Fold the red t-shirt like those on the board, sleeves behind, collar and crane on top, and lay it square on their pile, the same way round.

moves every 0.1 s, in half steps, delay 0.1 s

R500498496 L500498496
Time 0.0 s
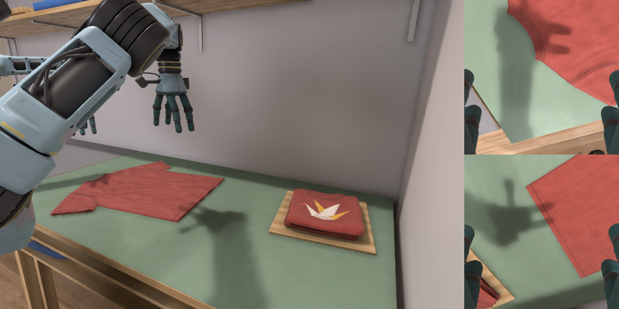C516 R457531436500600500437500578112t519434631i519566631m481566631r481434631e459485359 L362547500500600500563500422112t519566631i519434631m481434631r481566631e302496453

R513500491500504500500
R534500483500508500500
R559500474500514500500
R576500467500516500500
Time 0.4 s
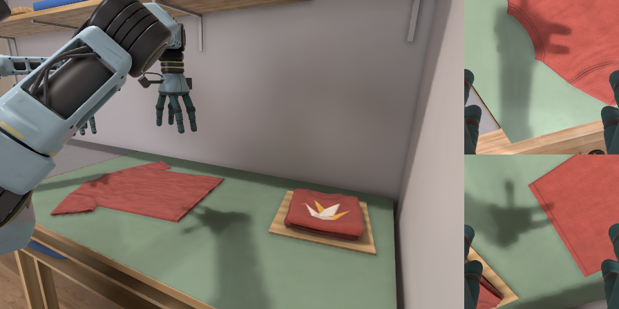C516 R462531434500600500440500580112t519434631i519566631m481566631r481434631e460486358 L362547500500600500563500422112t519566631i519434631m481434631r481566631e302496453

R590500462500520500500
R598500459500522500500 L498498498
R607502456500524498500
R609502454500526498500
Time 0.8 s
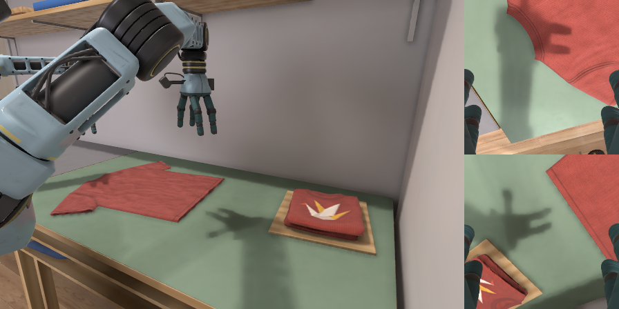C516 R479532428500600500451500587112t519434631i519566631m481566631r481434631e466487353 L362547500500600500563500422112t519566631i519434631m481434631r481566631e302496453

R611502454500526498500
R609500454500526500500
R605500456500524500500
R598502459500522498500
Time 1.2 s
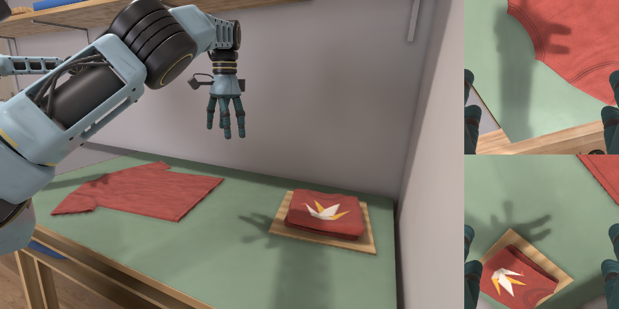C516 R496532421499600500463500593112t519434631i519566631m481566631r481434631e470489350 L362547500500600500563500422112t519566631i519434631m481434631r481566631e301496453

R588500462500520498500
R576500467500516498500
R553500475500512498500
hold
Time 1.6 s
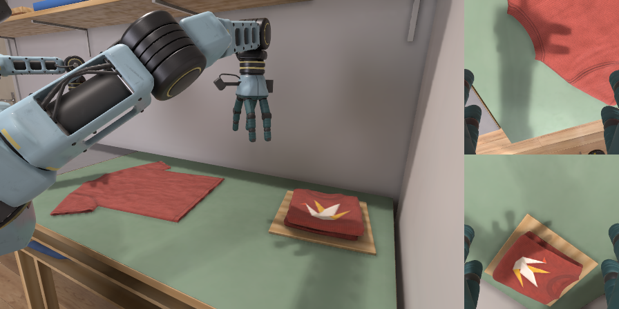C516 R511532415499600500474500597112t519434631i519566631m481566631r481434631e473493350 L362547500500600500563500422112t519566631i519434631m481434631r481566631e301496453

hold
hold
hold
hold
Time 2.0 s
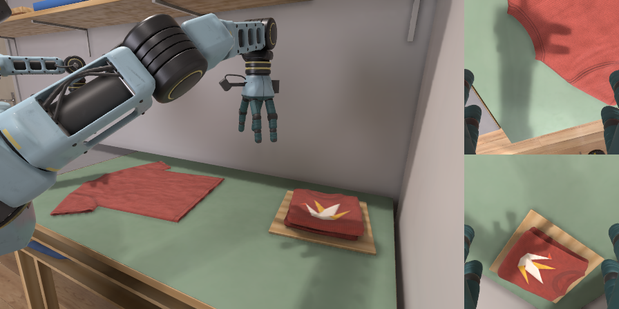C516 R513532415500600500476500597112t519434631i519566631m481566631r481434631e473494351 L362547500500600500563500422112t519566631i519434631m481434631r481566631e301496453

hold
R500498496
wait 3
R494502483500494500500
R491506471500486500500
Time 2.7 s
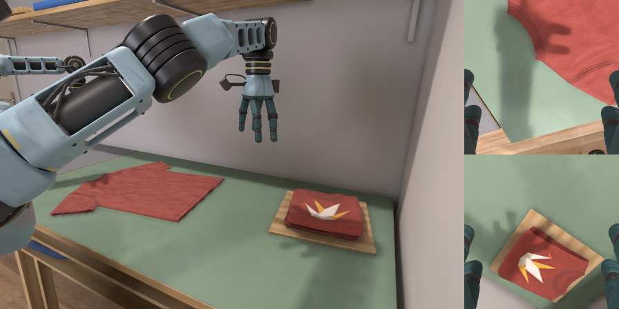C516 R513532414500600500475500597112t519434631i519566631m481566631r481434631e473494350 L362547500500600500563500422112t519566631i519434631m481434631r481566631e301496453

R488508457500478500500
R487508450500474500500
R485510448500470500500
R483510446500468502500
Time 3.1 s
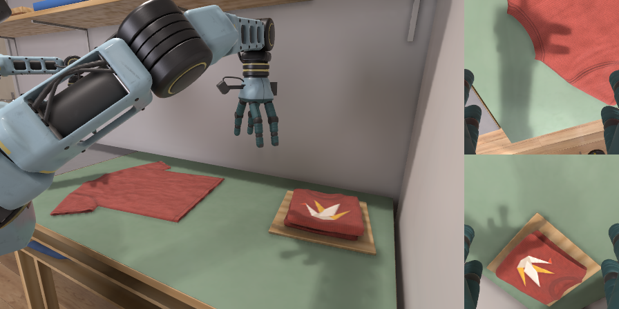C516 R511534407501600500461500592112t519434631i519566631m481566631r481434631e476491339 L362546500500600500563500422112t519566631i519434631m481434631r481566631e301496453

R481512442500466502500e509492433
R480512438500464502500
R478514432500464500500
R479514430500462500500
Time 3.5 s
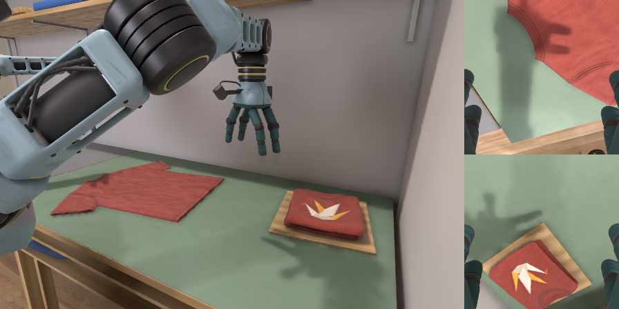C516 R508536398500600500445500583112t519434631i519566631m481566631r481434631e477490330 L362547500500600500563500422112t519566631i519434631m481434631r481566631e302496453

R479516428500460502500
R479516428498458502500
R477516425498456502500
R477516423498456500500
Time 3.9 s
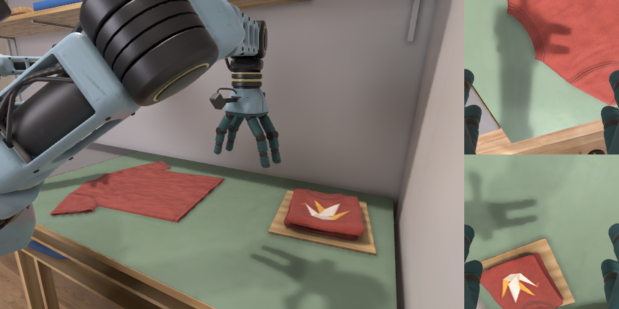C516 R504539385500600500424500565112t519434631i519566631m481566631r481434631e478493312 L362547500500600500563500422112t519566631i519434631m481434631r481566631e302496453

R475516421500454502500
R475516421500454502500
R475516421500454502500
R475516421498454500500
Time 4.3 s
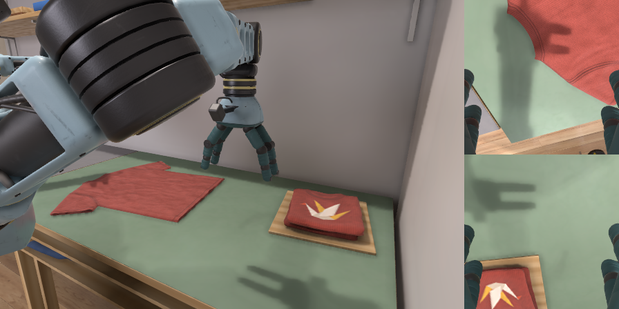C516 R500542371500600501409500542112t519434631i519566631m481566631r481434631e478499298 L362546499500600500563500422112t519566631i519434631m481434631r481566631e302496453

R475516421498454500500
R475518421498454500500
R475518421498454502500
R475516421498456502500
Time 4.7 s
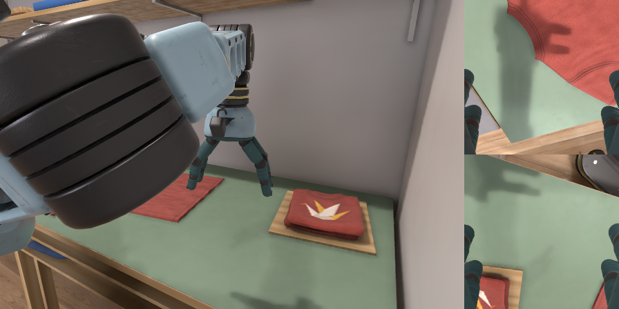C516 R496545360501600501402500518112t519434631i519566631m481566631r481434631e476506289 L362546500500600500563500422112t519566631i519434631m481434631r481566631e302496453

R477516423498456502500
R477516425498456500500
R479516428498458500500
R478514432498460500500
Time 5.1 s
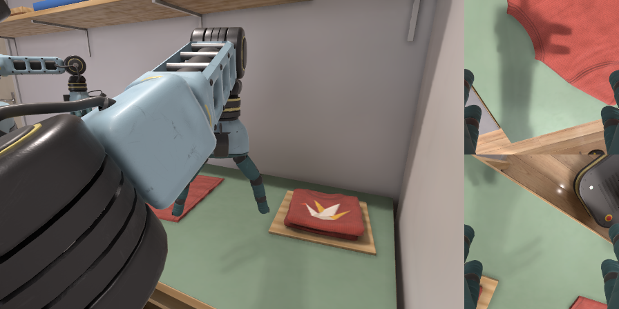C516 R492548345501600501401501488112t519434631i519566631m481566631r481434631e472521276 L362546499500600500563500422112t519566631i519434631m481434631r481566631e302497453

R481512442500466502500
R486510452500472502500e476538476 Le500500500
R488508461500478502500e474518475 Le500500500
R488508461498480502500e468504473 Le500500500
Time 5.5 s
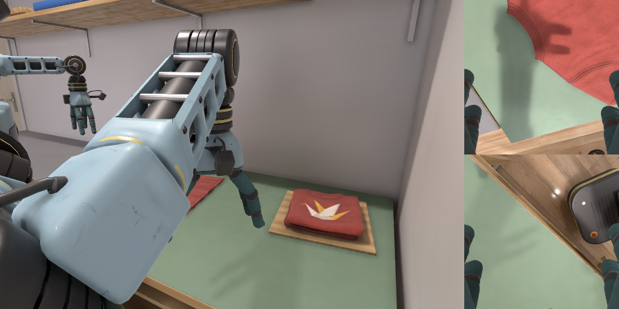C516 R489550337500600502405500470112t519434631i519566631m481566631r481434631e467530271 L362546499500600500563500422112t519566631i519434631m481434631r481566631e302496453

R484508454496476500500e463506468
R485508448498472500500e457510466
R485510448498470500500e455512466
R485510450500472500500e453510469
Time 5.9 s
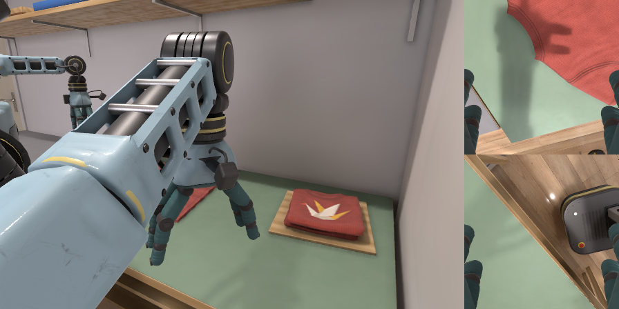C516 R487552329500600500410500456112t519434631i519566631m481566631r481434631e460531266 L362546499500600500563500422112t519566631i519434631m481434631r481566631e302496453

R486510456500474500500e454506473
R487506465500480500500
R492504479
hold
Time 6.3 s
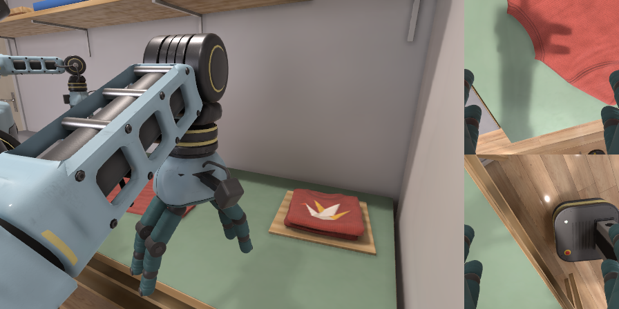C516 R485553323500600501417500445112t519434631i519566631m481566631r481434631e454532262 L362546499500600500563500422112t519566631i519434631m481434631r481566631e302496453

hold
hold
hold
R498500498
B501500506
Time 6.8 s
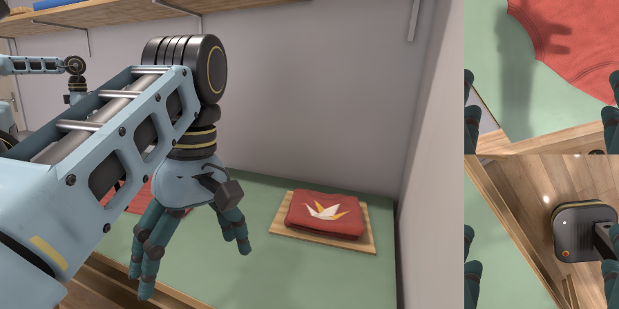C516 R485553322500600500417500444112t519434631i519566631m481566631r481434631e453532261 L362546499500600500563500422112t519566631i519434631m481434631r481566631e302496453

B502500518
B503499533
B504499547
B505499559
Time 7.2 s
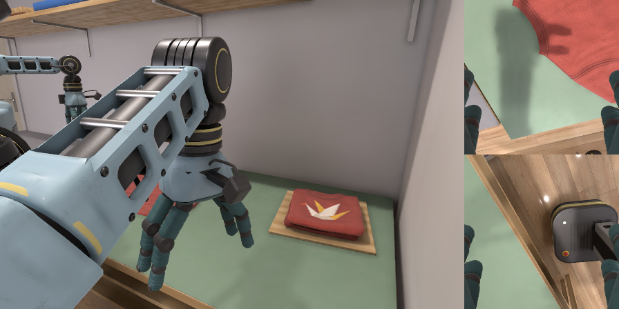C516 R487553330500600500421500439112t519434631i519566631m481566631r481434631e461532269 L354546499500600500568500426112t519566631i519434631m481434631r481566631e295496447

B506499569
B506499574
B507499577
B507499576
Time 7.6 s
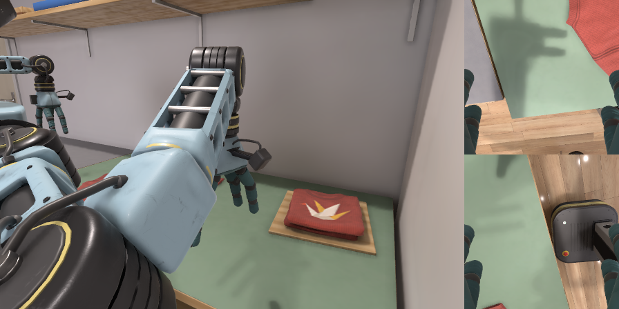C516 R493553354499600500434500425112t519434631i519566631m481566631r481434631e480532291 L329546494500600500581500441112t519566631i519434631m481434631r481566631e280496431

B507499572
B506499563
B504499553
B503499540
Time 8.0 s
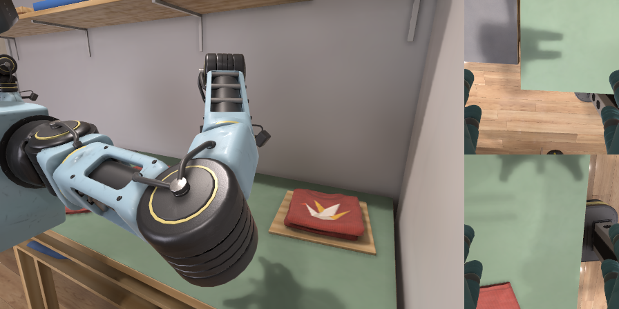C516 R493553377499600500448500414112t519434631i519566631m481566631r481434631e490532309 L307546486500600500590500457112t519566631i519434631m481434631r481566631e272496418

B502500525
B501500510
hold
L500500498
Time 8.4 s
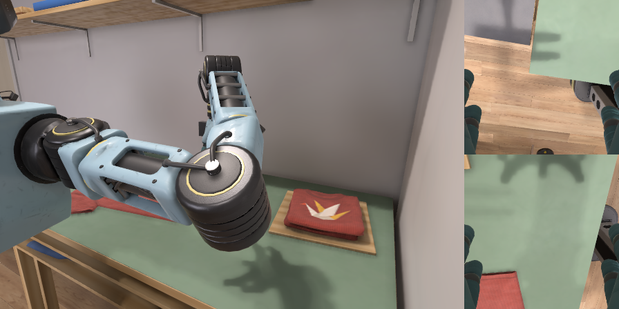C516 R492553388500600500456500410112t519434631i519566631m481566631r481434631e495532319 L297547481500600500593500464112t519566631i519434631m481434631r481566631e268496410

hold
hold
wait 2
L500502498500496498500
L505510494498488496500e494512501
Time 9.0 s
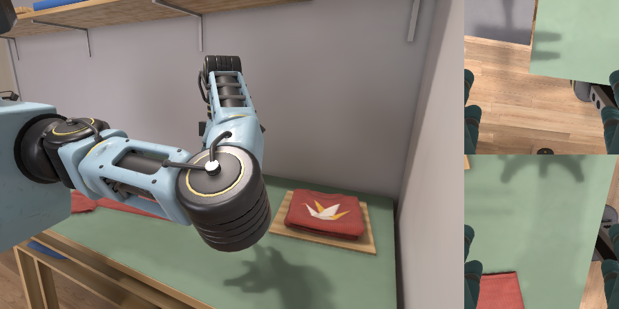C516 R492553387500600500456500410112t519434631i519566631m481566631r481434631e495532319 L298547481500600500593500464112t519566631i519434631m481434631r481566631e268496410

L513522491497478492500e487526505
L521536488493466487500e479544510
L533546487491456485500e476558516
L550556485486446483500e476570524
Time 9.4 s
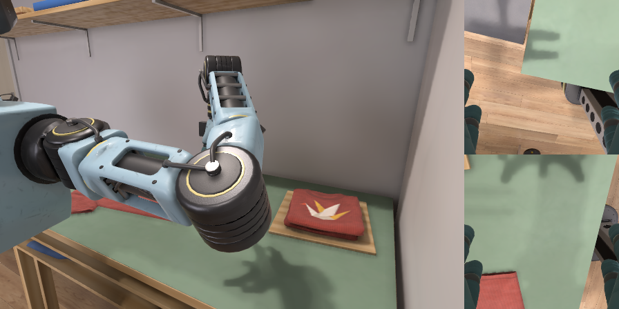C516 R492553387499600500456500410112t519434631i519566631m481566631r481434631e495532319 L300551479506600498597494478112t519566631i519434631m481434631r481566631e265503411

L570560483482440482500e479580532
L590560479478436482500e486588545
L611556475475434486500e494594558
L629548470473434489500e505588569
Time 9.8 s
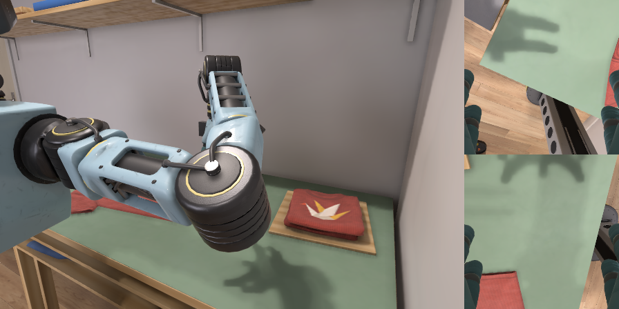C516 R492553387499600500456500410112t519434631i519566631m481566631r481434631e495532319 L313561476518598491598483515112t519566631i519434631m481434631r481566631e262517418

L642538463472436495500e520578582
L649526454474440503500e536568590
L648514446477442510500
L641504437482446516500
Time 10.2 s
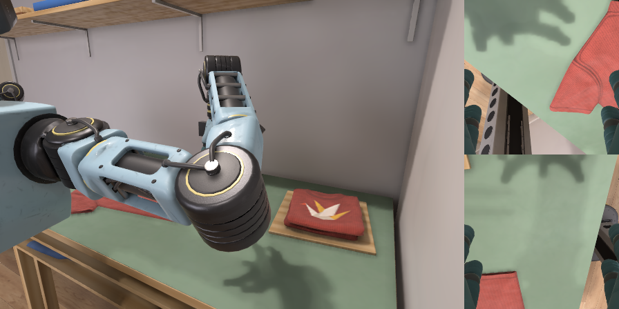C516 R492553388500600500456500410112t519434631i519566631m481566631r481434631e495532319 L338568470524596484585488552112t519566631i519434631m481434631r481566631e268530434

L625500432488448521500e571532597
L607498428496450524500e568480585
L587496430503452526500e567454573
Re500492498 L568496436508454525500e568452563
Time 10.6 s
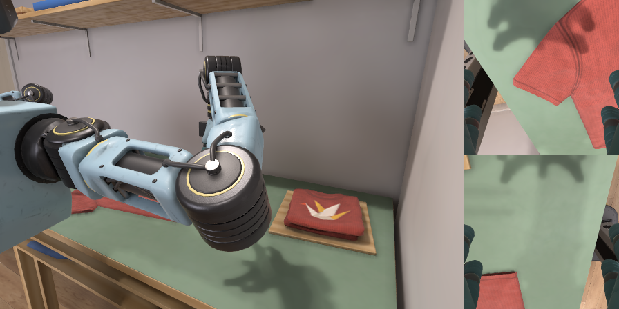C516 R492553388500600500456500410112t519434631i519566631m481566631r481434631e495532319 L359568459516597484565502576112t519566631i519434631m481434631r481566631e280531450

L550500443512458523500e569462553
L535502453514462519500e560460540
L524502464515468515500e551462529
L515502473513476511500e540468520
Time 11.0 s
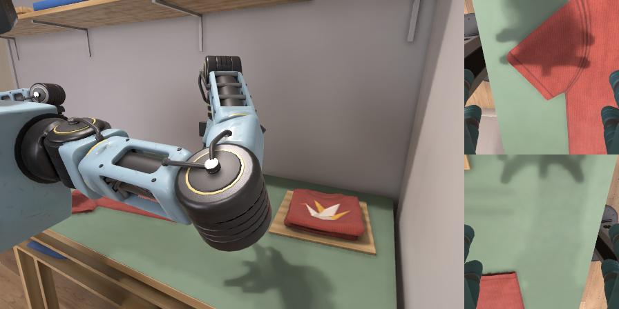C516 R492554387500600500456500410112t519434631i519566631m481566631r481434631e495532319 L368568449504600494544503590112t519566631i519434631m481434631r481566631e291524458

L506502480509484507500
L501500488506492505500
hold
hold
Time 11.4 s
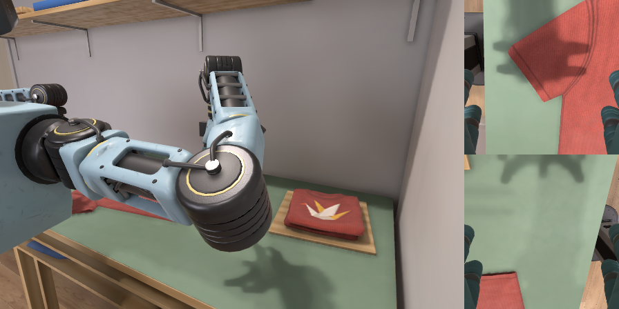C516 R492553387499600500456500410112t519434631i519566631m481566631r481434631e495532319 L370569446500600500536500593112t519566631i519434631m481434631r481566631e295522460

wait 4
L496498498
hold
hold
hold
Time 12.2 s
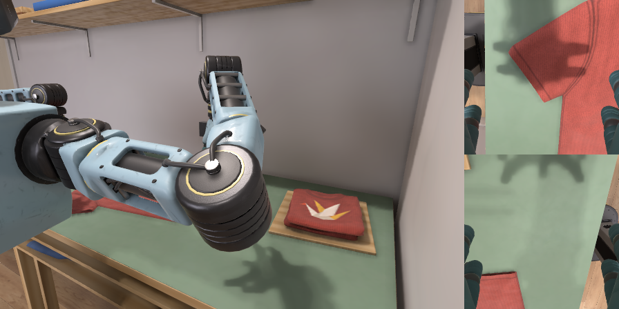C516 R492553387499600500456500410112t519434631i519566631m481566631r481434631e495532319 L369568446500600500536500593112t519566631i519434631m481434631r481566631e295522459

R491504507t500506500i500494500m500494500r500506500 L498502500t500494500i500506500m500506500r500494500
R485510515t500512500i500488500m500488500r500512500 L498506500t500488500i500512500m500512500r500488500
R478516522500498500500t500511500i500489500m500489500r500511500 L498508500t500488500i500512500m500512500r500488500
R475518528t500511500i500489500m500489500r500511500 L498510498t500489500i500511500m500511500r500489500
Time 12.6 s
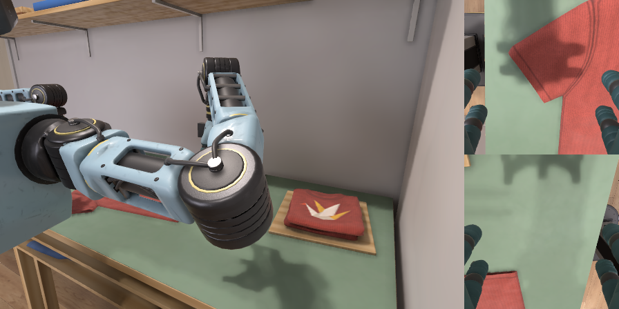C516 R491555390500600500456500410095t519445631i519556632m481556632r481444632e496531320 L369569446500600500536500593095t519555631i519444631m481444631r481556631e295522459

R473520530500498500500t500511500i500489500m500489500r500511500 L498510498t500489500i500511500m500511500r500489500
R469520533t500511500i500489500m500489500r500511500 L500512498t500489500i500511500m500511500r500489500
R466522535500498500500t500511500i500490500m500490500r500510500 L500512498t500489500i500511500m500511500r500489500
R464524539502496500500t500511500i500490500m500490500r500510500 L500514498t500489500i500511500m500511500r500489500
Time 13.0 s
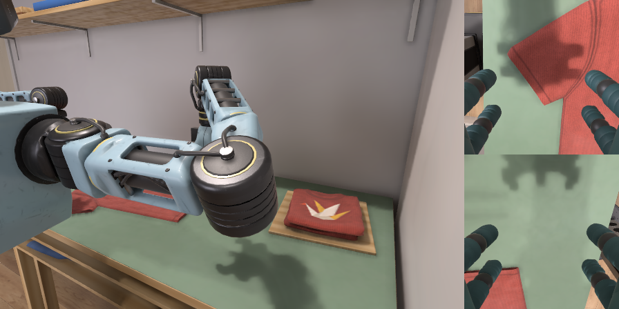C516 R486559395500600499457499410070t519458631i519544632m481544632r481456632e498530325 L370571446500600500536500593069t519542631i519456631m481456631r481544631e295523460

R464528541t500511500i500489500m500489500r500511500 L498514498t500489500i500511500m500511500r500489500
R464528541t500512499i500489499m500489499r500511499 L498514498t500488500i500511500m500511500r500489500
R462528543502498500500t500505499i500489499m500489499r500511499 L498514498t500495500i500511500m500511500r500489500
R460528544t500505500i500495500m500495500r500505500 L500516498t500495500i500505500m500505500r500495500
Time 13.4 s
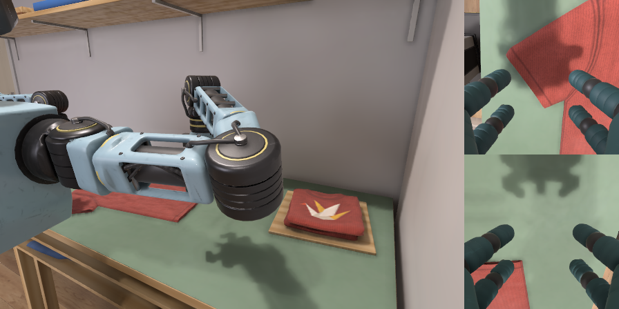C516 R480564403500600500458500409044t519471631i519532631m481531631r481468631e502529332 L370574446500600500536500593044t519529631i519469632m481469632r481531632e295524460

R459530546500496500500i500495500m500495500r500505500 L500516500t500499499
R459530546t500504499i500495499m500495499r500505499 L500516498t500492498i500509498m500509498r500491498
R459530546500496500500t500512497i500481495m500481495r500519495 L498516498t500499499i500502499m500502499r500498499
R460530544t500504499i500493499m500493499r500507499 L498516498t500494499i500510498m500510498r500490498
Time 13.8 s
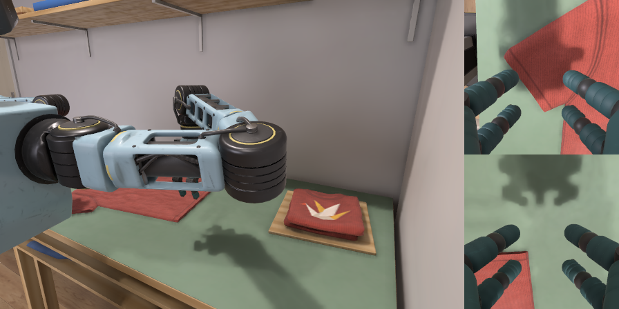C516 R473569411500600499460499408029t519477630i519523630m481523630r481477630e505528343 L370577446500600500536500593032t519524630i519475631m481475631r481525631e295525460

R460530544502496500500t500497501i500503501m500503501r500497501 L498516498t500502501i500499500m500499500r500501500
R460530544 L500514498i500498501m500498501
R460530544 L500514498i500496501m500496501r500504501
R462530545502498500500 L500514498
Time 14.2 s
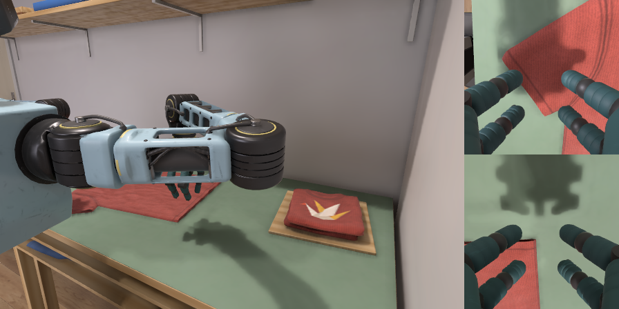C516 R466575419500600499461499408034t519475631i519525631m481525631r481475631e506529355 L370579446500600500536500593034t519525631i519475631m481475631r481525631e295527460

R464528543 L498516498
R464526541502496500500 L498514498
R466524537 L500512498
R466522535 L500512498
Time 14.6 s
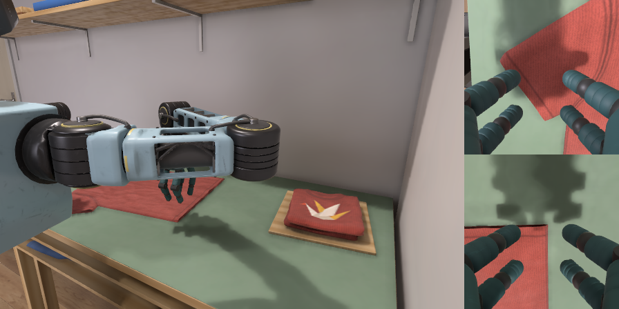C516 R460580427500600500463500407035t519475631i519525631m481525631r481475631e506530366 L370582446500600500536500593035t519526631i519474631m481474631r481526631e295528460

R471522531 L500512500500498500500
R473520530502498500500 L500510500
R475518526 L498508498
R480514522 L498508498
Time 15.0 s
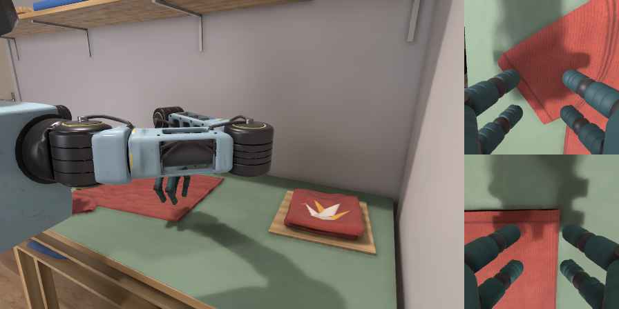C516 R455583432500600500464500407035t519475631i519525631m481525631r481475631e504532373 L370584446500600500535500594035t519526631i519474631m481474631r481526631e295529460

R485510515500498500500
L500502498
hold
hold
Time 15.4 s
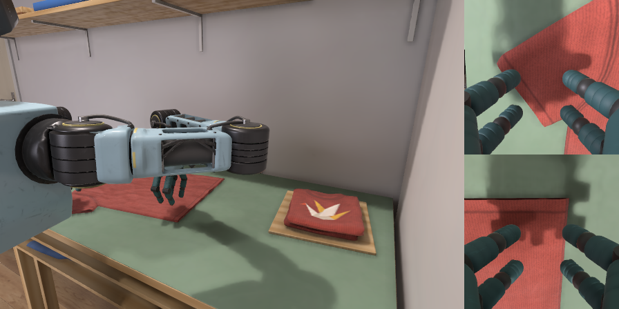C516 R453585434500600500465500406035t519475631i519525631m481525631r481475631e503532376 L370585446500600500535500594035t519526631i519474631m481474631r481526631e295529460

hold
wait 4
Re500490502
R500498500
hold
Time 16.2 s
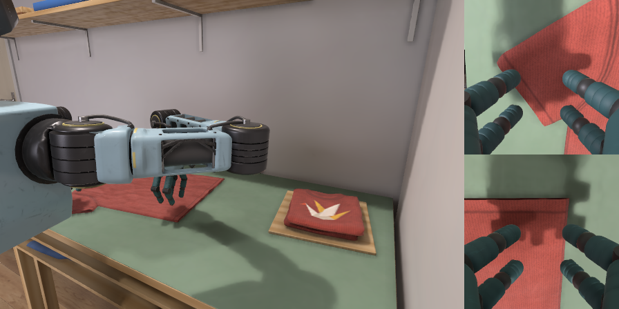C516 R453585434500600500465500406035t519475631i519525631m481525631r481475631e503531376 L370585446500600500535500594035t519526631i519474631m481474631r481526631e295529460

hold
hold
R498506496 L498506498
R500514496 L498514498
R500522496 L498522498
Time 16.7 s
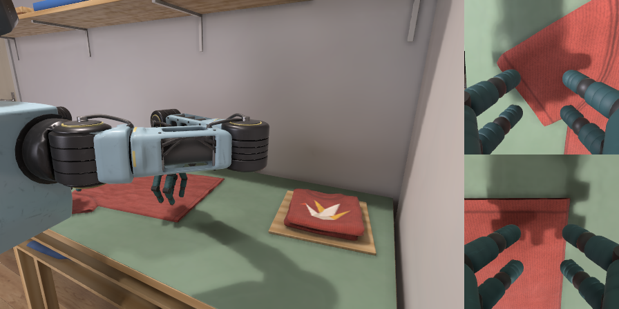C516 R454585434500600500465500406035t519475631i519525631m481525631r481475631e503531376 L370585446500600500535500594035t519526631i519474631m481474631r481526631e295529460

R502526496 L500526498
R502530496 L500530498
R503532494 L500532498
R502532496 L498532500
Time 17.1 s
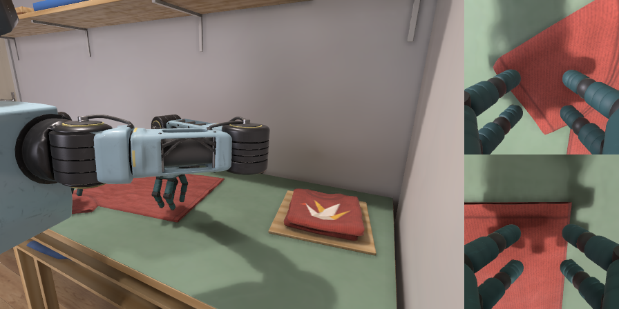C516 R454590434500600500465500406035t519475631i519525631m481525631r481475631e503533376 L370590446500600500535500594035t519526631i519474631m481474631r481526631e296532460

R500530496 L498532498
R500526496 L498528498
R500522496 L500522498e500500502
R500514498 Le500496502
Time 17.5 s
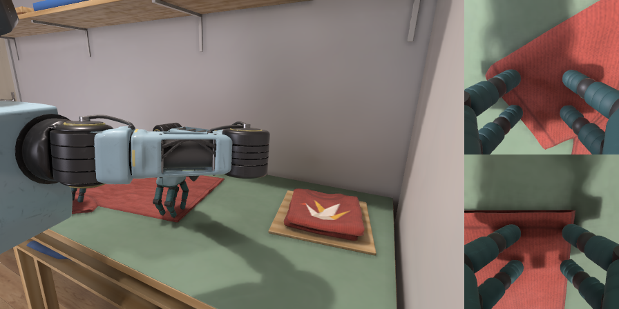C516 R454595433500600500465500406035t519475631i519525631m481525631r481475631e503535375 L370596446500600500535500594035t519526631i519474631m481474631r481526631e296534460

hold
L498500498
hold
hold
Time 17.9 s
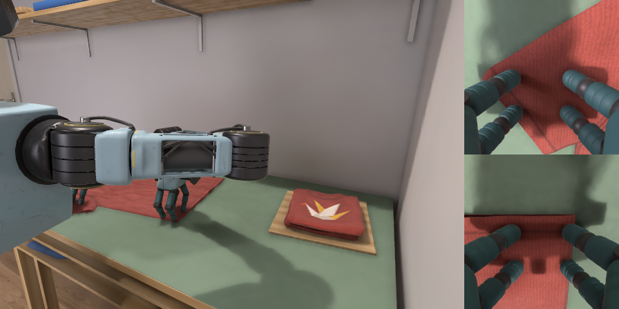C516 R454597434500600500465500406035t519475631i519525631m481525631r481475631e503536375 L370597446500600500535500594035t519526631i519474631m481474631r481526631e296533461

R500502498 L500504500
R500506498 L500508500
hold
hold
Rt500499500 Lt500501500
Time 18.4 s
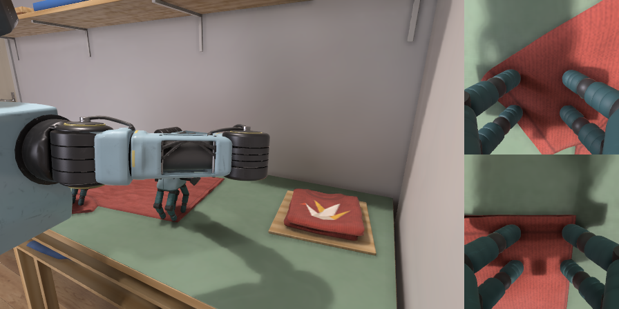C516 R454597433500600500465500406035t519475631i519525631m481525631r481475631e503536375 L370597446500600500535500594035t519525631i519474631m481474631r481526631e296533461

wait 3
Rt500499501r500499501
R500502500t500503500i500494499m500494499r500506499 Lt500497500i500506499m500506499r500494499
R500502502t500511497i500482495m500482495r500518495 L500502500t500490498i500516496m500516496r500484496
R502502504t500521492i500469487m500469487r500531487 L502502502t500481494i500529489m500529489r500471489
Rt500525489i500466481m500466481r500535481 L502500504t500474488i500536480m500536480r500464480
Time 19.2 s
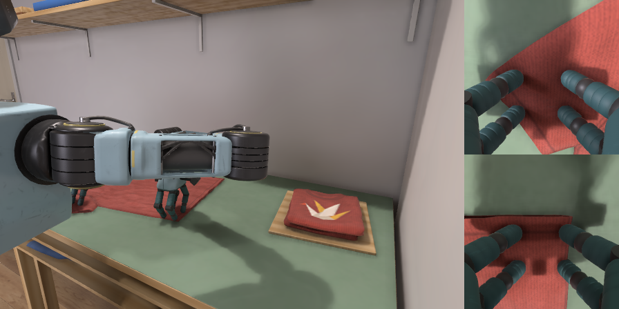C516 R455597434500600500465500406025t519478630i519519630m481519630r481480630e503536375 L370597446500600500535500594026t519522630i519480630m481479630r481521630e296534461

R502498502t500516493i500478488m500478488r500523488 Lt500482492i500525487m500525487r500475487
R500498502t500508498i500489496m500486494r500514494 L500498504t500491498i500511496m500514494r500485494
R502498504t500506499i500493498m500489496r500511496 L502500504t500494500i500507499m500510497r500490497
R502498504t500504500i500495499m500491497r500509497 L502500504t500496500i500504500m500507498r500493498
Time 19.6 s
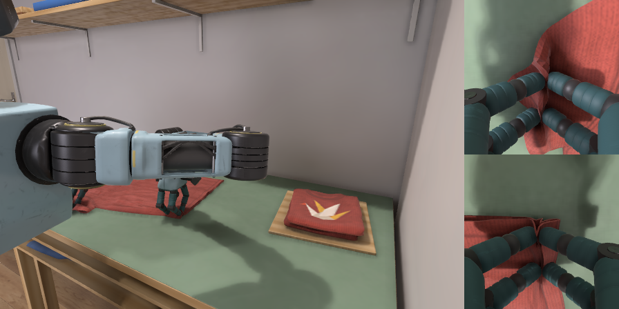C516 R455597435500600500465500406000t519489627i519505625m481508627r481492627e503536376 L371597447500600500535500594000t519511628i519495626m481492627r481508627e296534461

R502500504t500508498i500489496m500486494r500514494 L502500504t500496499m500507498
R502500504t500507498i500490496m500487495r500513495 L502500504t500497499i500501500m500504499r500496499
R502500504t500514494i500481490m500478488r500522488 L502500504t500494498i500506498m500509497r500491497
R502500504i500482490m500479489r500521489 L502500504t500493498i500507497m500510496r500490496
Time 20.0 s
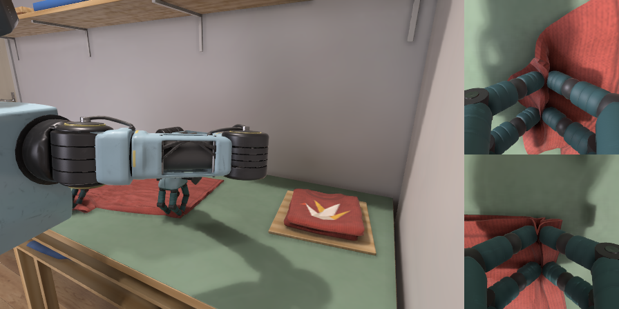C516 R455597436500600500465500406000t519490628i519505627m481508628r481492628e503536376 L371598448500600500535500594000t519510629i519494627m481492628r481508628e296534461

R502500504t500520489i500474482m500471480r500529480 L502500504t500487494i500517491m500519490r500480490
R502500504i500473482m500470480r500530480 L502500504t500482491i500523486m500526485r500474484
R502500504t500522488i500471480m500468478r500532478 L502500504t500478487i500529480m500531478r500469478
R502500504i500471479m500468477r500532477 L502500504t500477486i500530478m500533476r500467476
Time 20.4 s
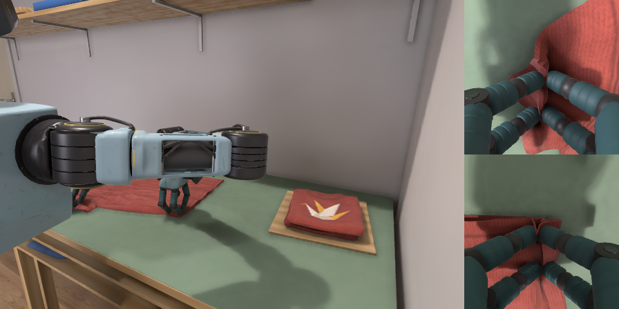C516 R456597436500600500465500406000t519490628i519505627m481508628r481492628e503536377 L371598449500600500535500594000t519510629i519494627m481492628r481508629e297534461

Rt500522487
R500500502m500467476 L500500502
Rr500533476
hold
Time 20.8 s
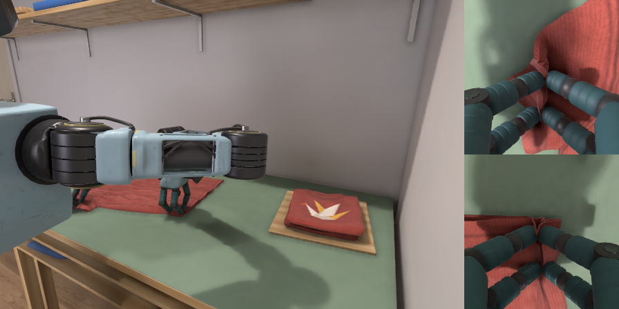C516 R456597437500600500465500406000t519490628i519505627m481508628r481492628e503536377 L372597450500600500535500594000t518510629i519494627m481492628r481507629e297534461

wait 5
R500494500498500500500 L500482500498500500500
R500488500494500501500 L502462504496500502500
R502484502490500503500 L505448511492500501500
R502484504487500505500 L507446515492500503500
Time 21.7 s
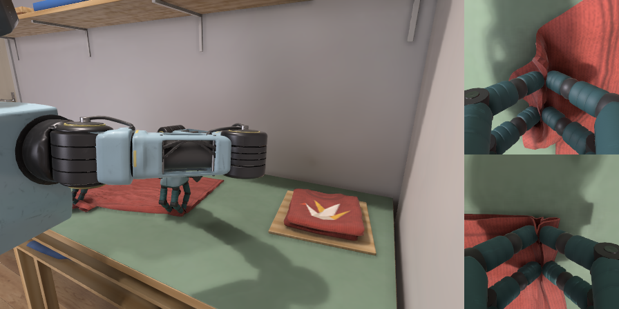C516 R456596437499600497465497406000t519490628i519505627m481508628r481492628e503536378 L372593451499600498535502594000t518510629i519494627m481492628r481507629e297532461

R503484506487500505500 L508450521490500503500
R503484508485500507500 L511452527490500503500
R503484510485500507500 L513454535489500505500
R505484513483500506500 L516458540487500505500
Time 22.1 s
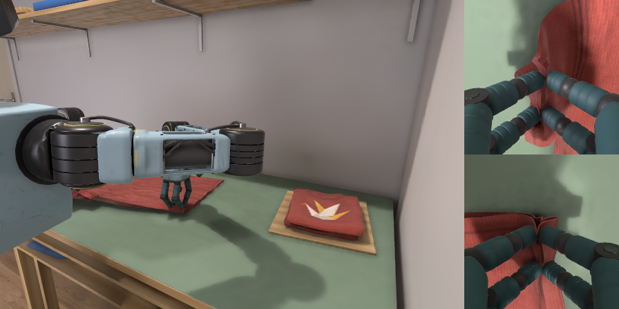C516 R457593439495599488465487407000t519490628i519505627m481508628r481492628e501535381 L374584455497600491535509593000t518510629i519494627m481492628r481507629e299529462

R505486513483500506500 L518462544487500505500
R507488515481500506500 L519468548487500505500
R505492515481500506500 L519472552487500505500
R506492517481500506500 L521476554487500505500
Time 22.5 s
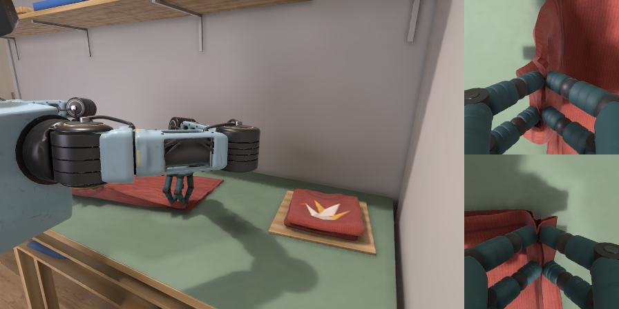C516 R458591441492597477466476409000t519490628i519505627m481508628r481492628e499535387 L377578464494598483534518592000t518510629i519494627m481492628r481507629e304527464

R506494517481500506500 L523482556487500505500
R506494517481500506500i500470478 L521488554487500505500
R503496510487500505500t500522487 L514494538
hold
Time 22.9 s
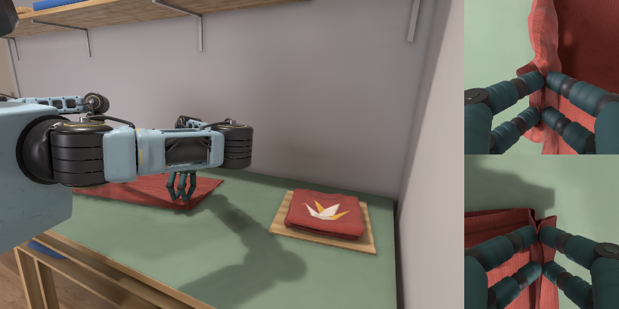C516 R459590444488594468467466412000t519490628i519505627m481508628r481492628e497535391 L380576472491597476534526591000t518510629i519494627m481492628r481507629e310527466

hold
hold
hold
hold
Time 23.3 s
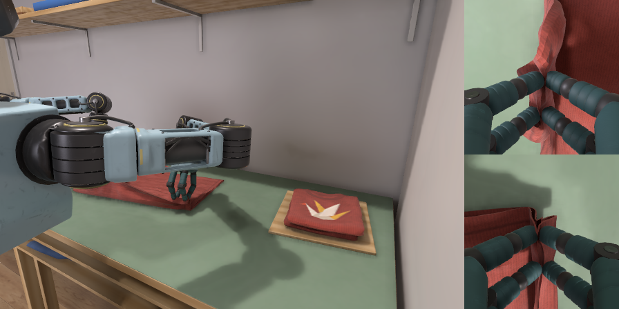C516 R459590444487593467467464413000t519490628i519505627m481508628r481492628e496535392 L381575473491597476534526590000t518510629i519494627m481492628r481507628e312527466

hold
hold
hold
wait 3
R502500504492500503500 L508500519496500502500
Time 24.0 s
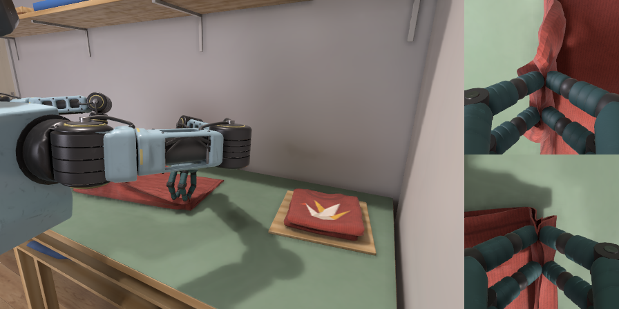C516 R459590444487593467467464413000t519490628i519505627m481508628r481492628e496535392 L381576473491597476534526591000t518510629i519494627m481492628r481507628e312527466

R505500511485500505500 L516502540489500505500
R506502517481500506500 L523508556485500507500
R508504519481500506500 L522512560485500505500
R506504517481500508500e472496536 L521518556487500505500
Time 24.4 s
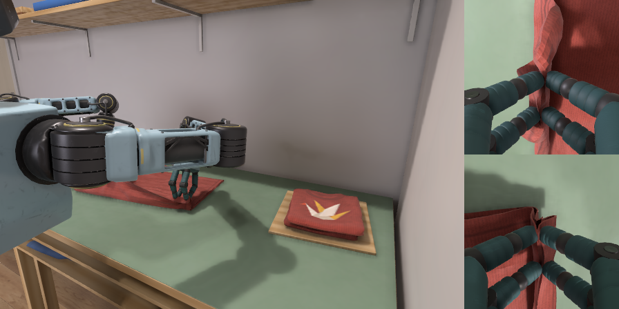C516 R460590446485590459468456416000t519490628i519506627m481508628r481492628e494536396 L384576480489595469533533589000t518509629i519494627m481492628r481507628e317528467

R505504513481500508500e470496537 L519522552489500505500
R505504513483500506500e468498539 L520528546489500505500
R505508513483500504500e466500539 L518532544489500505500
R503510510483500504500e466500535 L516538540490500503500
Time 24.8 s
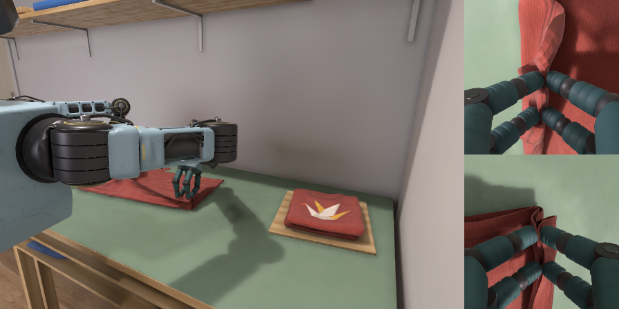C516 R461591449481584449470446421000t519490628i519506627m481508628r481492628e489536402 L387580489486591462532541586000t518509629i519494627m481492628r481507628e329529468

R503510510485500505500e467502533 L513540535492500503500
R501510506487500505500e469504531 L509542527492500503500
R501510506487500505500e467506527 L508544521494500503500
R502512502489500505500e469504529 L505548513494500503500
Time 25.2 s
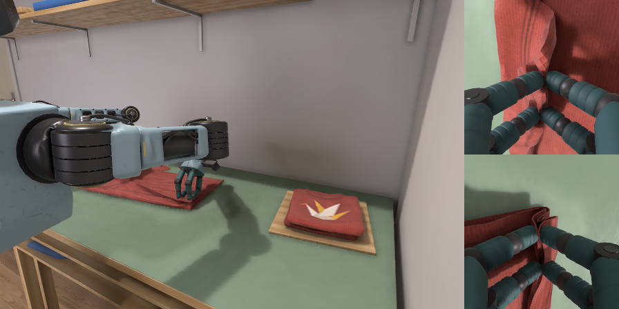C516 R461593451478578441472437428000t519490628i519506627m481508628r481492628e483536408 L390588496484588455531548582000t518509629i519494627m481492628r481507628e344534466

R500512502490500503500e470506523 L503546508496500504500
Re481506514 L502532502
L500516500
hold
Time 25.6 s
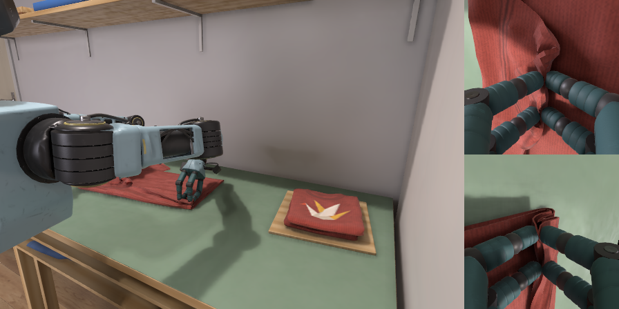C516 R461595451476574437473433431000t519490628i519506627m481508628r481492628e480537411 L390595497482586453530550581000t518509629i519494627m481492628r481507628e353537463

hold
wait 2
R500500496500500502500
L497498494
L495498491
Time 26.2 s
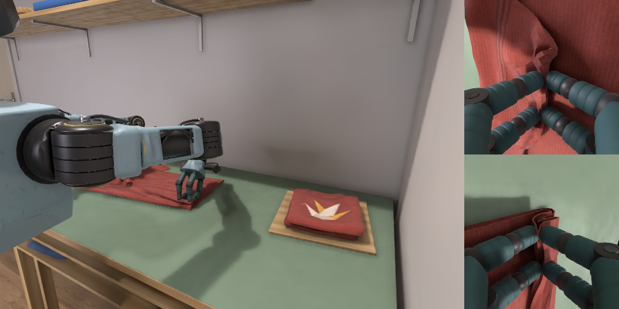C516 R461595451476574438473433431000t519490628i519506627m481508628r481492628e480537411 L390595497482587453530550581000t518509629i519494627m481492628r481507628e353537463

R498498498
hold
hold
hold
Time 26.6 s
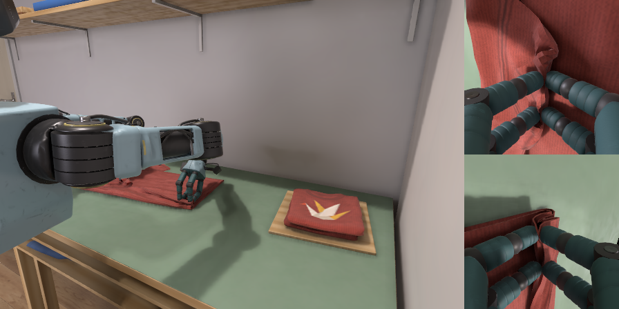C516 R461595451476574437474433431000t519490628i519506627m481508628r481492628e480537411 L390595497482587453530550581000t518509629i519494627m481492628r481507628e351537464

R502500502 L500500500
R503500508e478494518 L502500504
R503498508e478492520 L502498504
R501494506t500522488i500470478m500468477r500532477e483488514 L500496502
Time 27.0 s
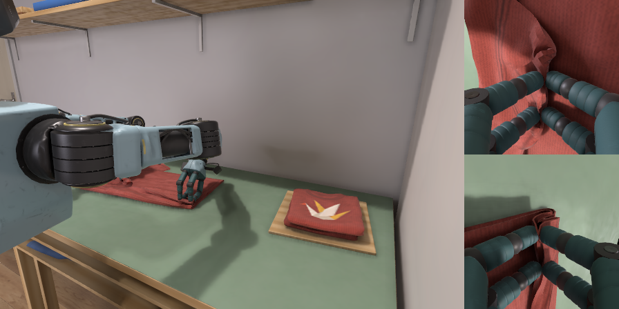C516 R462595453476574437474433431000t519490628i519506627m481508628r481492628e478536412 L391595498482587453530550581000t518509629i519494627m481492628r481507628e356537461

R500490502502500498500t500516492i500478486m500475485r500524485 L498494498502500498500t500483491i500523486m500525484r500475484
R500488502504500496500t500501499i500498498m500495497r500504497 L496490496504500498500t500499499i500503498m500505497r500496497
R500488502508500497500t500491502i500512503m500510502r500489502 L496488496506500497500t500509502i500488503m500490502r500511502
R501488506513500495500t500488503i500516504m500514503r500486503 L496488498508500497500t500511503i500485504m500487503r500514503
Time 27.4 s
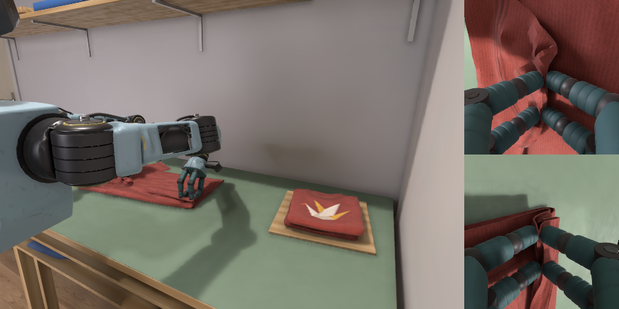C516 R462594453477575438473434430000t518490628i519506627m481508628r481492628e478535412 L391594499483587454530549582000t518510629i519494627m481492628r481508628e356537462

R503486510519500494500t500488503i500516504m500515503r500486503 L498488500513500495500t500511502i500483504m500486503r500515503
R505484515521500492500t500495501i500508501m500507501r500493501 L500484502515500493500t500505501i500491502m500493502r500508502
R508480519525500490500t500499500i500502500 L501476506517500492500i500497500m500497500r500503500
R508476523529500489500 L501468508519500492500
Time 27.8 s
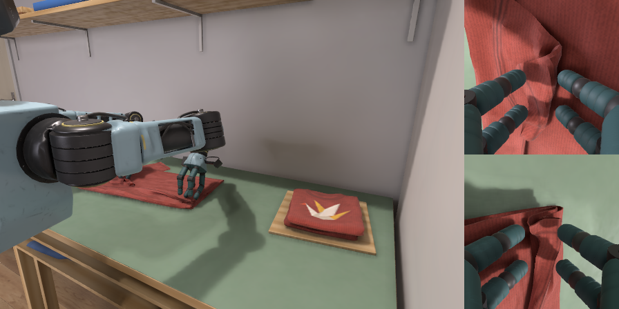C516 R463591456480583448470444422027t518478631i519522631m481521631r481479631e481531410 L391591500486592462532540586027t518521631i519478631m481479631r481522631e345534466

R510466525533500487500 L501460508523500490500r500499500
R510458525535500487500 L501452506525500490500
R508446521535500487500 L502448502523500490500
R506442517533500487500 L500450500519500492500
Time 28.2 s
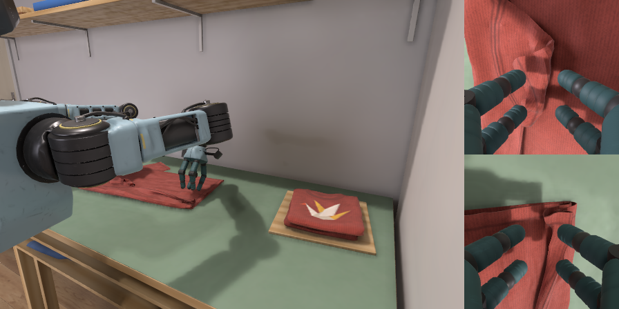C516 R465586461486592464467461414027t518478631i519521631m481521631r481478631e485526406 L392585502490596474534528590026t518521631i519479631m481478631r481521631e338530467

R503456508523500492500 L498466498
R502476502
hold
R500498500500500500500 L500498500500500500500
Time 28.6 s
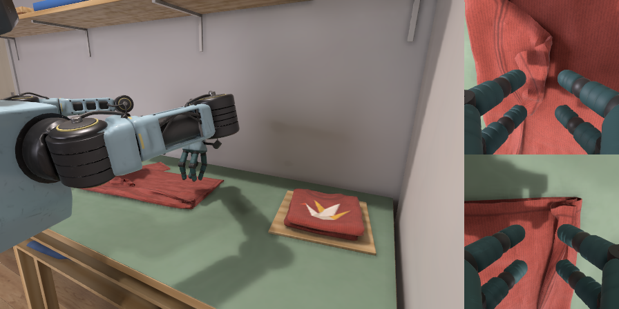C516 R466580463491597476466474410027t518478631i519521631m481521631r481478631e489521402 L392580502493598480534521592026t518521631i519479631m481478631r481521631e333527468

L498498498
hold
hold
R494498483513500495500 L495498487511500495500
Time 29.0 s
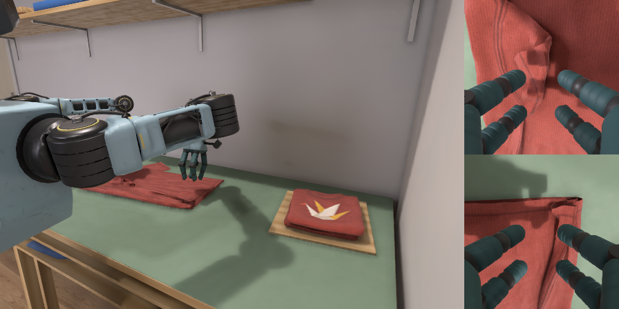C516 R466580463491597476466474410027t518478631i519521631m481521631r481478631e489521402 L392580502493598480534521592026t518521631i519479631m481478631r481521631e333527468

R487496471525500488500 L492498477523500492500
R478500454538500486500r500501500 L488500463533500489500
R473504443542500484500 L485506452535500487500
R472516441544500484500 L483518448536500485500
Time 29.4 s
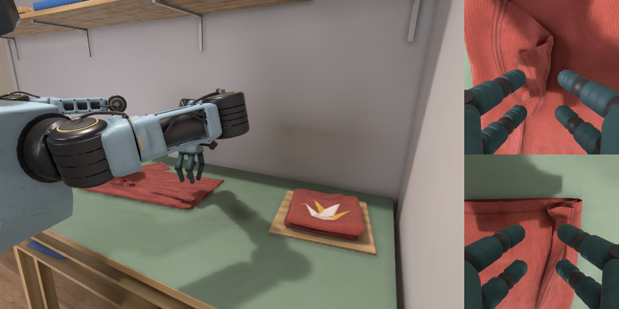C516 R463580457498600494465494407027t518478631i519521631m481521631r481479631e496519391 L390580497498600497535504594026t518521631i519479631m481478631r481521631e321526468

R472524441542500484500 L485528448536500483500
R471532447540500486500 L486534452536500485500e439504488
R473536449537500488500e521510446 L488538457536500485500e449506487
R478538460535500487500 L491542467535500487500m500501500
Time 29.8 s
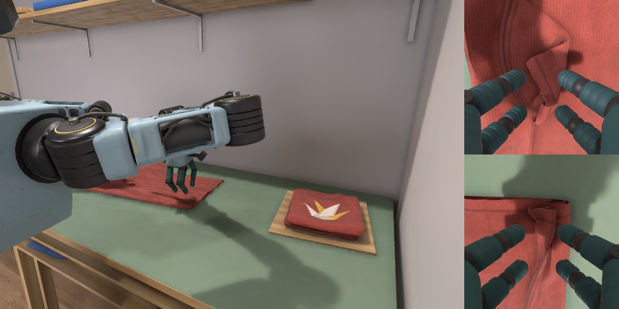C516 R459585449508598519465521409027t518478631i519521631m481521631r481479631e502521379 L388586490507598519534480592026t518521631i519479631m481478631r481521631e309526466

R483536470533500489500 L494542475533502487500
R490532483529500489500 L497538488527502489500
R494526495523498492500 L500530496523500490500
R501516510515498495500 L505518511515500493500
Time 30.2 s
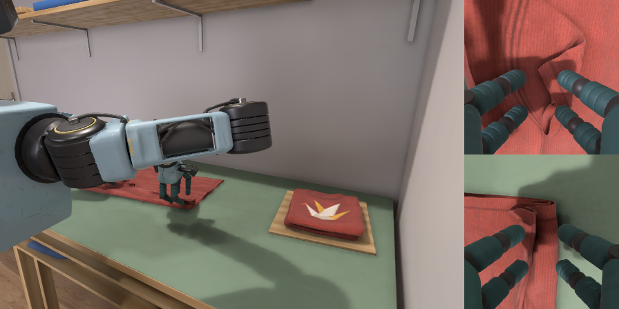C516 R457591445514592537467539414027t518478631i519521631m481521631r481479631e504523374 L388592487514592536533461586026t518521631i519479631m481479631r481521631e305529464

R506508523 L508510523
R509504529502500498500 L513502533
R511502533 L514500540
R513502533 L516498542
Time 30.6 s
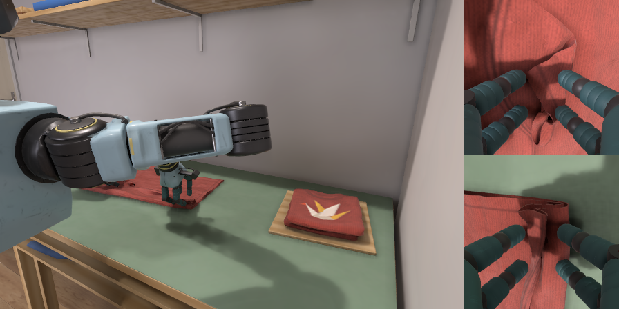C516 R458592449515591539468542415027t518478631i519521631m481521631r481479631e503524375 L390594492515591539532458585026t518521631i519479631m481479631r481521631e306530465

R513500533 L516498544
R513500531 L516498544
R513502533 L516498544
R513502533 L516498544
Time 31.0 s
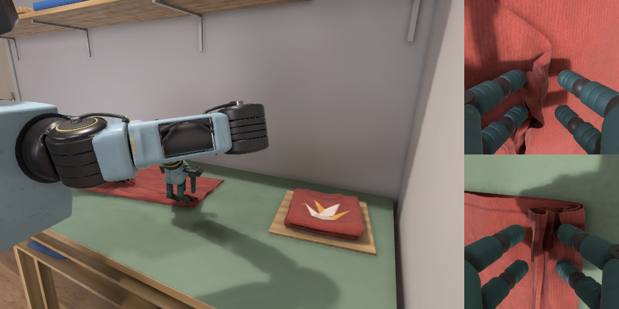C516 R461593456515591539468542415027t518478631i519521631m481521631r481479631e502524379 L393594500515591539532458585026t518521631i519479631m481479631r481521631e310531466

R513502533e492494521 L518498544e525498508
R513500533 L516498544e527496507
R513498535500500500500 L516496544
R514492538496500502500 L516490544496500502500
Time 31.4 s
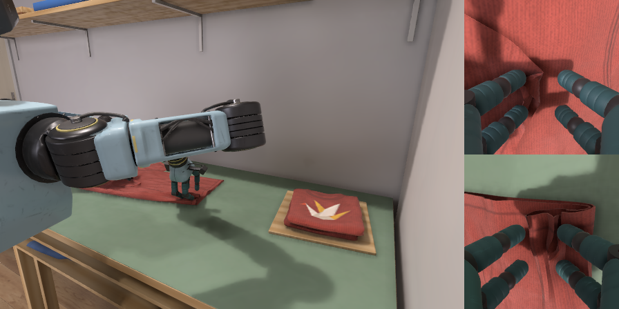C516 R463593462515591539468542415027t518478631i519521631m481521631r481479631e501524382 L396594508515591539532458585026t518521631i519479631m481479631r481521631e315530467

R516484540489500505500 L516480544490500503500
R516472540481500508500 L514468540481500506500
R516460538473500509500 L513458535475500510500
R515446532469500511500 L510446525469500513500
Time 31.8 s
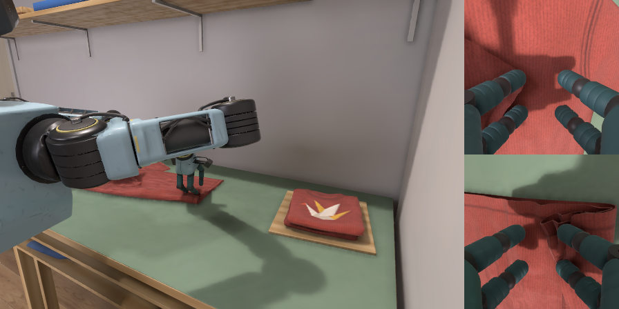C516 R466590468512594532467534412027t518478631i519521631m481521631r481479631e499523386 L398590515512594532533466588026t518521631i519479631m481479631r481521631e320530468

R512440523467500513500 L507442515467500513500
R505454513477500510500 L504454504475500508500
R502476502
L498492498
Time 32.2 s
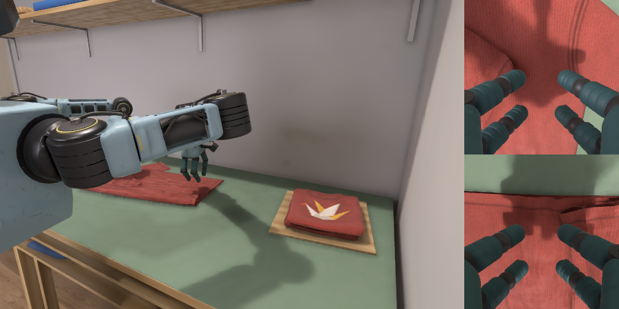C516 R468582472505599515465516408027t518478631i519521631m481521631r481479631e495519394 L400582517506599514535485592026t518521631i519479631m481479631r481521631e331526468

hold
hold
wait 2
L500500500
R498498498
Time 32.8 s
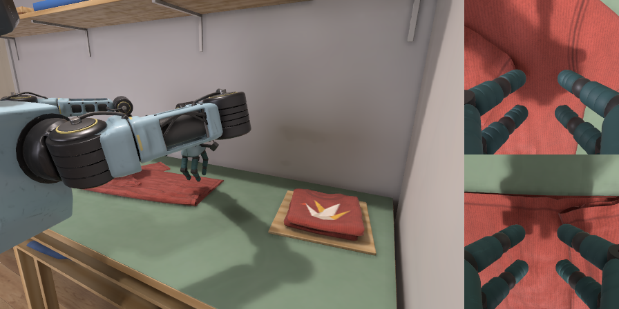C516 R468582472506599515465516408027t518478631i519521631m481521631r481479631e495519393 L400581518506599514535484592026t518521631i519479631m481479631r481521631e331526468

hold
hold
hold
B507500500
B518500500
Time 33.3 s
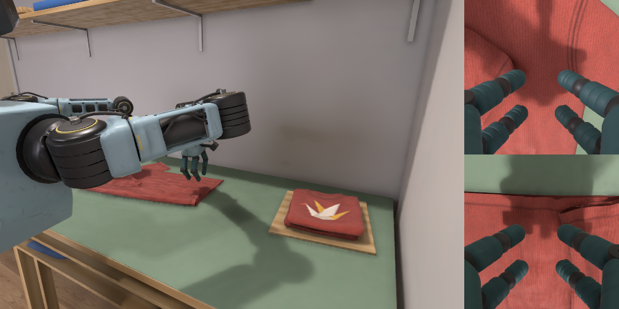C516 R468581472506599515465516408027t518478631i519521631m481521631r481479631e495519394 L400582518506599514535484592026t518521631i519479631m481479631r481521631e332526469

L500502502 B530500500
B540500500
B546501500
B548501500
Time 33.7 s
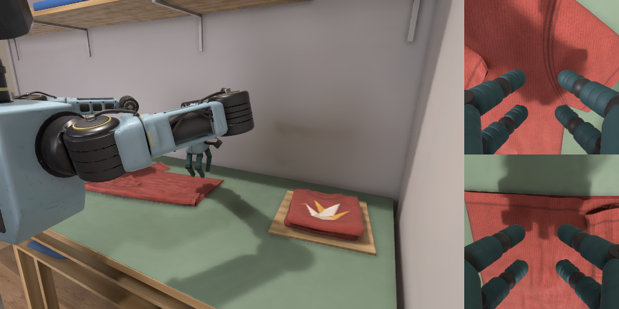C516 R472581482506599515465516408027t518478631i519521631m481521631r481479631e498520404 L404582527506599514535484592026t518521631i519479631m481479631r481521631e336527478

B545501500
B538500500
B527500500
B514500500
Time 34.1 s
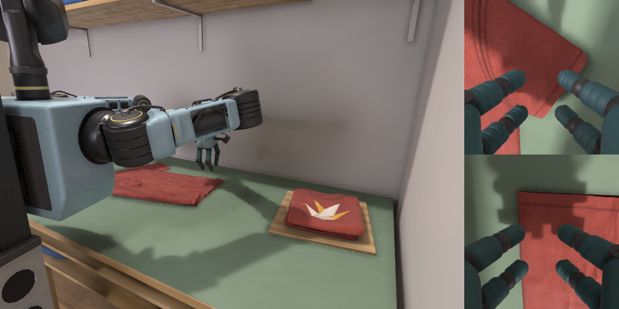C516 R478582500506599515465516408027t518478631i519521631m481521631r481479631e505519421 L410582546506599514535485593026t518521631i519479631m481479631r481521631e342526495

hold
hold
hold
hold
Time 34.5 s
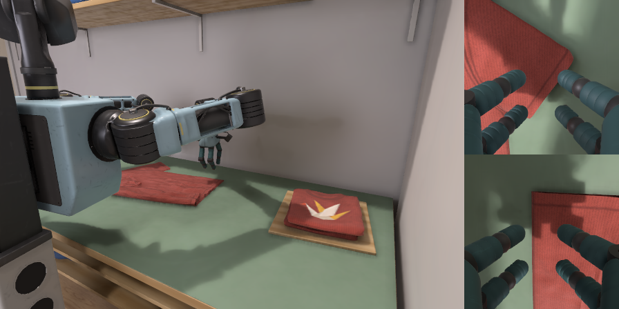C516 R479581502506599515465516408027t518478631i519521631m481521631r481479631e506519424 L411581548506599515535484592026t518521631i519479631m481479631r481521631e343526499

hold
hold
hold
R498500496500500500500t500499500i500502500m500502500r500498500 L498500496500500500500t500501500i500499500m500499500r500501500
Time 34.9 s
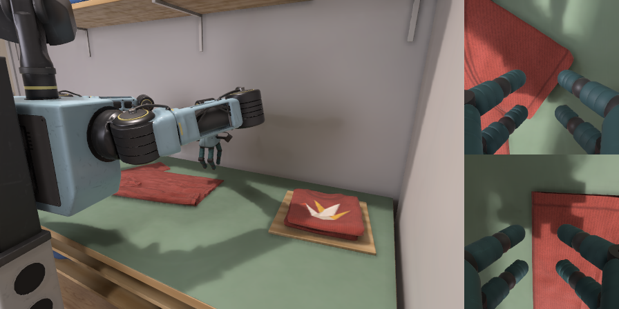C516 R479582503506599515465516408027t518478631i519521631m481521631r481479631e506519424 L411582548506599514535485592026t518521631i519479631m481479631r481521631e343526498

R500510496496500502500t500496500i500505500m500505500r500495500 L498510498496500502500t500505500i500495500m500495500r500505500
R503522494492500503500t500496500 L498522500492500503500
R505530494489500505500t500497500 L498530504489500505500m500496500
R507532493489500505500 L500532504489500505500
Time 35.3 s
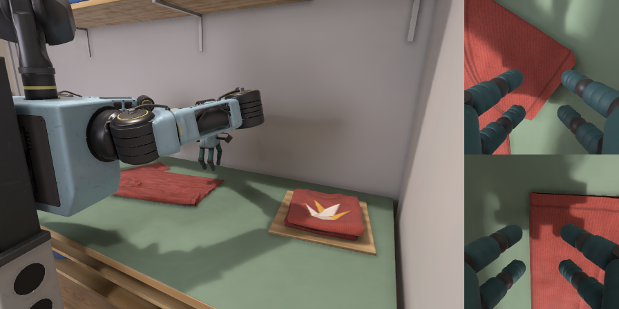C516 R480584502505599512465513407034t518475631i519525631m481525631r481475631e506521425 L411584548505599511535488593035t518526631i519475631m481475631r481525631e346528498

R507532493487500505500 L500532502489500505500
R505534490487500505500 L498532502489500505500
R505534492488500503500 L498532502487500505500
R505534492490500503500 L498532502489500505500
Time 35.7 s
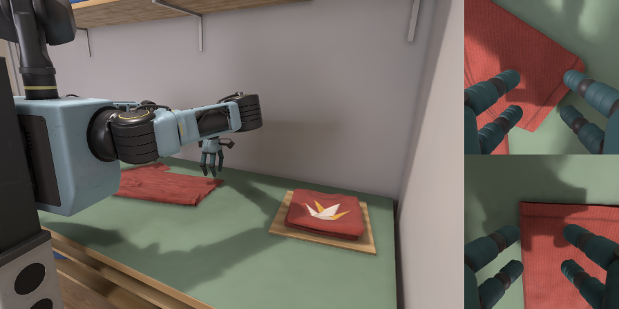C516 R481590501501600504465505407036t518474631i519526631m481526631r481474631e505524427 L411590549502600504535495593036t518526631i519474631m481474631r481526631e352531497

R503532494 L498532500
R502530496 L498530498498500502500
R498524498 L498524496
R498516500500500500500 L498516498
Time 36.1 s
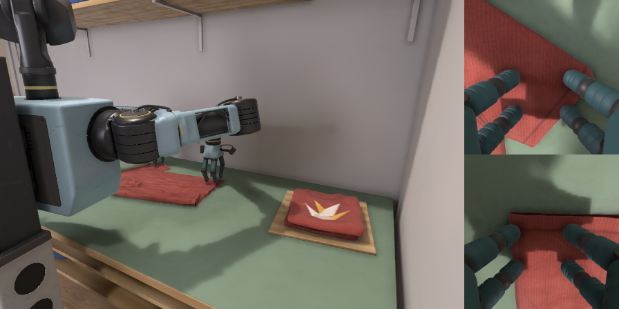C516 R482596500500600500465501406036t518474631i519526631m481526631r481474631e504526428 L411596549500600500535500594036t518526631i519474631m481474631r481526631e355534497

L498508498
R498504498 L498504498
hold
Lr500501500
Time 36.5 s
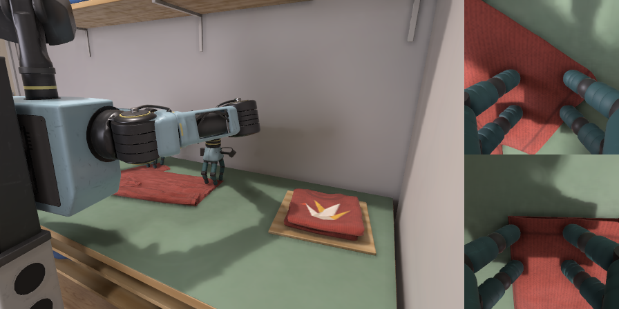C516 R481597500500600500465500406036t518474631i519526631m481526631r481474631e504527428 L411597549500600500535500594036t518526631i519474631m481474631r481526631e356534496

Rm500500501
hold
R498500496 L496500496t500500499
R497500494t500501500m500499500 L495500491t500499499i500501500m500501500r500499499
R497500492t500508498i500489497m500489497r500511497 L495500489t500493498i500510498m500510498r500490497
R495500489t500515496i500478493m500478493r500522493 L495500489t500485496i500521493m500521493r500478493
R495500489t500523491i500466484m500466484r500534484 L495500489t500477492i500533485m500532485r500467485
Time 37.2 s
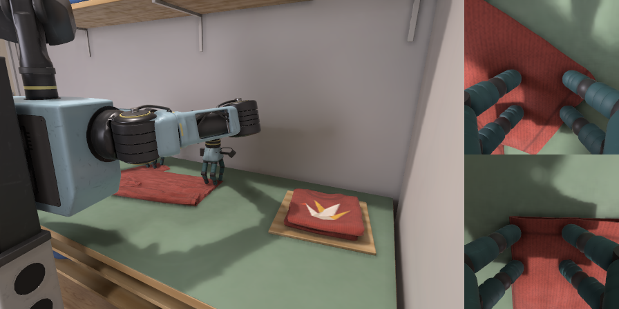C516 R481597500500600500465500406031t518476631i519524630m481523630r481476630e504526428 L411597549500600500535500594032t519524630i519476631m481477631r481524630e354534497

R495498489t500522490i500468483m500468482r500532483 L495498489t500475489i500535480m500535480r500465480
R497498490t500513495i500483492m500481490r500519491 L495498489t500485494i500520489m500521489r500479489
R497498490t500508498i500490497m500488495r500512496 L495498489t500490497i500511495m500516493r500485493
R497498492t500506499i500493498m500490497r500509497 L495498491t500495499i500505499m500509497r500491497
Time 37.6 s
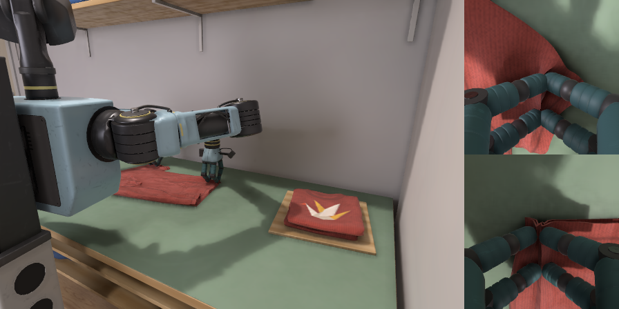C516 R481597498500600500465501406001t519489627i519506626m481508627r481492626e505526426 L410597547500600500535500594000t519508626i519498623m481495625r481505625e352534497

R497500494r500509497 L497498492t500508505i500487508m500489506r500511506
R497500494i500493498m500491497 L497498492i500487507
R497500494t500505499i500495499m500493498r500506498 L497498492t500507503i500489505m500491504
Rt500503500i500498500m500496499r500503499
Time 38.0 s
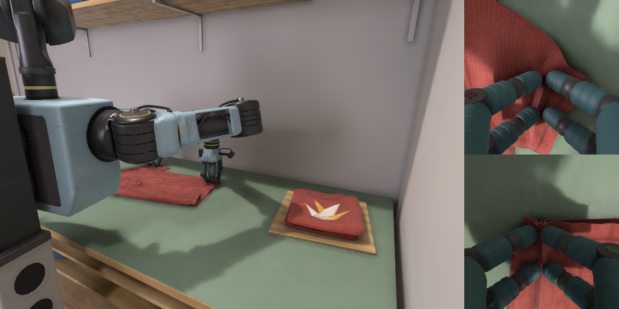C516 R480597497500600500465501406001t519489628i519506627m481508628r481492628e506526426 L410597546500600500535500594010t518514631i519488630m481487630r481513630e350534498

Rt500501501i500501501m500499500r500501501 L496500496
Rt500500501i500502502m500500501r500500501 Lt500501500i500497500m500498500
R498500496t500503499i500498500m500497499r500503499 Lt500497499i500504499m500504499r500496499
Rt500502500i500499500m500498500r500502500 Lt500492497i500512496m500512495r500488495
Rt500501500i500500501m500499500r500500501 Lt500487495i500519492m500520491r500480491
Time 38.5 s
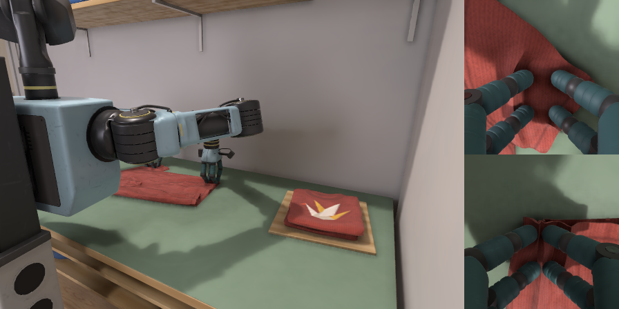C516 R480597497500600500465501406003t519489630i519508629m481508629r481492629e506526426 L410597546500600500535500594013t518515631i519486630m481486631r481515631e350534498

Rt500500501i500502501m500501501r500499501 Lt500488495i500519491m500519491r500481491
Rt500502500i500499500m500499500r500501500 Lt500491496i500514493m500517492r500483492
Rt500505498i500494497m500493497r500506497
Rt500507497i500490496m500490496r500510496 Lt500489495i500516491m500520489r500480489
Rt500513494i500482491m500482491r500518491 Lt500482490i500525482m500530479r500470479
Rt500519490i500473484m500473483r500527483 Lt500480489i500527480m500532477r500468477
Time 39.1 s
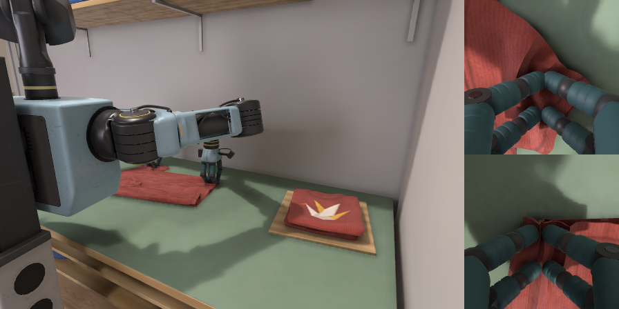C516 R480597496500600500465500406000t519491630i519507629m481507629r481492629e506526425 L410597546500600500535500594000t518506628i519497627m481493629r481507629e350534498

Rt500524485i500467476m500467475r500534475 Lt500480488i500528478m500533475r500467475
Ri500467475m500466474 Lt500480488i500529478
Rt500525485r500534474 Lr500467475
Ri500467475 Lm500533475
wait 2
R498494498 L498492496
R498486498 L498484496
R498478496 L498478496
R498476496 L496476496r500467475
R498482496 L496482496
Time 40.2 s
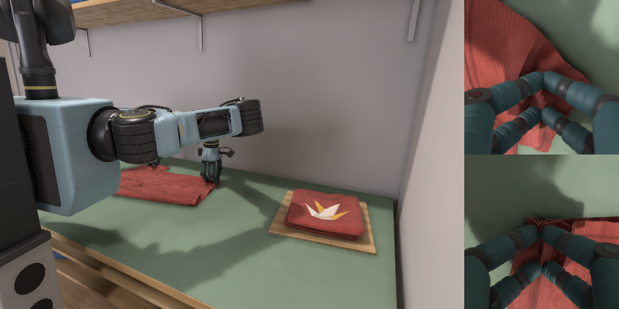C516 R480595496500600500465500406000t519491630i519507629m481507629r481492629e506525425 L410595545500600500535500594000t518506628i519497627m481493629r481507629e349533498

Lt500502503i500497504m500495502r500505502
R498496498
R498498498 Lt500500502i500498503m500495502r500505502
Lt500497501i500502502
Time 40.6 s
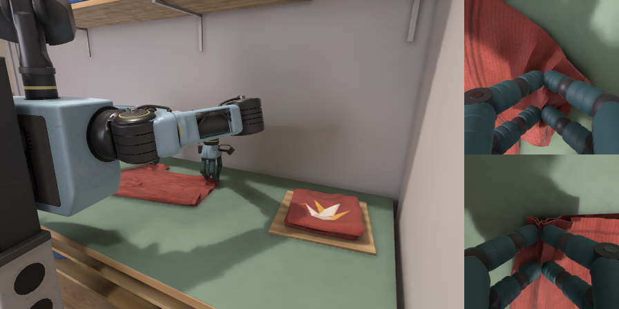C516 R480593496500600500465500406000t519491630i519507629m481507629r481492629e506525425 L409593545500600500535500594000t518509631i519494630m481491630r481509630e349532498

Lt500496500i500504500
Lt500495500i500505500
Lt500496498i500505497m500503499r500497499
Lt500495498i500507497m500505499r500495499
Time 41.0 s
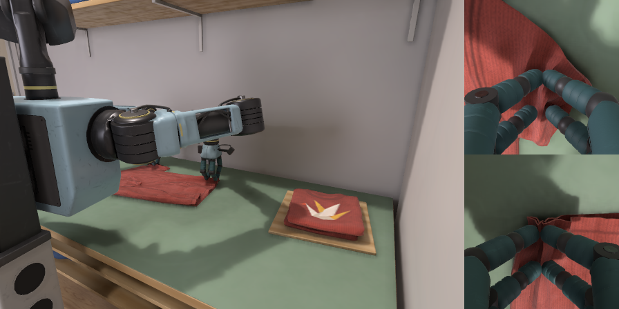C516 R480593496500600500465500406000t519491630i519507629m481507629r481492629e506525425 L409593545500600500535500594000t518507632i519494632m481488631r481512631e349532498

L498496498t500497498i500505497m500503499r500496499
L500492500t500507500i500494500m500494501r500506501
L500486502t500518500i500481500m500482501r500518501
L502486504t500520500i500476500m500480501r500521501
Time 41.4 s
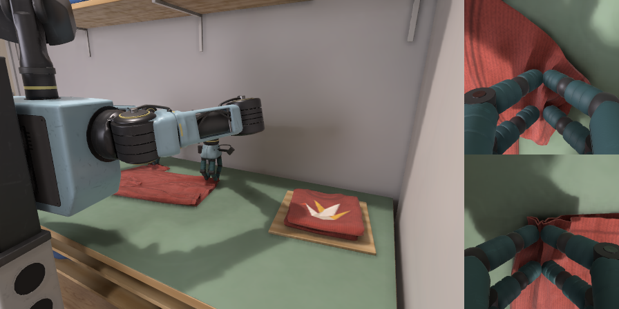C516 R480593496500600500465500406000t519491630i519507629m481507629r481492629e506525425 L409592545500600500535500594009t518514632i519489632m481485631r481515631e349532498

L502486504t500516499m500485500
L504490504i500490499
L504492504
L502496504t500501500
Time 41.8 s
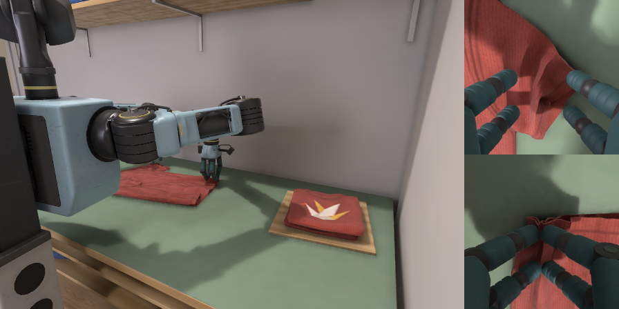C516 R480593496500600500465500406000t519491630i519507629m481507629r481492629e506525425 L410591547500600500535500594043t518530631i519471631m481471631r481530631e351531498

L502498504
hold
L500502500
hold
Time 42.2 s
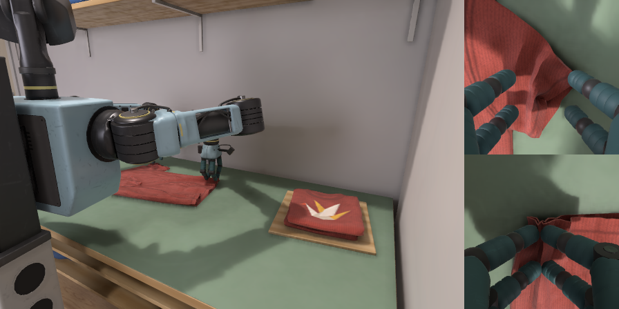C516 R480593496500600500465500406000t519491630i519507629m481507629r481492629e506525425 L411591547500600500535500594044t518530631i519470631m481470631r481530631e352531497

L498504498
L498506498
L498512498
L496514498
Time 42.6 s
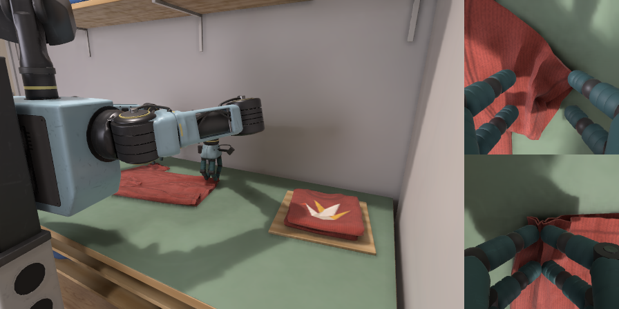C516 R480593496500600500465500406000t519491630i519507629m481507629r481492629e506525425 L411592548500600500535500594044t518530631i519470631m481470631r481530631e353532497

L496518498
L498522498
L498522498
L498520498
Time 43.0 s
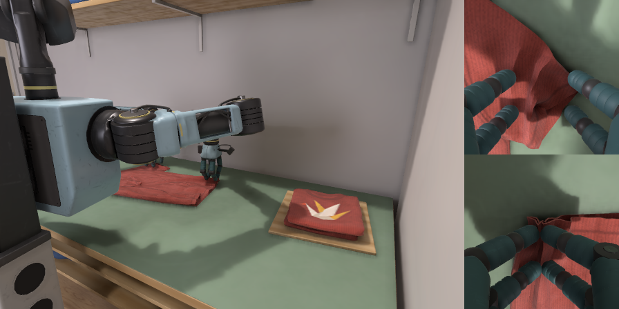C516 R480593496500600500465500406000t519491630i519507629m481507629r481492629e506525425 L411596548500600500535500594044t518530631i519470631m481470631r481530631e353533497

L498514498
hold
hold
Lr500499500
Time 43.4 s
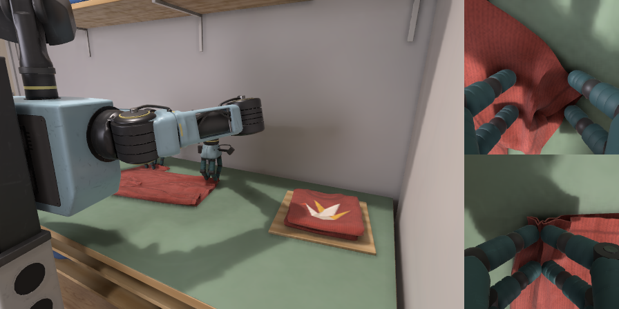C516 R480593496500600500465500406000t519491630i519507629m481507629r481492629e506525425 L411597548500600500535500594043t518530631i519470631m481470631r481530631e353534497

Lt500493499i500510498m500510498r500489498
Lt500486497i500521495m500521495r500478494
L498500496t500482495i500527491m500527491r500473491
Lt500488497i500518494m500518494r500482494
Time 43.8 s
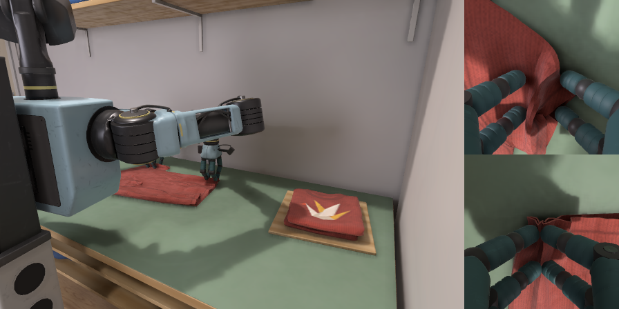C516 R480593496500600500465500406000t519491630i519507629m481507629r481492629e506525425 L411598548500600500535500594021t519520629i519483628m481483628r481516628e353534497

L496498496t500497500i500505499m500505499r500496499
Lt500508503i500489505m500491504r500509504
Lt500512504i500481506m500484505r500517505
Lt500511503i500482505m500484505r500517505
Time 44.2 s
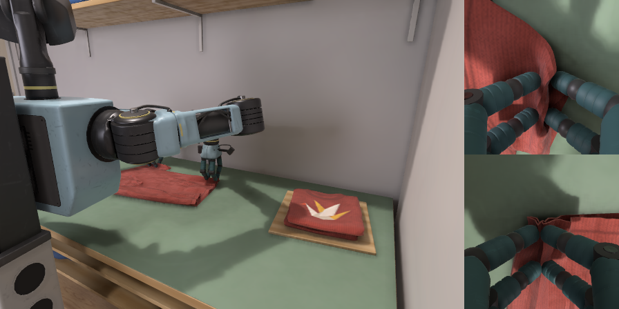C516 R480593496500600500465500406000t519491630i519507629m481507629r481492629e506525425 L410598547500600500535500594018t519520630i519485629m481485629r481515629e352534497

Lm500489502
Li500493501m500493501r500505501
Li500495501m500495501
Lt500499500i500499501m500499501r500499500
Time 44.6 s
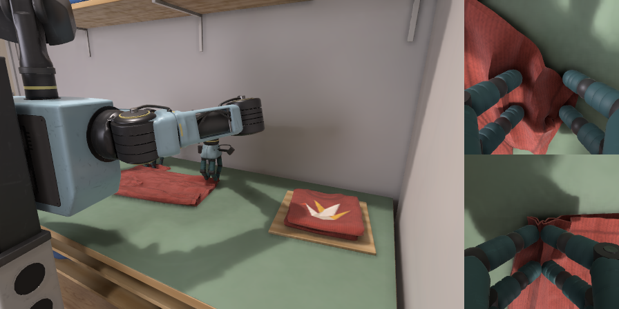C516 R480593496500600500465500406000t519491630i519507629m481507629r481492629e506525425 L411597547500600500535500594035t518526631i519474631m481475631r481525631e353534497

Lt500494499i500508499m500507499r500492498
L498502496t500490497i500516496m500515496r500484496
Lt500488496i500519494m500519494r500482494
Lt500493498i500511497m500511497r500490497
Lt500498500i500502500m500503500r500498500
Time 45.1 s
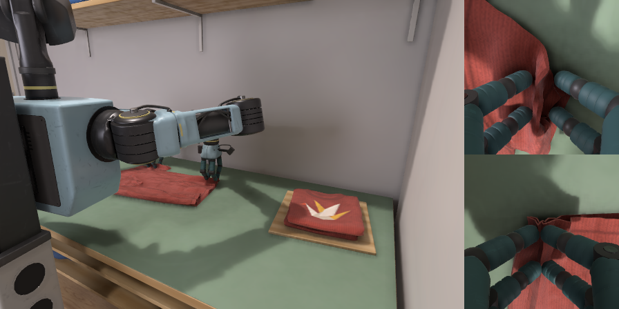C516 R480593496500600500465500406000t519491630i519507629m481507629r481492629e506525425 L411598547500600500535500594009t519515628i519490627m481489627r481510627e352534497

Lt500500502i500498502m500498502r500502502
Lt500502502i500495502m500496502r500504502
Lt500505502i500492503m500492503r500508503
Lt500507502i500489503m500490503r500511503
Lt500506501i500490502m500490502
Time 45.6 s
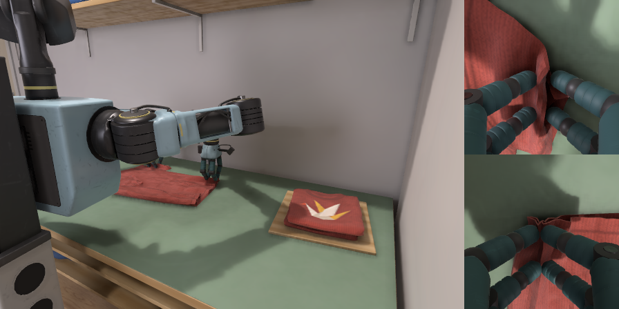C516 R480593496500600500465500406000t519491630i519507629m481507629r481492629e506525425 L411598547500600500535500594013t518516630i519487629m481487629r481513629e352534497

L496500496i500491502m500491502
Li500493501m500493501
Li500494501m500494501
L498502498
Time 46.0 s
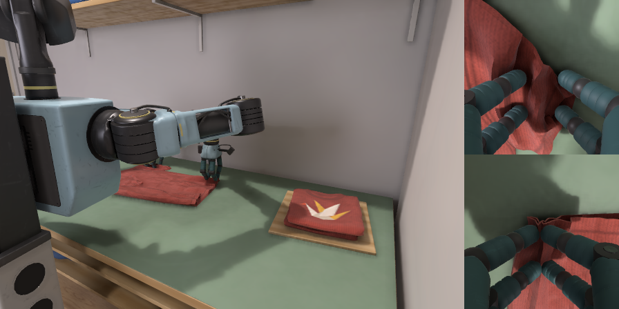C516 R480593496500600500465500406000t519491630i519507629m481507629r481492629e506525425 L410597547500600500535500594028t518522631i519478631m481478631r481521631e352534497

Lt500498500i500500501m500500501r500499500
Lt500494498i500509498m500509498r500490497
L498502496t500487495i500521493m500521493r500480492
Lt500483494i500526489m500526489r500475489
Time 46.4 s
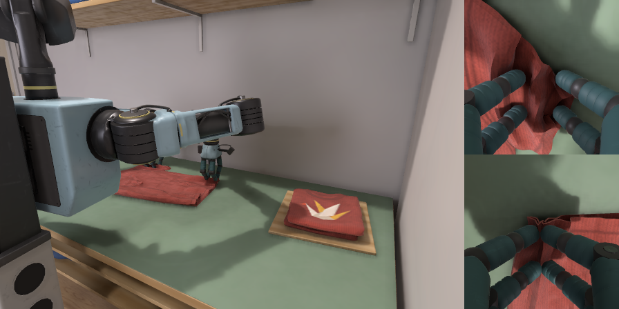C516 R480593496500600500465500406000t519491630i519507629m481507629r481492629e506525425 L410597547500600500535500594014t519515629i519485629m481485629r481513629e352534497

Lt500490497i500515494m500515494r500486494
Lt500498501i500503500m500505499r500495500
Lt500500501i500500501m500502500r500499501
Lt500501501i500500501m500501500r500500501
Lt500502501i500498501m500500501r500502501
Lt500505502i500494502m500496502r500506502
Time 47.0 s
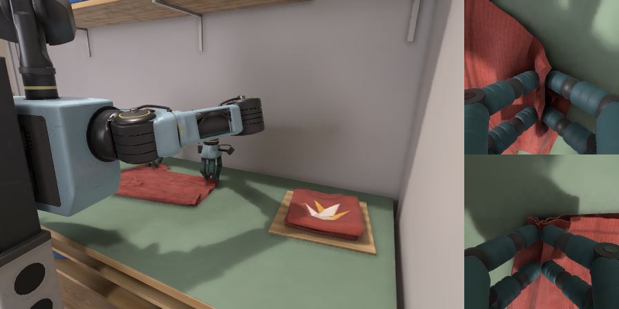C516 R480593496500600500465500406000t519491630i519507629m481507629r481492629e506525425 L410598547500600500535500594004t519511629i519491628m481490628r481508628e352534497

Lt500506502i500492503m500493503r500510503
L496500496t500505501i500492502m500492502
L496500496i500493502m500492502
Li500494502m500493502
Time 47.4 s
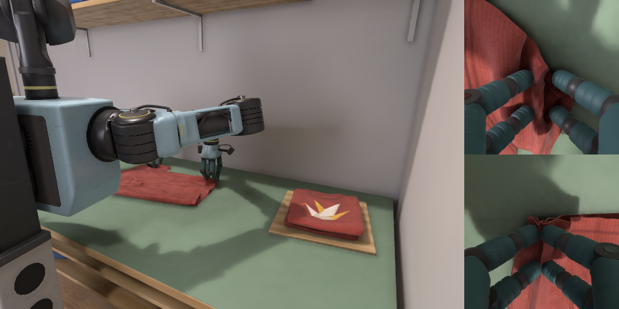C516 R480593496500600500465500406000t519491630i519507629m481507629r481492629e506525425 L410597547500600500535500594017t518517631i519484630m481484630r481517631e352534497

hold
Lt500498500i500503500m500503500r500496499
Lt500491497i500514495m500515495r500485495
Lt500485494i500524489m500524489r500476489
Lt500486494m500521490
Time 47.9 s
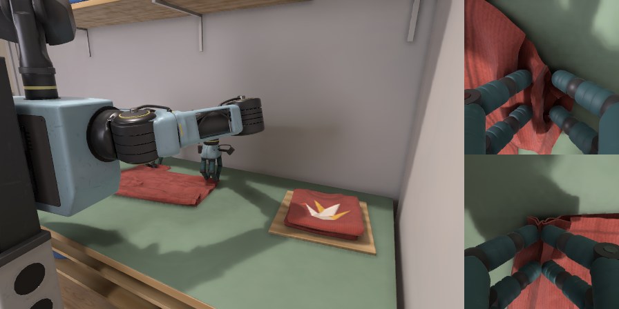C516 R480593496500600500465500406000t519491630i519507629m481507629r481492629e506525425 L410598546500600500535500594006t518512629i519490629m481490629r481509628e352534497

Lt500493498i500511495m500513494r500488495
L498498496m500512495r500489495
Lt500492497i500513494m500514493r500486494
Lt500484492i500524486m500525485r500476486
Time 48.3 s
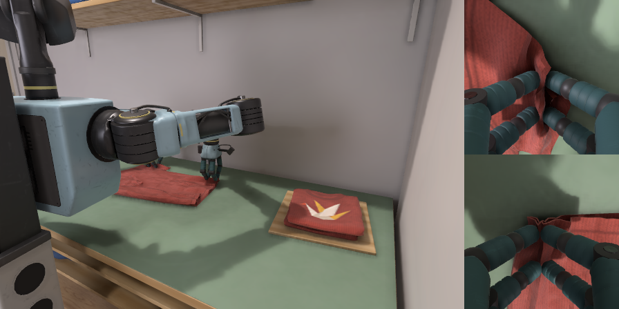C516 R480593496500600500465500406000t519491630i519507629m481507629r481492629e506525425 L410598546500600500535500594001t518510629i519492628m481491629r481508628e351534497

L496500496r500475485
Lt500479488i500531479m500532478r500469479
Lt500478487i500532477m500533476r500468477
Li500532476m500534476r500467476
hold
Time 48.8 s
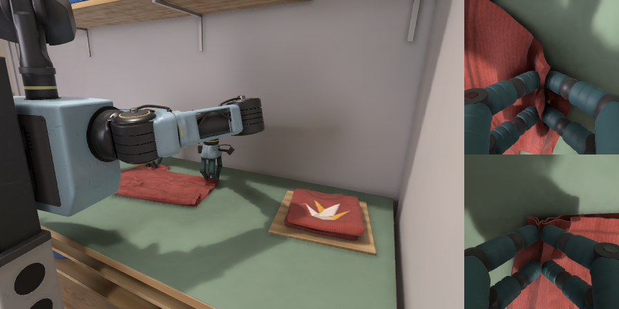C516 R480593496500600500465500406000t519491630i519507629m481507629r481492629e506525425 L410598546500600500535500594001t518509629i519493628m481492629r481507628e351534498

hold
L498500496m500534475
hold
L496500496
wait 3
R498496498 L498480496
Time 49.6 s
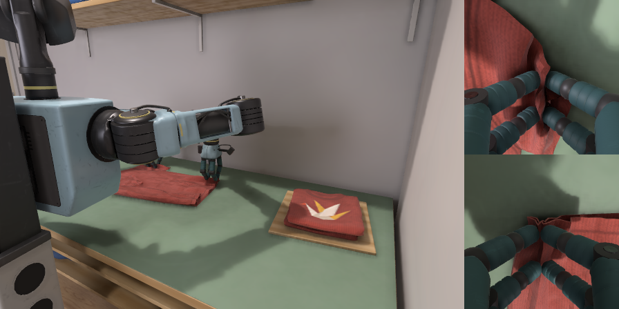C516 R480593496500600500465500406000t519491630i519507629m481507629r481492629e506525425 L410598546500600500535500594001t518509629i519493628m481492629r481507628e350534498

R498492496 L497460492
R497490494 L493444485
R497490494 L490442479
R497490492 L489444473
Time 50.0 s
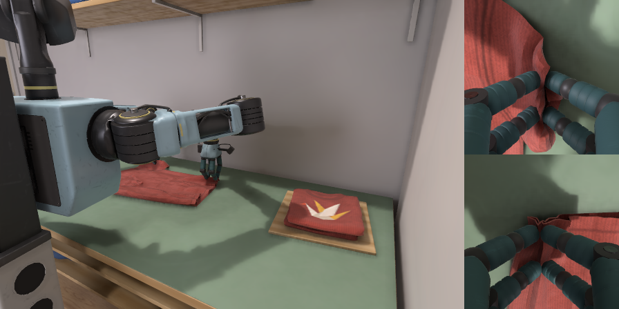C516 R479592495500600500465500406000t519491630i519507629m481507629r481492629e507524424 L409590544500600501535500594001t518509629i519493628m481492629r481507628e347531498

R497492490 L487446469
R495492487 L486450462
R493492487 L482454456
R493492485 L481460450
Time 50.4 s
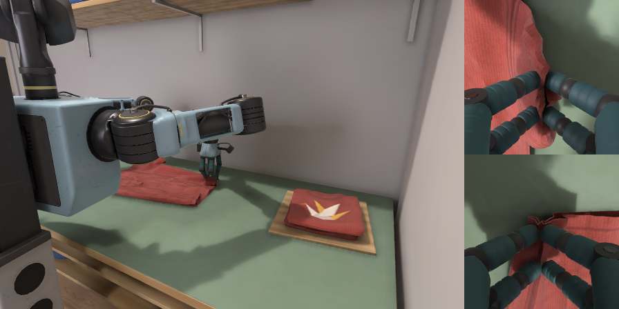C516 R479591494500600501465501406000t519491630i519507629m481507629r481492629e507524423 L407582538500600501535499594001t518509629i519493628m481492629r481507628e341527499

R494494483 L477464448
R494496483 L477470444
R494498481 L476474439
R492498481 L476480437
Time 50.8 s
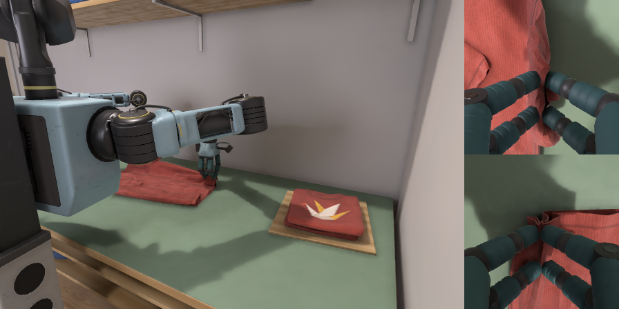C516 R478590491500600501465501406000t519491630i519507629m481507629r481492629e508523421 L403576529500600501535499594001t518509629i519493628m481492629r481507628e333524498

R492498481 L474484435
R492498481 L474492435
R494500481 L474498435
R494502481 L476504435
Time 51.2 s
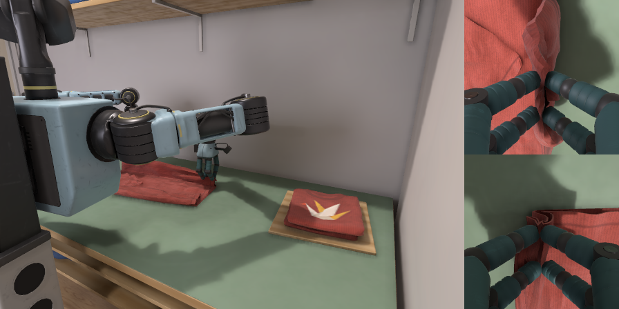C516 R477590488500600501465501406000t519491630i519507629m481507629r481492629e509523419 L399574518500600501535499594001t518509629i519493628m481492629r481507628e325524497

R494502481 L476510437
R492504481 L478516440
R494504483 L477522444
R494504483 L479526448
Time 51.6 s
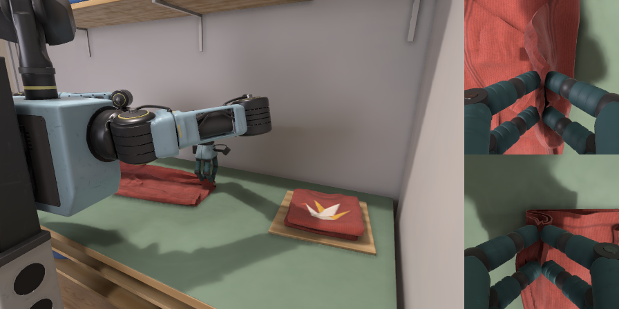C516 R476591485500600501465501406000t519491630i519507629m481507629r481492629e510524417 L395576508500600501535499594001t518509629i519493628m481492629r481507628e320525496

R493506485 L481530452
R493506487 L482534456e482506494
R495508489 L486538460
R497508490 L489542467
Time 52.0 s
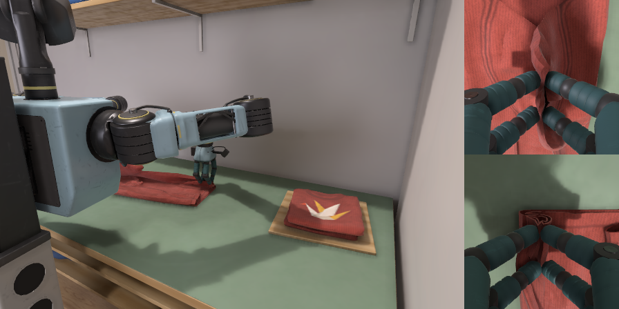C516 R475592483500600500465501406000t519491630i519507629m481507629r481492629e511524416 L392582500500600501535500594001t518509629i519493628m481492629r481507628e316526495

R497508492 L491544473
R497508494 L492546481
R498508496 L493544487
L497532494
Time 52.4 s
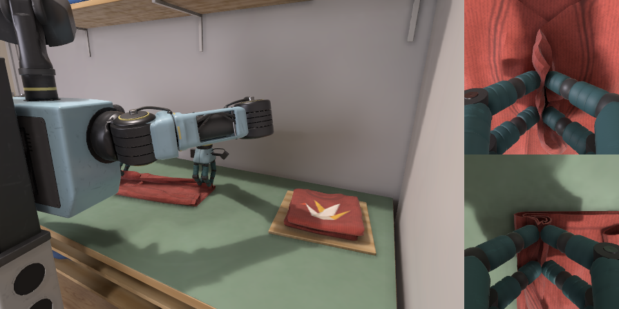C516 R474594482500600500465500406000t519491630i519507629m481507629r481492629e511525416 L391590496500600500535500594001t518509629i519493628m481492629r481507628e315529494

L498516496
hold
hold
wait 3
L500498500
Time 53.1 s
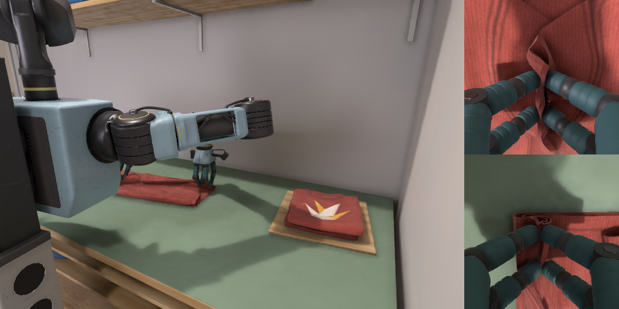C516 R475594482500600500465500406000t519491630i519507629m481507629r481492629e511525416 L391592496500600500535500594001t518509629i519493628m481492629r481507628e315530494

hold
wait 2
R498498496494500501500t500524485r500534475 L498498496494500501500t500480488i500530479m500531478r500470479
R497496494487500505500t500517490i500475484m500474483r500526483 L499498494488500503500t500482491i500526483m500528482r500473483
R497496492481500508500t500503498i500494497m500494496r500507496 L497496492481500506500t500488495i500519490m500520489r500481490
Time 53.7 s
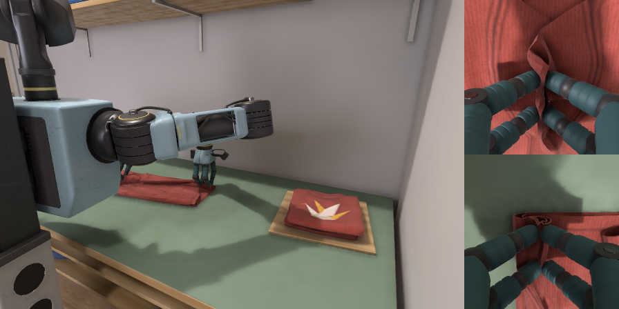C516 R474594482500600499465499406000t519491630i519507629m481507629r481492629e511525416 L391592496499600498535502594001t518509629i519493628m481492629r481507628e315530495

R497494492477500510500t500492501i500509502m500509501r500491501e488496525 L497496494477500508500t500501500i500502499m500503498r500498499
R497494492475500510500t500488502i500515503m500514502r500486502 L497496492475500510500t500511502i500488502m500489502r500512502
R497494492473500509500t500487502i500517503m500515503r500484503 L497496492473500511500t500512502i500486502m500487502r500514502
R495496493473500509500t500494501i500509501m500508501r500491501 L495498489473500511500t500510502i500486502m500487502r500514502
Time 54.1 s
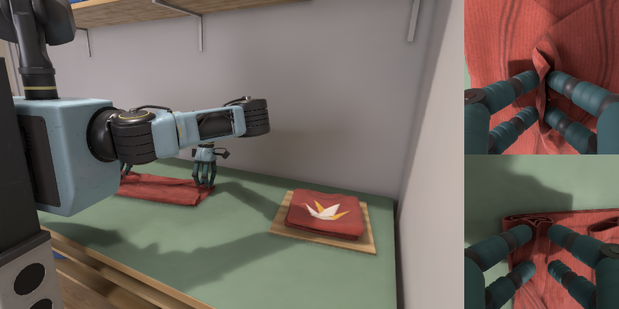C516 R474593480494599485465484408018t519482631i519516631m481516630r481484630e509525419 L391592495495599485535516592012t518515630i519488629m481487630r481512629e317530495

R495496493473500509500t500499500i500503500r500497500 L495498489473502509500t500504501i500494501m500494501r500507501
R495496491475500510500 L495498485475500510500r500502501
R493498489477500508500i500499500r500501500 L494498479477500508500t500499500
R493498485481500506500 L492498475481500508500t500499500
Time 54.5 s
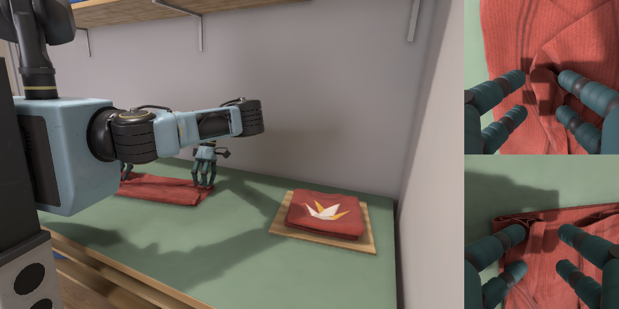C516 R473593479488594468467466412027t519479631i519522631m481521631r481478631e506526425 L390591492488594468533534588027t518522631i519479631m481479631r481522631e321532496

R492498483487500505500 L489500471487500505500
R490498481492500503500 L487500467492500503500
R488500479 L485502464
R488500477 L486502462
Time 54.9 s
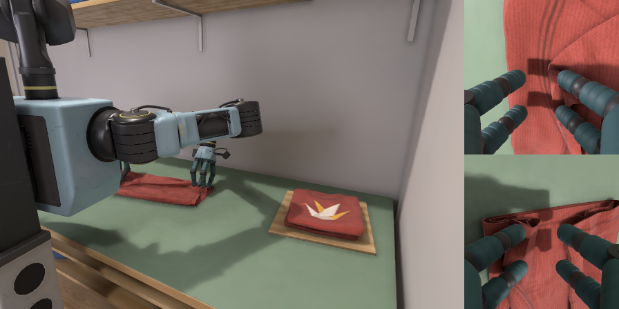C516 R472592476486592462468460414026t519479631i519521631m481521631r481479631e505527426 L388591487486591462532541585026t518521631i519479631m481479631r481521631e321533496

R488500477 L485502464
R490498479 L487502465
R490498479 L485500464
R492492479504500498500 L485496464504500498500
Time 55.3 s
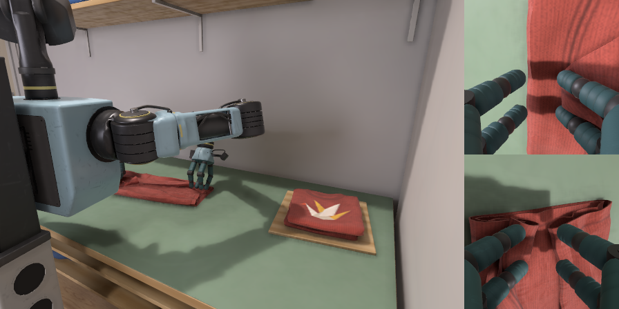C516 R470592472486591462468459414026t519479631i519521631m481521631r481479631e507527424 L385592481486591462532541585026t518521631i519479631m481479631r481521631e317534495

R492484479508500497500 L486488462508500497500
R492474479515500495500 L487478465515500495500
R492466479519500494500 L489468465519500494500
R494456479523500492500 L495456469523500492500
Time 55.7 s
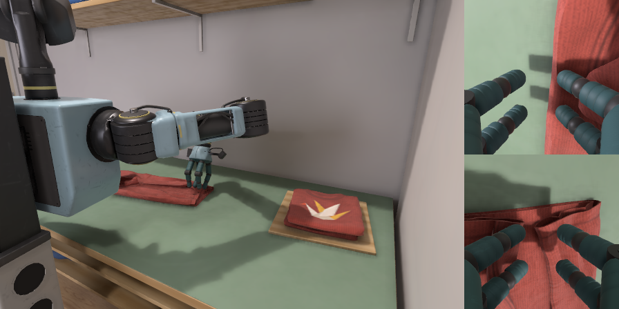C516 R469590469488594467467465412026t519479631i519521631m481521631r481479631e509525421 L384590475488594467533535588026t518521631i519479631m481479631r481521631e315533494

R496446480527500489500 L501446474527500489500
R500434482531500489500 L508434479529500489500
R502430484529500489500 L509430485529500489500
R501448490521500492500 L509448491521500492500
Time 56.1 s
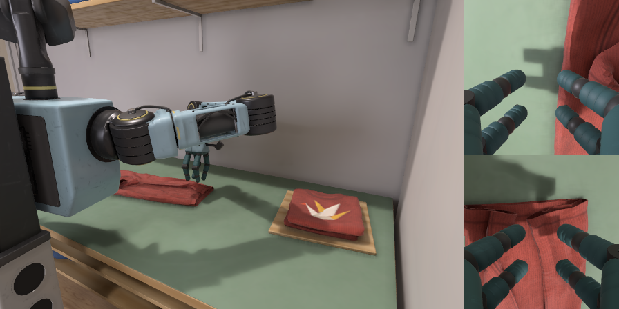C516 R468580466494599484465483408026t519479631i519521631m481521631r481479631e512522412 L384580472494598483535518592026t518521631i519479631m481479631r481521631e312528493

R501472494
hold
hold
hold
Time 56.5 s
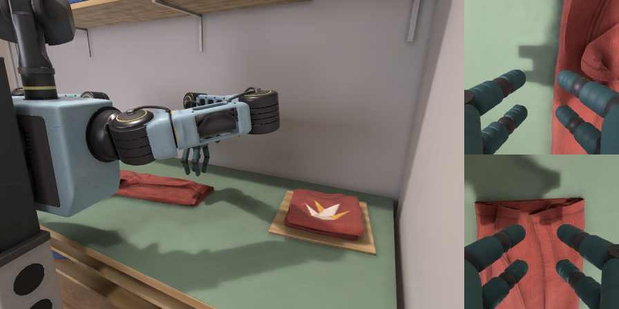C516 R469575466497599491465490407026t519479631i519521631m481521631r481479631e514519408 L385575471496599490535510593026t518521631i519479631m481479631r481521631e313524493

R498500498500506500500t500494500i500506500m500506500r500494500 L507498513494494501500
R498500498500510500500t500493500i500507500m500507500r500493500 L515498532489488505500
R496500500500516500500e498492502 L525502555483482506500e519502508
R496500502500518498500 L529506571481480506500
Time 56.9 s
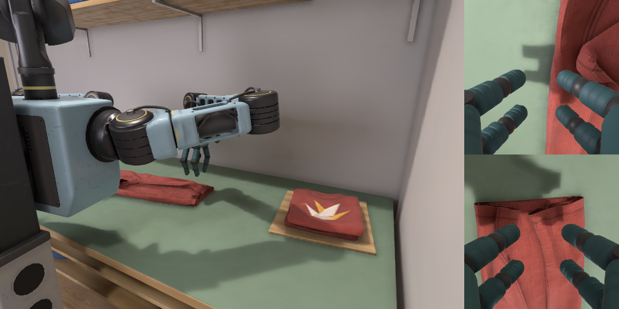C516 R468575466496599491460490409038t519472631i519527631m481527631r481473631e514519408 L387575476495599484529516594026t518521631i519479631m481479631r481521631e314525494

R496500502502520498500 L534514582480478504500
R496500500502522498500 L538520588480478504500
R496500500502524498500 L538530586478478504500
R494500499500526498500 L536538584480478504500
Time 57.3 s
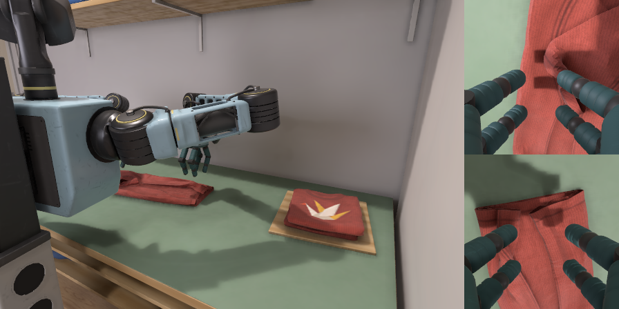C516 R468576466496600492449491415040t519472631i519528631m481528631r481472631e513518408 L394578490495595470516530594026t518521631i519479631m481479631r481521631e321527496

R494500499500528498500 L531544569482478502500
R492500499502528498500 L527548555484480500500
R494500499502528498500 L517546528490482499500
R494500499502530498500 L512544505496486500500
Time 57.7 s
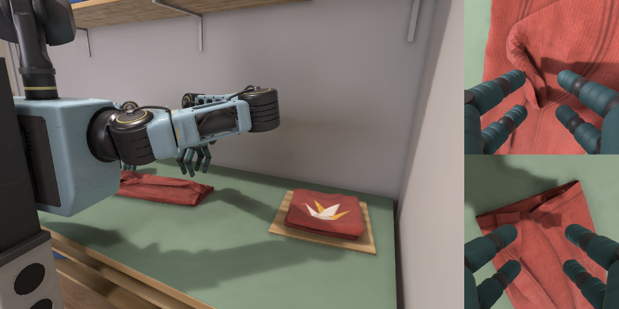C516 R467576467496600493435493424040t519472631i519528631m481528631r481472631e513518408 L399586501498591459504541591026t518521631i519479631m481479631r481521631e328532498

R494500499502532498500 L506534478
R494500501502532498500 L504522462
R494500501500532498500 L503512452
R494502501500532498500 L503506450
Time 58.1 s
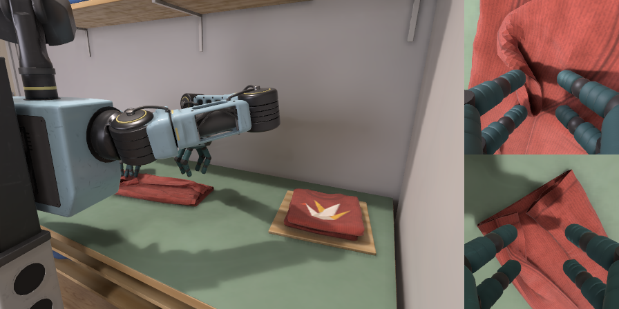C516 R466576467496600495423494436040t519472631i519528631m481528631r481472631e513518408 L400591497499591459501541591026t518521631i519479631m481479631r481521631e327534498

R492502499500532496500 L503504450
R492502499502532496500 L505502450
R492500499502532496500 L505502450
R494500501502532498500 L505500450
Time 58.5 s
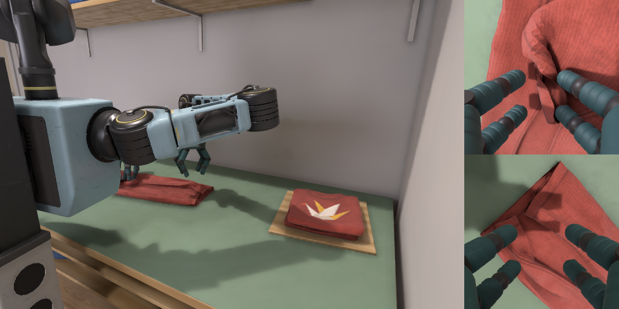C516 R465576467497600496411496455040t519472631i519528631m481528631r481472631e513518409 L401592487499591460501540591026t518521631i519479631m481479631r481521631e326535497

R494500501502532498500 L505500450
R494500501502530498500 L505500450
R494500499502530498500e495490506 L505498450504502498500
R494500499502530498500 L505492450508504499500
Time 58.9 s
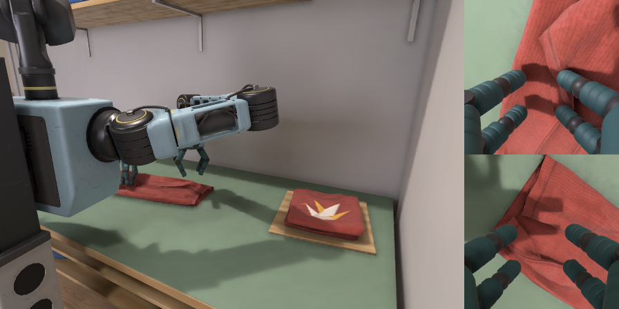C516 R464577468498600498405497470040t519472631i519528631m481528631r481472631e513518409 L402592480499592460501540592026t518521631i519479631m481479631r481521631e326535497

R494500499502528498500 L507482452514508499500
R494500501502526498500 L508470457518514500500
R494500501500526498500 L511458465524518498500e528462505
R496500502500524498500 L517448473528522497500e536450503
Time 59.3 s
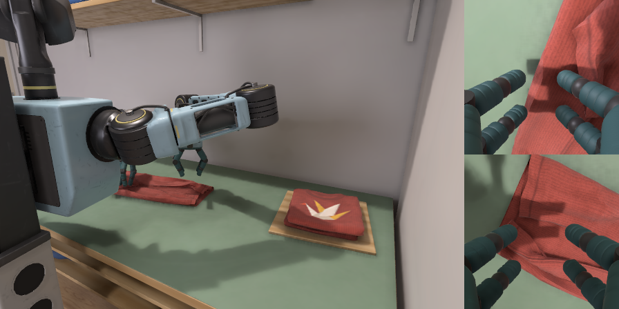C516 R463577468499600499401499488040t519472631i519528631m481528631r481472631e512516410 L403588472497595470508530595026t518521631i519479631m481479631r481521631e329531498

R494500499500522498500 L524442482533524495500e544448502
R496500500502520498500 L531440489533528493500
R496498500502518498500 L540442498529530493500
R496500500502516498500 L542456504525530492500
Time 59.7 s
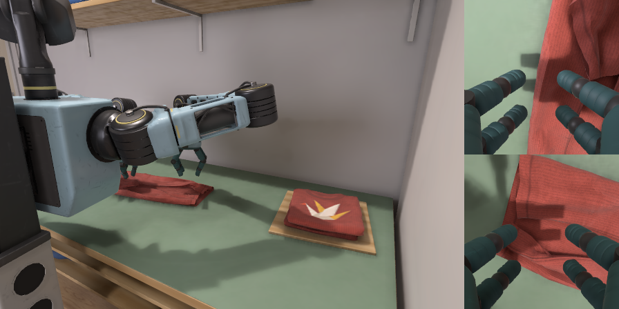C516 R463577469500600500400500501040t519472631i519528631m481528631r481472631e512516410 L409578470497599490524511596026t518521631i519479631m481479631r481521631e337522498

L532472505517522496500
R498500498500506500500
R498500498
hold
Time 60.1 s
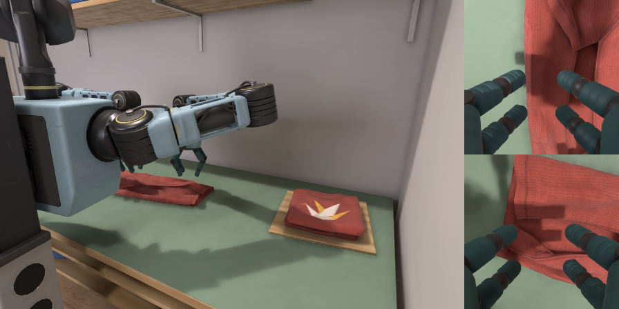C516 R463577468500600500400500506040t519472631i519528631m481528631r481472631e512516411 L413574471498600497534503594026t518521631i519479631m481479631r481521631e342520498

hold
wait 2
B499500496
B497500483
R498498498 B494500465
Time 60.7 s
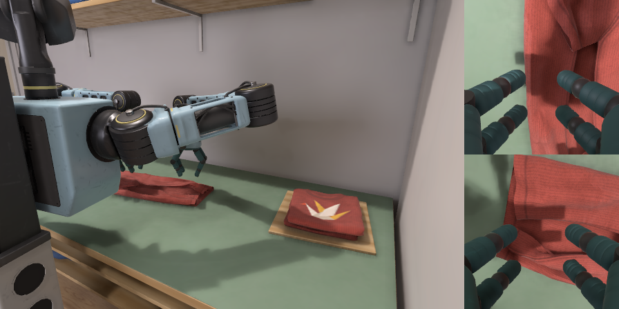C516 R463577468500600500400500507040t519472631i519528631m481528631r481472631e512516408 L413574471499600497534503594026t518521631i519479631m481479631r481521631e343520498

B490501448
B488501437
B487501433
B489501436
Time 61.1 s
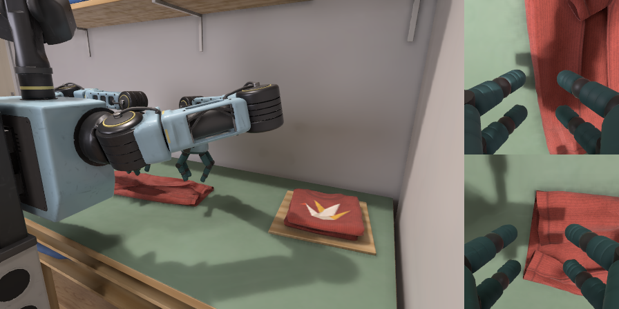C516 R472577452500600500402500522040t519472631i519528631m481528631r481472631e511516383 L423574462498600497548503588026t518521631i519479631m481479631r481521631e359520500

B490501446
B493501461
B496500480
hold
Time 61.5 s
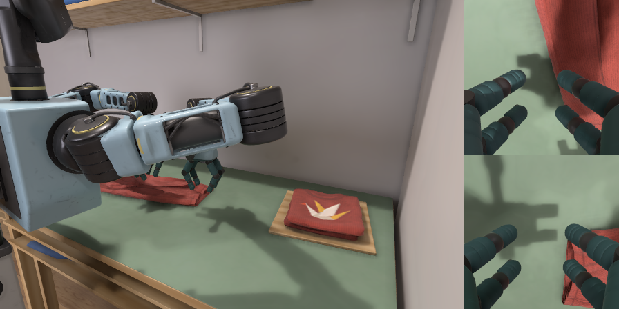C516 R478577436500600500406500535040t519472631i519528631m481528631r481472631e507516366 L431574453498600498560503580026t518521631i519479631m481479631r481521631e371520500

hold
hold
hold
hold
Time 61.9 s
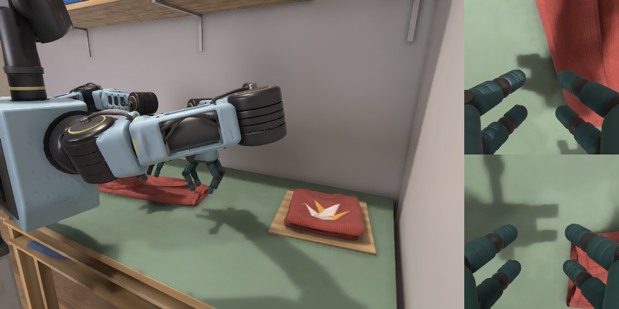C516 R478577436500600500407500536040t519472631i519528631m481528631r481472631e508516366 L431574453498600497560504580026t518521631i519479631m481479631r481521631e371520500

R494500499 L504500517500508500500t500507500i500493500m500493500r500507500
R490500501 L513502535500516500500
R488502503 L519502552500524500500
R485502505 L523502556500530498500
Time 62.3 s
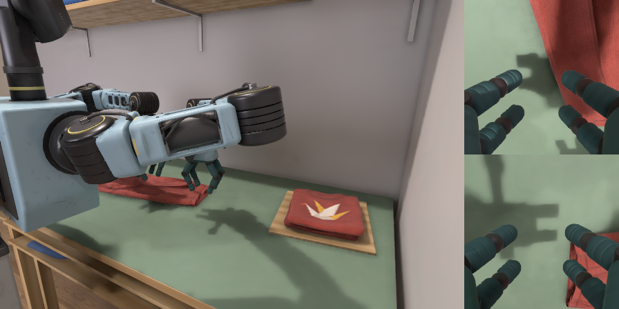C516 R477577436500600500407500536040t519472631i519528631m481528631r481472631e508516367 L432575457497600497564504576037t518527631i519473631m481473631r481527631e370521500

R483502504 L524504559500532498500
R481502506 L528504559502534498500
R481502508 L530506559502536498500
R483504510 L533506557502538498500
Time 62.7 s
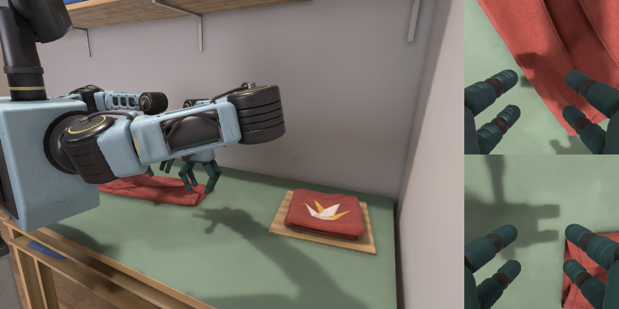C516 R474578437500600500407500536040t519472631i519528631m481528631r481472631e507515369 L437575467497600498578503563040t518528631i519472631m481472631r481528631e370522501

R481506510 L535508554500540498500
R481506512 L539508550500540498500
R481506514 L542510544500542496500
R480506516 L543510538502542496500
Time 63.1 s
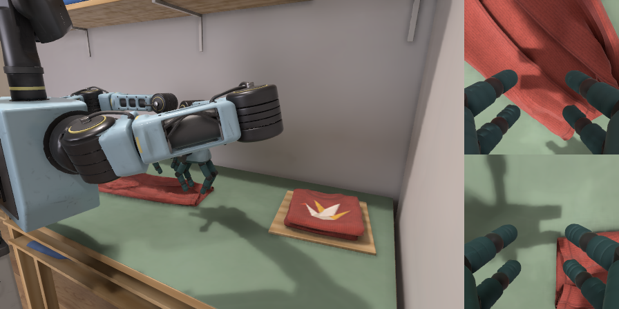C516 R472579439500600500407500536040t519472631i519528631m481528631r481472631e507515372 L443576476497600498589503545040t518528631i519472631m481472631r481528631e371523500

R480508518 L543512532502542496500
R480508520 L546512527502542498500
R480510520 L546512521502542498500
R480510522 L547512515502542498500
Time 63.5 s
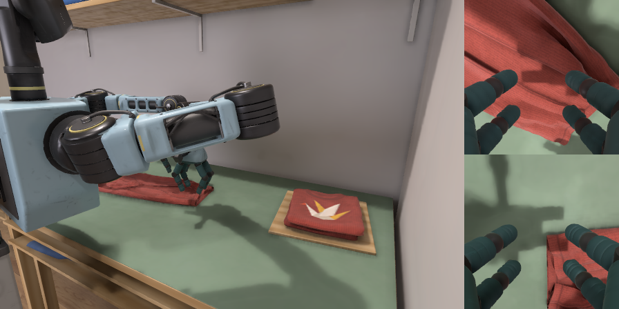C516 R469580442500600500407500536040t519472631i519528631m481528631r481472631e506515377 L451579482498600499598502521040t518528631i519472631m481472631r481528631e377525498

R480510522 L548512507500540496500
R482510524 L548514501500540496500
R482510524 L547514496500538496500
R482510524 L545514492502536498500
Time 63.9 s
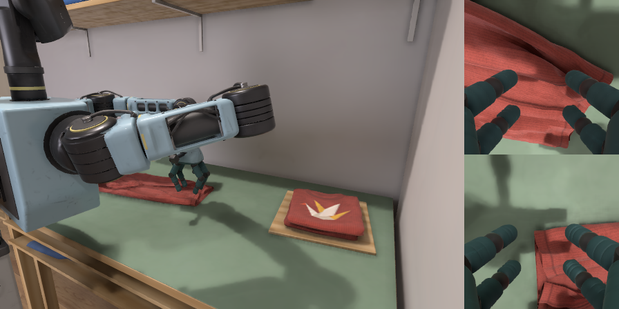C516 R465582446500600500407500536040t519472631i519528631m481528631r481472631e505516382 L459581484498600499600501497040t518528631i519472631m481472631r481528631e384526494

R484510523 L543514488502534498500
R484510523 L540514486500532498500
R486508521 L538512484500528496500
R486508521 L532510485500524498500
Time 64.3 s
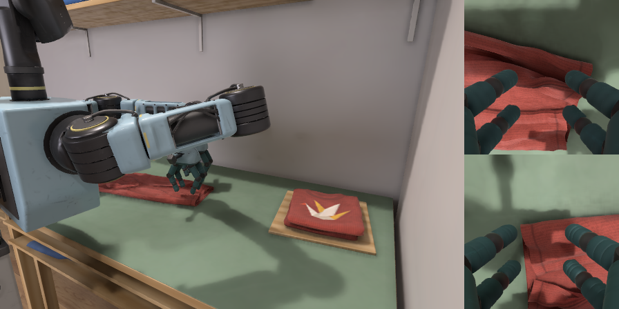C516 R463584451500600499407500536040t519472631i519528631m481528631r481472631e503516387 L467584483499600500597501475040t518528631i519472631m481472631r481528631e391528489

L521506488502516498500
hold
hold
hold
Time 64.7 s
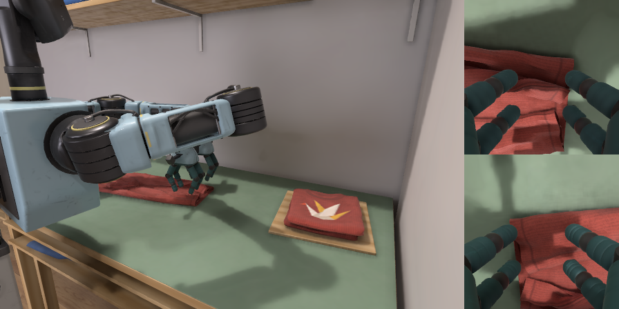C516 R461585453500600500407500536040t519472631i519528631m481528631r481472631e502517390 L472585481499600500594501465040t518528631i519472631m481472631r481528631e396529486

hold
hold
hold
R498510500 L496510500
R498520502 L496520502
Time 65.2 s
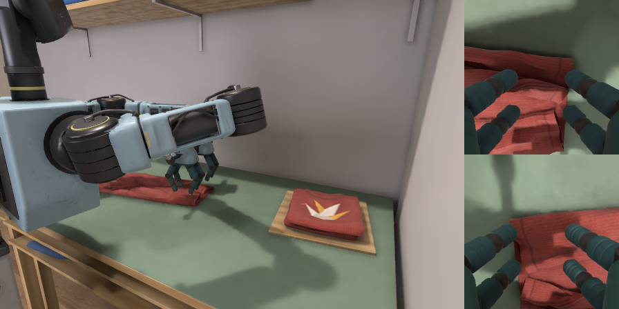C516 R461585453500600500407500536040t519472631i519528631m481528631r481472631e502517390 L472585481500600500594500465040t518528631i519472631m481472631r481528631e395529486

R498528502 L496528502
R498530502 L496530502
R496530502 L496530502
R496530502 L496530502
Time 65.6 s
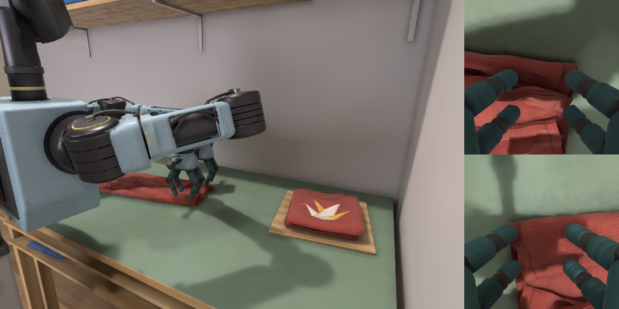C516 R461591454500600500407500536040t519472631i519528631m481528631r481472631e502519391 L472591481500600500594500465040t518528631i519472631m481472631r481528631e395531486

R498528502 L498528500
R498528500e500506504 L498530500
R498524500 L498524498
R498518498 L498518500
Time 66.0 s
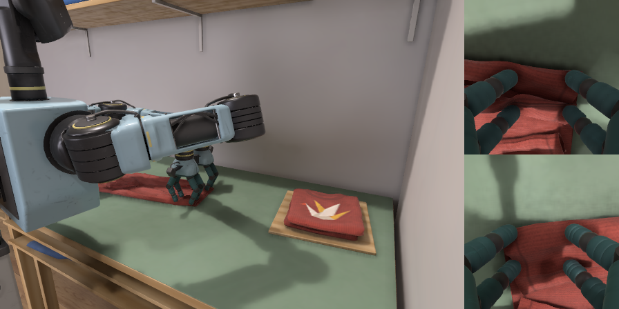C516 R461596454500600500407500536040t519472631i519528631m481528631r481472631e502521393 L472596481500600500594500465040t518528631i519472631m481472631r481528631e395534485

hold
R498506500
R498504500500500500500
hold
Ri500501500r500500501
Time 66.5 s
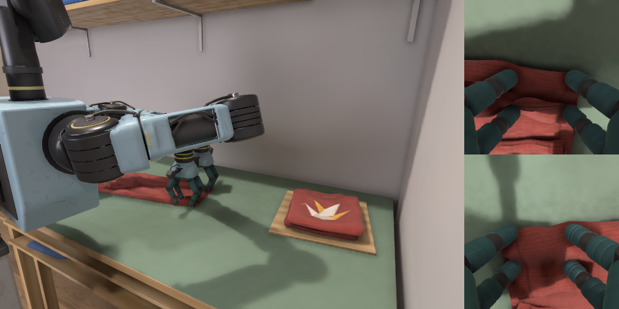C516 R461597454500600500407500536040t519472631i519528631m481528631r481472631e502521393 L472596481500600500594500465040t518528631i519472631m481472631r481528631e395534486

Rt500501500i500499500 Lt500499500
Rt500508498i500489497m500489498r500510498 Lt500493498i500510498m500511498r500490498
R500502500t500516495i500477492m500477493r500522493 L498504500t500485496i500522494m500522494r500478494
Rt500524491i500465484m500464485r500536485 Lt500476491i500535485m500535485r500465485
Rt500523491i500467483m500467483r500534483 Lt500476490i500534482m500535481r500465482
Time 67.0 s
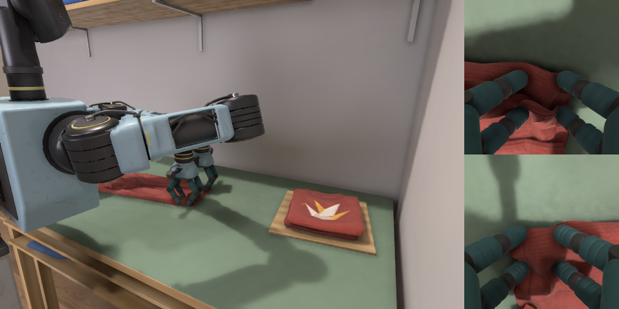C516 R461597454500600500407500536013t519484628i519513627m481514627r481485627e502521393 L472597481500600500594500465015t518517628i519485628m481485628r481516628e395534485

Rt500512496i500483492m500481491r500519491 L496500500t500486495i500519491m500521490r500479490
Rt500506500i500493499m500489497r500511497 Lt500493499i500509498m500513496r500487496
Rt500502501i500498501m500494499r500505499 Lt500497501i500503500m500507499r500493499
Rt500501501i500499501m500496500r500504500 Lt500498500i500502500m500505499r500495499
Rt500499501i500502502m500499501r500501501 Lt500501501i500499501m500502500r500498500
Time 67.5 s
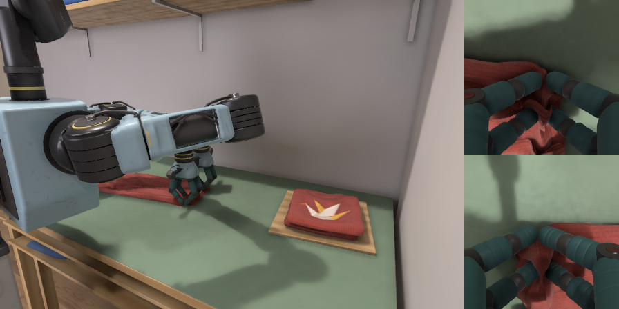C516 R461597454500600500407500536000t519489628i519506627m481510628r481490628e502521393 L472597481500600500594500465002t518511628i519492627m481490628r481511628e395534486

Rt500494502i500509503m500505502r500495502 Lt500506502i500493503m500495502r500504502
Rt500491502i500514504m500510503r500490503 Lt500509503i500488504m500491503r500509503
Rm500510503r500490503 Lt500508502i500488503m500491502r500510503
Rt500496501m500509502r500491502 Li500493502m500492502r500510503
Ri500501501m500503501r500497501 Lt500499500i500499501m500495501r500507503
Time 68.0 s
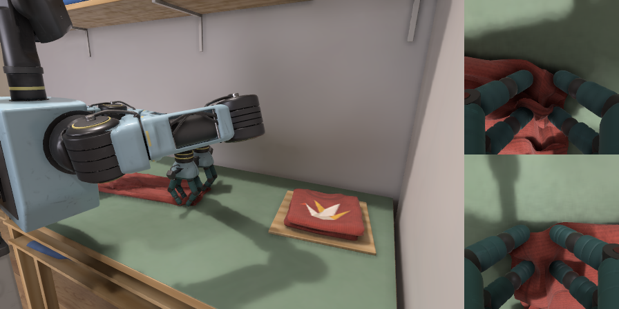C516 R461597454500600500407500536019t519482630i519516630m481516630r481484630e502521393 L472597481500600500594500465019t518519631i519483630m481484630r481515629e395534486

Rt500505499i500492498m500493498r500507498 Lt500496499i500505499m500504499r500498500
Rt500511496i500483494m500483494r500516494 Lt500491497i500513496m500513496r500486496
Rt500515494i500478490m500477490r500523490 Lt500487495i500520492m500521492r500478491
R498502500t500512495i500482491m500480491r500519491 Lt500486494i500520490m500522490r500477489
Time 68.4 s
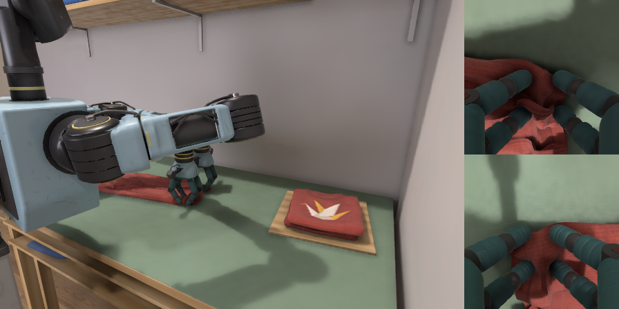C516 R461597454500600500407500536004t519488628i519508627m481510628r481490628e502521393 L472597482500600500594500465008t518513629i519489629m481488629r481513629e395534485

Rt500507498i500490496m500486494r500514494 Lt500490496i500515493m500518492r500482491
Rt500508498i500488495m500484493r500516494 Lt500490496i500515492m500518491r500481491
Rt500513494i500480489m500476487r500524487 Lt500486494i500521488m500524487r500475487
Rt500517491i500476484m500471482r500528482 Lt500482491i500525484m500528482r500471482
Rt500519490i500473482m500469480r500531480 Lt500479488i500530479m500533477r500467477
Rt500520489i500472480m500467477r500532478 Lt500479488i500531478r500466476
Rt500521488i500471479m500466476r500534476 Lm500533476
Ri500470478m500466475 Lt500478488
R498502498
Rt500522488
Lm500534476
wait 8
R498500500
R498494500 L498494500
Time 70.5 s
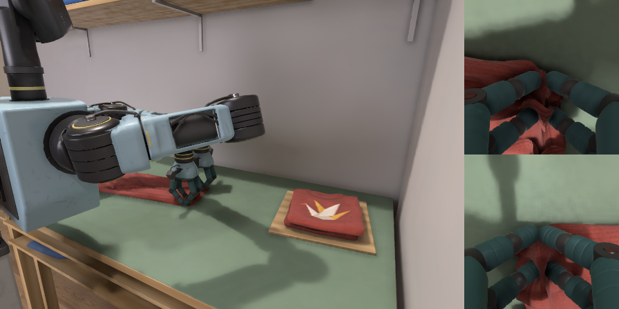C516 R461597454500600500407500536000t519490628i519505627m481509629r481491629e502521393 L472597482500600500594500465001t518510628i519492628m481491628r481510629e395534486

R498486500 L498486500
R496474500 L496474500
R492464501m500465475 L492464501
R488456503r500534475 L488456503
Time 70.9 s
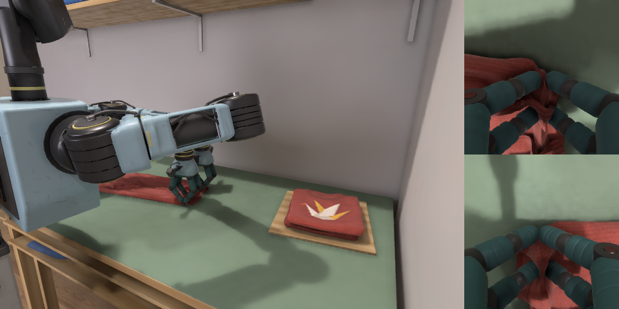C516 R461594454500600500407500536000t519490628i519505627m481509629r481492629e502520392 L471594482500600500594500465001t518510628i519492628m481491628r481510629e395533486

R483448504 L483450504
R479442506 L477442506
R475440508 L473438507
R469436511 L467436509
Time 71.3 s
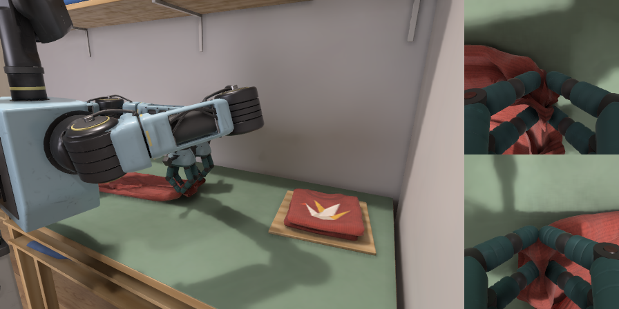C516 R458584455500600500407500536000t519490628i519505627m481509629r481491629e500516393 L468584483500600500594500465001t518510628i519492628m481491628r481510629e392528489

R463434512 L465434513
R458436514 L458434514
R454438516 L454438516
R452444517 L450442517
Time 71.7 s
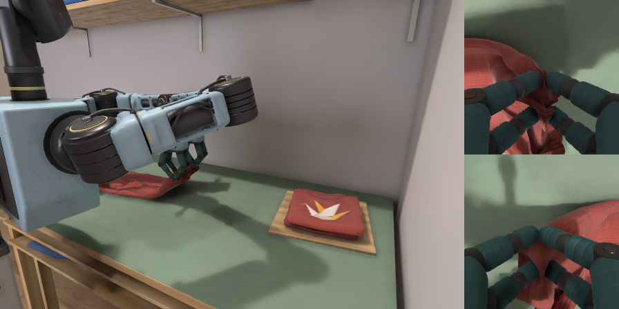C516 R451573458500600500407500536000t519490628i519505627m481509629r481491629e497511397 L462573485500600501594500465001t518510628i519492628m481491628r481510629e385523493

R448448517 L450448517
R448456517 L450456517
R450462517 L450464517
R454470516 L454470516
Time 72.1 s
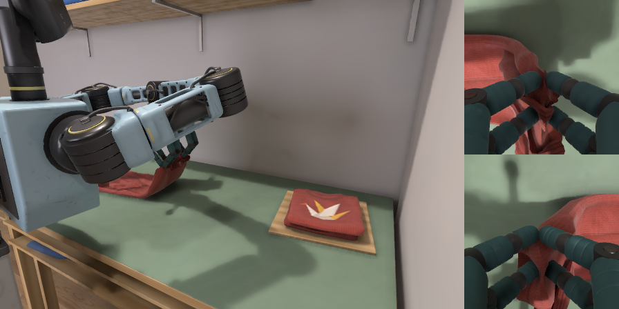C516 R443565461500600500407500536000t519490628i519505627m481509629r481491629e491507403 L453565488500600500594500465001t518510628i519492628m481491628r481510629e378520497

R463478512 L461478512
R475486508 L475486508
L488494503
hold
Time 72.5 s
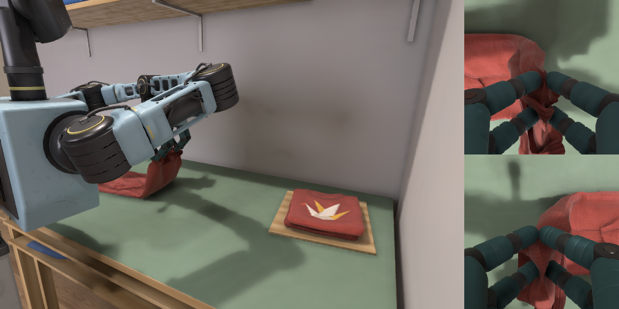C516 R438562463500600500407500536000t519490628i519505627m481509629r481491629e488506406 L448562491500600500594500465001t518510628i519492628m481491628r481510629e373519499

hold
hold
hold
R498500498
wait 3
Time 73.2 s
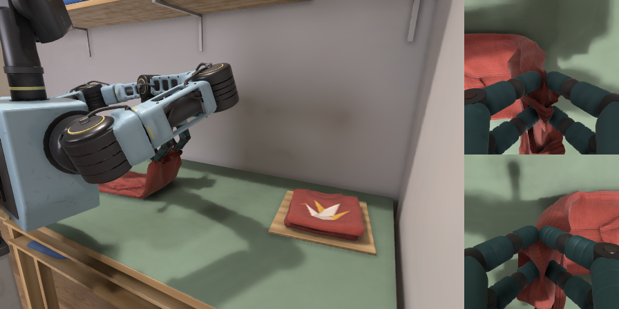C516 R438562463500600500407500536000t519490628i519505627m481509629r481491629e488506406 L448562491500600500594500465001t518510628i519492628m481491628r481510629e373519499

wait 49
B498507500
B494520500
B489535500
B485547500
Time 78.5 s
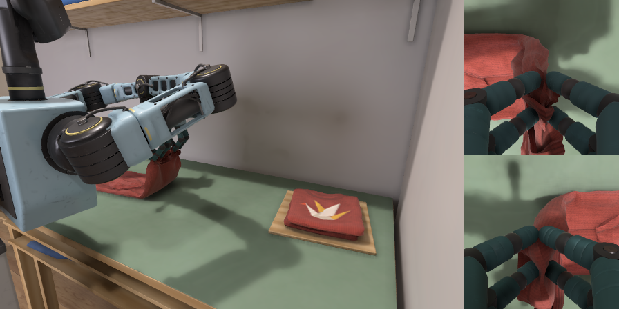C516 R432562465499600500407499536000t519490628i519505627m481509629r481491629e481506409 L443562493499600501594501465001t518510628i519492628m481491628r481510629e366519502

L488498503498500498500 B482555500
B481558500
B482556500
B485548499
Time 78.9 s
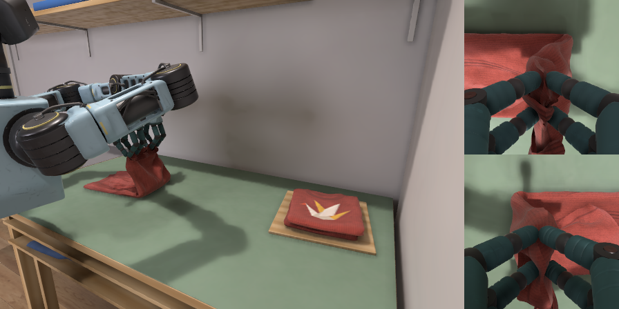C516 R407562474500600500407500535000t519490628i519505627m481509629r481491629e458506417 L418562502500600500594500465001t518510628i519492628m481491628r481510629e343519510

B489537499
B493522500
hold
hold
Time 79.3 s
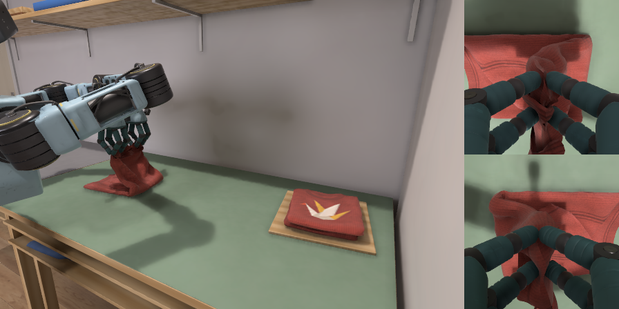C516 R397562479501600500407501536000t519490628i519505627m481509629r481491629e449506421 L407562506500600499594499465001t518510628i519492628m481491628r481510629e334519514

L505498494
hold
hold
hold
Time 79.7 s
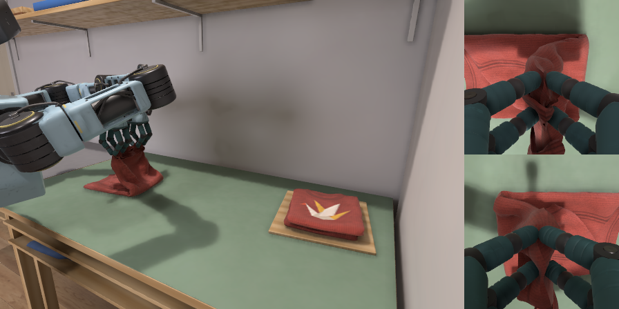C516 R399562478500600500407500536000t519490628i519505627m481509629r481491629e449506421 L409562505500600500594500465001t518510628i519492628m481491628r481510629e333519514

hold
hold
hold
hold
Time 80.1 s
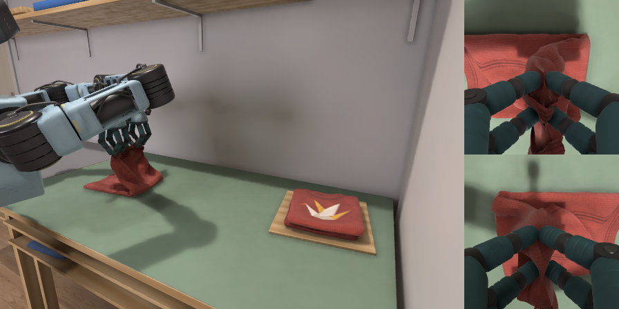C516 R398562478500600500407500536000t519490628i519505627m481509629r481491629e448506421 L409562505500600500594500465001t518510628i519492628m481491628r481510629e333519514

hold
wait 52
R490504503 L490502503
R479508508 L479508508
R465514513 L466514515
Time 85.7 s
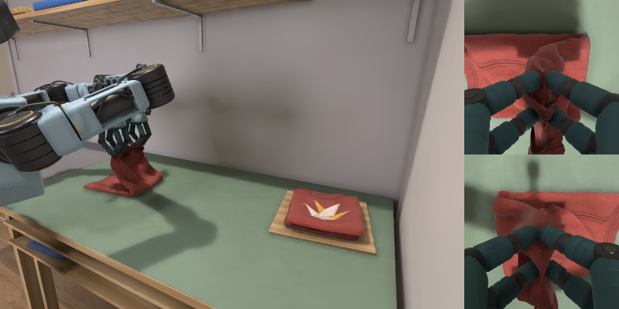C516 R397562478500600500407500536000t519490628i519505627m481509629r481491629e447506422 L408562506500600500594500465001t518510628i519492628m481491628r481510629e332519515

R456520516 L456520516
R450528517 L450526519
R448536517 L446536519
R448544517 L446544519
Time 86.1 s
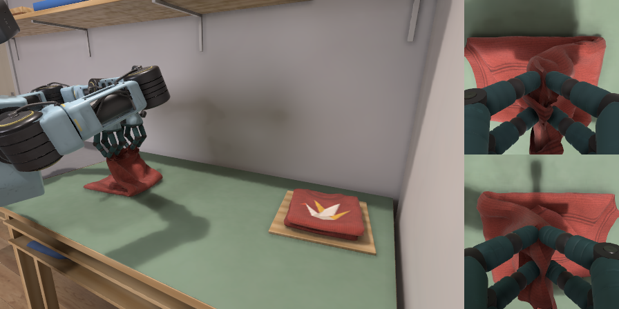C516 R391566481500600500407500536000t519490628i519505627m481509629r481491629e444507426 L402566509500600500594499465001t518510628i519492628m481491628r481510629e326521517

R448552517 L448552517
R452556517 L452556517
R454560516 L456560516
R461560512 L461560512
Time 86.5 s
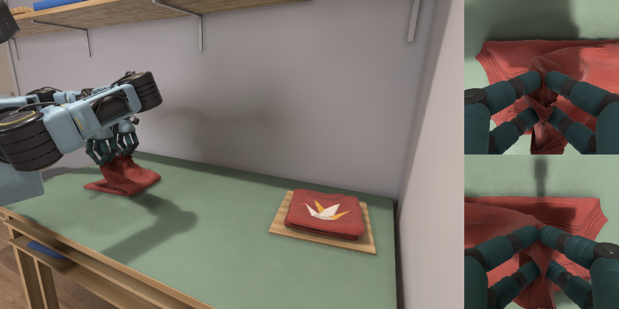C516 R381576485500600499407501536000t519490628i519505627m481509629r481491629e436512434 L392576513500600500594499465001t518510628i519492628m481492628r481510629e315526519

R467560509 L467560509
R473554505 L473554507
R479550506 L479550506
R483542504 L483542504
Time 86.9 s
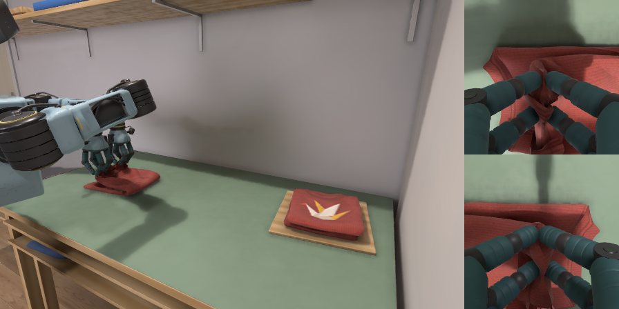C516 R375586487500600499407501536000t519490628i519505627m481509629r481491629e431516438 L386586515500600500594500465001t518510628i519492628m481492628r481510629e309530520

R488534503 L488534503502500500500
R492520499 L492520501
R496510498
hold
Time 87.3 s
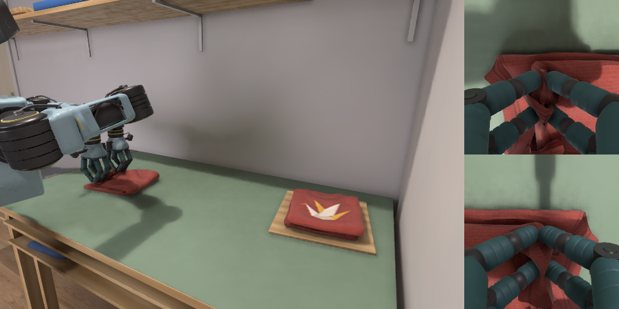C516 R373592488500600500407500536000t519490628i519505627m481509629r481491629e429519439 L384592516500600500594500465001t518510628i519492628m481491628r481510629e308532520

hold
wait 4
L502500496
hold
hold
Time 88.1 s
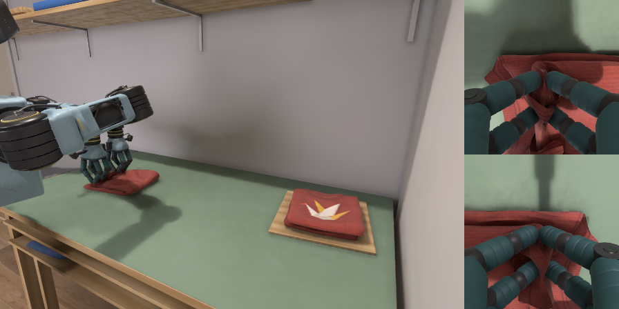C516 R373592488500600500407500536000t519490628i519505627m481509629r481491629e429519439 L384592515500600500594500465001t518510628i519492628m481491628r481510629e308532520

L500498498
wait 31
Lr500465475
hold
hold
hold
hold
hold
hold
hold
hold
hold
hold
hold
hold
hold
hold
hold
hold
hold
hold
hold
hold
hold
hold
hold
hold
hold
Li500532477
Rt500522487
hold
hold
hold
hold
hold
hold
hold
hold
hold
hold
hold
hold
hold
hold
R502498496503500506500t500520489i500473481m500468478r500532478 L500498498501500506500t500479489i500530479m500532478r500467477
R500498496505500513500t500518491i500475484m500470481r500529481 L498498498505500513500t500481490i500529481m500530480r500468479
R500496498508500519500t500512494i500483490m500478488r500522488 L498496498508500519500t500487494i500521488m500522487r500476486
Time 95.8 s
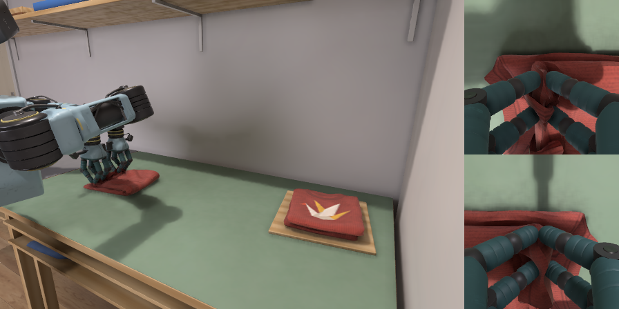C516 R373592488499600501407498536000t518490628i519505627m481509629r481491629e430519439 L384592516499600500594502465002t519510628i519492628m481492628r481511629e308532520

R498496498510500523500t500499500i500501500m500496498r500503498 L498496498510500523500t500501500i500503498m500503498r500495497
R496496500509500527500t500490503i500514504m500510502r500489502 L496496500510500525500t500510503i500489503m500489503r500509502
R494496499509500527500t500489503i500517504m500513502r500487502 L494496499511500527500t500512503i500486503m500487503r500511502
R494496501509500527500m500513502r500487502 L492496501511500527500t500511502i500486503m500488502r500511502
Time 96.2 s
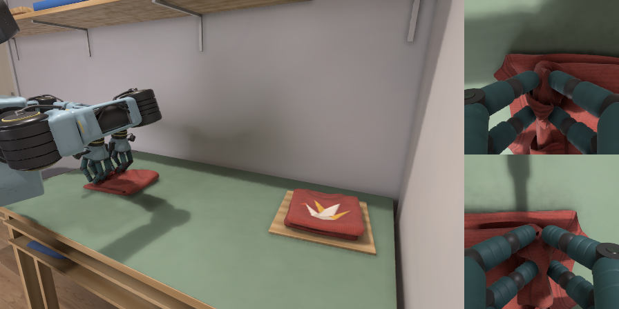C516 R373591488485599506408484535011t518485630i519511629m481513630r481487630e436521436 L383591516485599506592516465012t519515630i519487629m481486630r481515630e315531519

R492496501511500527500i500507501m500506501r500494501 L492496501511500527500t500504501i500494501m500494501r500506501
R490498501510500525500t500499500i500502500 L490498501510500525500m500499500r500502500e541486492
R486500503510500523500 L486498503510500523500t500499500e533482493
R482500504508500519500m500499500r500501500 L482498504508500519500r500499500e523476494
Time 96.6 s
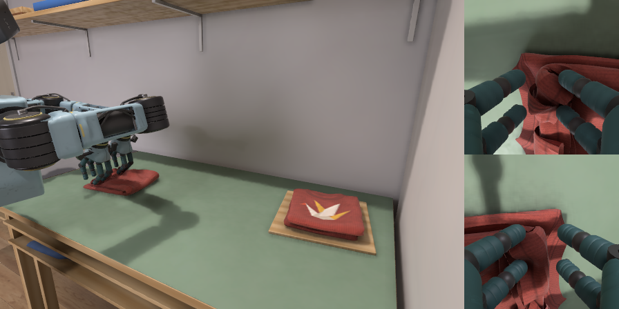C516 R370591489468594512412466534026t518479631i519521631m481522631r481478631e443525431 L381591517468594512588534467027t519522631i519478631m481478631r481522631e323528518

R479500506507500515500 L479500506505500515500e510484497
R477500506 L477500506503500508500e498490500
R475500508 L475500508e486492503
R475502508 L473502507e480496504
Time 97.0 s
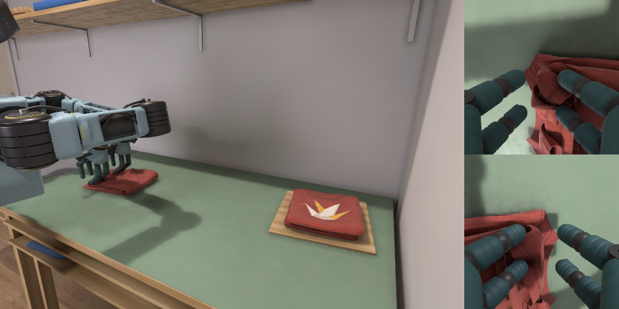C516 R367591490462591515415460533026t518479631i519521631m481521631r481479631e444527431 L378591518462592514586540468027t519522631i519478631m481479631r481521631e324526518

R475502508 L473502507
R475500506 L475500508
R475498506498500496500 L475498508498500498500
R477492508497500492500 L477492508497500492500
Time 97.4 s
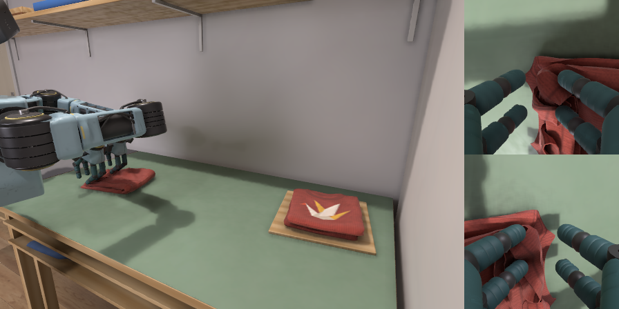C516 R363591492462591515414460533026t518479631i519521631m481521631r481479631e440528434 L373591520462592515586540468027t519521631i519478631m481479631r481521631e320526519

R477486508495500487500t500497500i500503500m500503500r500497500 L477486506495500485500t500503500i500497500m500497500r500503500
R479476506494500481500 L480476504494500481500
R484468502492500477500t500495500i500505500m500505500r500495500 L486468503490500477500t500505500i500495500m500495500r500506500
R496460498491500473500t500495500i500505500m500505500r500495500 L498460500489500473500t500504500i500495500m500495500r500505500
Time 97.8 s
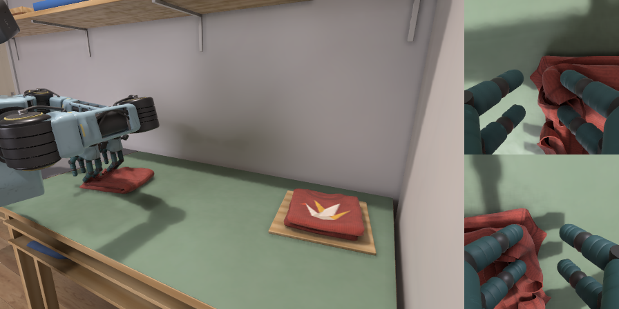C516 R359589493470595511411468534031t518476631i519524631m481523631r481477631e434526437 L370589521471595512589532466032t519524631i519476631m481476631r481523631e312525519

R511460493489500471500t500496500i500505500m500505500r500495500 L511458495489500471500t500505500i500495500m500495500r500505500
R529466487489500469500t500494500i500506500m500507500r500493500 L527464487489500471500t500506500i500494500m500494500r500506500
R544474480489500471500r500495500 L542474480489500473500
R550488479491500473500 L550490479490500475500
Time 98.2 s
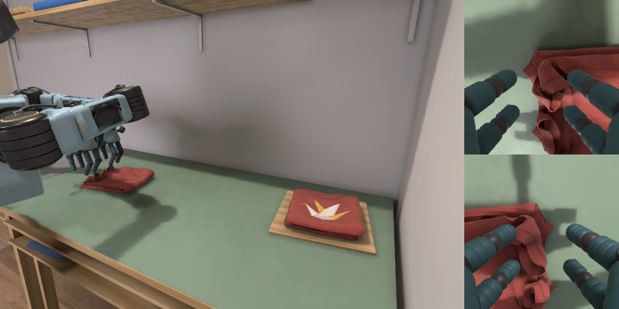C516 R362583492487599505407486535044t518470632i519530631m481530631r481470631e427519440 L372582520487599505593514465044t519531631i519470631m481470631r481530631e303524519

R548500479492500477500 L548500479492500477500
R534504485493500485500 L534504485494500483500
hold
hold
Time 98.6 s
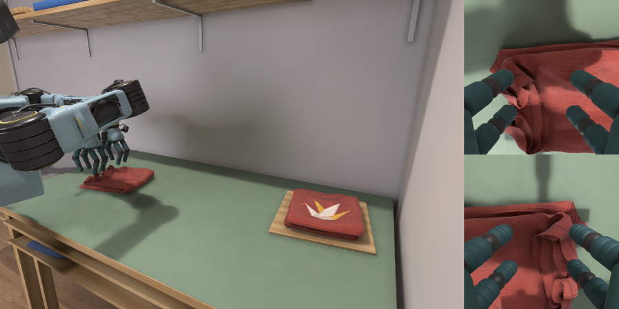C516 R370582489499600500407499536048t518468631i519531631m481532631r481468631e427515439 L380582517500600500593500464048t519532631i519468631m481468631r481532631e304525519

hold
R505502494502500502500t500507500i500494500m500494500r500506500 L505500494502500504500t500494500i500506500m500506500r500494500
R509504493503500506500t500513500i500488500m500487500r500512500 L509504493503500508500t500488500i500512500m500512500r500488500
R513508491505500511500t500513500i500488500r500512500 L513506491505500511500t500488500i500512500m500512500r500488500
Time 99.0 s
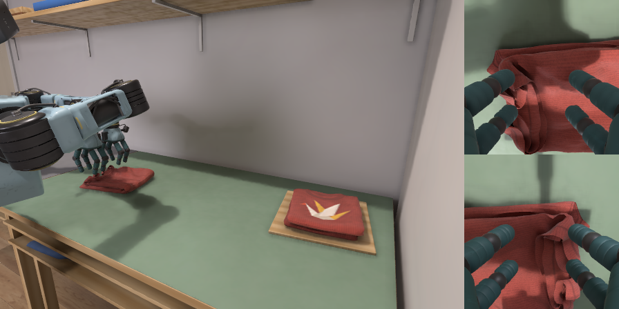C516 R370582489499600500407499536041t518471632i519529631m481529632r481471631e427515439 L380582517499600500593501464042t519529631i519471631m481471631r481529631e304525519

R515508491505500513500t500512500i500488500m500487500r500512500 L515508489505500513500t500487500i500513500m500513500r500488500
R515510491505500515500t500506500i500494500m500494500r500505500 L515510491507500513500t500495498i500507498m500507498r500493498
R515512491505500515500t500504500i500495500m500495500r500505500 L515512491507500515500t500486495i500520492m500520492r500480492
R515516489505500515500t500504498i500495498m500495498r500505498 L515514491507500515500t500496499i500506498m500506498r500494498
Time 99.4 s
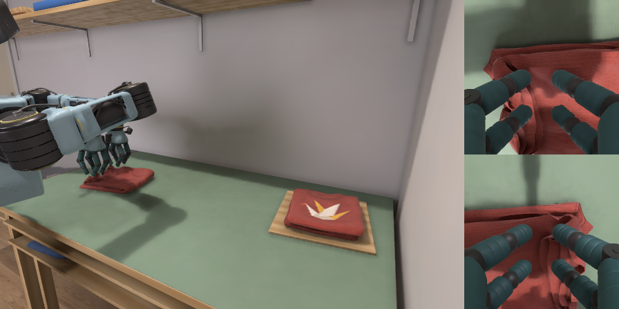C516 R372584488490599503407490535015t518485632i519516631m481516632r481483631e434517436 L383584516491599504593510465010t519513629i519487629m481488629r481513629e312525519

R513518489507500513500t500501500i500498500m500498500r500503500 L515516489505500513500t500488496i500517493m500517493r500484493
R513518489507500513500m500499500 L513520489505500513500t500501501i500499501m500499501r500501501
R513520491505500515500 L513520489507500513500t500505503i500492504m500492504r500507504
R513520491505500515500 L513520491507500515500t500506503m500492504
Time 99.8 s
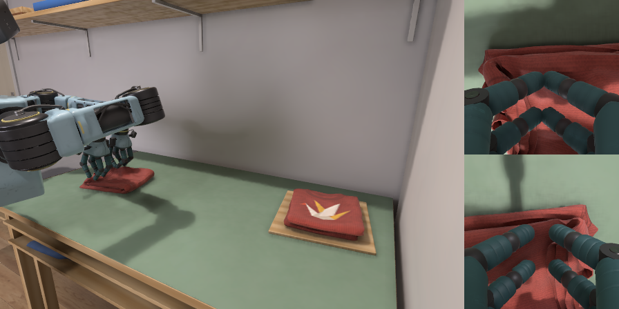C516 R374587487484598507408482535012t518486631i519514631m481514631r481486631e439519434 L385587515483598506592518465000t519509629i519494627m481493628r481508628e317525519

R513522491505500515500 L513522491507500513500
R511522491505500513500 L511524493505500513500
R511524493505500511500 L509524493505500511500
R507524495 L507524495
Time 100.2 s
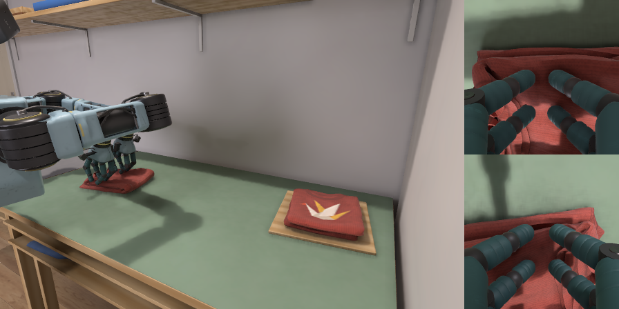C516 R376592486475596509410473534012t518486632i519514631m481514631r481486631e445524430 L387592514475596510590527466011t519514631i519486631m481487631r481514631e326527517

R502524496 L503522494
R500516496 L500516496
L498508498500500500500
hold
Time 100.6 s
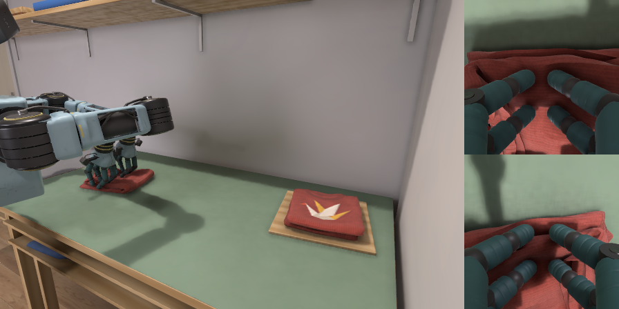C516 R377595486474596510410472534012t518486632i519514631m481514631r481488631e446525429 L388594513474596511590529466010t519512631i519486631m481486631r481513631e327528517

Rr500498501 Lt500502501
Rr500497501 Lt500503501
Lr500502501
Rr500496502
Lt500504501
R496502500498500496500r500495502 L496502500498500496500r500502501
R492502501495500487500t500498500i500501500m500502500r500494502 L492502501495500487500t500506501i500497500m500497500r500505501
R490502501494500483500t500497499i500502500m500503500r500492501 L490502503494500483500t500507501r500506501
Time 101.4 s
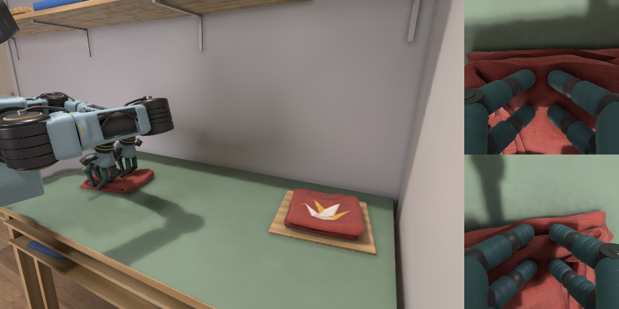C516 R377595486474596510410472534012t518486632i519514631m481514631r481488631e446525429 L388595513474596510590528466010t519513630i519486631m481486631r481513631e327528517

R490502503493500485500t500498500i500501500m500501500 L488502503493500485500t500508501r500506501
R490502501495500489500t500496500i500504500m500504500r500489501 L490502503495500489500t500509501i500496500m500496500r500508500
R492502501495500491500t500498500i500503500m500502500r500491501 L492502501495500491500t500508501r500507500
R492502501497500494500t500495500i500506500m500506500r500488501 L492502501497500494500t500510501i500495500m500495500r500509500
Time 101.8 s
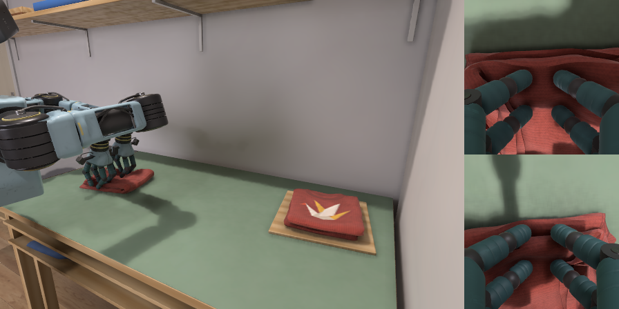C516 R375595486483598507408482535019t518482631i519517631m481517631r481482631e440523433 L386595514483598507592518465020t519519631i519483631m481483631r481519631e320529519

R494502501497500494500t500498500i500503500m500503500r500490501 L492502501497500494500t500510501i500496500m500496500r500508500
R494502501t500495500i500506500m500506500r500487501 L494502501t500511501i500494500m500495500r500510500
R494502499498500496500t500498500i500502500m500503500r500489501 L494502499498500496500t500510501m500495500r500509500
R494502499498502496500t500494500i500506500m500506500r500486501 L494504499498500496500t500510500i500494500m500495500r500509500
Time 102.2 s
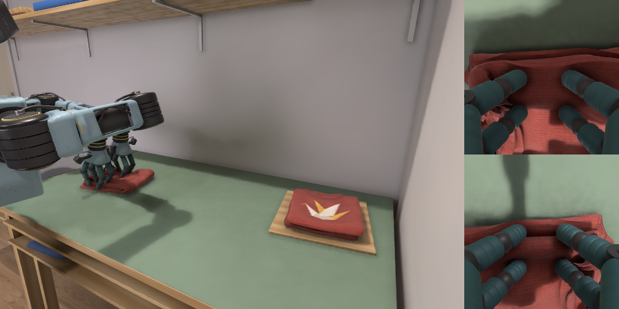C516 R374595487486599505407485535028t518478631i519522631m481522631r481476631e437523435 L384594514487599505593514465033t519527631i519478631m481478631r481527631e316529519

R494502499498502496500t500497500i500502500m500502500r500489501 L492504499t500510500i500494500m500495500r500508500
R494502501498500496500t500494500i500506500m500506500r500486500 L492504501498502498500t500509500i500494500m500495500r500507500
R494502501498500498500t500498500i500503500m500503500r500489501 L492502501498500498500t500509500i500494500m500494500r500508500
R494502501498500498500t500494500i500506500m500506500r500486500 L494502501498500498500
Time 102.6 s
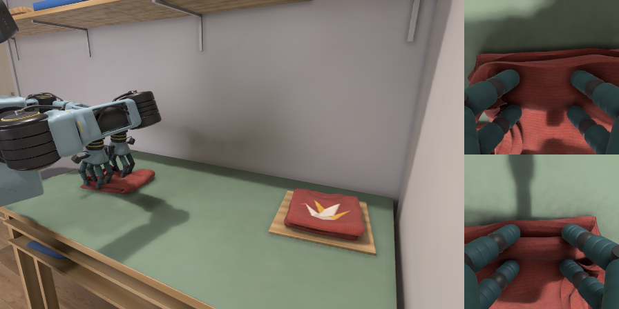C516 R373595487489599505407488535038t518472631i519527631m481527631r481468630e435522437 L383595515489599505593512465046t518534631i519472631m481472631r481534630e314529520

R494502499t500497500i500503500m500503500r500490501 L494502499t500508500i500494500m500494500r500507500
R494502499498500498500t500494500i500506500m500506500r500488500 L494502499498500500500
R494502499t500498500i500504500m500504500r500491500 L494502499t500507500i500494500m500494500r500506500
R494502501t500495500i500507500m500507500r500489500 L492502501498500500500t500505500m500496500
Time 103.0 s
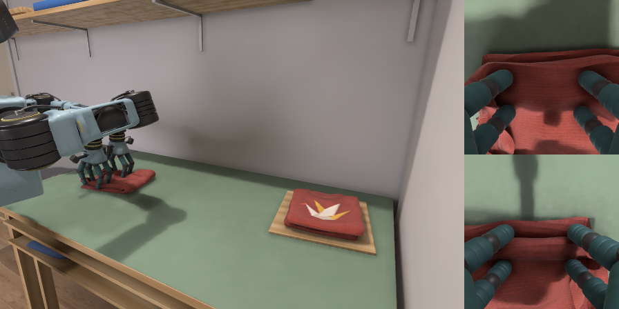C516 R371595488491600504407490535049t518467631i519532631m481532631r481461631e433522438 L382594515491600504593510465058t518540630i519466631m481466631r481540630e312529520

R494500501t500497500i500504500m500504500r500492500 L492502501t500506500i500495500m500495500r500505500
Rt500494500i500506500m500506500r500490500 L492502501
R496500500t500497500i500503500m500503500r500493500 L494502499t500505501i500495501m500495500r500505501
R494502499t500494500i500506500m500506500r500491500 L494502499t500503501m500496500
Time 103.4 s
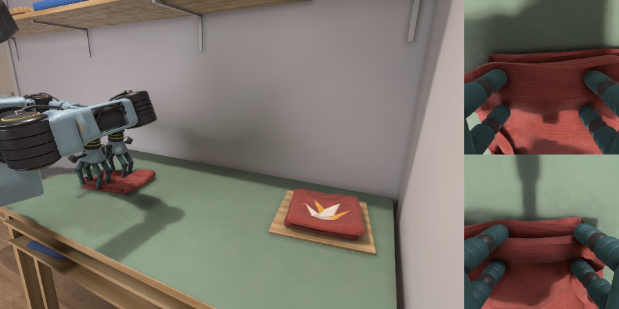C516 R370595488491600504407491535059t518462631i519537631m481537631r481455631e432522438 L381595516492600503593509465068t518545630i519461631m481461631r481545630e310529520

R494502501t500497500i500504500m500504500r500493500 L494502499t500504500i500494500m500494500r500504500
R494500501t500495500i500506500m500506500r500491499 L494502501r500503500
R494500499r500494500 L492502501t501505500i500494500m500494500r500504500
R494500499t500495500i500506500m500506500r500492499 L492500499502500502500i500496500m500496500
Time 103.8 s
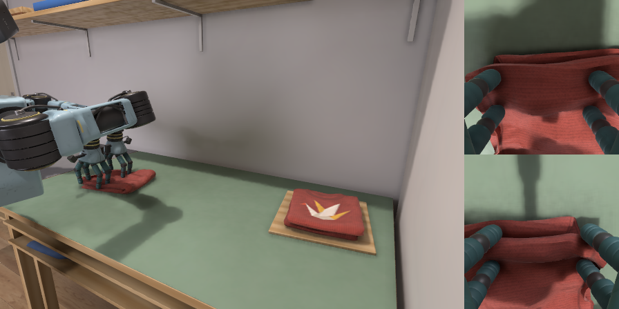C516 R369595489491600504407491535070t518457631i519543632m481543631r481450631e431522439 L380594516492600503593509465077t518549631i519456631m481456631r481549631e309529520

R494500499r500495500 L492500499t501504500i500495500m500495500r500505500
R494500501t500495500i500505500m500506500r500493499 L494500501t500503500
R494500501i500504500r500495500 L494502501t500505500i500495500m500495500r500505500
R494500501t500495499i500505499m500505499r500494499 L494500501i500496500
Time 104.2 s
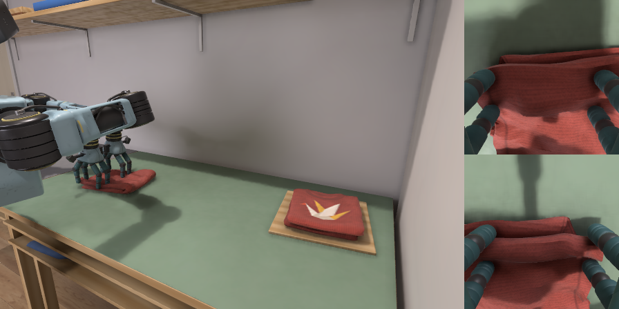C516 R368594489491600503407491535081t518452631i519548632m481549631r481445630e430522439 L379594517491600504593509465087t519554631i519451631m481451631r481553631e308529520

R494500499t500496500i500504500m500504500 L492500501t500505500i500495500m500495500r500505500
R494500499t500495500i500505500m500505500r500495500 L492500501i500496500m500496500
R494500499t500497500i500503500m500503500r500497500 Lt500505500i500495500m500494500r500505499
Rt500495500i500505500m500505500r500495500 L494500499i500496500r500504499
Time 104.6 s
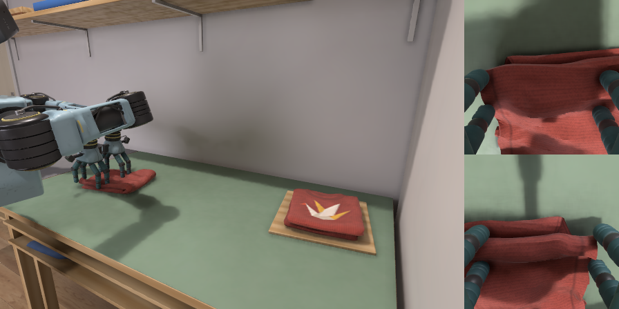C516 R367594489491600503407491535090t518447631i519553631m481553631r481441630e429523440 L377594517491600504593509465096t519558631i519446631m481446632r481558631e307529520

R498500500
hold
Rr500499500 L500502498t500494501i500509501m500508501r500490502
Rr500501501 Lt500487502i500520502m500519502r500478503
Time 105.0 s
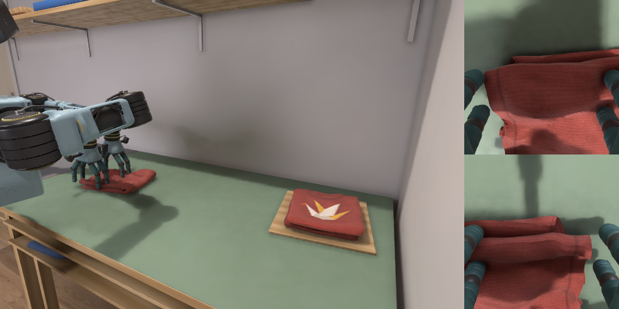C516 R366594490491600503407490535099t518442631i519557631m481558631r481437630e428523440 L377594517491600504593509465103t519562631i519442631m481442631r481561630e306529520

Rr500502501 Lt500480503i500530501m500530501r500468502
Rr500502501 Lt500484502i500521500m500522500r500476501
R500500498r500503500 Lt500491499i500508498m500509498r500489499
Rr500501500 Lt500489497i500505497m500505497r500492497
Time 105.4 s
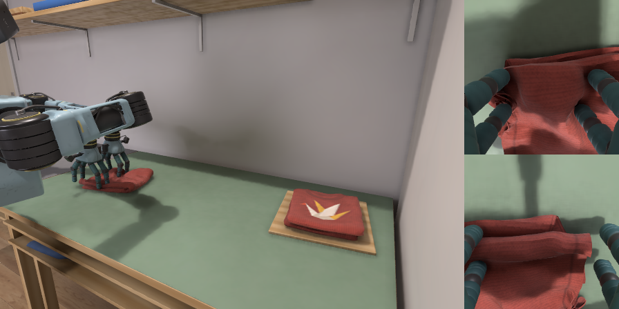C516 R366594490491600503407490535100t518442631i519558631m481558631r481438631e428523440 L377594517492600504593509465062t519546633i519468633m481466633r481537633e306529520

Rt500504501i500495501m500494501r500506502 Li500502498m500502498r500495498
Rt500508501i500489502m500488502r500512503 Lt500492499i500502499
Rt500509501i500486502m500486502r500514503 Lt500494500i500502500m500502500r500497500
Rt500505501i500492501m500492501r500510502
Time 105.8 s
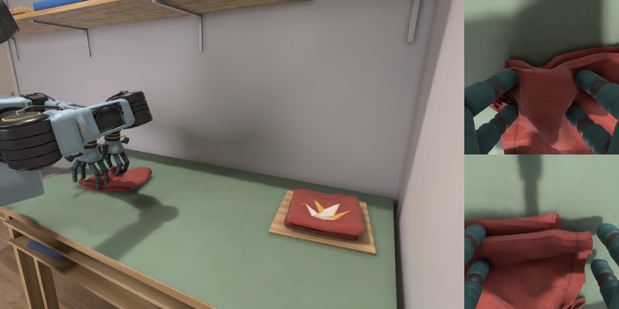C516 R366594490491600503407491535088t518447632i519551633m481551633r481444632e428522440 L377594517491600504593510465048t519536631i519471631m481470631r481530631e306529520

Rt500502500i500497500m500498500r500506501
Ri500500499r500504499 Lt500497500
Rt500499499i500503499m500503499r500502499
Ri500503499r500501499
Rm500502499
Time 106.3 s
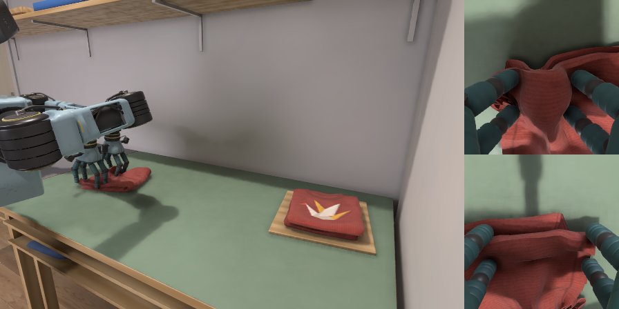C516 R366594490491600503407491535080t518450632i519546633m481547633r481448632e428522440 L377594517491600504593510465044t519533631i519473631m481471631r481529631e306529520

Rr500501500
Ri500501499m500501499
Rr500501500
hold
hold
hold
hold
hold
hold
Ri500501500
hold
hold
Rm500501500
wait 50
R500492498 L500492498
R500484498500500500500 L498482498500500498500
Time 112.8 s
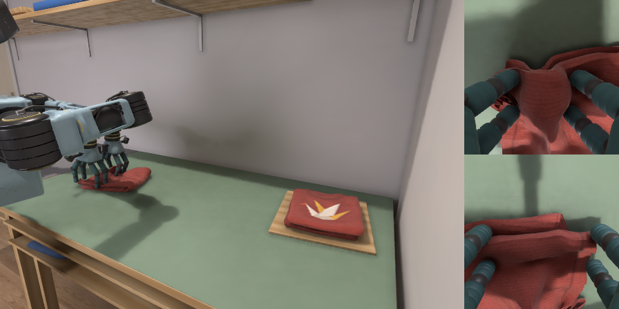C516 R366594490491600503407490535084t518449632i519550631m481550631r481447631e428522440 L377594517491600504593510465043t519532631i519473631m481471631r481529631e306529520

R500478498500500498500 L498476498
R498476498t500503500i500496501m500496501r500504501 L498476498498500498500e492484499
R498476498498500496500t500513500i500480500m500480500r500520501 L500476496498500498500i500498500m500499500r500501500
R498478496t500525498i500463495m500463495r500538497 L502478498498500496500t500502500i500495500m500496500r500504500
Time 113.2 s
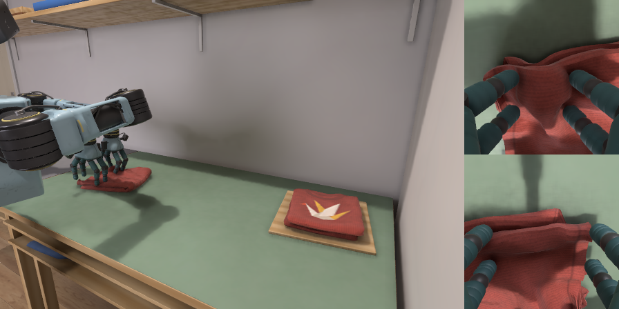C516 R366590490492600503407492535074t518454632i519544632m481544632r481453632e428520440 L377590517492600503593508465042t519531631i519473631m481472631r481528631e305527520

R500480496498500496500t500533494i500452486m500452486r500549488 L500480498t500503500i500494500m500494500r500505500
R500482498498500496500t500501500i500502500m500502500r500496499 L500482498498500496500i500495500r500505500
R500484498t500494501i500515503m500515503r500487501 L498484498r500503500
R500486498498500496500t500488502i500523505m500523505r500480503 L500484498498500496500
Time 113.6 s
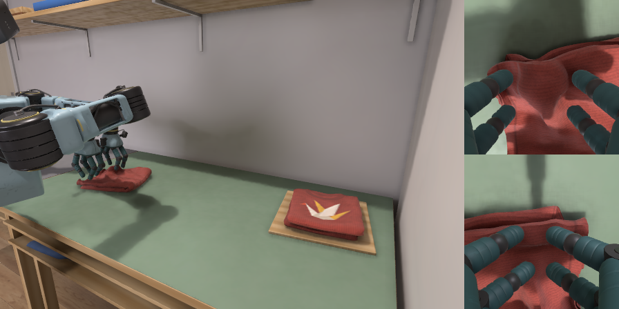C516 R366587490495600502407494535037t518470631i519523630m481523630r481474630e427519440 L377587517495600502593506465050t519534631i519467631m481466631r481533631e303526519

R500490498m500511501
Rt500498500
Ri500502500
Rt500502500i500497500m500498500r500502500 Lt500498500i500502500m500502500r500498500
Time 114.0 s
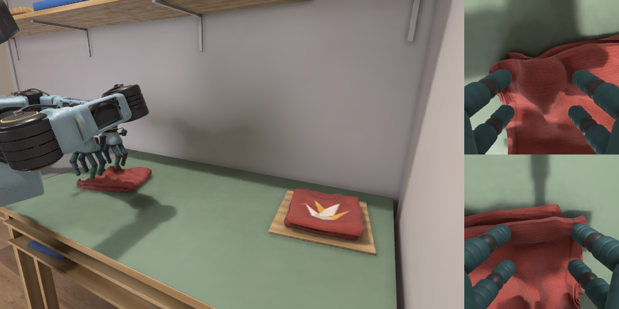C516 R366586490496600501407496535051t518466631i519534631m481534631r481467631e426518440 L377586518496600502593504465051t519534631i519467631m481466631r481534631e303525519

R500502498500502498500t500505499i500492499m500493499r500507499 L496502500500504498500t500495500i500505500m500505500r500495500
R500504498498506496500t500501500i500499500m500499500r500501500 L492504501498510496500
R502508500497510492500t500508499i500488498m500488498r500512498 L488506503497514492500t500499500i500502500m500502500r500498500
R502508500497512492500t500501500i500501500m500500501r500500501 L487508505495516491500t500491498i500514497m500514497r500486497
R502508500497512492500 L487510505495516491500t500498500i500503500m500504500r500496500
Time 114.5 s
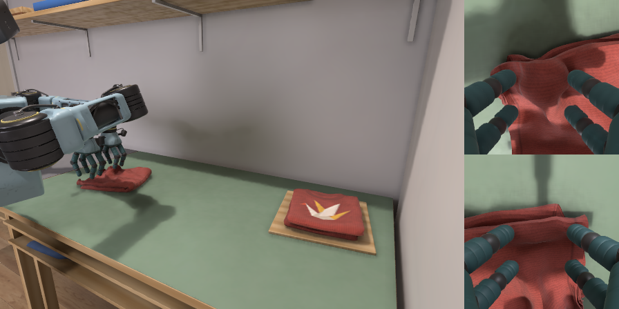C516 R366587490498600501408498538042t518470631i519528631m481529631r481471630e425518441 L376587518498600501592502461043t519530631i519471631m481470631r481530631e300526519

R502508500497512492500m500504501 L487510505497516492500i500499500m500499500r500501500
R502516500497508494500t500499501 L492514503i500495501m500495501
R502524500498506496500 L496522500498506496500
R500530498 L500528498
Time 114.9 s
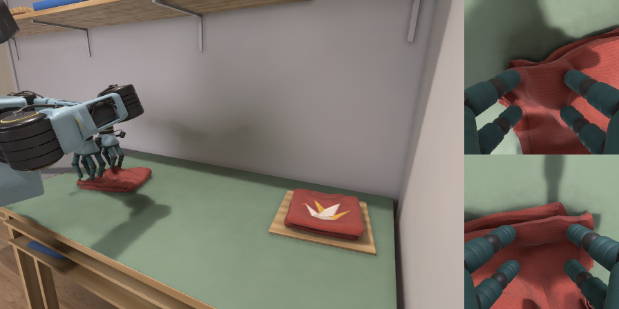C516 R367589491503600498411504545043t518470631i519530631m481529631r481471631e421519442 L374589519504600498588496452038t519527631i519473630m481473631r481527631e296528518

R500530496 L502532496
R500530496 L504528496
R500526498 L505526494
R500520498 L502518496
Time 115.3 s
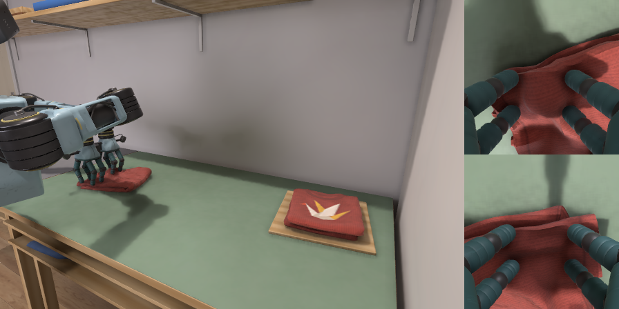C516 R367595490504600498411504545044t518470631i519530631m481529631r481471631e421521443 L374595519504600498587495452039t519527631i519472631m481472631r481528631e296530519

L502512496t500501500
Rm500501500
hold
Rr500499500 Lt500502501m500500501
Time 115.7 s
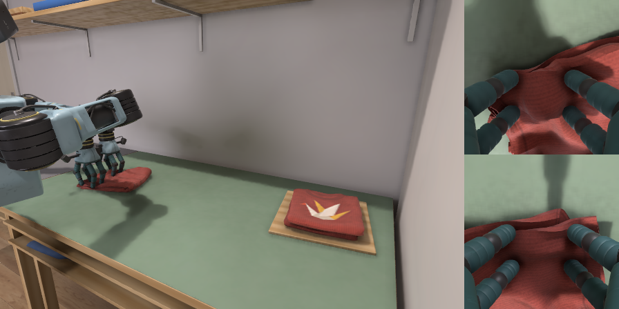C516 R367596490504600498411504545043t518470631i519530631m481529631r481470631e420522443 L374596519504600498587496452039t519527631i519472631m481472631r481528631e297530519

Rm500502500 Li500499501r500500501
Ri500501501
Rt500502500i500499501m500499500r500501500 Lt500501501i500500501m500501501r500499501
Rt500505499i500494499m500494499r500507499 L500506498t500497500i500505499m500504500r500495499
Rt500510498i500485497m500485497r500515497 Lt500493498i500511497m500510498r500490497
Rt500513496i500480494m500480494r500521494
Rt500509498i500487497m500487497r500514497 Lt500496499i500506499m500507499r500494499
Rt500504500i500495500m500495500r500507500 Li500501500m500503500r500498500
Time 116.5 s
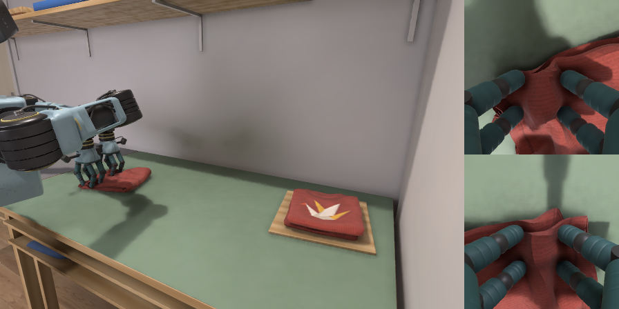C516 R367596490504600498411504545023t518479629i519518629m481518628r481481629e420522443 L374596519504600498587496452027t519522630i519479629m481476630r481521630e297530519

R500500498i500500501m500500501r500502501 L500502496t500502502i500495502m500499502r500504502
Rt500499501i500502501m500501501r500501500 Li500494502m500498502r500505502
Rt500497501i500505502m500505502r500497501 Lt500502501i500494502
Rt500494501i500508502m500508502r500493501 Lt500502501i500497501m500499502r500503501
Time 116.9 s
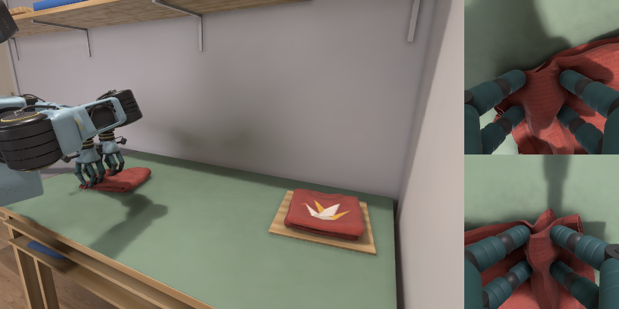C516 R367596490504600498411504545017t518482630i519515629m481515629r481484629e420522443 L374596519504600498587496452030t519523631i519477631m481476630r481523631e297530519

Rt500494501i500508502m500508502r500492502
Rt500495501i500508502m500508502r500492502 Lr500502500
Rt500499501i500504502m500504502r500496502 Lt500499500i500502500m500501501r500498500
Rt500503500i500495500m500496500r500504500 Lt500495499i500507498m500505499r500493498
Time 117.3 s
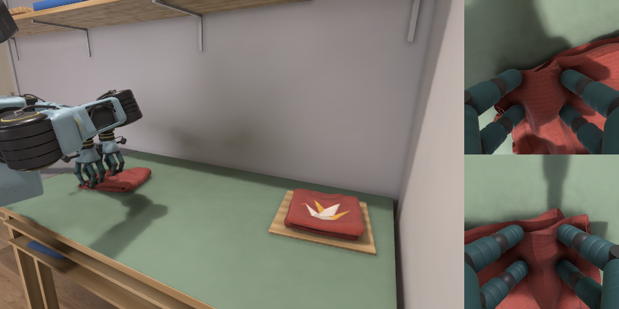C516 R367596490504600498411504545030t518476631i519522631m481522630r481478630e420522443 L374595519504600498587496452033t519524632i519475631m481477631r481525632e297530519

Rt500510497i500485496m500486496r500514496 Lt500491497i500513496m500512496r500486496
Rt500514495i500479492m500479492r500520493 Lt500489497i500516495m500516495r500483495
Rt500510497i500486495m500485495r500515495 Lt500492498i500511497m500513497r500488497
Rt500504500i500493498m500492498r500509498 Lt500491498i500511497m500513496r500488496
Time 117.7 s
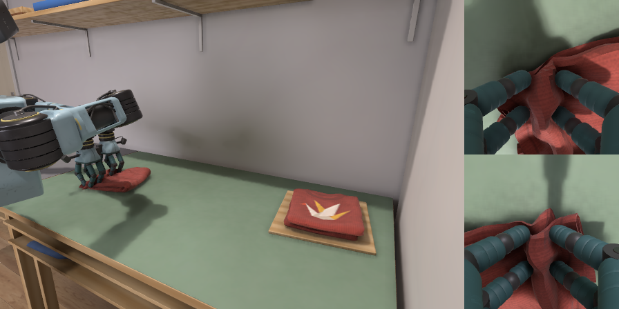C516 R367596491504600498411504545006t518487628i519509627m481511628r481487628e420522443 L374596519504600498587495452012t519516629i519488628m481486628r481513629e297530519

Rt500500501i500499501m500496500r500505499 L500502498t500495499i500505499m500507498r500493498
Rt500500501i500500501m500497500r500505499 Li500503500m500505499r500495499
Lt500498500i500501500m500504500r500496499
Rt500504499i500494498m500492497r500510497 Lt500494498i500507497m500509497r500490496
Rt500506498i500492497m500489496r500512496 Lt500492497i500510496m500512495r500488495
Rt500512495i500482491m500480490r500522490 Lt500485494i500520490m500521489r500478489
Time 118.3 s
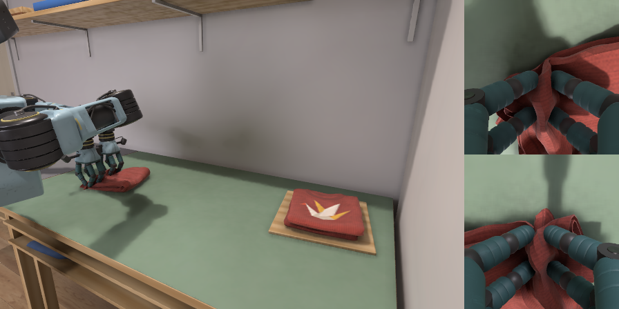C516 R367596491504600498411504545003t518488629i519508628m481510629r481488629e420522443 L374596519504600498587495452004t519512629i519491628m481490628r481510629e296530519

Rt500517492i500476486m500473485r500529484 Lt500482491i500524485m500526484r500473484
Rt500522488i500469478m500467477r500536476 Lt500478488i500530479m500532478r500467478
Rm500466476r500536475 Lt500477487i500531478m500533477r500467476
Rt500522488i500468477
L500504498i500532478r500467476
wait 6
R500494498 L500494498
R500482498 L500482498
R502468496 L502470498
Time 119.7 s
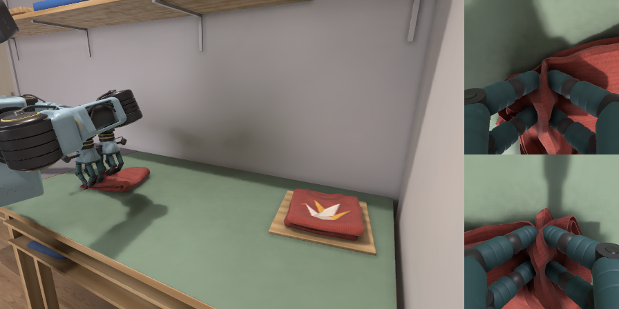C516 R367596491504600498411504545001t518490628i519507628m481509629r481489629e420522443 L374596519504600498587495452002t519510628i519492628m481491628r481510629e296530519

R504458496 L504458496
R509450495 L509450495
R511446493 L513444493m500533477
R515440493 L517440494
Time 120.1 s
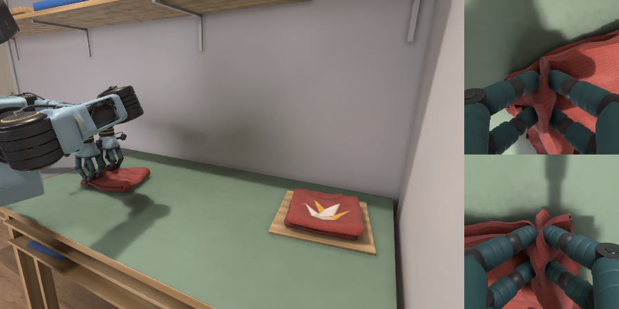C516 R368589490504600498411504545001t518490628i519507628m481509629r481489629e422518442 L375589519504600498587495452002t519510628i519492628m481491628r481510629e297528519

R519438494 L521438492
R525438492 L523438492r500466476
R525444490 L525442490e528472501
R519460492 L519460494
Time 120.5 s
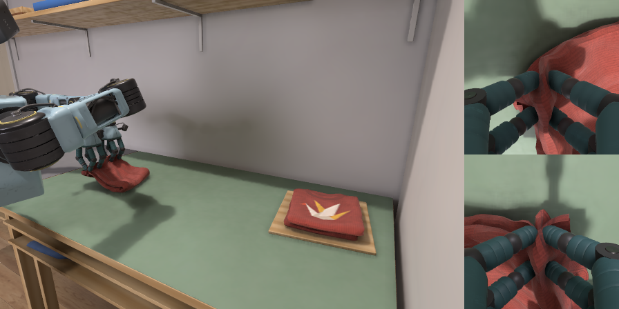C516 R371578490504600498411504545001t518490628i519507628m481509629r481489629e426513439 L379578518504600498587495452002t519510628i519492628m481491628r481510629e301524519

hold
hold
hold
hold
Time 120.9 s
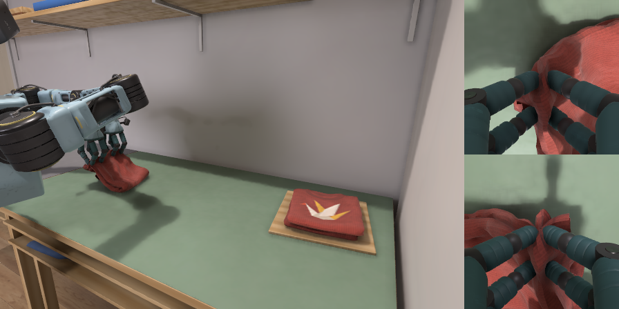C516 R373575489504600498411504545001t518490628i519507628m481509629r481489629e427511438 L381575517504600498587495452002t519510628i519492628m481491628r481510629e302522519

L500498496
hold
hold
hold
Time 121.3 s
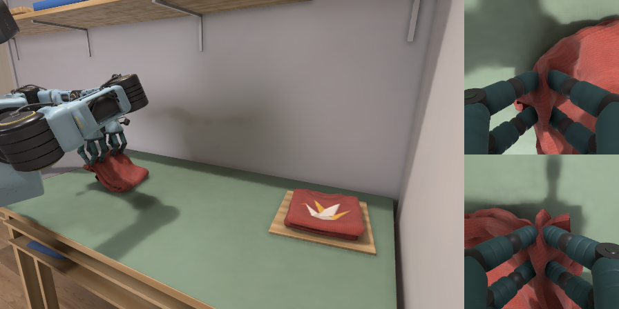C516 R373575489504600498411504545001t518490628i519507628m481509629r481489629e427511438 L380574517504600498587495452002t519510628i519492628m481491628r481510629e302522519

hold
R513482495 L513482495
R527464493 L525464492
R539448488 L539448488
R548444485 L548442485
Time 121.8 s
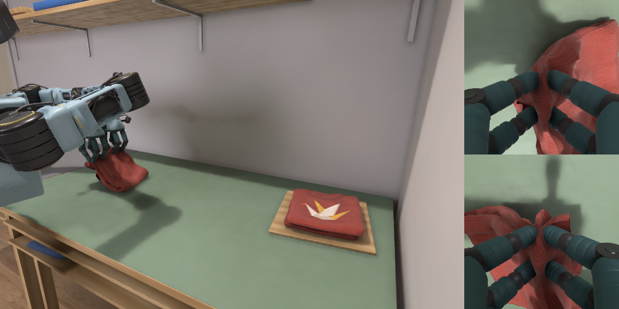C516 R376570489504600498411504545001t518490628i519507628m481509629r481489629e429509436 L384570517504600498587495452002t519510628i519492628m481491628r481510629e305520519

R554442483 L554442483
R558442483 L558444483
R562446484 L562446484
R564446484 L564446482
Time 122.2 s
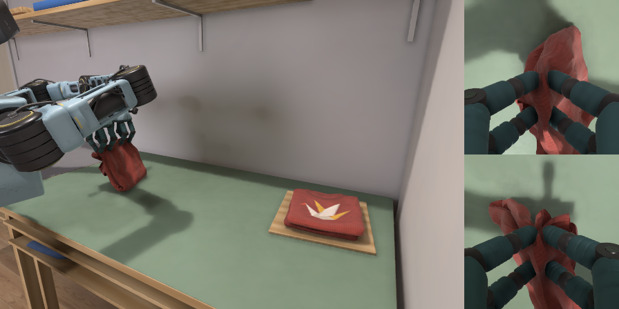C516 R384561486503600498411504545001t518490628i519507628m481509629r481489629e434506432 L392561515504600498587496452002t519510628i519492628m481491628r481510629e313517518

R562446484 L562446482
R558446483 L558444483
R550444485 L548444485
R541444488 L539444488
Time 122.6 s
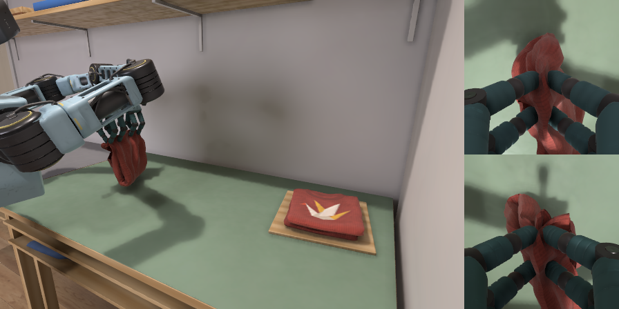C516 R396551484503600498411504545001t518490628i519507628m481509629r481489629e442502425 L404551512504600497587496452002t519510628i519492628m481491628r481510629e327512514

R531446491e504474480 L529446491
R521452492e496468482 L523452492
R513468495e493472487 L511468495
R504484496 L504484496
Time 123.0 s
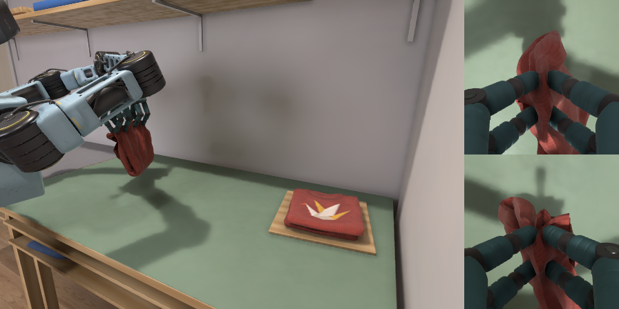C516 R401543483504600498411504545001t518490628i519507628m481509629r481489629e442497421 L409543511504600498587495452002t519510628i519492628m481491628r481510629e333508511

R500494498
hold
hold
hold
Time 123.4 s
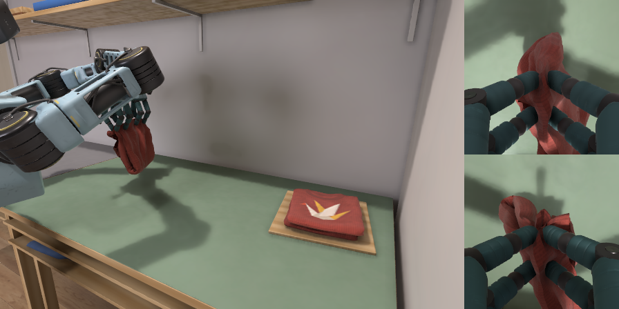C516 R401542483504600498411504545001t518490628i519507628m481509629r481489629e442496421 L409542511504600498587495452002t519510628i519492628m481491628r481510629e333508511

hold
hold
hold
hold
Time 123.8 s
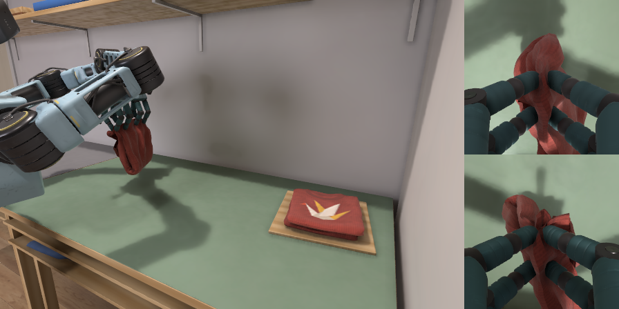C516 R401542483504600498411504545001t518490628i519507628m481509629r481489629e442496421 L409542511504600498587495452002t519510628i519492628m481491628r481510629e333508511

hold
hold
hold
hold
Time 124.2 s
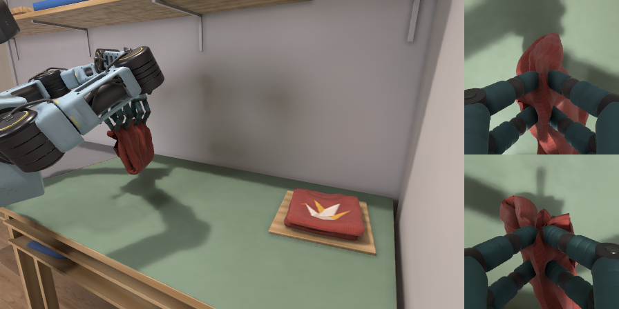C516 R401542483504600498411504545001t518490628i519507628m481509629r481489629e442496421 L409542511504600498587495452002t519510628i519492628m481491628r481510629e333508511

hold
hold
hold
hold
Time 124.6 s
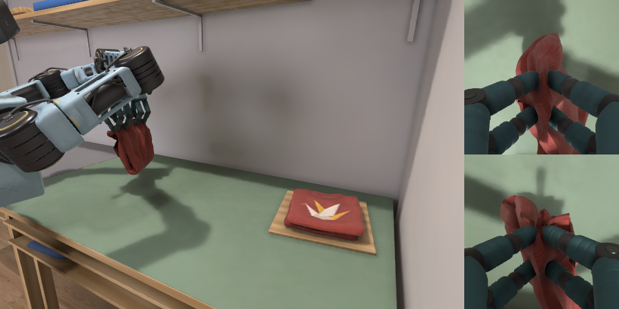C516 R401542483504600498411504545001t518490628i519507628m481509629r481489629e442496421 L409542511504600498587495452002t519510628i519492628m481491628r481510629e333508511

hold
R509498491500492500500 L503498492500494500500
R519498486500486500500 L505498488500486500500
R530498481498480500500 L509498485498480500500
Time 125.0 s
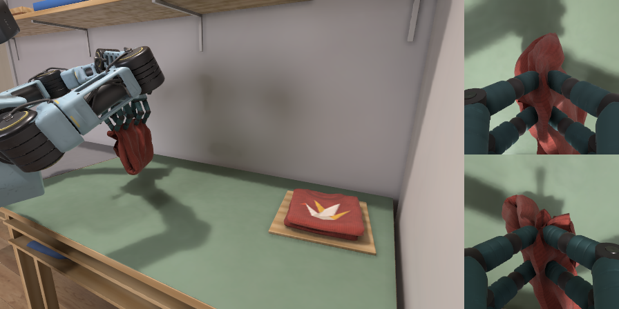C516 R402542482504600498409504542001t518490628i519507628m481509629r481489629e443497420 L409542511504600498589495455002t519510628i519492628m481491628r481510629e333507511

R536498477498476500500r500536475 L512498483498476502500
R538498478496474500500 L512498481498474502500
R540498478496472500500 L512498481498472500500
R543498476496470500500t500522487m500466475 L514496477498472500500
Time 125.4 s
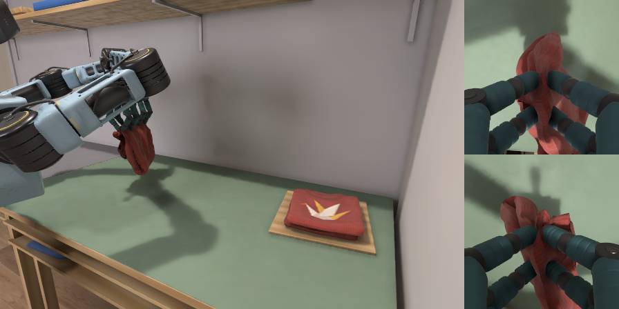C516 R409542479504600497404505528001t519490628i519507628m481509629r481489629e447498416 L411542508504600497595496469002t519510628i519492628m481491628r481510629e335507510

R544498476498468500500 L514496477496470500500
R549498475498468500500 L515496473496468500500
R551496475496466500500 L515498471496466500500
R553496475496466500500 L515498471496464500500
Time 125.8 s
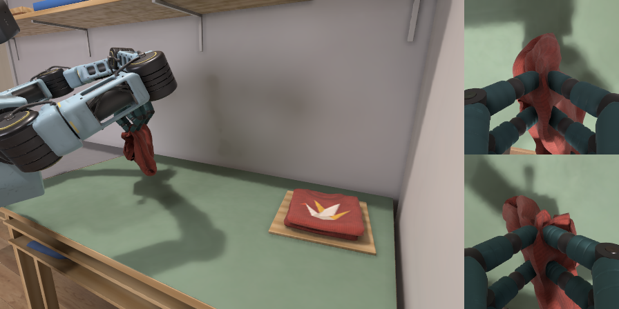C516 R417542475505600496401505509001t519490628i519507628m481509629r481489629e452500411 L414541504505600496599495487002t519510628i519492628m481491628r481510629e337506508

R553496475496464498500 L517498469496464498500
R552498477496464498500 L517498467496462498500
R554498477496462498500e517502469 L517496466496462498500i500532477
R554498477496460498500e513494467 L518496464496460500500
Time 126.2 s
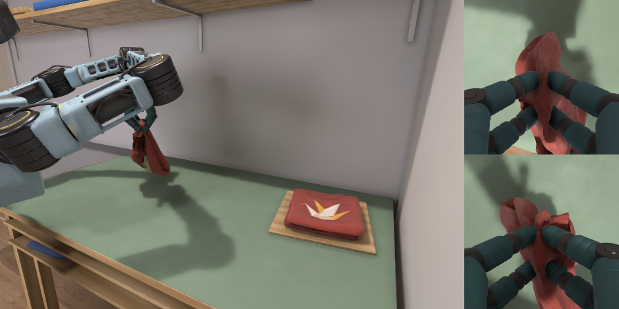C516 R426541471506600495401505490001t519490628i519507628m481509629r481490629e456502407 L417541499506600495600494506002t518510628i519492628m481491628r481510629e339506507

R556496477496460498500e513494465 L518496464496460498500
R554496479496460498500 L520496462496460498500
R554496481496460498500e513502471 L520496460496460498500
R554496481496460496500e509496471 L520498458496460498500
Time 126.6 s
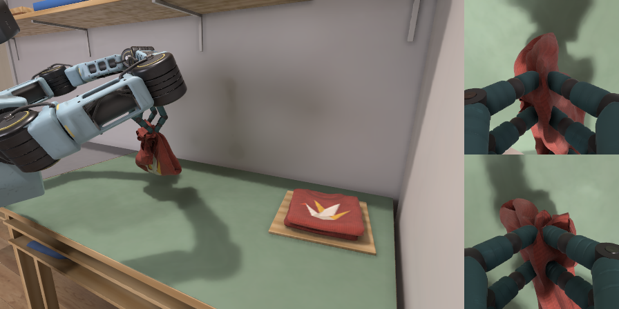C516 R437541467508600495407505464001t519490628i519507628m481509629r481490629e459502400 L421541492509599495594493533002t518510628i519492628m481492628r481510629e342504505

R554496481498460496500e509496471 L522498458498460498500
R552496483498460496500e509500473 L522498456498460498500
R552496485498460496500 L522496456498460498500
R551498487496460496500 L522496456496460496500
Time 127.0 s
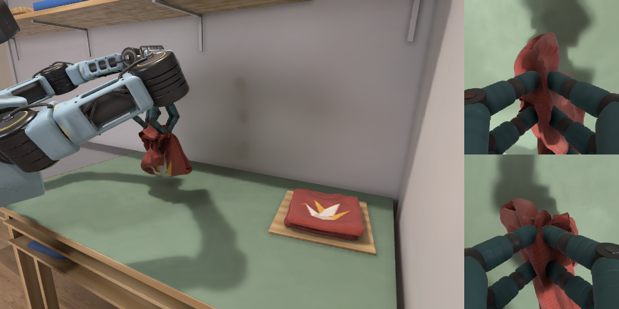C516 R445541465510599496416506445001t519490628i519507628m481509629r481490629e460501396 L425541486511599496585493552002t518510628i519492628m481492628r481510629e345503502

R548498486496460496500 L522496458496462496500
R545498488498462496500 L522498458496462496500e520486476
R543496488498462496500 L524498456498462496500
R543496488498464496500 L524496456498464496500
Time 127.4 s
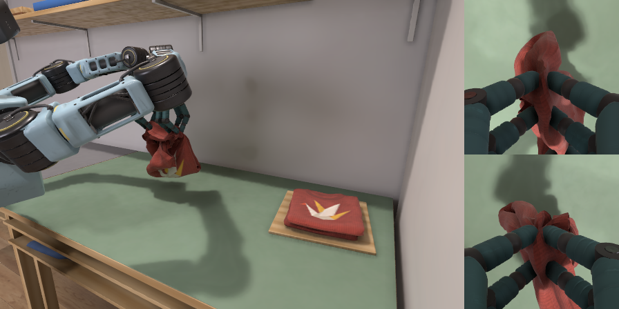C516 R456541463514599497434507426001t519490628i519507628m481509629r481490629e463503391 L430540478514599497569492572002t518510628i519492628m481492628r481510629e349500497

R539496490498464496500 L524498456498466496500
R537498492498466496500 L522496460498466496500
R535498491500466496500 L522498462498466496500
R533498491500468496500 L522496462498468496500
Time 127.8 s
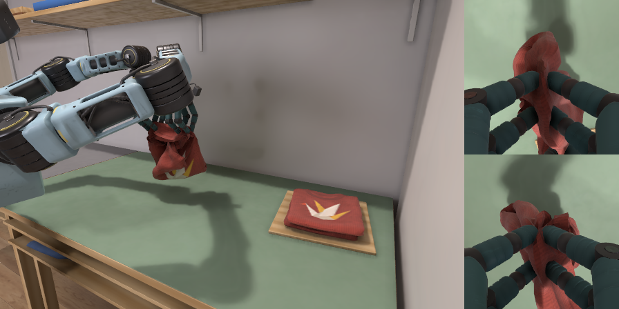C516 R463540461516599499451507413001t519490628i519507628m481509629r481490629e464505388 L435540470516599500552492585002t518510628i519492628m481492628r481510629e353498492

R529496491500470496500 L522498464498470496500
R527496493500472496500 L521496466498472498500
R525496494500474496500 L519498468500474498500
R522496496500476496500 L519498470500476498500
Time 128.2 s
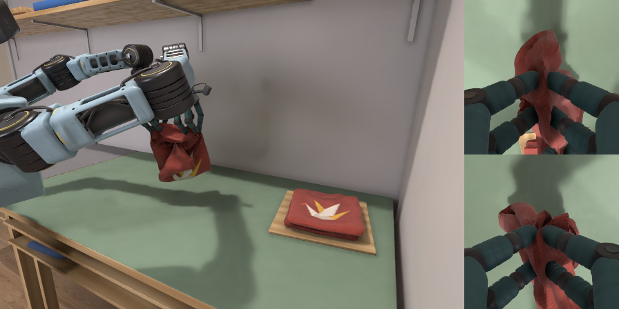C516 R468540460517598503467508406001t519490628i519507628m481509629r481490629e465506385 L439540464517598502537492593002t518510628i519492628m481492628r481510629e357497486

R518496496498480496500 L517498473500480496500
R510498497500486498500 L510498483500486496500
R502498498
hold
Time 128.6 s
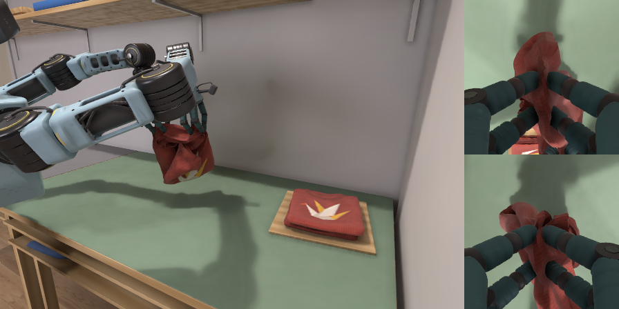C516 R471540459518598504475509403001t519490628i519507628m481509629r481490629e465507384 L442540461518598504528491596002t518510628i519492628m481492628r481510629e360497483

hold
hold
hold
R496498500 L494498499
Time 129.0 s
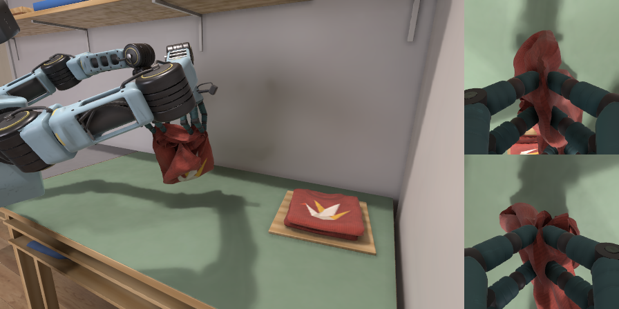C516 R471540459518598504476509403001t519490628i519507628m481509629r481490629e465507384 L442540461519598504528491596002t518510628i519492628m481492628r481510629e359497483

R494498501
L494498501
hold
hold
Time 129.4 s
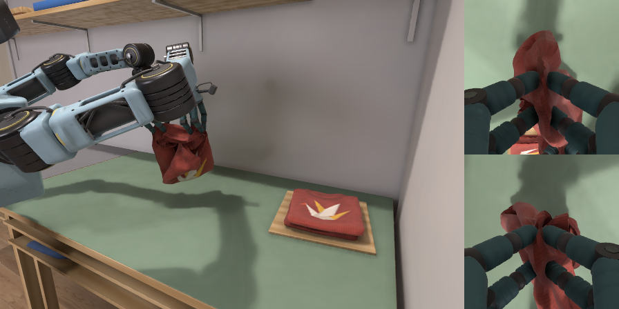C516 R471540460518598504476509403001t519490628i519507628m481509629r481490629e465507384 L442540461519598504528491596002t518510628i519492628m481492628r481510629e359497483

hold
hold
hold
hold
hold
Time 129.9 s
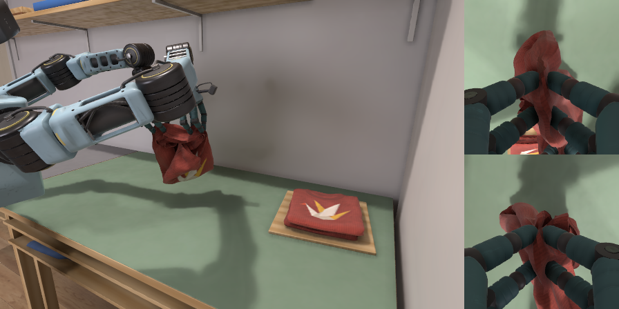C516 R471540460518598504476509403001t519490628i519507628m481509629r481490629e465507384 L442540461519598504528491596002t518510628i519492628m481492628r481510629e359497483

hold
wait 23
Re492478497
Re483456492
Re473438489
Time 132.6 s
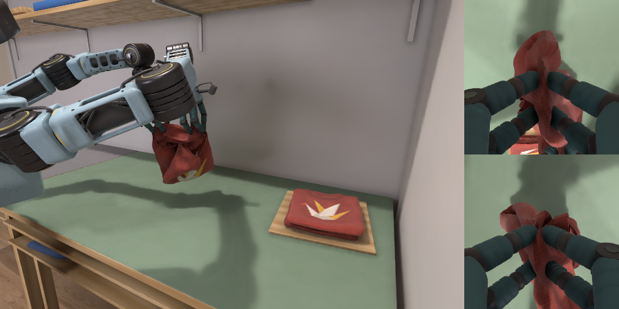C516 R471540460518598504476509403001t519490628i519507628m481509629r481490629e464504383 L442540461519598504528491596002t518510628i519492628m481492628r481510629e359497483

Re467434489
Re463432492
Re458432496
Re452430501
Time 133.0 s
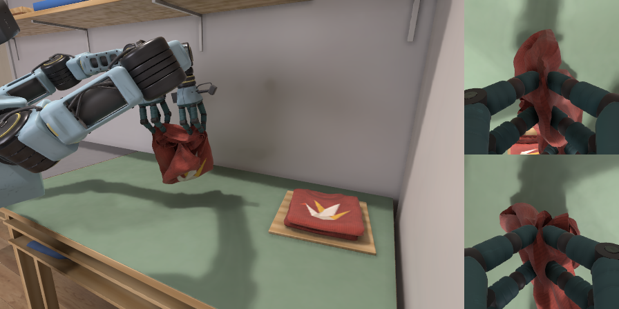C516 R471540460518598504476509403001t519490628i519507628m481509629r481490629e458492381 L442540461519598504528491596002t518510628i519492628m481492628r481510629e359497483

Re447432505
Re453446508
hold
hold
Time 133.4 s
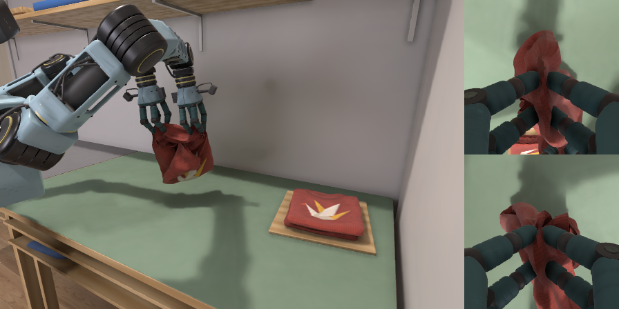C516 R471540460518598504476509403001t519490628i519507628m481509629r481490629e451484381 L442540461519598504528491596002t518510628i519492628m481492628r481510629e359497483

hold
hold
hold
hold
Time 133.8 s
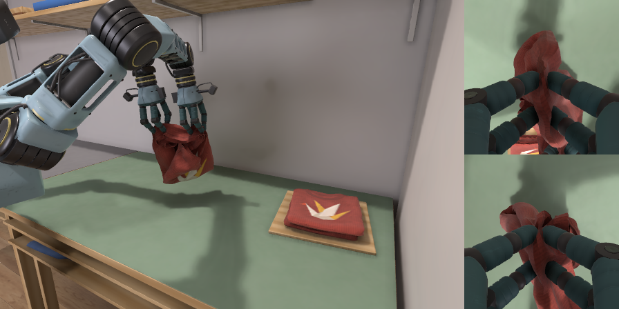C516 R471540460518598504476509403001t519490628i519507628m481509629r481490629e450482381 L442540461519598504528491596002t518510628i519492628m481492628r481510629e359497483

hold
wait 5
B501498499
B505491494
B511482488
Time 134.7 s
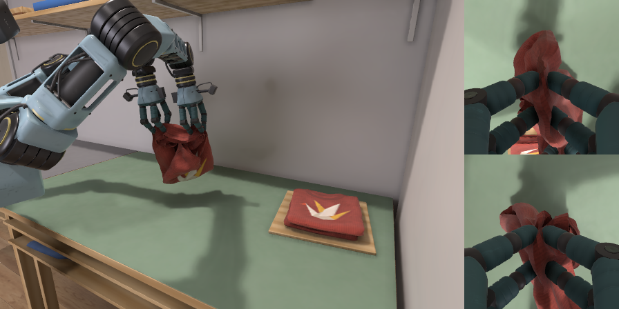C516 R472539459519598504475509404001t519490628i519507628m481509629r481490629e451482381 L442539461519598504528491595002t518510628i519492628m481492628r481510629e361497483

B518471482
B523462476
B527454471
B530448467
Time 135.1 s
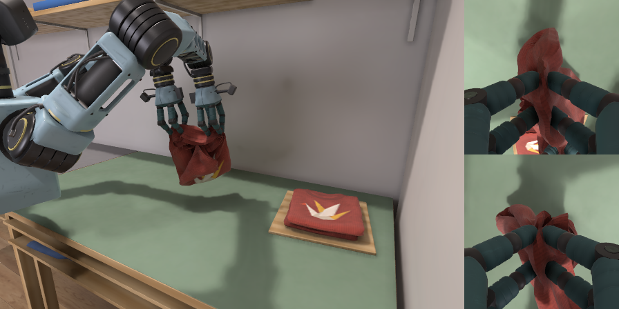C516 R489540451519598503470509405001t519490628i519507628m481509629r481490629e461482375 L460540454519598503533491594002t518510628i519492628m481492628r481510629e376497481

B533443464
B535440462
B535439461
B535440462
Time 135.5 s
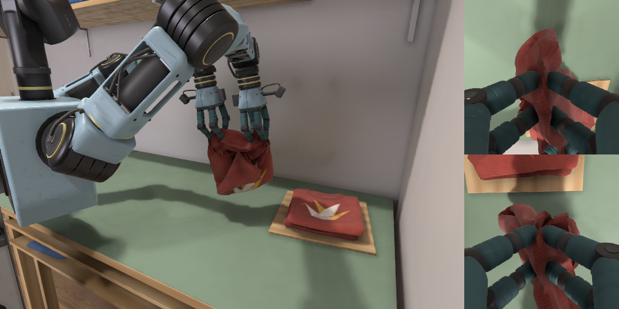C516 R525540427519598501459509409001t519490628i519507628m481509629r481490629e490482354 L496540434519598501544491589002t518510628i519492628m481492628r481510629e419497470

B533442463
B531447466
B527453470
B524461475
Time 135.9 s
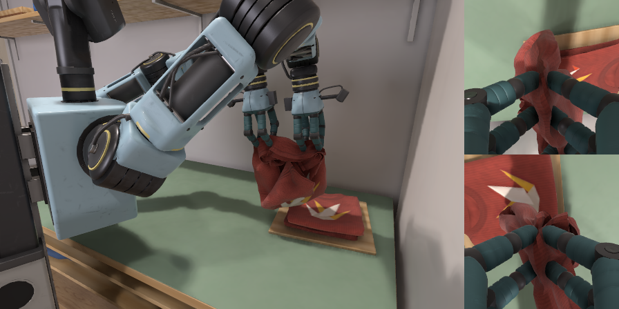C516 R552540405518598499450509414001t519490628i519507628m481509629r481490629e510482335 L524540414519598499553491585002t519510628i519492628m481492628r481510629e450497458

B519469480
B513479486
B506489493
hold
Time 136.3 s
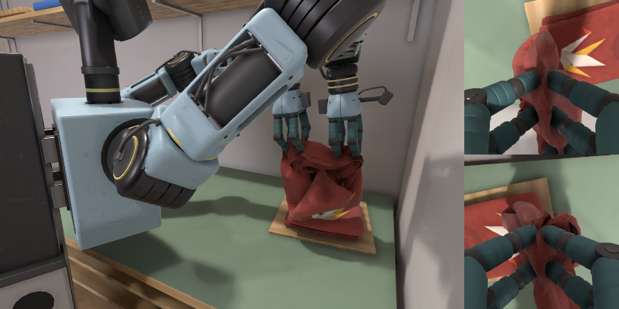C516 R563540394518598499447509416001t519490628i519507628m481509629r481490629e518482327 L536540405519598498556491582002t519510628i519492628m481492628r481510629e464497452

hold
hold
hold
hold
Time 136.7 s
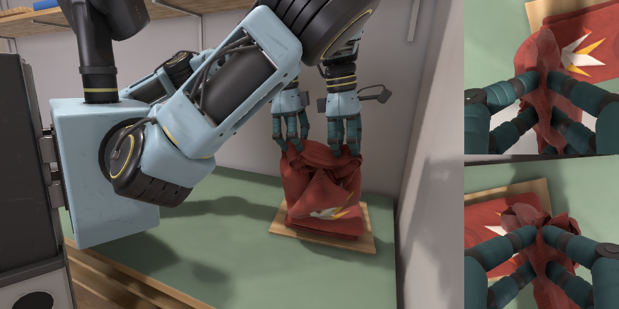C516 R562539395519598498447509416001t519490628i519507628m481509629r481490629e518482327 L535539406519598498556491582002t519510628i519492628m481492628r481510629e464497452

hold
hold
R494496501
hold
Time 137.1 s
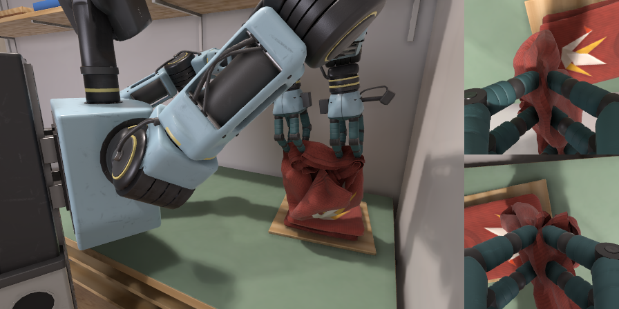C516 R563540395519598498447509416001t519490628i519507628m481509629r481490629e518482327 L535540405519598498556491582002t519510628i519492628m481492628r481510629e464497452

hold
hold
hold
hold
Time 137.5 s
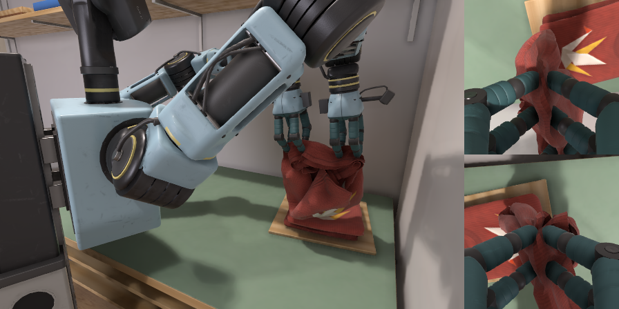C516 R563540394519598498447509416001t519490628i519507628m481509629r481490629e518482327 L535540405519598498556491582002t519510628i519492628m481492628r481510629e464497452

hold
hold
hold
hold
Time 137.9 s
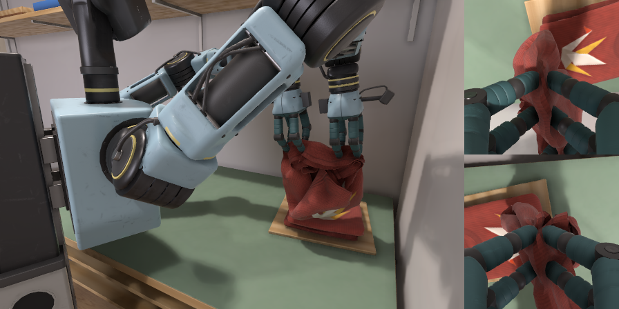C516 R563540395519598498447509416001t519490628i519507628m481509629r481490629e518482327 L535540405519598498556491582002t519510628i519492628m481492628r481510629e464497452

hold
hold
hold
hold
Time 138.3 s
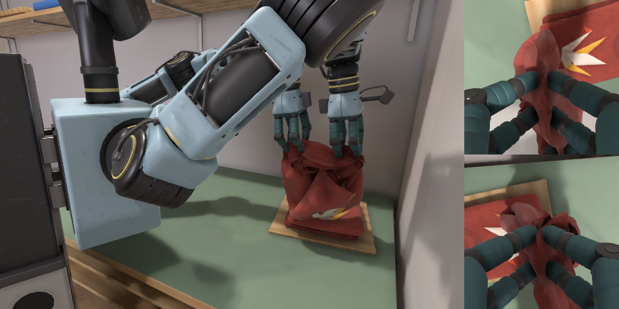C516 R563540395519598498447509416001t519490628i519507628m481509629r481490629e518482327 L535540405519598498556491582002t519510628i519492628m481492628r481510629e464497452

hold
hold
hold
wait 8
R495502487e507512487 L495502487
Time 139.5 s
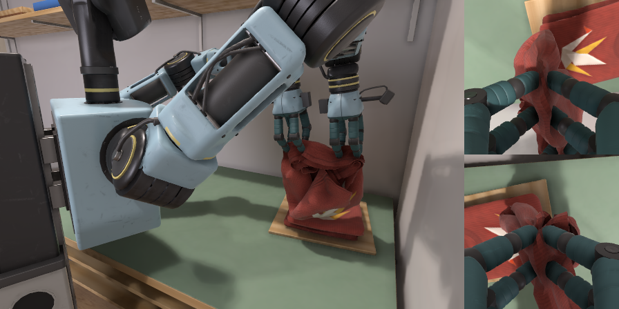C516 R563540395519598498447509416001t519490628i519507628m481509629r481490629e518482327 L535540405519598498556491582002t519510628i519492628m481492628r481510629e464497452

R495506473e513522469 L493506471500498500500
R492512457500498500500e515532451 L490510455
R491516447e516540443 L489514447
R489522447e516544443 L489522447
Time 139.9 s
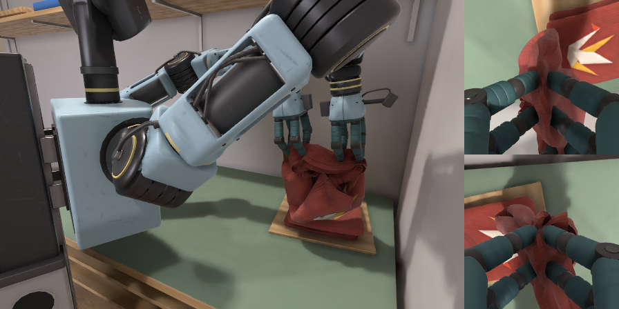C516 R562542388519598499448509415001t519490628i519507628m481509629r481490629e520487319 L535541399519598498555491583002t519510628i519492628m481492628r481510629e465497448

R491526451e515548447 L490528453
R495532465e516546461 L495532465
R500534480e518544476 L500534480
R506532501498500502500e522536498 L506532501500500502500
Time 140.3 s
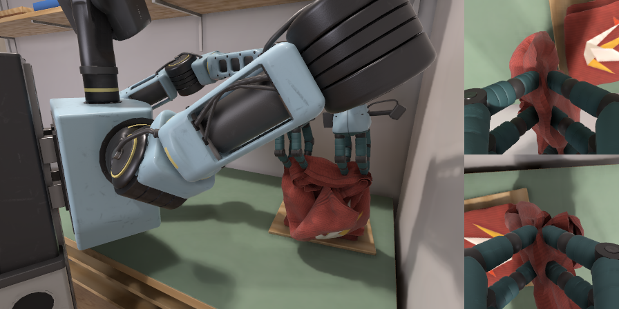C516 R561547381519598499448509415001t519490628i519507628m481509629r481490629e523495311 L534547392519598499555491583002t519510628i519492628m481492628r481510629e467499444

R512528521500500504500e526528519 L512528521500500504500
R518524540e530522539 L518524542500500504500
R523520554502500504500e531518551 L521520554502500504500
R524518563502500504500 L524518563502500504500
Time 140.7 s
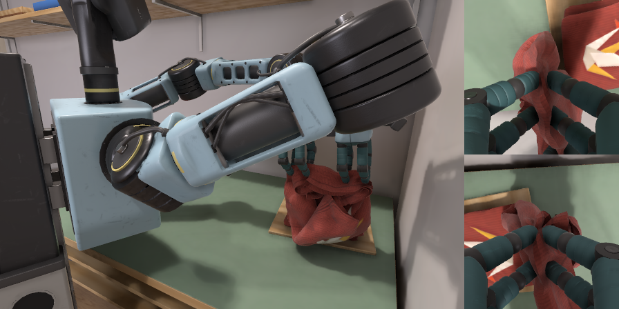C516 R565552387516599498447507415001t519490628i519507628m481509629r481490629e527499316 L537552397516599499556492583002t519510628i519492628m481492628r481510629e468502446

R526520569503500506500 L526520569504500504500
R527524571506500505500 L527524573504500504500
R527530573508500503500 L527530575506500505500
R527534575508500503500 L527536575508500505500
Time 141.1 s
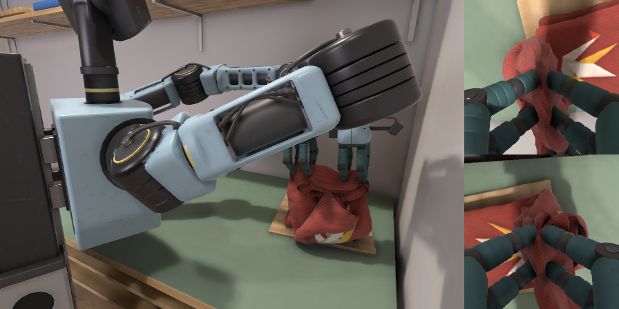C516 R570556399513599501447507415001t519490628i519507628m481509629r481490629e531500328 L542556409513599500556492583002t519510628i519492628m481492628r481510629e469506449

R525536571508500503500 L526538569508500503500
R517528550 L515528550
hold
hold
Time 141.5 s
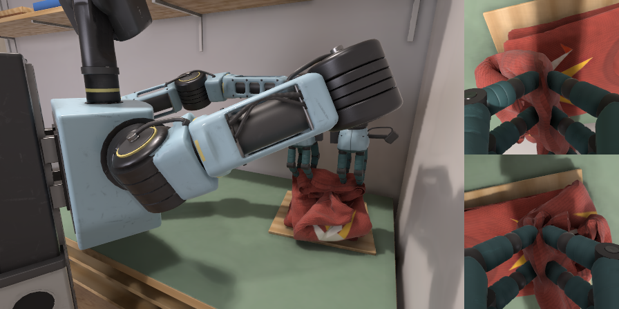C516 R574562408511599503447509416001t519490628i519507628m481509629r481490629e533503337 L546561419512599503556490582002t519510628i519492628m481492628r481510629e470509450

hold
hold
R498498502
hold
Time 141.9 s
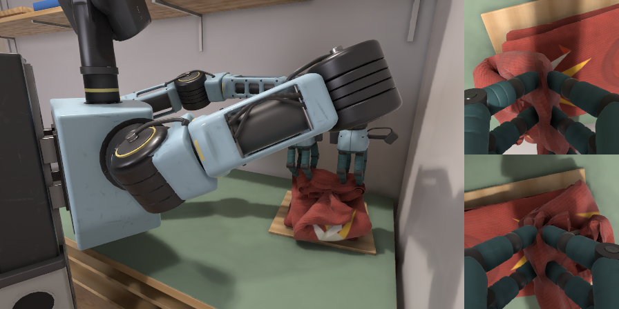C516 R573561408511599504447509416001t519490628i519507628m481509629r481490629e533503337 L546561419512599504556490582002t519510628i519492628m481492628r481510629e470509450

hold
R496498500
hold
hold
R500514522504500500500 L502514522502498502500
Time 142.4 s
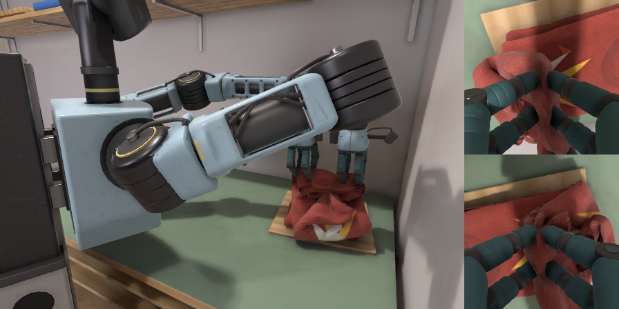C516 R573561408511599504447509416001t519490628i519507628m481509629r481490629e533503337 L546561419512599504556490582002t519510628i519492628m481492628r481510629e470509450

R504530543506500501500 L506530543506498503500
R508544561508500503500 L508544561508500503500
R512548565508500503500 L510548565508500503500
R512548563508500503500 L510548563508500503500
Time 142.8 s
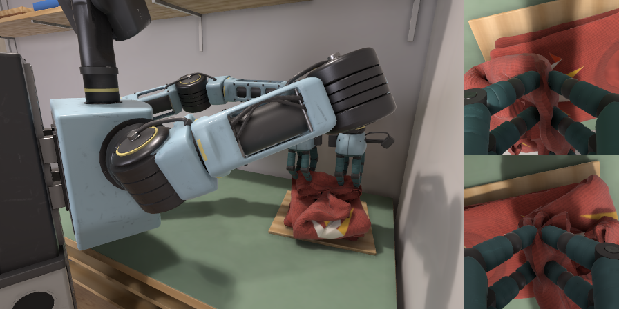C516 R575567415510599507447511416001t519490628i519507628m481509629r481490629e535507345 L547567426511599507556488582002t519510628i519492628m481492628r481510629e470513452

R513546557508498503500 L512546559508500503500
R515542552508498501500 L513542553508500501500
R514536544506500499500 L514536544
R509522529 L507524529504500498500
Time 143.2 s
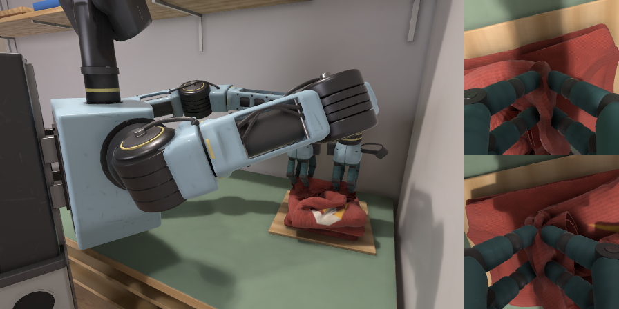C516 R577575425508599511447513416001t519490628i519507628m481509629r481490629e535513354 L550575436509599511556486582002t519510628i519492628m481492628r481510629e472518452

L503510514
R498500504502500498500
hold
hold
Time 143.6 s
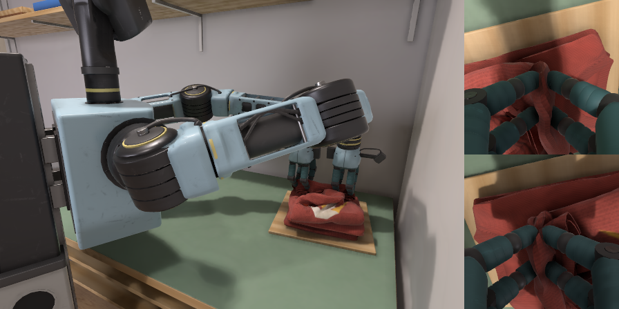C516 R579577428509599512447515417001t519490628i519507628m481509629r481490629e535514356 L551577439509599512556485581002t519510628i519492628m481492628r481510629e472519452

hold
hold
hold
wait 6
R503510508502500500500 L501510508502500500500
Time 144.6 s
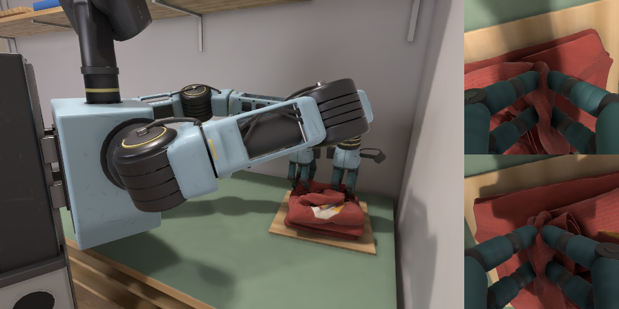C516 R579577428509599512447515417001t519490628i519507628m481509629r481490629e535514355 L551577439509599512556485581002t519510628i519492628m481492628r481510629e472519452

R508520517504500498500 L506520517504498498500
R512528521506500499500 L510528521506498499500
R510528517506500497500 L510528519
R505518511 L505518511504500498500
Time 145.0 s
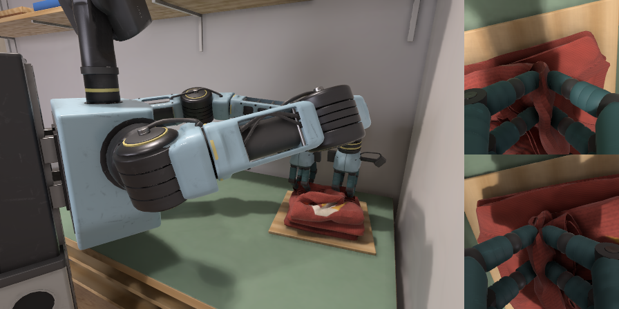C516 R581581431509598515447518417001t519490628i519507628m481509629r481490629e535517358 L553581442509598515555483581002t519510628i519492628m481492628r481510629e473522449

hold
Rm500466476
R498500502
hold
hold
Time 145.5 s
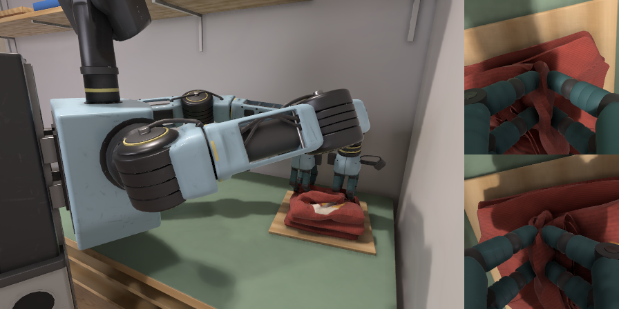C516 R581582432510598516447519417001t519490628i519507628m481509629r481490629e535518358 L554582442510598516555481581002t519510628i519492628m481492628r481510629e473523449

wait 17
Rm500467476r500535475 L496500502i500531478
Rt500515492i500477486m500475485r500526484 Lt500485492i500523486m500523485r500474484
Rt500502499i500496498m500494497r500507496 Lt500499499i500504498m500504497r500493496
Rt500492502i500511503m500509502r500492501 Lt500509503i500490503m500490503r500508502
Rt500490503i500514504m500512503r500490502 Lt500510503i500487503m500487503r500510502
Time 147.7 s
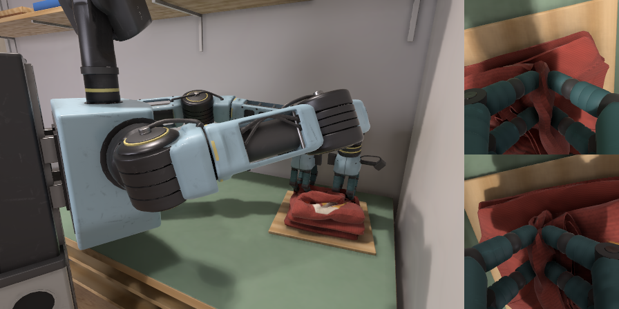C516 R581582432510598516447519417003t519488629i519507628m481509629r481488630e535518359 L554582442510598516555481581004t519511629i519492628m481491628r481511629e473523449

Rt500490502i500515503m500513502r500490501 Lt500510502i500486503m500487503r500511502
Rt500496501i500512502m500510502r500494501 Lt500504501i500493502m500490502r500506501
Ri500509501m500507501r500499500 Lt500501500i500498500m500493501r500502500
Rt500495500i500513500m500511500r500495500 Lt500505500i500495500m500488501r500505500
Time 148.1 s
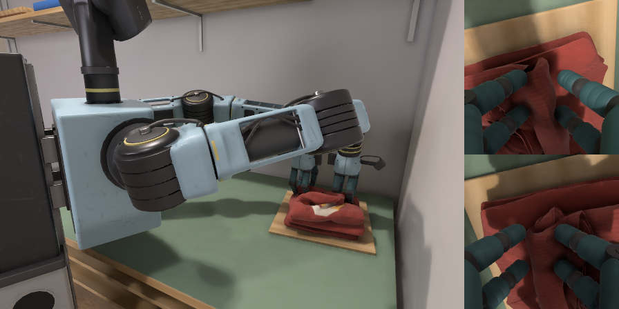C516 R581582432510598516447519417027t519479631i519521631m481522631r481479631e535518359 L554582442510598516555481581026t519521631i519479631m481479631r481521631e473523449

R496498500i500512500m500510500 Lm500489500r500505500
R496496500t500495500i500511500m500510500r500494500 L496496502t500505500i500495500m500490500r500505500
R496488502t500495500i500510499m500510500r500494500 L496488502t500505500i500494500m500490499r500506500
R498476502t500493500i500510499m500511499r500493500 L496476502t500505500i500494500m500491499r500506500
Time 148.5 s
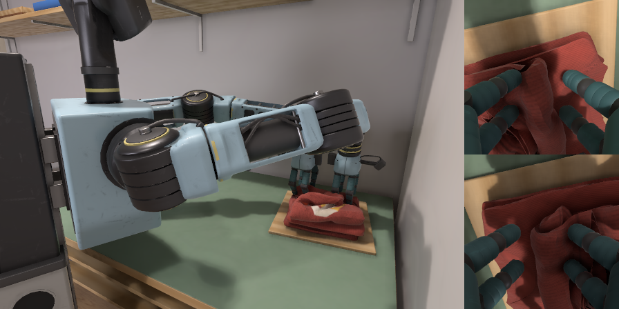C516 R581582432510598516447519417043t519473631i519532631m481531631r481474631e535517359 L554582442510598516555481581036t519527631i519474631m481468631r481526631e473523449

R496458500t500493500i500510499m500511499r500493500 L496458500t500507500i500493500m500491499r500507500
R494442495t500493500i500509499m500510499r500493500 L494442495i500494500m500498500r500506500
R493428487t500493500i500503500m500505500r500492500 L491426487t500508500i500491500m500498500r500509500
R490420479t500493500i500500501m500501501r500492500 L488420479m500500501
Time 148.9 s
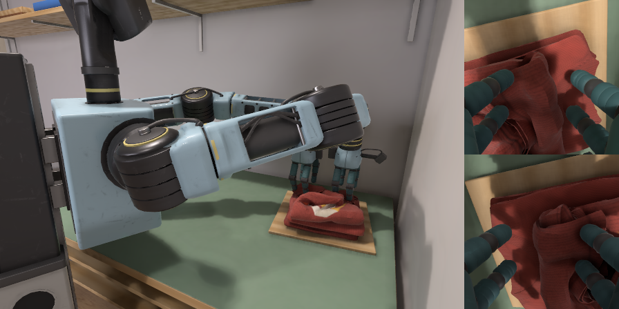C516 R581575432510598516447519417062t519465631i519543630m481543630r481466631e534514357 L554575442510598516555481581051t519534631i519467631m481461631r481533631e473519448

R487418469t500492500i500501501m500501501r500491500e495456473 L483418470t500509500i500490500m500495501r500510500
R484424460t500494500i500502501m500502501r500493500 L481424464t500505500i500494500m500497500r500506500
R480434456t500492500i500506500m500506500r500491500 L478436458t500509500i500490500m500492500r500510500
R480448454i500505500m500505500 L478448456t500506500i500494500r500506500
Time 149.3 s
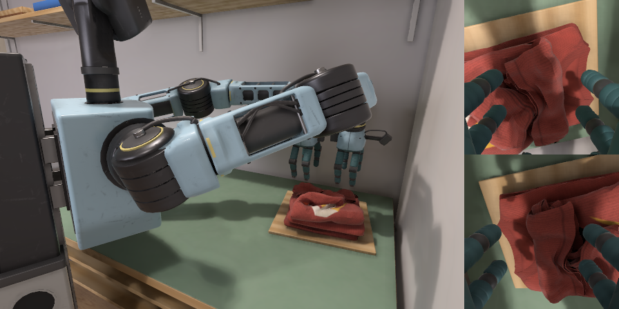C516 R580563427510598516447519417071t519457631i519544631m481544631r481458631e534508353 L552563438510598516555481581068t519542632i519458631m481458631r481542631e472514446

R482462458t500491500i500509500m500509500r500490500 L480464458t500510500i500490500m500490500r500510500
R485476464r500493500 L483476464m500492500
R490486477 L488488479
R493494489
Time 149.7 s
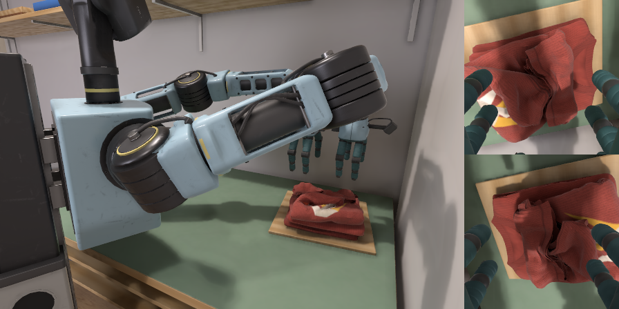C516 R577555420511598516447519417088t519447631i519552631m481552631r481448631e533503344 L550555430510598516555481581088t519552632i519449631m481448631r481551631e471510444

L494498499
hold
hold
R500504500500498498500t500503500i500497500m500497500r500503500 L494506501500498498500t500497500i500503500m500503500r500497500
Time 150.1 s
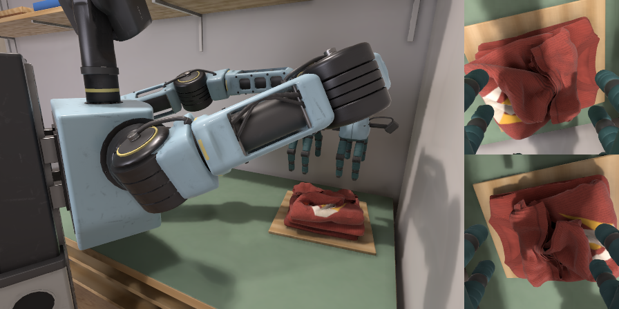C516 R576555418510598516447519417091t519446631i519554631m481554631r481446631e533503342 L549555429510598516555481581091t519554632i519447631m481446631r481553631e471509443

R502508500501494494500t500506500i500490501m500490501r500510501 L494512503502496496500t500494500i500510501m500510501r500490501
R506516501503492490500t500503500i500496500m500496500r500504500 L491518505505492492500t500497500i500503500m500503500r500496500
R506518503503490486500t500504500i500496500m500497500r500503500 L491520507507490493500t500497499i500503499m500503499r500497499
R508522501504490484500t500504499i500497499m500498499r500502499 L489524507507488491500t500497499i500502499m500502499r500498499
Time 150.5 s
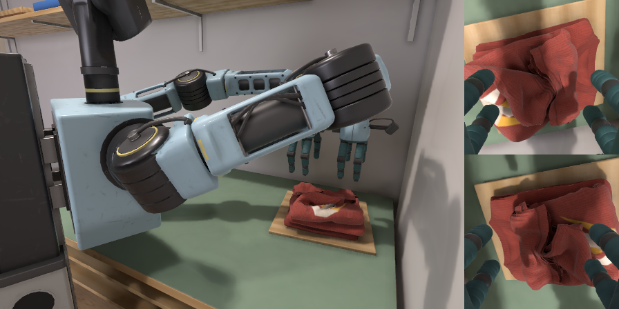C516 R578557419513598517451521416081t519450631i519548632m481548632r481452632e534504341 L549557429512598518552478582081t519550632i519452632m481451632r481548632e470508447

R508522501504488482500t500504500i500496500m500497500r500503500 L489526507509488491500t500496500i500503500m500503500r500496500
R510524501506488482500t500505500i500496500m500496500r500504500 L489528507509488491500t500494500i500505500m500505500r500495500
R510526501506486482500t500505500i500495500m500496500r500504500 L489528507509488491500t500494500i500505500m500505500r500495500
R510526501506486482500t500505500m500496500r500504500 L489530507509486491500t500495500i500504500m500504500r500495500
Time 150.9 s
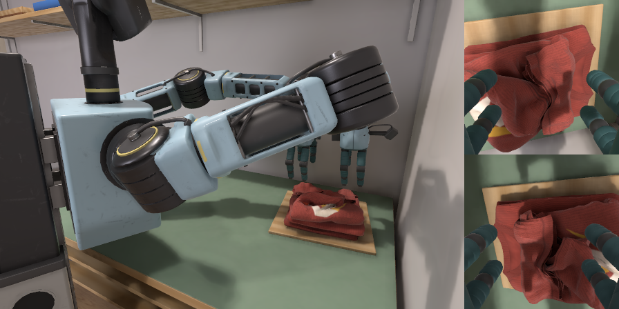C516 R580561419521595521459528413072t519456631i519544631m481545631r481455631e534505338 L548562431516596524545471585072t519544631i519456631m481455631r481544631e469507450

R510528501506486480500t500505500i500495500m500491500r500509500 L489530507509486491500t500495500i500505500m500505500r500495500
R512526501506488480500t500505500i500495500m500496500r500504500 L489530507507486491500t500495500i500505500m500505500r500495500
R512526501506488482500t500505500i500495500m500491500r500509500 L489528507507488491500t500495500i500510500m500510500r500495500
R510522501506490484500t500505500i500495500m500495500r500505500 L489526507507488491500t500495500i500505500m500505500r500495500
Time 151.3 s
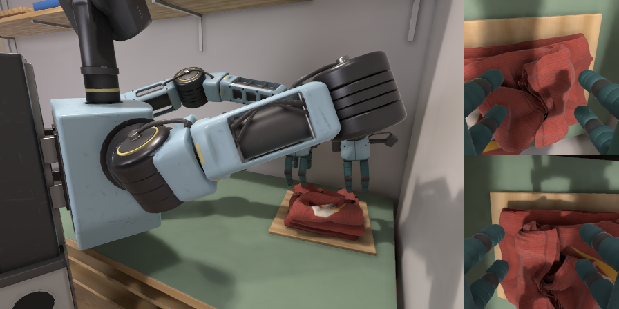C516 R582565419529592526469534411062t519462631i519539631m481539632r481461631e535506335 L547566432518594530537465586062t519538631i519460631m481460631r481539631e469507452

R508520503503490486500t500505500i500495500m500490500r500505500 L491524507507488491500t500495500i500505500m500505500r500495500
R506518501503490486500t500505500i500495500m500495500r500505500 L491520505507490493500t500495500i500505500m500505500r500495500
R504516500503492488500t500505500i500495500m500495500r500505500 L493516505507492495500t500495500i500505500m500505500r500495500
Rt500504500i500495500r500505500 L494510503t500496500i500505500m500505500r500495500
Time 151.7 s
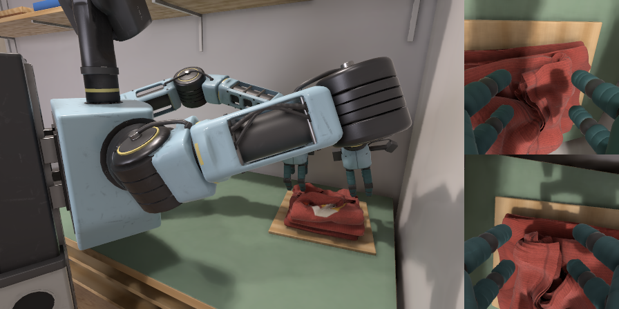C516 R584569419535589530478539411050t519468631i519534631m481531632r481467632e535508333 L545571433521591535529460587049t519532631i519467631m481466631r481533631e469507452

Rt500505499i500493499m500491498r500508498 L496504502t500493499i500511498m500511498r500489498
Rt500512497i500482496m500481495r500518495 Lt500485496i500523493m500523493r500477493
Rt499500500i500499500m500501500r500500499 Lt500501500i500499500m500499500r500500501
Rt500497501m500506501r500495501 Lm500493502r500507502
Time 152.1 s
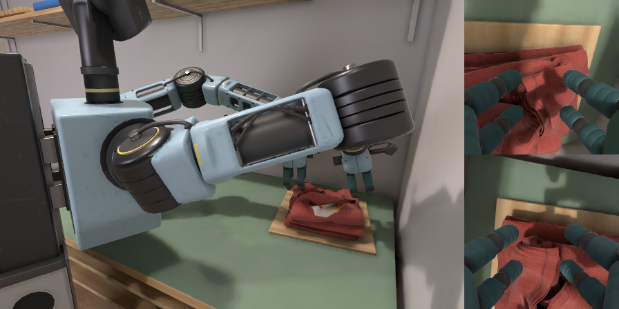C516 R585571419537587532481541411028t519478629i519521630m481519629r481480629e535508332 L545572433521590537527458587021t519520629i519483628m481483628r481518628e469508452

Li500489503
Lm500495501
R498500502t500499500 L498500500
R498510502 L498512502496500504500
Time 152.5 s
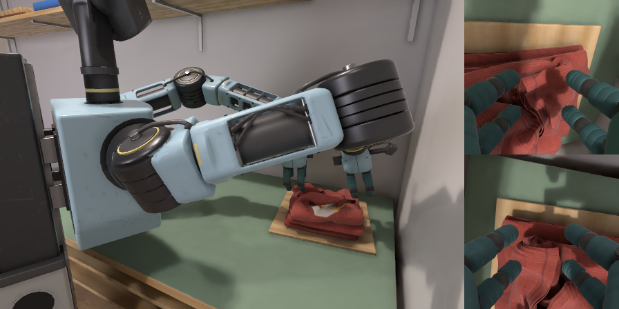C516 R585571419537587532480541411039t519473631i519528631m481527631r481473631e535508332 L545572433521590537527458587039t519528631i519473631m481473631r481527631e469508452

R500522504 L498528504489500507500
R499530506 L499538506485500511500
R501532508 L501542506483502510500
R499530508 L501538508483502510500
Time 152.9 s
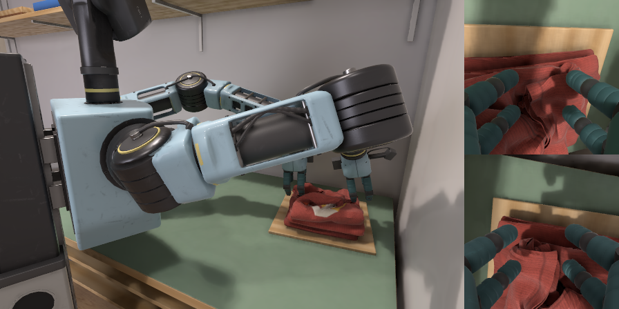C516 R585574420537587531480541411040t519472631i519528631m481528631r481472631e536510333 L545577434517593532529464589040t519528631i519473631m481472631r481528631e470510453

R499526508 L499532508483502510500
R501516510 L499522508489500507500
R503508514 L501514510
R502502516 L501508510
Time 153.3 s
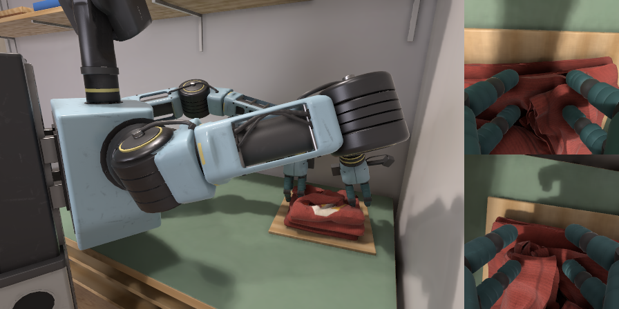C516 R586579422537587531480541411040t519472631i519528631m481528631r481472631e536512335 L546583435512596523531474591040t519528631i519472631m481472631r481528631e471516454

R502500516 L501504512500500500500
hold
hold
L498498502
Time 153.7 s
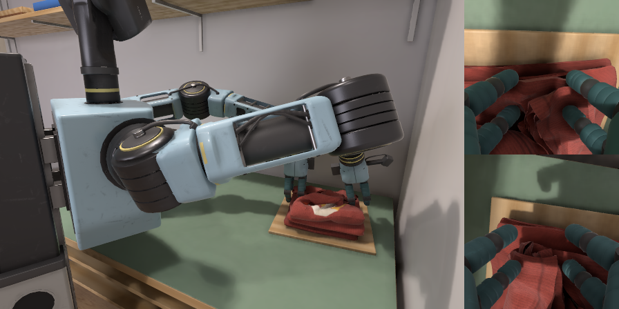C516 R587579424537587531480540411040t519472631i519528631m481528631r481472631e537512338 L546584437512597523531474591040t519528631i519472631m481472631r481528631e471517455

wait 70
R498498502t500502500i500497500m500497500r500503500 L498498502t500499500i500503499m500503499r500497499
R498496502t500508498i500488497m500488497r500512497 L498496502t500492499i500513497m500512497r500487497
Rt500504499i500494499m500494499r500506499 Lt500496500i500507499m500506499r500493499
Rt500512496i500481494m500482494r500518494 L496494502t500488497i500518495m500518495r500482495
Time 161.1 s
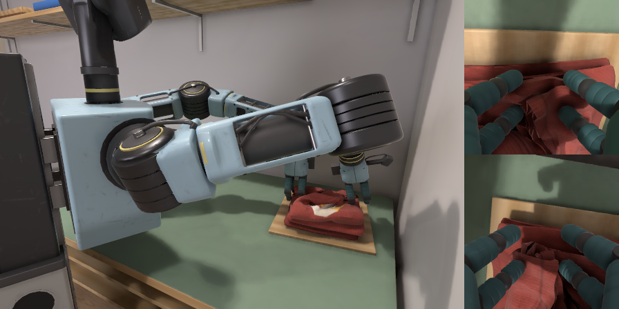C516 R587579424537587532480541411029t519477630i519522630m481522630r481478630e537512338 L547583437512597523531474591029t519524630i519479630m481478630r481522630e471517455

R498496500t500501500i500498500m500498500r500502500 L496494502t500498500i500502500m500502500r500498500
Rt500508499i500488497m500487497r500512497 Lt500491498i500512497m500512497r500488497
R496496502t500497502i500502502m500502502r500498502 Lt500501501i500499502m500499502r500501502
Rt500506499i500491498m500491498r500509498 Lt500494499i500508498m500508498r500492498
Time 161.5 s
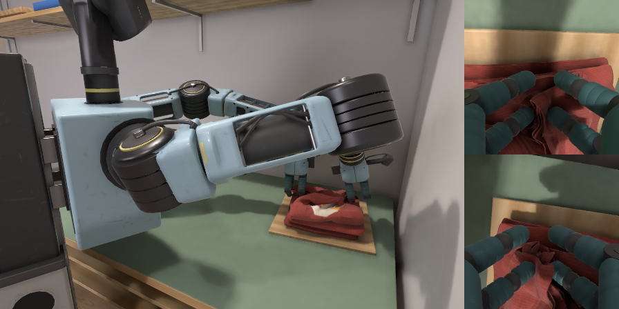C516 R587579424537587532480541411012t519483629i519511628m481511628r481488628e537512338 L547583437512596523531474591010t519516629i519489628m481488628r481511628e471516455

Rt500498501i500502502m500502502r500498502 Lt500501501i500498502m500498502r500502502
R498498500t500506498i500492497m500491497r500508497 Lt500502502i500493503m500494503r500507503
Rt500498502i500503502m500502502r500498502 Lt500502501i500496502m500497502r500503502
Rt500505499i500493498m500492498r500508498 Lt500496499i500506498m500506498r500494498
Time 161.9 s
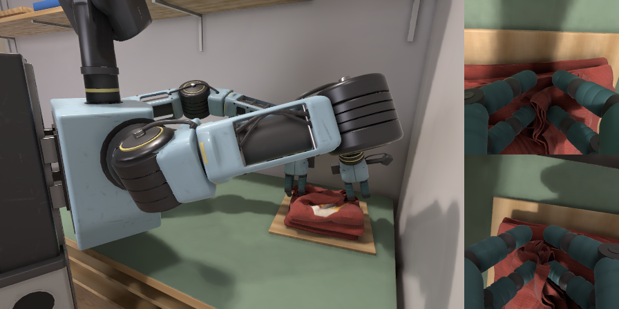C516 R587579424537587532480541411006t519486629i519508628m481510629r481489629e537512338 L547583437512597523531474591015t519517631i519486630m481485631r481514631e471516455

Rt500498501i500503502m500501501r500499501 Lt500498499i500503499m500503499r500497499
Rt500505499i500492498m500491497r500509497 Lt500493498i500511496m500511496r500489496
Rt500498501i500503502m500500501r500501500 Lt500500501i500500501m500501500r500499500
Rt500506498i500492497m500490496r500511496 Lt500493497i500511495m500512495r500488495
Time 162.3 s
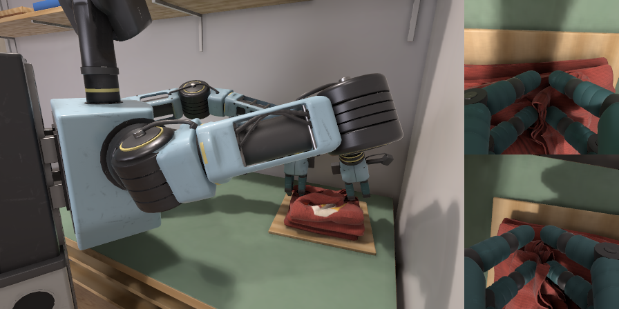C516 R587579424537587532480541411002t519487629i519505628m481509629r481489629e537512338 L547583437512597523531474591003t519512629i519493628m481490629r481509629e471516455

Rt500498502i500509503m500505502r500497502 Lt500501500i500499501m500501500r500499500
Rt500498501i500503501m500499500r500500501 Lt500495498i500507497m500510496r500490496
Rt500504499i500493498m500489496r500511496 Lt500502501i500497502m500501500r500499500
Rt500501500i500498500m500496499r500504499 Lt500494498i500509496m500513494r500487494
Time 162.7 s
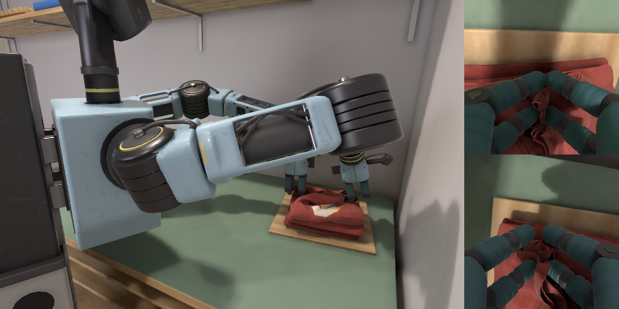C516 R587579424537587532480541411003t519488630i519507629m481509630r481489631e537512338 L547583437512596523531474591000t519510629i519496628m481490629r481509629e471516455

Rt500507497i500491496m500489495r500513494 Lt500486494i500519489m500524487r500476487
Rt500499502i500508503m500503501r500498501 Lt500484492i500522486m500527484r500474484
Rt500498502m500504501 Lt500503502i500498502m500502500r500498500
Rt500498501i500502502m500498500r500502500 Lt500496499i500508497m500512495r500488495
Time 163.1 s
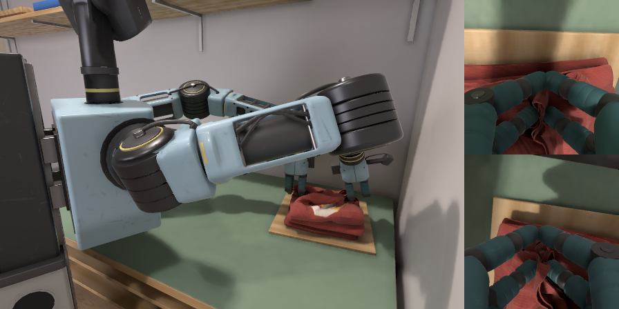C516 R587579424537587532480541411001t519490630i519506629m481511631r481489631e537512338 L547583437512596523531474591000t519509628i519498627m481490629r481508629e471516455

Rt500506497i500489496m500487495r500513495 Lt500501501i500499501m500503499r500498499
Rt500503499i500496498m500495498r500506498 Lt500490496i500513493m500518492r500483492
Rt500508497i500491495m500488494r500513494 Lt500500501i500500501m500503499r500497499
Rt500512495i500485491m500481490r500520489 Lt500492497i500512494m500516493r500484493
Rt500497501i500504502m500501500r500501500 Lt500500501i500493502m500497501r500503501
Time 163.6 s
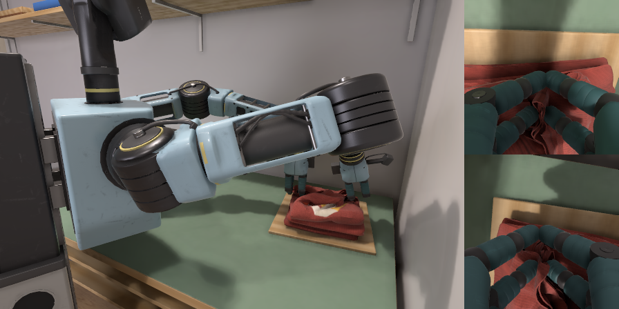C516 R587579424537587532480541411000t519493629i519504629m481509630r481491630e537512338 L547583437512596523531474591000t519510630i519498629m481490630r481508630e471516455

Rt500503499i500494498m500490496r500510496 Lt500495498i500506497m500509496r500492496
Rt500501502i500500503m500502501r500499501 Lt500498501i500500502m500498501r500502501
Ri500499502 Lt500497501i500501502r500502501
Rt500503501i500498501r500499500 Li500502502
Rt500506500i500494500 Lt500495499i500504500
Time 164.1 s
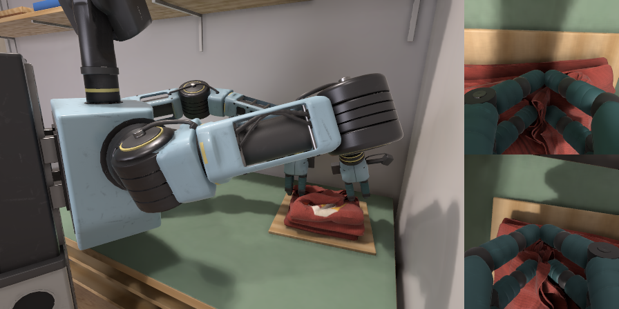C516 R587579424537587532480541411000t519492632i519506632m481512631r481489631e537512338 L547583437512597523531474591000t519509632i519495631m481488631r481510631e471516455

Rt500507500 Lt500494499i500505499
Rt500506498i500494498m500496499r500504499 Lt500493499i500505499
Rt500516491i500477486m500479490r500522490 Lt500493499
Rt500525483i500463472m500465478r500535478 Lt500491496i500514493m500511496r500490496
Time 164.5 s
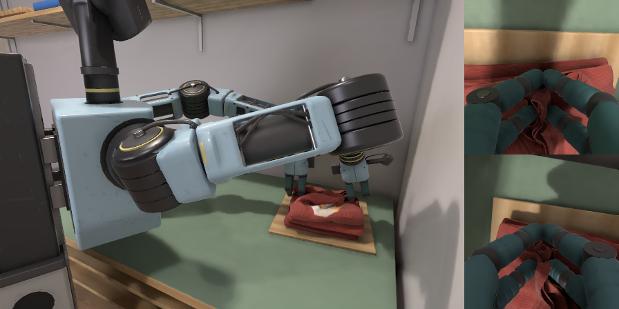C516 R587579424537587532480541411000t519494633i519506633m481511631r481489631e537512338 L547583437512597523531474591000t519507632i519495633m481488631r481510631e471516455

Rt500530479i500457464m500460470r500540470 Lt500481488i500530481m500527486r500474486
Ri500458464 Lt500472481i500541467m500537474r500463474
Lt500471479i500543463m500538471r500462471
Rt500528480r500539470 Lt500472480
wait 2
R498488504 L500488504
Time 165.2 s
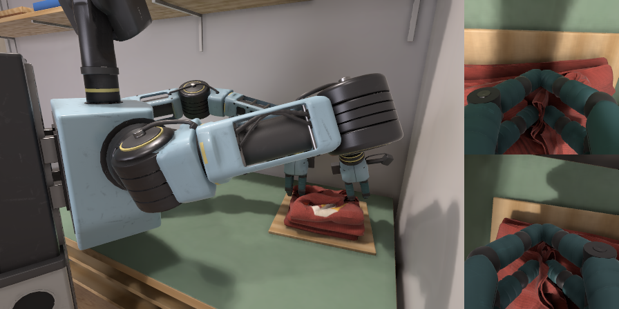C516 R587579424537587532481541411000t519496631i519505632m481509631r481492631e537512338 L547583437512596523531474591000t519504631i519495632m481491630r481508630e471516455

R499478510 L501478510
R504470518498500500500 L502468518
R508468525496500500500 L503464528
R511470531494500501500 L507464537502500498500
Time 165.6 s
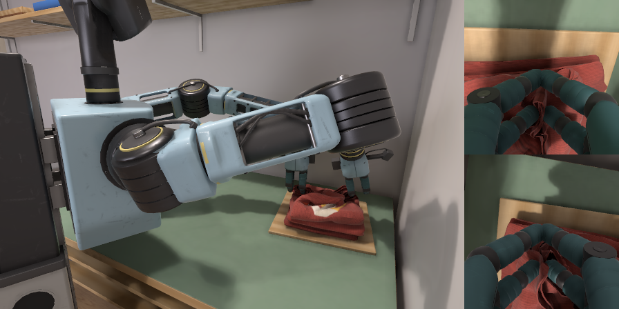C516 R588575427537588531480540410000t519496631i519505632m481509631r481492631e536511341 L547578439512597523531474591000t519504631i519495632m481491630r481508630e470515455

R514474538494502501500 L508468543504500498500
R514480542 L510476547
R514488542496502500500 L510484545504500498500
R509492531 L507492533504500498500
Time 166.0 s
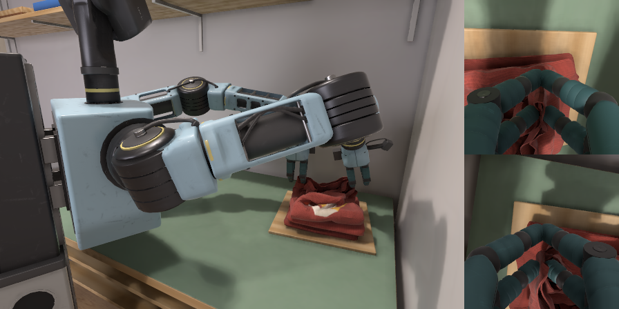C516 R591571433536589528479537409000t519496631i519505632m481509631r481492631e535512351 L550574447512596525531472591000t519504631i519495632m481491630r481508630e470514456

hold
hold
R496496500500500500500
Lm500538471
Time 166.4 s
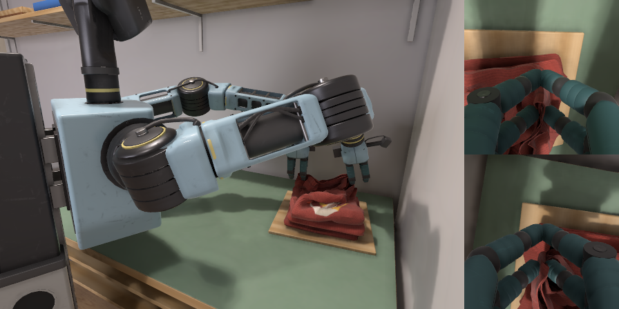C516 R591571435536589527479536409000t519496631i519505632m481509631r481492631e535512353 L550573449513596527531471590000t519504631i519495632m481491630r481508630e470514456

hold
hold
hold
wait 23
R504506517 L500506518502500498500
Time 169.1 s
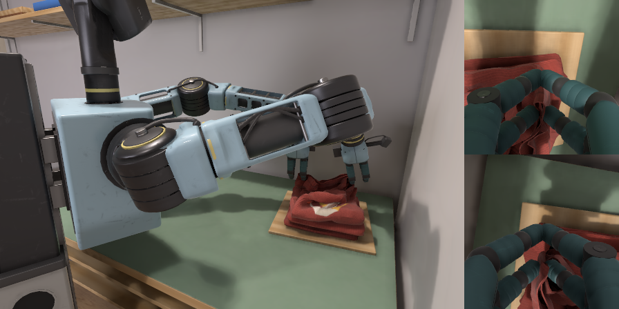C516 R591571436536589527479536409000t519496631i519505632m481509631r481492631e535512353 L550574449513596527531471590000t519504631i519495632m481491630r481508630e470514456

R513514533 L505516535
R520526544 L506526547504500498500
R520534546 L505534549506500499500
R516542540502500498500 L504536543
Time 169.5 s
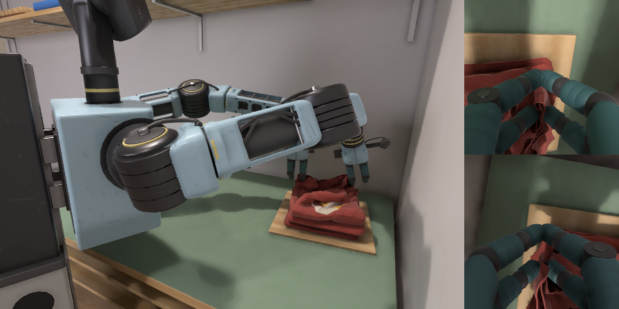C516 R594574441536589527479536409000t519496631i519505632m481509631r481492631e534516360 L551577455513595528531469590000t519504631i519495632m481491630r481508630e470516457

R513542533504500496500 L503536534506500497500
R508530521 L502524522
L499512512
hold
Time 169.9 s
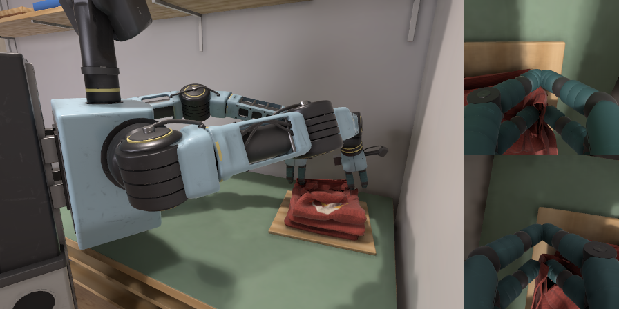C516 R597581446537589528479537410000t519496631i519505632m481509631r481492631e532523369 L553582461515594531530466589000t519504631i519495632m481491630r481508630e470519459

R496498500
hold
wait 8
R498508502 L498506500
R498514504i500458465m500461471 L498512502t500473481i500542464
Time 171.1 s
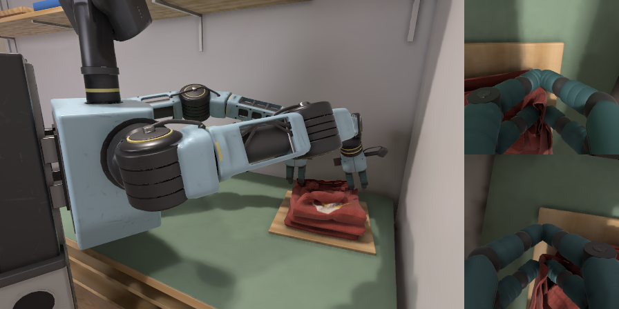C516 R597581447537588528479538410000t519496631i519505632m481509631r481492631e532523369 L553582461515594531530466589000t519504631i519495632m481491630r481508630e470519459

R498516504t500520487i500468476m500469480r500530480 L498514502t500481488i500533476m500530481r500471481
R498510502t500505495i500488491m500486493r500513493 Lt500495496i500512491m500513494r500488494
Rt500486500i500513498m500509500r500490500 Lt500514500i500487498m500491500r500510500
R498498502t500493500i500507499m500503500r500497500 L496498502t500507500i500492499m500497501r500505501
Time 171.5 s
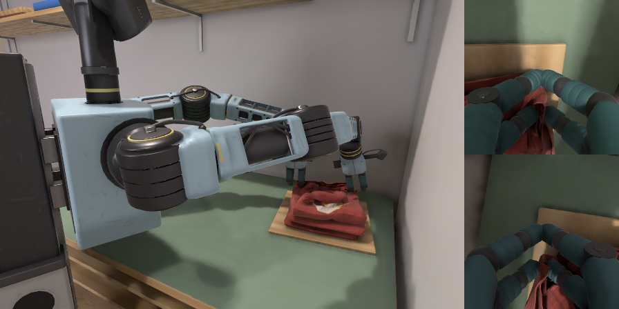C516 R597583447537589528479538410000t519494630i519505631m481509631r481491631e531525370 L553584461515594531530466589000t519506631i519495631m481490630r481508630e470520459

R498492502t500484501i500518500m500516500r500484500 L498494504t500516501i500482501m500484501r500517501
R498486504t500494501i500508501m500508501r500493501 L498488504t500506501i500492501m500491501r500508501
R496474502t500488500i500513500m500513500r500488500 L500474502t500512500i500487500m500487500r500512500
R494460499t500495500i500506500m500505500r500495500 L498460498t500504500i500494500m500493500r500504500
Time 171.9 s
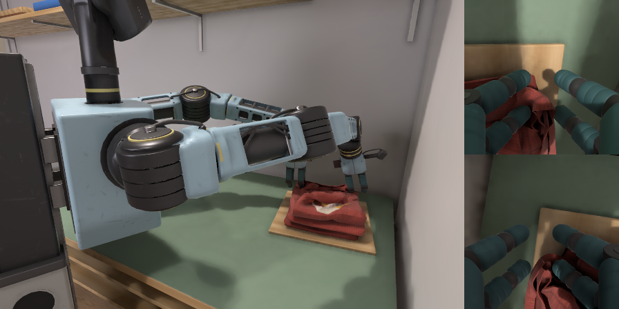C516 R597582448537589528479537410023t519480631i519519631m481520631r481480631e530525372 L553583461515594531530466589023t519520631i519481631m481479631r481521631e470520459

R487442491500500502500t500490500i500510500m500509500r500490500 L499440490498500500500t500510500i500489500m500490500r500509500
R480428478497500506500t500495500i500505500m500505500r500495500 L496424478496500502500t500505500i500495500m500496500r500505500
R469416465495502510500t500491500i500510500m500509500r500491500 L496412459494500503500t500509500i500491500m500492500r500510500
R461414450495502514500t500495500i500506500m500505500r500495500e509438453 L493410447492500503500t500505500i500495500m500496500r500505500
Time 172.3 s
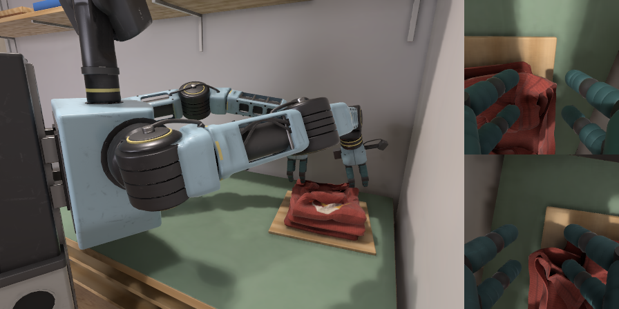C516 R596572446535589528479537409042t519471631i519528631m481529631r481471631e531518367 L553573459514594530531467589042t519529631i519471631m481470631r481529631e470515457

R454420439492502517500t500491500i500509500m500509500r500491500 L490418433490500503500t500509500i500491500m500491500r500509500
R450430431490502519500t500495500i500505500m500506500r500495500 L487428424490500503500t500505500i500494500m500495500r500505500
R449446429490504521500t500492500i500509500m500509500r500491500 L487444422489500505500t500508500i500491500m500491500r500509500
R452458431490504523500t500495500i500506500m500506500r500494500 L489458427489500505500t500505500m500494500r500506500
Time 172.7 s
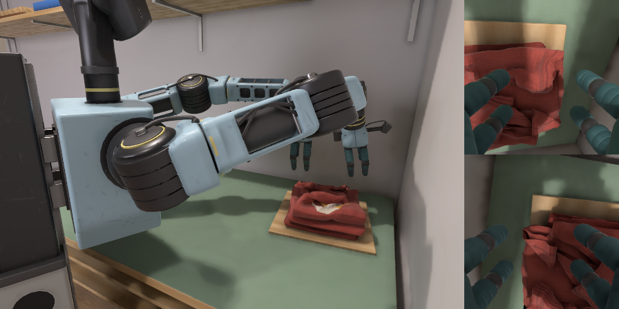C516 R589560438529593524475531408057t519463631i519536631m481536631r481464631e533510359 L552561449513596525531472591057t519537631i519464631m481464631r481536631e470511452

R459474442488502521500t500492500i500509500m500509500r500491500 L490474441490500503500t500508500i500491500m500491500r500509500
R470484457489502515500 L488484455492500501500
R480492476491500509500 L490492475
R489496489
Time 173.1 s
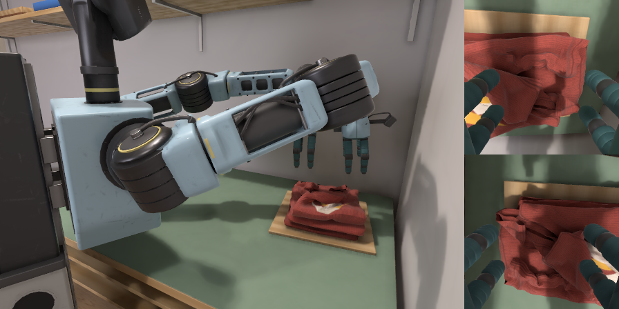C516 R582555426518597517470522407075t519454631i519546631m481546631r481455631e533505351 L551555437510598519532478592075t519546632i519454632m481454631r481545631e471510445

hold
hold
hold
hold
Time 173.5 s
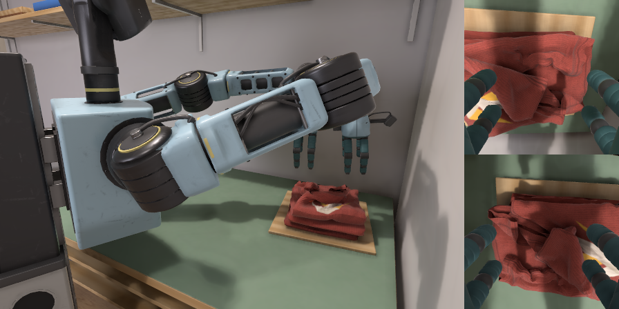C516 R581555425516597516470520407077t519453631i519547631m481547631r481454631e533505351 L551554436510598519532479593077t519547631i519453632m481453631r481546631e471510444

hold
L494500501
hold
hold
L494498501
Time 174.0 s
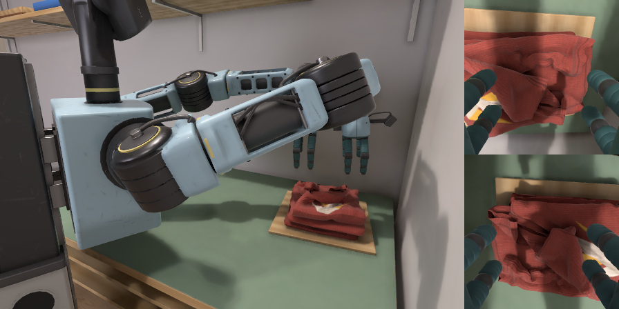C516 R581555425516597516470520407077t519453631i519547631m481547631r481454631e533505351 L551555436510598519532479593077t519547631i519453632m481453631r481547631e471510445

hold
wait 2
R498500504498494498500t500502500i500496500m500495500r500504500 L487500505
R499500506499488494500t500509500i500486500m500486500r500513500 L477500508
R499502510497482492500t500504500i500493500m500493500r500507500 L469498513500500502500
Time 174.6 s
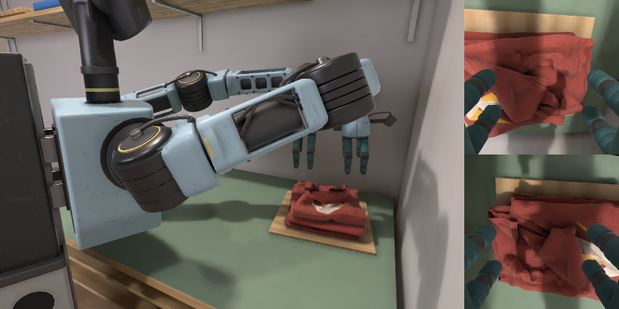C516 R582555426516597516470520407076t519454631i519546631m481546631r481454631e533505351 L550555436510598519532479593077t519547631i519453632m481453631r481547631e471509446

R499504512495480491500t500514499i500479498m500479498r500521498 L462498514
R501506512493476491500t499500500i500503500m500503500r500497500 L460498514498500502500
R503506512493474489500t500499500i500504500m500504500r500496500 L456500516e475474550
R505508515493472489500 L454500518
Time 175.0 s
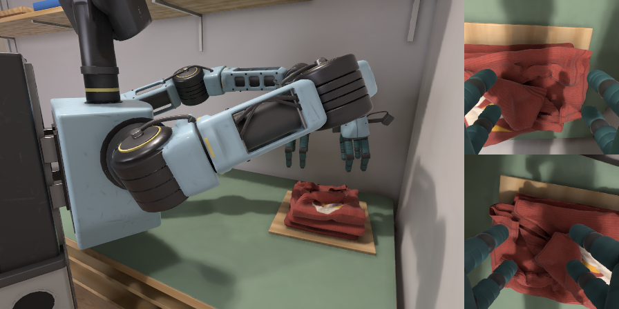C516 R582556428519597515485518403055t518463631i519534631m481533631r481466631e533506353 L544554439510598518532479593077t519547631i519453632m481453631r481547631e466504457

R505508515495472487500t500501500i500501500m500501500r500499500 L452500519500500502500
R505510515493472487500 L450498519
R504512517493470487500t500504500i500497500m500497500r500503500 L448498521500500504500
R506514517493470487500t500507499i500488499m500488499r500512499 L448498521
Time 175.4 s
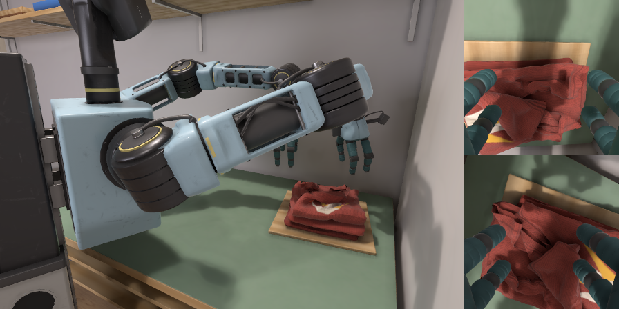C516 R584557430523596515500515401060t519462631i519538631m481537631r481462631e533507354 L538555442510598518532480592077t519547631i519453632m481453631r481547631e462501463

R508516517493470487500t500504500i500496500m500496500r500504500 L448498521498500504500
R508516517493470487500t500509499i500487498m500487498r500513498 L448498519
R508518517493468487500t500501500i500499500m500499500r500501500 L446500519
R508518519493468487500t500500501i500502500m500502500r500499500 L446500519
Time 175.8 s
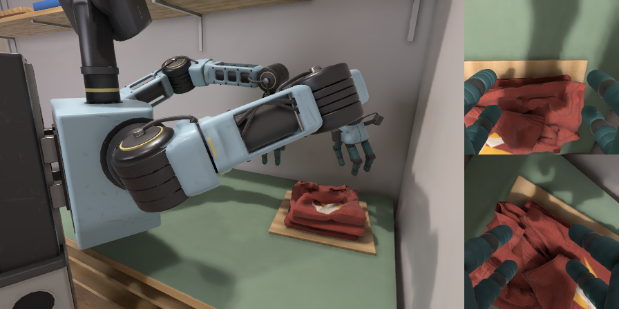C516 R586560433528595516522510403041t519470631i519527630m481527630r481472630e533509358 L528555445508598517532481593077t519547631i519453632m481453631r481547631e454498473

R508518517493470487500t500500501i500502501m500502501r500498501 L448500521
R510518517493470487500 L450498521500500504500
R510520517493472487500 L452500519
R510522517493472489500t500507498i500490498m500491498r500510498 L452500517
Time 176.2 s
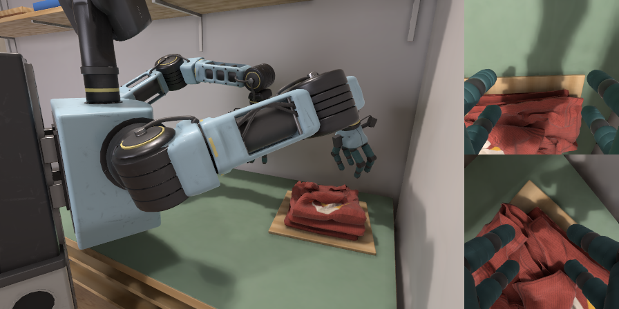C516 R588563436531594517538504407043t519470632i519529631m481529631r481471631e533511360 L520555449508598517532481593077t519547631i519453632m481453631r481547631e449496478

R511522515493474489500t500504500i500496500m500496500r500504500 L456500516
R509520513493474489500t500509498i500487497m500487497r500513497 L458498516498500502500
R509518513495476489500t500502501i500499501m500499501r500501501 L462498514
R509518513495478491500t500507499i500490498m500491498r500510498 L467498511
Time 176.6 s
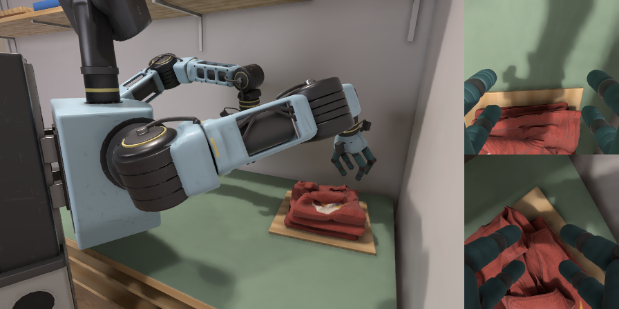C516 R590568439534592518554496416026t519478630i519520630m481520630r481480630e532514363 L512555452507598517533482593077t519547631i519453632m481453631r481547631e442496484

R507516511497482492500t500499500i500504501m500503501r500497501 L471500509
R503510506499488494500t500498500i500504501r500496501 L481500506
R500504502
Rm500503501 L496498500
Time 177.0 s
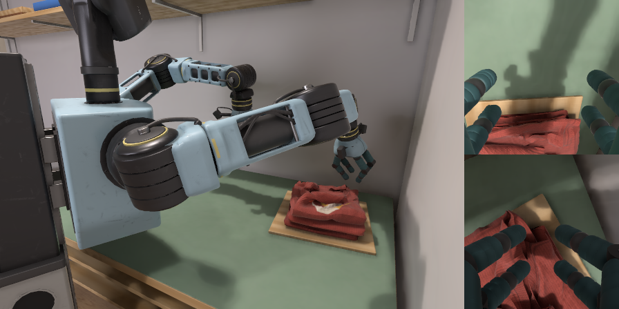C516 R592570441536591520562492422026t519478630i519520630m481520630r481480630e532516364 L508555454507598516533483593077t519547631i519453632m481453631r481547631e440496486

R498498498500500500500
R498498498
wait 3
L500500498
L500500496
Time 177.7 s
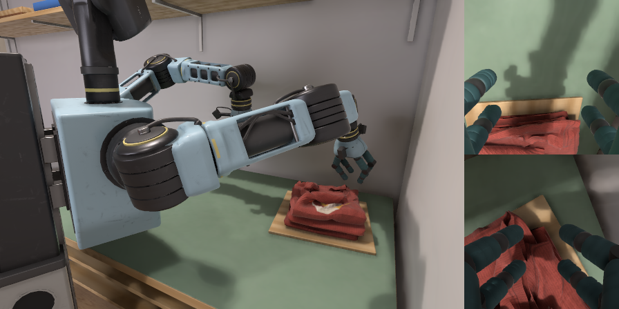C516 R592571441536591520562492422030t519477631i519523631m481523631r481477631e532516364 L507555454506598516533483593077t519547631i519453632m481453631r481547631e439496486

hold
hold
hold
R493504507494496495500t500504500i500495500m500495500r500505500 L498498500
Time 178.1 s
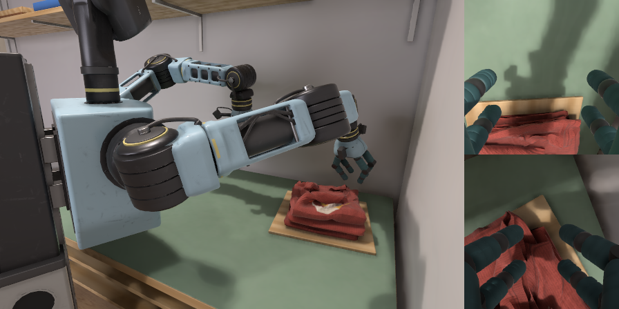C516 R592571441536591520562492422030t519477631i519523631m481523631r481477631e532516364 L508555453506598516533483593077t519547631i519453632m481453631r481547631e440496486

R489508515489494491500
R484516523485492487500t500504500i500495500m500495500r500505500
R484522525485492485500t500504500i500495500m500495500r500505500
R486528523485492485500t500504500i500495500m500495500r500505500
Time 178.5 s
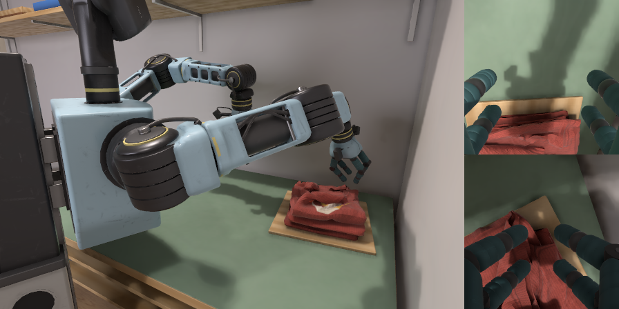C516 R590572444540590515564484425020t519481631i519518631m481518631r481482631e531516368 L508555454506598516533483593077t519547631i519453632m481453631r481547631e440496486

R486530517485492485500t500504500i500495500m500495500r500505500
R487530515487492485500t500504500i500495500m500495500r500505500
R487528513489492485500t500504500i500495500m500495500r500505500
R489522509t500504500i500495500m500495500r500505500
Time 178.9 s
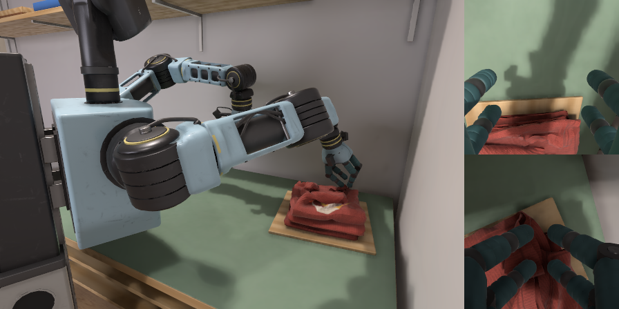C516 R588578448549587510566471430008t519487631i519511631m481512631r481488631e528519374 L508555454506598516533483593077t519547631i519453632m481453631r481547631e440496486

R491514507496496496500t500504500i500495500m500495500r500505500
R491506511500496500500t500504500i500495500m500495500r500505500
R488504519500496500500t500504500i500495500m500495500r500505500
R483504527500494500500t500504500i500495500m500495500r500505500
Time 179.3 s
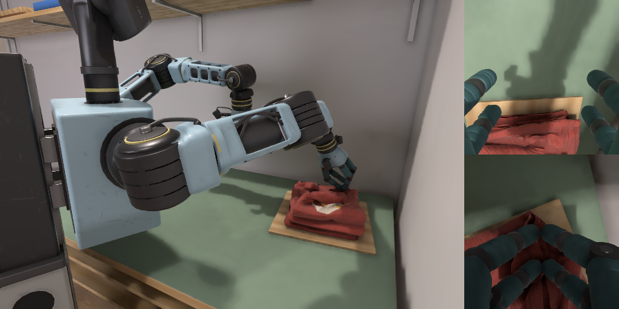C516 R587580450550586510567469433000t519492631i519506631m481507632r481493632e527520376 L508555454506598516533483593077t519547631i519453632m481453631r481547631e440496486

R481504532500494498500t500504500i500494499m500494499r500506499
R479504534502494498500t500505500i500494499m500493499r500506499
R479502534504494496500t500506500r500506499
R479500534506494497500t500507499
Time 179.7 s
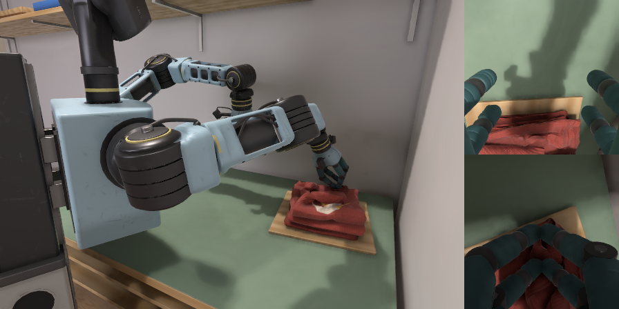C516 R584581456550586512569469435000t519494633i519506633m481506633r481494633e524522380 L508555454506598516533483593077t519547631i519453632m481453631r481547631e440496486

R479500532506494497500t500510495i500484492m500484492r500516492
R479496528506492501500t500519488i500469481m500470481r500531481
R482488522505490507500t500528481i500458467m500459467r500541467
R481474514507488513500t500529480i500456463m500457463r500543463
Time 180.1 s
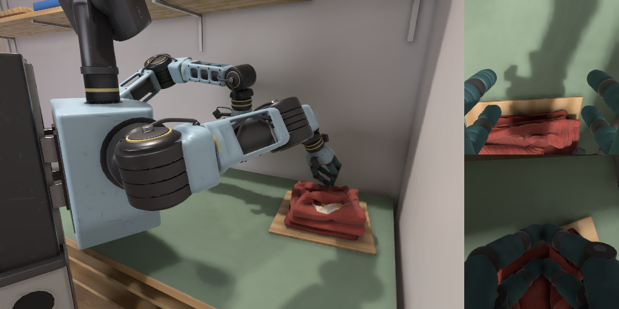C516 R581581462550585517572471437000t519496631i519505633m481505633r481495633e522523383 L508555454506598516533483593077t519547631i519453632m481453631r481547631e440496486

R482460504508486521500
R475452490507484529500
R466448477507484537500t500499500i500500498m500500498r500500498
R455456466500484542500t500498500m500501499r500499499
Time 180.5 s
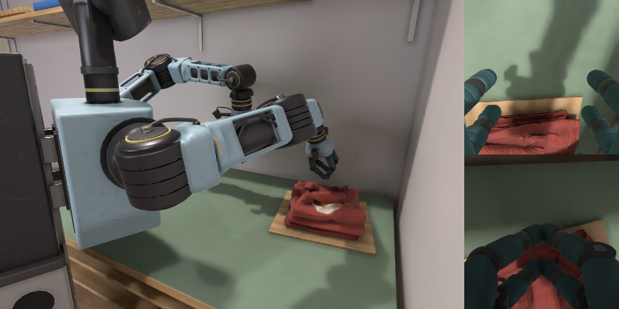C516 R576574462534591524581485443000t519496631i519506633m481505633r481495633e525520378 L508555454506598516533483593077t519547631i519453632m481453631r481547631e440496486

R453466461496486542500i500500498m500501498r500499498
R465480468493490531500t500506496i500489494m500490494r500510494
R480490482t500506497i500490495m500491495r500509495
Rt500503498i500494497m500495497r500506497
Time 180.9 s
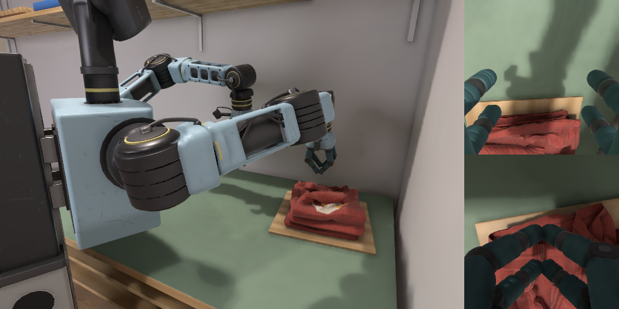C516 R570570457515596524586500448000t519495630i519507631m481506631r481494631e527518375 L508555454506598516533483593077t519547631i519453632m481453631r481547631e440496486

Rt500502499m500495498r500505498
Rm500495498
Ri500495498m500495498
hold
Rt500502499r500505498
R498500496r500504498
hold
Rm500496498
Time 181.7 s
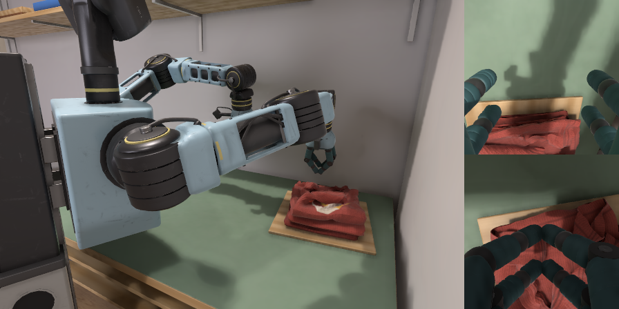C516 R570570457514596523586500448000t519494630i519507631m481506631r481494631e527518375 L508555454506598516533483593077t519547631i519453632m481453631r481547631e440496486

hold
Rt500502499
Ri500496498
R487502491498502502500
R466510481491502505500
R449520469485500509500
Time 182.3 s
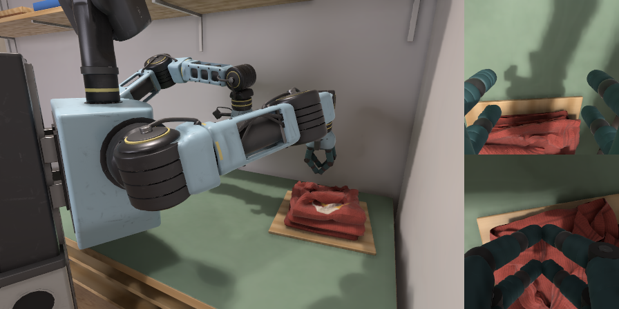C516 R570570456514596523586500448000t519494630i519507631m481506631r481494631e527518375 L508555454506598516533483593077t519547631i519453632m481453631r481547631e440496486

R444530460481500512500e508494485
R452538459481500512500
R465544465481500512500
R476546476485500509500
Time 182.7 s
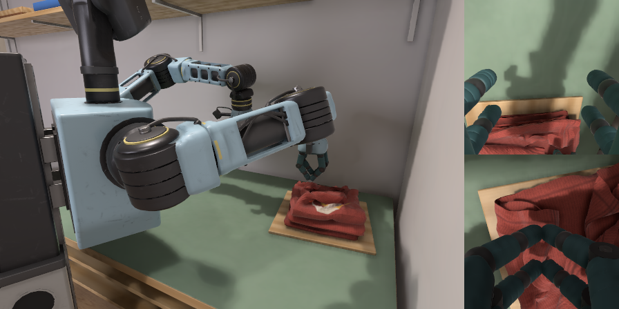C516 R560576450508599512585500448000t519494630i519507631m481506631r481494631e530517371 L508555454506598516533483593077t519547631i519453632m481453631r481547631e440496486

R487542485491500505500
R497532492t500504499i500491498m500492498r500508498
R507518495t500514493i500476488m500477488r500523488
R514508497t500524486i500464475m500464475r500536475
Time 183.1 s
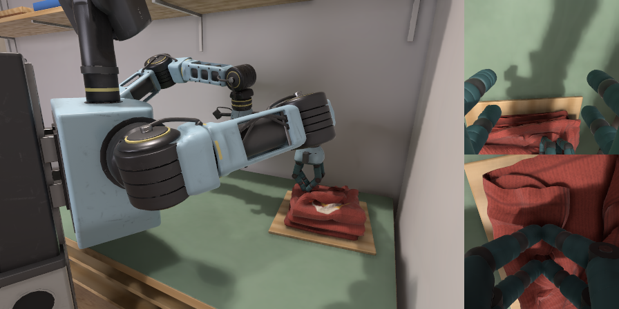C516 R559583447505600507585500448000t519494631i519506631m481506631r481494631e530520371 L508555454506598516533483593077t519547631i519453632m481453631r481547631e440496486

R520502502t500529481i500459465m500458465r500541465
R522500504i500459465r500541465
R524500504502500498500m500459466
R522498502504500498500i500458465r500542466
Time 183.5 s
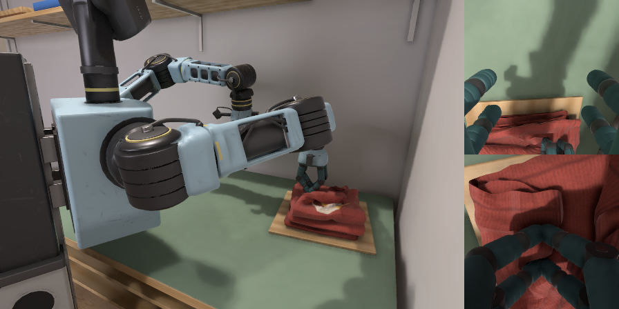C516 R562583448504600507585500448000t519496630i519505631m481504631r481495631e529522374 L508555454506598516533483593077t519547631i519453632m481453631r481547631e440496486

R520494502
R514482499504500498500
R511466495506502499500t500528481m500458465r500542464
R507462491508504499500t500528482i500457464
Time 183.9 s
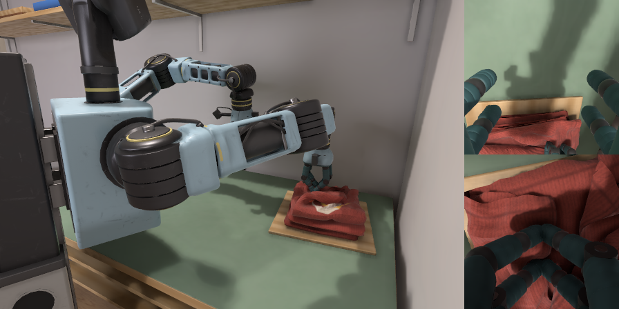C516 R566583448505599509585501448000t519496630i519505632m481505631r481496632e528522375 L508555454506598516533483593077t519547631i519453632m481453631r481547631e440496486

Rr500542464
hold
hold
Rt500528481
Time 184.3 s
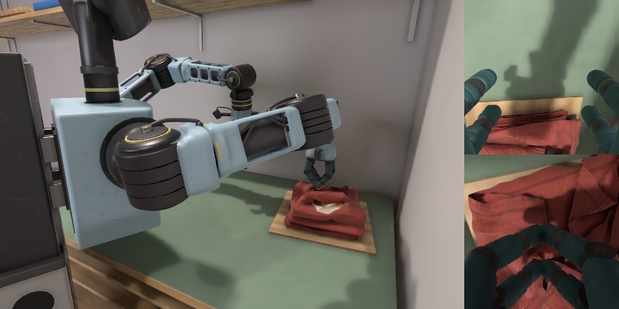C516 R567578447506599513584502447000t519496630i519505632m481505632r481496632e530520372 L508555453506598516533483593077t519547631i519453632m481453631r481547631e440496486

Rt500513493i500477486m500477486r500523486
R498498498i500478486m500479487r500521487
Rt500513493i500479486m500479487r500521487
R501494494t500512494i500480488m500481488r500519488
R510476477506506501500t500505496i500488492m500489492r500512492
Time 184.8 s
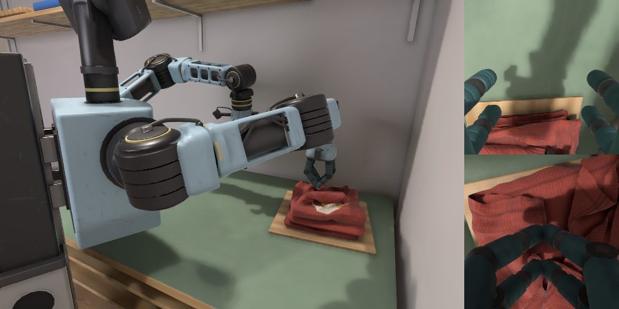C516 R567578447505599512584502446000t519496630i519506632m481505632r481495632e530520372 L508555454506598516533483593077t519547631i519453632m481453631r481547631e440496486

R524456458512510501500t500496499i500500497m500501497r500499497
R536448441516516502500t500484501i500514500m500515500r500485500
R541452434516518502500t500489501i500511501m500511501r500489501
R541468434516518502500t500485501i500517501m500517501r500483501
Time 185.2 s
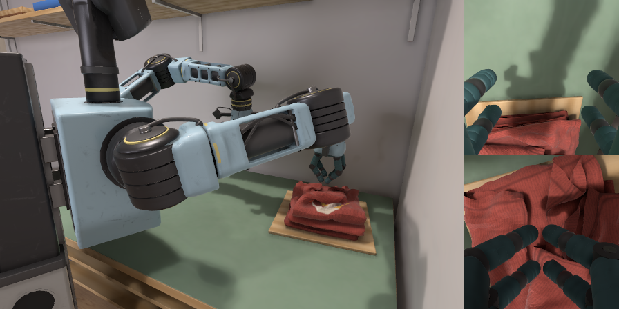C516 R571571441506598519581506441010t519486631i519512631m481512630r481488631e533517364 L508555454506598516533483593077t519547631i519453632m481453631r481547631e440496486

R538478437516516502500t500493500i500509500m500509500r500491500
R531494447512512501500t500490500i500511500m500511500r500489500
R522502458510508501500
R513508473
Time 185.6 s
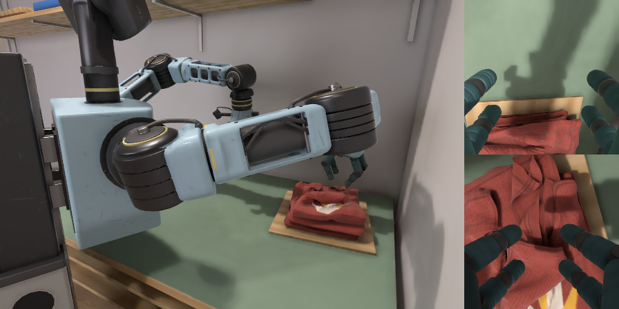C516 R578568431507596527575512435035t519474631i519525632m481525631r481475631e536515350 L508555453506598516533483593077t519547631i519453632m481453631r481547631e440496486

R506510484
hold
hold
Rt500501500m500499500r500501500
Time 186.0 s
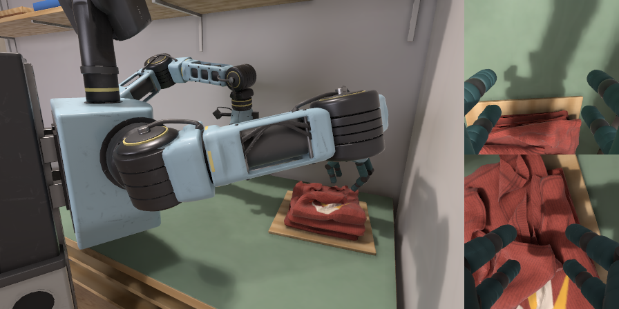C516 R580570428508596528574514435041t519471631i519528632m481528631r481472631e537516346 L508555453506598516533483593077t519547631i519453632m481453631r481547631e440496486

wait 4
R496498502
hold
hold
R498498500
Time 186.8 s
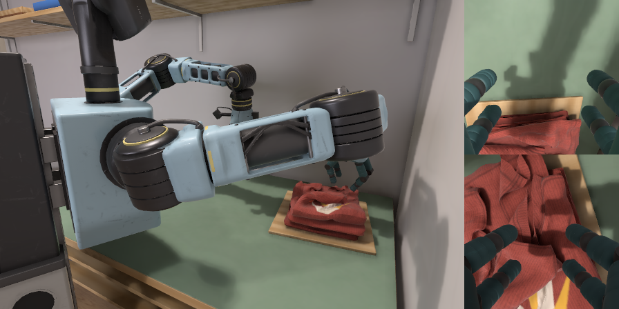C516 R579570429507596528574513435040t519472631i519528632m481528631r481472631e537516346 L508555453506598516533483593077t519547631i519453632m481453631r481547631e440496486

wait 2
R498508498502500498500
R498520498
R498530498502500498500e500504498
R498532500e500506502
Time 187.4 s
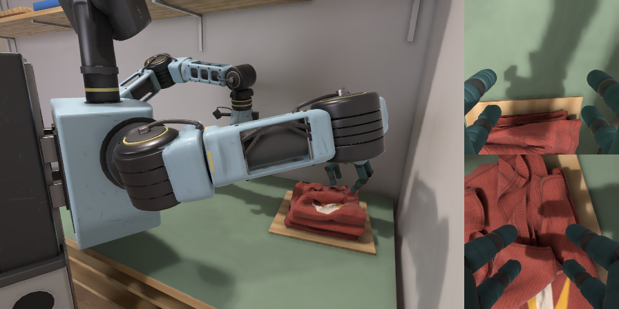C516 R580573428508595529575513435040t519472631i519528632m481528631r481472631e538517345 L508555453506598516533483593077t519547631i519453632m481453631r481547631e440496486

R498528500e501508506
R498526500
R498518500
R498512500
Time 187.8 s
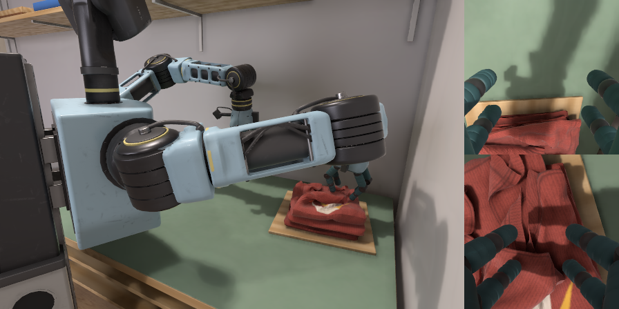C516 R580577429508595529575514435040t519472631i519528632m481528631r481472631e538518345 L508555453506598516533483593077t519547631i519453632m481453631r481547631e440496486

hold
hold
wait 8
Rt500501500i500497500m500498500r500502500
Rt500505499i500491498m500492498r500509498
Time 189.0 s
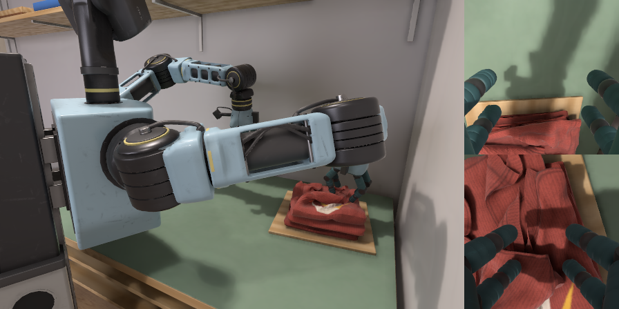C516 R580578429508595529575514435040t519472631i519528632m481527631r481473631e538519346 L508555453506598516533483593077t519547631i519453632m481453631r481547631e440496486

Rt500504500i500496500m500497500r500503500
Rt500509498i500486496m500487496r500514496
Rt500502500i500499500m500499500r500501500
Rt500506498i500490497m500490497r500510497
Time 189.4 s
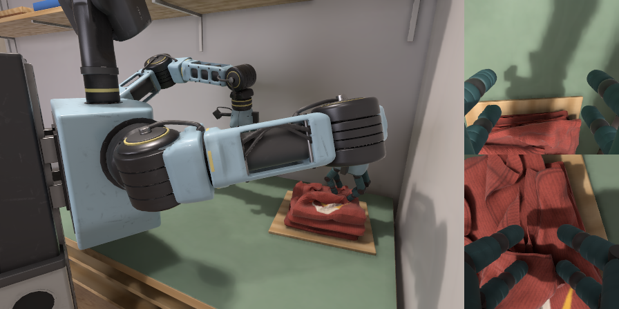C516 R580578429508595529575514435022t519480630i519518630m481518629r481482629e538519346 L508555453506598516533483593077t519547631i519453632m481453631r481547631e440496486

R498498498t500498501i500503501m500503502r500497501
R498496498t500505499i500492498m500493499r500508498
Rt500501502i500502502m500502502r500498502
Rt500507498i500489497m500489497r500511497
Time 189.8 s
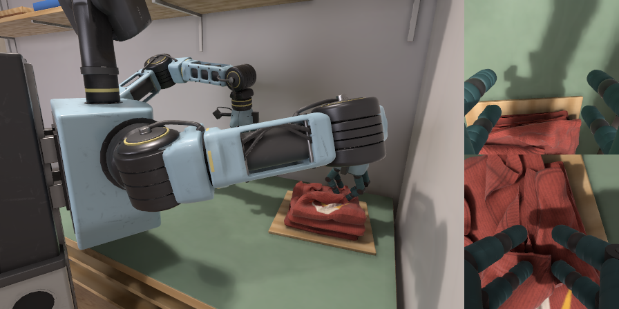C516 R580578428508595529575514435016t519482630i519515629m481515630r481486629e538519345 L508555453506598516533483593077t519547631i519453632m481453631r481547631e440496486

Rt500498501i500502501m500502501r500497501
Rt500499501i500504502r500496502
Rt500497501i500504502m500504502r500496502
Rt500504499i500494499m500494499r500506499
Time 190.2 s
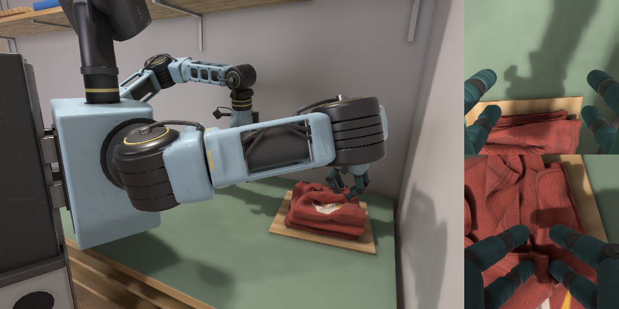C516 R580578428508595529575514435018t519482631i519516631m481516630r481484631e538519345 L508555453506598516533483593077t519547631i519453632m481453631r481547631e440496486

R496496500t500501500i500499500m500500501r500501500
Rt500507498i500490496m500491496r500510496
Rt500502501i500502501m500501501r500499501
Rt500504498i500492497m500492497r500508497
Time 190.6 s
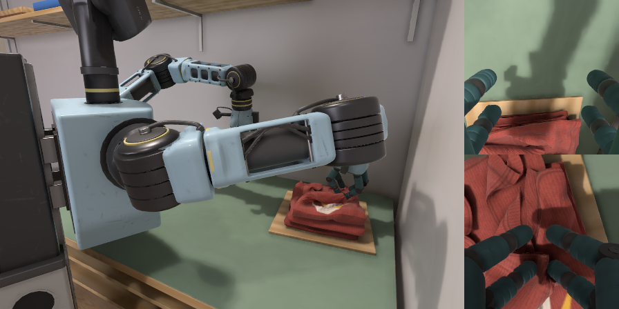C516 R580578429508595529575514435006t519487630i519510629m481511629r481490629e538519345 L508555453506598516533483593077t519547631i519453632m481453631r481547631e440496486

Rt500502501i500502502m500500502r500499502
Rt500504499i500494498m500494498r500506498
Rt500513494i500481490m500481490r500519490
Rt500502500i500496499m500496499r500504499
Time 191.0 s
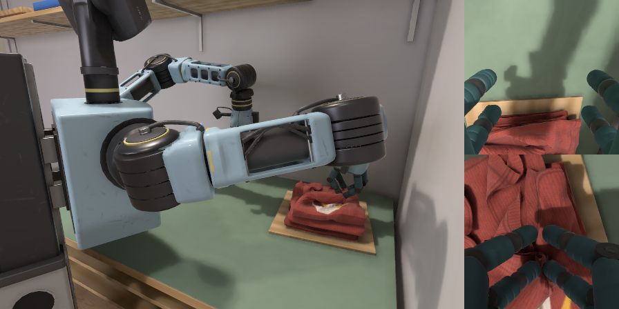C516 R580578429508595529575514435000t519492629i519504628m481508629r481492629e538518345 L508555453506598516533483593077t519547631i519453632m481453631r481547631e440496486

Rt500507497i500490495m500485493r500514493
Rt500500503i500502504m500504502r500495502
Ri500502503
Rt500502502i500500503r500496502
Rt500505500i500496501
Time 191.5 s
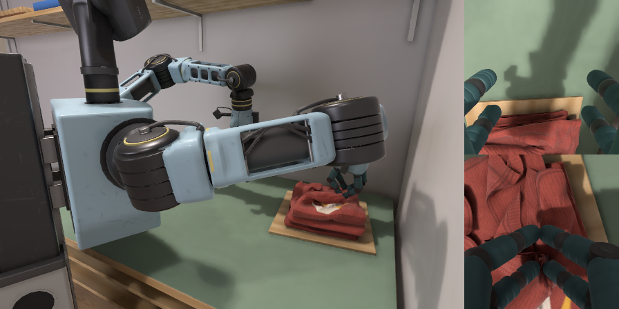C516 R580578429508595529575514435000t519491631i519506630m481510630r481490630e538518345 L508555453506598516533483593077t519547631i519453632m481453631r481547631e440496486

Rt500506499i500495500
Rt500507499i500494499
Rt500511494i500485492m500486494r500514494
Rt500521488i500470480m500472484r500529484
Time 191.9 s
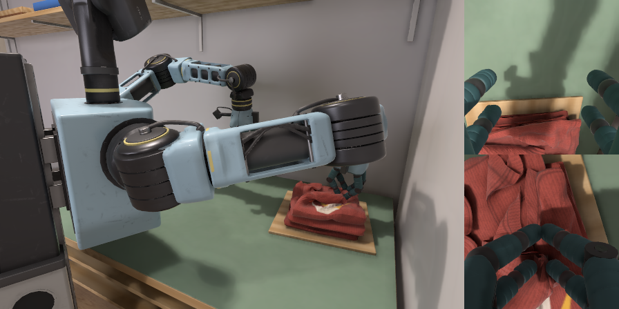C516 R580578429508595529575514435000t519494633i519506633m481511631r481488631e538518345 L508555453506598516533483593077t519547631i519453632m481453631r481547631e440496486

Rt500529480i500459466m500463473r500538473
Rt500529480i500459465m500463472r500537472
Rt500528480
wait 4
R498496500
R496488502
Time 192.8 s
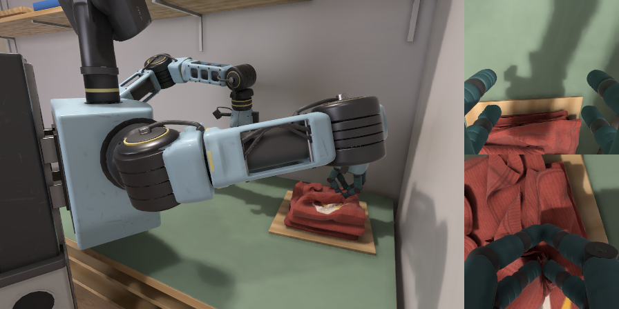C516 R580578428508595529575514435000t519496631i519505632m481508630r481492630e538518345 L508555453506598516533483593077t519547631i519453632m481453631r481547631e440496486

R494478503
R489468509498500498500
R482460516498502496500
R473458528495502493500
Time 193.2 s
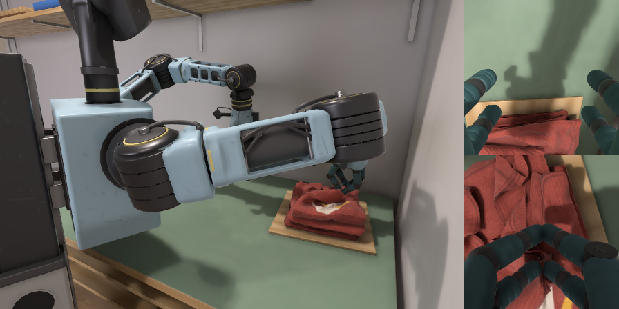C516 R578573430509595529575512435000t519496631i519505632m481508630r481492630e537516346 L508555453506598516533483593077t519547631i519453632m481453631r481547631e440496486

R466458535495502493500
R460462542493502493500
R457468548493504491500
R453478552493504489500
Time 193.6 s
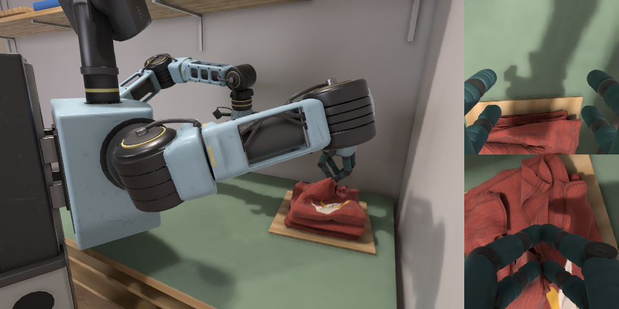C516 R573567437514596525574507433000t519496631i519505632m481508630r481492630e535512352 L508555453506598516533483593077t519547631i519453632m481453631r481547631e440496486

R455486552493504487500
R466492537
R482496518497502494500
hold
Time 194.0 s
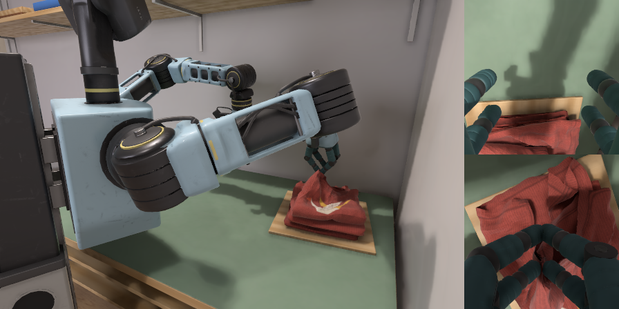C516 R567565444520596521573500431000t519496631i519505632m481508630r481492630e533510359 L508555454506598516533483593077t519547631i519453632m481453631r481547631e440496486

hold
hold
hold
hold
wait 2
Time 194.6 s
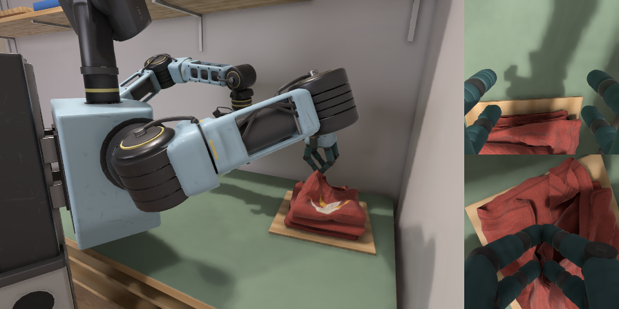C516 R567565444520596521573500431000t519496631i519505632m481508630r481492630e533510359 L508555454506598516533483593077t519547631i519453632m481453631r481547631e440496486

R496500502
R484504519500502496500
R470510539499502492500
R461520552497502490500
R460528556497504488500
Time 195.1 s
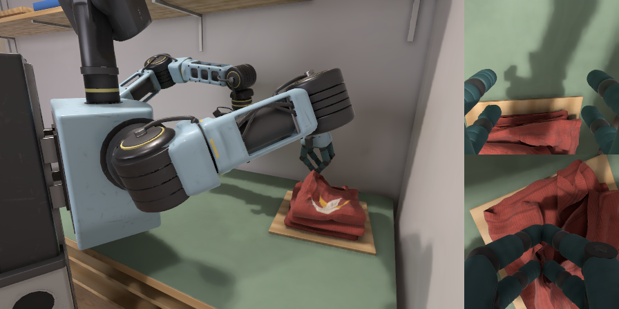C516 R563567449524595520572497431000t519496631i519505632m481508630r481492630e531510364 L508555453506598516533483593077t519547631i519453632m481453631r481547631e440496486

R463536555499504490500
R467540549499502490500
R474542542499502492500
R481540534
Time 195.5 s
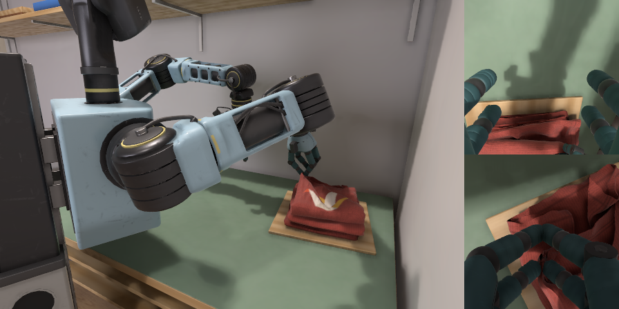C516 R558574458529594518570491430000t519496631i519505632m481508630r481492630e527513373 L508555454506598516533483593077t519547631i519453632m481453631r481547631e440496486

R488528521
R495514510500500498500
hold
hold
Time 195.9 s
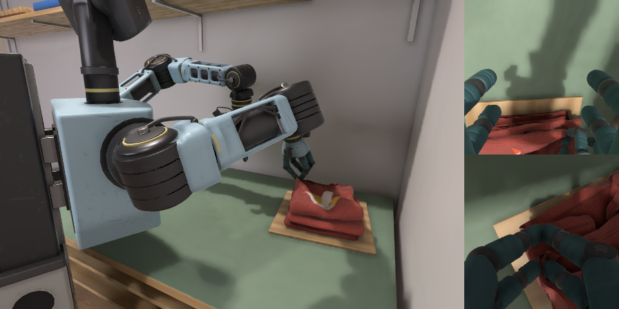C516 R557577461531593517570490429000t519496631i519505632m481508630r481492630e525515377 L508555454506598516533483593077t519547631i519453632m481453631r481547631e440496486

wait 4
R500498496
hold
hold
hold
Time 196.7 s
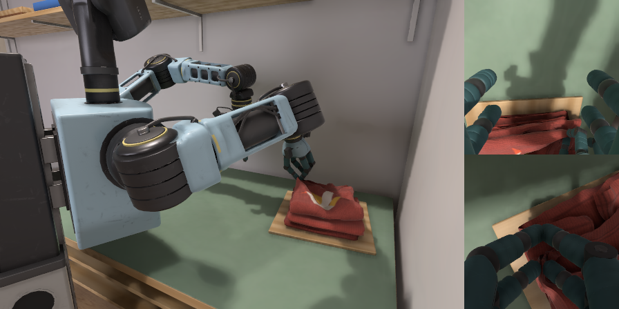C516 R557577461531593518570490429000t519496631i519505632m481508630r481492630e526515376 L508555454506598516533483593077t519547631i519453632m481453631r481547631e440496486

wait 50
R496506502
R496514504t500527482i500459466r500536473
R496516504t500519488i500468477m500471482r500528482
R498510502t500504496i500488492m500488495r500511495
R498502502t500487500i500511499m500509501r500491501
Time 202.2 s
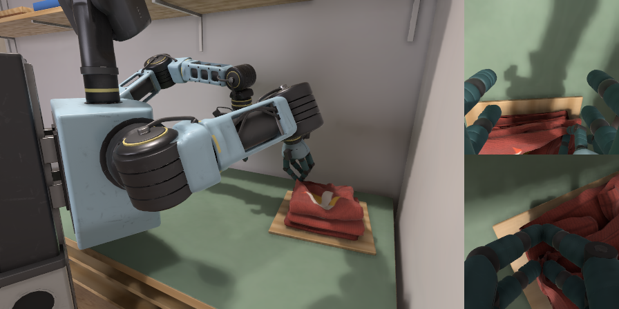C516 R557579462531593518570490429000t519496631i519505632m481508630r481492630e525516377 L508555454506598516533483593077t519547631i519453632m481453631r481547631e440496486

R498496502t500493500i500508499m500505501r500495501
R496486502t500486501i500516500m500516501r500484501
R496476500t500494501i500508501m500507501r500493501
R500462496t500491500i500510500m500510500r500490500
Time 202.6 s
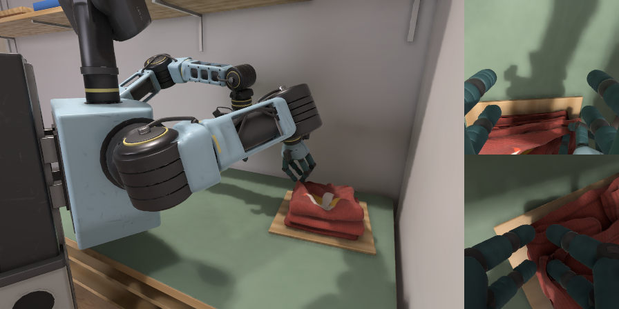C516 R556579462531593518570490429012t519485631i519514631m481515631r481485631e525516378 L508555454506598516533483593077t519547631i519453632m481453631r481547631e440496486

R503454494m500505500r500495500
R505462494i500505500
Rt500498500
hold
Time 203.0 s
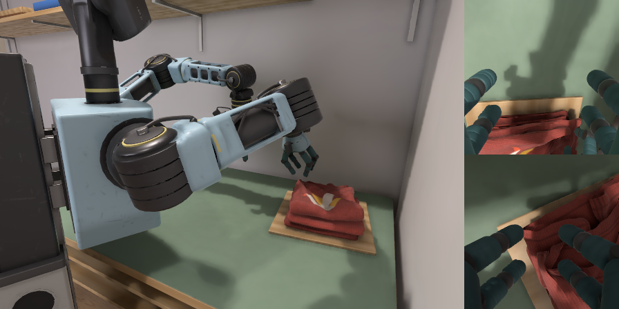C516 R557572462531593518570490429030t519477631i519523631m481524631r481476631e525513377 L508555454506598516533483593077t519547631i519453632m481453631r481547631e440496486

hold
hold
R505492490502508502500t500499500i500502500m500501500r500499500
R509486485504514504500t500498500i500503500m500503500r500497500
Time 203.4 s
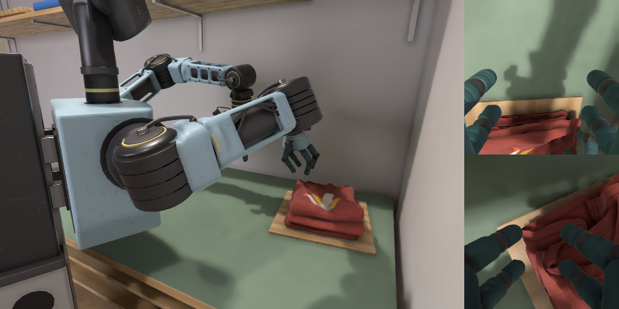C516 R557572462531594517569490429032t519476631i519524631m481524631r481476631e525513377 L508555454506598516533483593077t519547631i519453632m481453631r481547631e440496486

R518480480507520507500t500498500
R520480476507522507500t500497500i500503500m500503500r500497500
R525478474507526507500 L504500496
R525476472507528507500t500498500i500502500m500502500r500498500e506488484 L509500495r500499500
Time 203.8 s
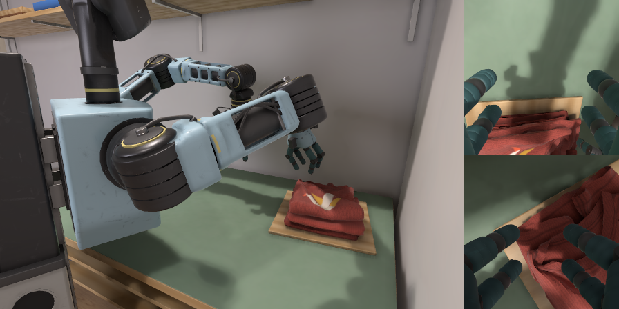C516 R561568458529594517560496420038t519473631i519527631m481527631r481473631e526512374 L508555454506598516533483593077t519547631i519453632m481453631r481547631e440496486

R527476470509530507500e508488485 L519502494502500500500t500496500i500506500m500507500r500493500
R527478470511530509500t500498500i500502500m500502500r500498500e508490481 L529502493504500498500t500498500i500502500m500502500r500499500
R529478469511532509500 L541504492t500493500i500510500m500511500r500490500
R529480467511532509500t500497500i500503500m500503500r500497500 L549504489504500496500t500501500i500499500m500500499r500500499
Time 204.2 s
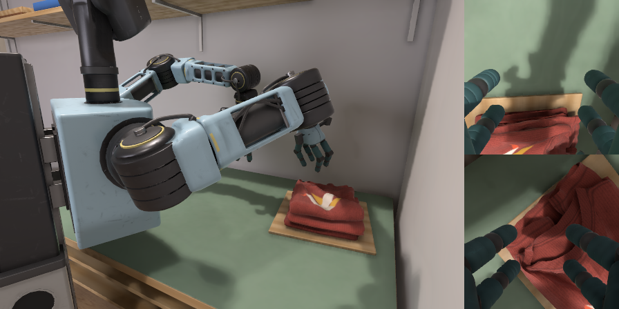C516 R566565453528594518544504410042t519471631i519529631m481529631r481471631e528510370 L513555453506598518533481593070t519543631i519457632m481458631r481542631e444496483

R532480465509534509500t500498500i500502500 L557506487505498494500t500501500i500499500m500498500r500502500
R530482465509534509500t500498500i500503500m500503500r500497500 L562506486505498494500t500501500i500498500m500497500r500503500
R532484465511534511500 L568508486505500494500r500501500
R532486465511534509500t500498500i500503500m500502500r500498500 L570508487507500495500t500497500i500502500m500501500r500498500
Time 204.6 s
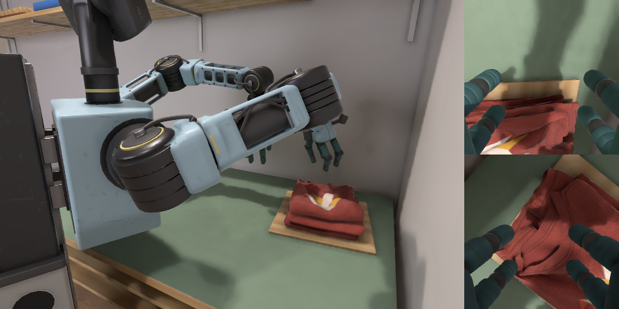C516 R571562448526595518525512404047t519469631i519532631m481532631r481468631e530509366 L523556451508598520532479592070t519543632i519457632m481457631r481543631e452498477

R532488465511534509500t500498500i500502500m500502500r500498500 L572508487507500493500t500494499i500509499m500510499r500489499
R530490465509534509500t500497500i500502500m500503500r500497500 L572508487507500493500t500497500i500502500m500503500r500498500
R529492467509532509500m500502500r500498500 L570508487507500493500t500492499i500512499m500513499r500487499
R529494467509532509500t500498500i500503500m500503500r500497500 L566508486t500499500i500499500m500499500r500502500
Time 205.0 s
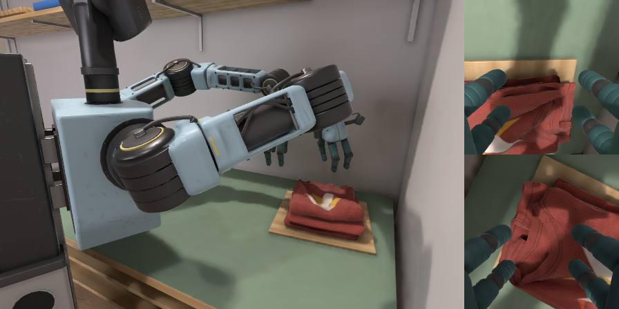C516 R577560442524595519504519402052t519466631i519534631m481534631r481466631e531509361 L536558449511597523531474592059t519538631i519463631m481464631r481536631e460502467

R527494468509530509500i500502500m500502500r500498500 L561506488505500494500t500501500
R525496468509530509500t500498500i500503500m500503500r500498500 L557506489505500494500i500496500r500505500
R525498470509528507500m500502500r500498500 L549504491505500494500t500501500
R523500472507526507500t500497500i500503500m500502500r500497500 L539504492505500494500m500499500
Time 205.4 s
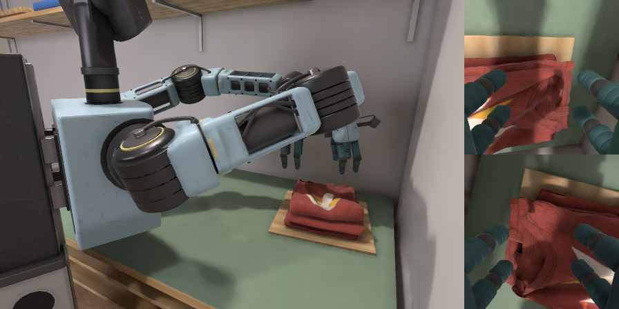C516 R582559436522595521485524404056t519464631i519536631m481536631r481464631e533509358 L547559447513596526530471591060t519538631i519462631m481462631r481538631e467507457

R520500476507522507500t500498500i500502500r500498500 L529502495
R516500479505520507500 L518502498
R509500487m500501500
R503500492
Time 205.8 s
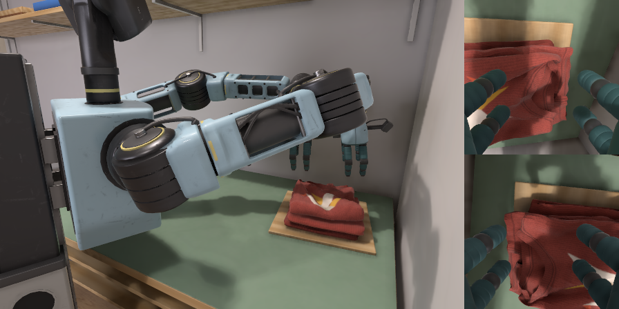C516 R586560433521595522473527408059t519462631i519538631m481537631r481462631e534510355 L551560446514595527530470591060t519538631i519462631m481462631r481538631e469509452

R498500498500502500500
hold
R496498500
L498498500
hold
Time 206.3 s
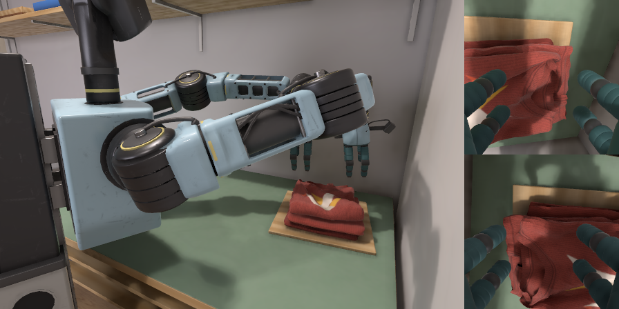C516 R586560432521595521472527408059t519462631i519538631m481538631r481462631e534510355 L552560446515595527530470590060t519538631i519462631m481462631r481538631e469509452

R498500502500498498500t500503500i500496500m500496500r500504500 L498500502t500497500i500505500m500505500r500495500
R501504506498496496500t500508500i500487499m500488499r500513499 L497506506t500490499i500515498m500515498r500485498
R505510511497494492500t500504500i500494500m500494500r500506500 L497512510t500496500i500506500m500506500r500494500
R507516515495494489500t500514498i500480496m500480496r500520496 L499518514498502500500t500485498i500520496m500520496r500480496
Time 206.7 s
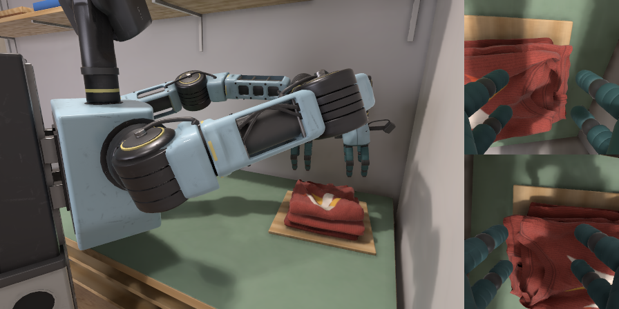C516 R586560433522595522473527408052t519465631i519534631m481534631r481467631e534510355 L552560446515595527530470591051t519534631i519467631m481467631r481533631e470510452

R508518517495492487500t500501500i500502500m500501500r500498500 L501522514t500500501i500497501m500497501r500502501
R510520519495490487500 L500524516496500502500i500495501m500495501r500505501
R512520519495488485500t500497501i500506502m500506502r500493502 L500524516496500502500t500504501i500493502m500493502r500507502
R512522519493488485500i500502501m500502501r500498501 L500524518496500502500
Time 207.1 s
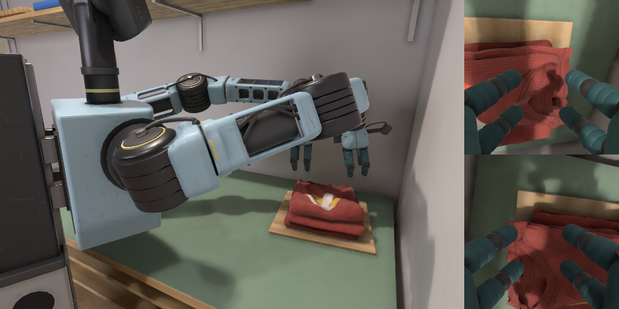C516 R589564436527594520480526406043t519470631i519529631m481529631r481471631e533512360 L553564449514596526530471591043t519530631i519471631m481471631r481529631e470512453

R512522519493490485500t500503500i500496500m500496500r500504500 L500524518496500500500t500496499i500505499m500505499r500495499
R510522521493490485500t500510498i500484496m500484496r500517496 L500524518496500500500t500490497i500516496m500515496r500485496
R510520519495490485500t500504499i500494499m500494499r500506499 L500524516t500496499i500506499m500506499r500494499
R508520517495490485500t500513496i500481494m500481494r500519494 L500522516496500502500t500488497i500519494m500518495r500482495
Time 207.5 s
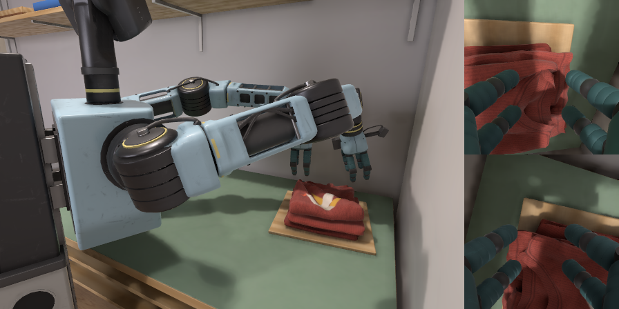C516 R592567439533592518487524404035t519474631i519525630m481524631r481475631e532514364 L553568451514596523531473591034t519526630i519476630m481476630r481524630e470514454

R511518515495490487500t500500501i500500501m500500501r500500501 L501520514t500500501i500501501m500501501r500500501
R509514513495492489500t500505500i500492499m500493499r500507499 L501518512t500493499i500511497m500511497r500490497
R505510511497494492500t500495502i500509503m500509503r500491503 L499514510t500504502i500490503m500491503r500509503
Rt500497501 Lr500508503
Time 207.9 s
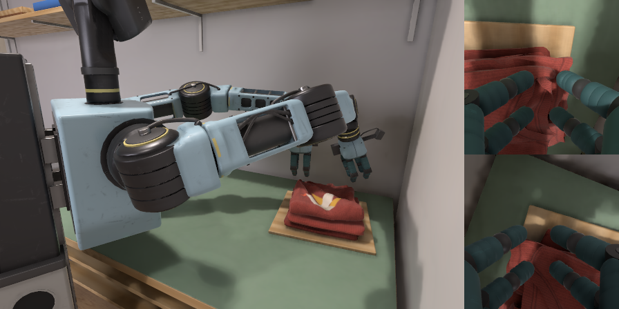C516 R594571442539590517495521402017t519481630i519514629m481514629r481486629e531517368 L554573454513597521531476592015t519518629i519487628m481487628r481514628e471518454

Rm500508502 L496500502
hold
R496498500
hold
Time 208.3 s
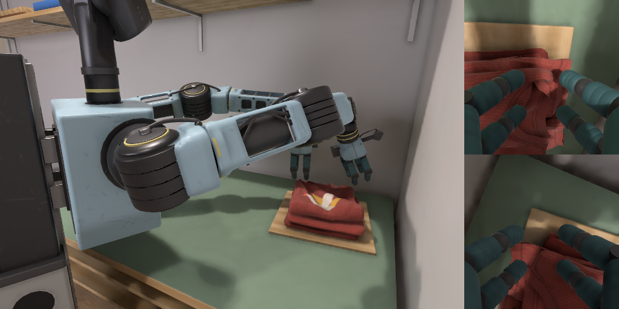C516 R594572443541590518496521402029t519477631i519523631m481523631r481478631e531517368 L554573455513597522531475592030t519523631i519477631m481477631r481523631e471518455

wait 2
R494498499 L494498499
hold
L494498501
L494500501498500500500
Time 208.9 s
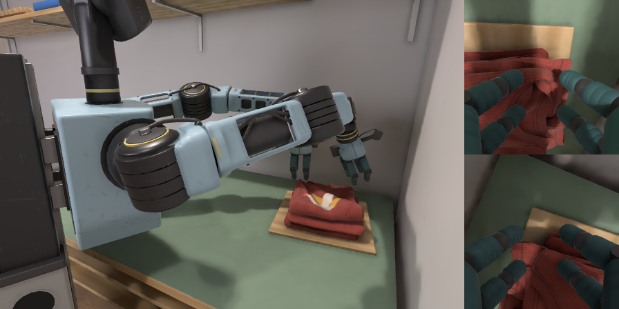C516 R594572443541590518496521402029t519477631i519523631m481523631r481477631e531517368 L554573455513597522531475592030t519523631i519477631m481477631r481523631e471518455

hold
hold
R496510500498500500500 L498508502t500501500i500499500m500499500r500501500
R496520502496502500500 L500520504
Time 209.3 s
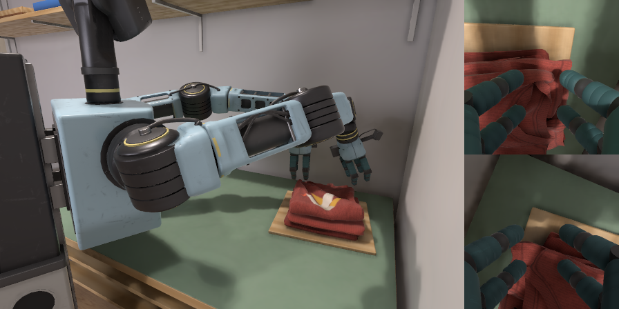C516 R594572443541590517496521402029t519477631i519523631m481523631r481477631e531517368 L554573455513597521531476592030t519523631i519477631m481477631r481523631e471518455

R496532502494502501500 L500530504498500502500r500501500
R496534502494504501500 L498532504
R496534502494502501500 L498530502496500502500
R496528502494502499500 L496526502496500500500
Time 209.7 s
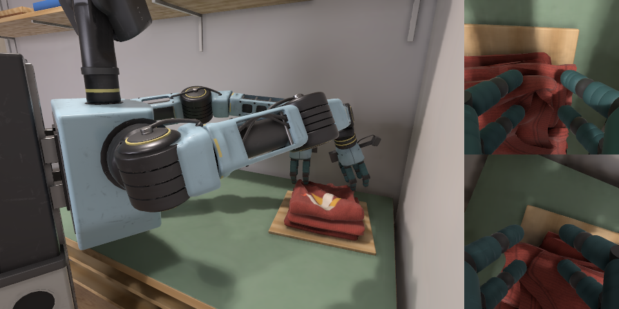C516 R594578443540591514494517402029t519477631i519523631m481523631r481477631e530520372 L554579455512597520531478592032t519524631i519476631m481476631r481524631e471521455

R496520500494502499500 L496520502
R496512500 L496512502498500500500
hold
L496502500
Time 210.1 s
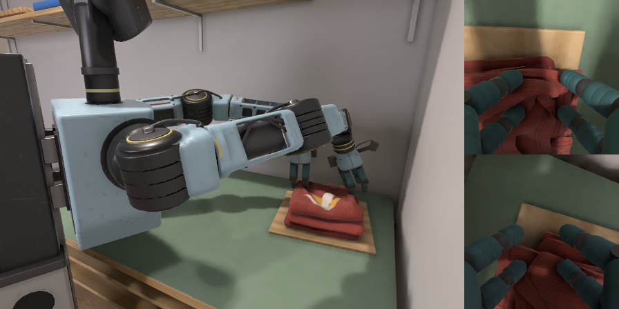C516 R594581443540591511494514401029t519477631i519523631m481523631r481477631e529523374 L554582456512598518531479593032t519524631i519476631m481476631r481524631e472523455

hold
L496500500
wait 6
Rt500501500i500498500m500498500r500502500 Lt500499500i500502500m500502500r500497500
Rt500506498i500490497m500490497r500510497 Lt500494498i500510497m500510497r500489497
Rt500501500i500497500m500497500r500503500 Lt500498499i500503499m500503499r500497499
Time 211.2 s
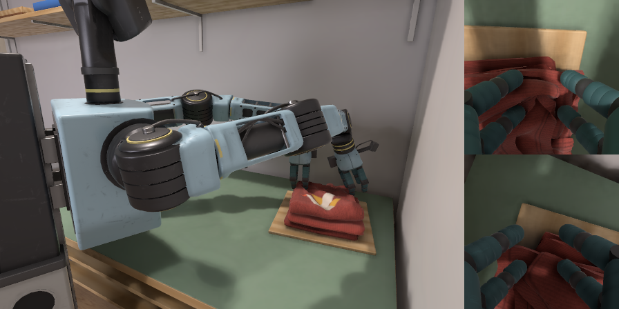C516 R594581443540591511494515401025t519479630i519520630m481520631r481480630e529523374 L555582456512598518531479593027t519522630i519479630m481479630r481520631e472523455

Ri500501501m500501501r500499501 Lt500500501i500499501m500499501r500502501
Rt500498501i500502501m500501501r500498501 Lt500502501i500498501m500498501r500501501
Rt500505499i500493498m500492498r500508498 Lt500495499i500508498m500508498r500490497
Rt500501500i500499500m500498500r500501500 L496498500t500499500i500501500m500501500r500498500
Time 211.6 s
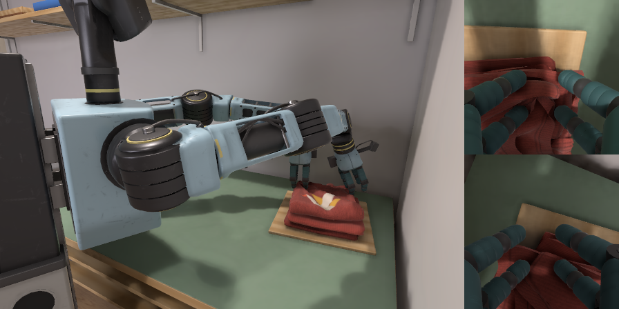C516 R594581443540591511494515401022t519480631i519518630m481518631r481482630e529523374 L555582456512598518531479593024t519521630i519481630m481481630r481518630e472523455

Rt500506498i500490497m500490497r500510497 Lt500493498i500511497m500511497r500489497
Rt500499501i500501501m500501501r500499501 Lt500501501i500498501m500498501r500502501
Rt500505499i500492498m500492498r500508498 Lt500494498i500509497m500509497r500491497
Rt500502502i500502502m500503502r500498502 Lt500501502i500497502m500497502r500503502
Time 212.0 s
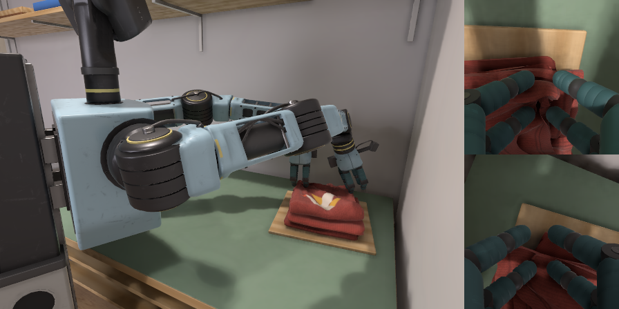C516 R594581443540591511494515401015t519483630i519514630m481513630r481487630e529523374 L555582456512598518531479593016t519517630i519486629m481486629r481513629e472523455

Rt500505499i500492498m500492498r500508498 Lt500494498i500509497m500509497r500491497
Rt500499501i500504502m500504502r500496502 Lt500502501i500497502m500498502r500502502
Rt500499500m500504501 L496496500t500501501i500496502m500496502r500505502
Rt500499501i500502501m500501501r500498501 Li500496502m500497502r500504502
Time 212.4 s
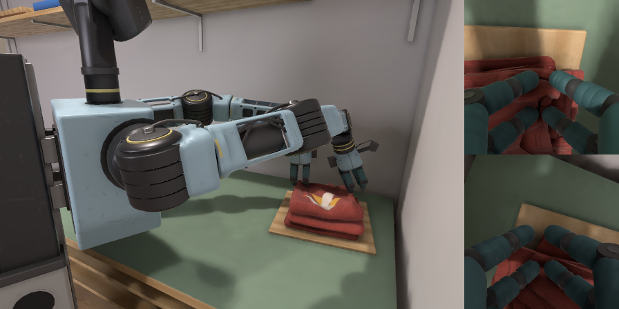C516 R594581443540591511494515401011t519485631i519513630m481512631r481488631e529523374 L555582456512598518531479593012t519516630i519487630m481487630r481511630e472523455

R496496498t500504499i500494498m500493498r500507498 Lt500495498i500508497m500508497r500492497
Rt500501500i500499500m500499500r500501500 Lt500499500i500501500m500501500r500499500
Rm500502501r500498501 Lt500493498i500509497m500510496r500490496
R496498500t500501501i500501501m500501501r500499501 Lt500502501i500497501m500498501r500502501
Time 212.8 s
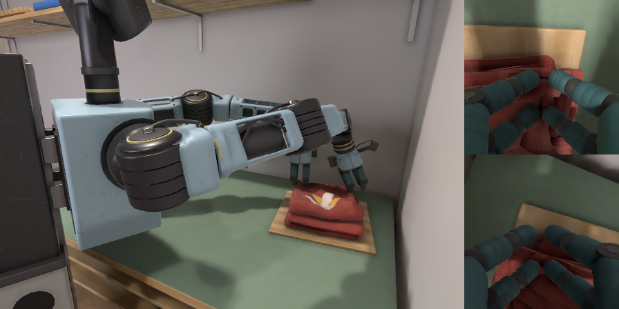C516 R594581443540591511494515401007t519487630i519511630m481510630r481490630e529522374 L555582456512598518531479593008t519514630i519490629m481490630r481509629e472523454

Rt500503499i500496498m500495498r500505498 Lt500494498i500509496m500510496r500490496
Rt500501500i500500501m500499500r500501500 Lt500501501i500496502m500497502r500504502
Rt500505498i500493497m500493497r500507497 Lt500492497i500511496m500511495r500490495
Rt500499501i500502501m500502501r500498501 Lt500502501i500496502m500498501r500502501
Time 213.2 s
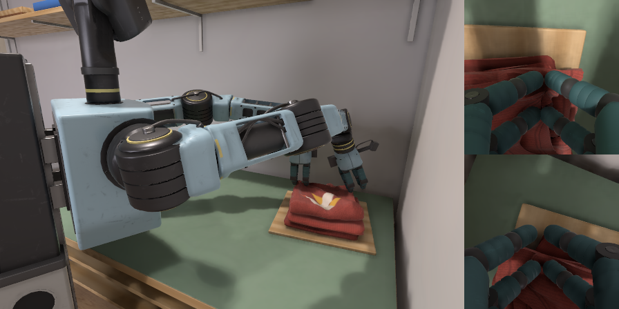C516 R594581444540591511494515401004t519489630i519509630m481508630r481492630e528523374 L555582456512598518531479593000t519510629i519493628m481493629r481506629e472523454

R496498498t500503499i500494498m500494498r500506498 Lt500494498i500509496m500511495r500489495
Rt500499501i500503502m500502502r500498502 Lt500503501i500497502m500499501r500502501
Rt500503500i500498501m500498501r500502501 Lt500495498i500509497m500510496r500490496
Rt500503501m500498501r500502501 Lt500499502i500499503m500501502r500500502
Rt500504500i500497500m500496500r500504500 Lt500499502i500500503r500499502
Rt500504500i500496500m500495500r500505500 Lt500498501i500501502m500502501r500498501
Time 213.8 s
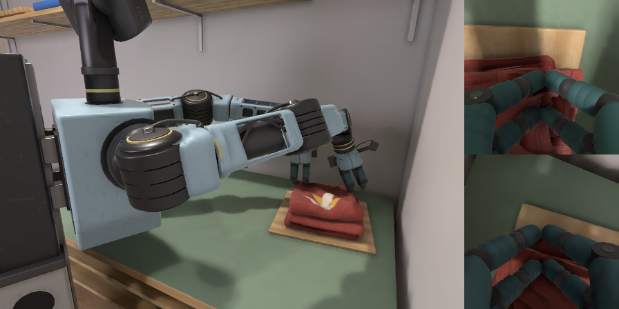C516 R594581443540591511494515401000t519493631i519507631m481507631r481493631e529523374 L555582456512598518531479593000t519509630i519495630m481493630r481507630e472523454

Rt500505500i500496500m500494500r500506500 Lt500495500i500504500m500505500r500496500
Rt500505500i500495500m500493499r500507499 Li500506500m500506500r500494500
Rt500506500i500494500r500506499 Lt500494499m500506499
Rt500505498i500493497m500491496r500509496 Lt500493499m500507499r500494499
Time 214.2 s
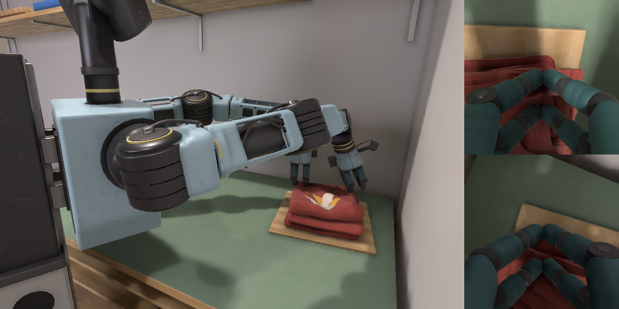C516 R594581443540591511494515401000t519495633i519508633m481506633r481494633e529523374 L555582456512598518531479593000t519507632i519495633m481493633r481506633e472523454

Rt500515492i500478488m500476487r500524487 Lt500490495i500516492m500516492r500484492
Rt500525484i500464475m500463474r500537474 Lt500479488i500531479m500531480r500469480
Rt500530479i500457465m500456463r500543463 Lt500471480i500543464m500542465r500458465
Rt500529479i500458464m500457463r500543463 Lt500471480i500543463m500542464r500457464
Lt500471480m500542464r500458464
hold
Rt500528480
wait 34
R496492498 L494492501
R496486498i500458465m500458464r500542464 L496486502t500472481i500542464
R496482500t500519487i500467476m500467475r500533475 L496482504t500480487i500533475m500532476r500468476
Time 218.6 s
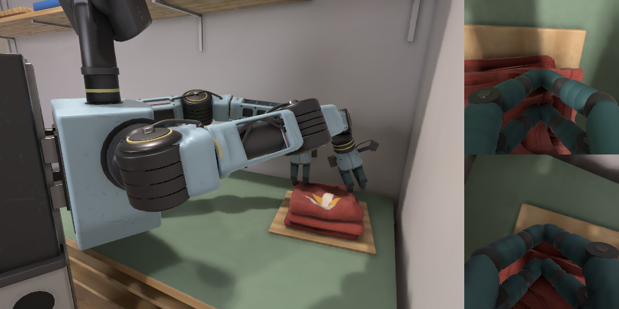C516 R594580443540591511494515401000t519498631i519506632m481505633r481495633e529522374 L555581456512598518531479593000t519504631i519495633m481495632r481504632e472522455

R496484500t500506496i500484491m500486491r500514491 L496482502t500493496i500514491m500514491r500487491
R496488500t500484500i500511498m500513498r500487498 L496488504t500515500i500487498m500487498r500514498
R496492500t500495500i500503499m500504499r500496499 L498492504t500504500i500495499m500496499r500504499
R498496502t500486501i500514500m500514500r500486500 L498496504t500514501i500485500m500485500r500515500
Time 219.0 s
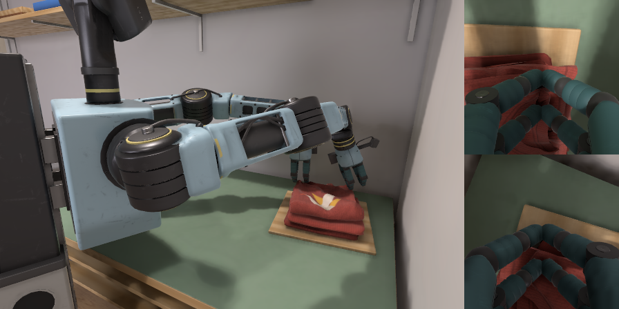C516 R594578444540591511494515401003t519490631i519509631m481509631r481491631e528521374 L555579456512598518531479593003t519511631i519492631m481491631r481509631e472522454

R498500502t500490500i500512500m500512500r500488500 L498500504t500512500i500486500m500486500r500514500
Rt500491500i500510500 Lr500512500
Lm500494500
hold
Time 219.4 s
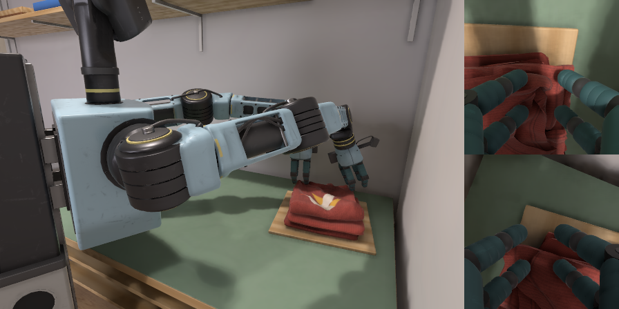C516 R594578444540591511493515401026t519479631i519521631m481521631r481479631e528522375 L555579457512598518531479593029t519523631i519478631m481477631r481523631e472522454

L494498499
hold
hold
hold
hold
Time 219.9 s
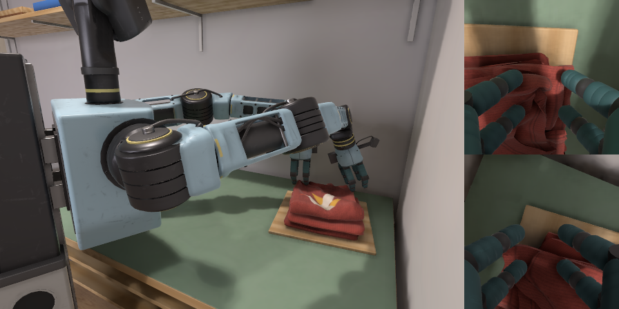C516 R594578444540591511494515401028t519478631i519522631m481522631r481478631e528522375 L555579457512598518531479593032t519524631i519476631m481476631r481524631e472522454

hold
R496498496
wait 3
R496506500t500502500i500498500m500499500r500501500 L494508497500500502500
R494514501t500501500i500499500 L492518497499500506500
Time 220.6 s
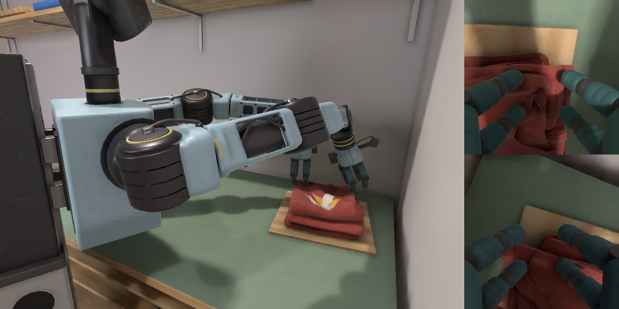C516 R594578444540591511494515401028t519478631i519522631m481522631r481478631e528522375 L555579457512598518531479593032t519524631i519476631m481476631r481524631e472522454

R494522501 L494524497501500508500
R496522500 L494522497501500508500
R496518500 L494514497e510536435
R496510500 Le506522458
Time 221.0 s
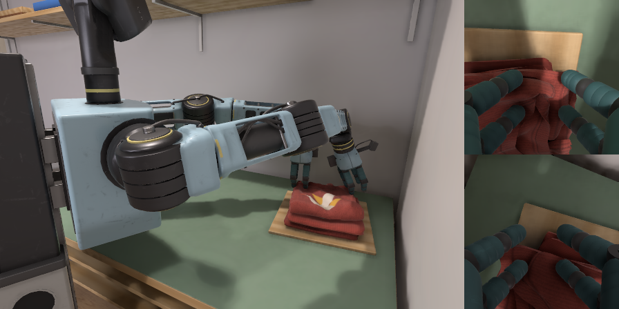C516 R594582444540591511493514401026t519479631i519521631m481521631r481479631e528524376 L555582457507598518532481593032t519524631i519476631m481476631r481524631e474528445

L492502499
R496502500 Lm500499500
L492502501500502500500e500504500
hold
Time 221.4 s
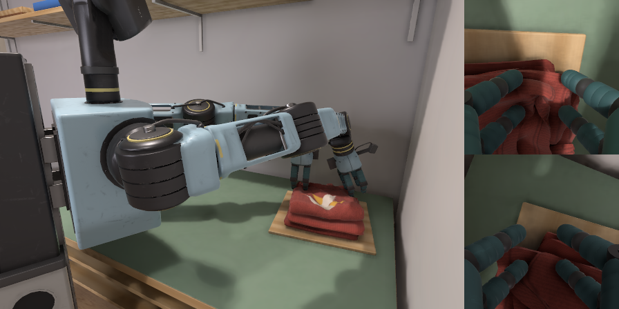C516 R594583444540591511494515401026t519479631i519521631m481521631r481479631e528524376 L555583456507598518532481593032t519524631i519476631m481477631r481524631e474529443

L492500499
hold
R496498498
hold
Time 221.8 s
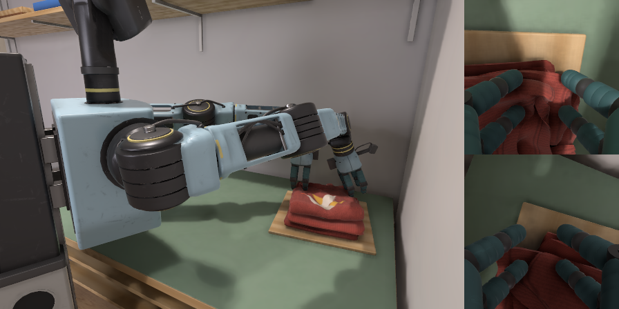C516 R594583444540591511494515401026t519479631i519521631m481521631r481479631e528524376 L555583456506598518533481593032t519524631i519476631m481476631r481524631e474529443

hold
Lm500498500
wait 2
L496502502500500496500
L492504499499500494500
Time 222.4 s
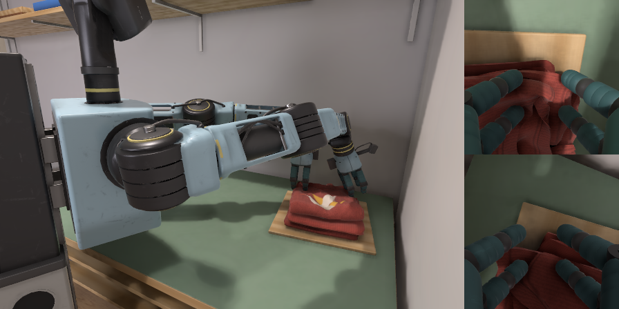C516 R594583444540591511494515401026t519479631i519521631m481521631r481479631e528524376 L555583456506598518533481593032t519524631i519476631m481475631r481524631e474528444

Rm500500501 L490504499497500494500m500499501
hold
L492500499498500498500
hold
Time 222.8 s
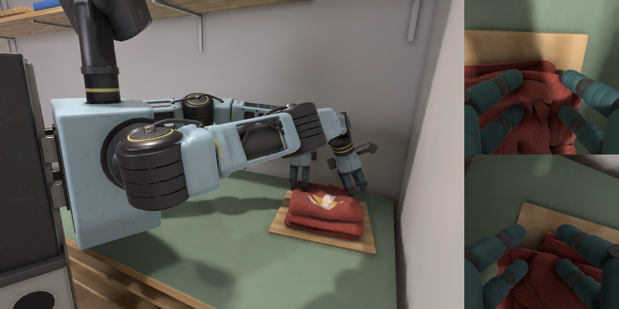C516 R594583445540591511494515401026t519479631i519521631m481521632r481479631e528524376 L554584456509598517532481593032t519524631i519476631m481475631r481524631e472525453

Lm500500501
Rt500501500i500499500m500497499r500501500 L496498500m500501500r500499500
Rm500498499r500502500 Lt500495499i500508498m500509497r500491498
Lt500498500i500502500m500502499r500498500
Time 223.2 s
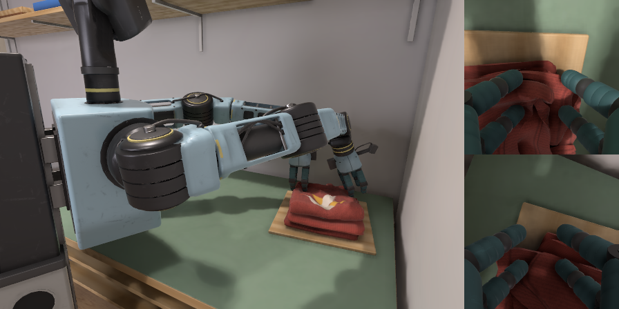C516 R594583444540591511494515401024t519480631i519520631m481520631r481480631e528524376 L554584456510598517532481593029t519523631i519477631m481478631r481522631e472525453

Rr500501500 Lt500494499i500510498m500511497r500491498
Rt500501500i500499500m500499500 Lt500499501i500500501m500500501r500500501
Rt500505498i500493498m500493498r500507498 Lt500495499i500507498m500507498r500492498
Rt500503500i500497500m500497500r500503500 Lt500499501i500499501m500499501r500501501
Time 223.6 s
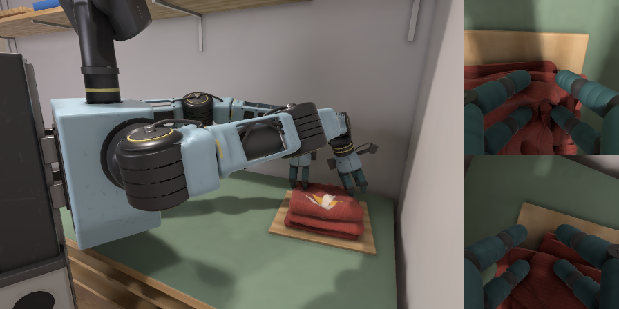C516 R594583444540591511494515401023t519481631i519519631m481519631r481481631e528524376 L554584456510598517532481593021t519519631i519482630m481483630r481518630e472525453

Rt500507498i500489497m500489497r500511497 Lt500495499i500507498m500507498r500493498
Rt500499501i500501501m500501501r500499501 Lt500501500i500498501m500498501r500502501
Rt500499501i500502501r500498501 Lt500501500m500497501r500503501
Rt500498501i500502501m500503501r500497501 Li500497501m500497501r500502501
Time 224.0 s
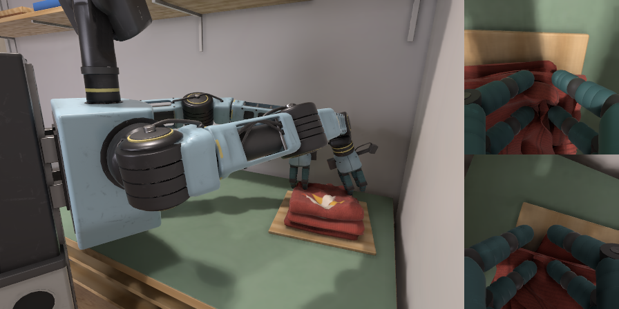C516 R594583444540591511494515401013t519485630i519514630m481513630r481487630e528524376 L554584456510598517532481593016t519517630i519485630m481485630r481515630e472525453

Rt500503499i500495499m500495499r500505499 Lt500495499i500506498m500506498r500493498
Rt500501500i500499500m500499500r500501500 Lt500498501i500501501m500501501r500499501
Rt500504498i500495498m500494498r500506498 Lt500494498i500510497m500510497r500489496
Rt500499501i500502501m500501501r500498501 Lt500499501i500500501m500500501r500501501
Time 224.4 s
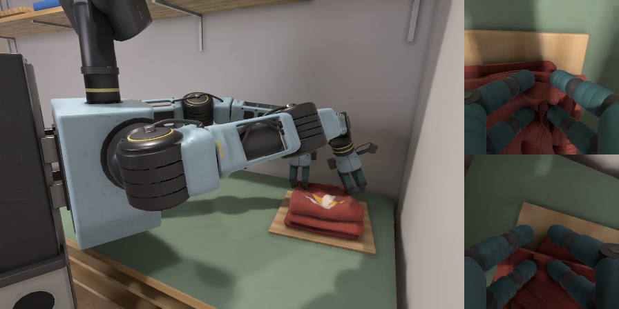C516 R594583444540591511494515401011t519485631i519513630m481513630r481487630e528524376 L554584456510598517532481593012t519515631i519486630m481485630r481513630e472525453

Rt500504499i500494498m500494498r500506498 Lt500496499i500506498m500506498r500493498
Rt500500501i500501501m500501501r500499501 Lt500502501i500497502m500497502r500503502
Rt500506498i500491497m500491497r500509497 Lt500502501r500504502
Rt500502501i500500502m500500502r500500502 Lt500501501m500498502r500503502
Rt500506498i500492497m500491497r500508497 Lt500494498i500508497m500508497r500492497
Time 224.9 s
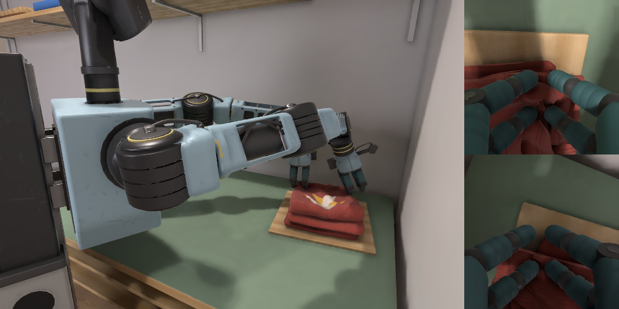C516 R594583444540591511494515401002t519490630i519508629m481508629r481492629e528524376 L554584456510598517532481593010t519514631i519488631m481487631r481512631e472525453

Rt500498501i500503501m500502501r500498501 Lt500497500i500502500m500502500r500499500
Rt500498501i500503501r500497501 Lt500493497i500511495m500511495r500488495
Rt500502501i500500502m500498501r500502501 Lt500498501i500501501m500502501r500498501
Lt500498501i500501502r500498501
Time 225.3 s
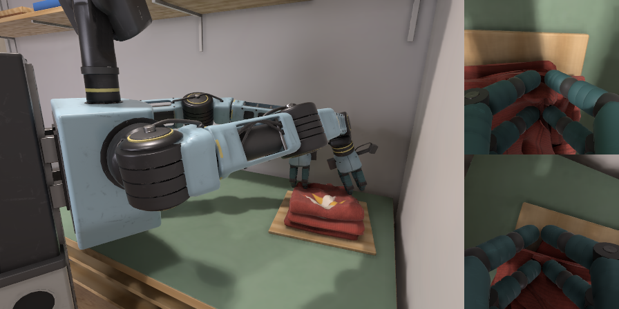C516 R594583444540591511494515401003t519490631i519509630m481509630r481490630e528524376 L554584456510598517532481593000t519508629i519494629m481492629r481508630e472525453

Rt500504500i500497500m500496500r500504500 Lt500498501m500497501r500503501
Rt500504500i500496500m500495500r500505500 Lt500496500i500503501
Rt500505500i500495500m500494500 Lt500495500i500505500
Rt500505500m500493499r500506499 Lt500495500i500506500
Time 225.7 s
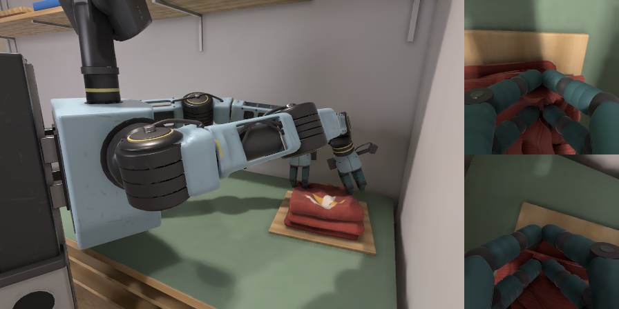C516 R594583444540591511494515401000t519494631i519507631m481508632r481492632e528524376 L554584456510598517532481593000t519507631i519493632m481489631r481510631e472525453

Rt500506500i500493500m500493499r500508499 Lt500494499i500507499
Rt500506497i500491496m500490496r500510496 Lt500493497i500511495m500508498r500491497
Rt500515492i500477487m500476487r500524487 Lt500483490i500526484m500523489r500476488
Rt500525484i500464474m500462473r500537474 Lt500474483i500538471m500534477r500465476
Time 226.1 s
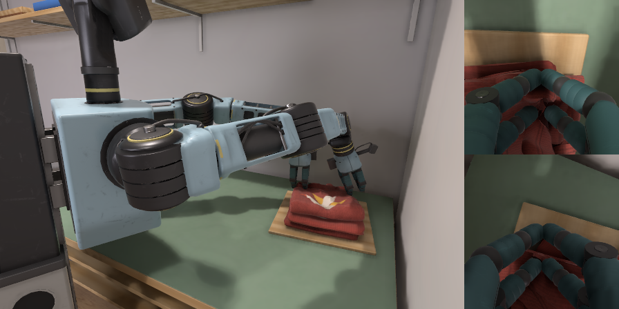C516 R594583444540591511494515401000t519495632i519507633m481507633r481493633e528524376 L554584456510598517532481593000t519505632i519494633m481492630r481508630e472525453

Rt500530479i500457464m500456463r500544463 Lt500471480i500541465m500537472r500463471
Rr500542464
hold
hold
hold
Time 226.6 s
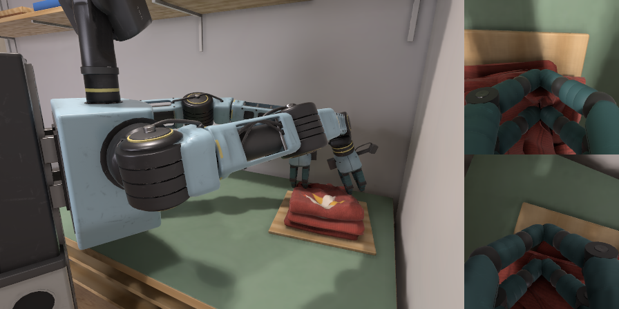C516 R594583444540591511494515401000t519497631i519506632m481504632r481495632e528524376 L554584456510598517532481593000t519504631i519495632m481493630r481506630e472525453

hold
Lm500536471
hold
hold
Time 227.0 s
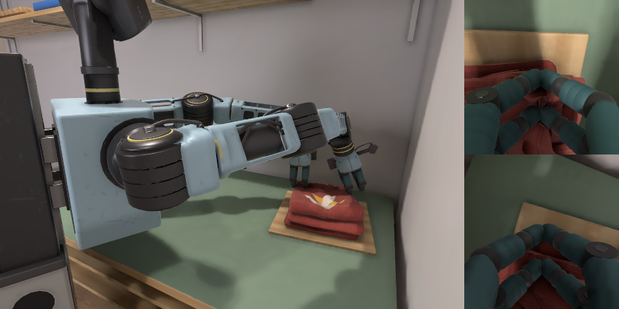C516 R594583444540591511494515401000t519497631i519506632m481504632r481495632e528524376 L554584456510598517532481593000t519504631i519495632m481493630r481505629e472525453

hold
hold
hold
hold
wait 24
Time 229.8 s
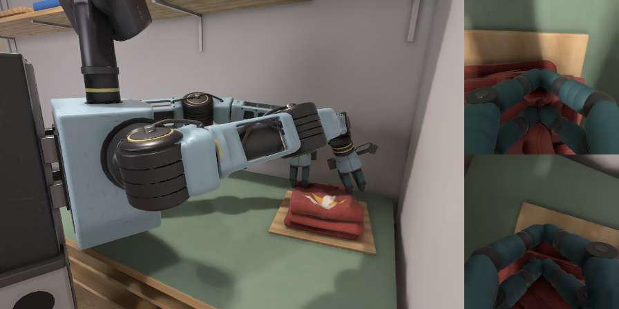C516 R594583444540591511494515401000t519497631i519506632m481504632r481495632e528524376 L554584456510598517532481593000t519504631i519495632m481492630r481505629e472525453

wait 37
L496494502500500498500
R498500500502500500500 L498488504503500494500
R500500502504498498500 L499482508505498490500
R502502504506498499500 L503482512507498487500
R505500507508496499500 L507482515508498485500
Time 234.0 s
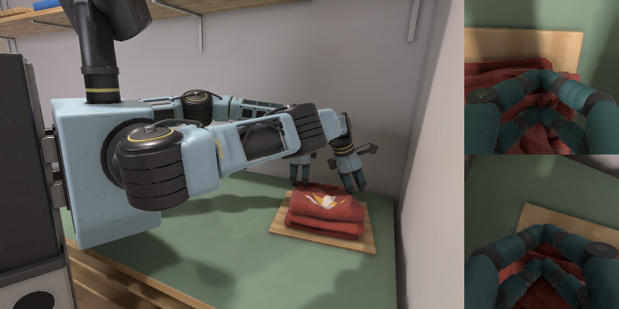C516 R595583445540591512494516401000t519497631i519506632m481504632r481495632e528525376 L555582457513597519531478593000t519504631i519495632m481493630r481505629e471523455

R507500509510496499500 L508486517509500485500
R509500509510496499500 L510492519509500485500
R509500509510496497500 L510496519508500485500m500536472
hold
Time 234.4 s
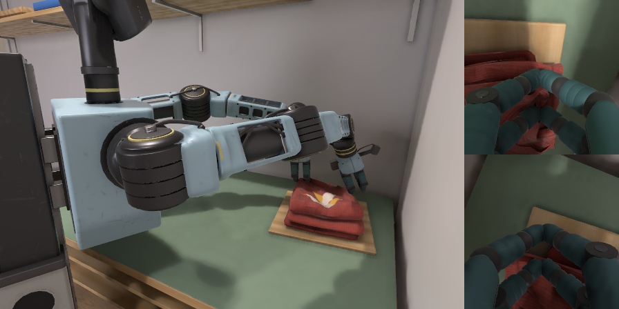C516 R597583447540590519497522403000t519497631i519506632m481504632r481495632e528526375 L557580460523594525528470591000t519504631i519495632m481493630r481505629e470519460

R500498502504498498500
R496498500
hold
hold
hold
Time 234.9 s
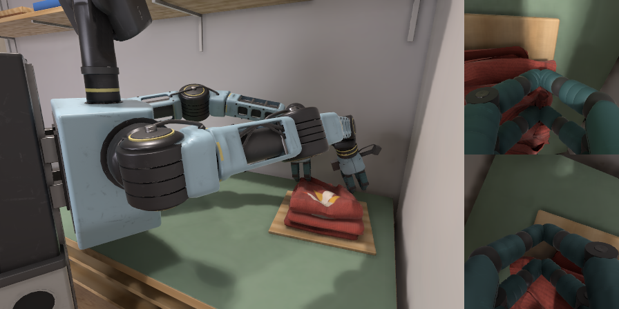C516 R597583448541589521498524403000t519497631i519506632m481504632r481495632e528526375 L558580461525594525527468591000t519504631i519495632m481493630r481505629e469519461

hold
hold
hold
hold
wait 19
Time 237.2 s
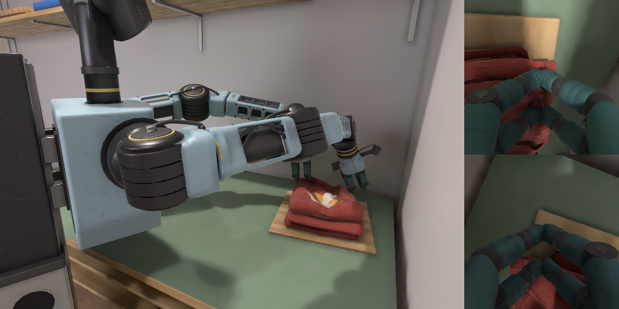C516 R597584448541589521498524403000t519497631i519506632m481504632r481495632e528526375 L558580461525594525527469591000t519504631i519495632m481493630r481505629e469519461

hold
L496498502500500500500
hold
hold
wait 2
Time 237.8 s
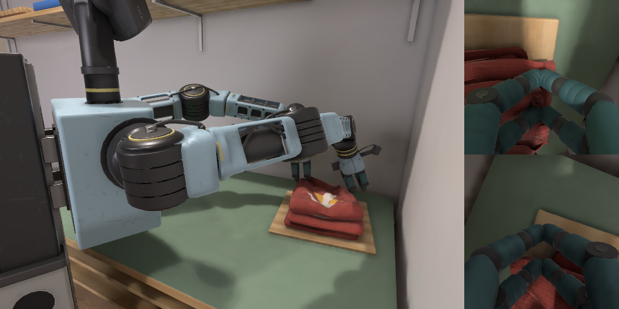C516 R597583448541589521498524403000t519497631i519506632m481504632r481495632e528526375 L558580461525594525527468591000t519504631i519495632m481493630r481505629e469519461

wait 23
R496486498 L498498502502498498500
R496472498i500458465m500459465r500541465 L499498506504498498500
R494456495502500504500t500521487i500467476m500467476r500532476 L499498512507498495500
R491448491501500508500t500507495i500485491m500486491r500514491 L498498516507498495500
R485444485501502512500t500488499i500509498m500510498r500490498 L498500520507498493500
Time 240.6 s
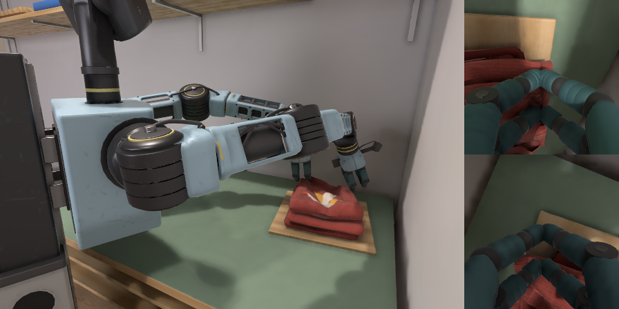C516 R597579447540589521497524403000t519497631i519506632m481505632r481495632e528524375 L558580463526592528526465590000t519504631i519495632m481493630r481505629e469519462

R482442478503504514500t500495500i500503499m500504499r500497499 L500502520509498495500
R479446472502506516500t500486501i500514500m500515500r500486500 L498508520509498495500
R477454468502506516500t500494500i500507500m500507500r500493500 L498510518508498497500
R475464465502506516500t500486500i500514500m500515500r500485500 L495512514r500465472
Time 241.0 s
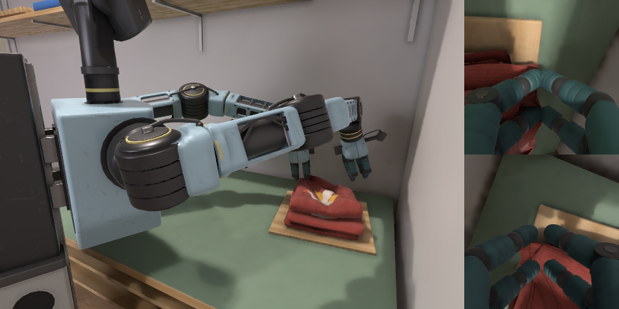C516 R595570444532592521493525403013t519485631i519514631m481514631r481486631e530518370 L559581466528590533523461589000t519504631i519495632m481493630r481505629e468519463

R475470467503504514500t500496500i500505500m500505500r500495500 L495512508506500499500
R479480472501506510500t500490500i500511500m500511500r500489500 L496508504
R482486478501504508500t500493500 L496506502
R487494487
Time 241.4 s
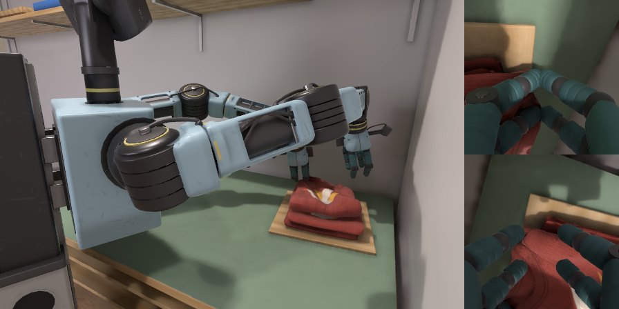C516 R591565439526594522488526404034t519475631i519525631m481524631r481475631e533515363 L559583468529589535523458588000t519504631i519495632m481493630r481505630e468519463

R492496495500502502500
L496500500
hold
hold
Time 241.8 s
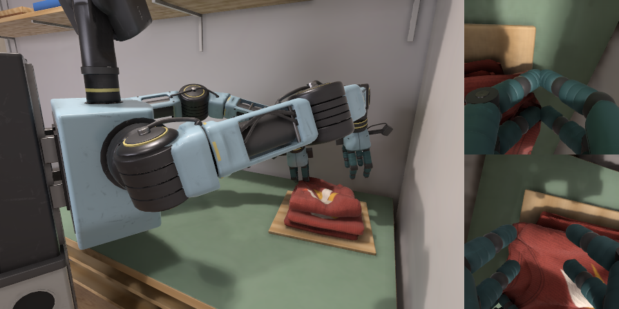C516 R590565438525594522486525404041t519471631i519529631m481529631r481471631e533514362 L559583468529589535523458588000t519504631i519495632m481493630r481505630e468519463

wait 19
L498502500
L498504500t499473481r500465472
Lt499481487i500531476m500528481r500473481
L496502502t500495496i500512492m500512494r500490495
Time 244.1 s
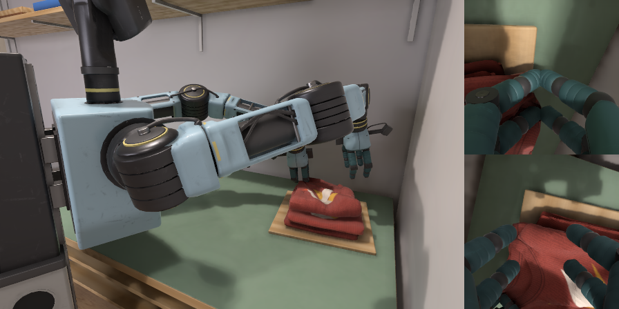C516 R590564438525594521486525404042t519471631i519529631m481529631r481471631e533514363 L559584468529589535523458588000t519503631i519495632m481493630r481505630e468520463

L496498502t500515500i500488498m500490500r500513501
L496492504t500508501i500493500m500496501r500507502
L498480502t500516501i500484501m500484501r500519501
L496468500t500506501i500492501m500492501r500508501
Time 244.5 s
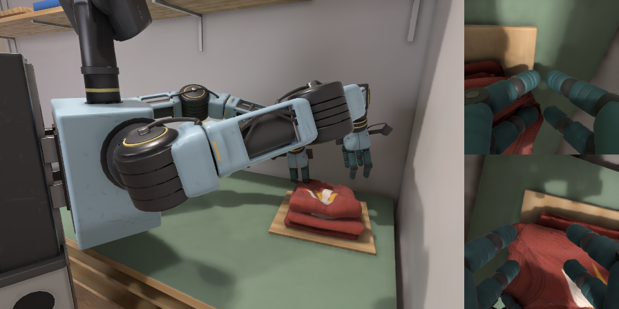C516 R590564438525594521486525404042t519471631i519529631m481529631r481471631e533514363 L559584468529589535523458588009t519513631i519488631m481487631r481513631e468519463

L495452493498500502500t500511500i500488500m500488500r500511500
L493444489498500504500m500493500
L493454489
Lm500498500
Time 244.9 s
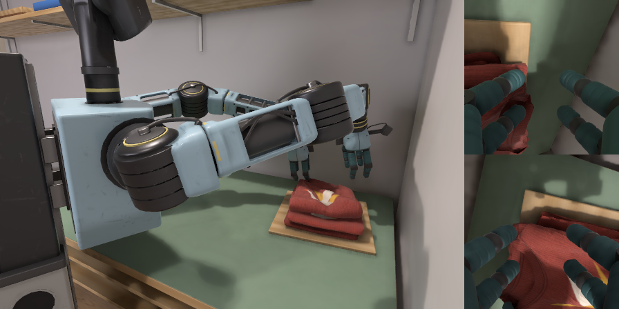C516 R590564438525594521486525404042t519471631i519529631m481529631r481471631e533514363 L558576467528590535524459588033t519525631i519476631m481475631r481525631e468516462

L496492498500500502500
hold
hold
hold
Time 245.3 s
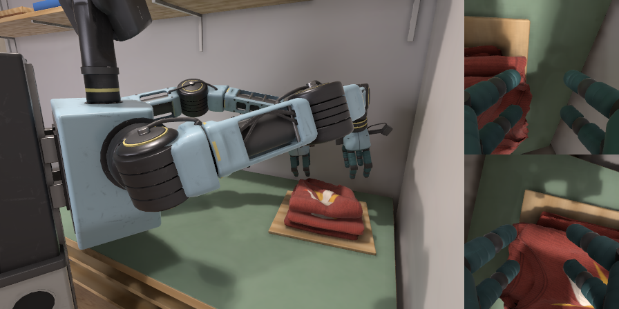C516 R590564438525594521486525404042t519471631i519529631m481529631r481471631e533514363 L558574467527590534524459588036t519526631i519474631m481474631r481526631e468516462

R494492495500502502500t500497500i500503500m500503500r500497500 L493488493t500503500i500497500m500497500r500503500
R491486491t500494500i500506500m500506500r500494500 L491476485498500502500t500505500i500494500m500494500r500506500
R487480487500504504500r500495500 L490464477496500504500t500505500i500494500r500506500
R485480485502504502500t500495500i500505500m500505500r500495500 L489460471495500506500t500505500i500495500m500495500r500505500
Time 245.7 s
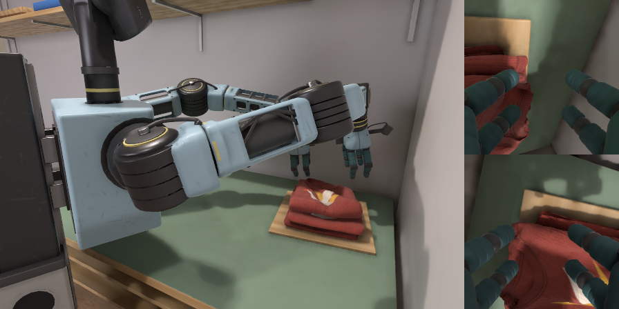C516 R590564437524595521485525404047t519468631i519531631m481531631r481469631e533514362 L558573466527590534524459588041t519529631i519472631m481472631r481528631e468515462

R484478482502506504500t500496500i500504500m500504500r500496500 L487458467495500508500t500505500i500495500m500495500r500505500
R482478478t500495500i500506500m500506500r500494500 L486458462495500508500t500505500i500495500m500495500r500505500
R480478476500506504500t500496500e502480480 L486458456495500508500t500505500i500494500m500494500r500506500
R480480474500506504500t500495500i500506500m500506500r500494500 L485460452495502508500t500505500i500494500m500494500r500506500
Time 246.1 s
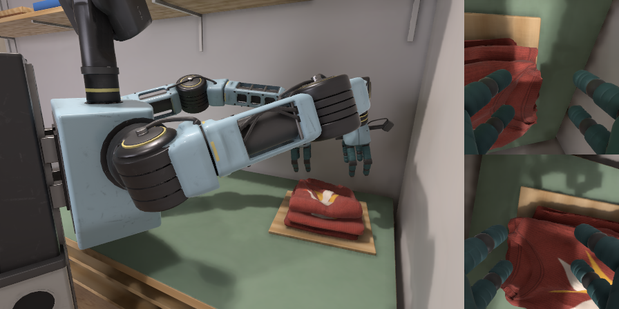C516 R587560434523595521482526405060t519462631i519538631m481538631r481462631e534511357 L556565459523592531526463589054t519536631i519465631m481465631r481535631e468511458

R480480474499506506500t500496500 L483462448495502508500t500505500i500494500m500494500r500506500
R481482470499506506500t500495500i500506500m500506500r500494500 L481466446495502508500t500505500i500494500m500494500r500506500
R479482470499506506500t500496500 L479470444493500507500t500505500i500495500m500495500r500506500
R479484468501506506500t500495500i500506500m500506500r500494500 L479474442493500507500t500506500i500494500m500494500r500506500
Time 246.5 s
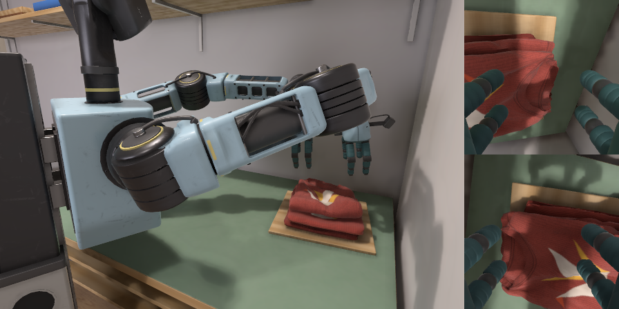C516 R585557430521596520478525406070t519457631i519543631m481543631r481457631e534508353 L554559451519594529528467590066t519541631i519459631m481459631r481541631e469509454

R479486466502506504500t500496500 L478476440493500507500t500505500i500495500m500495500r500505500
R479488466500506504500t500495500i500506500m500506500r500494500 L478480440495500506500t500506500i500494500m500494500r500506500
R479490466500504504500t500496500i500504500r500496500 L480486440495500506500i500495500m500495500r500505500
R481492468500504504500t500495500i500506500m500506500r500494500 L479490442495500506500t500506500i500494500m500494500r500506500
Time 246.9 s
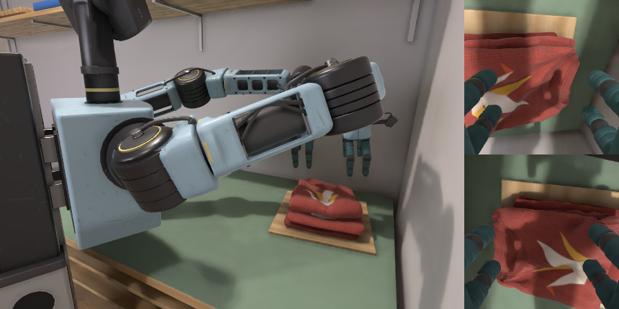C516 R581554423520596520473525407083t519451631i519549631m481549631r481451631e534506344 L551555439515596525530471591080t519549631i519452631m481452632r481548631e469507449

R483494470500504504500t500496500i500504500r500496500 L481492446495500506500i500495500m500495500r500505500
R484496474500504504500 L483494452495502506500
R488496483 L487496469
R493498491500502502500
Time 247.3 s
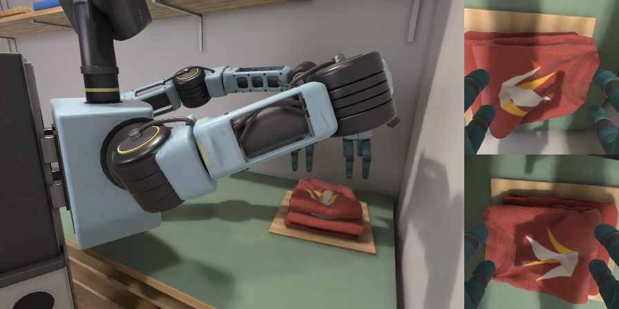C516 R579554419518596520471524407091t519446631i519553631m481554631r481447631e534505340 L548554431512597523531474592090t519553631i519447631m481447632r481553631e470507445

hold
hold
hold
R496498500
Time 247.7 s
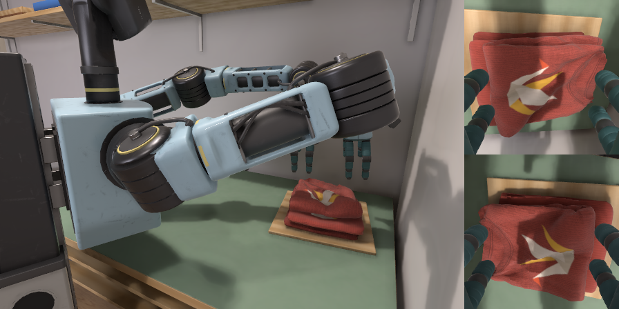C516 R579554418517597520470524408091t519446631i519554631m481554631r481446631e534505338 L548553429511597522531475592091t519554631i519447631m481447632r481553631e470507445

R499500506t500503501i500496501m500496501r500505501 L494500499t500498500i500504500m500503500r500496500
R504502517500500498500t500513501i500480501m500480501r500520501 L494502497t500491501i500514501m500514501r500486501
R511506527502500496500t500504500i500496500m500497500r500504500 L492504495t500497500i500505500m500505500r500495500
R515510536503500494500t500499499i500503499m500503499r500497499 L492508495t500486500i500520500m500520500r500480500
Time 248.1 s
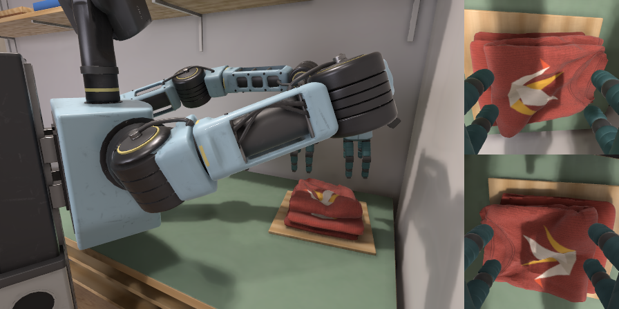C516 R580554420518596520470524408073t519454632i519543633m481543633r481457632e535506341 L547554428512597522531475592077t519548632i519455632m481455632r481545632e470507445

R517512536503498494500t500506499i500492499m500492499r500509499 L493510493500500498500t500500499i500500499m500500499r500499499
R516516538503498492500t500502499i500500499m500499499r500500499 L491510493t500503499i500494499m500494499r500506499
R516518538503498492500t500507500i500489500m500489500r500512500 L491510491498500498500t500504499i500491499m500492499r500509499
R516522538503500492500t500501500i500500499m500500499r500500499 L491510491498500498500t500501500
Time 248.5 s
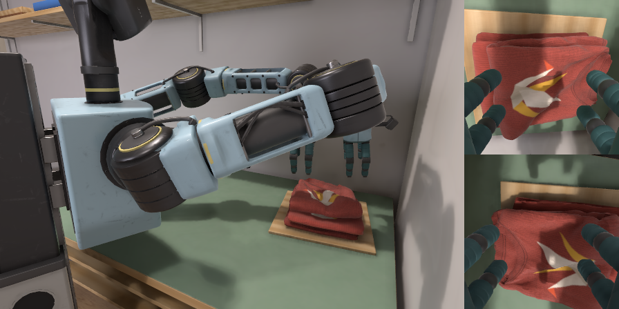C516 R583557425521596521472527408071t519456631i519543632m481543632r481458632e535507346 L547556427512597523531475592075t519547631i519456632m481455632r481544632e470507446

R516526538503500492500t500509500i500487499m500488499r500513499 L491512489t500498500i500501500m500500499r500500499
R515530536505500492500t500501500i500501500m500501500r500498500 L491512489498500498500i500501500m500501500r500499500
R513534531505500492500t500502500i500496500m500496500r500503500 L489514489498500498500t500496500i500505500m500505500r500495500
R513536527505500492500i500502500m500502500r500497500 L489514489498500496500t500488499i500518499m500518499r500482499
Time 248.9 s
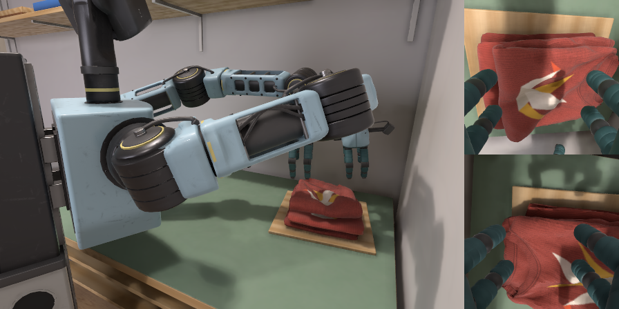C516 R586561432524594523473529408059t519461631i519536631m481537631r481464631e535510352 L546558425513597522531475592075t519546631i519454631m481454631r481546631e469507447

R510540525503498492500t500503499i500495499m500495499r500505499 L489514489t500496500i500506500m500506500r500493500
R508540521503498492500t500511498i500483497m500483497r500517497 L491512489i500499500m500498500r500501500
R506542517503498492500t500505500i500497500m500496500r500503500 L491512487500500498500t500502500i500495500m500495500r500505500
R507540515505500492500t500505500i500494499m500493499r500506499 L491514487r500503500
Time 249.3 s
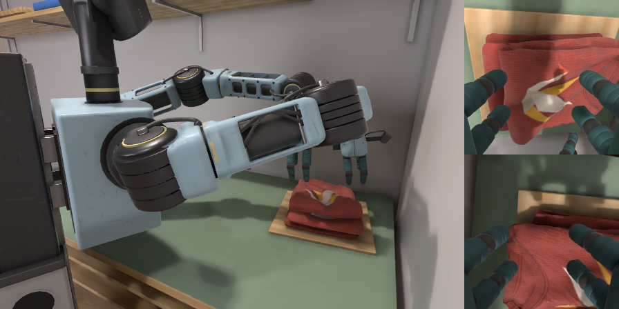C516 R589569437528593525475532409043t519468630i519527630m481527630r481473630e535514356 L545561423515597521530475592064t519540631i519461631m481460631r481539631e469506449

R505538513t500502501i500503501m500503501r500497501 L489514487498500498500t500498500i500501500m500501500r500499500
R503534508503500494500 L489512489498500498500
R499534506 L491512491t500496500i500505500m500505500r500495500
R498534504 L491510491498500498500t500488499i500519498m500519498r500481498
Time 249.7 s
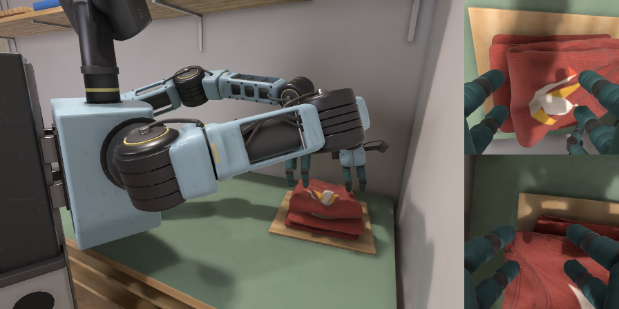C516 R590576438531591527476534409043t519470631i519529631m481530631r481471631e535517357 L543563421516596521530475592060t519538631i519462631m481461631r481538631e469507450

R498528504 L493510491t500496500i500506500m500506500r500494500
R498522502 L493510493498500498500t500487498i500519496m500519496r500481496
R498514502 L492508495500500498500t500503501i500494501m500494501r500507501
L494504497t500505501i500492501m500492501
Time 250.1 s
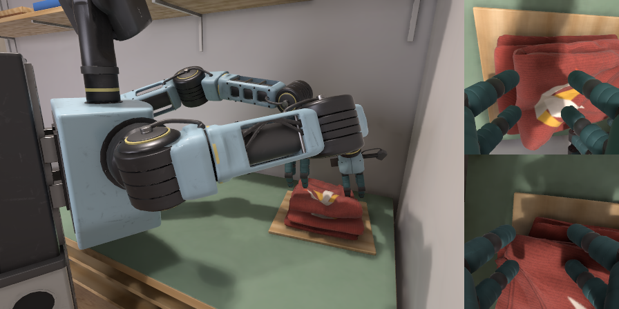C516 R590581439531591527476535409043t519470631i519530631m481530631r481470631e535520358 L543565420517596520530475592035t519528630i519476630m481476630r481524630e469507450

hold
hold
Lr500502500
hold
hold
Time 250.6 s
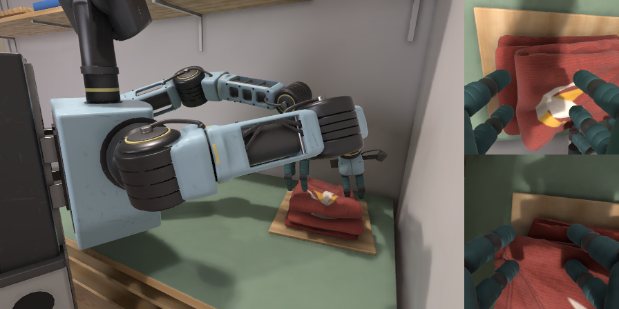C516 R590581439531591527476535409043t519470631i519530631m481530631r481470631e535520358 L543565419517596521530475592053t519535631i519466631m481465631r481535631e469507450

hold
R498498502
R498498504
hold
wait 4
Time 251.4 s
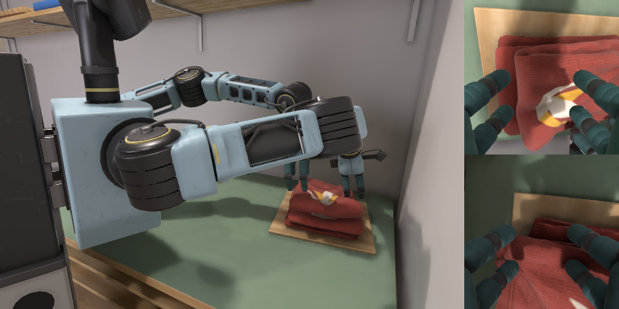C516 R590581439531591527476535409043t519470631i519530631m481530631r481470631e535520359 L543565419517596521530475592053t519535631i519466631m481465631r481535631e469507450

hold
Rm500499500
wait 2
R498498502 L496500498t500499500i500502500m500502500r500498500
R502500504 L494502497t500495499i500508499m500508499r500492499
R503500510 L494504497t500499500i500501500m500501500r500499500
R507500515 L496502500
R508500517 Lt500501500r500502500
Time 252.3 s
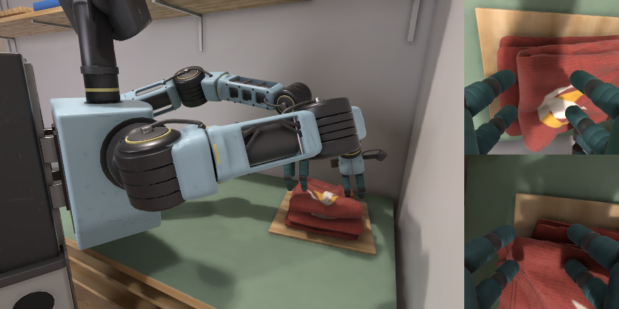C516 R591581441531591527476535409043t519470631i519530631m481530631r481470631e535521361 L542566419517596521530475592048t519533631i519469631m481468631r481532631e469507450

R510500519
R510500519
R506500517
R503498512
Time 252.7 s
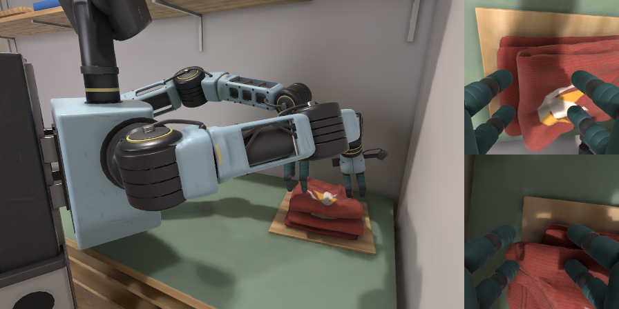C516 R594582444531591526476534409043t519470631i519530631m481530631r481470631e533523367 L542566419517596521530475592049t519533631i519467631m481467631r481533631e469507450

R499498508
hold
Rm500500501
Rm500501500
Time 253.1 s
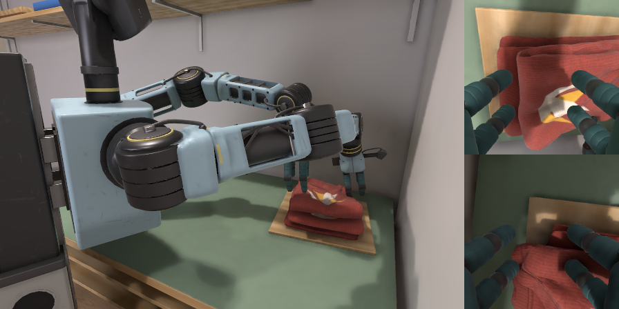C516 R594582445531591527476535409043t519470631i519530631m481531631r481470631e532524368 L542566419517596521530475592049t519533631i519467631m481467631r481533631e469507450

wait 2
Rm500499500
R498492500 Lr500501500
R498480500 L498500500500500498500
R494468495t500499500i500501500m500501500r500499500 Lt500501500i500499500m500499500
R489462491m500501500 L498500500
R486460483498500502500t500498500i500502500r500498500 L498500498500500498500r500501500
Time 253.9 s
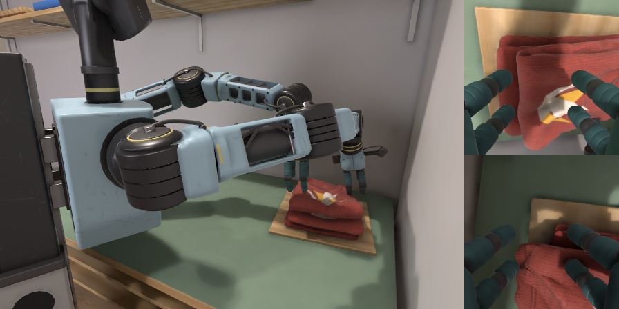C516 R594579445531591527476535409044t519470631i519530631m481530631r481470631e532523368 L543566419518596521530475592050t519533631i519467631m481467631r481533631e469507450

R482460476498500504500m500501500 L500500498
R479458470495500506500i500502500m500502500r500498500 L500500498500500498500t500501500i500499500m500499500
R473460463495502506500t500499500e505464464 L500500498
R472462457495502506500t500498500i500502500m500502500r500498500 L500500498500500498500i500499500r500501500e501498492
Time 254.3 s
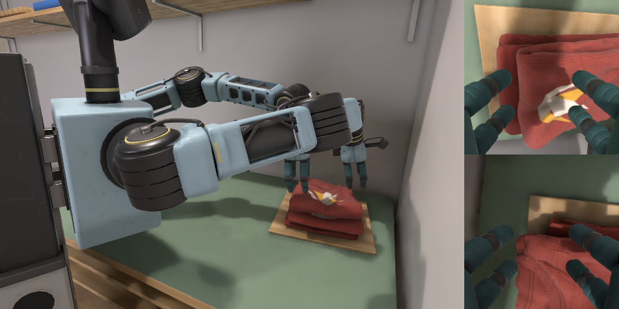C516 R592572441530592526476533409047t519468631i519531631m481531631r481469631e533518363 L543566418519596521529474592051t519534631i519467631m481466631r481534631e469507450

R469466451495502506500 L500500498500498496500i500499500
R465470442495500506500r500498500 L500500498t500501500i500499500m500499500r500501500
R462476436495500506500i500501500m500501500
R467484445495500506500 L500502500502500498500
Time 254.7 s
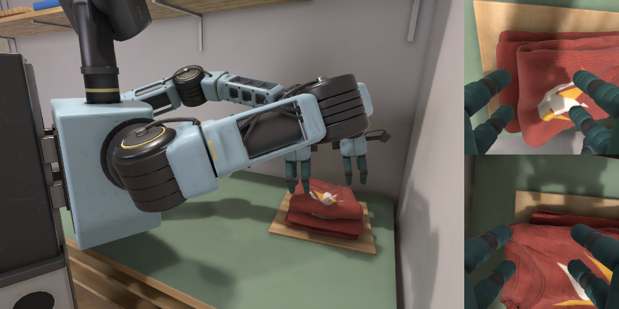C516 R587567433528593523474530408050t519467631i519533631m481533631r481467631e535511353 L544566418520596521528474592052t519534631i519466631m481466631r481534631e469506449

R477492466 L498500500
hold
hold
hold
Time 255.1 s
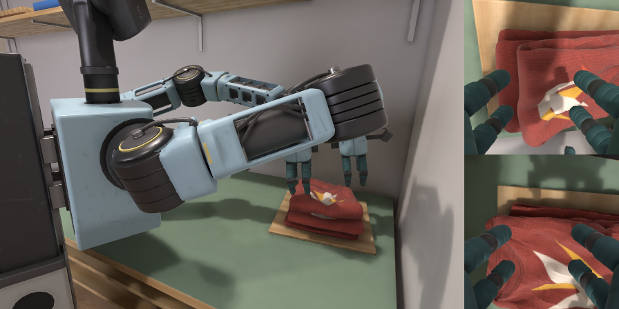C516 R583565426525594521473528408051t519467631i519533631m481533631r481466631e535509345 L544567418521595522528473592053t519535631i519466631m481465631r481535631e469506448

hold
Re495490506
Re489472513
Re480454518
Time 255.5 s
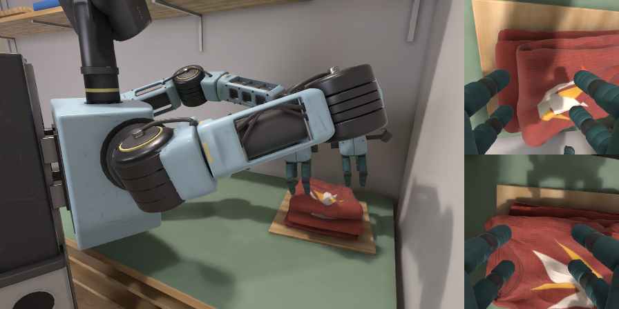C516 R583565426525594521473528408051t519467631i519533631m481533631r481466631e535507346 L544567418521595522528473592053t519535631i519466631m481465631r481535631e469506448

Re475448526
Re471448529
Re469452533
Re471462529
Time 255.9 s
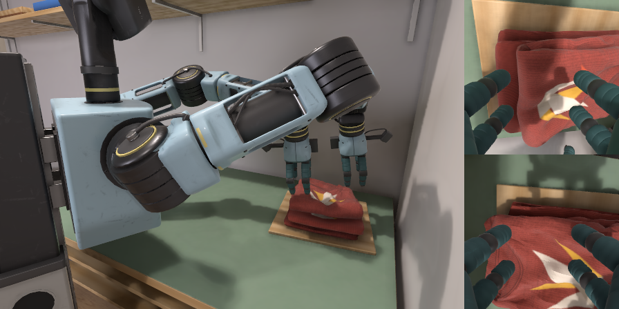C516 R583565426525594521473528408051t519467631i519533631m481533631r481466631e530498350 L544567418521595522528473592053t519535631i519466631m481465631r481535631e469506448

hold
hold
hold
hold
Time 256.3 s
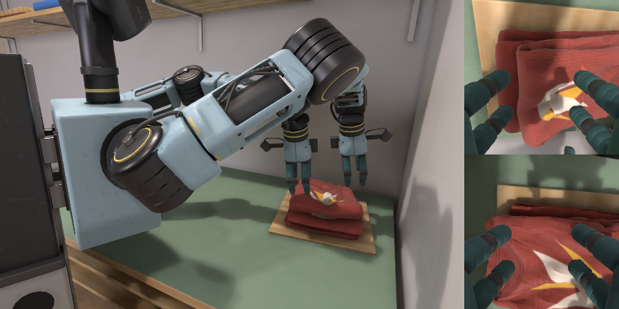C516 R583565426525594521473528408051t519467631i519533631m481533631r481466631e527495352 L544567418521595522528473592053t519535631i519466631m481465631r481535631e469506448

R484498474498502502500t500499500i500501500m500501500r500499500e505498472 L498500500
R469498447t500498500i500502500m500502500r500498500e510496441 L500500500i500499500m500499500r500501500
R459498428496502504500e510500415 L500500500500500498500
R457500424496500504500t500498500i500502500m500502500e511510411 L498500498t500501500i500498500
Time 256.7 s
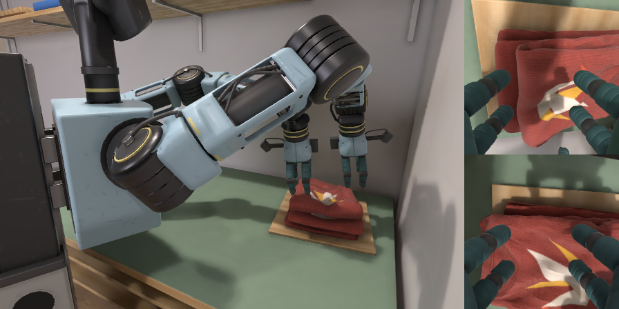C516 R580565421525595520472527408053t519465631i519534631m481534631r481465631e528494343 L544567418521595522528473592054t519535631i519465631m481465631r481535631e469507448

R461504428495500506500e512522415 L498500498i500499500m500499500r500501500
R464508436e511528423 L500500500500500498500
R476506457e509524449
Re506516476
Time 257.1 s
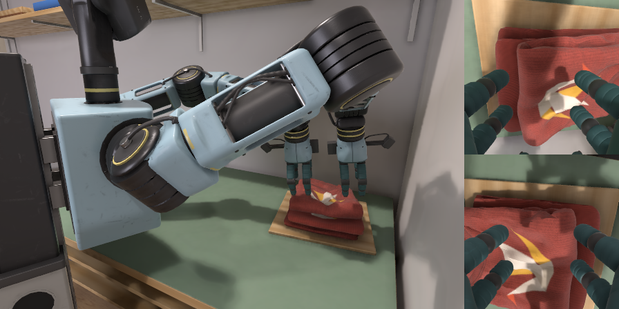C516 R574566409523596519472525407055t519464631i519535631m481535631r481465631e530497329 L545567417522595522528472592055t519536631i519464631m481464631r481535631e469507448

hold
hold
hold
R496510500496500500500t500501500i500499500m500499500r500501500 L494508501t500499500i500501500m500501500r500499500
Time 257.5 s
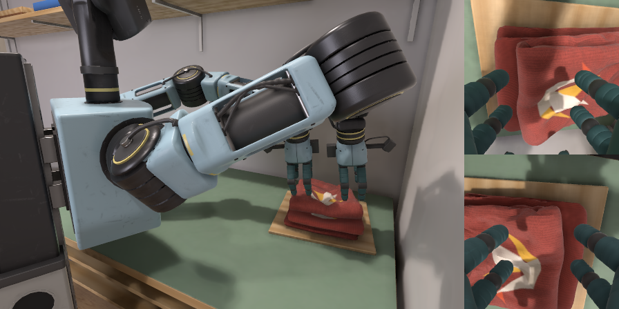C516 R573566407522596518472524407055t519464631i519536631m481535631r481465631e530498329 L545567417522595522528472592055t519536631i519464631m481464631r481536631e469506448

R496520498494500497500t500506499i500491499m500491499r500509499e507512509 L494520501t500494500i500509499m500509499r500491499
R496536498494502497500t500504500i500497500m500497500r500503500e513524507 L492534501t500496500i500503500m500504500r500497500
R496544496494502499500t500509499i500487498m500487498r500513498e518536504 L492542499t500491499i500513498m500513498r500487498
R495548493494502501500t500500501i500500501m500499500r500500501e518540502 L494546497498500500500t500499500i500500501m500500501r500500501
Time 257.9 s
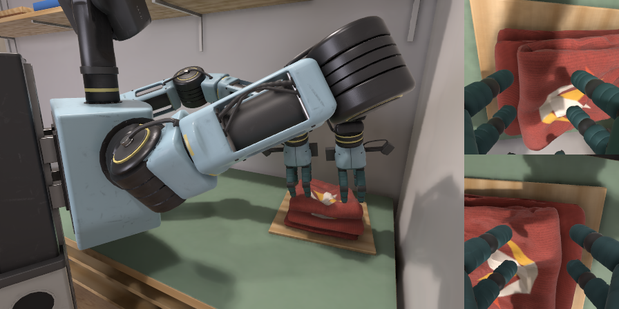C516 R573569407523596516472522407047t519468631i519531631m481531631r481469630e531499329 L544570418522595522528472592047t519532631i519469631m481469631r481531631e469507449

R495550493t500499501m500502501e518542502 L494548495i500498501
R495546493m500505501e516542498 L494544495498500502500i500496501m500495501
R494542495498500500500t500499500e515540495 L494538497
R496534496i500501500e510532497 L496528500r500501500
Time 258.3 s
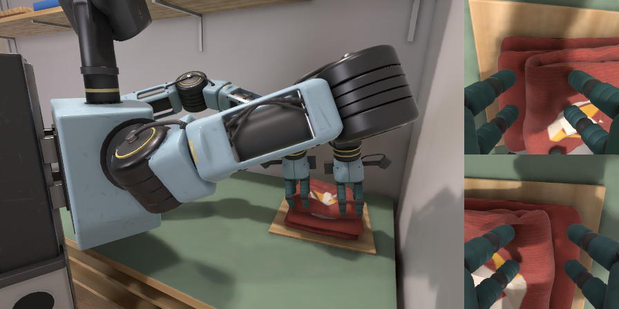C516 R573579406522597513470519406045t519469631i519530631m481530631r481470631e535508329 L544579417521595521528473592044t519531631i519470631m481470631r481530631e471512449

R496524498 L498518500
R498512500 L498510500
hold
hold
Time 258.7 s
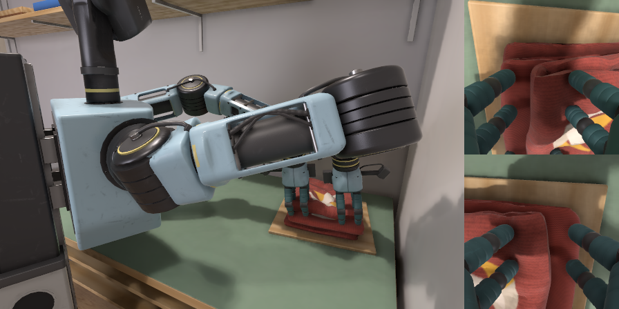C516 R573583405522597512471519406046t519469631i519531631m481531631r481470631e535510329 L544583416521595521528473592045t519531631i519470631m481469631r481531631e471513449

R496500500r500499500
hold
hold
Rr500499499
hold
hold
L498498502
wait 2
R498500502r500500501 L498500502
R498502502t500501500i500499500m500499500 L498502502i500502499m500502499r500498499
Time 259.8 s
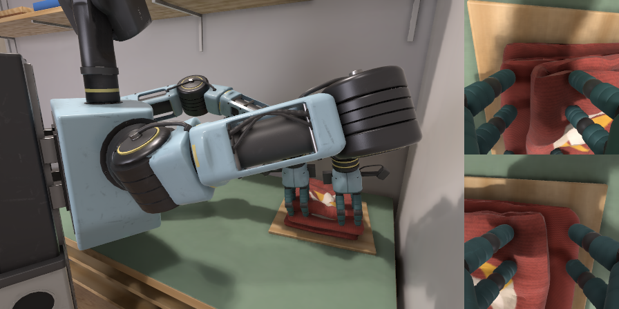C516 R573583405522597512471519406046t519469631i519531631m481531631r481468631e535510329 L544583417521595521528473592045t519531631i519470631m481469631r481531631e471513449

Rt500508499i500488498m500489498r500511499 L498504502t500494499i500510498m500510498r500490498
R498502500t500516496i500476493m500477494r500523494 Lt500487498i500520495m500520495r500480495
Rt500525491i500464484m500464485r500536485 L496502500t500478493i500532487m500532488r500468488
Rt500521492i500471487m500471487r500530487 L496502500t500479493i500530487m500530487r500470487
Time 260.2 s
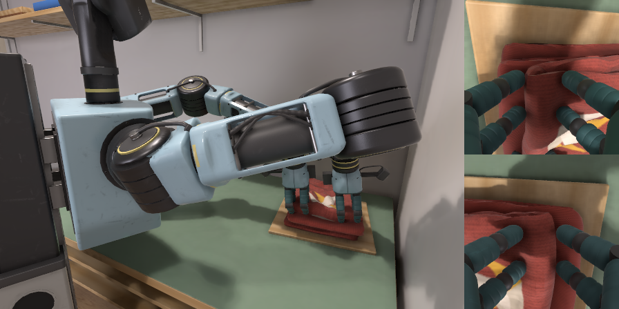C516 R573584405522597512471519406008t519485627i519509625m481511626r481487627e535510329 L544584417521595521528473592013t519517628i519488627m481487627r481512627e471513449

R496500500t500511496i500485493m500484492r500517492 Lt500488495i500518491m500518491r500482491
Rt500499502i500502502m500497500r500505499 Lt500500501i500500501m500503499r500496499
Rt500490504i500516506m500510504r500492503 Lt500509504i500486506m500490504r500510504
Rt500487504i500521507m500515505r500487504 Lt500512504i500480507m500485505r500515505
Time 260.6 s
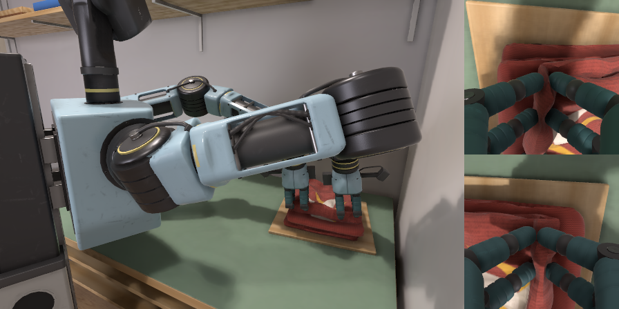C516 R573584405522597512471519406006t519486628i519507626m481512627r481486628e535511329 L544584417521595521528473592007t519515628i519492626m481489627r481511627e471513449

Rt500489503i500518506m500516504r500486504 Lt500511504i500481506m500484505r500517505
Rm500509502r500489503 Lt500505501i500490502m500491502r500509502
Ri500504501m500503501r500493502 L498500502
Rr500497501
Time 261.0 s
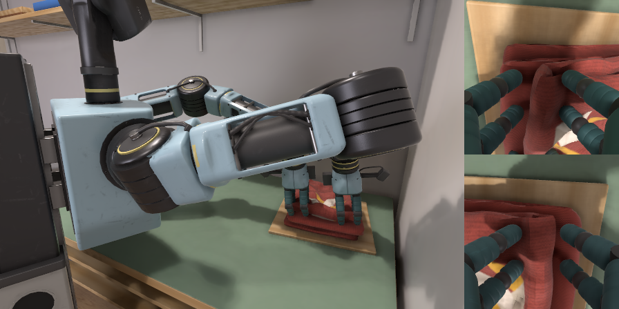C516 R573584405522597512471519406033t519475631i519525631m481525631r481473632e535511329 L544584417521595521528473592033t519525631i519475631m481475631r481525631e471514449

Rt500503499i500493498m500494498r500507498 Lt500497499i500506499m500506499r500494499
R498500502t500510497i500483495m500484495r500518495 Lt500490497i500517495m500516495r500484495
Rt500516495i500474490m500476491r500527490 Lt500483494i500527490m500526490r500474490
Rt500514496i500480492 Lt500484495i500524490m500524490r500476490
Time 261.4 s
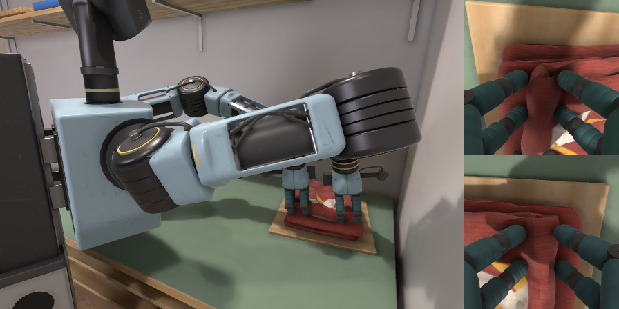C516 R573584405522597512471519406010t519485628i519510627m481512627r481487628e535511329 L544584417521595521528473592009t519515628i519489627m481488627r481512627e471514449

Rt500506499i500492498m500492498r500510497 Lt500493499i500510497m500510497r500489497
Rt500502500i500498500m500495499r500507498 L496500500t500497500i500504499m500507498r500492497
Rt500498502i500505503m500501502r500501501 Lt500502501i500497501m500500501r500499500
Rt500493503i500512504m500507503r500494502 Lt500507503i500489504m500492503r500507503
R498500500t500492503i500514504m500509503r500492502 Lt500509503i500487504m500490503r500510503
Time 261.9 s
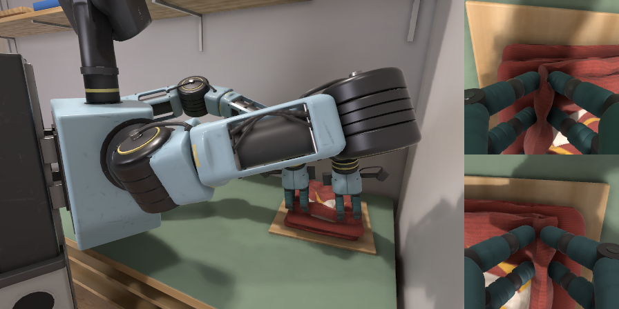C516 R573584405522597512471519406009t519485630i519510628m481514629r481486629e535511329 L544584417521595521528473592009t519515629i519490628m481487628r481513629e471514449

Ri500511503m500509502r500492502 Li500488503m500490503r500510502
Rm500505501r500493501 Li500494502m500495502r500505501
Rt500501500i500501501m500500501r500498502 Lt500497499i500504499m500504499r500495499
Ri500499500m500498500r500500501 L498500502t500491498i500515496m500514496r500485496
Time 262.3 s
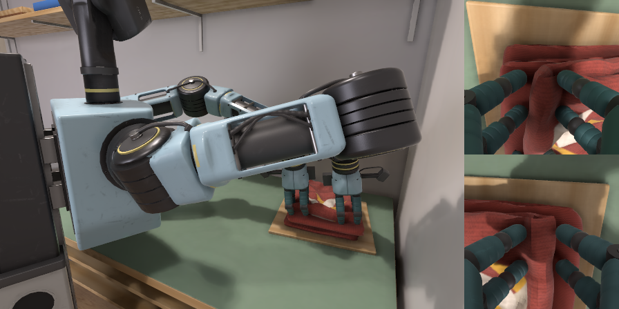C516 R573585405522597512471519406024t519480631i519520631m481521631r481478631e536511329 L544584417521595521528473592024t519520631i519480631m481480631r481520631e471514449

Rt500506498i500491498m500491498r500509498 Lt500485495i500523491m500523491r500477491
Rt500510497i500485495m500485495r500516495 Lt500486495i500521491m500521491r500479491
Rt500508498i500489496m500489496r500512496 Lt500493498i500509497m500511496r500488496
Rt500508498i500489496m500489496r500512496 Lt500495499i500506498m500509497r500489496
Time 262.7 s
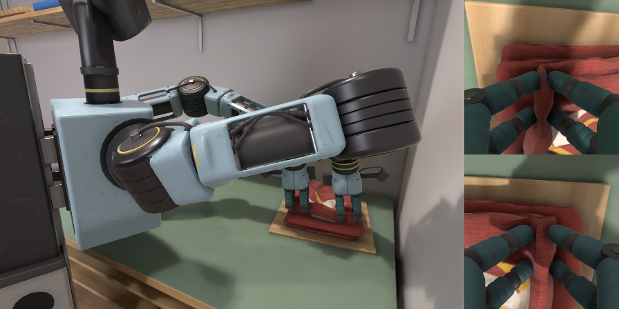C516 R573585405522597512471519406005t519488629i519509628m481512629r481487630e536511329 L544584417521595521528473592002t519511629i519493627m481490628r481511629e471514449

Rt500504499i500496499m500494498r500508497 Lt500499501i500500501m500503500r500496499
R496500500t500505498i500494498m500492497r500510496 L496500500t500502501i500498502m500500501r500499500
Rt500504499i500495499m500493498r500509497 Lt500498499i500504499m500506498r500494498
Rt500510496i500486494m500483493r500519492 Lt500490496i500515494m500516493r500484493
Rt500519490i500474483m500471482r500531481 Lt500483492i500525485m500527485r500473485
Rt500523486i500468477m500466476r500536475 Lt500477487i500532477m500534476r500465476
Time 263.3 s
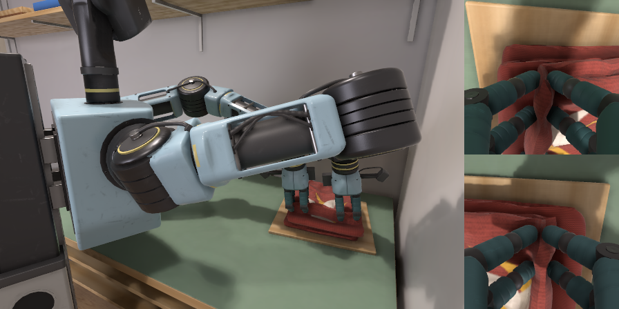C516 R573585405522597512471519406001t518490629i519507628m481509628r481488630e536511329 L544585417521595521528473592001t519511629i519494628m481491629r481511630e471514449

Rt500524486m500466476r500536474 Lt500476486i500532476m500534475r500464474
L498500500m500534475
Li500532475r500464474
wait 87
R498498500
R498494500 L498494502
R498490500 L496488500
R496486496498500500500 L496486498498502500500
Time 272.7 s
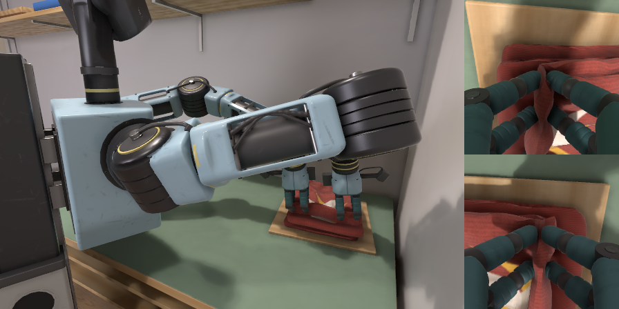C516 R573584405522597512471519406001t518490629i519507628m481509628r481488630e535511329 L544584417521595521528473592001t519511629i519494628m481491629r481511629e471514449

R495486491496500500500 L495486493
R495488487494502501500 L495490487
R496492483492502501500 L494494483496500500500
R496496483490502501500 L494498481496500502500
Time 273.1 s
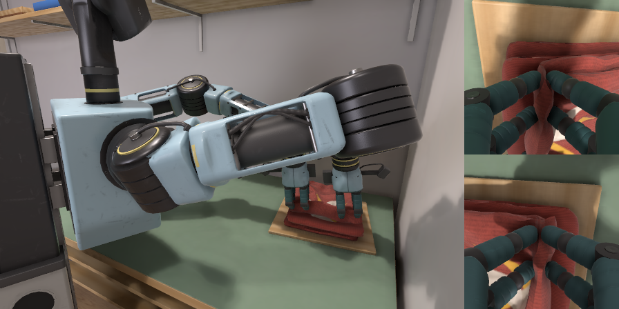C516 R572582403522597509470516406001t518490629i519507628m481509628r481488630e535510328 L543582415521596520528474592001t519511629i519494628m481491629r481511629e471513448

R494500481488502501500 L494500481496500502500
R493504485490502501500 L496502483496500502500
R495506487492502501500 L495504485
R497508492 L495508491
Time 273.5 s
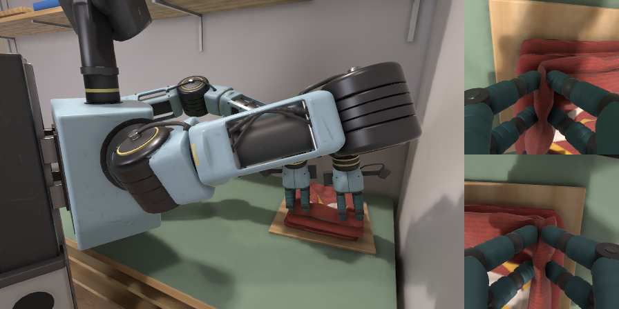C516 R572583401521598504469510405001t518490629i519507628m481509628r481488630e535509329 L543583412520596518529477593001t519511629i519494628m481491629r481511629e471513447

R497508494r500536474 L496508496
R496506498498500500500 L496506498
hold
hold
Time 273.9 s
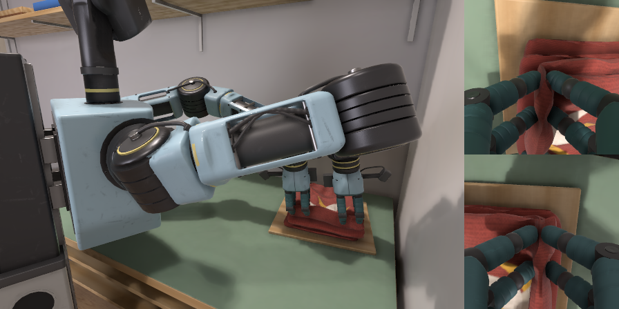C516 R572584400521598502469509405001t518490629i519507628m481509629r481488630e535510329 L543584411520596517528477593001t519511629i519494628m481491629r481511629e472514447

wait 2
Rt500523486r500536474 L498500502i500532476
R498500500t500516492i500477486m500475485r500528484 Lt500484491i500523485m500526484r500473483
Rt500502499i500496498m500494497r500509496 Lt500498498i500504497m500506496r500492496
Rt500491502i500511503m500509502r500494501 Lt500508502i500488502m500491502r500507501
Rt500489502i500514503m500511502r500491501 Lt500509503i500485503m500489502r500510502
Rt500489502i500515503m500511502r500491501 Lt500509503i500485503m500489502r500511502
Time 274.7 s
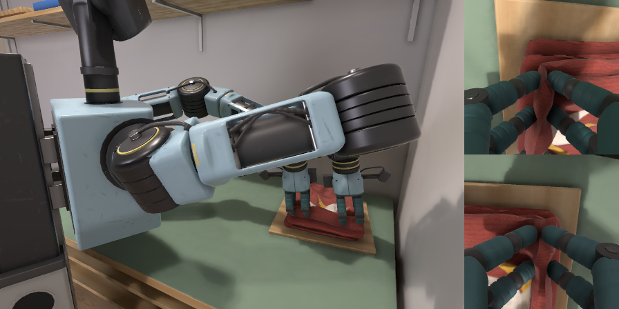C516 R572584400521598502469509405005t518488629i519509629m481512629r481487630e535510329 L543584411520596517529477593005t519513629i519491628m481489629r481512630e472514447

Rt500496501i500507501m500506501r500493501 Lt500504501i500493502m500494501r500506501
Rt500497500i500505500m500505500r500492501 Lt500504499i500495500m500495500r500505500
Ri500502500m500502500r500493501 Lt500502499i500498500m500497500
Rr500494500 Lr500502500
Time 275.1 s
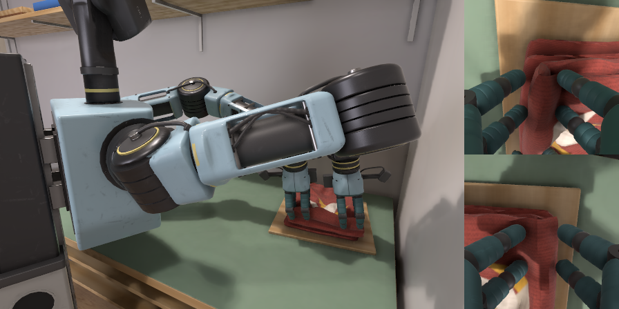C516 R572584400521598502469509405028t518478631i519522631m481522631r481477631e535510329 L543584411520596517529477593028t519522631i519478631m481478631r481522631e472514447

Rr500496500
Rt500497500i500503500m500503500r500495500 Lt500503500i500497500m500497500r500503500
hold
Rm500503500
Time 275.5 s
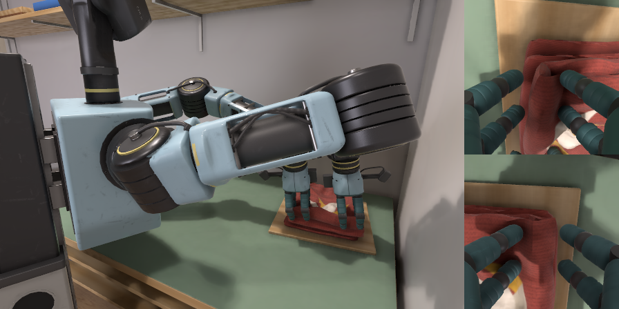C516 R572584400521598502469509405033t518475631i519525631m481525631r481471631e535510329 L543584411520596517529477593033t519525631i519475631m481475631r481525631e472514447

Rt500499500 L496498500
Rt500496500i500504500m500504500r500496500 Lt500504500i500496500m500497500r500504500
R498496500 Lm500497500r500503500
Rt500495500i500505500m500505500r500495500 L498496502t500505500i500495500m500495500r500505500
R498494500t500497500m500503500 L498494502r500503500
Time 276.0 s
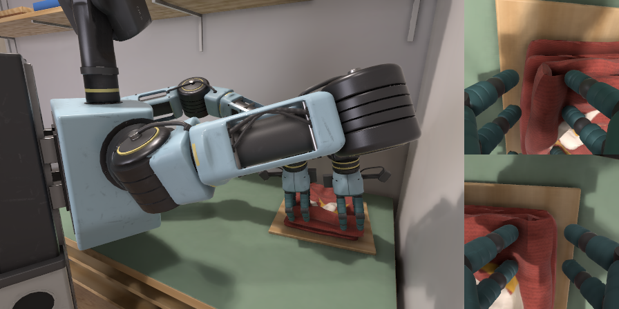C516 R572584400521598502469509405040t518472631i519528631m481528631r481469631e535510329 L543584411520596517529477593040t519528631i519472631m481472631r481528631e472514447

R496490502t500495500i500505500m500505500r500494500 L498490502t500505500i500495500m500495500r500505500
R498478502 L498478504m500496500
R497462506502500500500t500494500i500506500m500506500r500495500 L499462508t500505500i500494500m500494500r500506500
R501442508504500500500t500496500r500498500 L499444512500500502500t500504500
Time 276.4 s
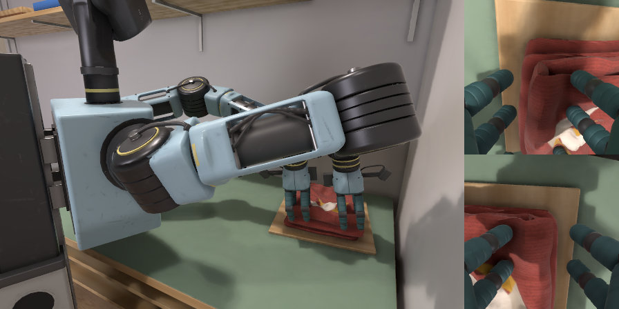C516 R572582400521598502469509405051t518466631i519533631m481533631r481463631e535509329 L543582411520596517529477593050t519534631i519467631m481467631r481533631e471513447

R503428514506500501500t500495500i500506500m500506500r500497500 L500430516502500504500t500505500i500494500m500494500r500506500
R506416523508498501500t500495500i500506500m500506500r500497500 L502416522504500504500t500505500i500494500m500494500r500506500
R509408533512498501500t500495500i500506500m500506500r500495500e492474515 L505408531504500504500t500505500i500495500m500495500r500506500
R512406543512498501500t500494500i500506500m500506500r500494500 L508406541504500504500t500506500i500494500m500494500r500507500
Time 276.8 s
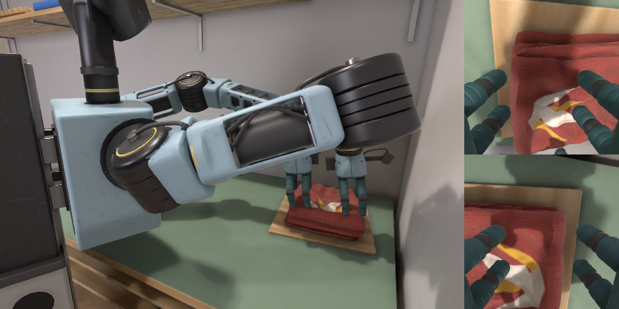C516 R573572402521598505469512406062t518461631i519539631m481539631r481461631e534507328 L543572414518597518529477593061t519539631i519461631m481461631r481538631e470509447

R515408552514498501500t500495500i500506500m500506500r500495500 L509408549503500506500t500505500i500495500m500495500
R517418556512498501500t500493500i500507500m500507500r500493500 L513418555505500507500t500507500i500493500m500492500r500507500
R519428554512498501500i500506500m500506500 L513430553m500494500
R515446548t500493500i500507500m500507500r500492500 L512448547504500504500t500507500i500492500m500492500r500508500
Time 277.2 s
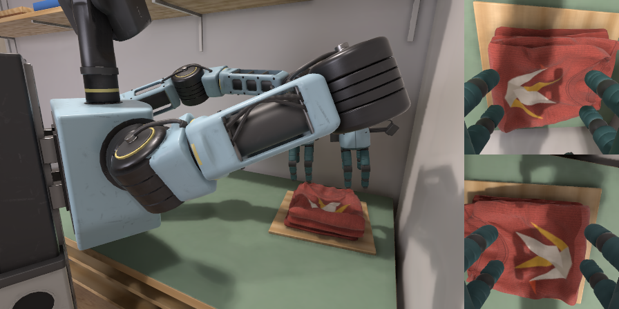C516 R576555412519597514470519406078t518453631i519547631m481547631r481453631e533502336 L546554423515597520530476592077t519547631i519454631m481454631r481546631e469505445

R510464539506500501500i500506500m500506500 L506464539
R505480527504500500500t500493500i500508500m500508500r500492500 L503480526t500508500i500492500m500492500r500508500
R503488514 L501490514502500500500
R499494506 L499496506
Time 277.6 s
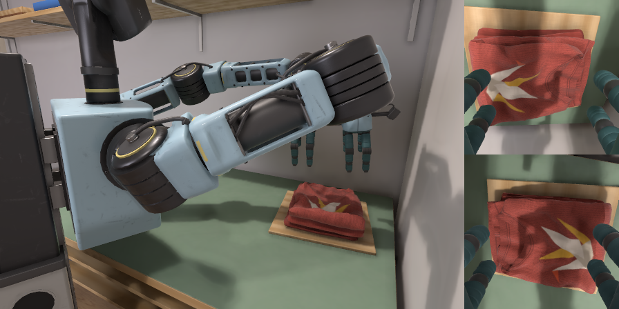C516 R578549418518597517470522407093t518445631i519554631m481555631r481445631e533501341 L548548429513597521531476592093t519555631i519446631m481446631r481554631e469505444

Lt500501500
hold
hold
hold
hold
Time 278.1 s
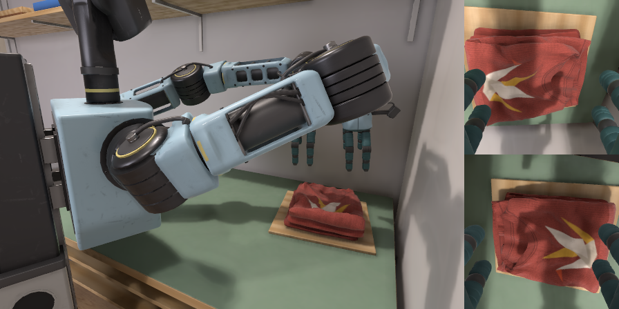C516 R578548418518597517470522407097t518443631i519557631m481557631r481443631e533501341 L548548429513597522531475592097t519557631i519444631m481443631r481557631e469505444

hold
L494500501
hold
L494498501
hold
L496498500
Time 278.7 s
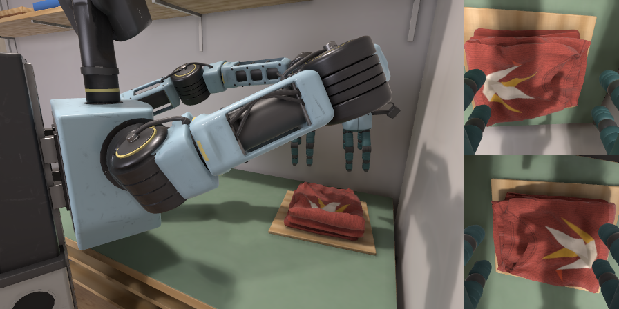C516 R578548418518597517470522407097t518443631i519557631m481557631r481443631e533501341 L548548429513597522531475592097t519557631i519444631m481443631r481557631e469505444

R498498502500500498500 L496500502t500499500
R501502506498498496500t500507501i500490502m500490502r500510502 L497502510502506500500t500493501i500510501m500510501r500490501
R505504513495496493500t500504500i500496500m500496500r500504500 L496506518504514498500t500495500i500504500m500504500r500496500
R508508519491494493500t501500500i500499500m500499500r500501500 L498508526506520499500m500503500r500497500
R510508521491494493500t500508501i500488501m500488501r500512501 L499510530506522499500t500492501i500510501m500511501r500489501
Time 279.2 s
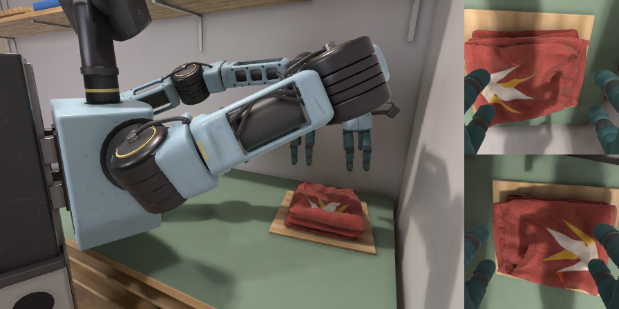C516 R579549419520597517472522407088t518448632i519552632m481552632r481448632e532501342 L548549430514596522533474591087t519552631i519449632m481448632r481552632e469504445

R512510523489494491500t500503499i500498499m500498499r500502499 L499510532506524499500t500497500i500502499m500502499r500497499
R512512521489494489500t500502499i500499499m500499499r500501499 L499512532506526499500t500492500i500511500m500511500r500489500
R514514523489492489500t500499499i500501499m500501499r500499499 L499514532508528499500t500499499i500500499m500500499r500500499
R514516523489492489500t500509500i500487500m500486500r500514500 L501516534508528499500t500492500i500511500m500511500r500489500
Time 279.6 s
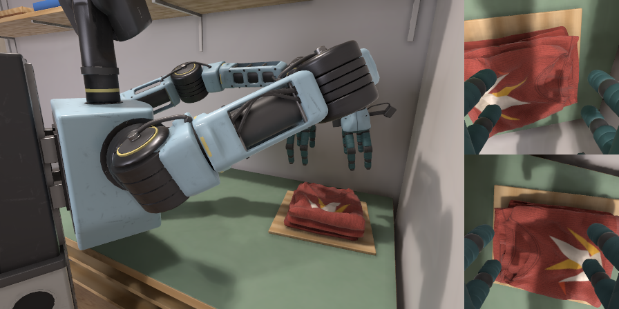C516 R582551423524596510477516404082t519451631i519549632m481549632r481451632e532502351 L548551436518595524547470583073t519545631i519456632m481456632r481544632e467504453

R514518525487492489500t500504500i500497500m500497500r500503500 L503518536508528497500t500500499i500500499m500499499r500500499
R514520525487492487500t500508500i500491500m500490500r500509500 L503520534508530497500t500491500i500512499m500512499r500488499
R514522525487490487500t500517498i500477496m500477496r500523496 L503520534508532497500t500499500i500499500m500499500r500501500
R514522525487490487500t500504500i500495499m500494499r500506499 L503522534508532499500i500500499m500500499r500499500
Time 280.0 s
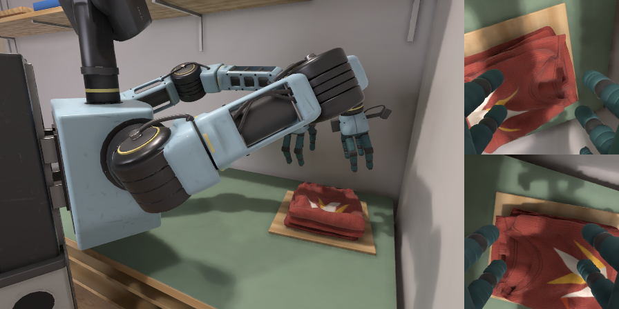C516 R585554427529595505482511402069t519457631i519542632m481542632r481458632e531504357 L549554442523594525559466573064t519541631i519461631m481460631r481539631e466504458

R512524523487490487500t500497500i500505499m500505499r500495499 L503524532510532499500t499500500i500498500m500498500r500502500
R512526523485490487500t500495501i500508501m500509501r500491501 L503526530510532499500t500499500
R512528521487490487500t500499500 L505528529510532497500t500492499i500513499m500513499r500488498
R512528521487492487500i500499500m500499500r500501500 L505528527508532497500t500496500i500505500m500505500r500495500
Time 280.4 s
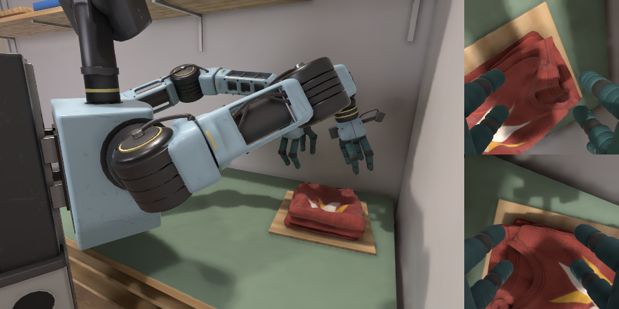C516 R588558431536593500488504401060t519461631i519537631m481536631r481463631e529507364 L550558447529592525572462558062t518539631i519461631m481461631r481538631e464505463

R510528519487492487500t500506499i500490499m500489499r500511499 L505530527508532497500i500502500m500502500r500498500
R510530517487492487500t500505500i500496500m500496500r500504500 L506530525508532499500t500491499i500512498m500512498r500488498
R508530517487490487500t500507500i500490499m500491499r500509499 L506530523508532499500t500496500i500502500m500502500r500498500
R509532515487490487500t500515497i500479495m500480495r500520495 L506530519508530499500t500492499i500512498m500512498r500488498
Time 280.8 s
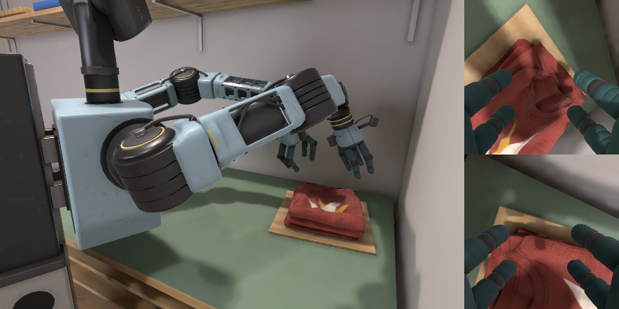C516 R591564435544590494494496400050t519466631i519532631m481532631r481468631e527512373 L552564453535591524582458539043t518531631i519472630m481471630r481528630e462508469

R507530515487492489500t500503500i500495500m500495500r500505500 L506530517508528497500t500500501i500500501m500500501r500500501
R507530513489492489500t500499501i500503501m500503501r500498501 L507530515508528497500t500493499i500511498m500511498r500489498
R505530511489494489500t500497501r500492502 L507528515508526499500t500498500i500499501m500499501r500502501
R505528511491492491500i500502501m500502501r500498501 L507528513506524499500t500493499i500509498m500509498r500491498
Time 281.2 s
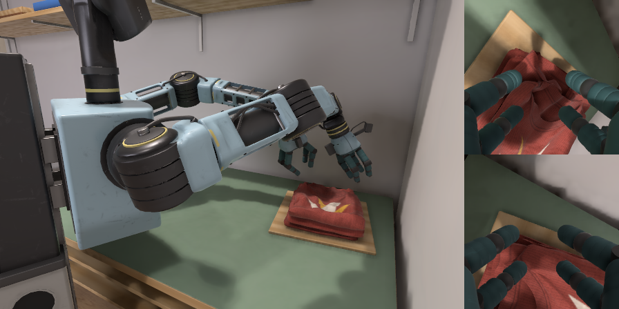C516 R593570438550586489499489401037t519472631i519525630m481525630r481475630e525517378 L554570456540589522587455522031t518526630i519478630m481478630r481521630e461510472

R503526508491494491500t500504499i500493499m500493499r500507499 L505524511506522499500t500498501i500498501m500498501r500502501
R501522506493494493500t500502500i500499500m500499500r500501500 L503524508506520499500t500494499i500510498m500510498r500490498
R500514504495496493500t500506499i500491498m500491498r500509498 L502514504t500501501i500496502m500497502r500504502
R498506500t500500501i500503501m500503501r500497501 Li500496501m500496501r500504501
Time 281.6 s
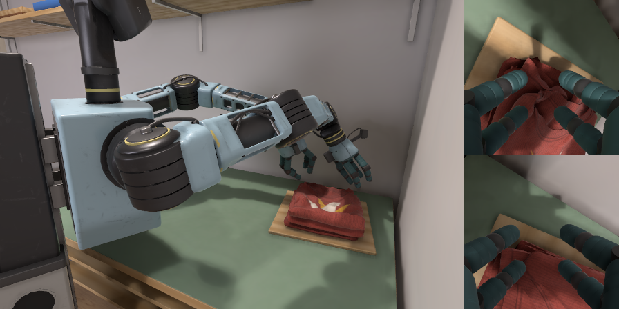C516 R594575439555583487502483401033t519474630i519523630m481523630r481477630e523521382 L555574458543588519589455509021t518521630i519483630m481483630r481517629e461513474

hold
hold
hold
hold
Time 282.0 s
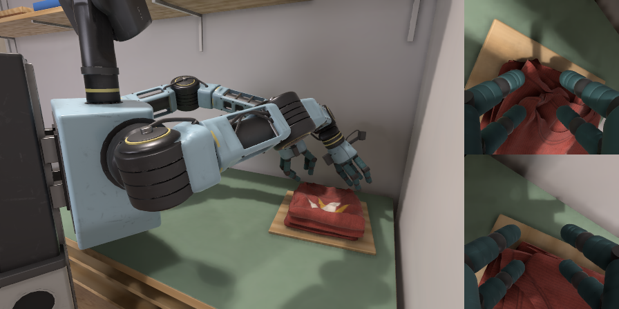C516 R594575440556582487502483402035t519474631i519525631m481526631r481474631e523521382 L555575458544588519589454507030t518523631i519477631m481477631r481523631e461513474

hold
R496498496 L500498498
R499498494
hold
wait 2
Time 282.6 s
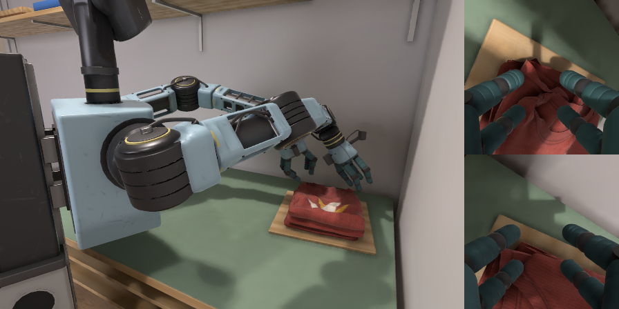C516 R594575439556582487502483402035t519474631i519526631m481526631r481474631e523521381 L556575458544588519589454508030t518523631i519477631m481477631r481523631e461513474

hold
R494508497 L492508497506500501500
R494518499 L488516495510500501500
R496528500 L484526494510500501500
R496530500 L486530495
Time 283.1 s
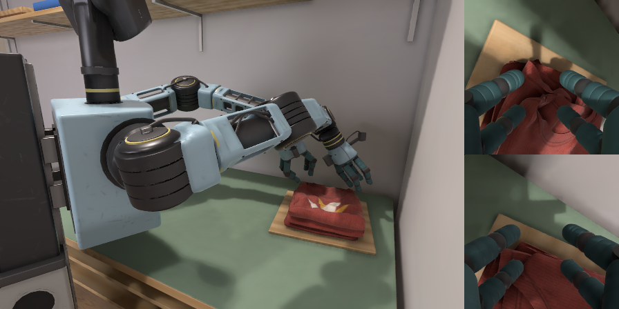C516 R594577439556582487502483402035t519474631i519526631m481526631r481474631e523522382 L555576457543587522589455506030t518523631i519477631m481477631r481523631e461513473

R498528498 L490528497
R496522500 L494524497
R496514498 L500514498
R494508495 L506508499
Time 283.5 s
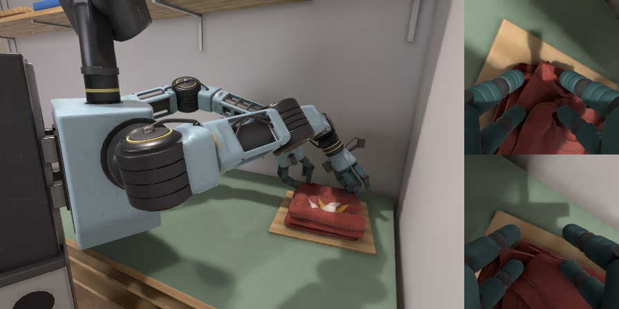C516 R594582440556582487502483402035t519474631i519526631m481526631r481474631e523524383 L554581457543587524589455505030t518523631i519477631m481477631r481523631e462514474

R495502493 L510502501
R495500493 L510500501
Re504510496
hold
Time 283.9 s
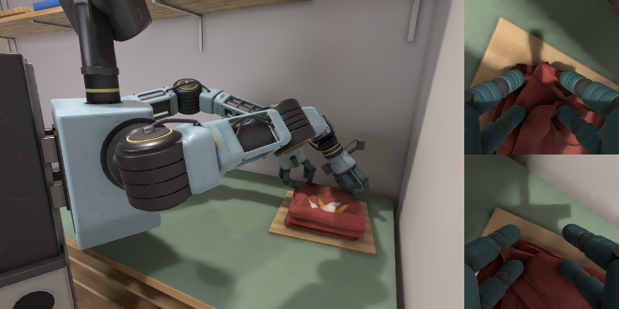C516 R594583439556582487502483402035t519474631i519526631m481526631r481474631e523524382 L555582457543587524589455505030t518523631i519477631m481477631r481523631e463515473

L498498498
hold
hold
hold
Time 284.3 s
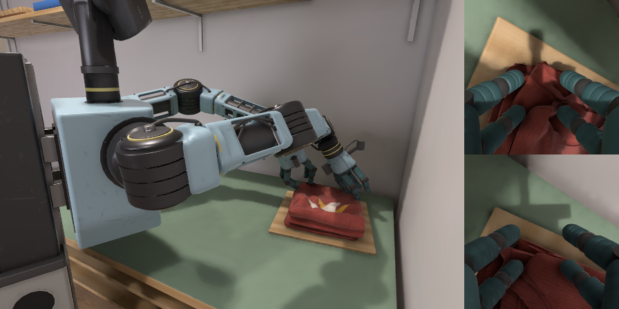C516 R594583439556582487502483402035t519474631i519526631m481526631r481474631e524525381 L556582457543587524589455505030t518523631i519477631m481477631r481523631e463515472

Rt500503499i500495499m500495499r500505499 Lt500497499i500503499m500503499r500497499
Rt500507498i500490497m500490497r500511497 Lt500493498i500509498m500509498r500491498
Rt500504499i500494498m500494498r500507498 Lt500496499i500505499m500505499r500495499
Rt500512497i500482494m500482494r500518494 Lt500490497i500516495m500516495r500484495
Rt500500501i500498500m500498500r500502500 Lt500499500i500502500m500502500r500498500
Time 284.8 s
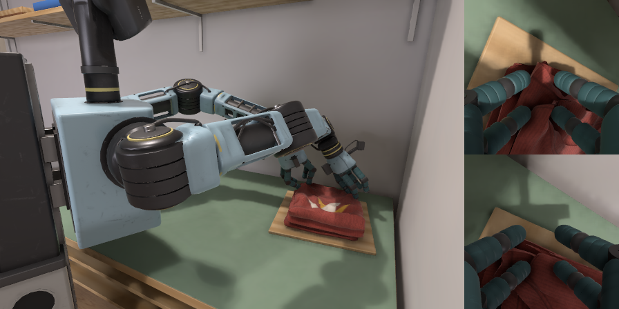C516 R594583439556582487502483402022t519480630i519518629m481518629r481482629e524525381 L556582457543587524589455505018t518518630i519483630m481483630r481517629e463515472

Rt500508498i500487496m500487496r500513496 Lt500493498i500510497m500510497r500490497
Rt500498501i500503502m500503502r500497502 Lt500503502i500497502m500497502r500503502
Rt500505499i500494499m500494499r500506499 Lt500498500i500504500m500504500r500496500
Rt500498502i500504503m500504503r500496503 Lt500502501i500498502m500498502r500502502
Rt500506499i500493498m500492498r500508498 Lt500494498i500508497m500508497r500492497
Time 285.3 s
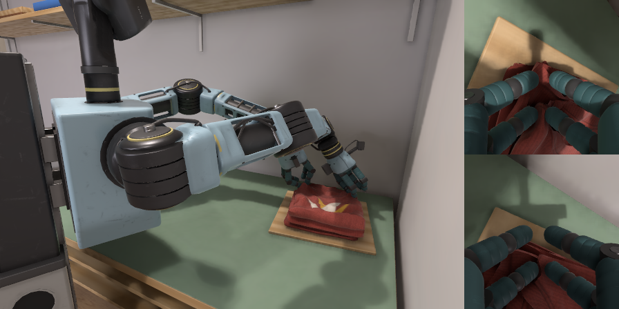C516 R594583439556582487502483402008t519486630i519510628m481510629r481490629e524525381 L556582457543587524589455505007t518514630i519490629m481489629r481510629e463515472

Rt500499500i500502501m500501501r500499501 Lt500500501i500500501m500500501r500500501
Rt500508497i500489495m500488495r500512495 Lt500492497i500512495m500513495r500488495
Rt500500501i500500501m500499500r500502500 Lt500501501i500499501m500502500r500499500
Rt500506498i500491497m500489496r500511495 Lt500493497i500510495m500513494r500487494
Rt500496502i500506503m500502501r500498501 Lt500502501i500497502m500501500r500500501
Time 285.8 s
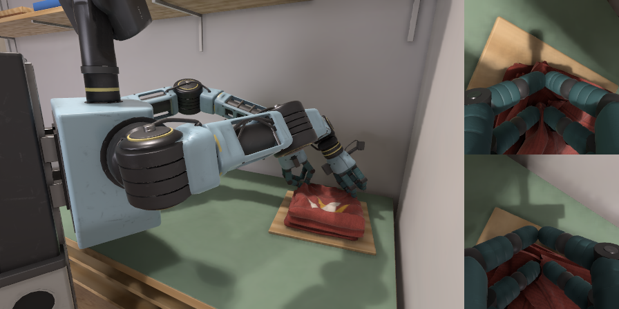C516 R594583439556582487502483402000t519491629i519504627m481509629r481492629e524525381 L556582457543587524589455505000t518509629i519496627m481491629r481508629e463515472

Rt500505499i500493498m500489496r500511496 Lt500493497i500511495m500515493r500486493
Rt500499502i500507504m500505502r500495502 Lt500484492i500522486m500527483r500474484
Rt500504499i500494498m500492497r500509497 Lt500501501i500498502m500502500r500498500
Rt500497501i500504502m500503501r500498501 Lt500493498i500510495m500515493r500485493
Rt500498501i500505502m500502502 Lt500501501i500499501m500503499r500497499
Rm500503502r500497501 Lt500492497i500512494m500516493r500485493
Rm500501501r500498501 Lt500499500i500500501m500504499r500497499
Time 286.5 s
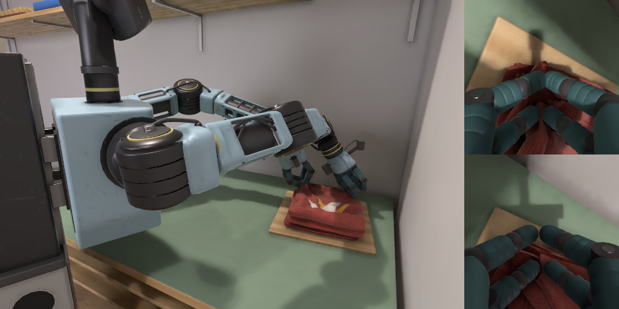C516 R594583439556582487502483402003t519489631i519508630m481511631r481490630e524525381 L556582457543587524589455505000t518509630i519496628m481491630r481508630e463515472

Rt500504500i500496500m500495500r500503500 Lt500492497i500510495m500514494r500486494
Ri500496500r500504500 Lt500498501i500500502m500497501r500503501
Rt500504500i500496500m500495500r500505500 Li500500502
Rt500504500i500496500m500495500r500505500 Lt500497501i500501502r500503501
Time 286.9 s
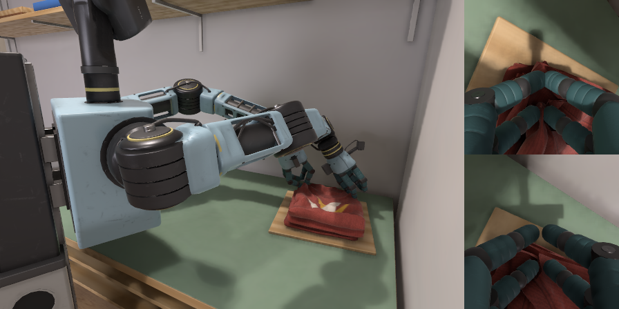C516 R594583439556582487502483402000t519491631i519507631m481509631r481491631e524525381 L556582457543587524589455505000t518508630i519496629m481491630r481508630e463515472

Rt500505500i500495500m500494499r500506499 Lt500495500i500504501
Rt500505500i500495500m500493499r500507499 Lt500494500i500505500
Rt500506500i500494500m500497499r500506499 Lt500493499
Rt500506497i500491496m500490496r500509496 Lt500494497i500508496m500505498r500496498
Rt500515492i500477487m500476487r500524487 Lt500484491i500525486m500521490r500480490
Rt500524485i500464474m500463475r500537475 Lt500475484i500537472m500533479r500467479
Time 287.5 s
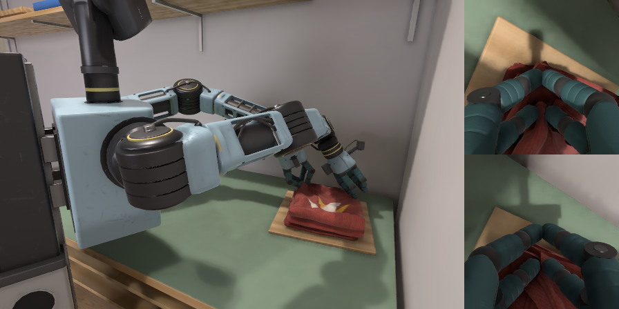C516 R594583439556582487502483402000t519495632i519506633m481508633r481492633e524525381 L556582457543587524589455505000t518506632i519495632m481492630r481509630e463515472

Rt500530479i500458464m500456464r500544464 Lt500470480i500542464m500537472r500463473
Ri500458464 Lr500463472
hold
Lt501472480
hold
hold
Lt500472481
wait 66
R496492496 L498492500
R496486498 L498486500
R498482500502498500500 L498482504
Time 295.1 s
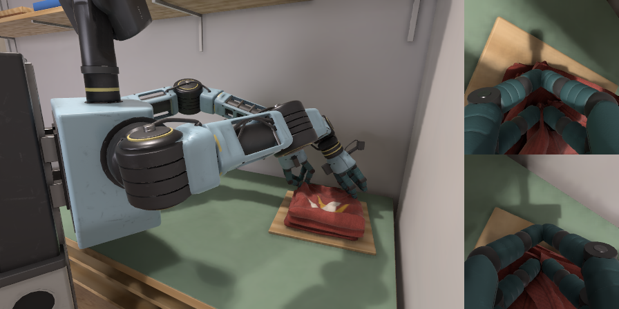C516 R594582439556582487502483402000t519496631i519505632m481508633r481492633e524525381 L556581457543587524589455505000t518504631i519496632m481492630r481508630e463515472

R500480504506496501500 L495482508
R503482508510494501500 L493484513
R505484513512492501500 L492488517
R506492517514492501500 L492492521
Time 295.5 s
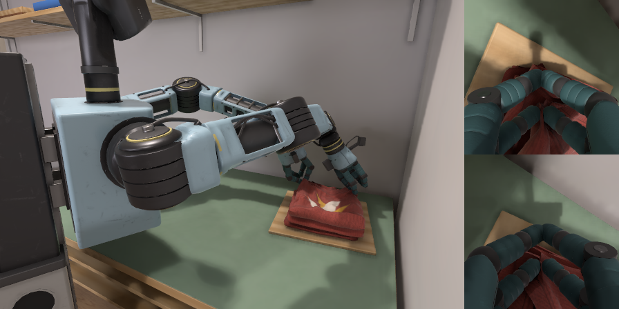C516 R595579441555583492505487401000t519496631i519505632m481507633r481492633e525522379 L555578459543587524589455505000t518504631i519496632m481492630r481508630e462514474

R506496517514492501500 L492498521
R505502515514492501500 L492504519
R503508512512492501500 L492510515
R501512508 L495512512
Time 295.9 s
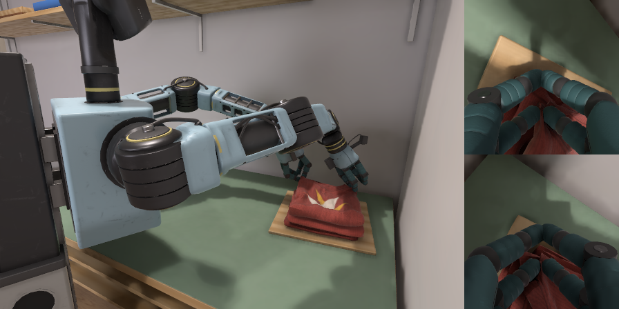C516 R596579444555584501510495401000t519496631i519505632m481507633r481492633e526522378 L554579462543587524589455505000t518504631i519496632m481492630r481508630e460514476

R500512504504496500500 L497512506
R498508502502498500500 L498508504
hold
hold
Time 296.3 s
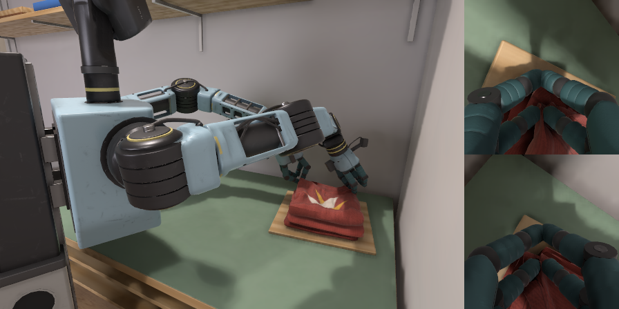C516 R596581445554584504511497401000t519496631i519505632m481507633r481492633e526524378 L554581463543587524589455505000t518504631i519496632m481492630r481508630e460515476

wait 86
R498502496 L496502500
R499506494t500528481i500458465r500543465 L496506500t500473481r500464473
Rt500520487i500468476m500466476r500534476 L496508500t500480488i500532476m500528482r500472482
R498504496t500506496i500486491m500484491r500517491 Lt500495496i500511492m500511495r500489495
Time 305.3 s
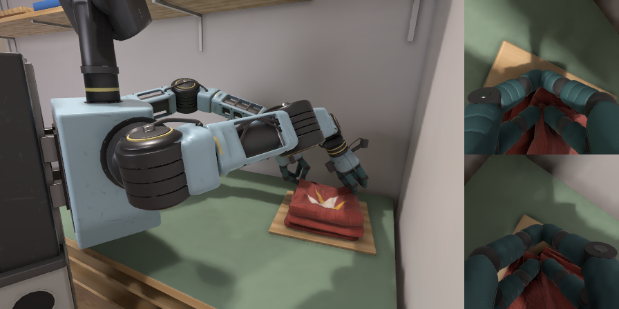C516 R596582445554584504511497401000t519496631i519505632m481507633r481491633e527524377 L554582463543587524589455505000t518505631i519496632m481492630r481508630e460515476

R498500500502500500500t500485500i500512498m500510498r500491498 L494502499t500514500i500487498m500490501r500510501
R498498502504498500500t500494500i500504499m500503498r500499498 L492498499t500507500i500492499m500495501r500505501
R498492502504496500500t500485501i500515500m500515499r500486499 L490494499t500515500i500483500m500483501r500516501
R500486502504496500500t500495500i500507500m500507500r500493500 L490488499t500506501i500492501m500492501r500507501
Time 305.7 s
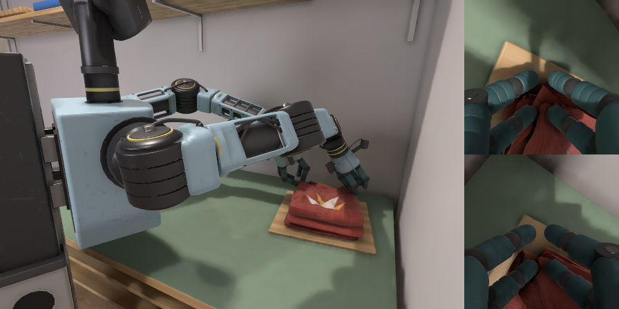C516 R597582445554584505512499401010t519486631i519512631m481513631r481487631e527524377 L553582463543587524589455505013t518515631i519486631m481485631r481516631e460515477

R498472500t500489500i500513500m500512500r500488500 L488476499t500510500i500489500m500490500r500510500e494484501
R498462500 L488466499r500505500
R496466498 L490470497
L494482497
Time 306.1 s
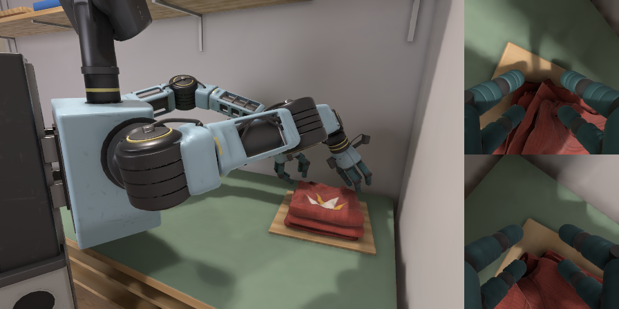C516 R597578445554584507513500401031t519476631i519523631m481524631r481476631e527522376 L552578463543587524589455505032t518524631i519477631m481476631r481524631e458512477

Ri500501500
hold
hold
R494488495502502502500t500497500i500503500m500503500r500497500 L496488496498494500500t500502500i500497500m500497500r500503500
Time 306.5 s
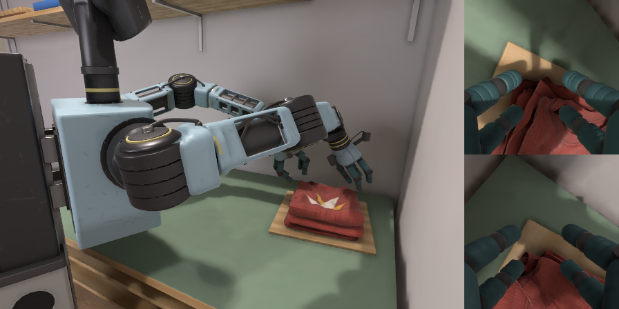C516 R597576445554584507513500401034t519475631i519525631m481525631r481475631e527521376 L552577463543587524589455505034t518525631i519475631m481475631r481525631e458511477

R493478491504504504500t500495500i500505500m500505500r500495500 L497476492496488500500t500505500i500494500m500495500r500506500
R491468489505506507500t500495500i500505500r500495500 L497466488494482499500i500495500
R489466487507508509500t500495500i500505500m500505500r500495500 L495464485494478501500t500505500i500494500m500494500r500506500
R487464485507510511500t500496500i500504500m500504500r500496500 L496462483492476501500t500504500
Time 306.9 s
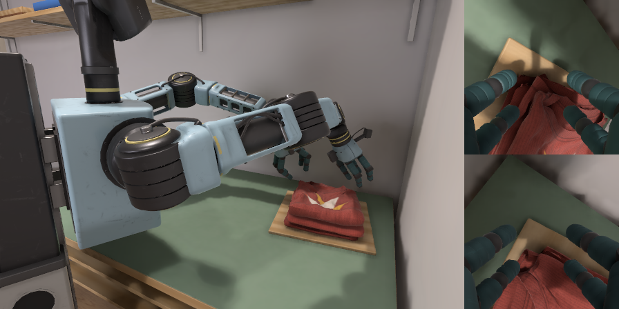C516 R596573444552585507511502401043t519470631i519529631m481529631r481471631e528520375 L551573462541588525588455513043t518530631i519470631m481471631r481530631e458510477

R488462483507510511500t500495500i500506500m500506500r500494500 L496462483492474501500t500505500i500494500m500494500r500506500
R486460481505510511500 L496460482492472501500t500504500i500496500
R486460481507510511500t500495500i500506500m500506500r500494500 L494460479492470501500t500505500i500495500m500495500r500506500
R484460478507510513500 L494460475490470499500i500496500m500496500r500504500
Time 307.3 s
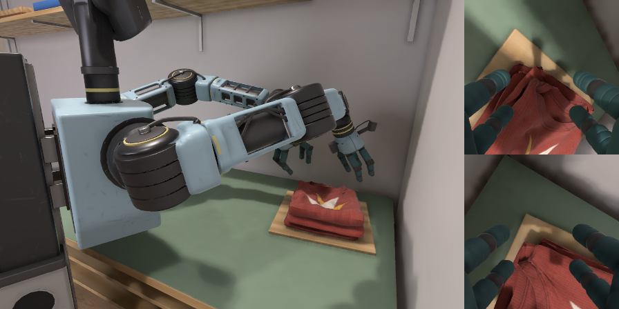C516 R594566441546588508504507400055t519464631i519536631m481536631r481464631e529515371 L551566459536590527585457531055t518536631i519464631m481464631r481536631e460507472

R484462476507510513500t500495500i500505500m500506500r500495500 L495462473490470499500t500505500i500494500m500494500r500505500
R482462474507512513500t500496500i500504500r500496500 L495464471490468501500r500504500
R481464472507512513500t500495500i500506500m500505500r500494500 L495464469490468501500t500505500i500495500m500495500r500505500
R479466470509512513500t500496500m500504500 L495466467490468501500t500504500i500496500m500496500r500504500
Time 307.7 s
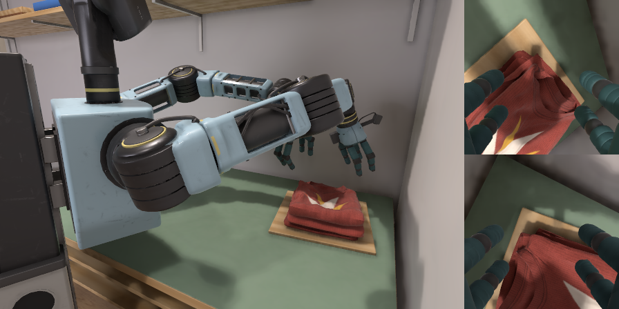C516 R591559437540591509497512401066t519459631i519541631m481541631r481459631e530511366 L550560454531591527577459549066t518541631i519459631m481459631r481541631e462505467

R479470470509512513500t500495500i500506500m500505500r500494500 L495468465490468501500t500505500i500495500m500495500r500505500
R479470470509512515500m500504500 L493470463490468501500t500504500i500496500m500496500r500504500
R479474470507512515500t500495500i500505500m500506500r500495500 L494472461490466501500t500505500i500495500m500495500r500505500
R477474468507510515500i500504500r500496500 L494474461490468501500i500496500m500496500r500505500
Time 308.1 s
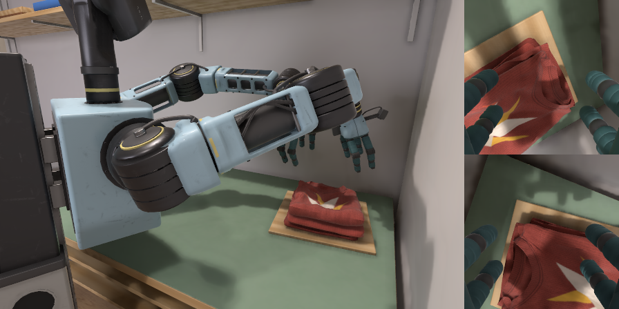C516 R588554432533594511488516402077t519453631i519547631m481546631r481453631e532508359 L549554448525593527566463566076t518547631i519454631m481454631r481546631e464504461

R477478468507510513500t500495500i500505500m500506500r500495500 L494476459490468501500t500505500i500495500m500495500r500506500
R477480466507510513500t500496500i500504500r500496500 L494480459490470499500i500495500m500495500
R477482468507512513500t500495500i500506500m500505500r500494500 L494482459490470499500t500505500i500494500m500495500r500505500
R477484468507510511500m500504500 L494486461492472499500m500495500r500504500
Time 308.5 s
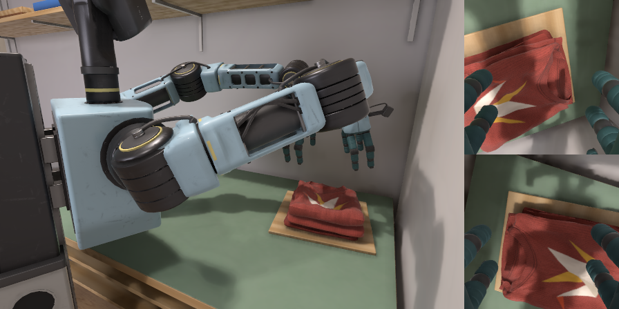C516 R585551427528595514482519403086t519449631i519551631m481551631r481449631e533506353 L549551441520595526554467578086t518551631i519449631m481449631r481551631e466503456

R477488470507510511500t500495500i500506500m500505500r500494500e503490466 L494488461492472501500t500505500i500495500m500495500r500505500
R477490470505508511500i500504500m500504500 L494490461492474501500i500496500m500496500r500504500
R479490470505508511500t500495500i500505500m500506500r500495500 L494490461492476501500t500505500i500494500m500495500r500506500
R479492472505508511500 L493492465492478499500t500504500m500495500
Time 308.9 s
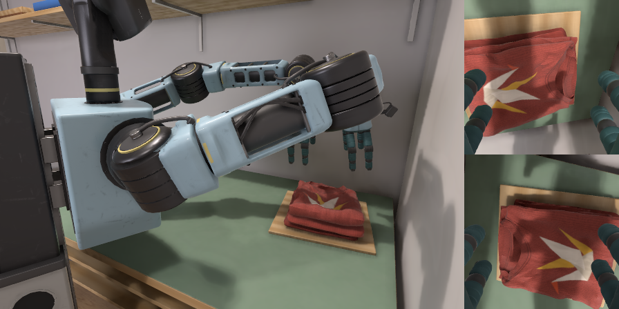C516 R581549421522596516474522406099t519442631i519558631m481557631r481442631e534504345 L548549434515596524539472588098t518557631i519443631m481443631r481557631e468504447

R480494476503508508500 L493494469494482499500m500497500
R485496485 L494498479496488500500
L495500489498494500500
L496500500
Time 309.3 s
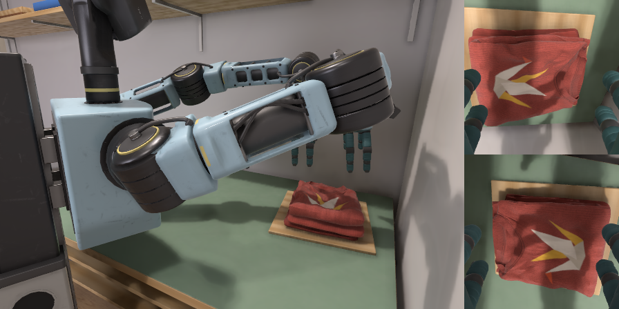C516 R579549418519597517470522407104t519440631i519560631m481560631r481440631e534504341 L548548429513597522531475592104t518560631i519440631m481440631r481560631e469505444

R498498502500500500500
hold
hold
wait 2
R496498504 L494498501
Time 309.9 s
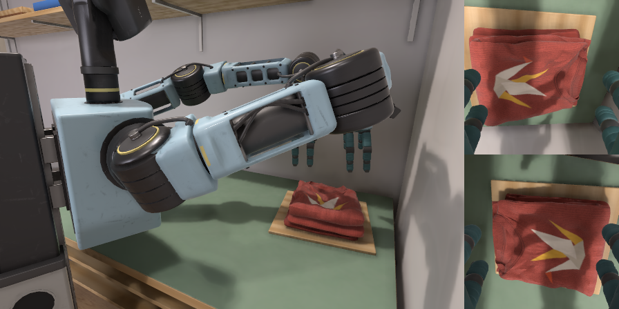C516 R579549418519597517470522407104t519440631i519560631m481561631r481440631e534504341 L548548429513597522531475592104t518560631i519440631m481440631r481560631e469505444

hold
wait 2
R498500500
hold
R498512498 L496512500
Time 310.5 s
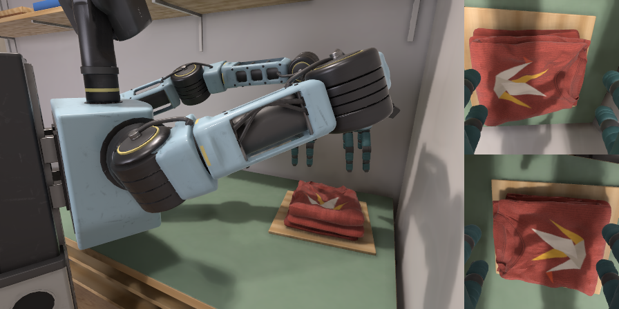C516 R579549418519597517470522407104t519440631i519560631m481561631r481440631e534504341 L548548429513597522531475592104t518560631i519440631m481440631r481560631e469505444

R497534494 L496536496
R495562489 L497562490
R495582487 L499582486
R495590487 L499592486
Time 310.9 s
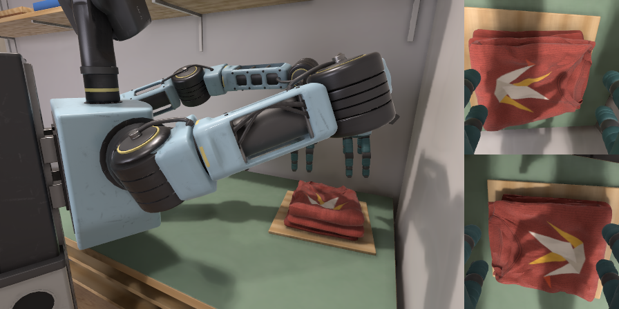C516 R579554418519597517470522407104t519440631i519560631m481560631r481440631e535506339 L548553429513597522531475592104t518560631i519440631m481440631r481560631e470506445

R495590487 L497592488
R495582491 L495582491
R497570494 L494570495
R496558498 L496556498
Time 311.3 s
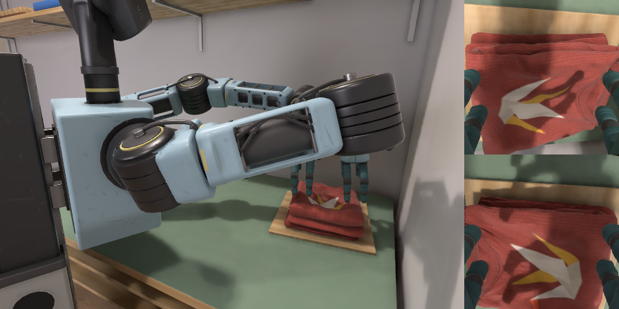C516 R578571415519597517470522407104t519440631i519560631m481560631r481440631e537513336 L548571426513597522531475592104t518560631i519440631m481440631r481560631e472514447

R496546498 L496546500
R496536500 L496538500
R496528500 L496528500
R498520500e501504506 L498520500
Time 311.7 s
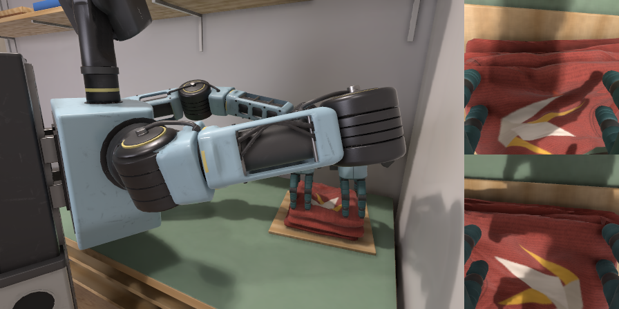C516 R578579415519597517470522407104t519440631i519560631m481560631r481440631e538516336 L548579426513597522531475592104t518560631i519440631m481440631r481560631e472517447

R498510500
hold
hold
Rm500499500
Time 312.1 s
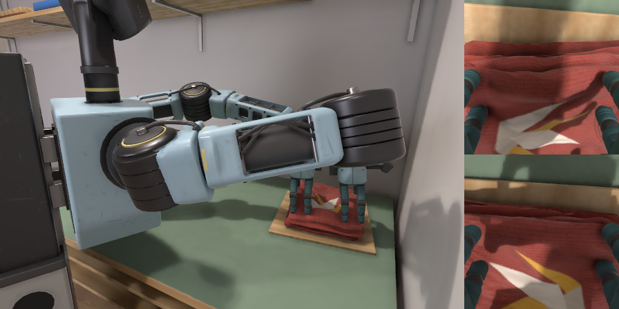C516 R578581415519597517470522407104t519440631i519560631m481560631r481440631e538516336 L548581426513597522531475592104t518560631i519440631m481440631r481560631e472518447

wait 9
Le502518504
R498494502m500501500 L496494502
R498482502 L496484502
R498468502 L496468502
R496452502 L496452502
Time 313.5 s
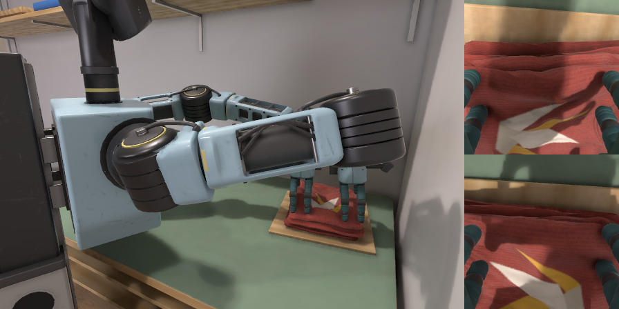C516 R578580415519597517470522407104t519440631i519560631m481561631r481440631e537515336 L548580426513597522531475592104t518560631i519440631m481440631r481560631e472518448

R496436502m500499500 L498436502
R497418506 L499420506
R499408508 L499410508
R499402512 L499402510
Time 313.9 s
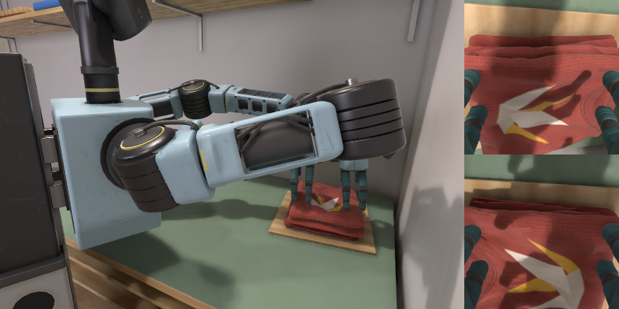C516 R578571416519597517470522407104t519440631i519560631m481560631r481440631e537512336 L548570426513597522531475592104t518560631i519440631m481440631r481560631e472515448

R499406512 L499408510
R497416510 L499418510
R497436508 L499436510
R497454506 L497454506
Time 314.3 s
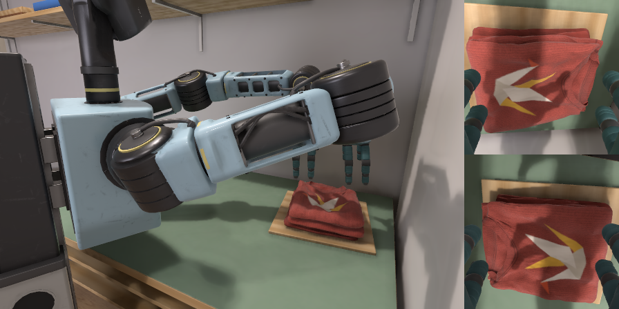C516 R579553417519597517470522407104t519440631i519560631m481560631r481440631e535506340 L549553428513597522531475592104t518560631i519440631m481440631r481560631e470508444

R498472504 L498474504
hold
hold
L496498500
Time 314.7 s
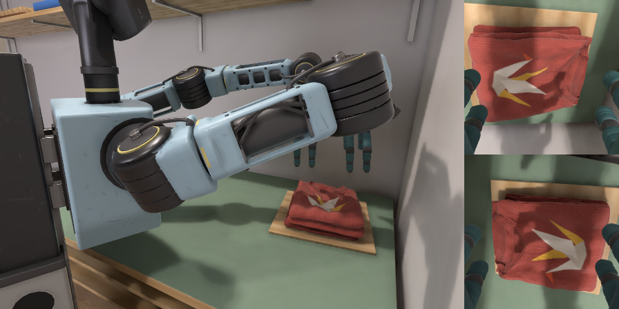C516 R579549418519597517470522407104t519440631i519560631m481560631r481440631e534505341 L549548429513597522531475592104t518560631i519440631m481440631r481560631e470507442

hold
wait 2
B496500500
B486500500
B471500500
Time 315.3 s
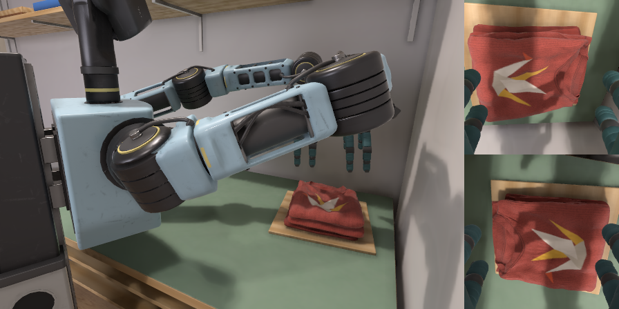C516 R578549418518597517470522407104t519440631i519560631m481560631r481440631e533505339 L549549428513597522531475592104t518560631i519440631m481440631r481560631e469507440

B456500500
R488492495 B445500500
B440500500
B439500500
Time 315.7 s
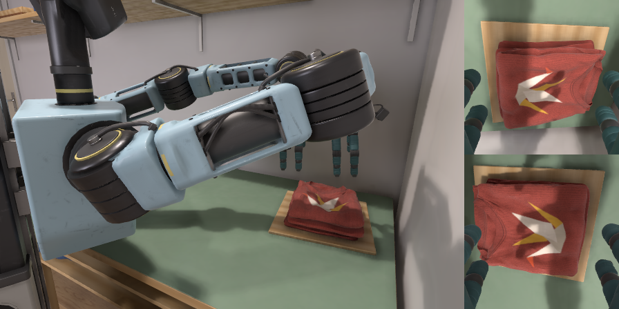C516 R565548409519597517470522407104t519440631i519560631m481560631r481440631e521505331 L536548420513597522531475592104t518560631i519440631m481440631r481560631e456507433

L499504506 B443500500
B452500500
B464500499
B479500499
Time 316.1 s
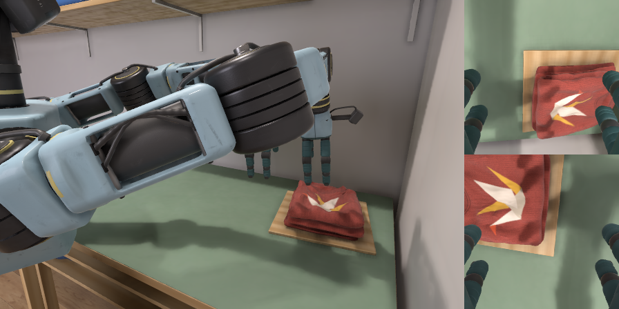C516 R543548395519597517470522407104t519440631i519560631m481560631r481440631e498505317 L514548406513597522531475592104t518560631i519440631m481440631r481560631e434508418

hold
hold
hold
hold
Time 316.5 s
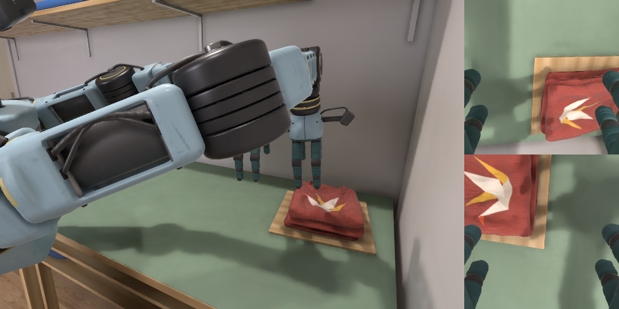C516 R542549394519597517470522407104t519440631i519560631m481560631r481440631e497505316 L512549404513597522531475592104t518560631i519440631m481440631r481560631e433508417

hold
hold
hold
hold
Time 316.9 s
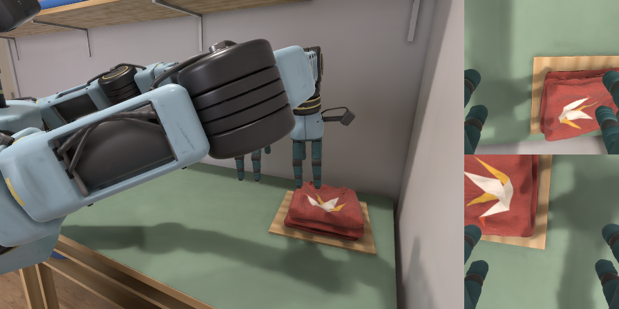C516 R541548393519597517470522407104t519440631i519560631m481560631r481440631e497505316 L512548404513597522531475592104t518560631i519440631m481440631r481560631e433507417

hold
hold
hold
hold
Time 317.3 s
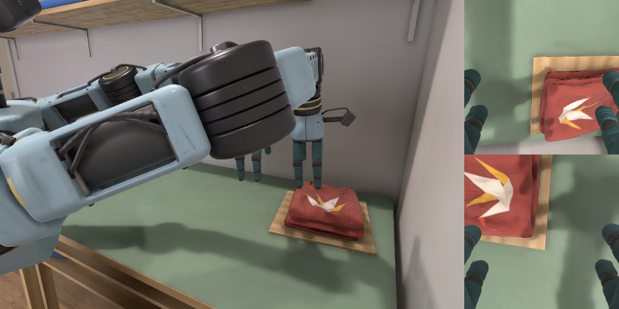C516 R541549393519597517470522407104t519440631i519560631m481560631r481440631e497505316 L512548404513597522531475592104t518560631i519440631m481440631r481560631e433507417

hold
hold
hold
hold
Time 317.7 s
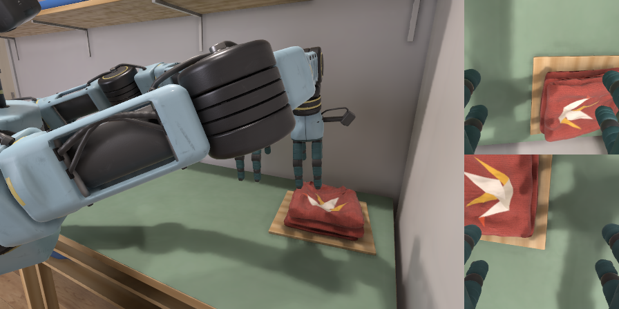C516 R541549393519597517470522407104t519440631i519560631m481560631r481440631e497505316 L512548404513597522531475592104t518560631i519440631m481440631r481560631e433507417

hold
hold
hold
hold
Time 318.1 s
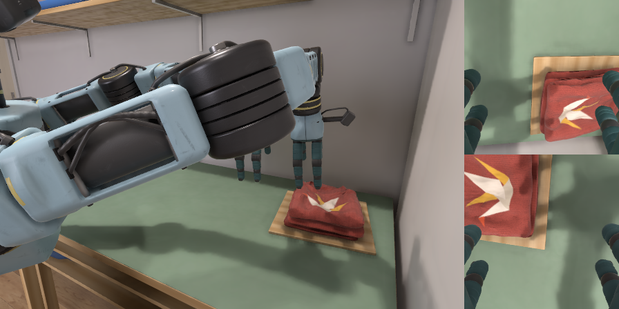C516 R541549393519597517470522407104t519440631i519560631m481560631r481440631e497505316 L512548404513597522531475592104t518560631i519440631m481440631r481560631e433507417

done
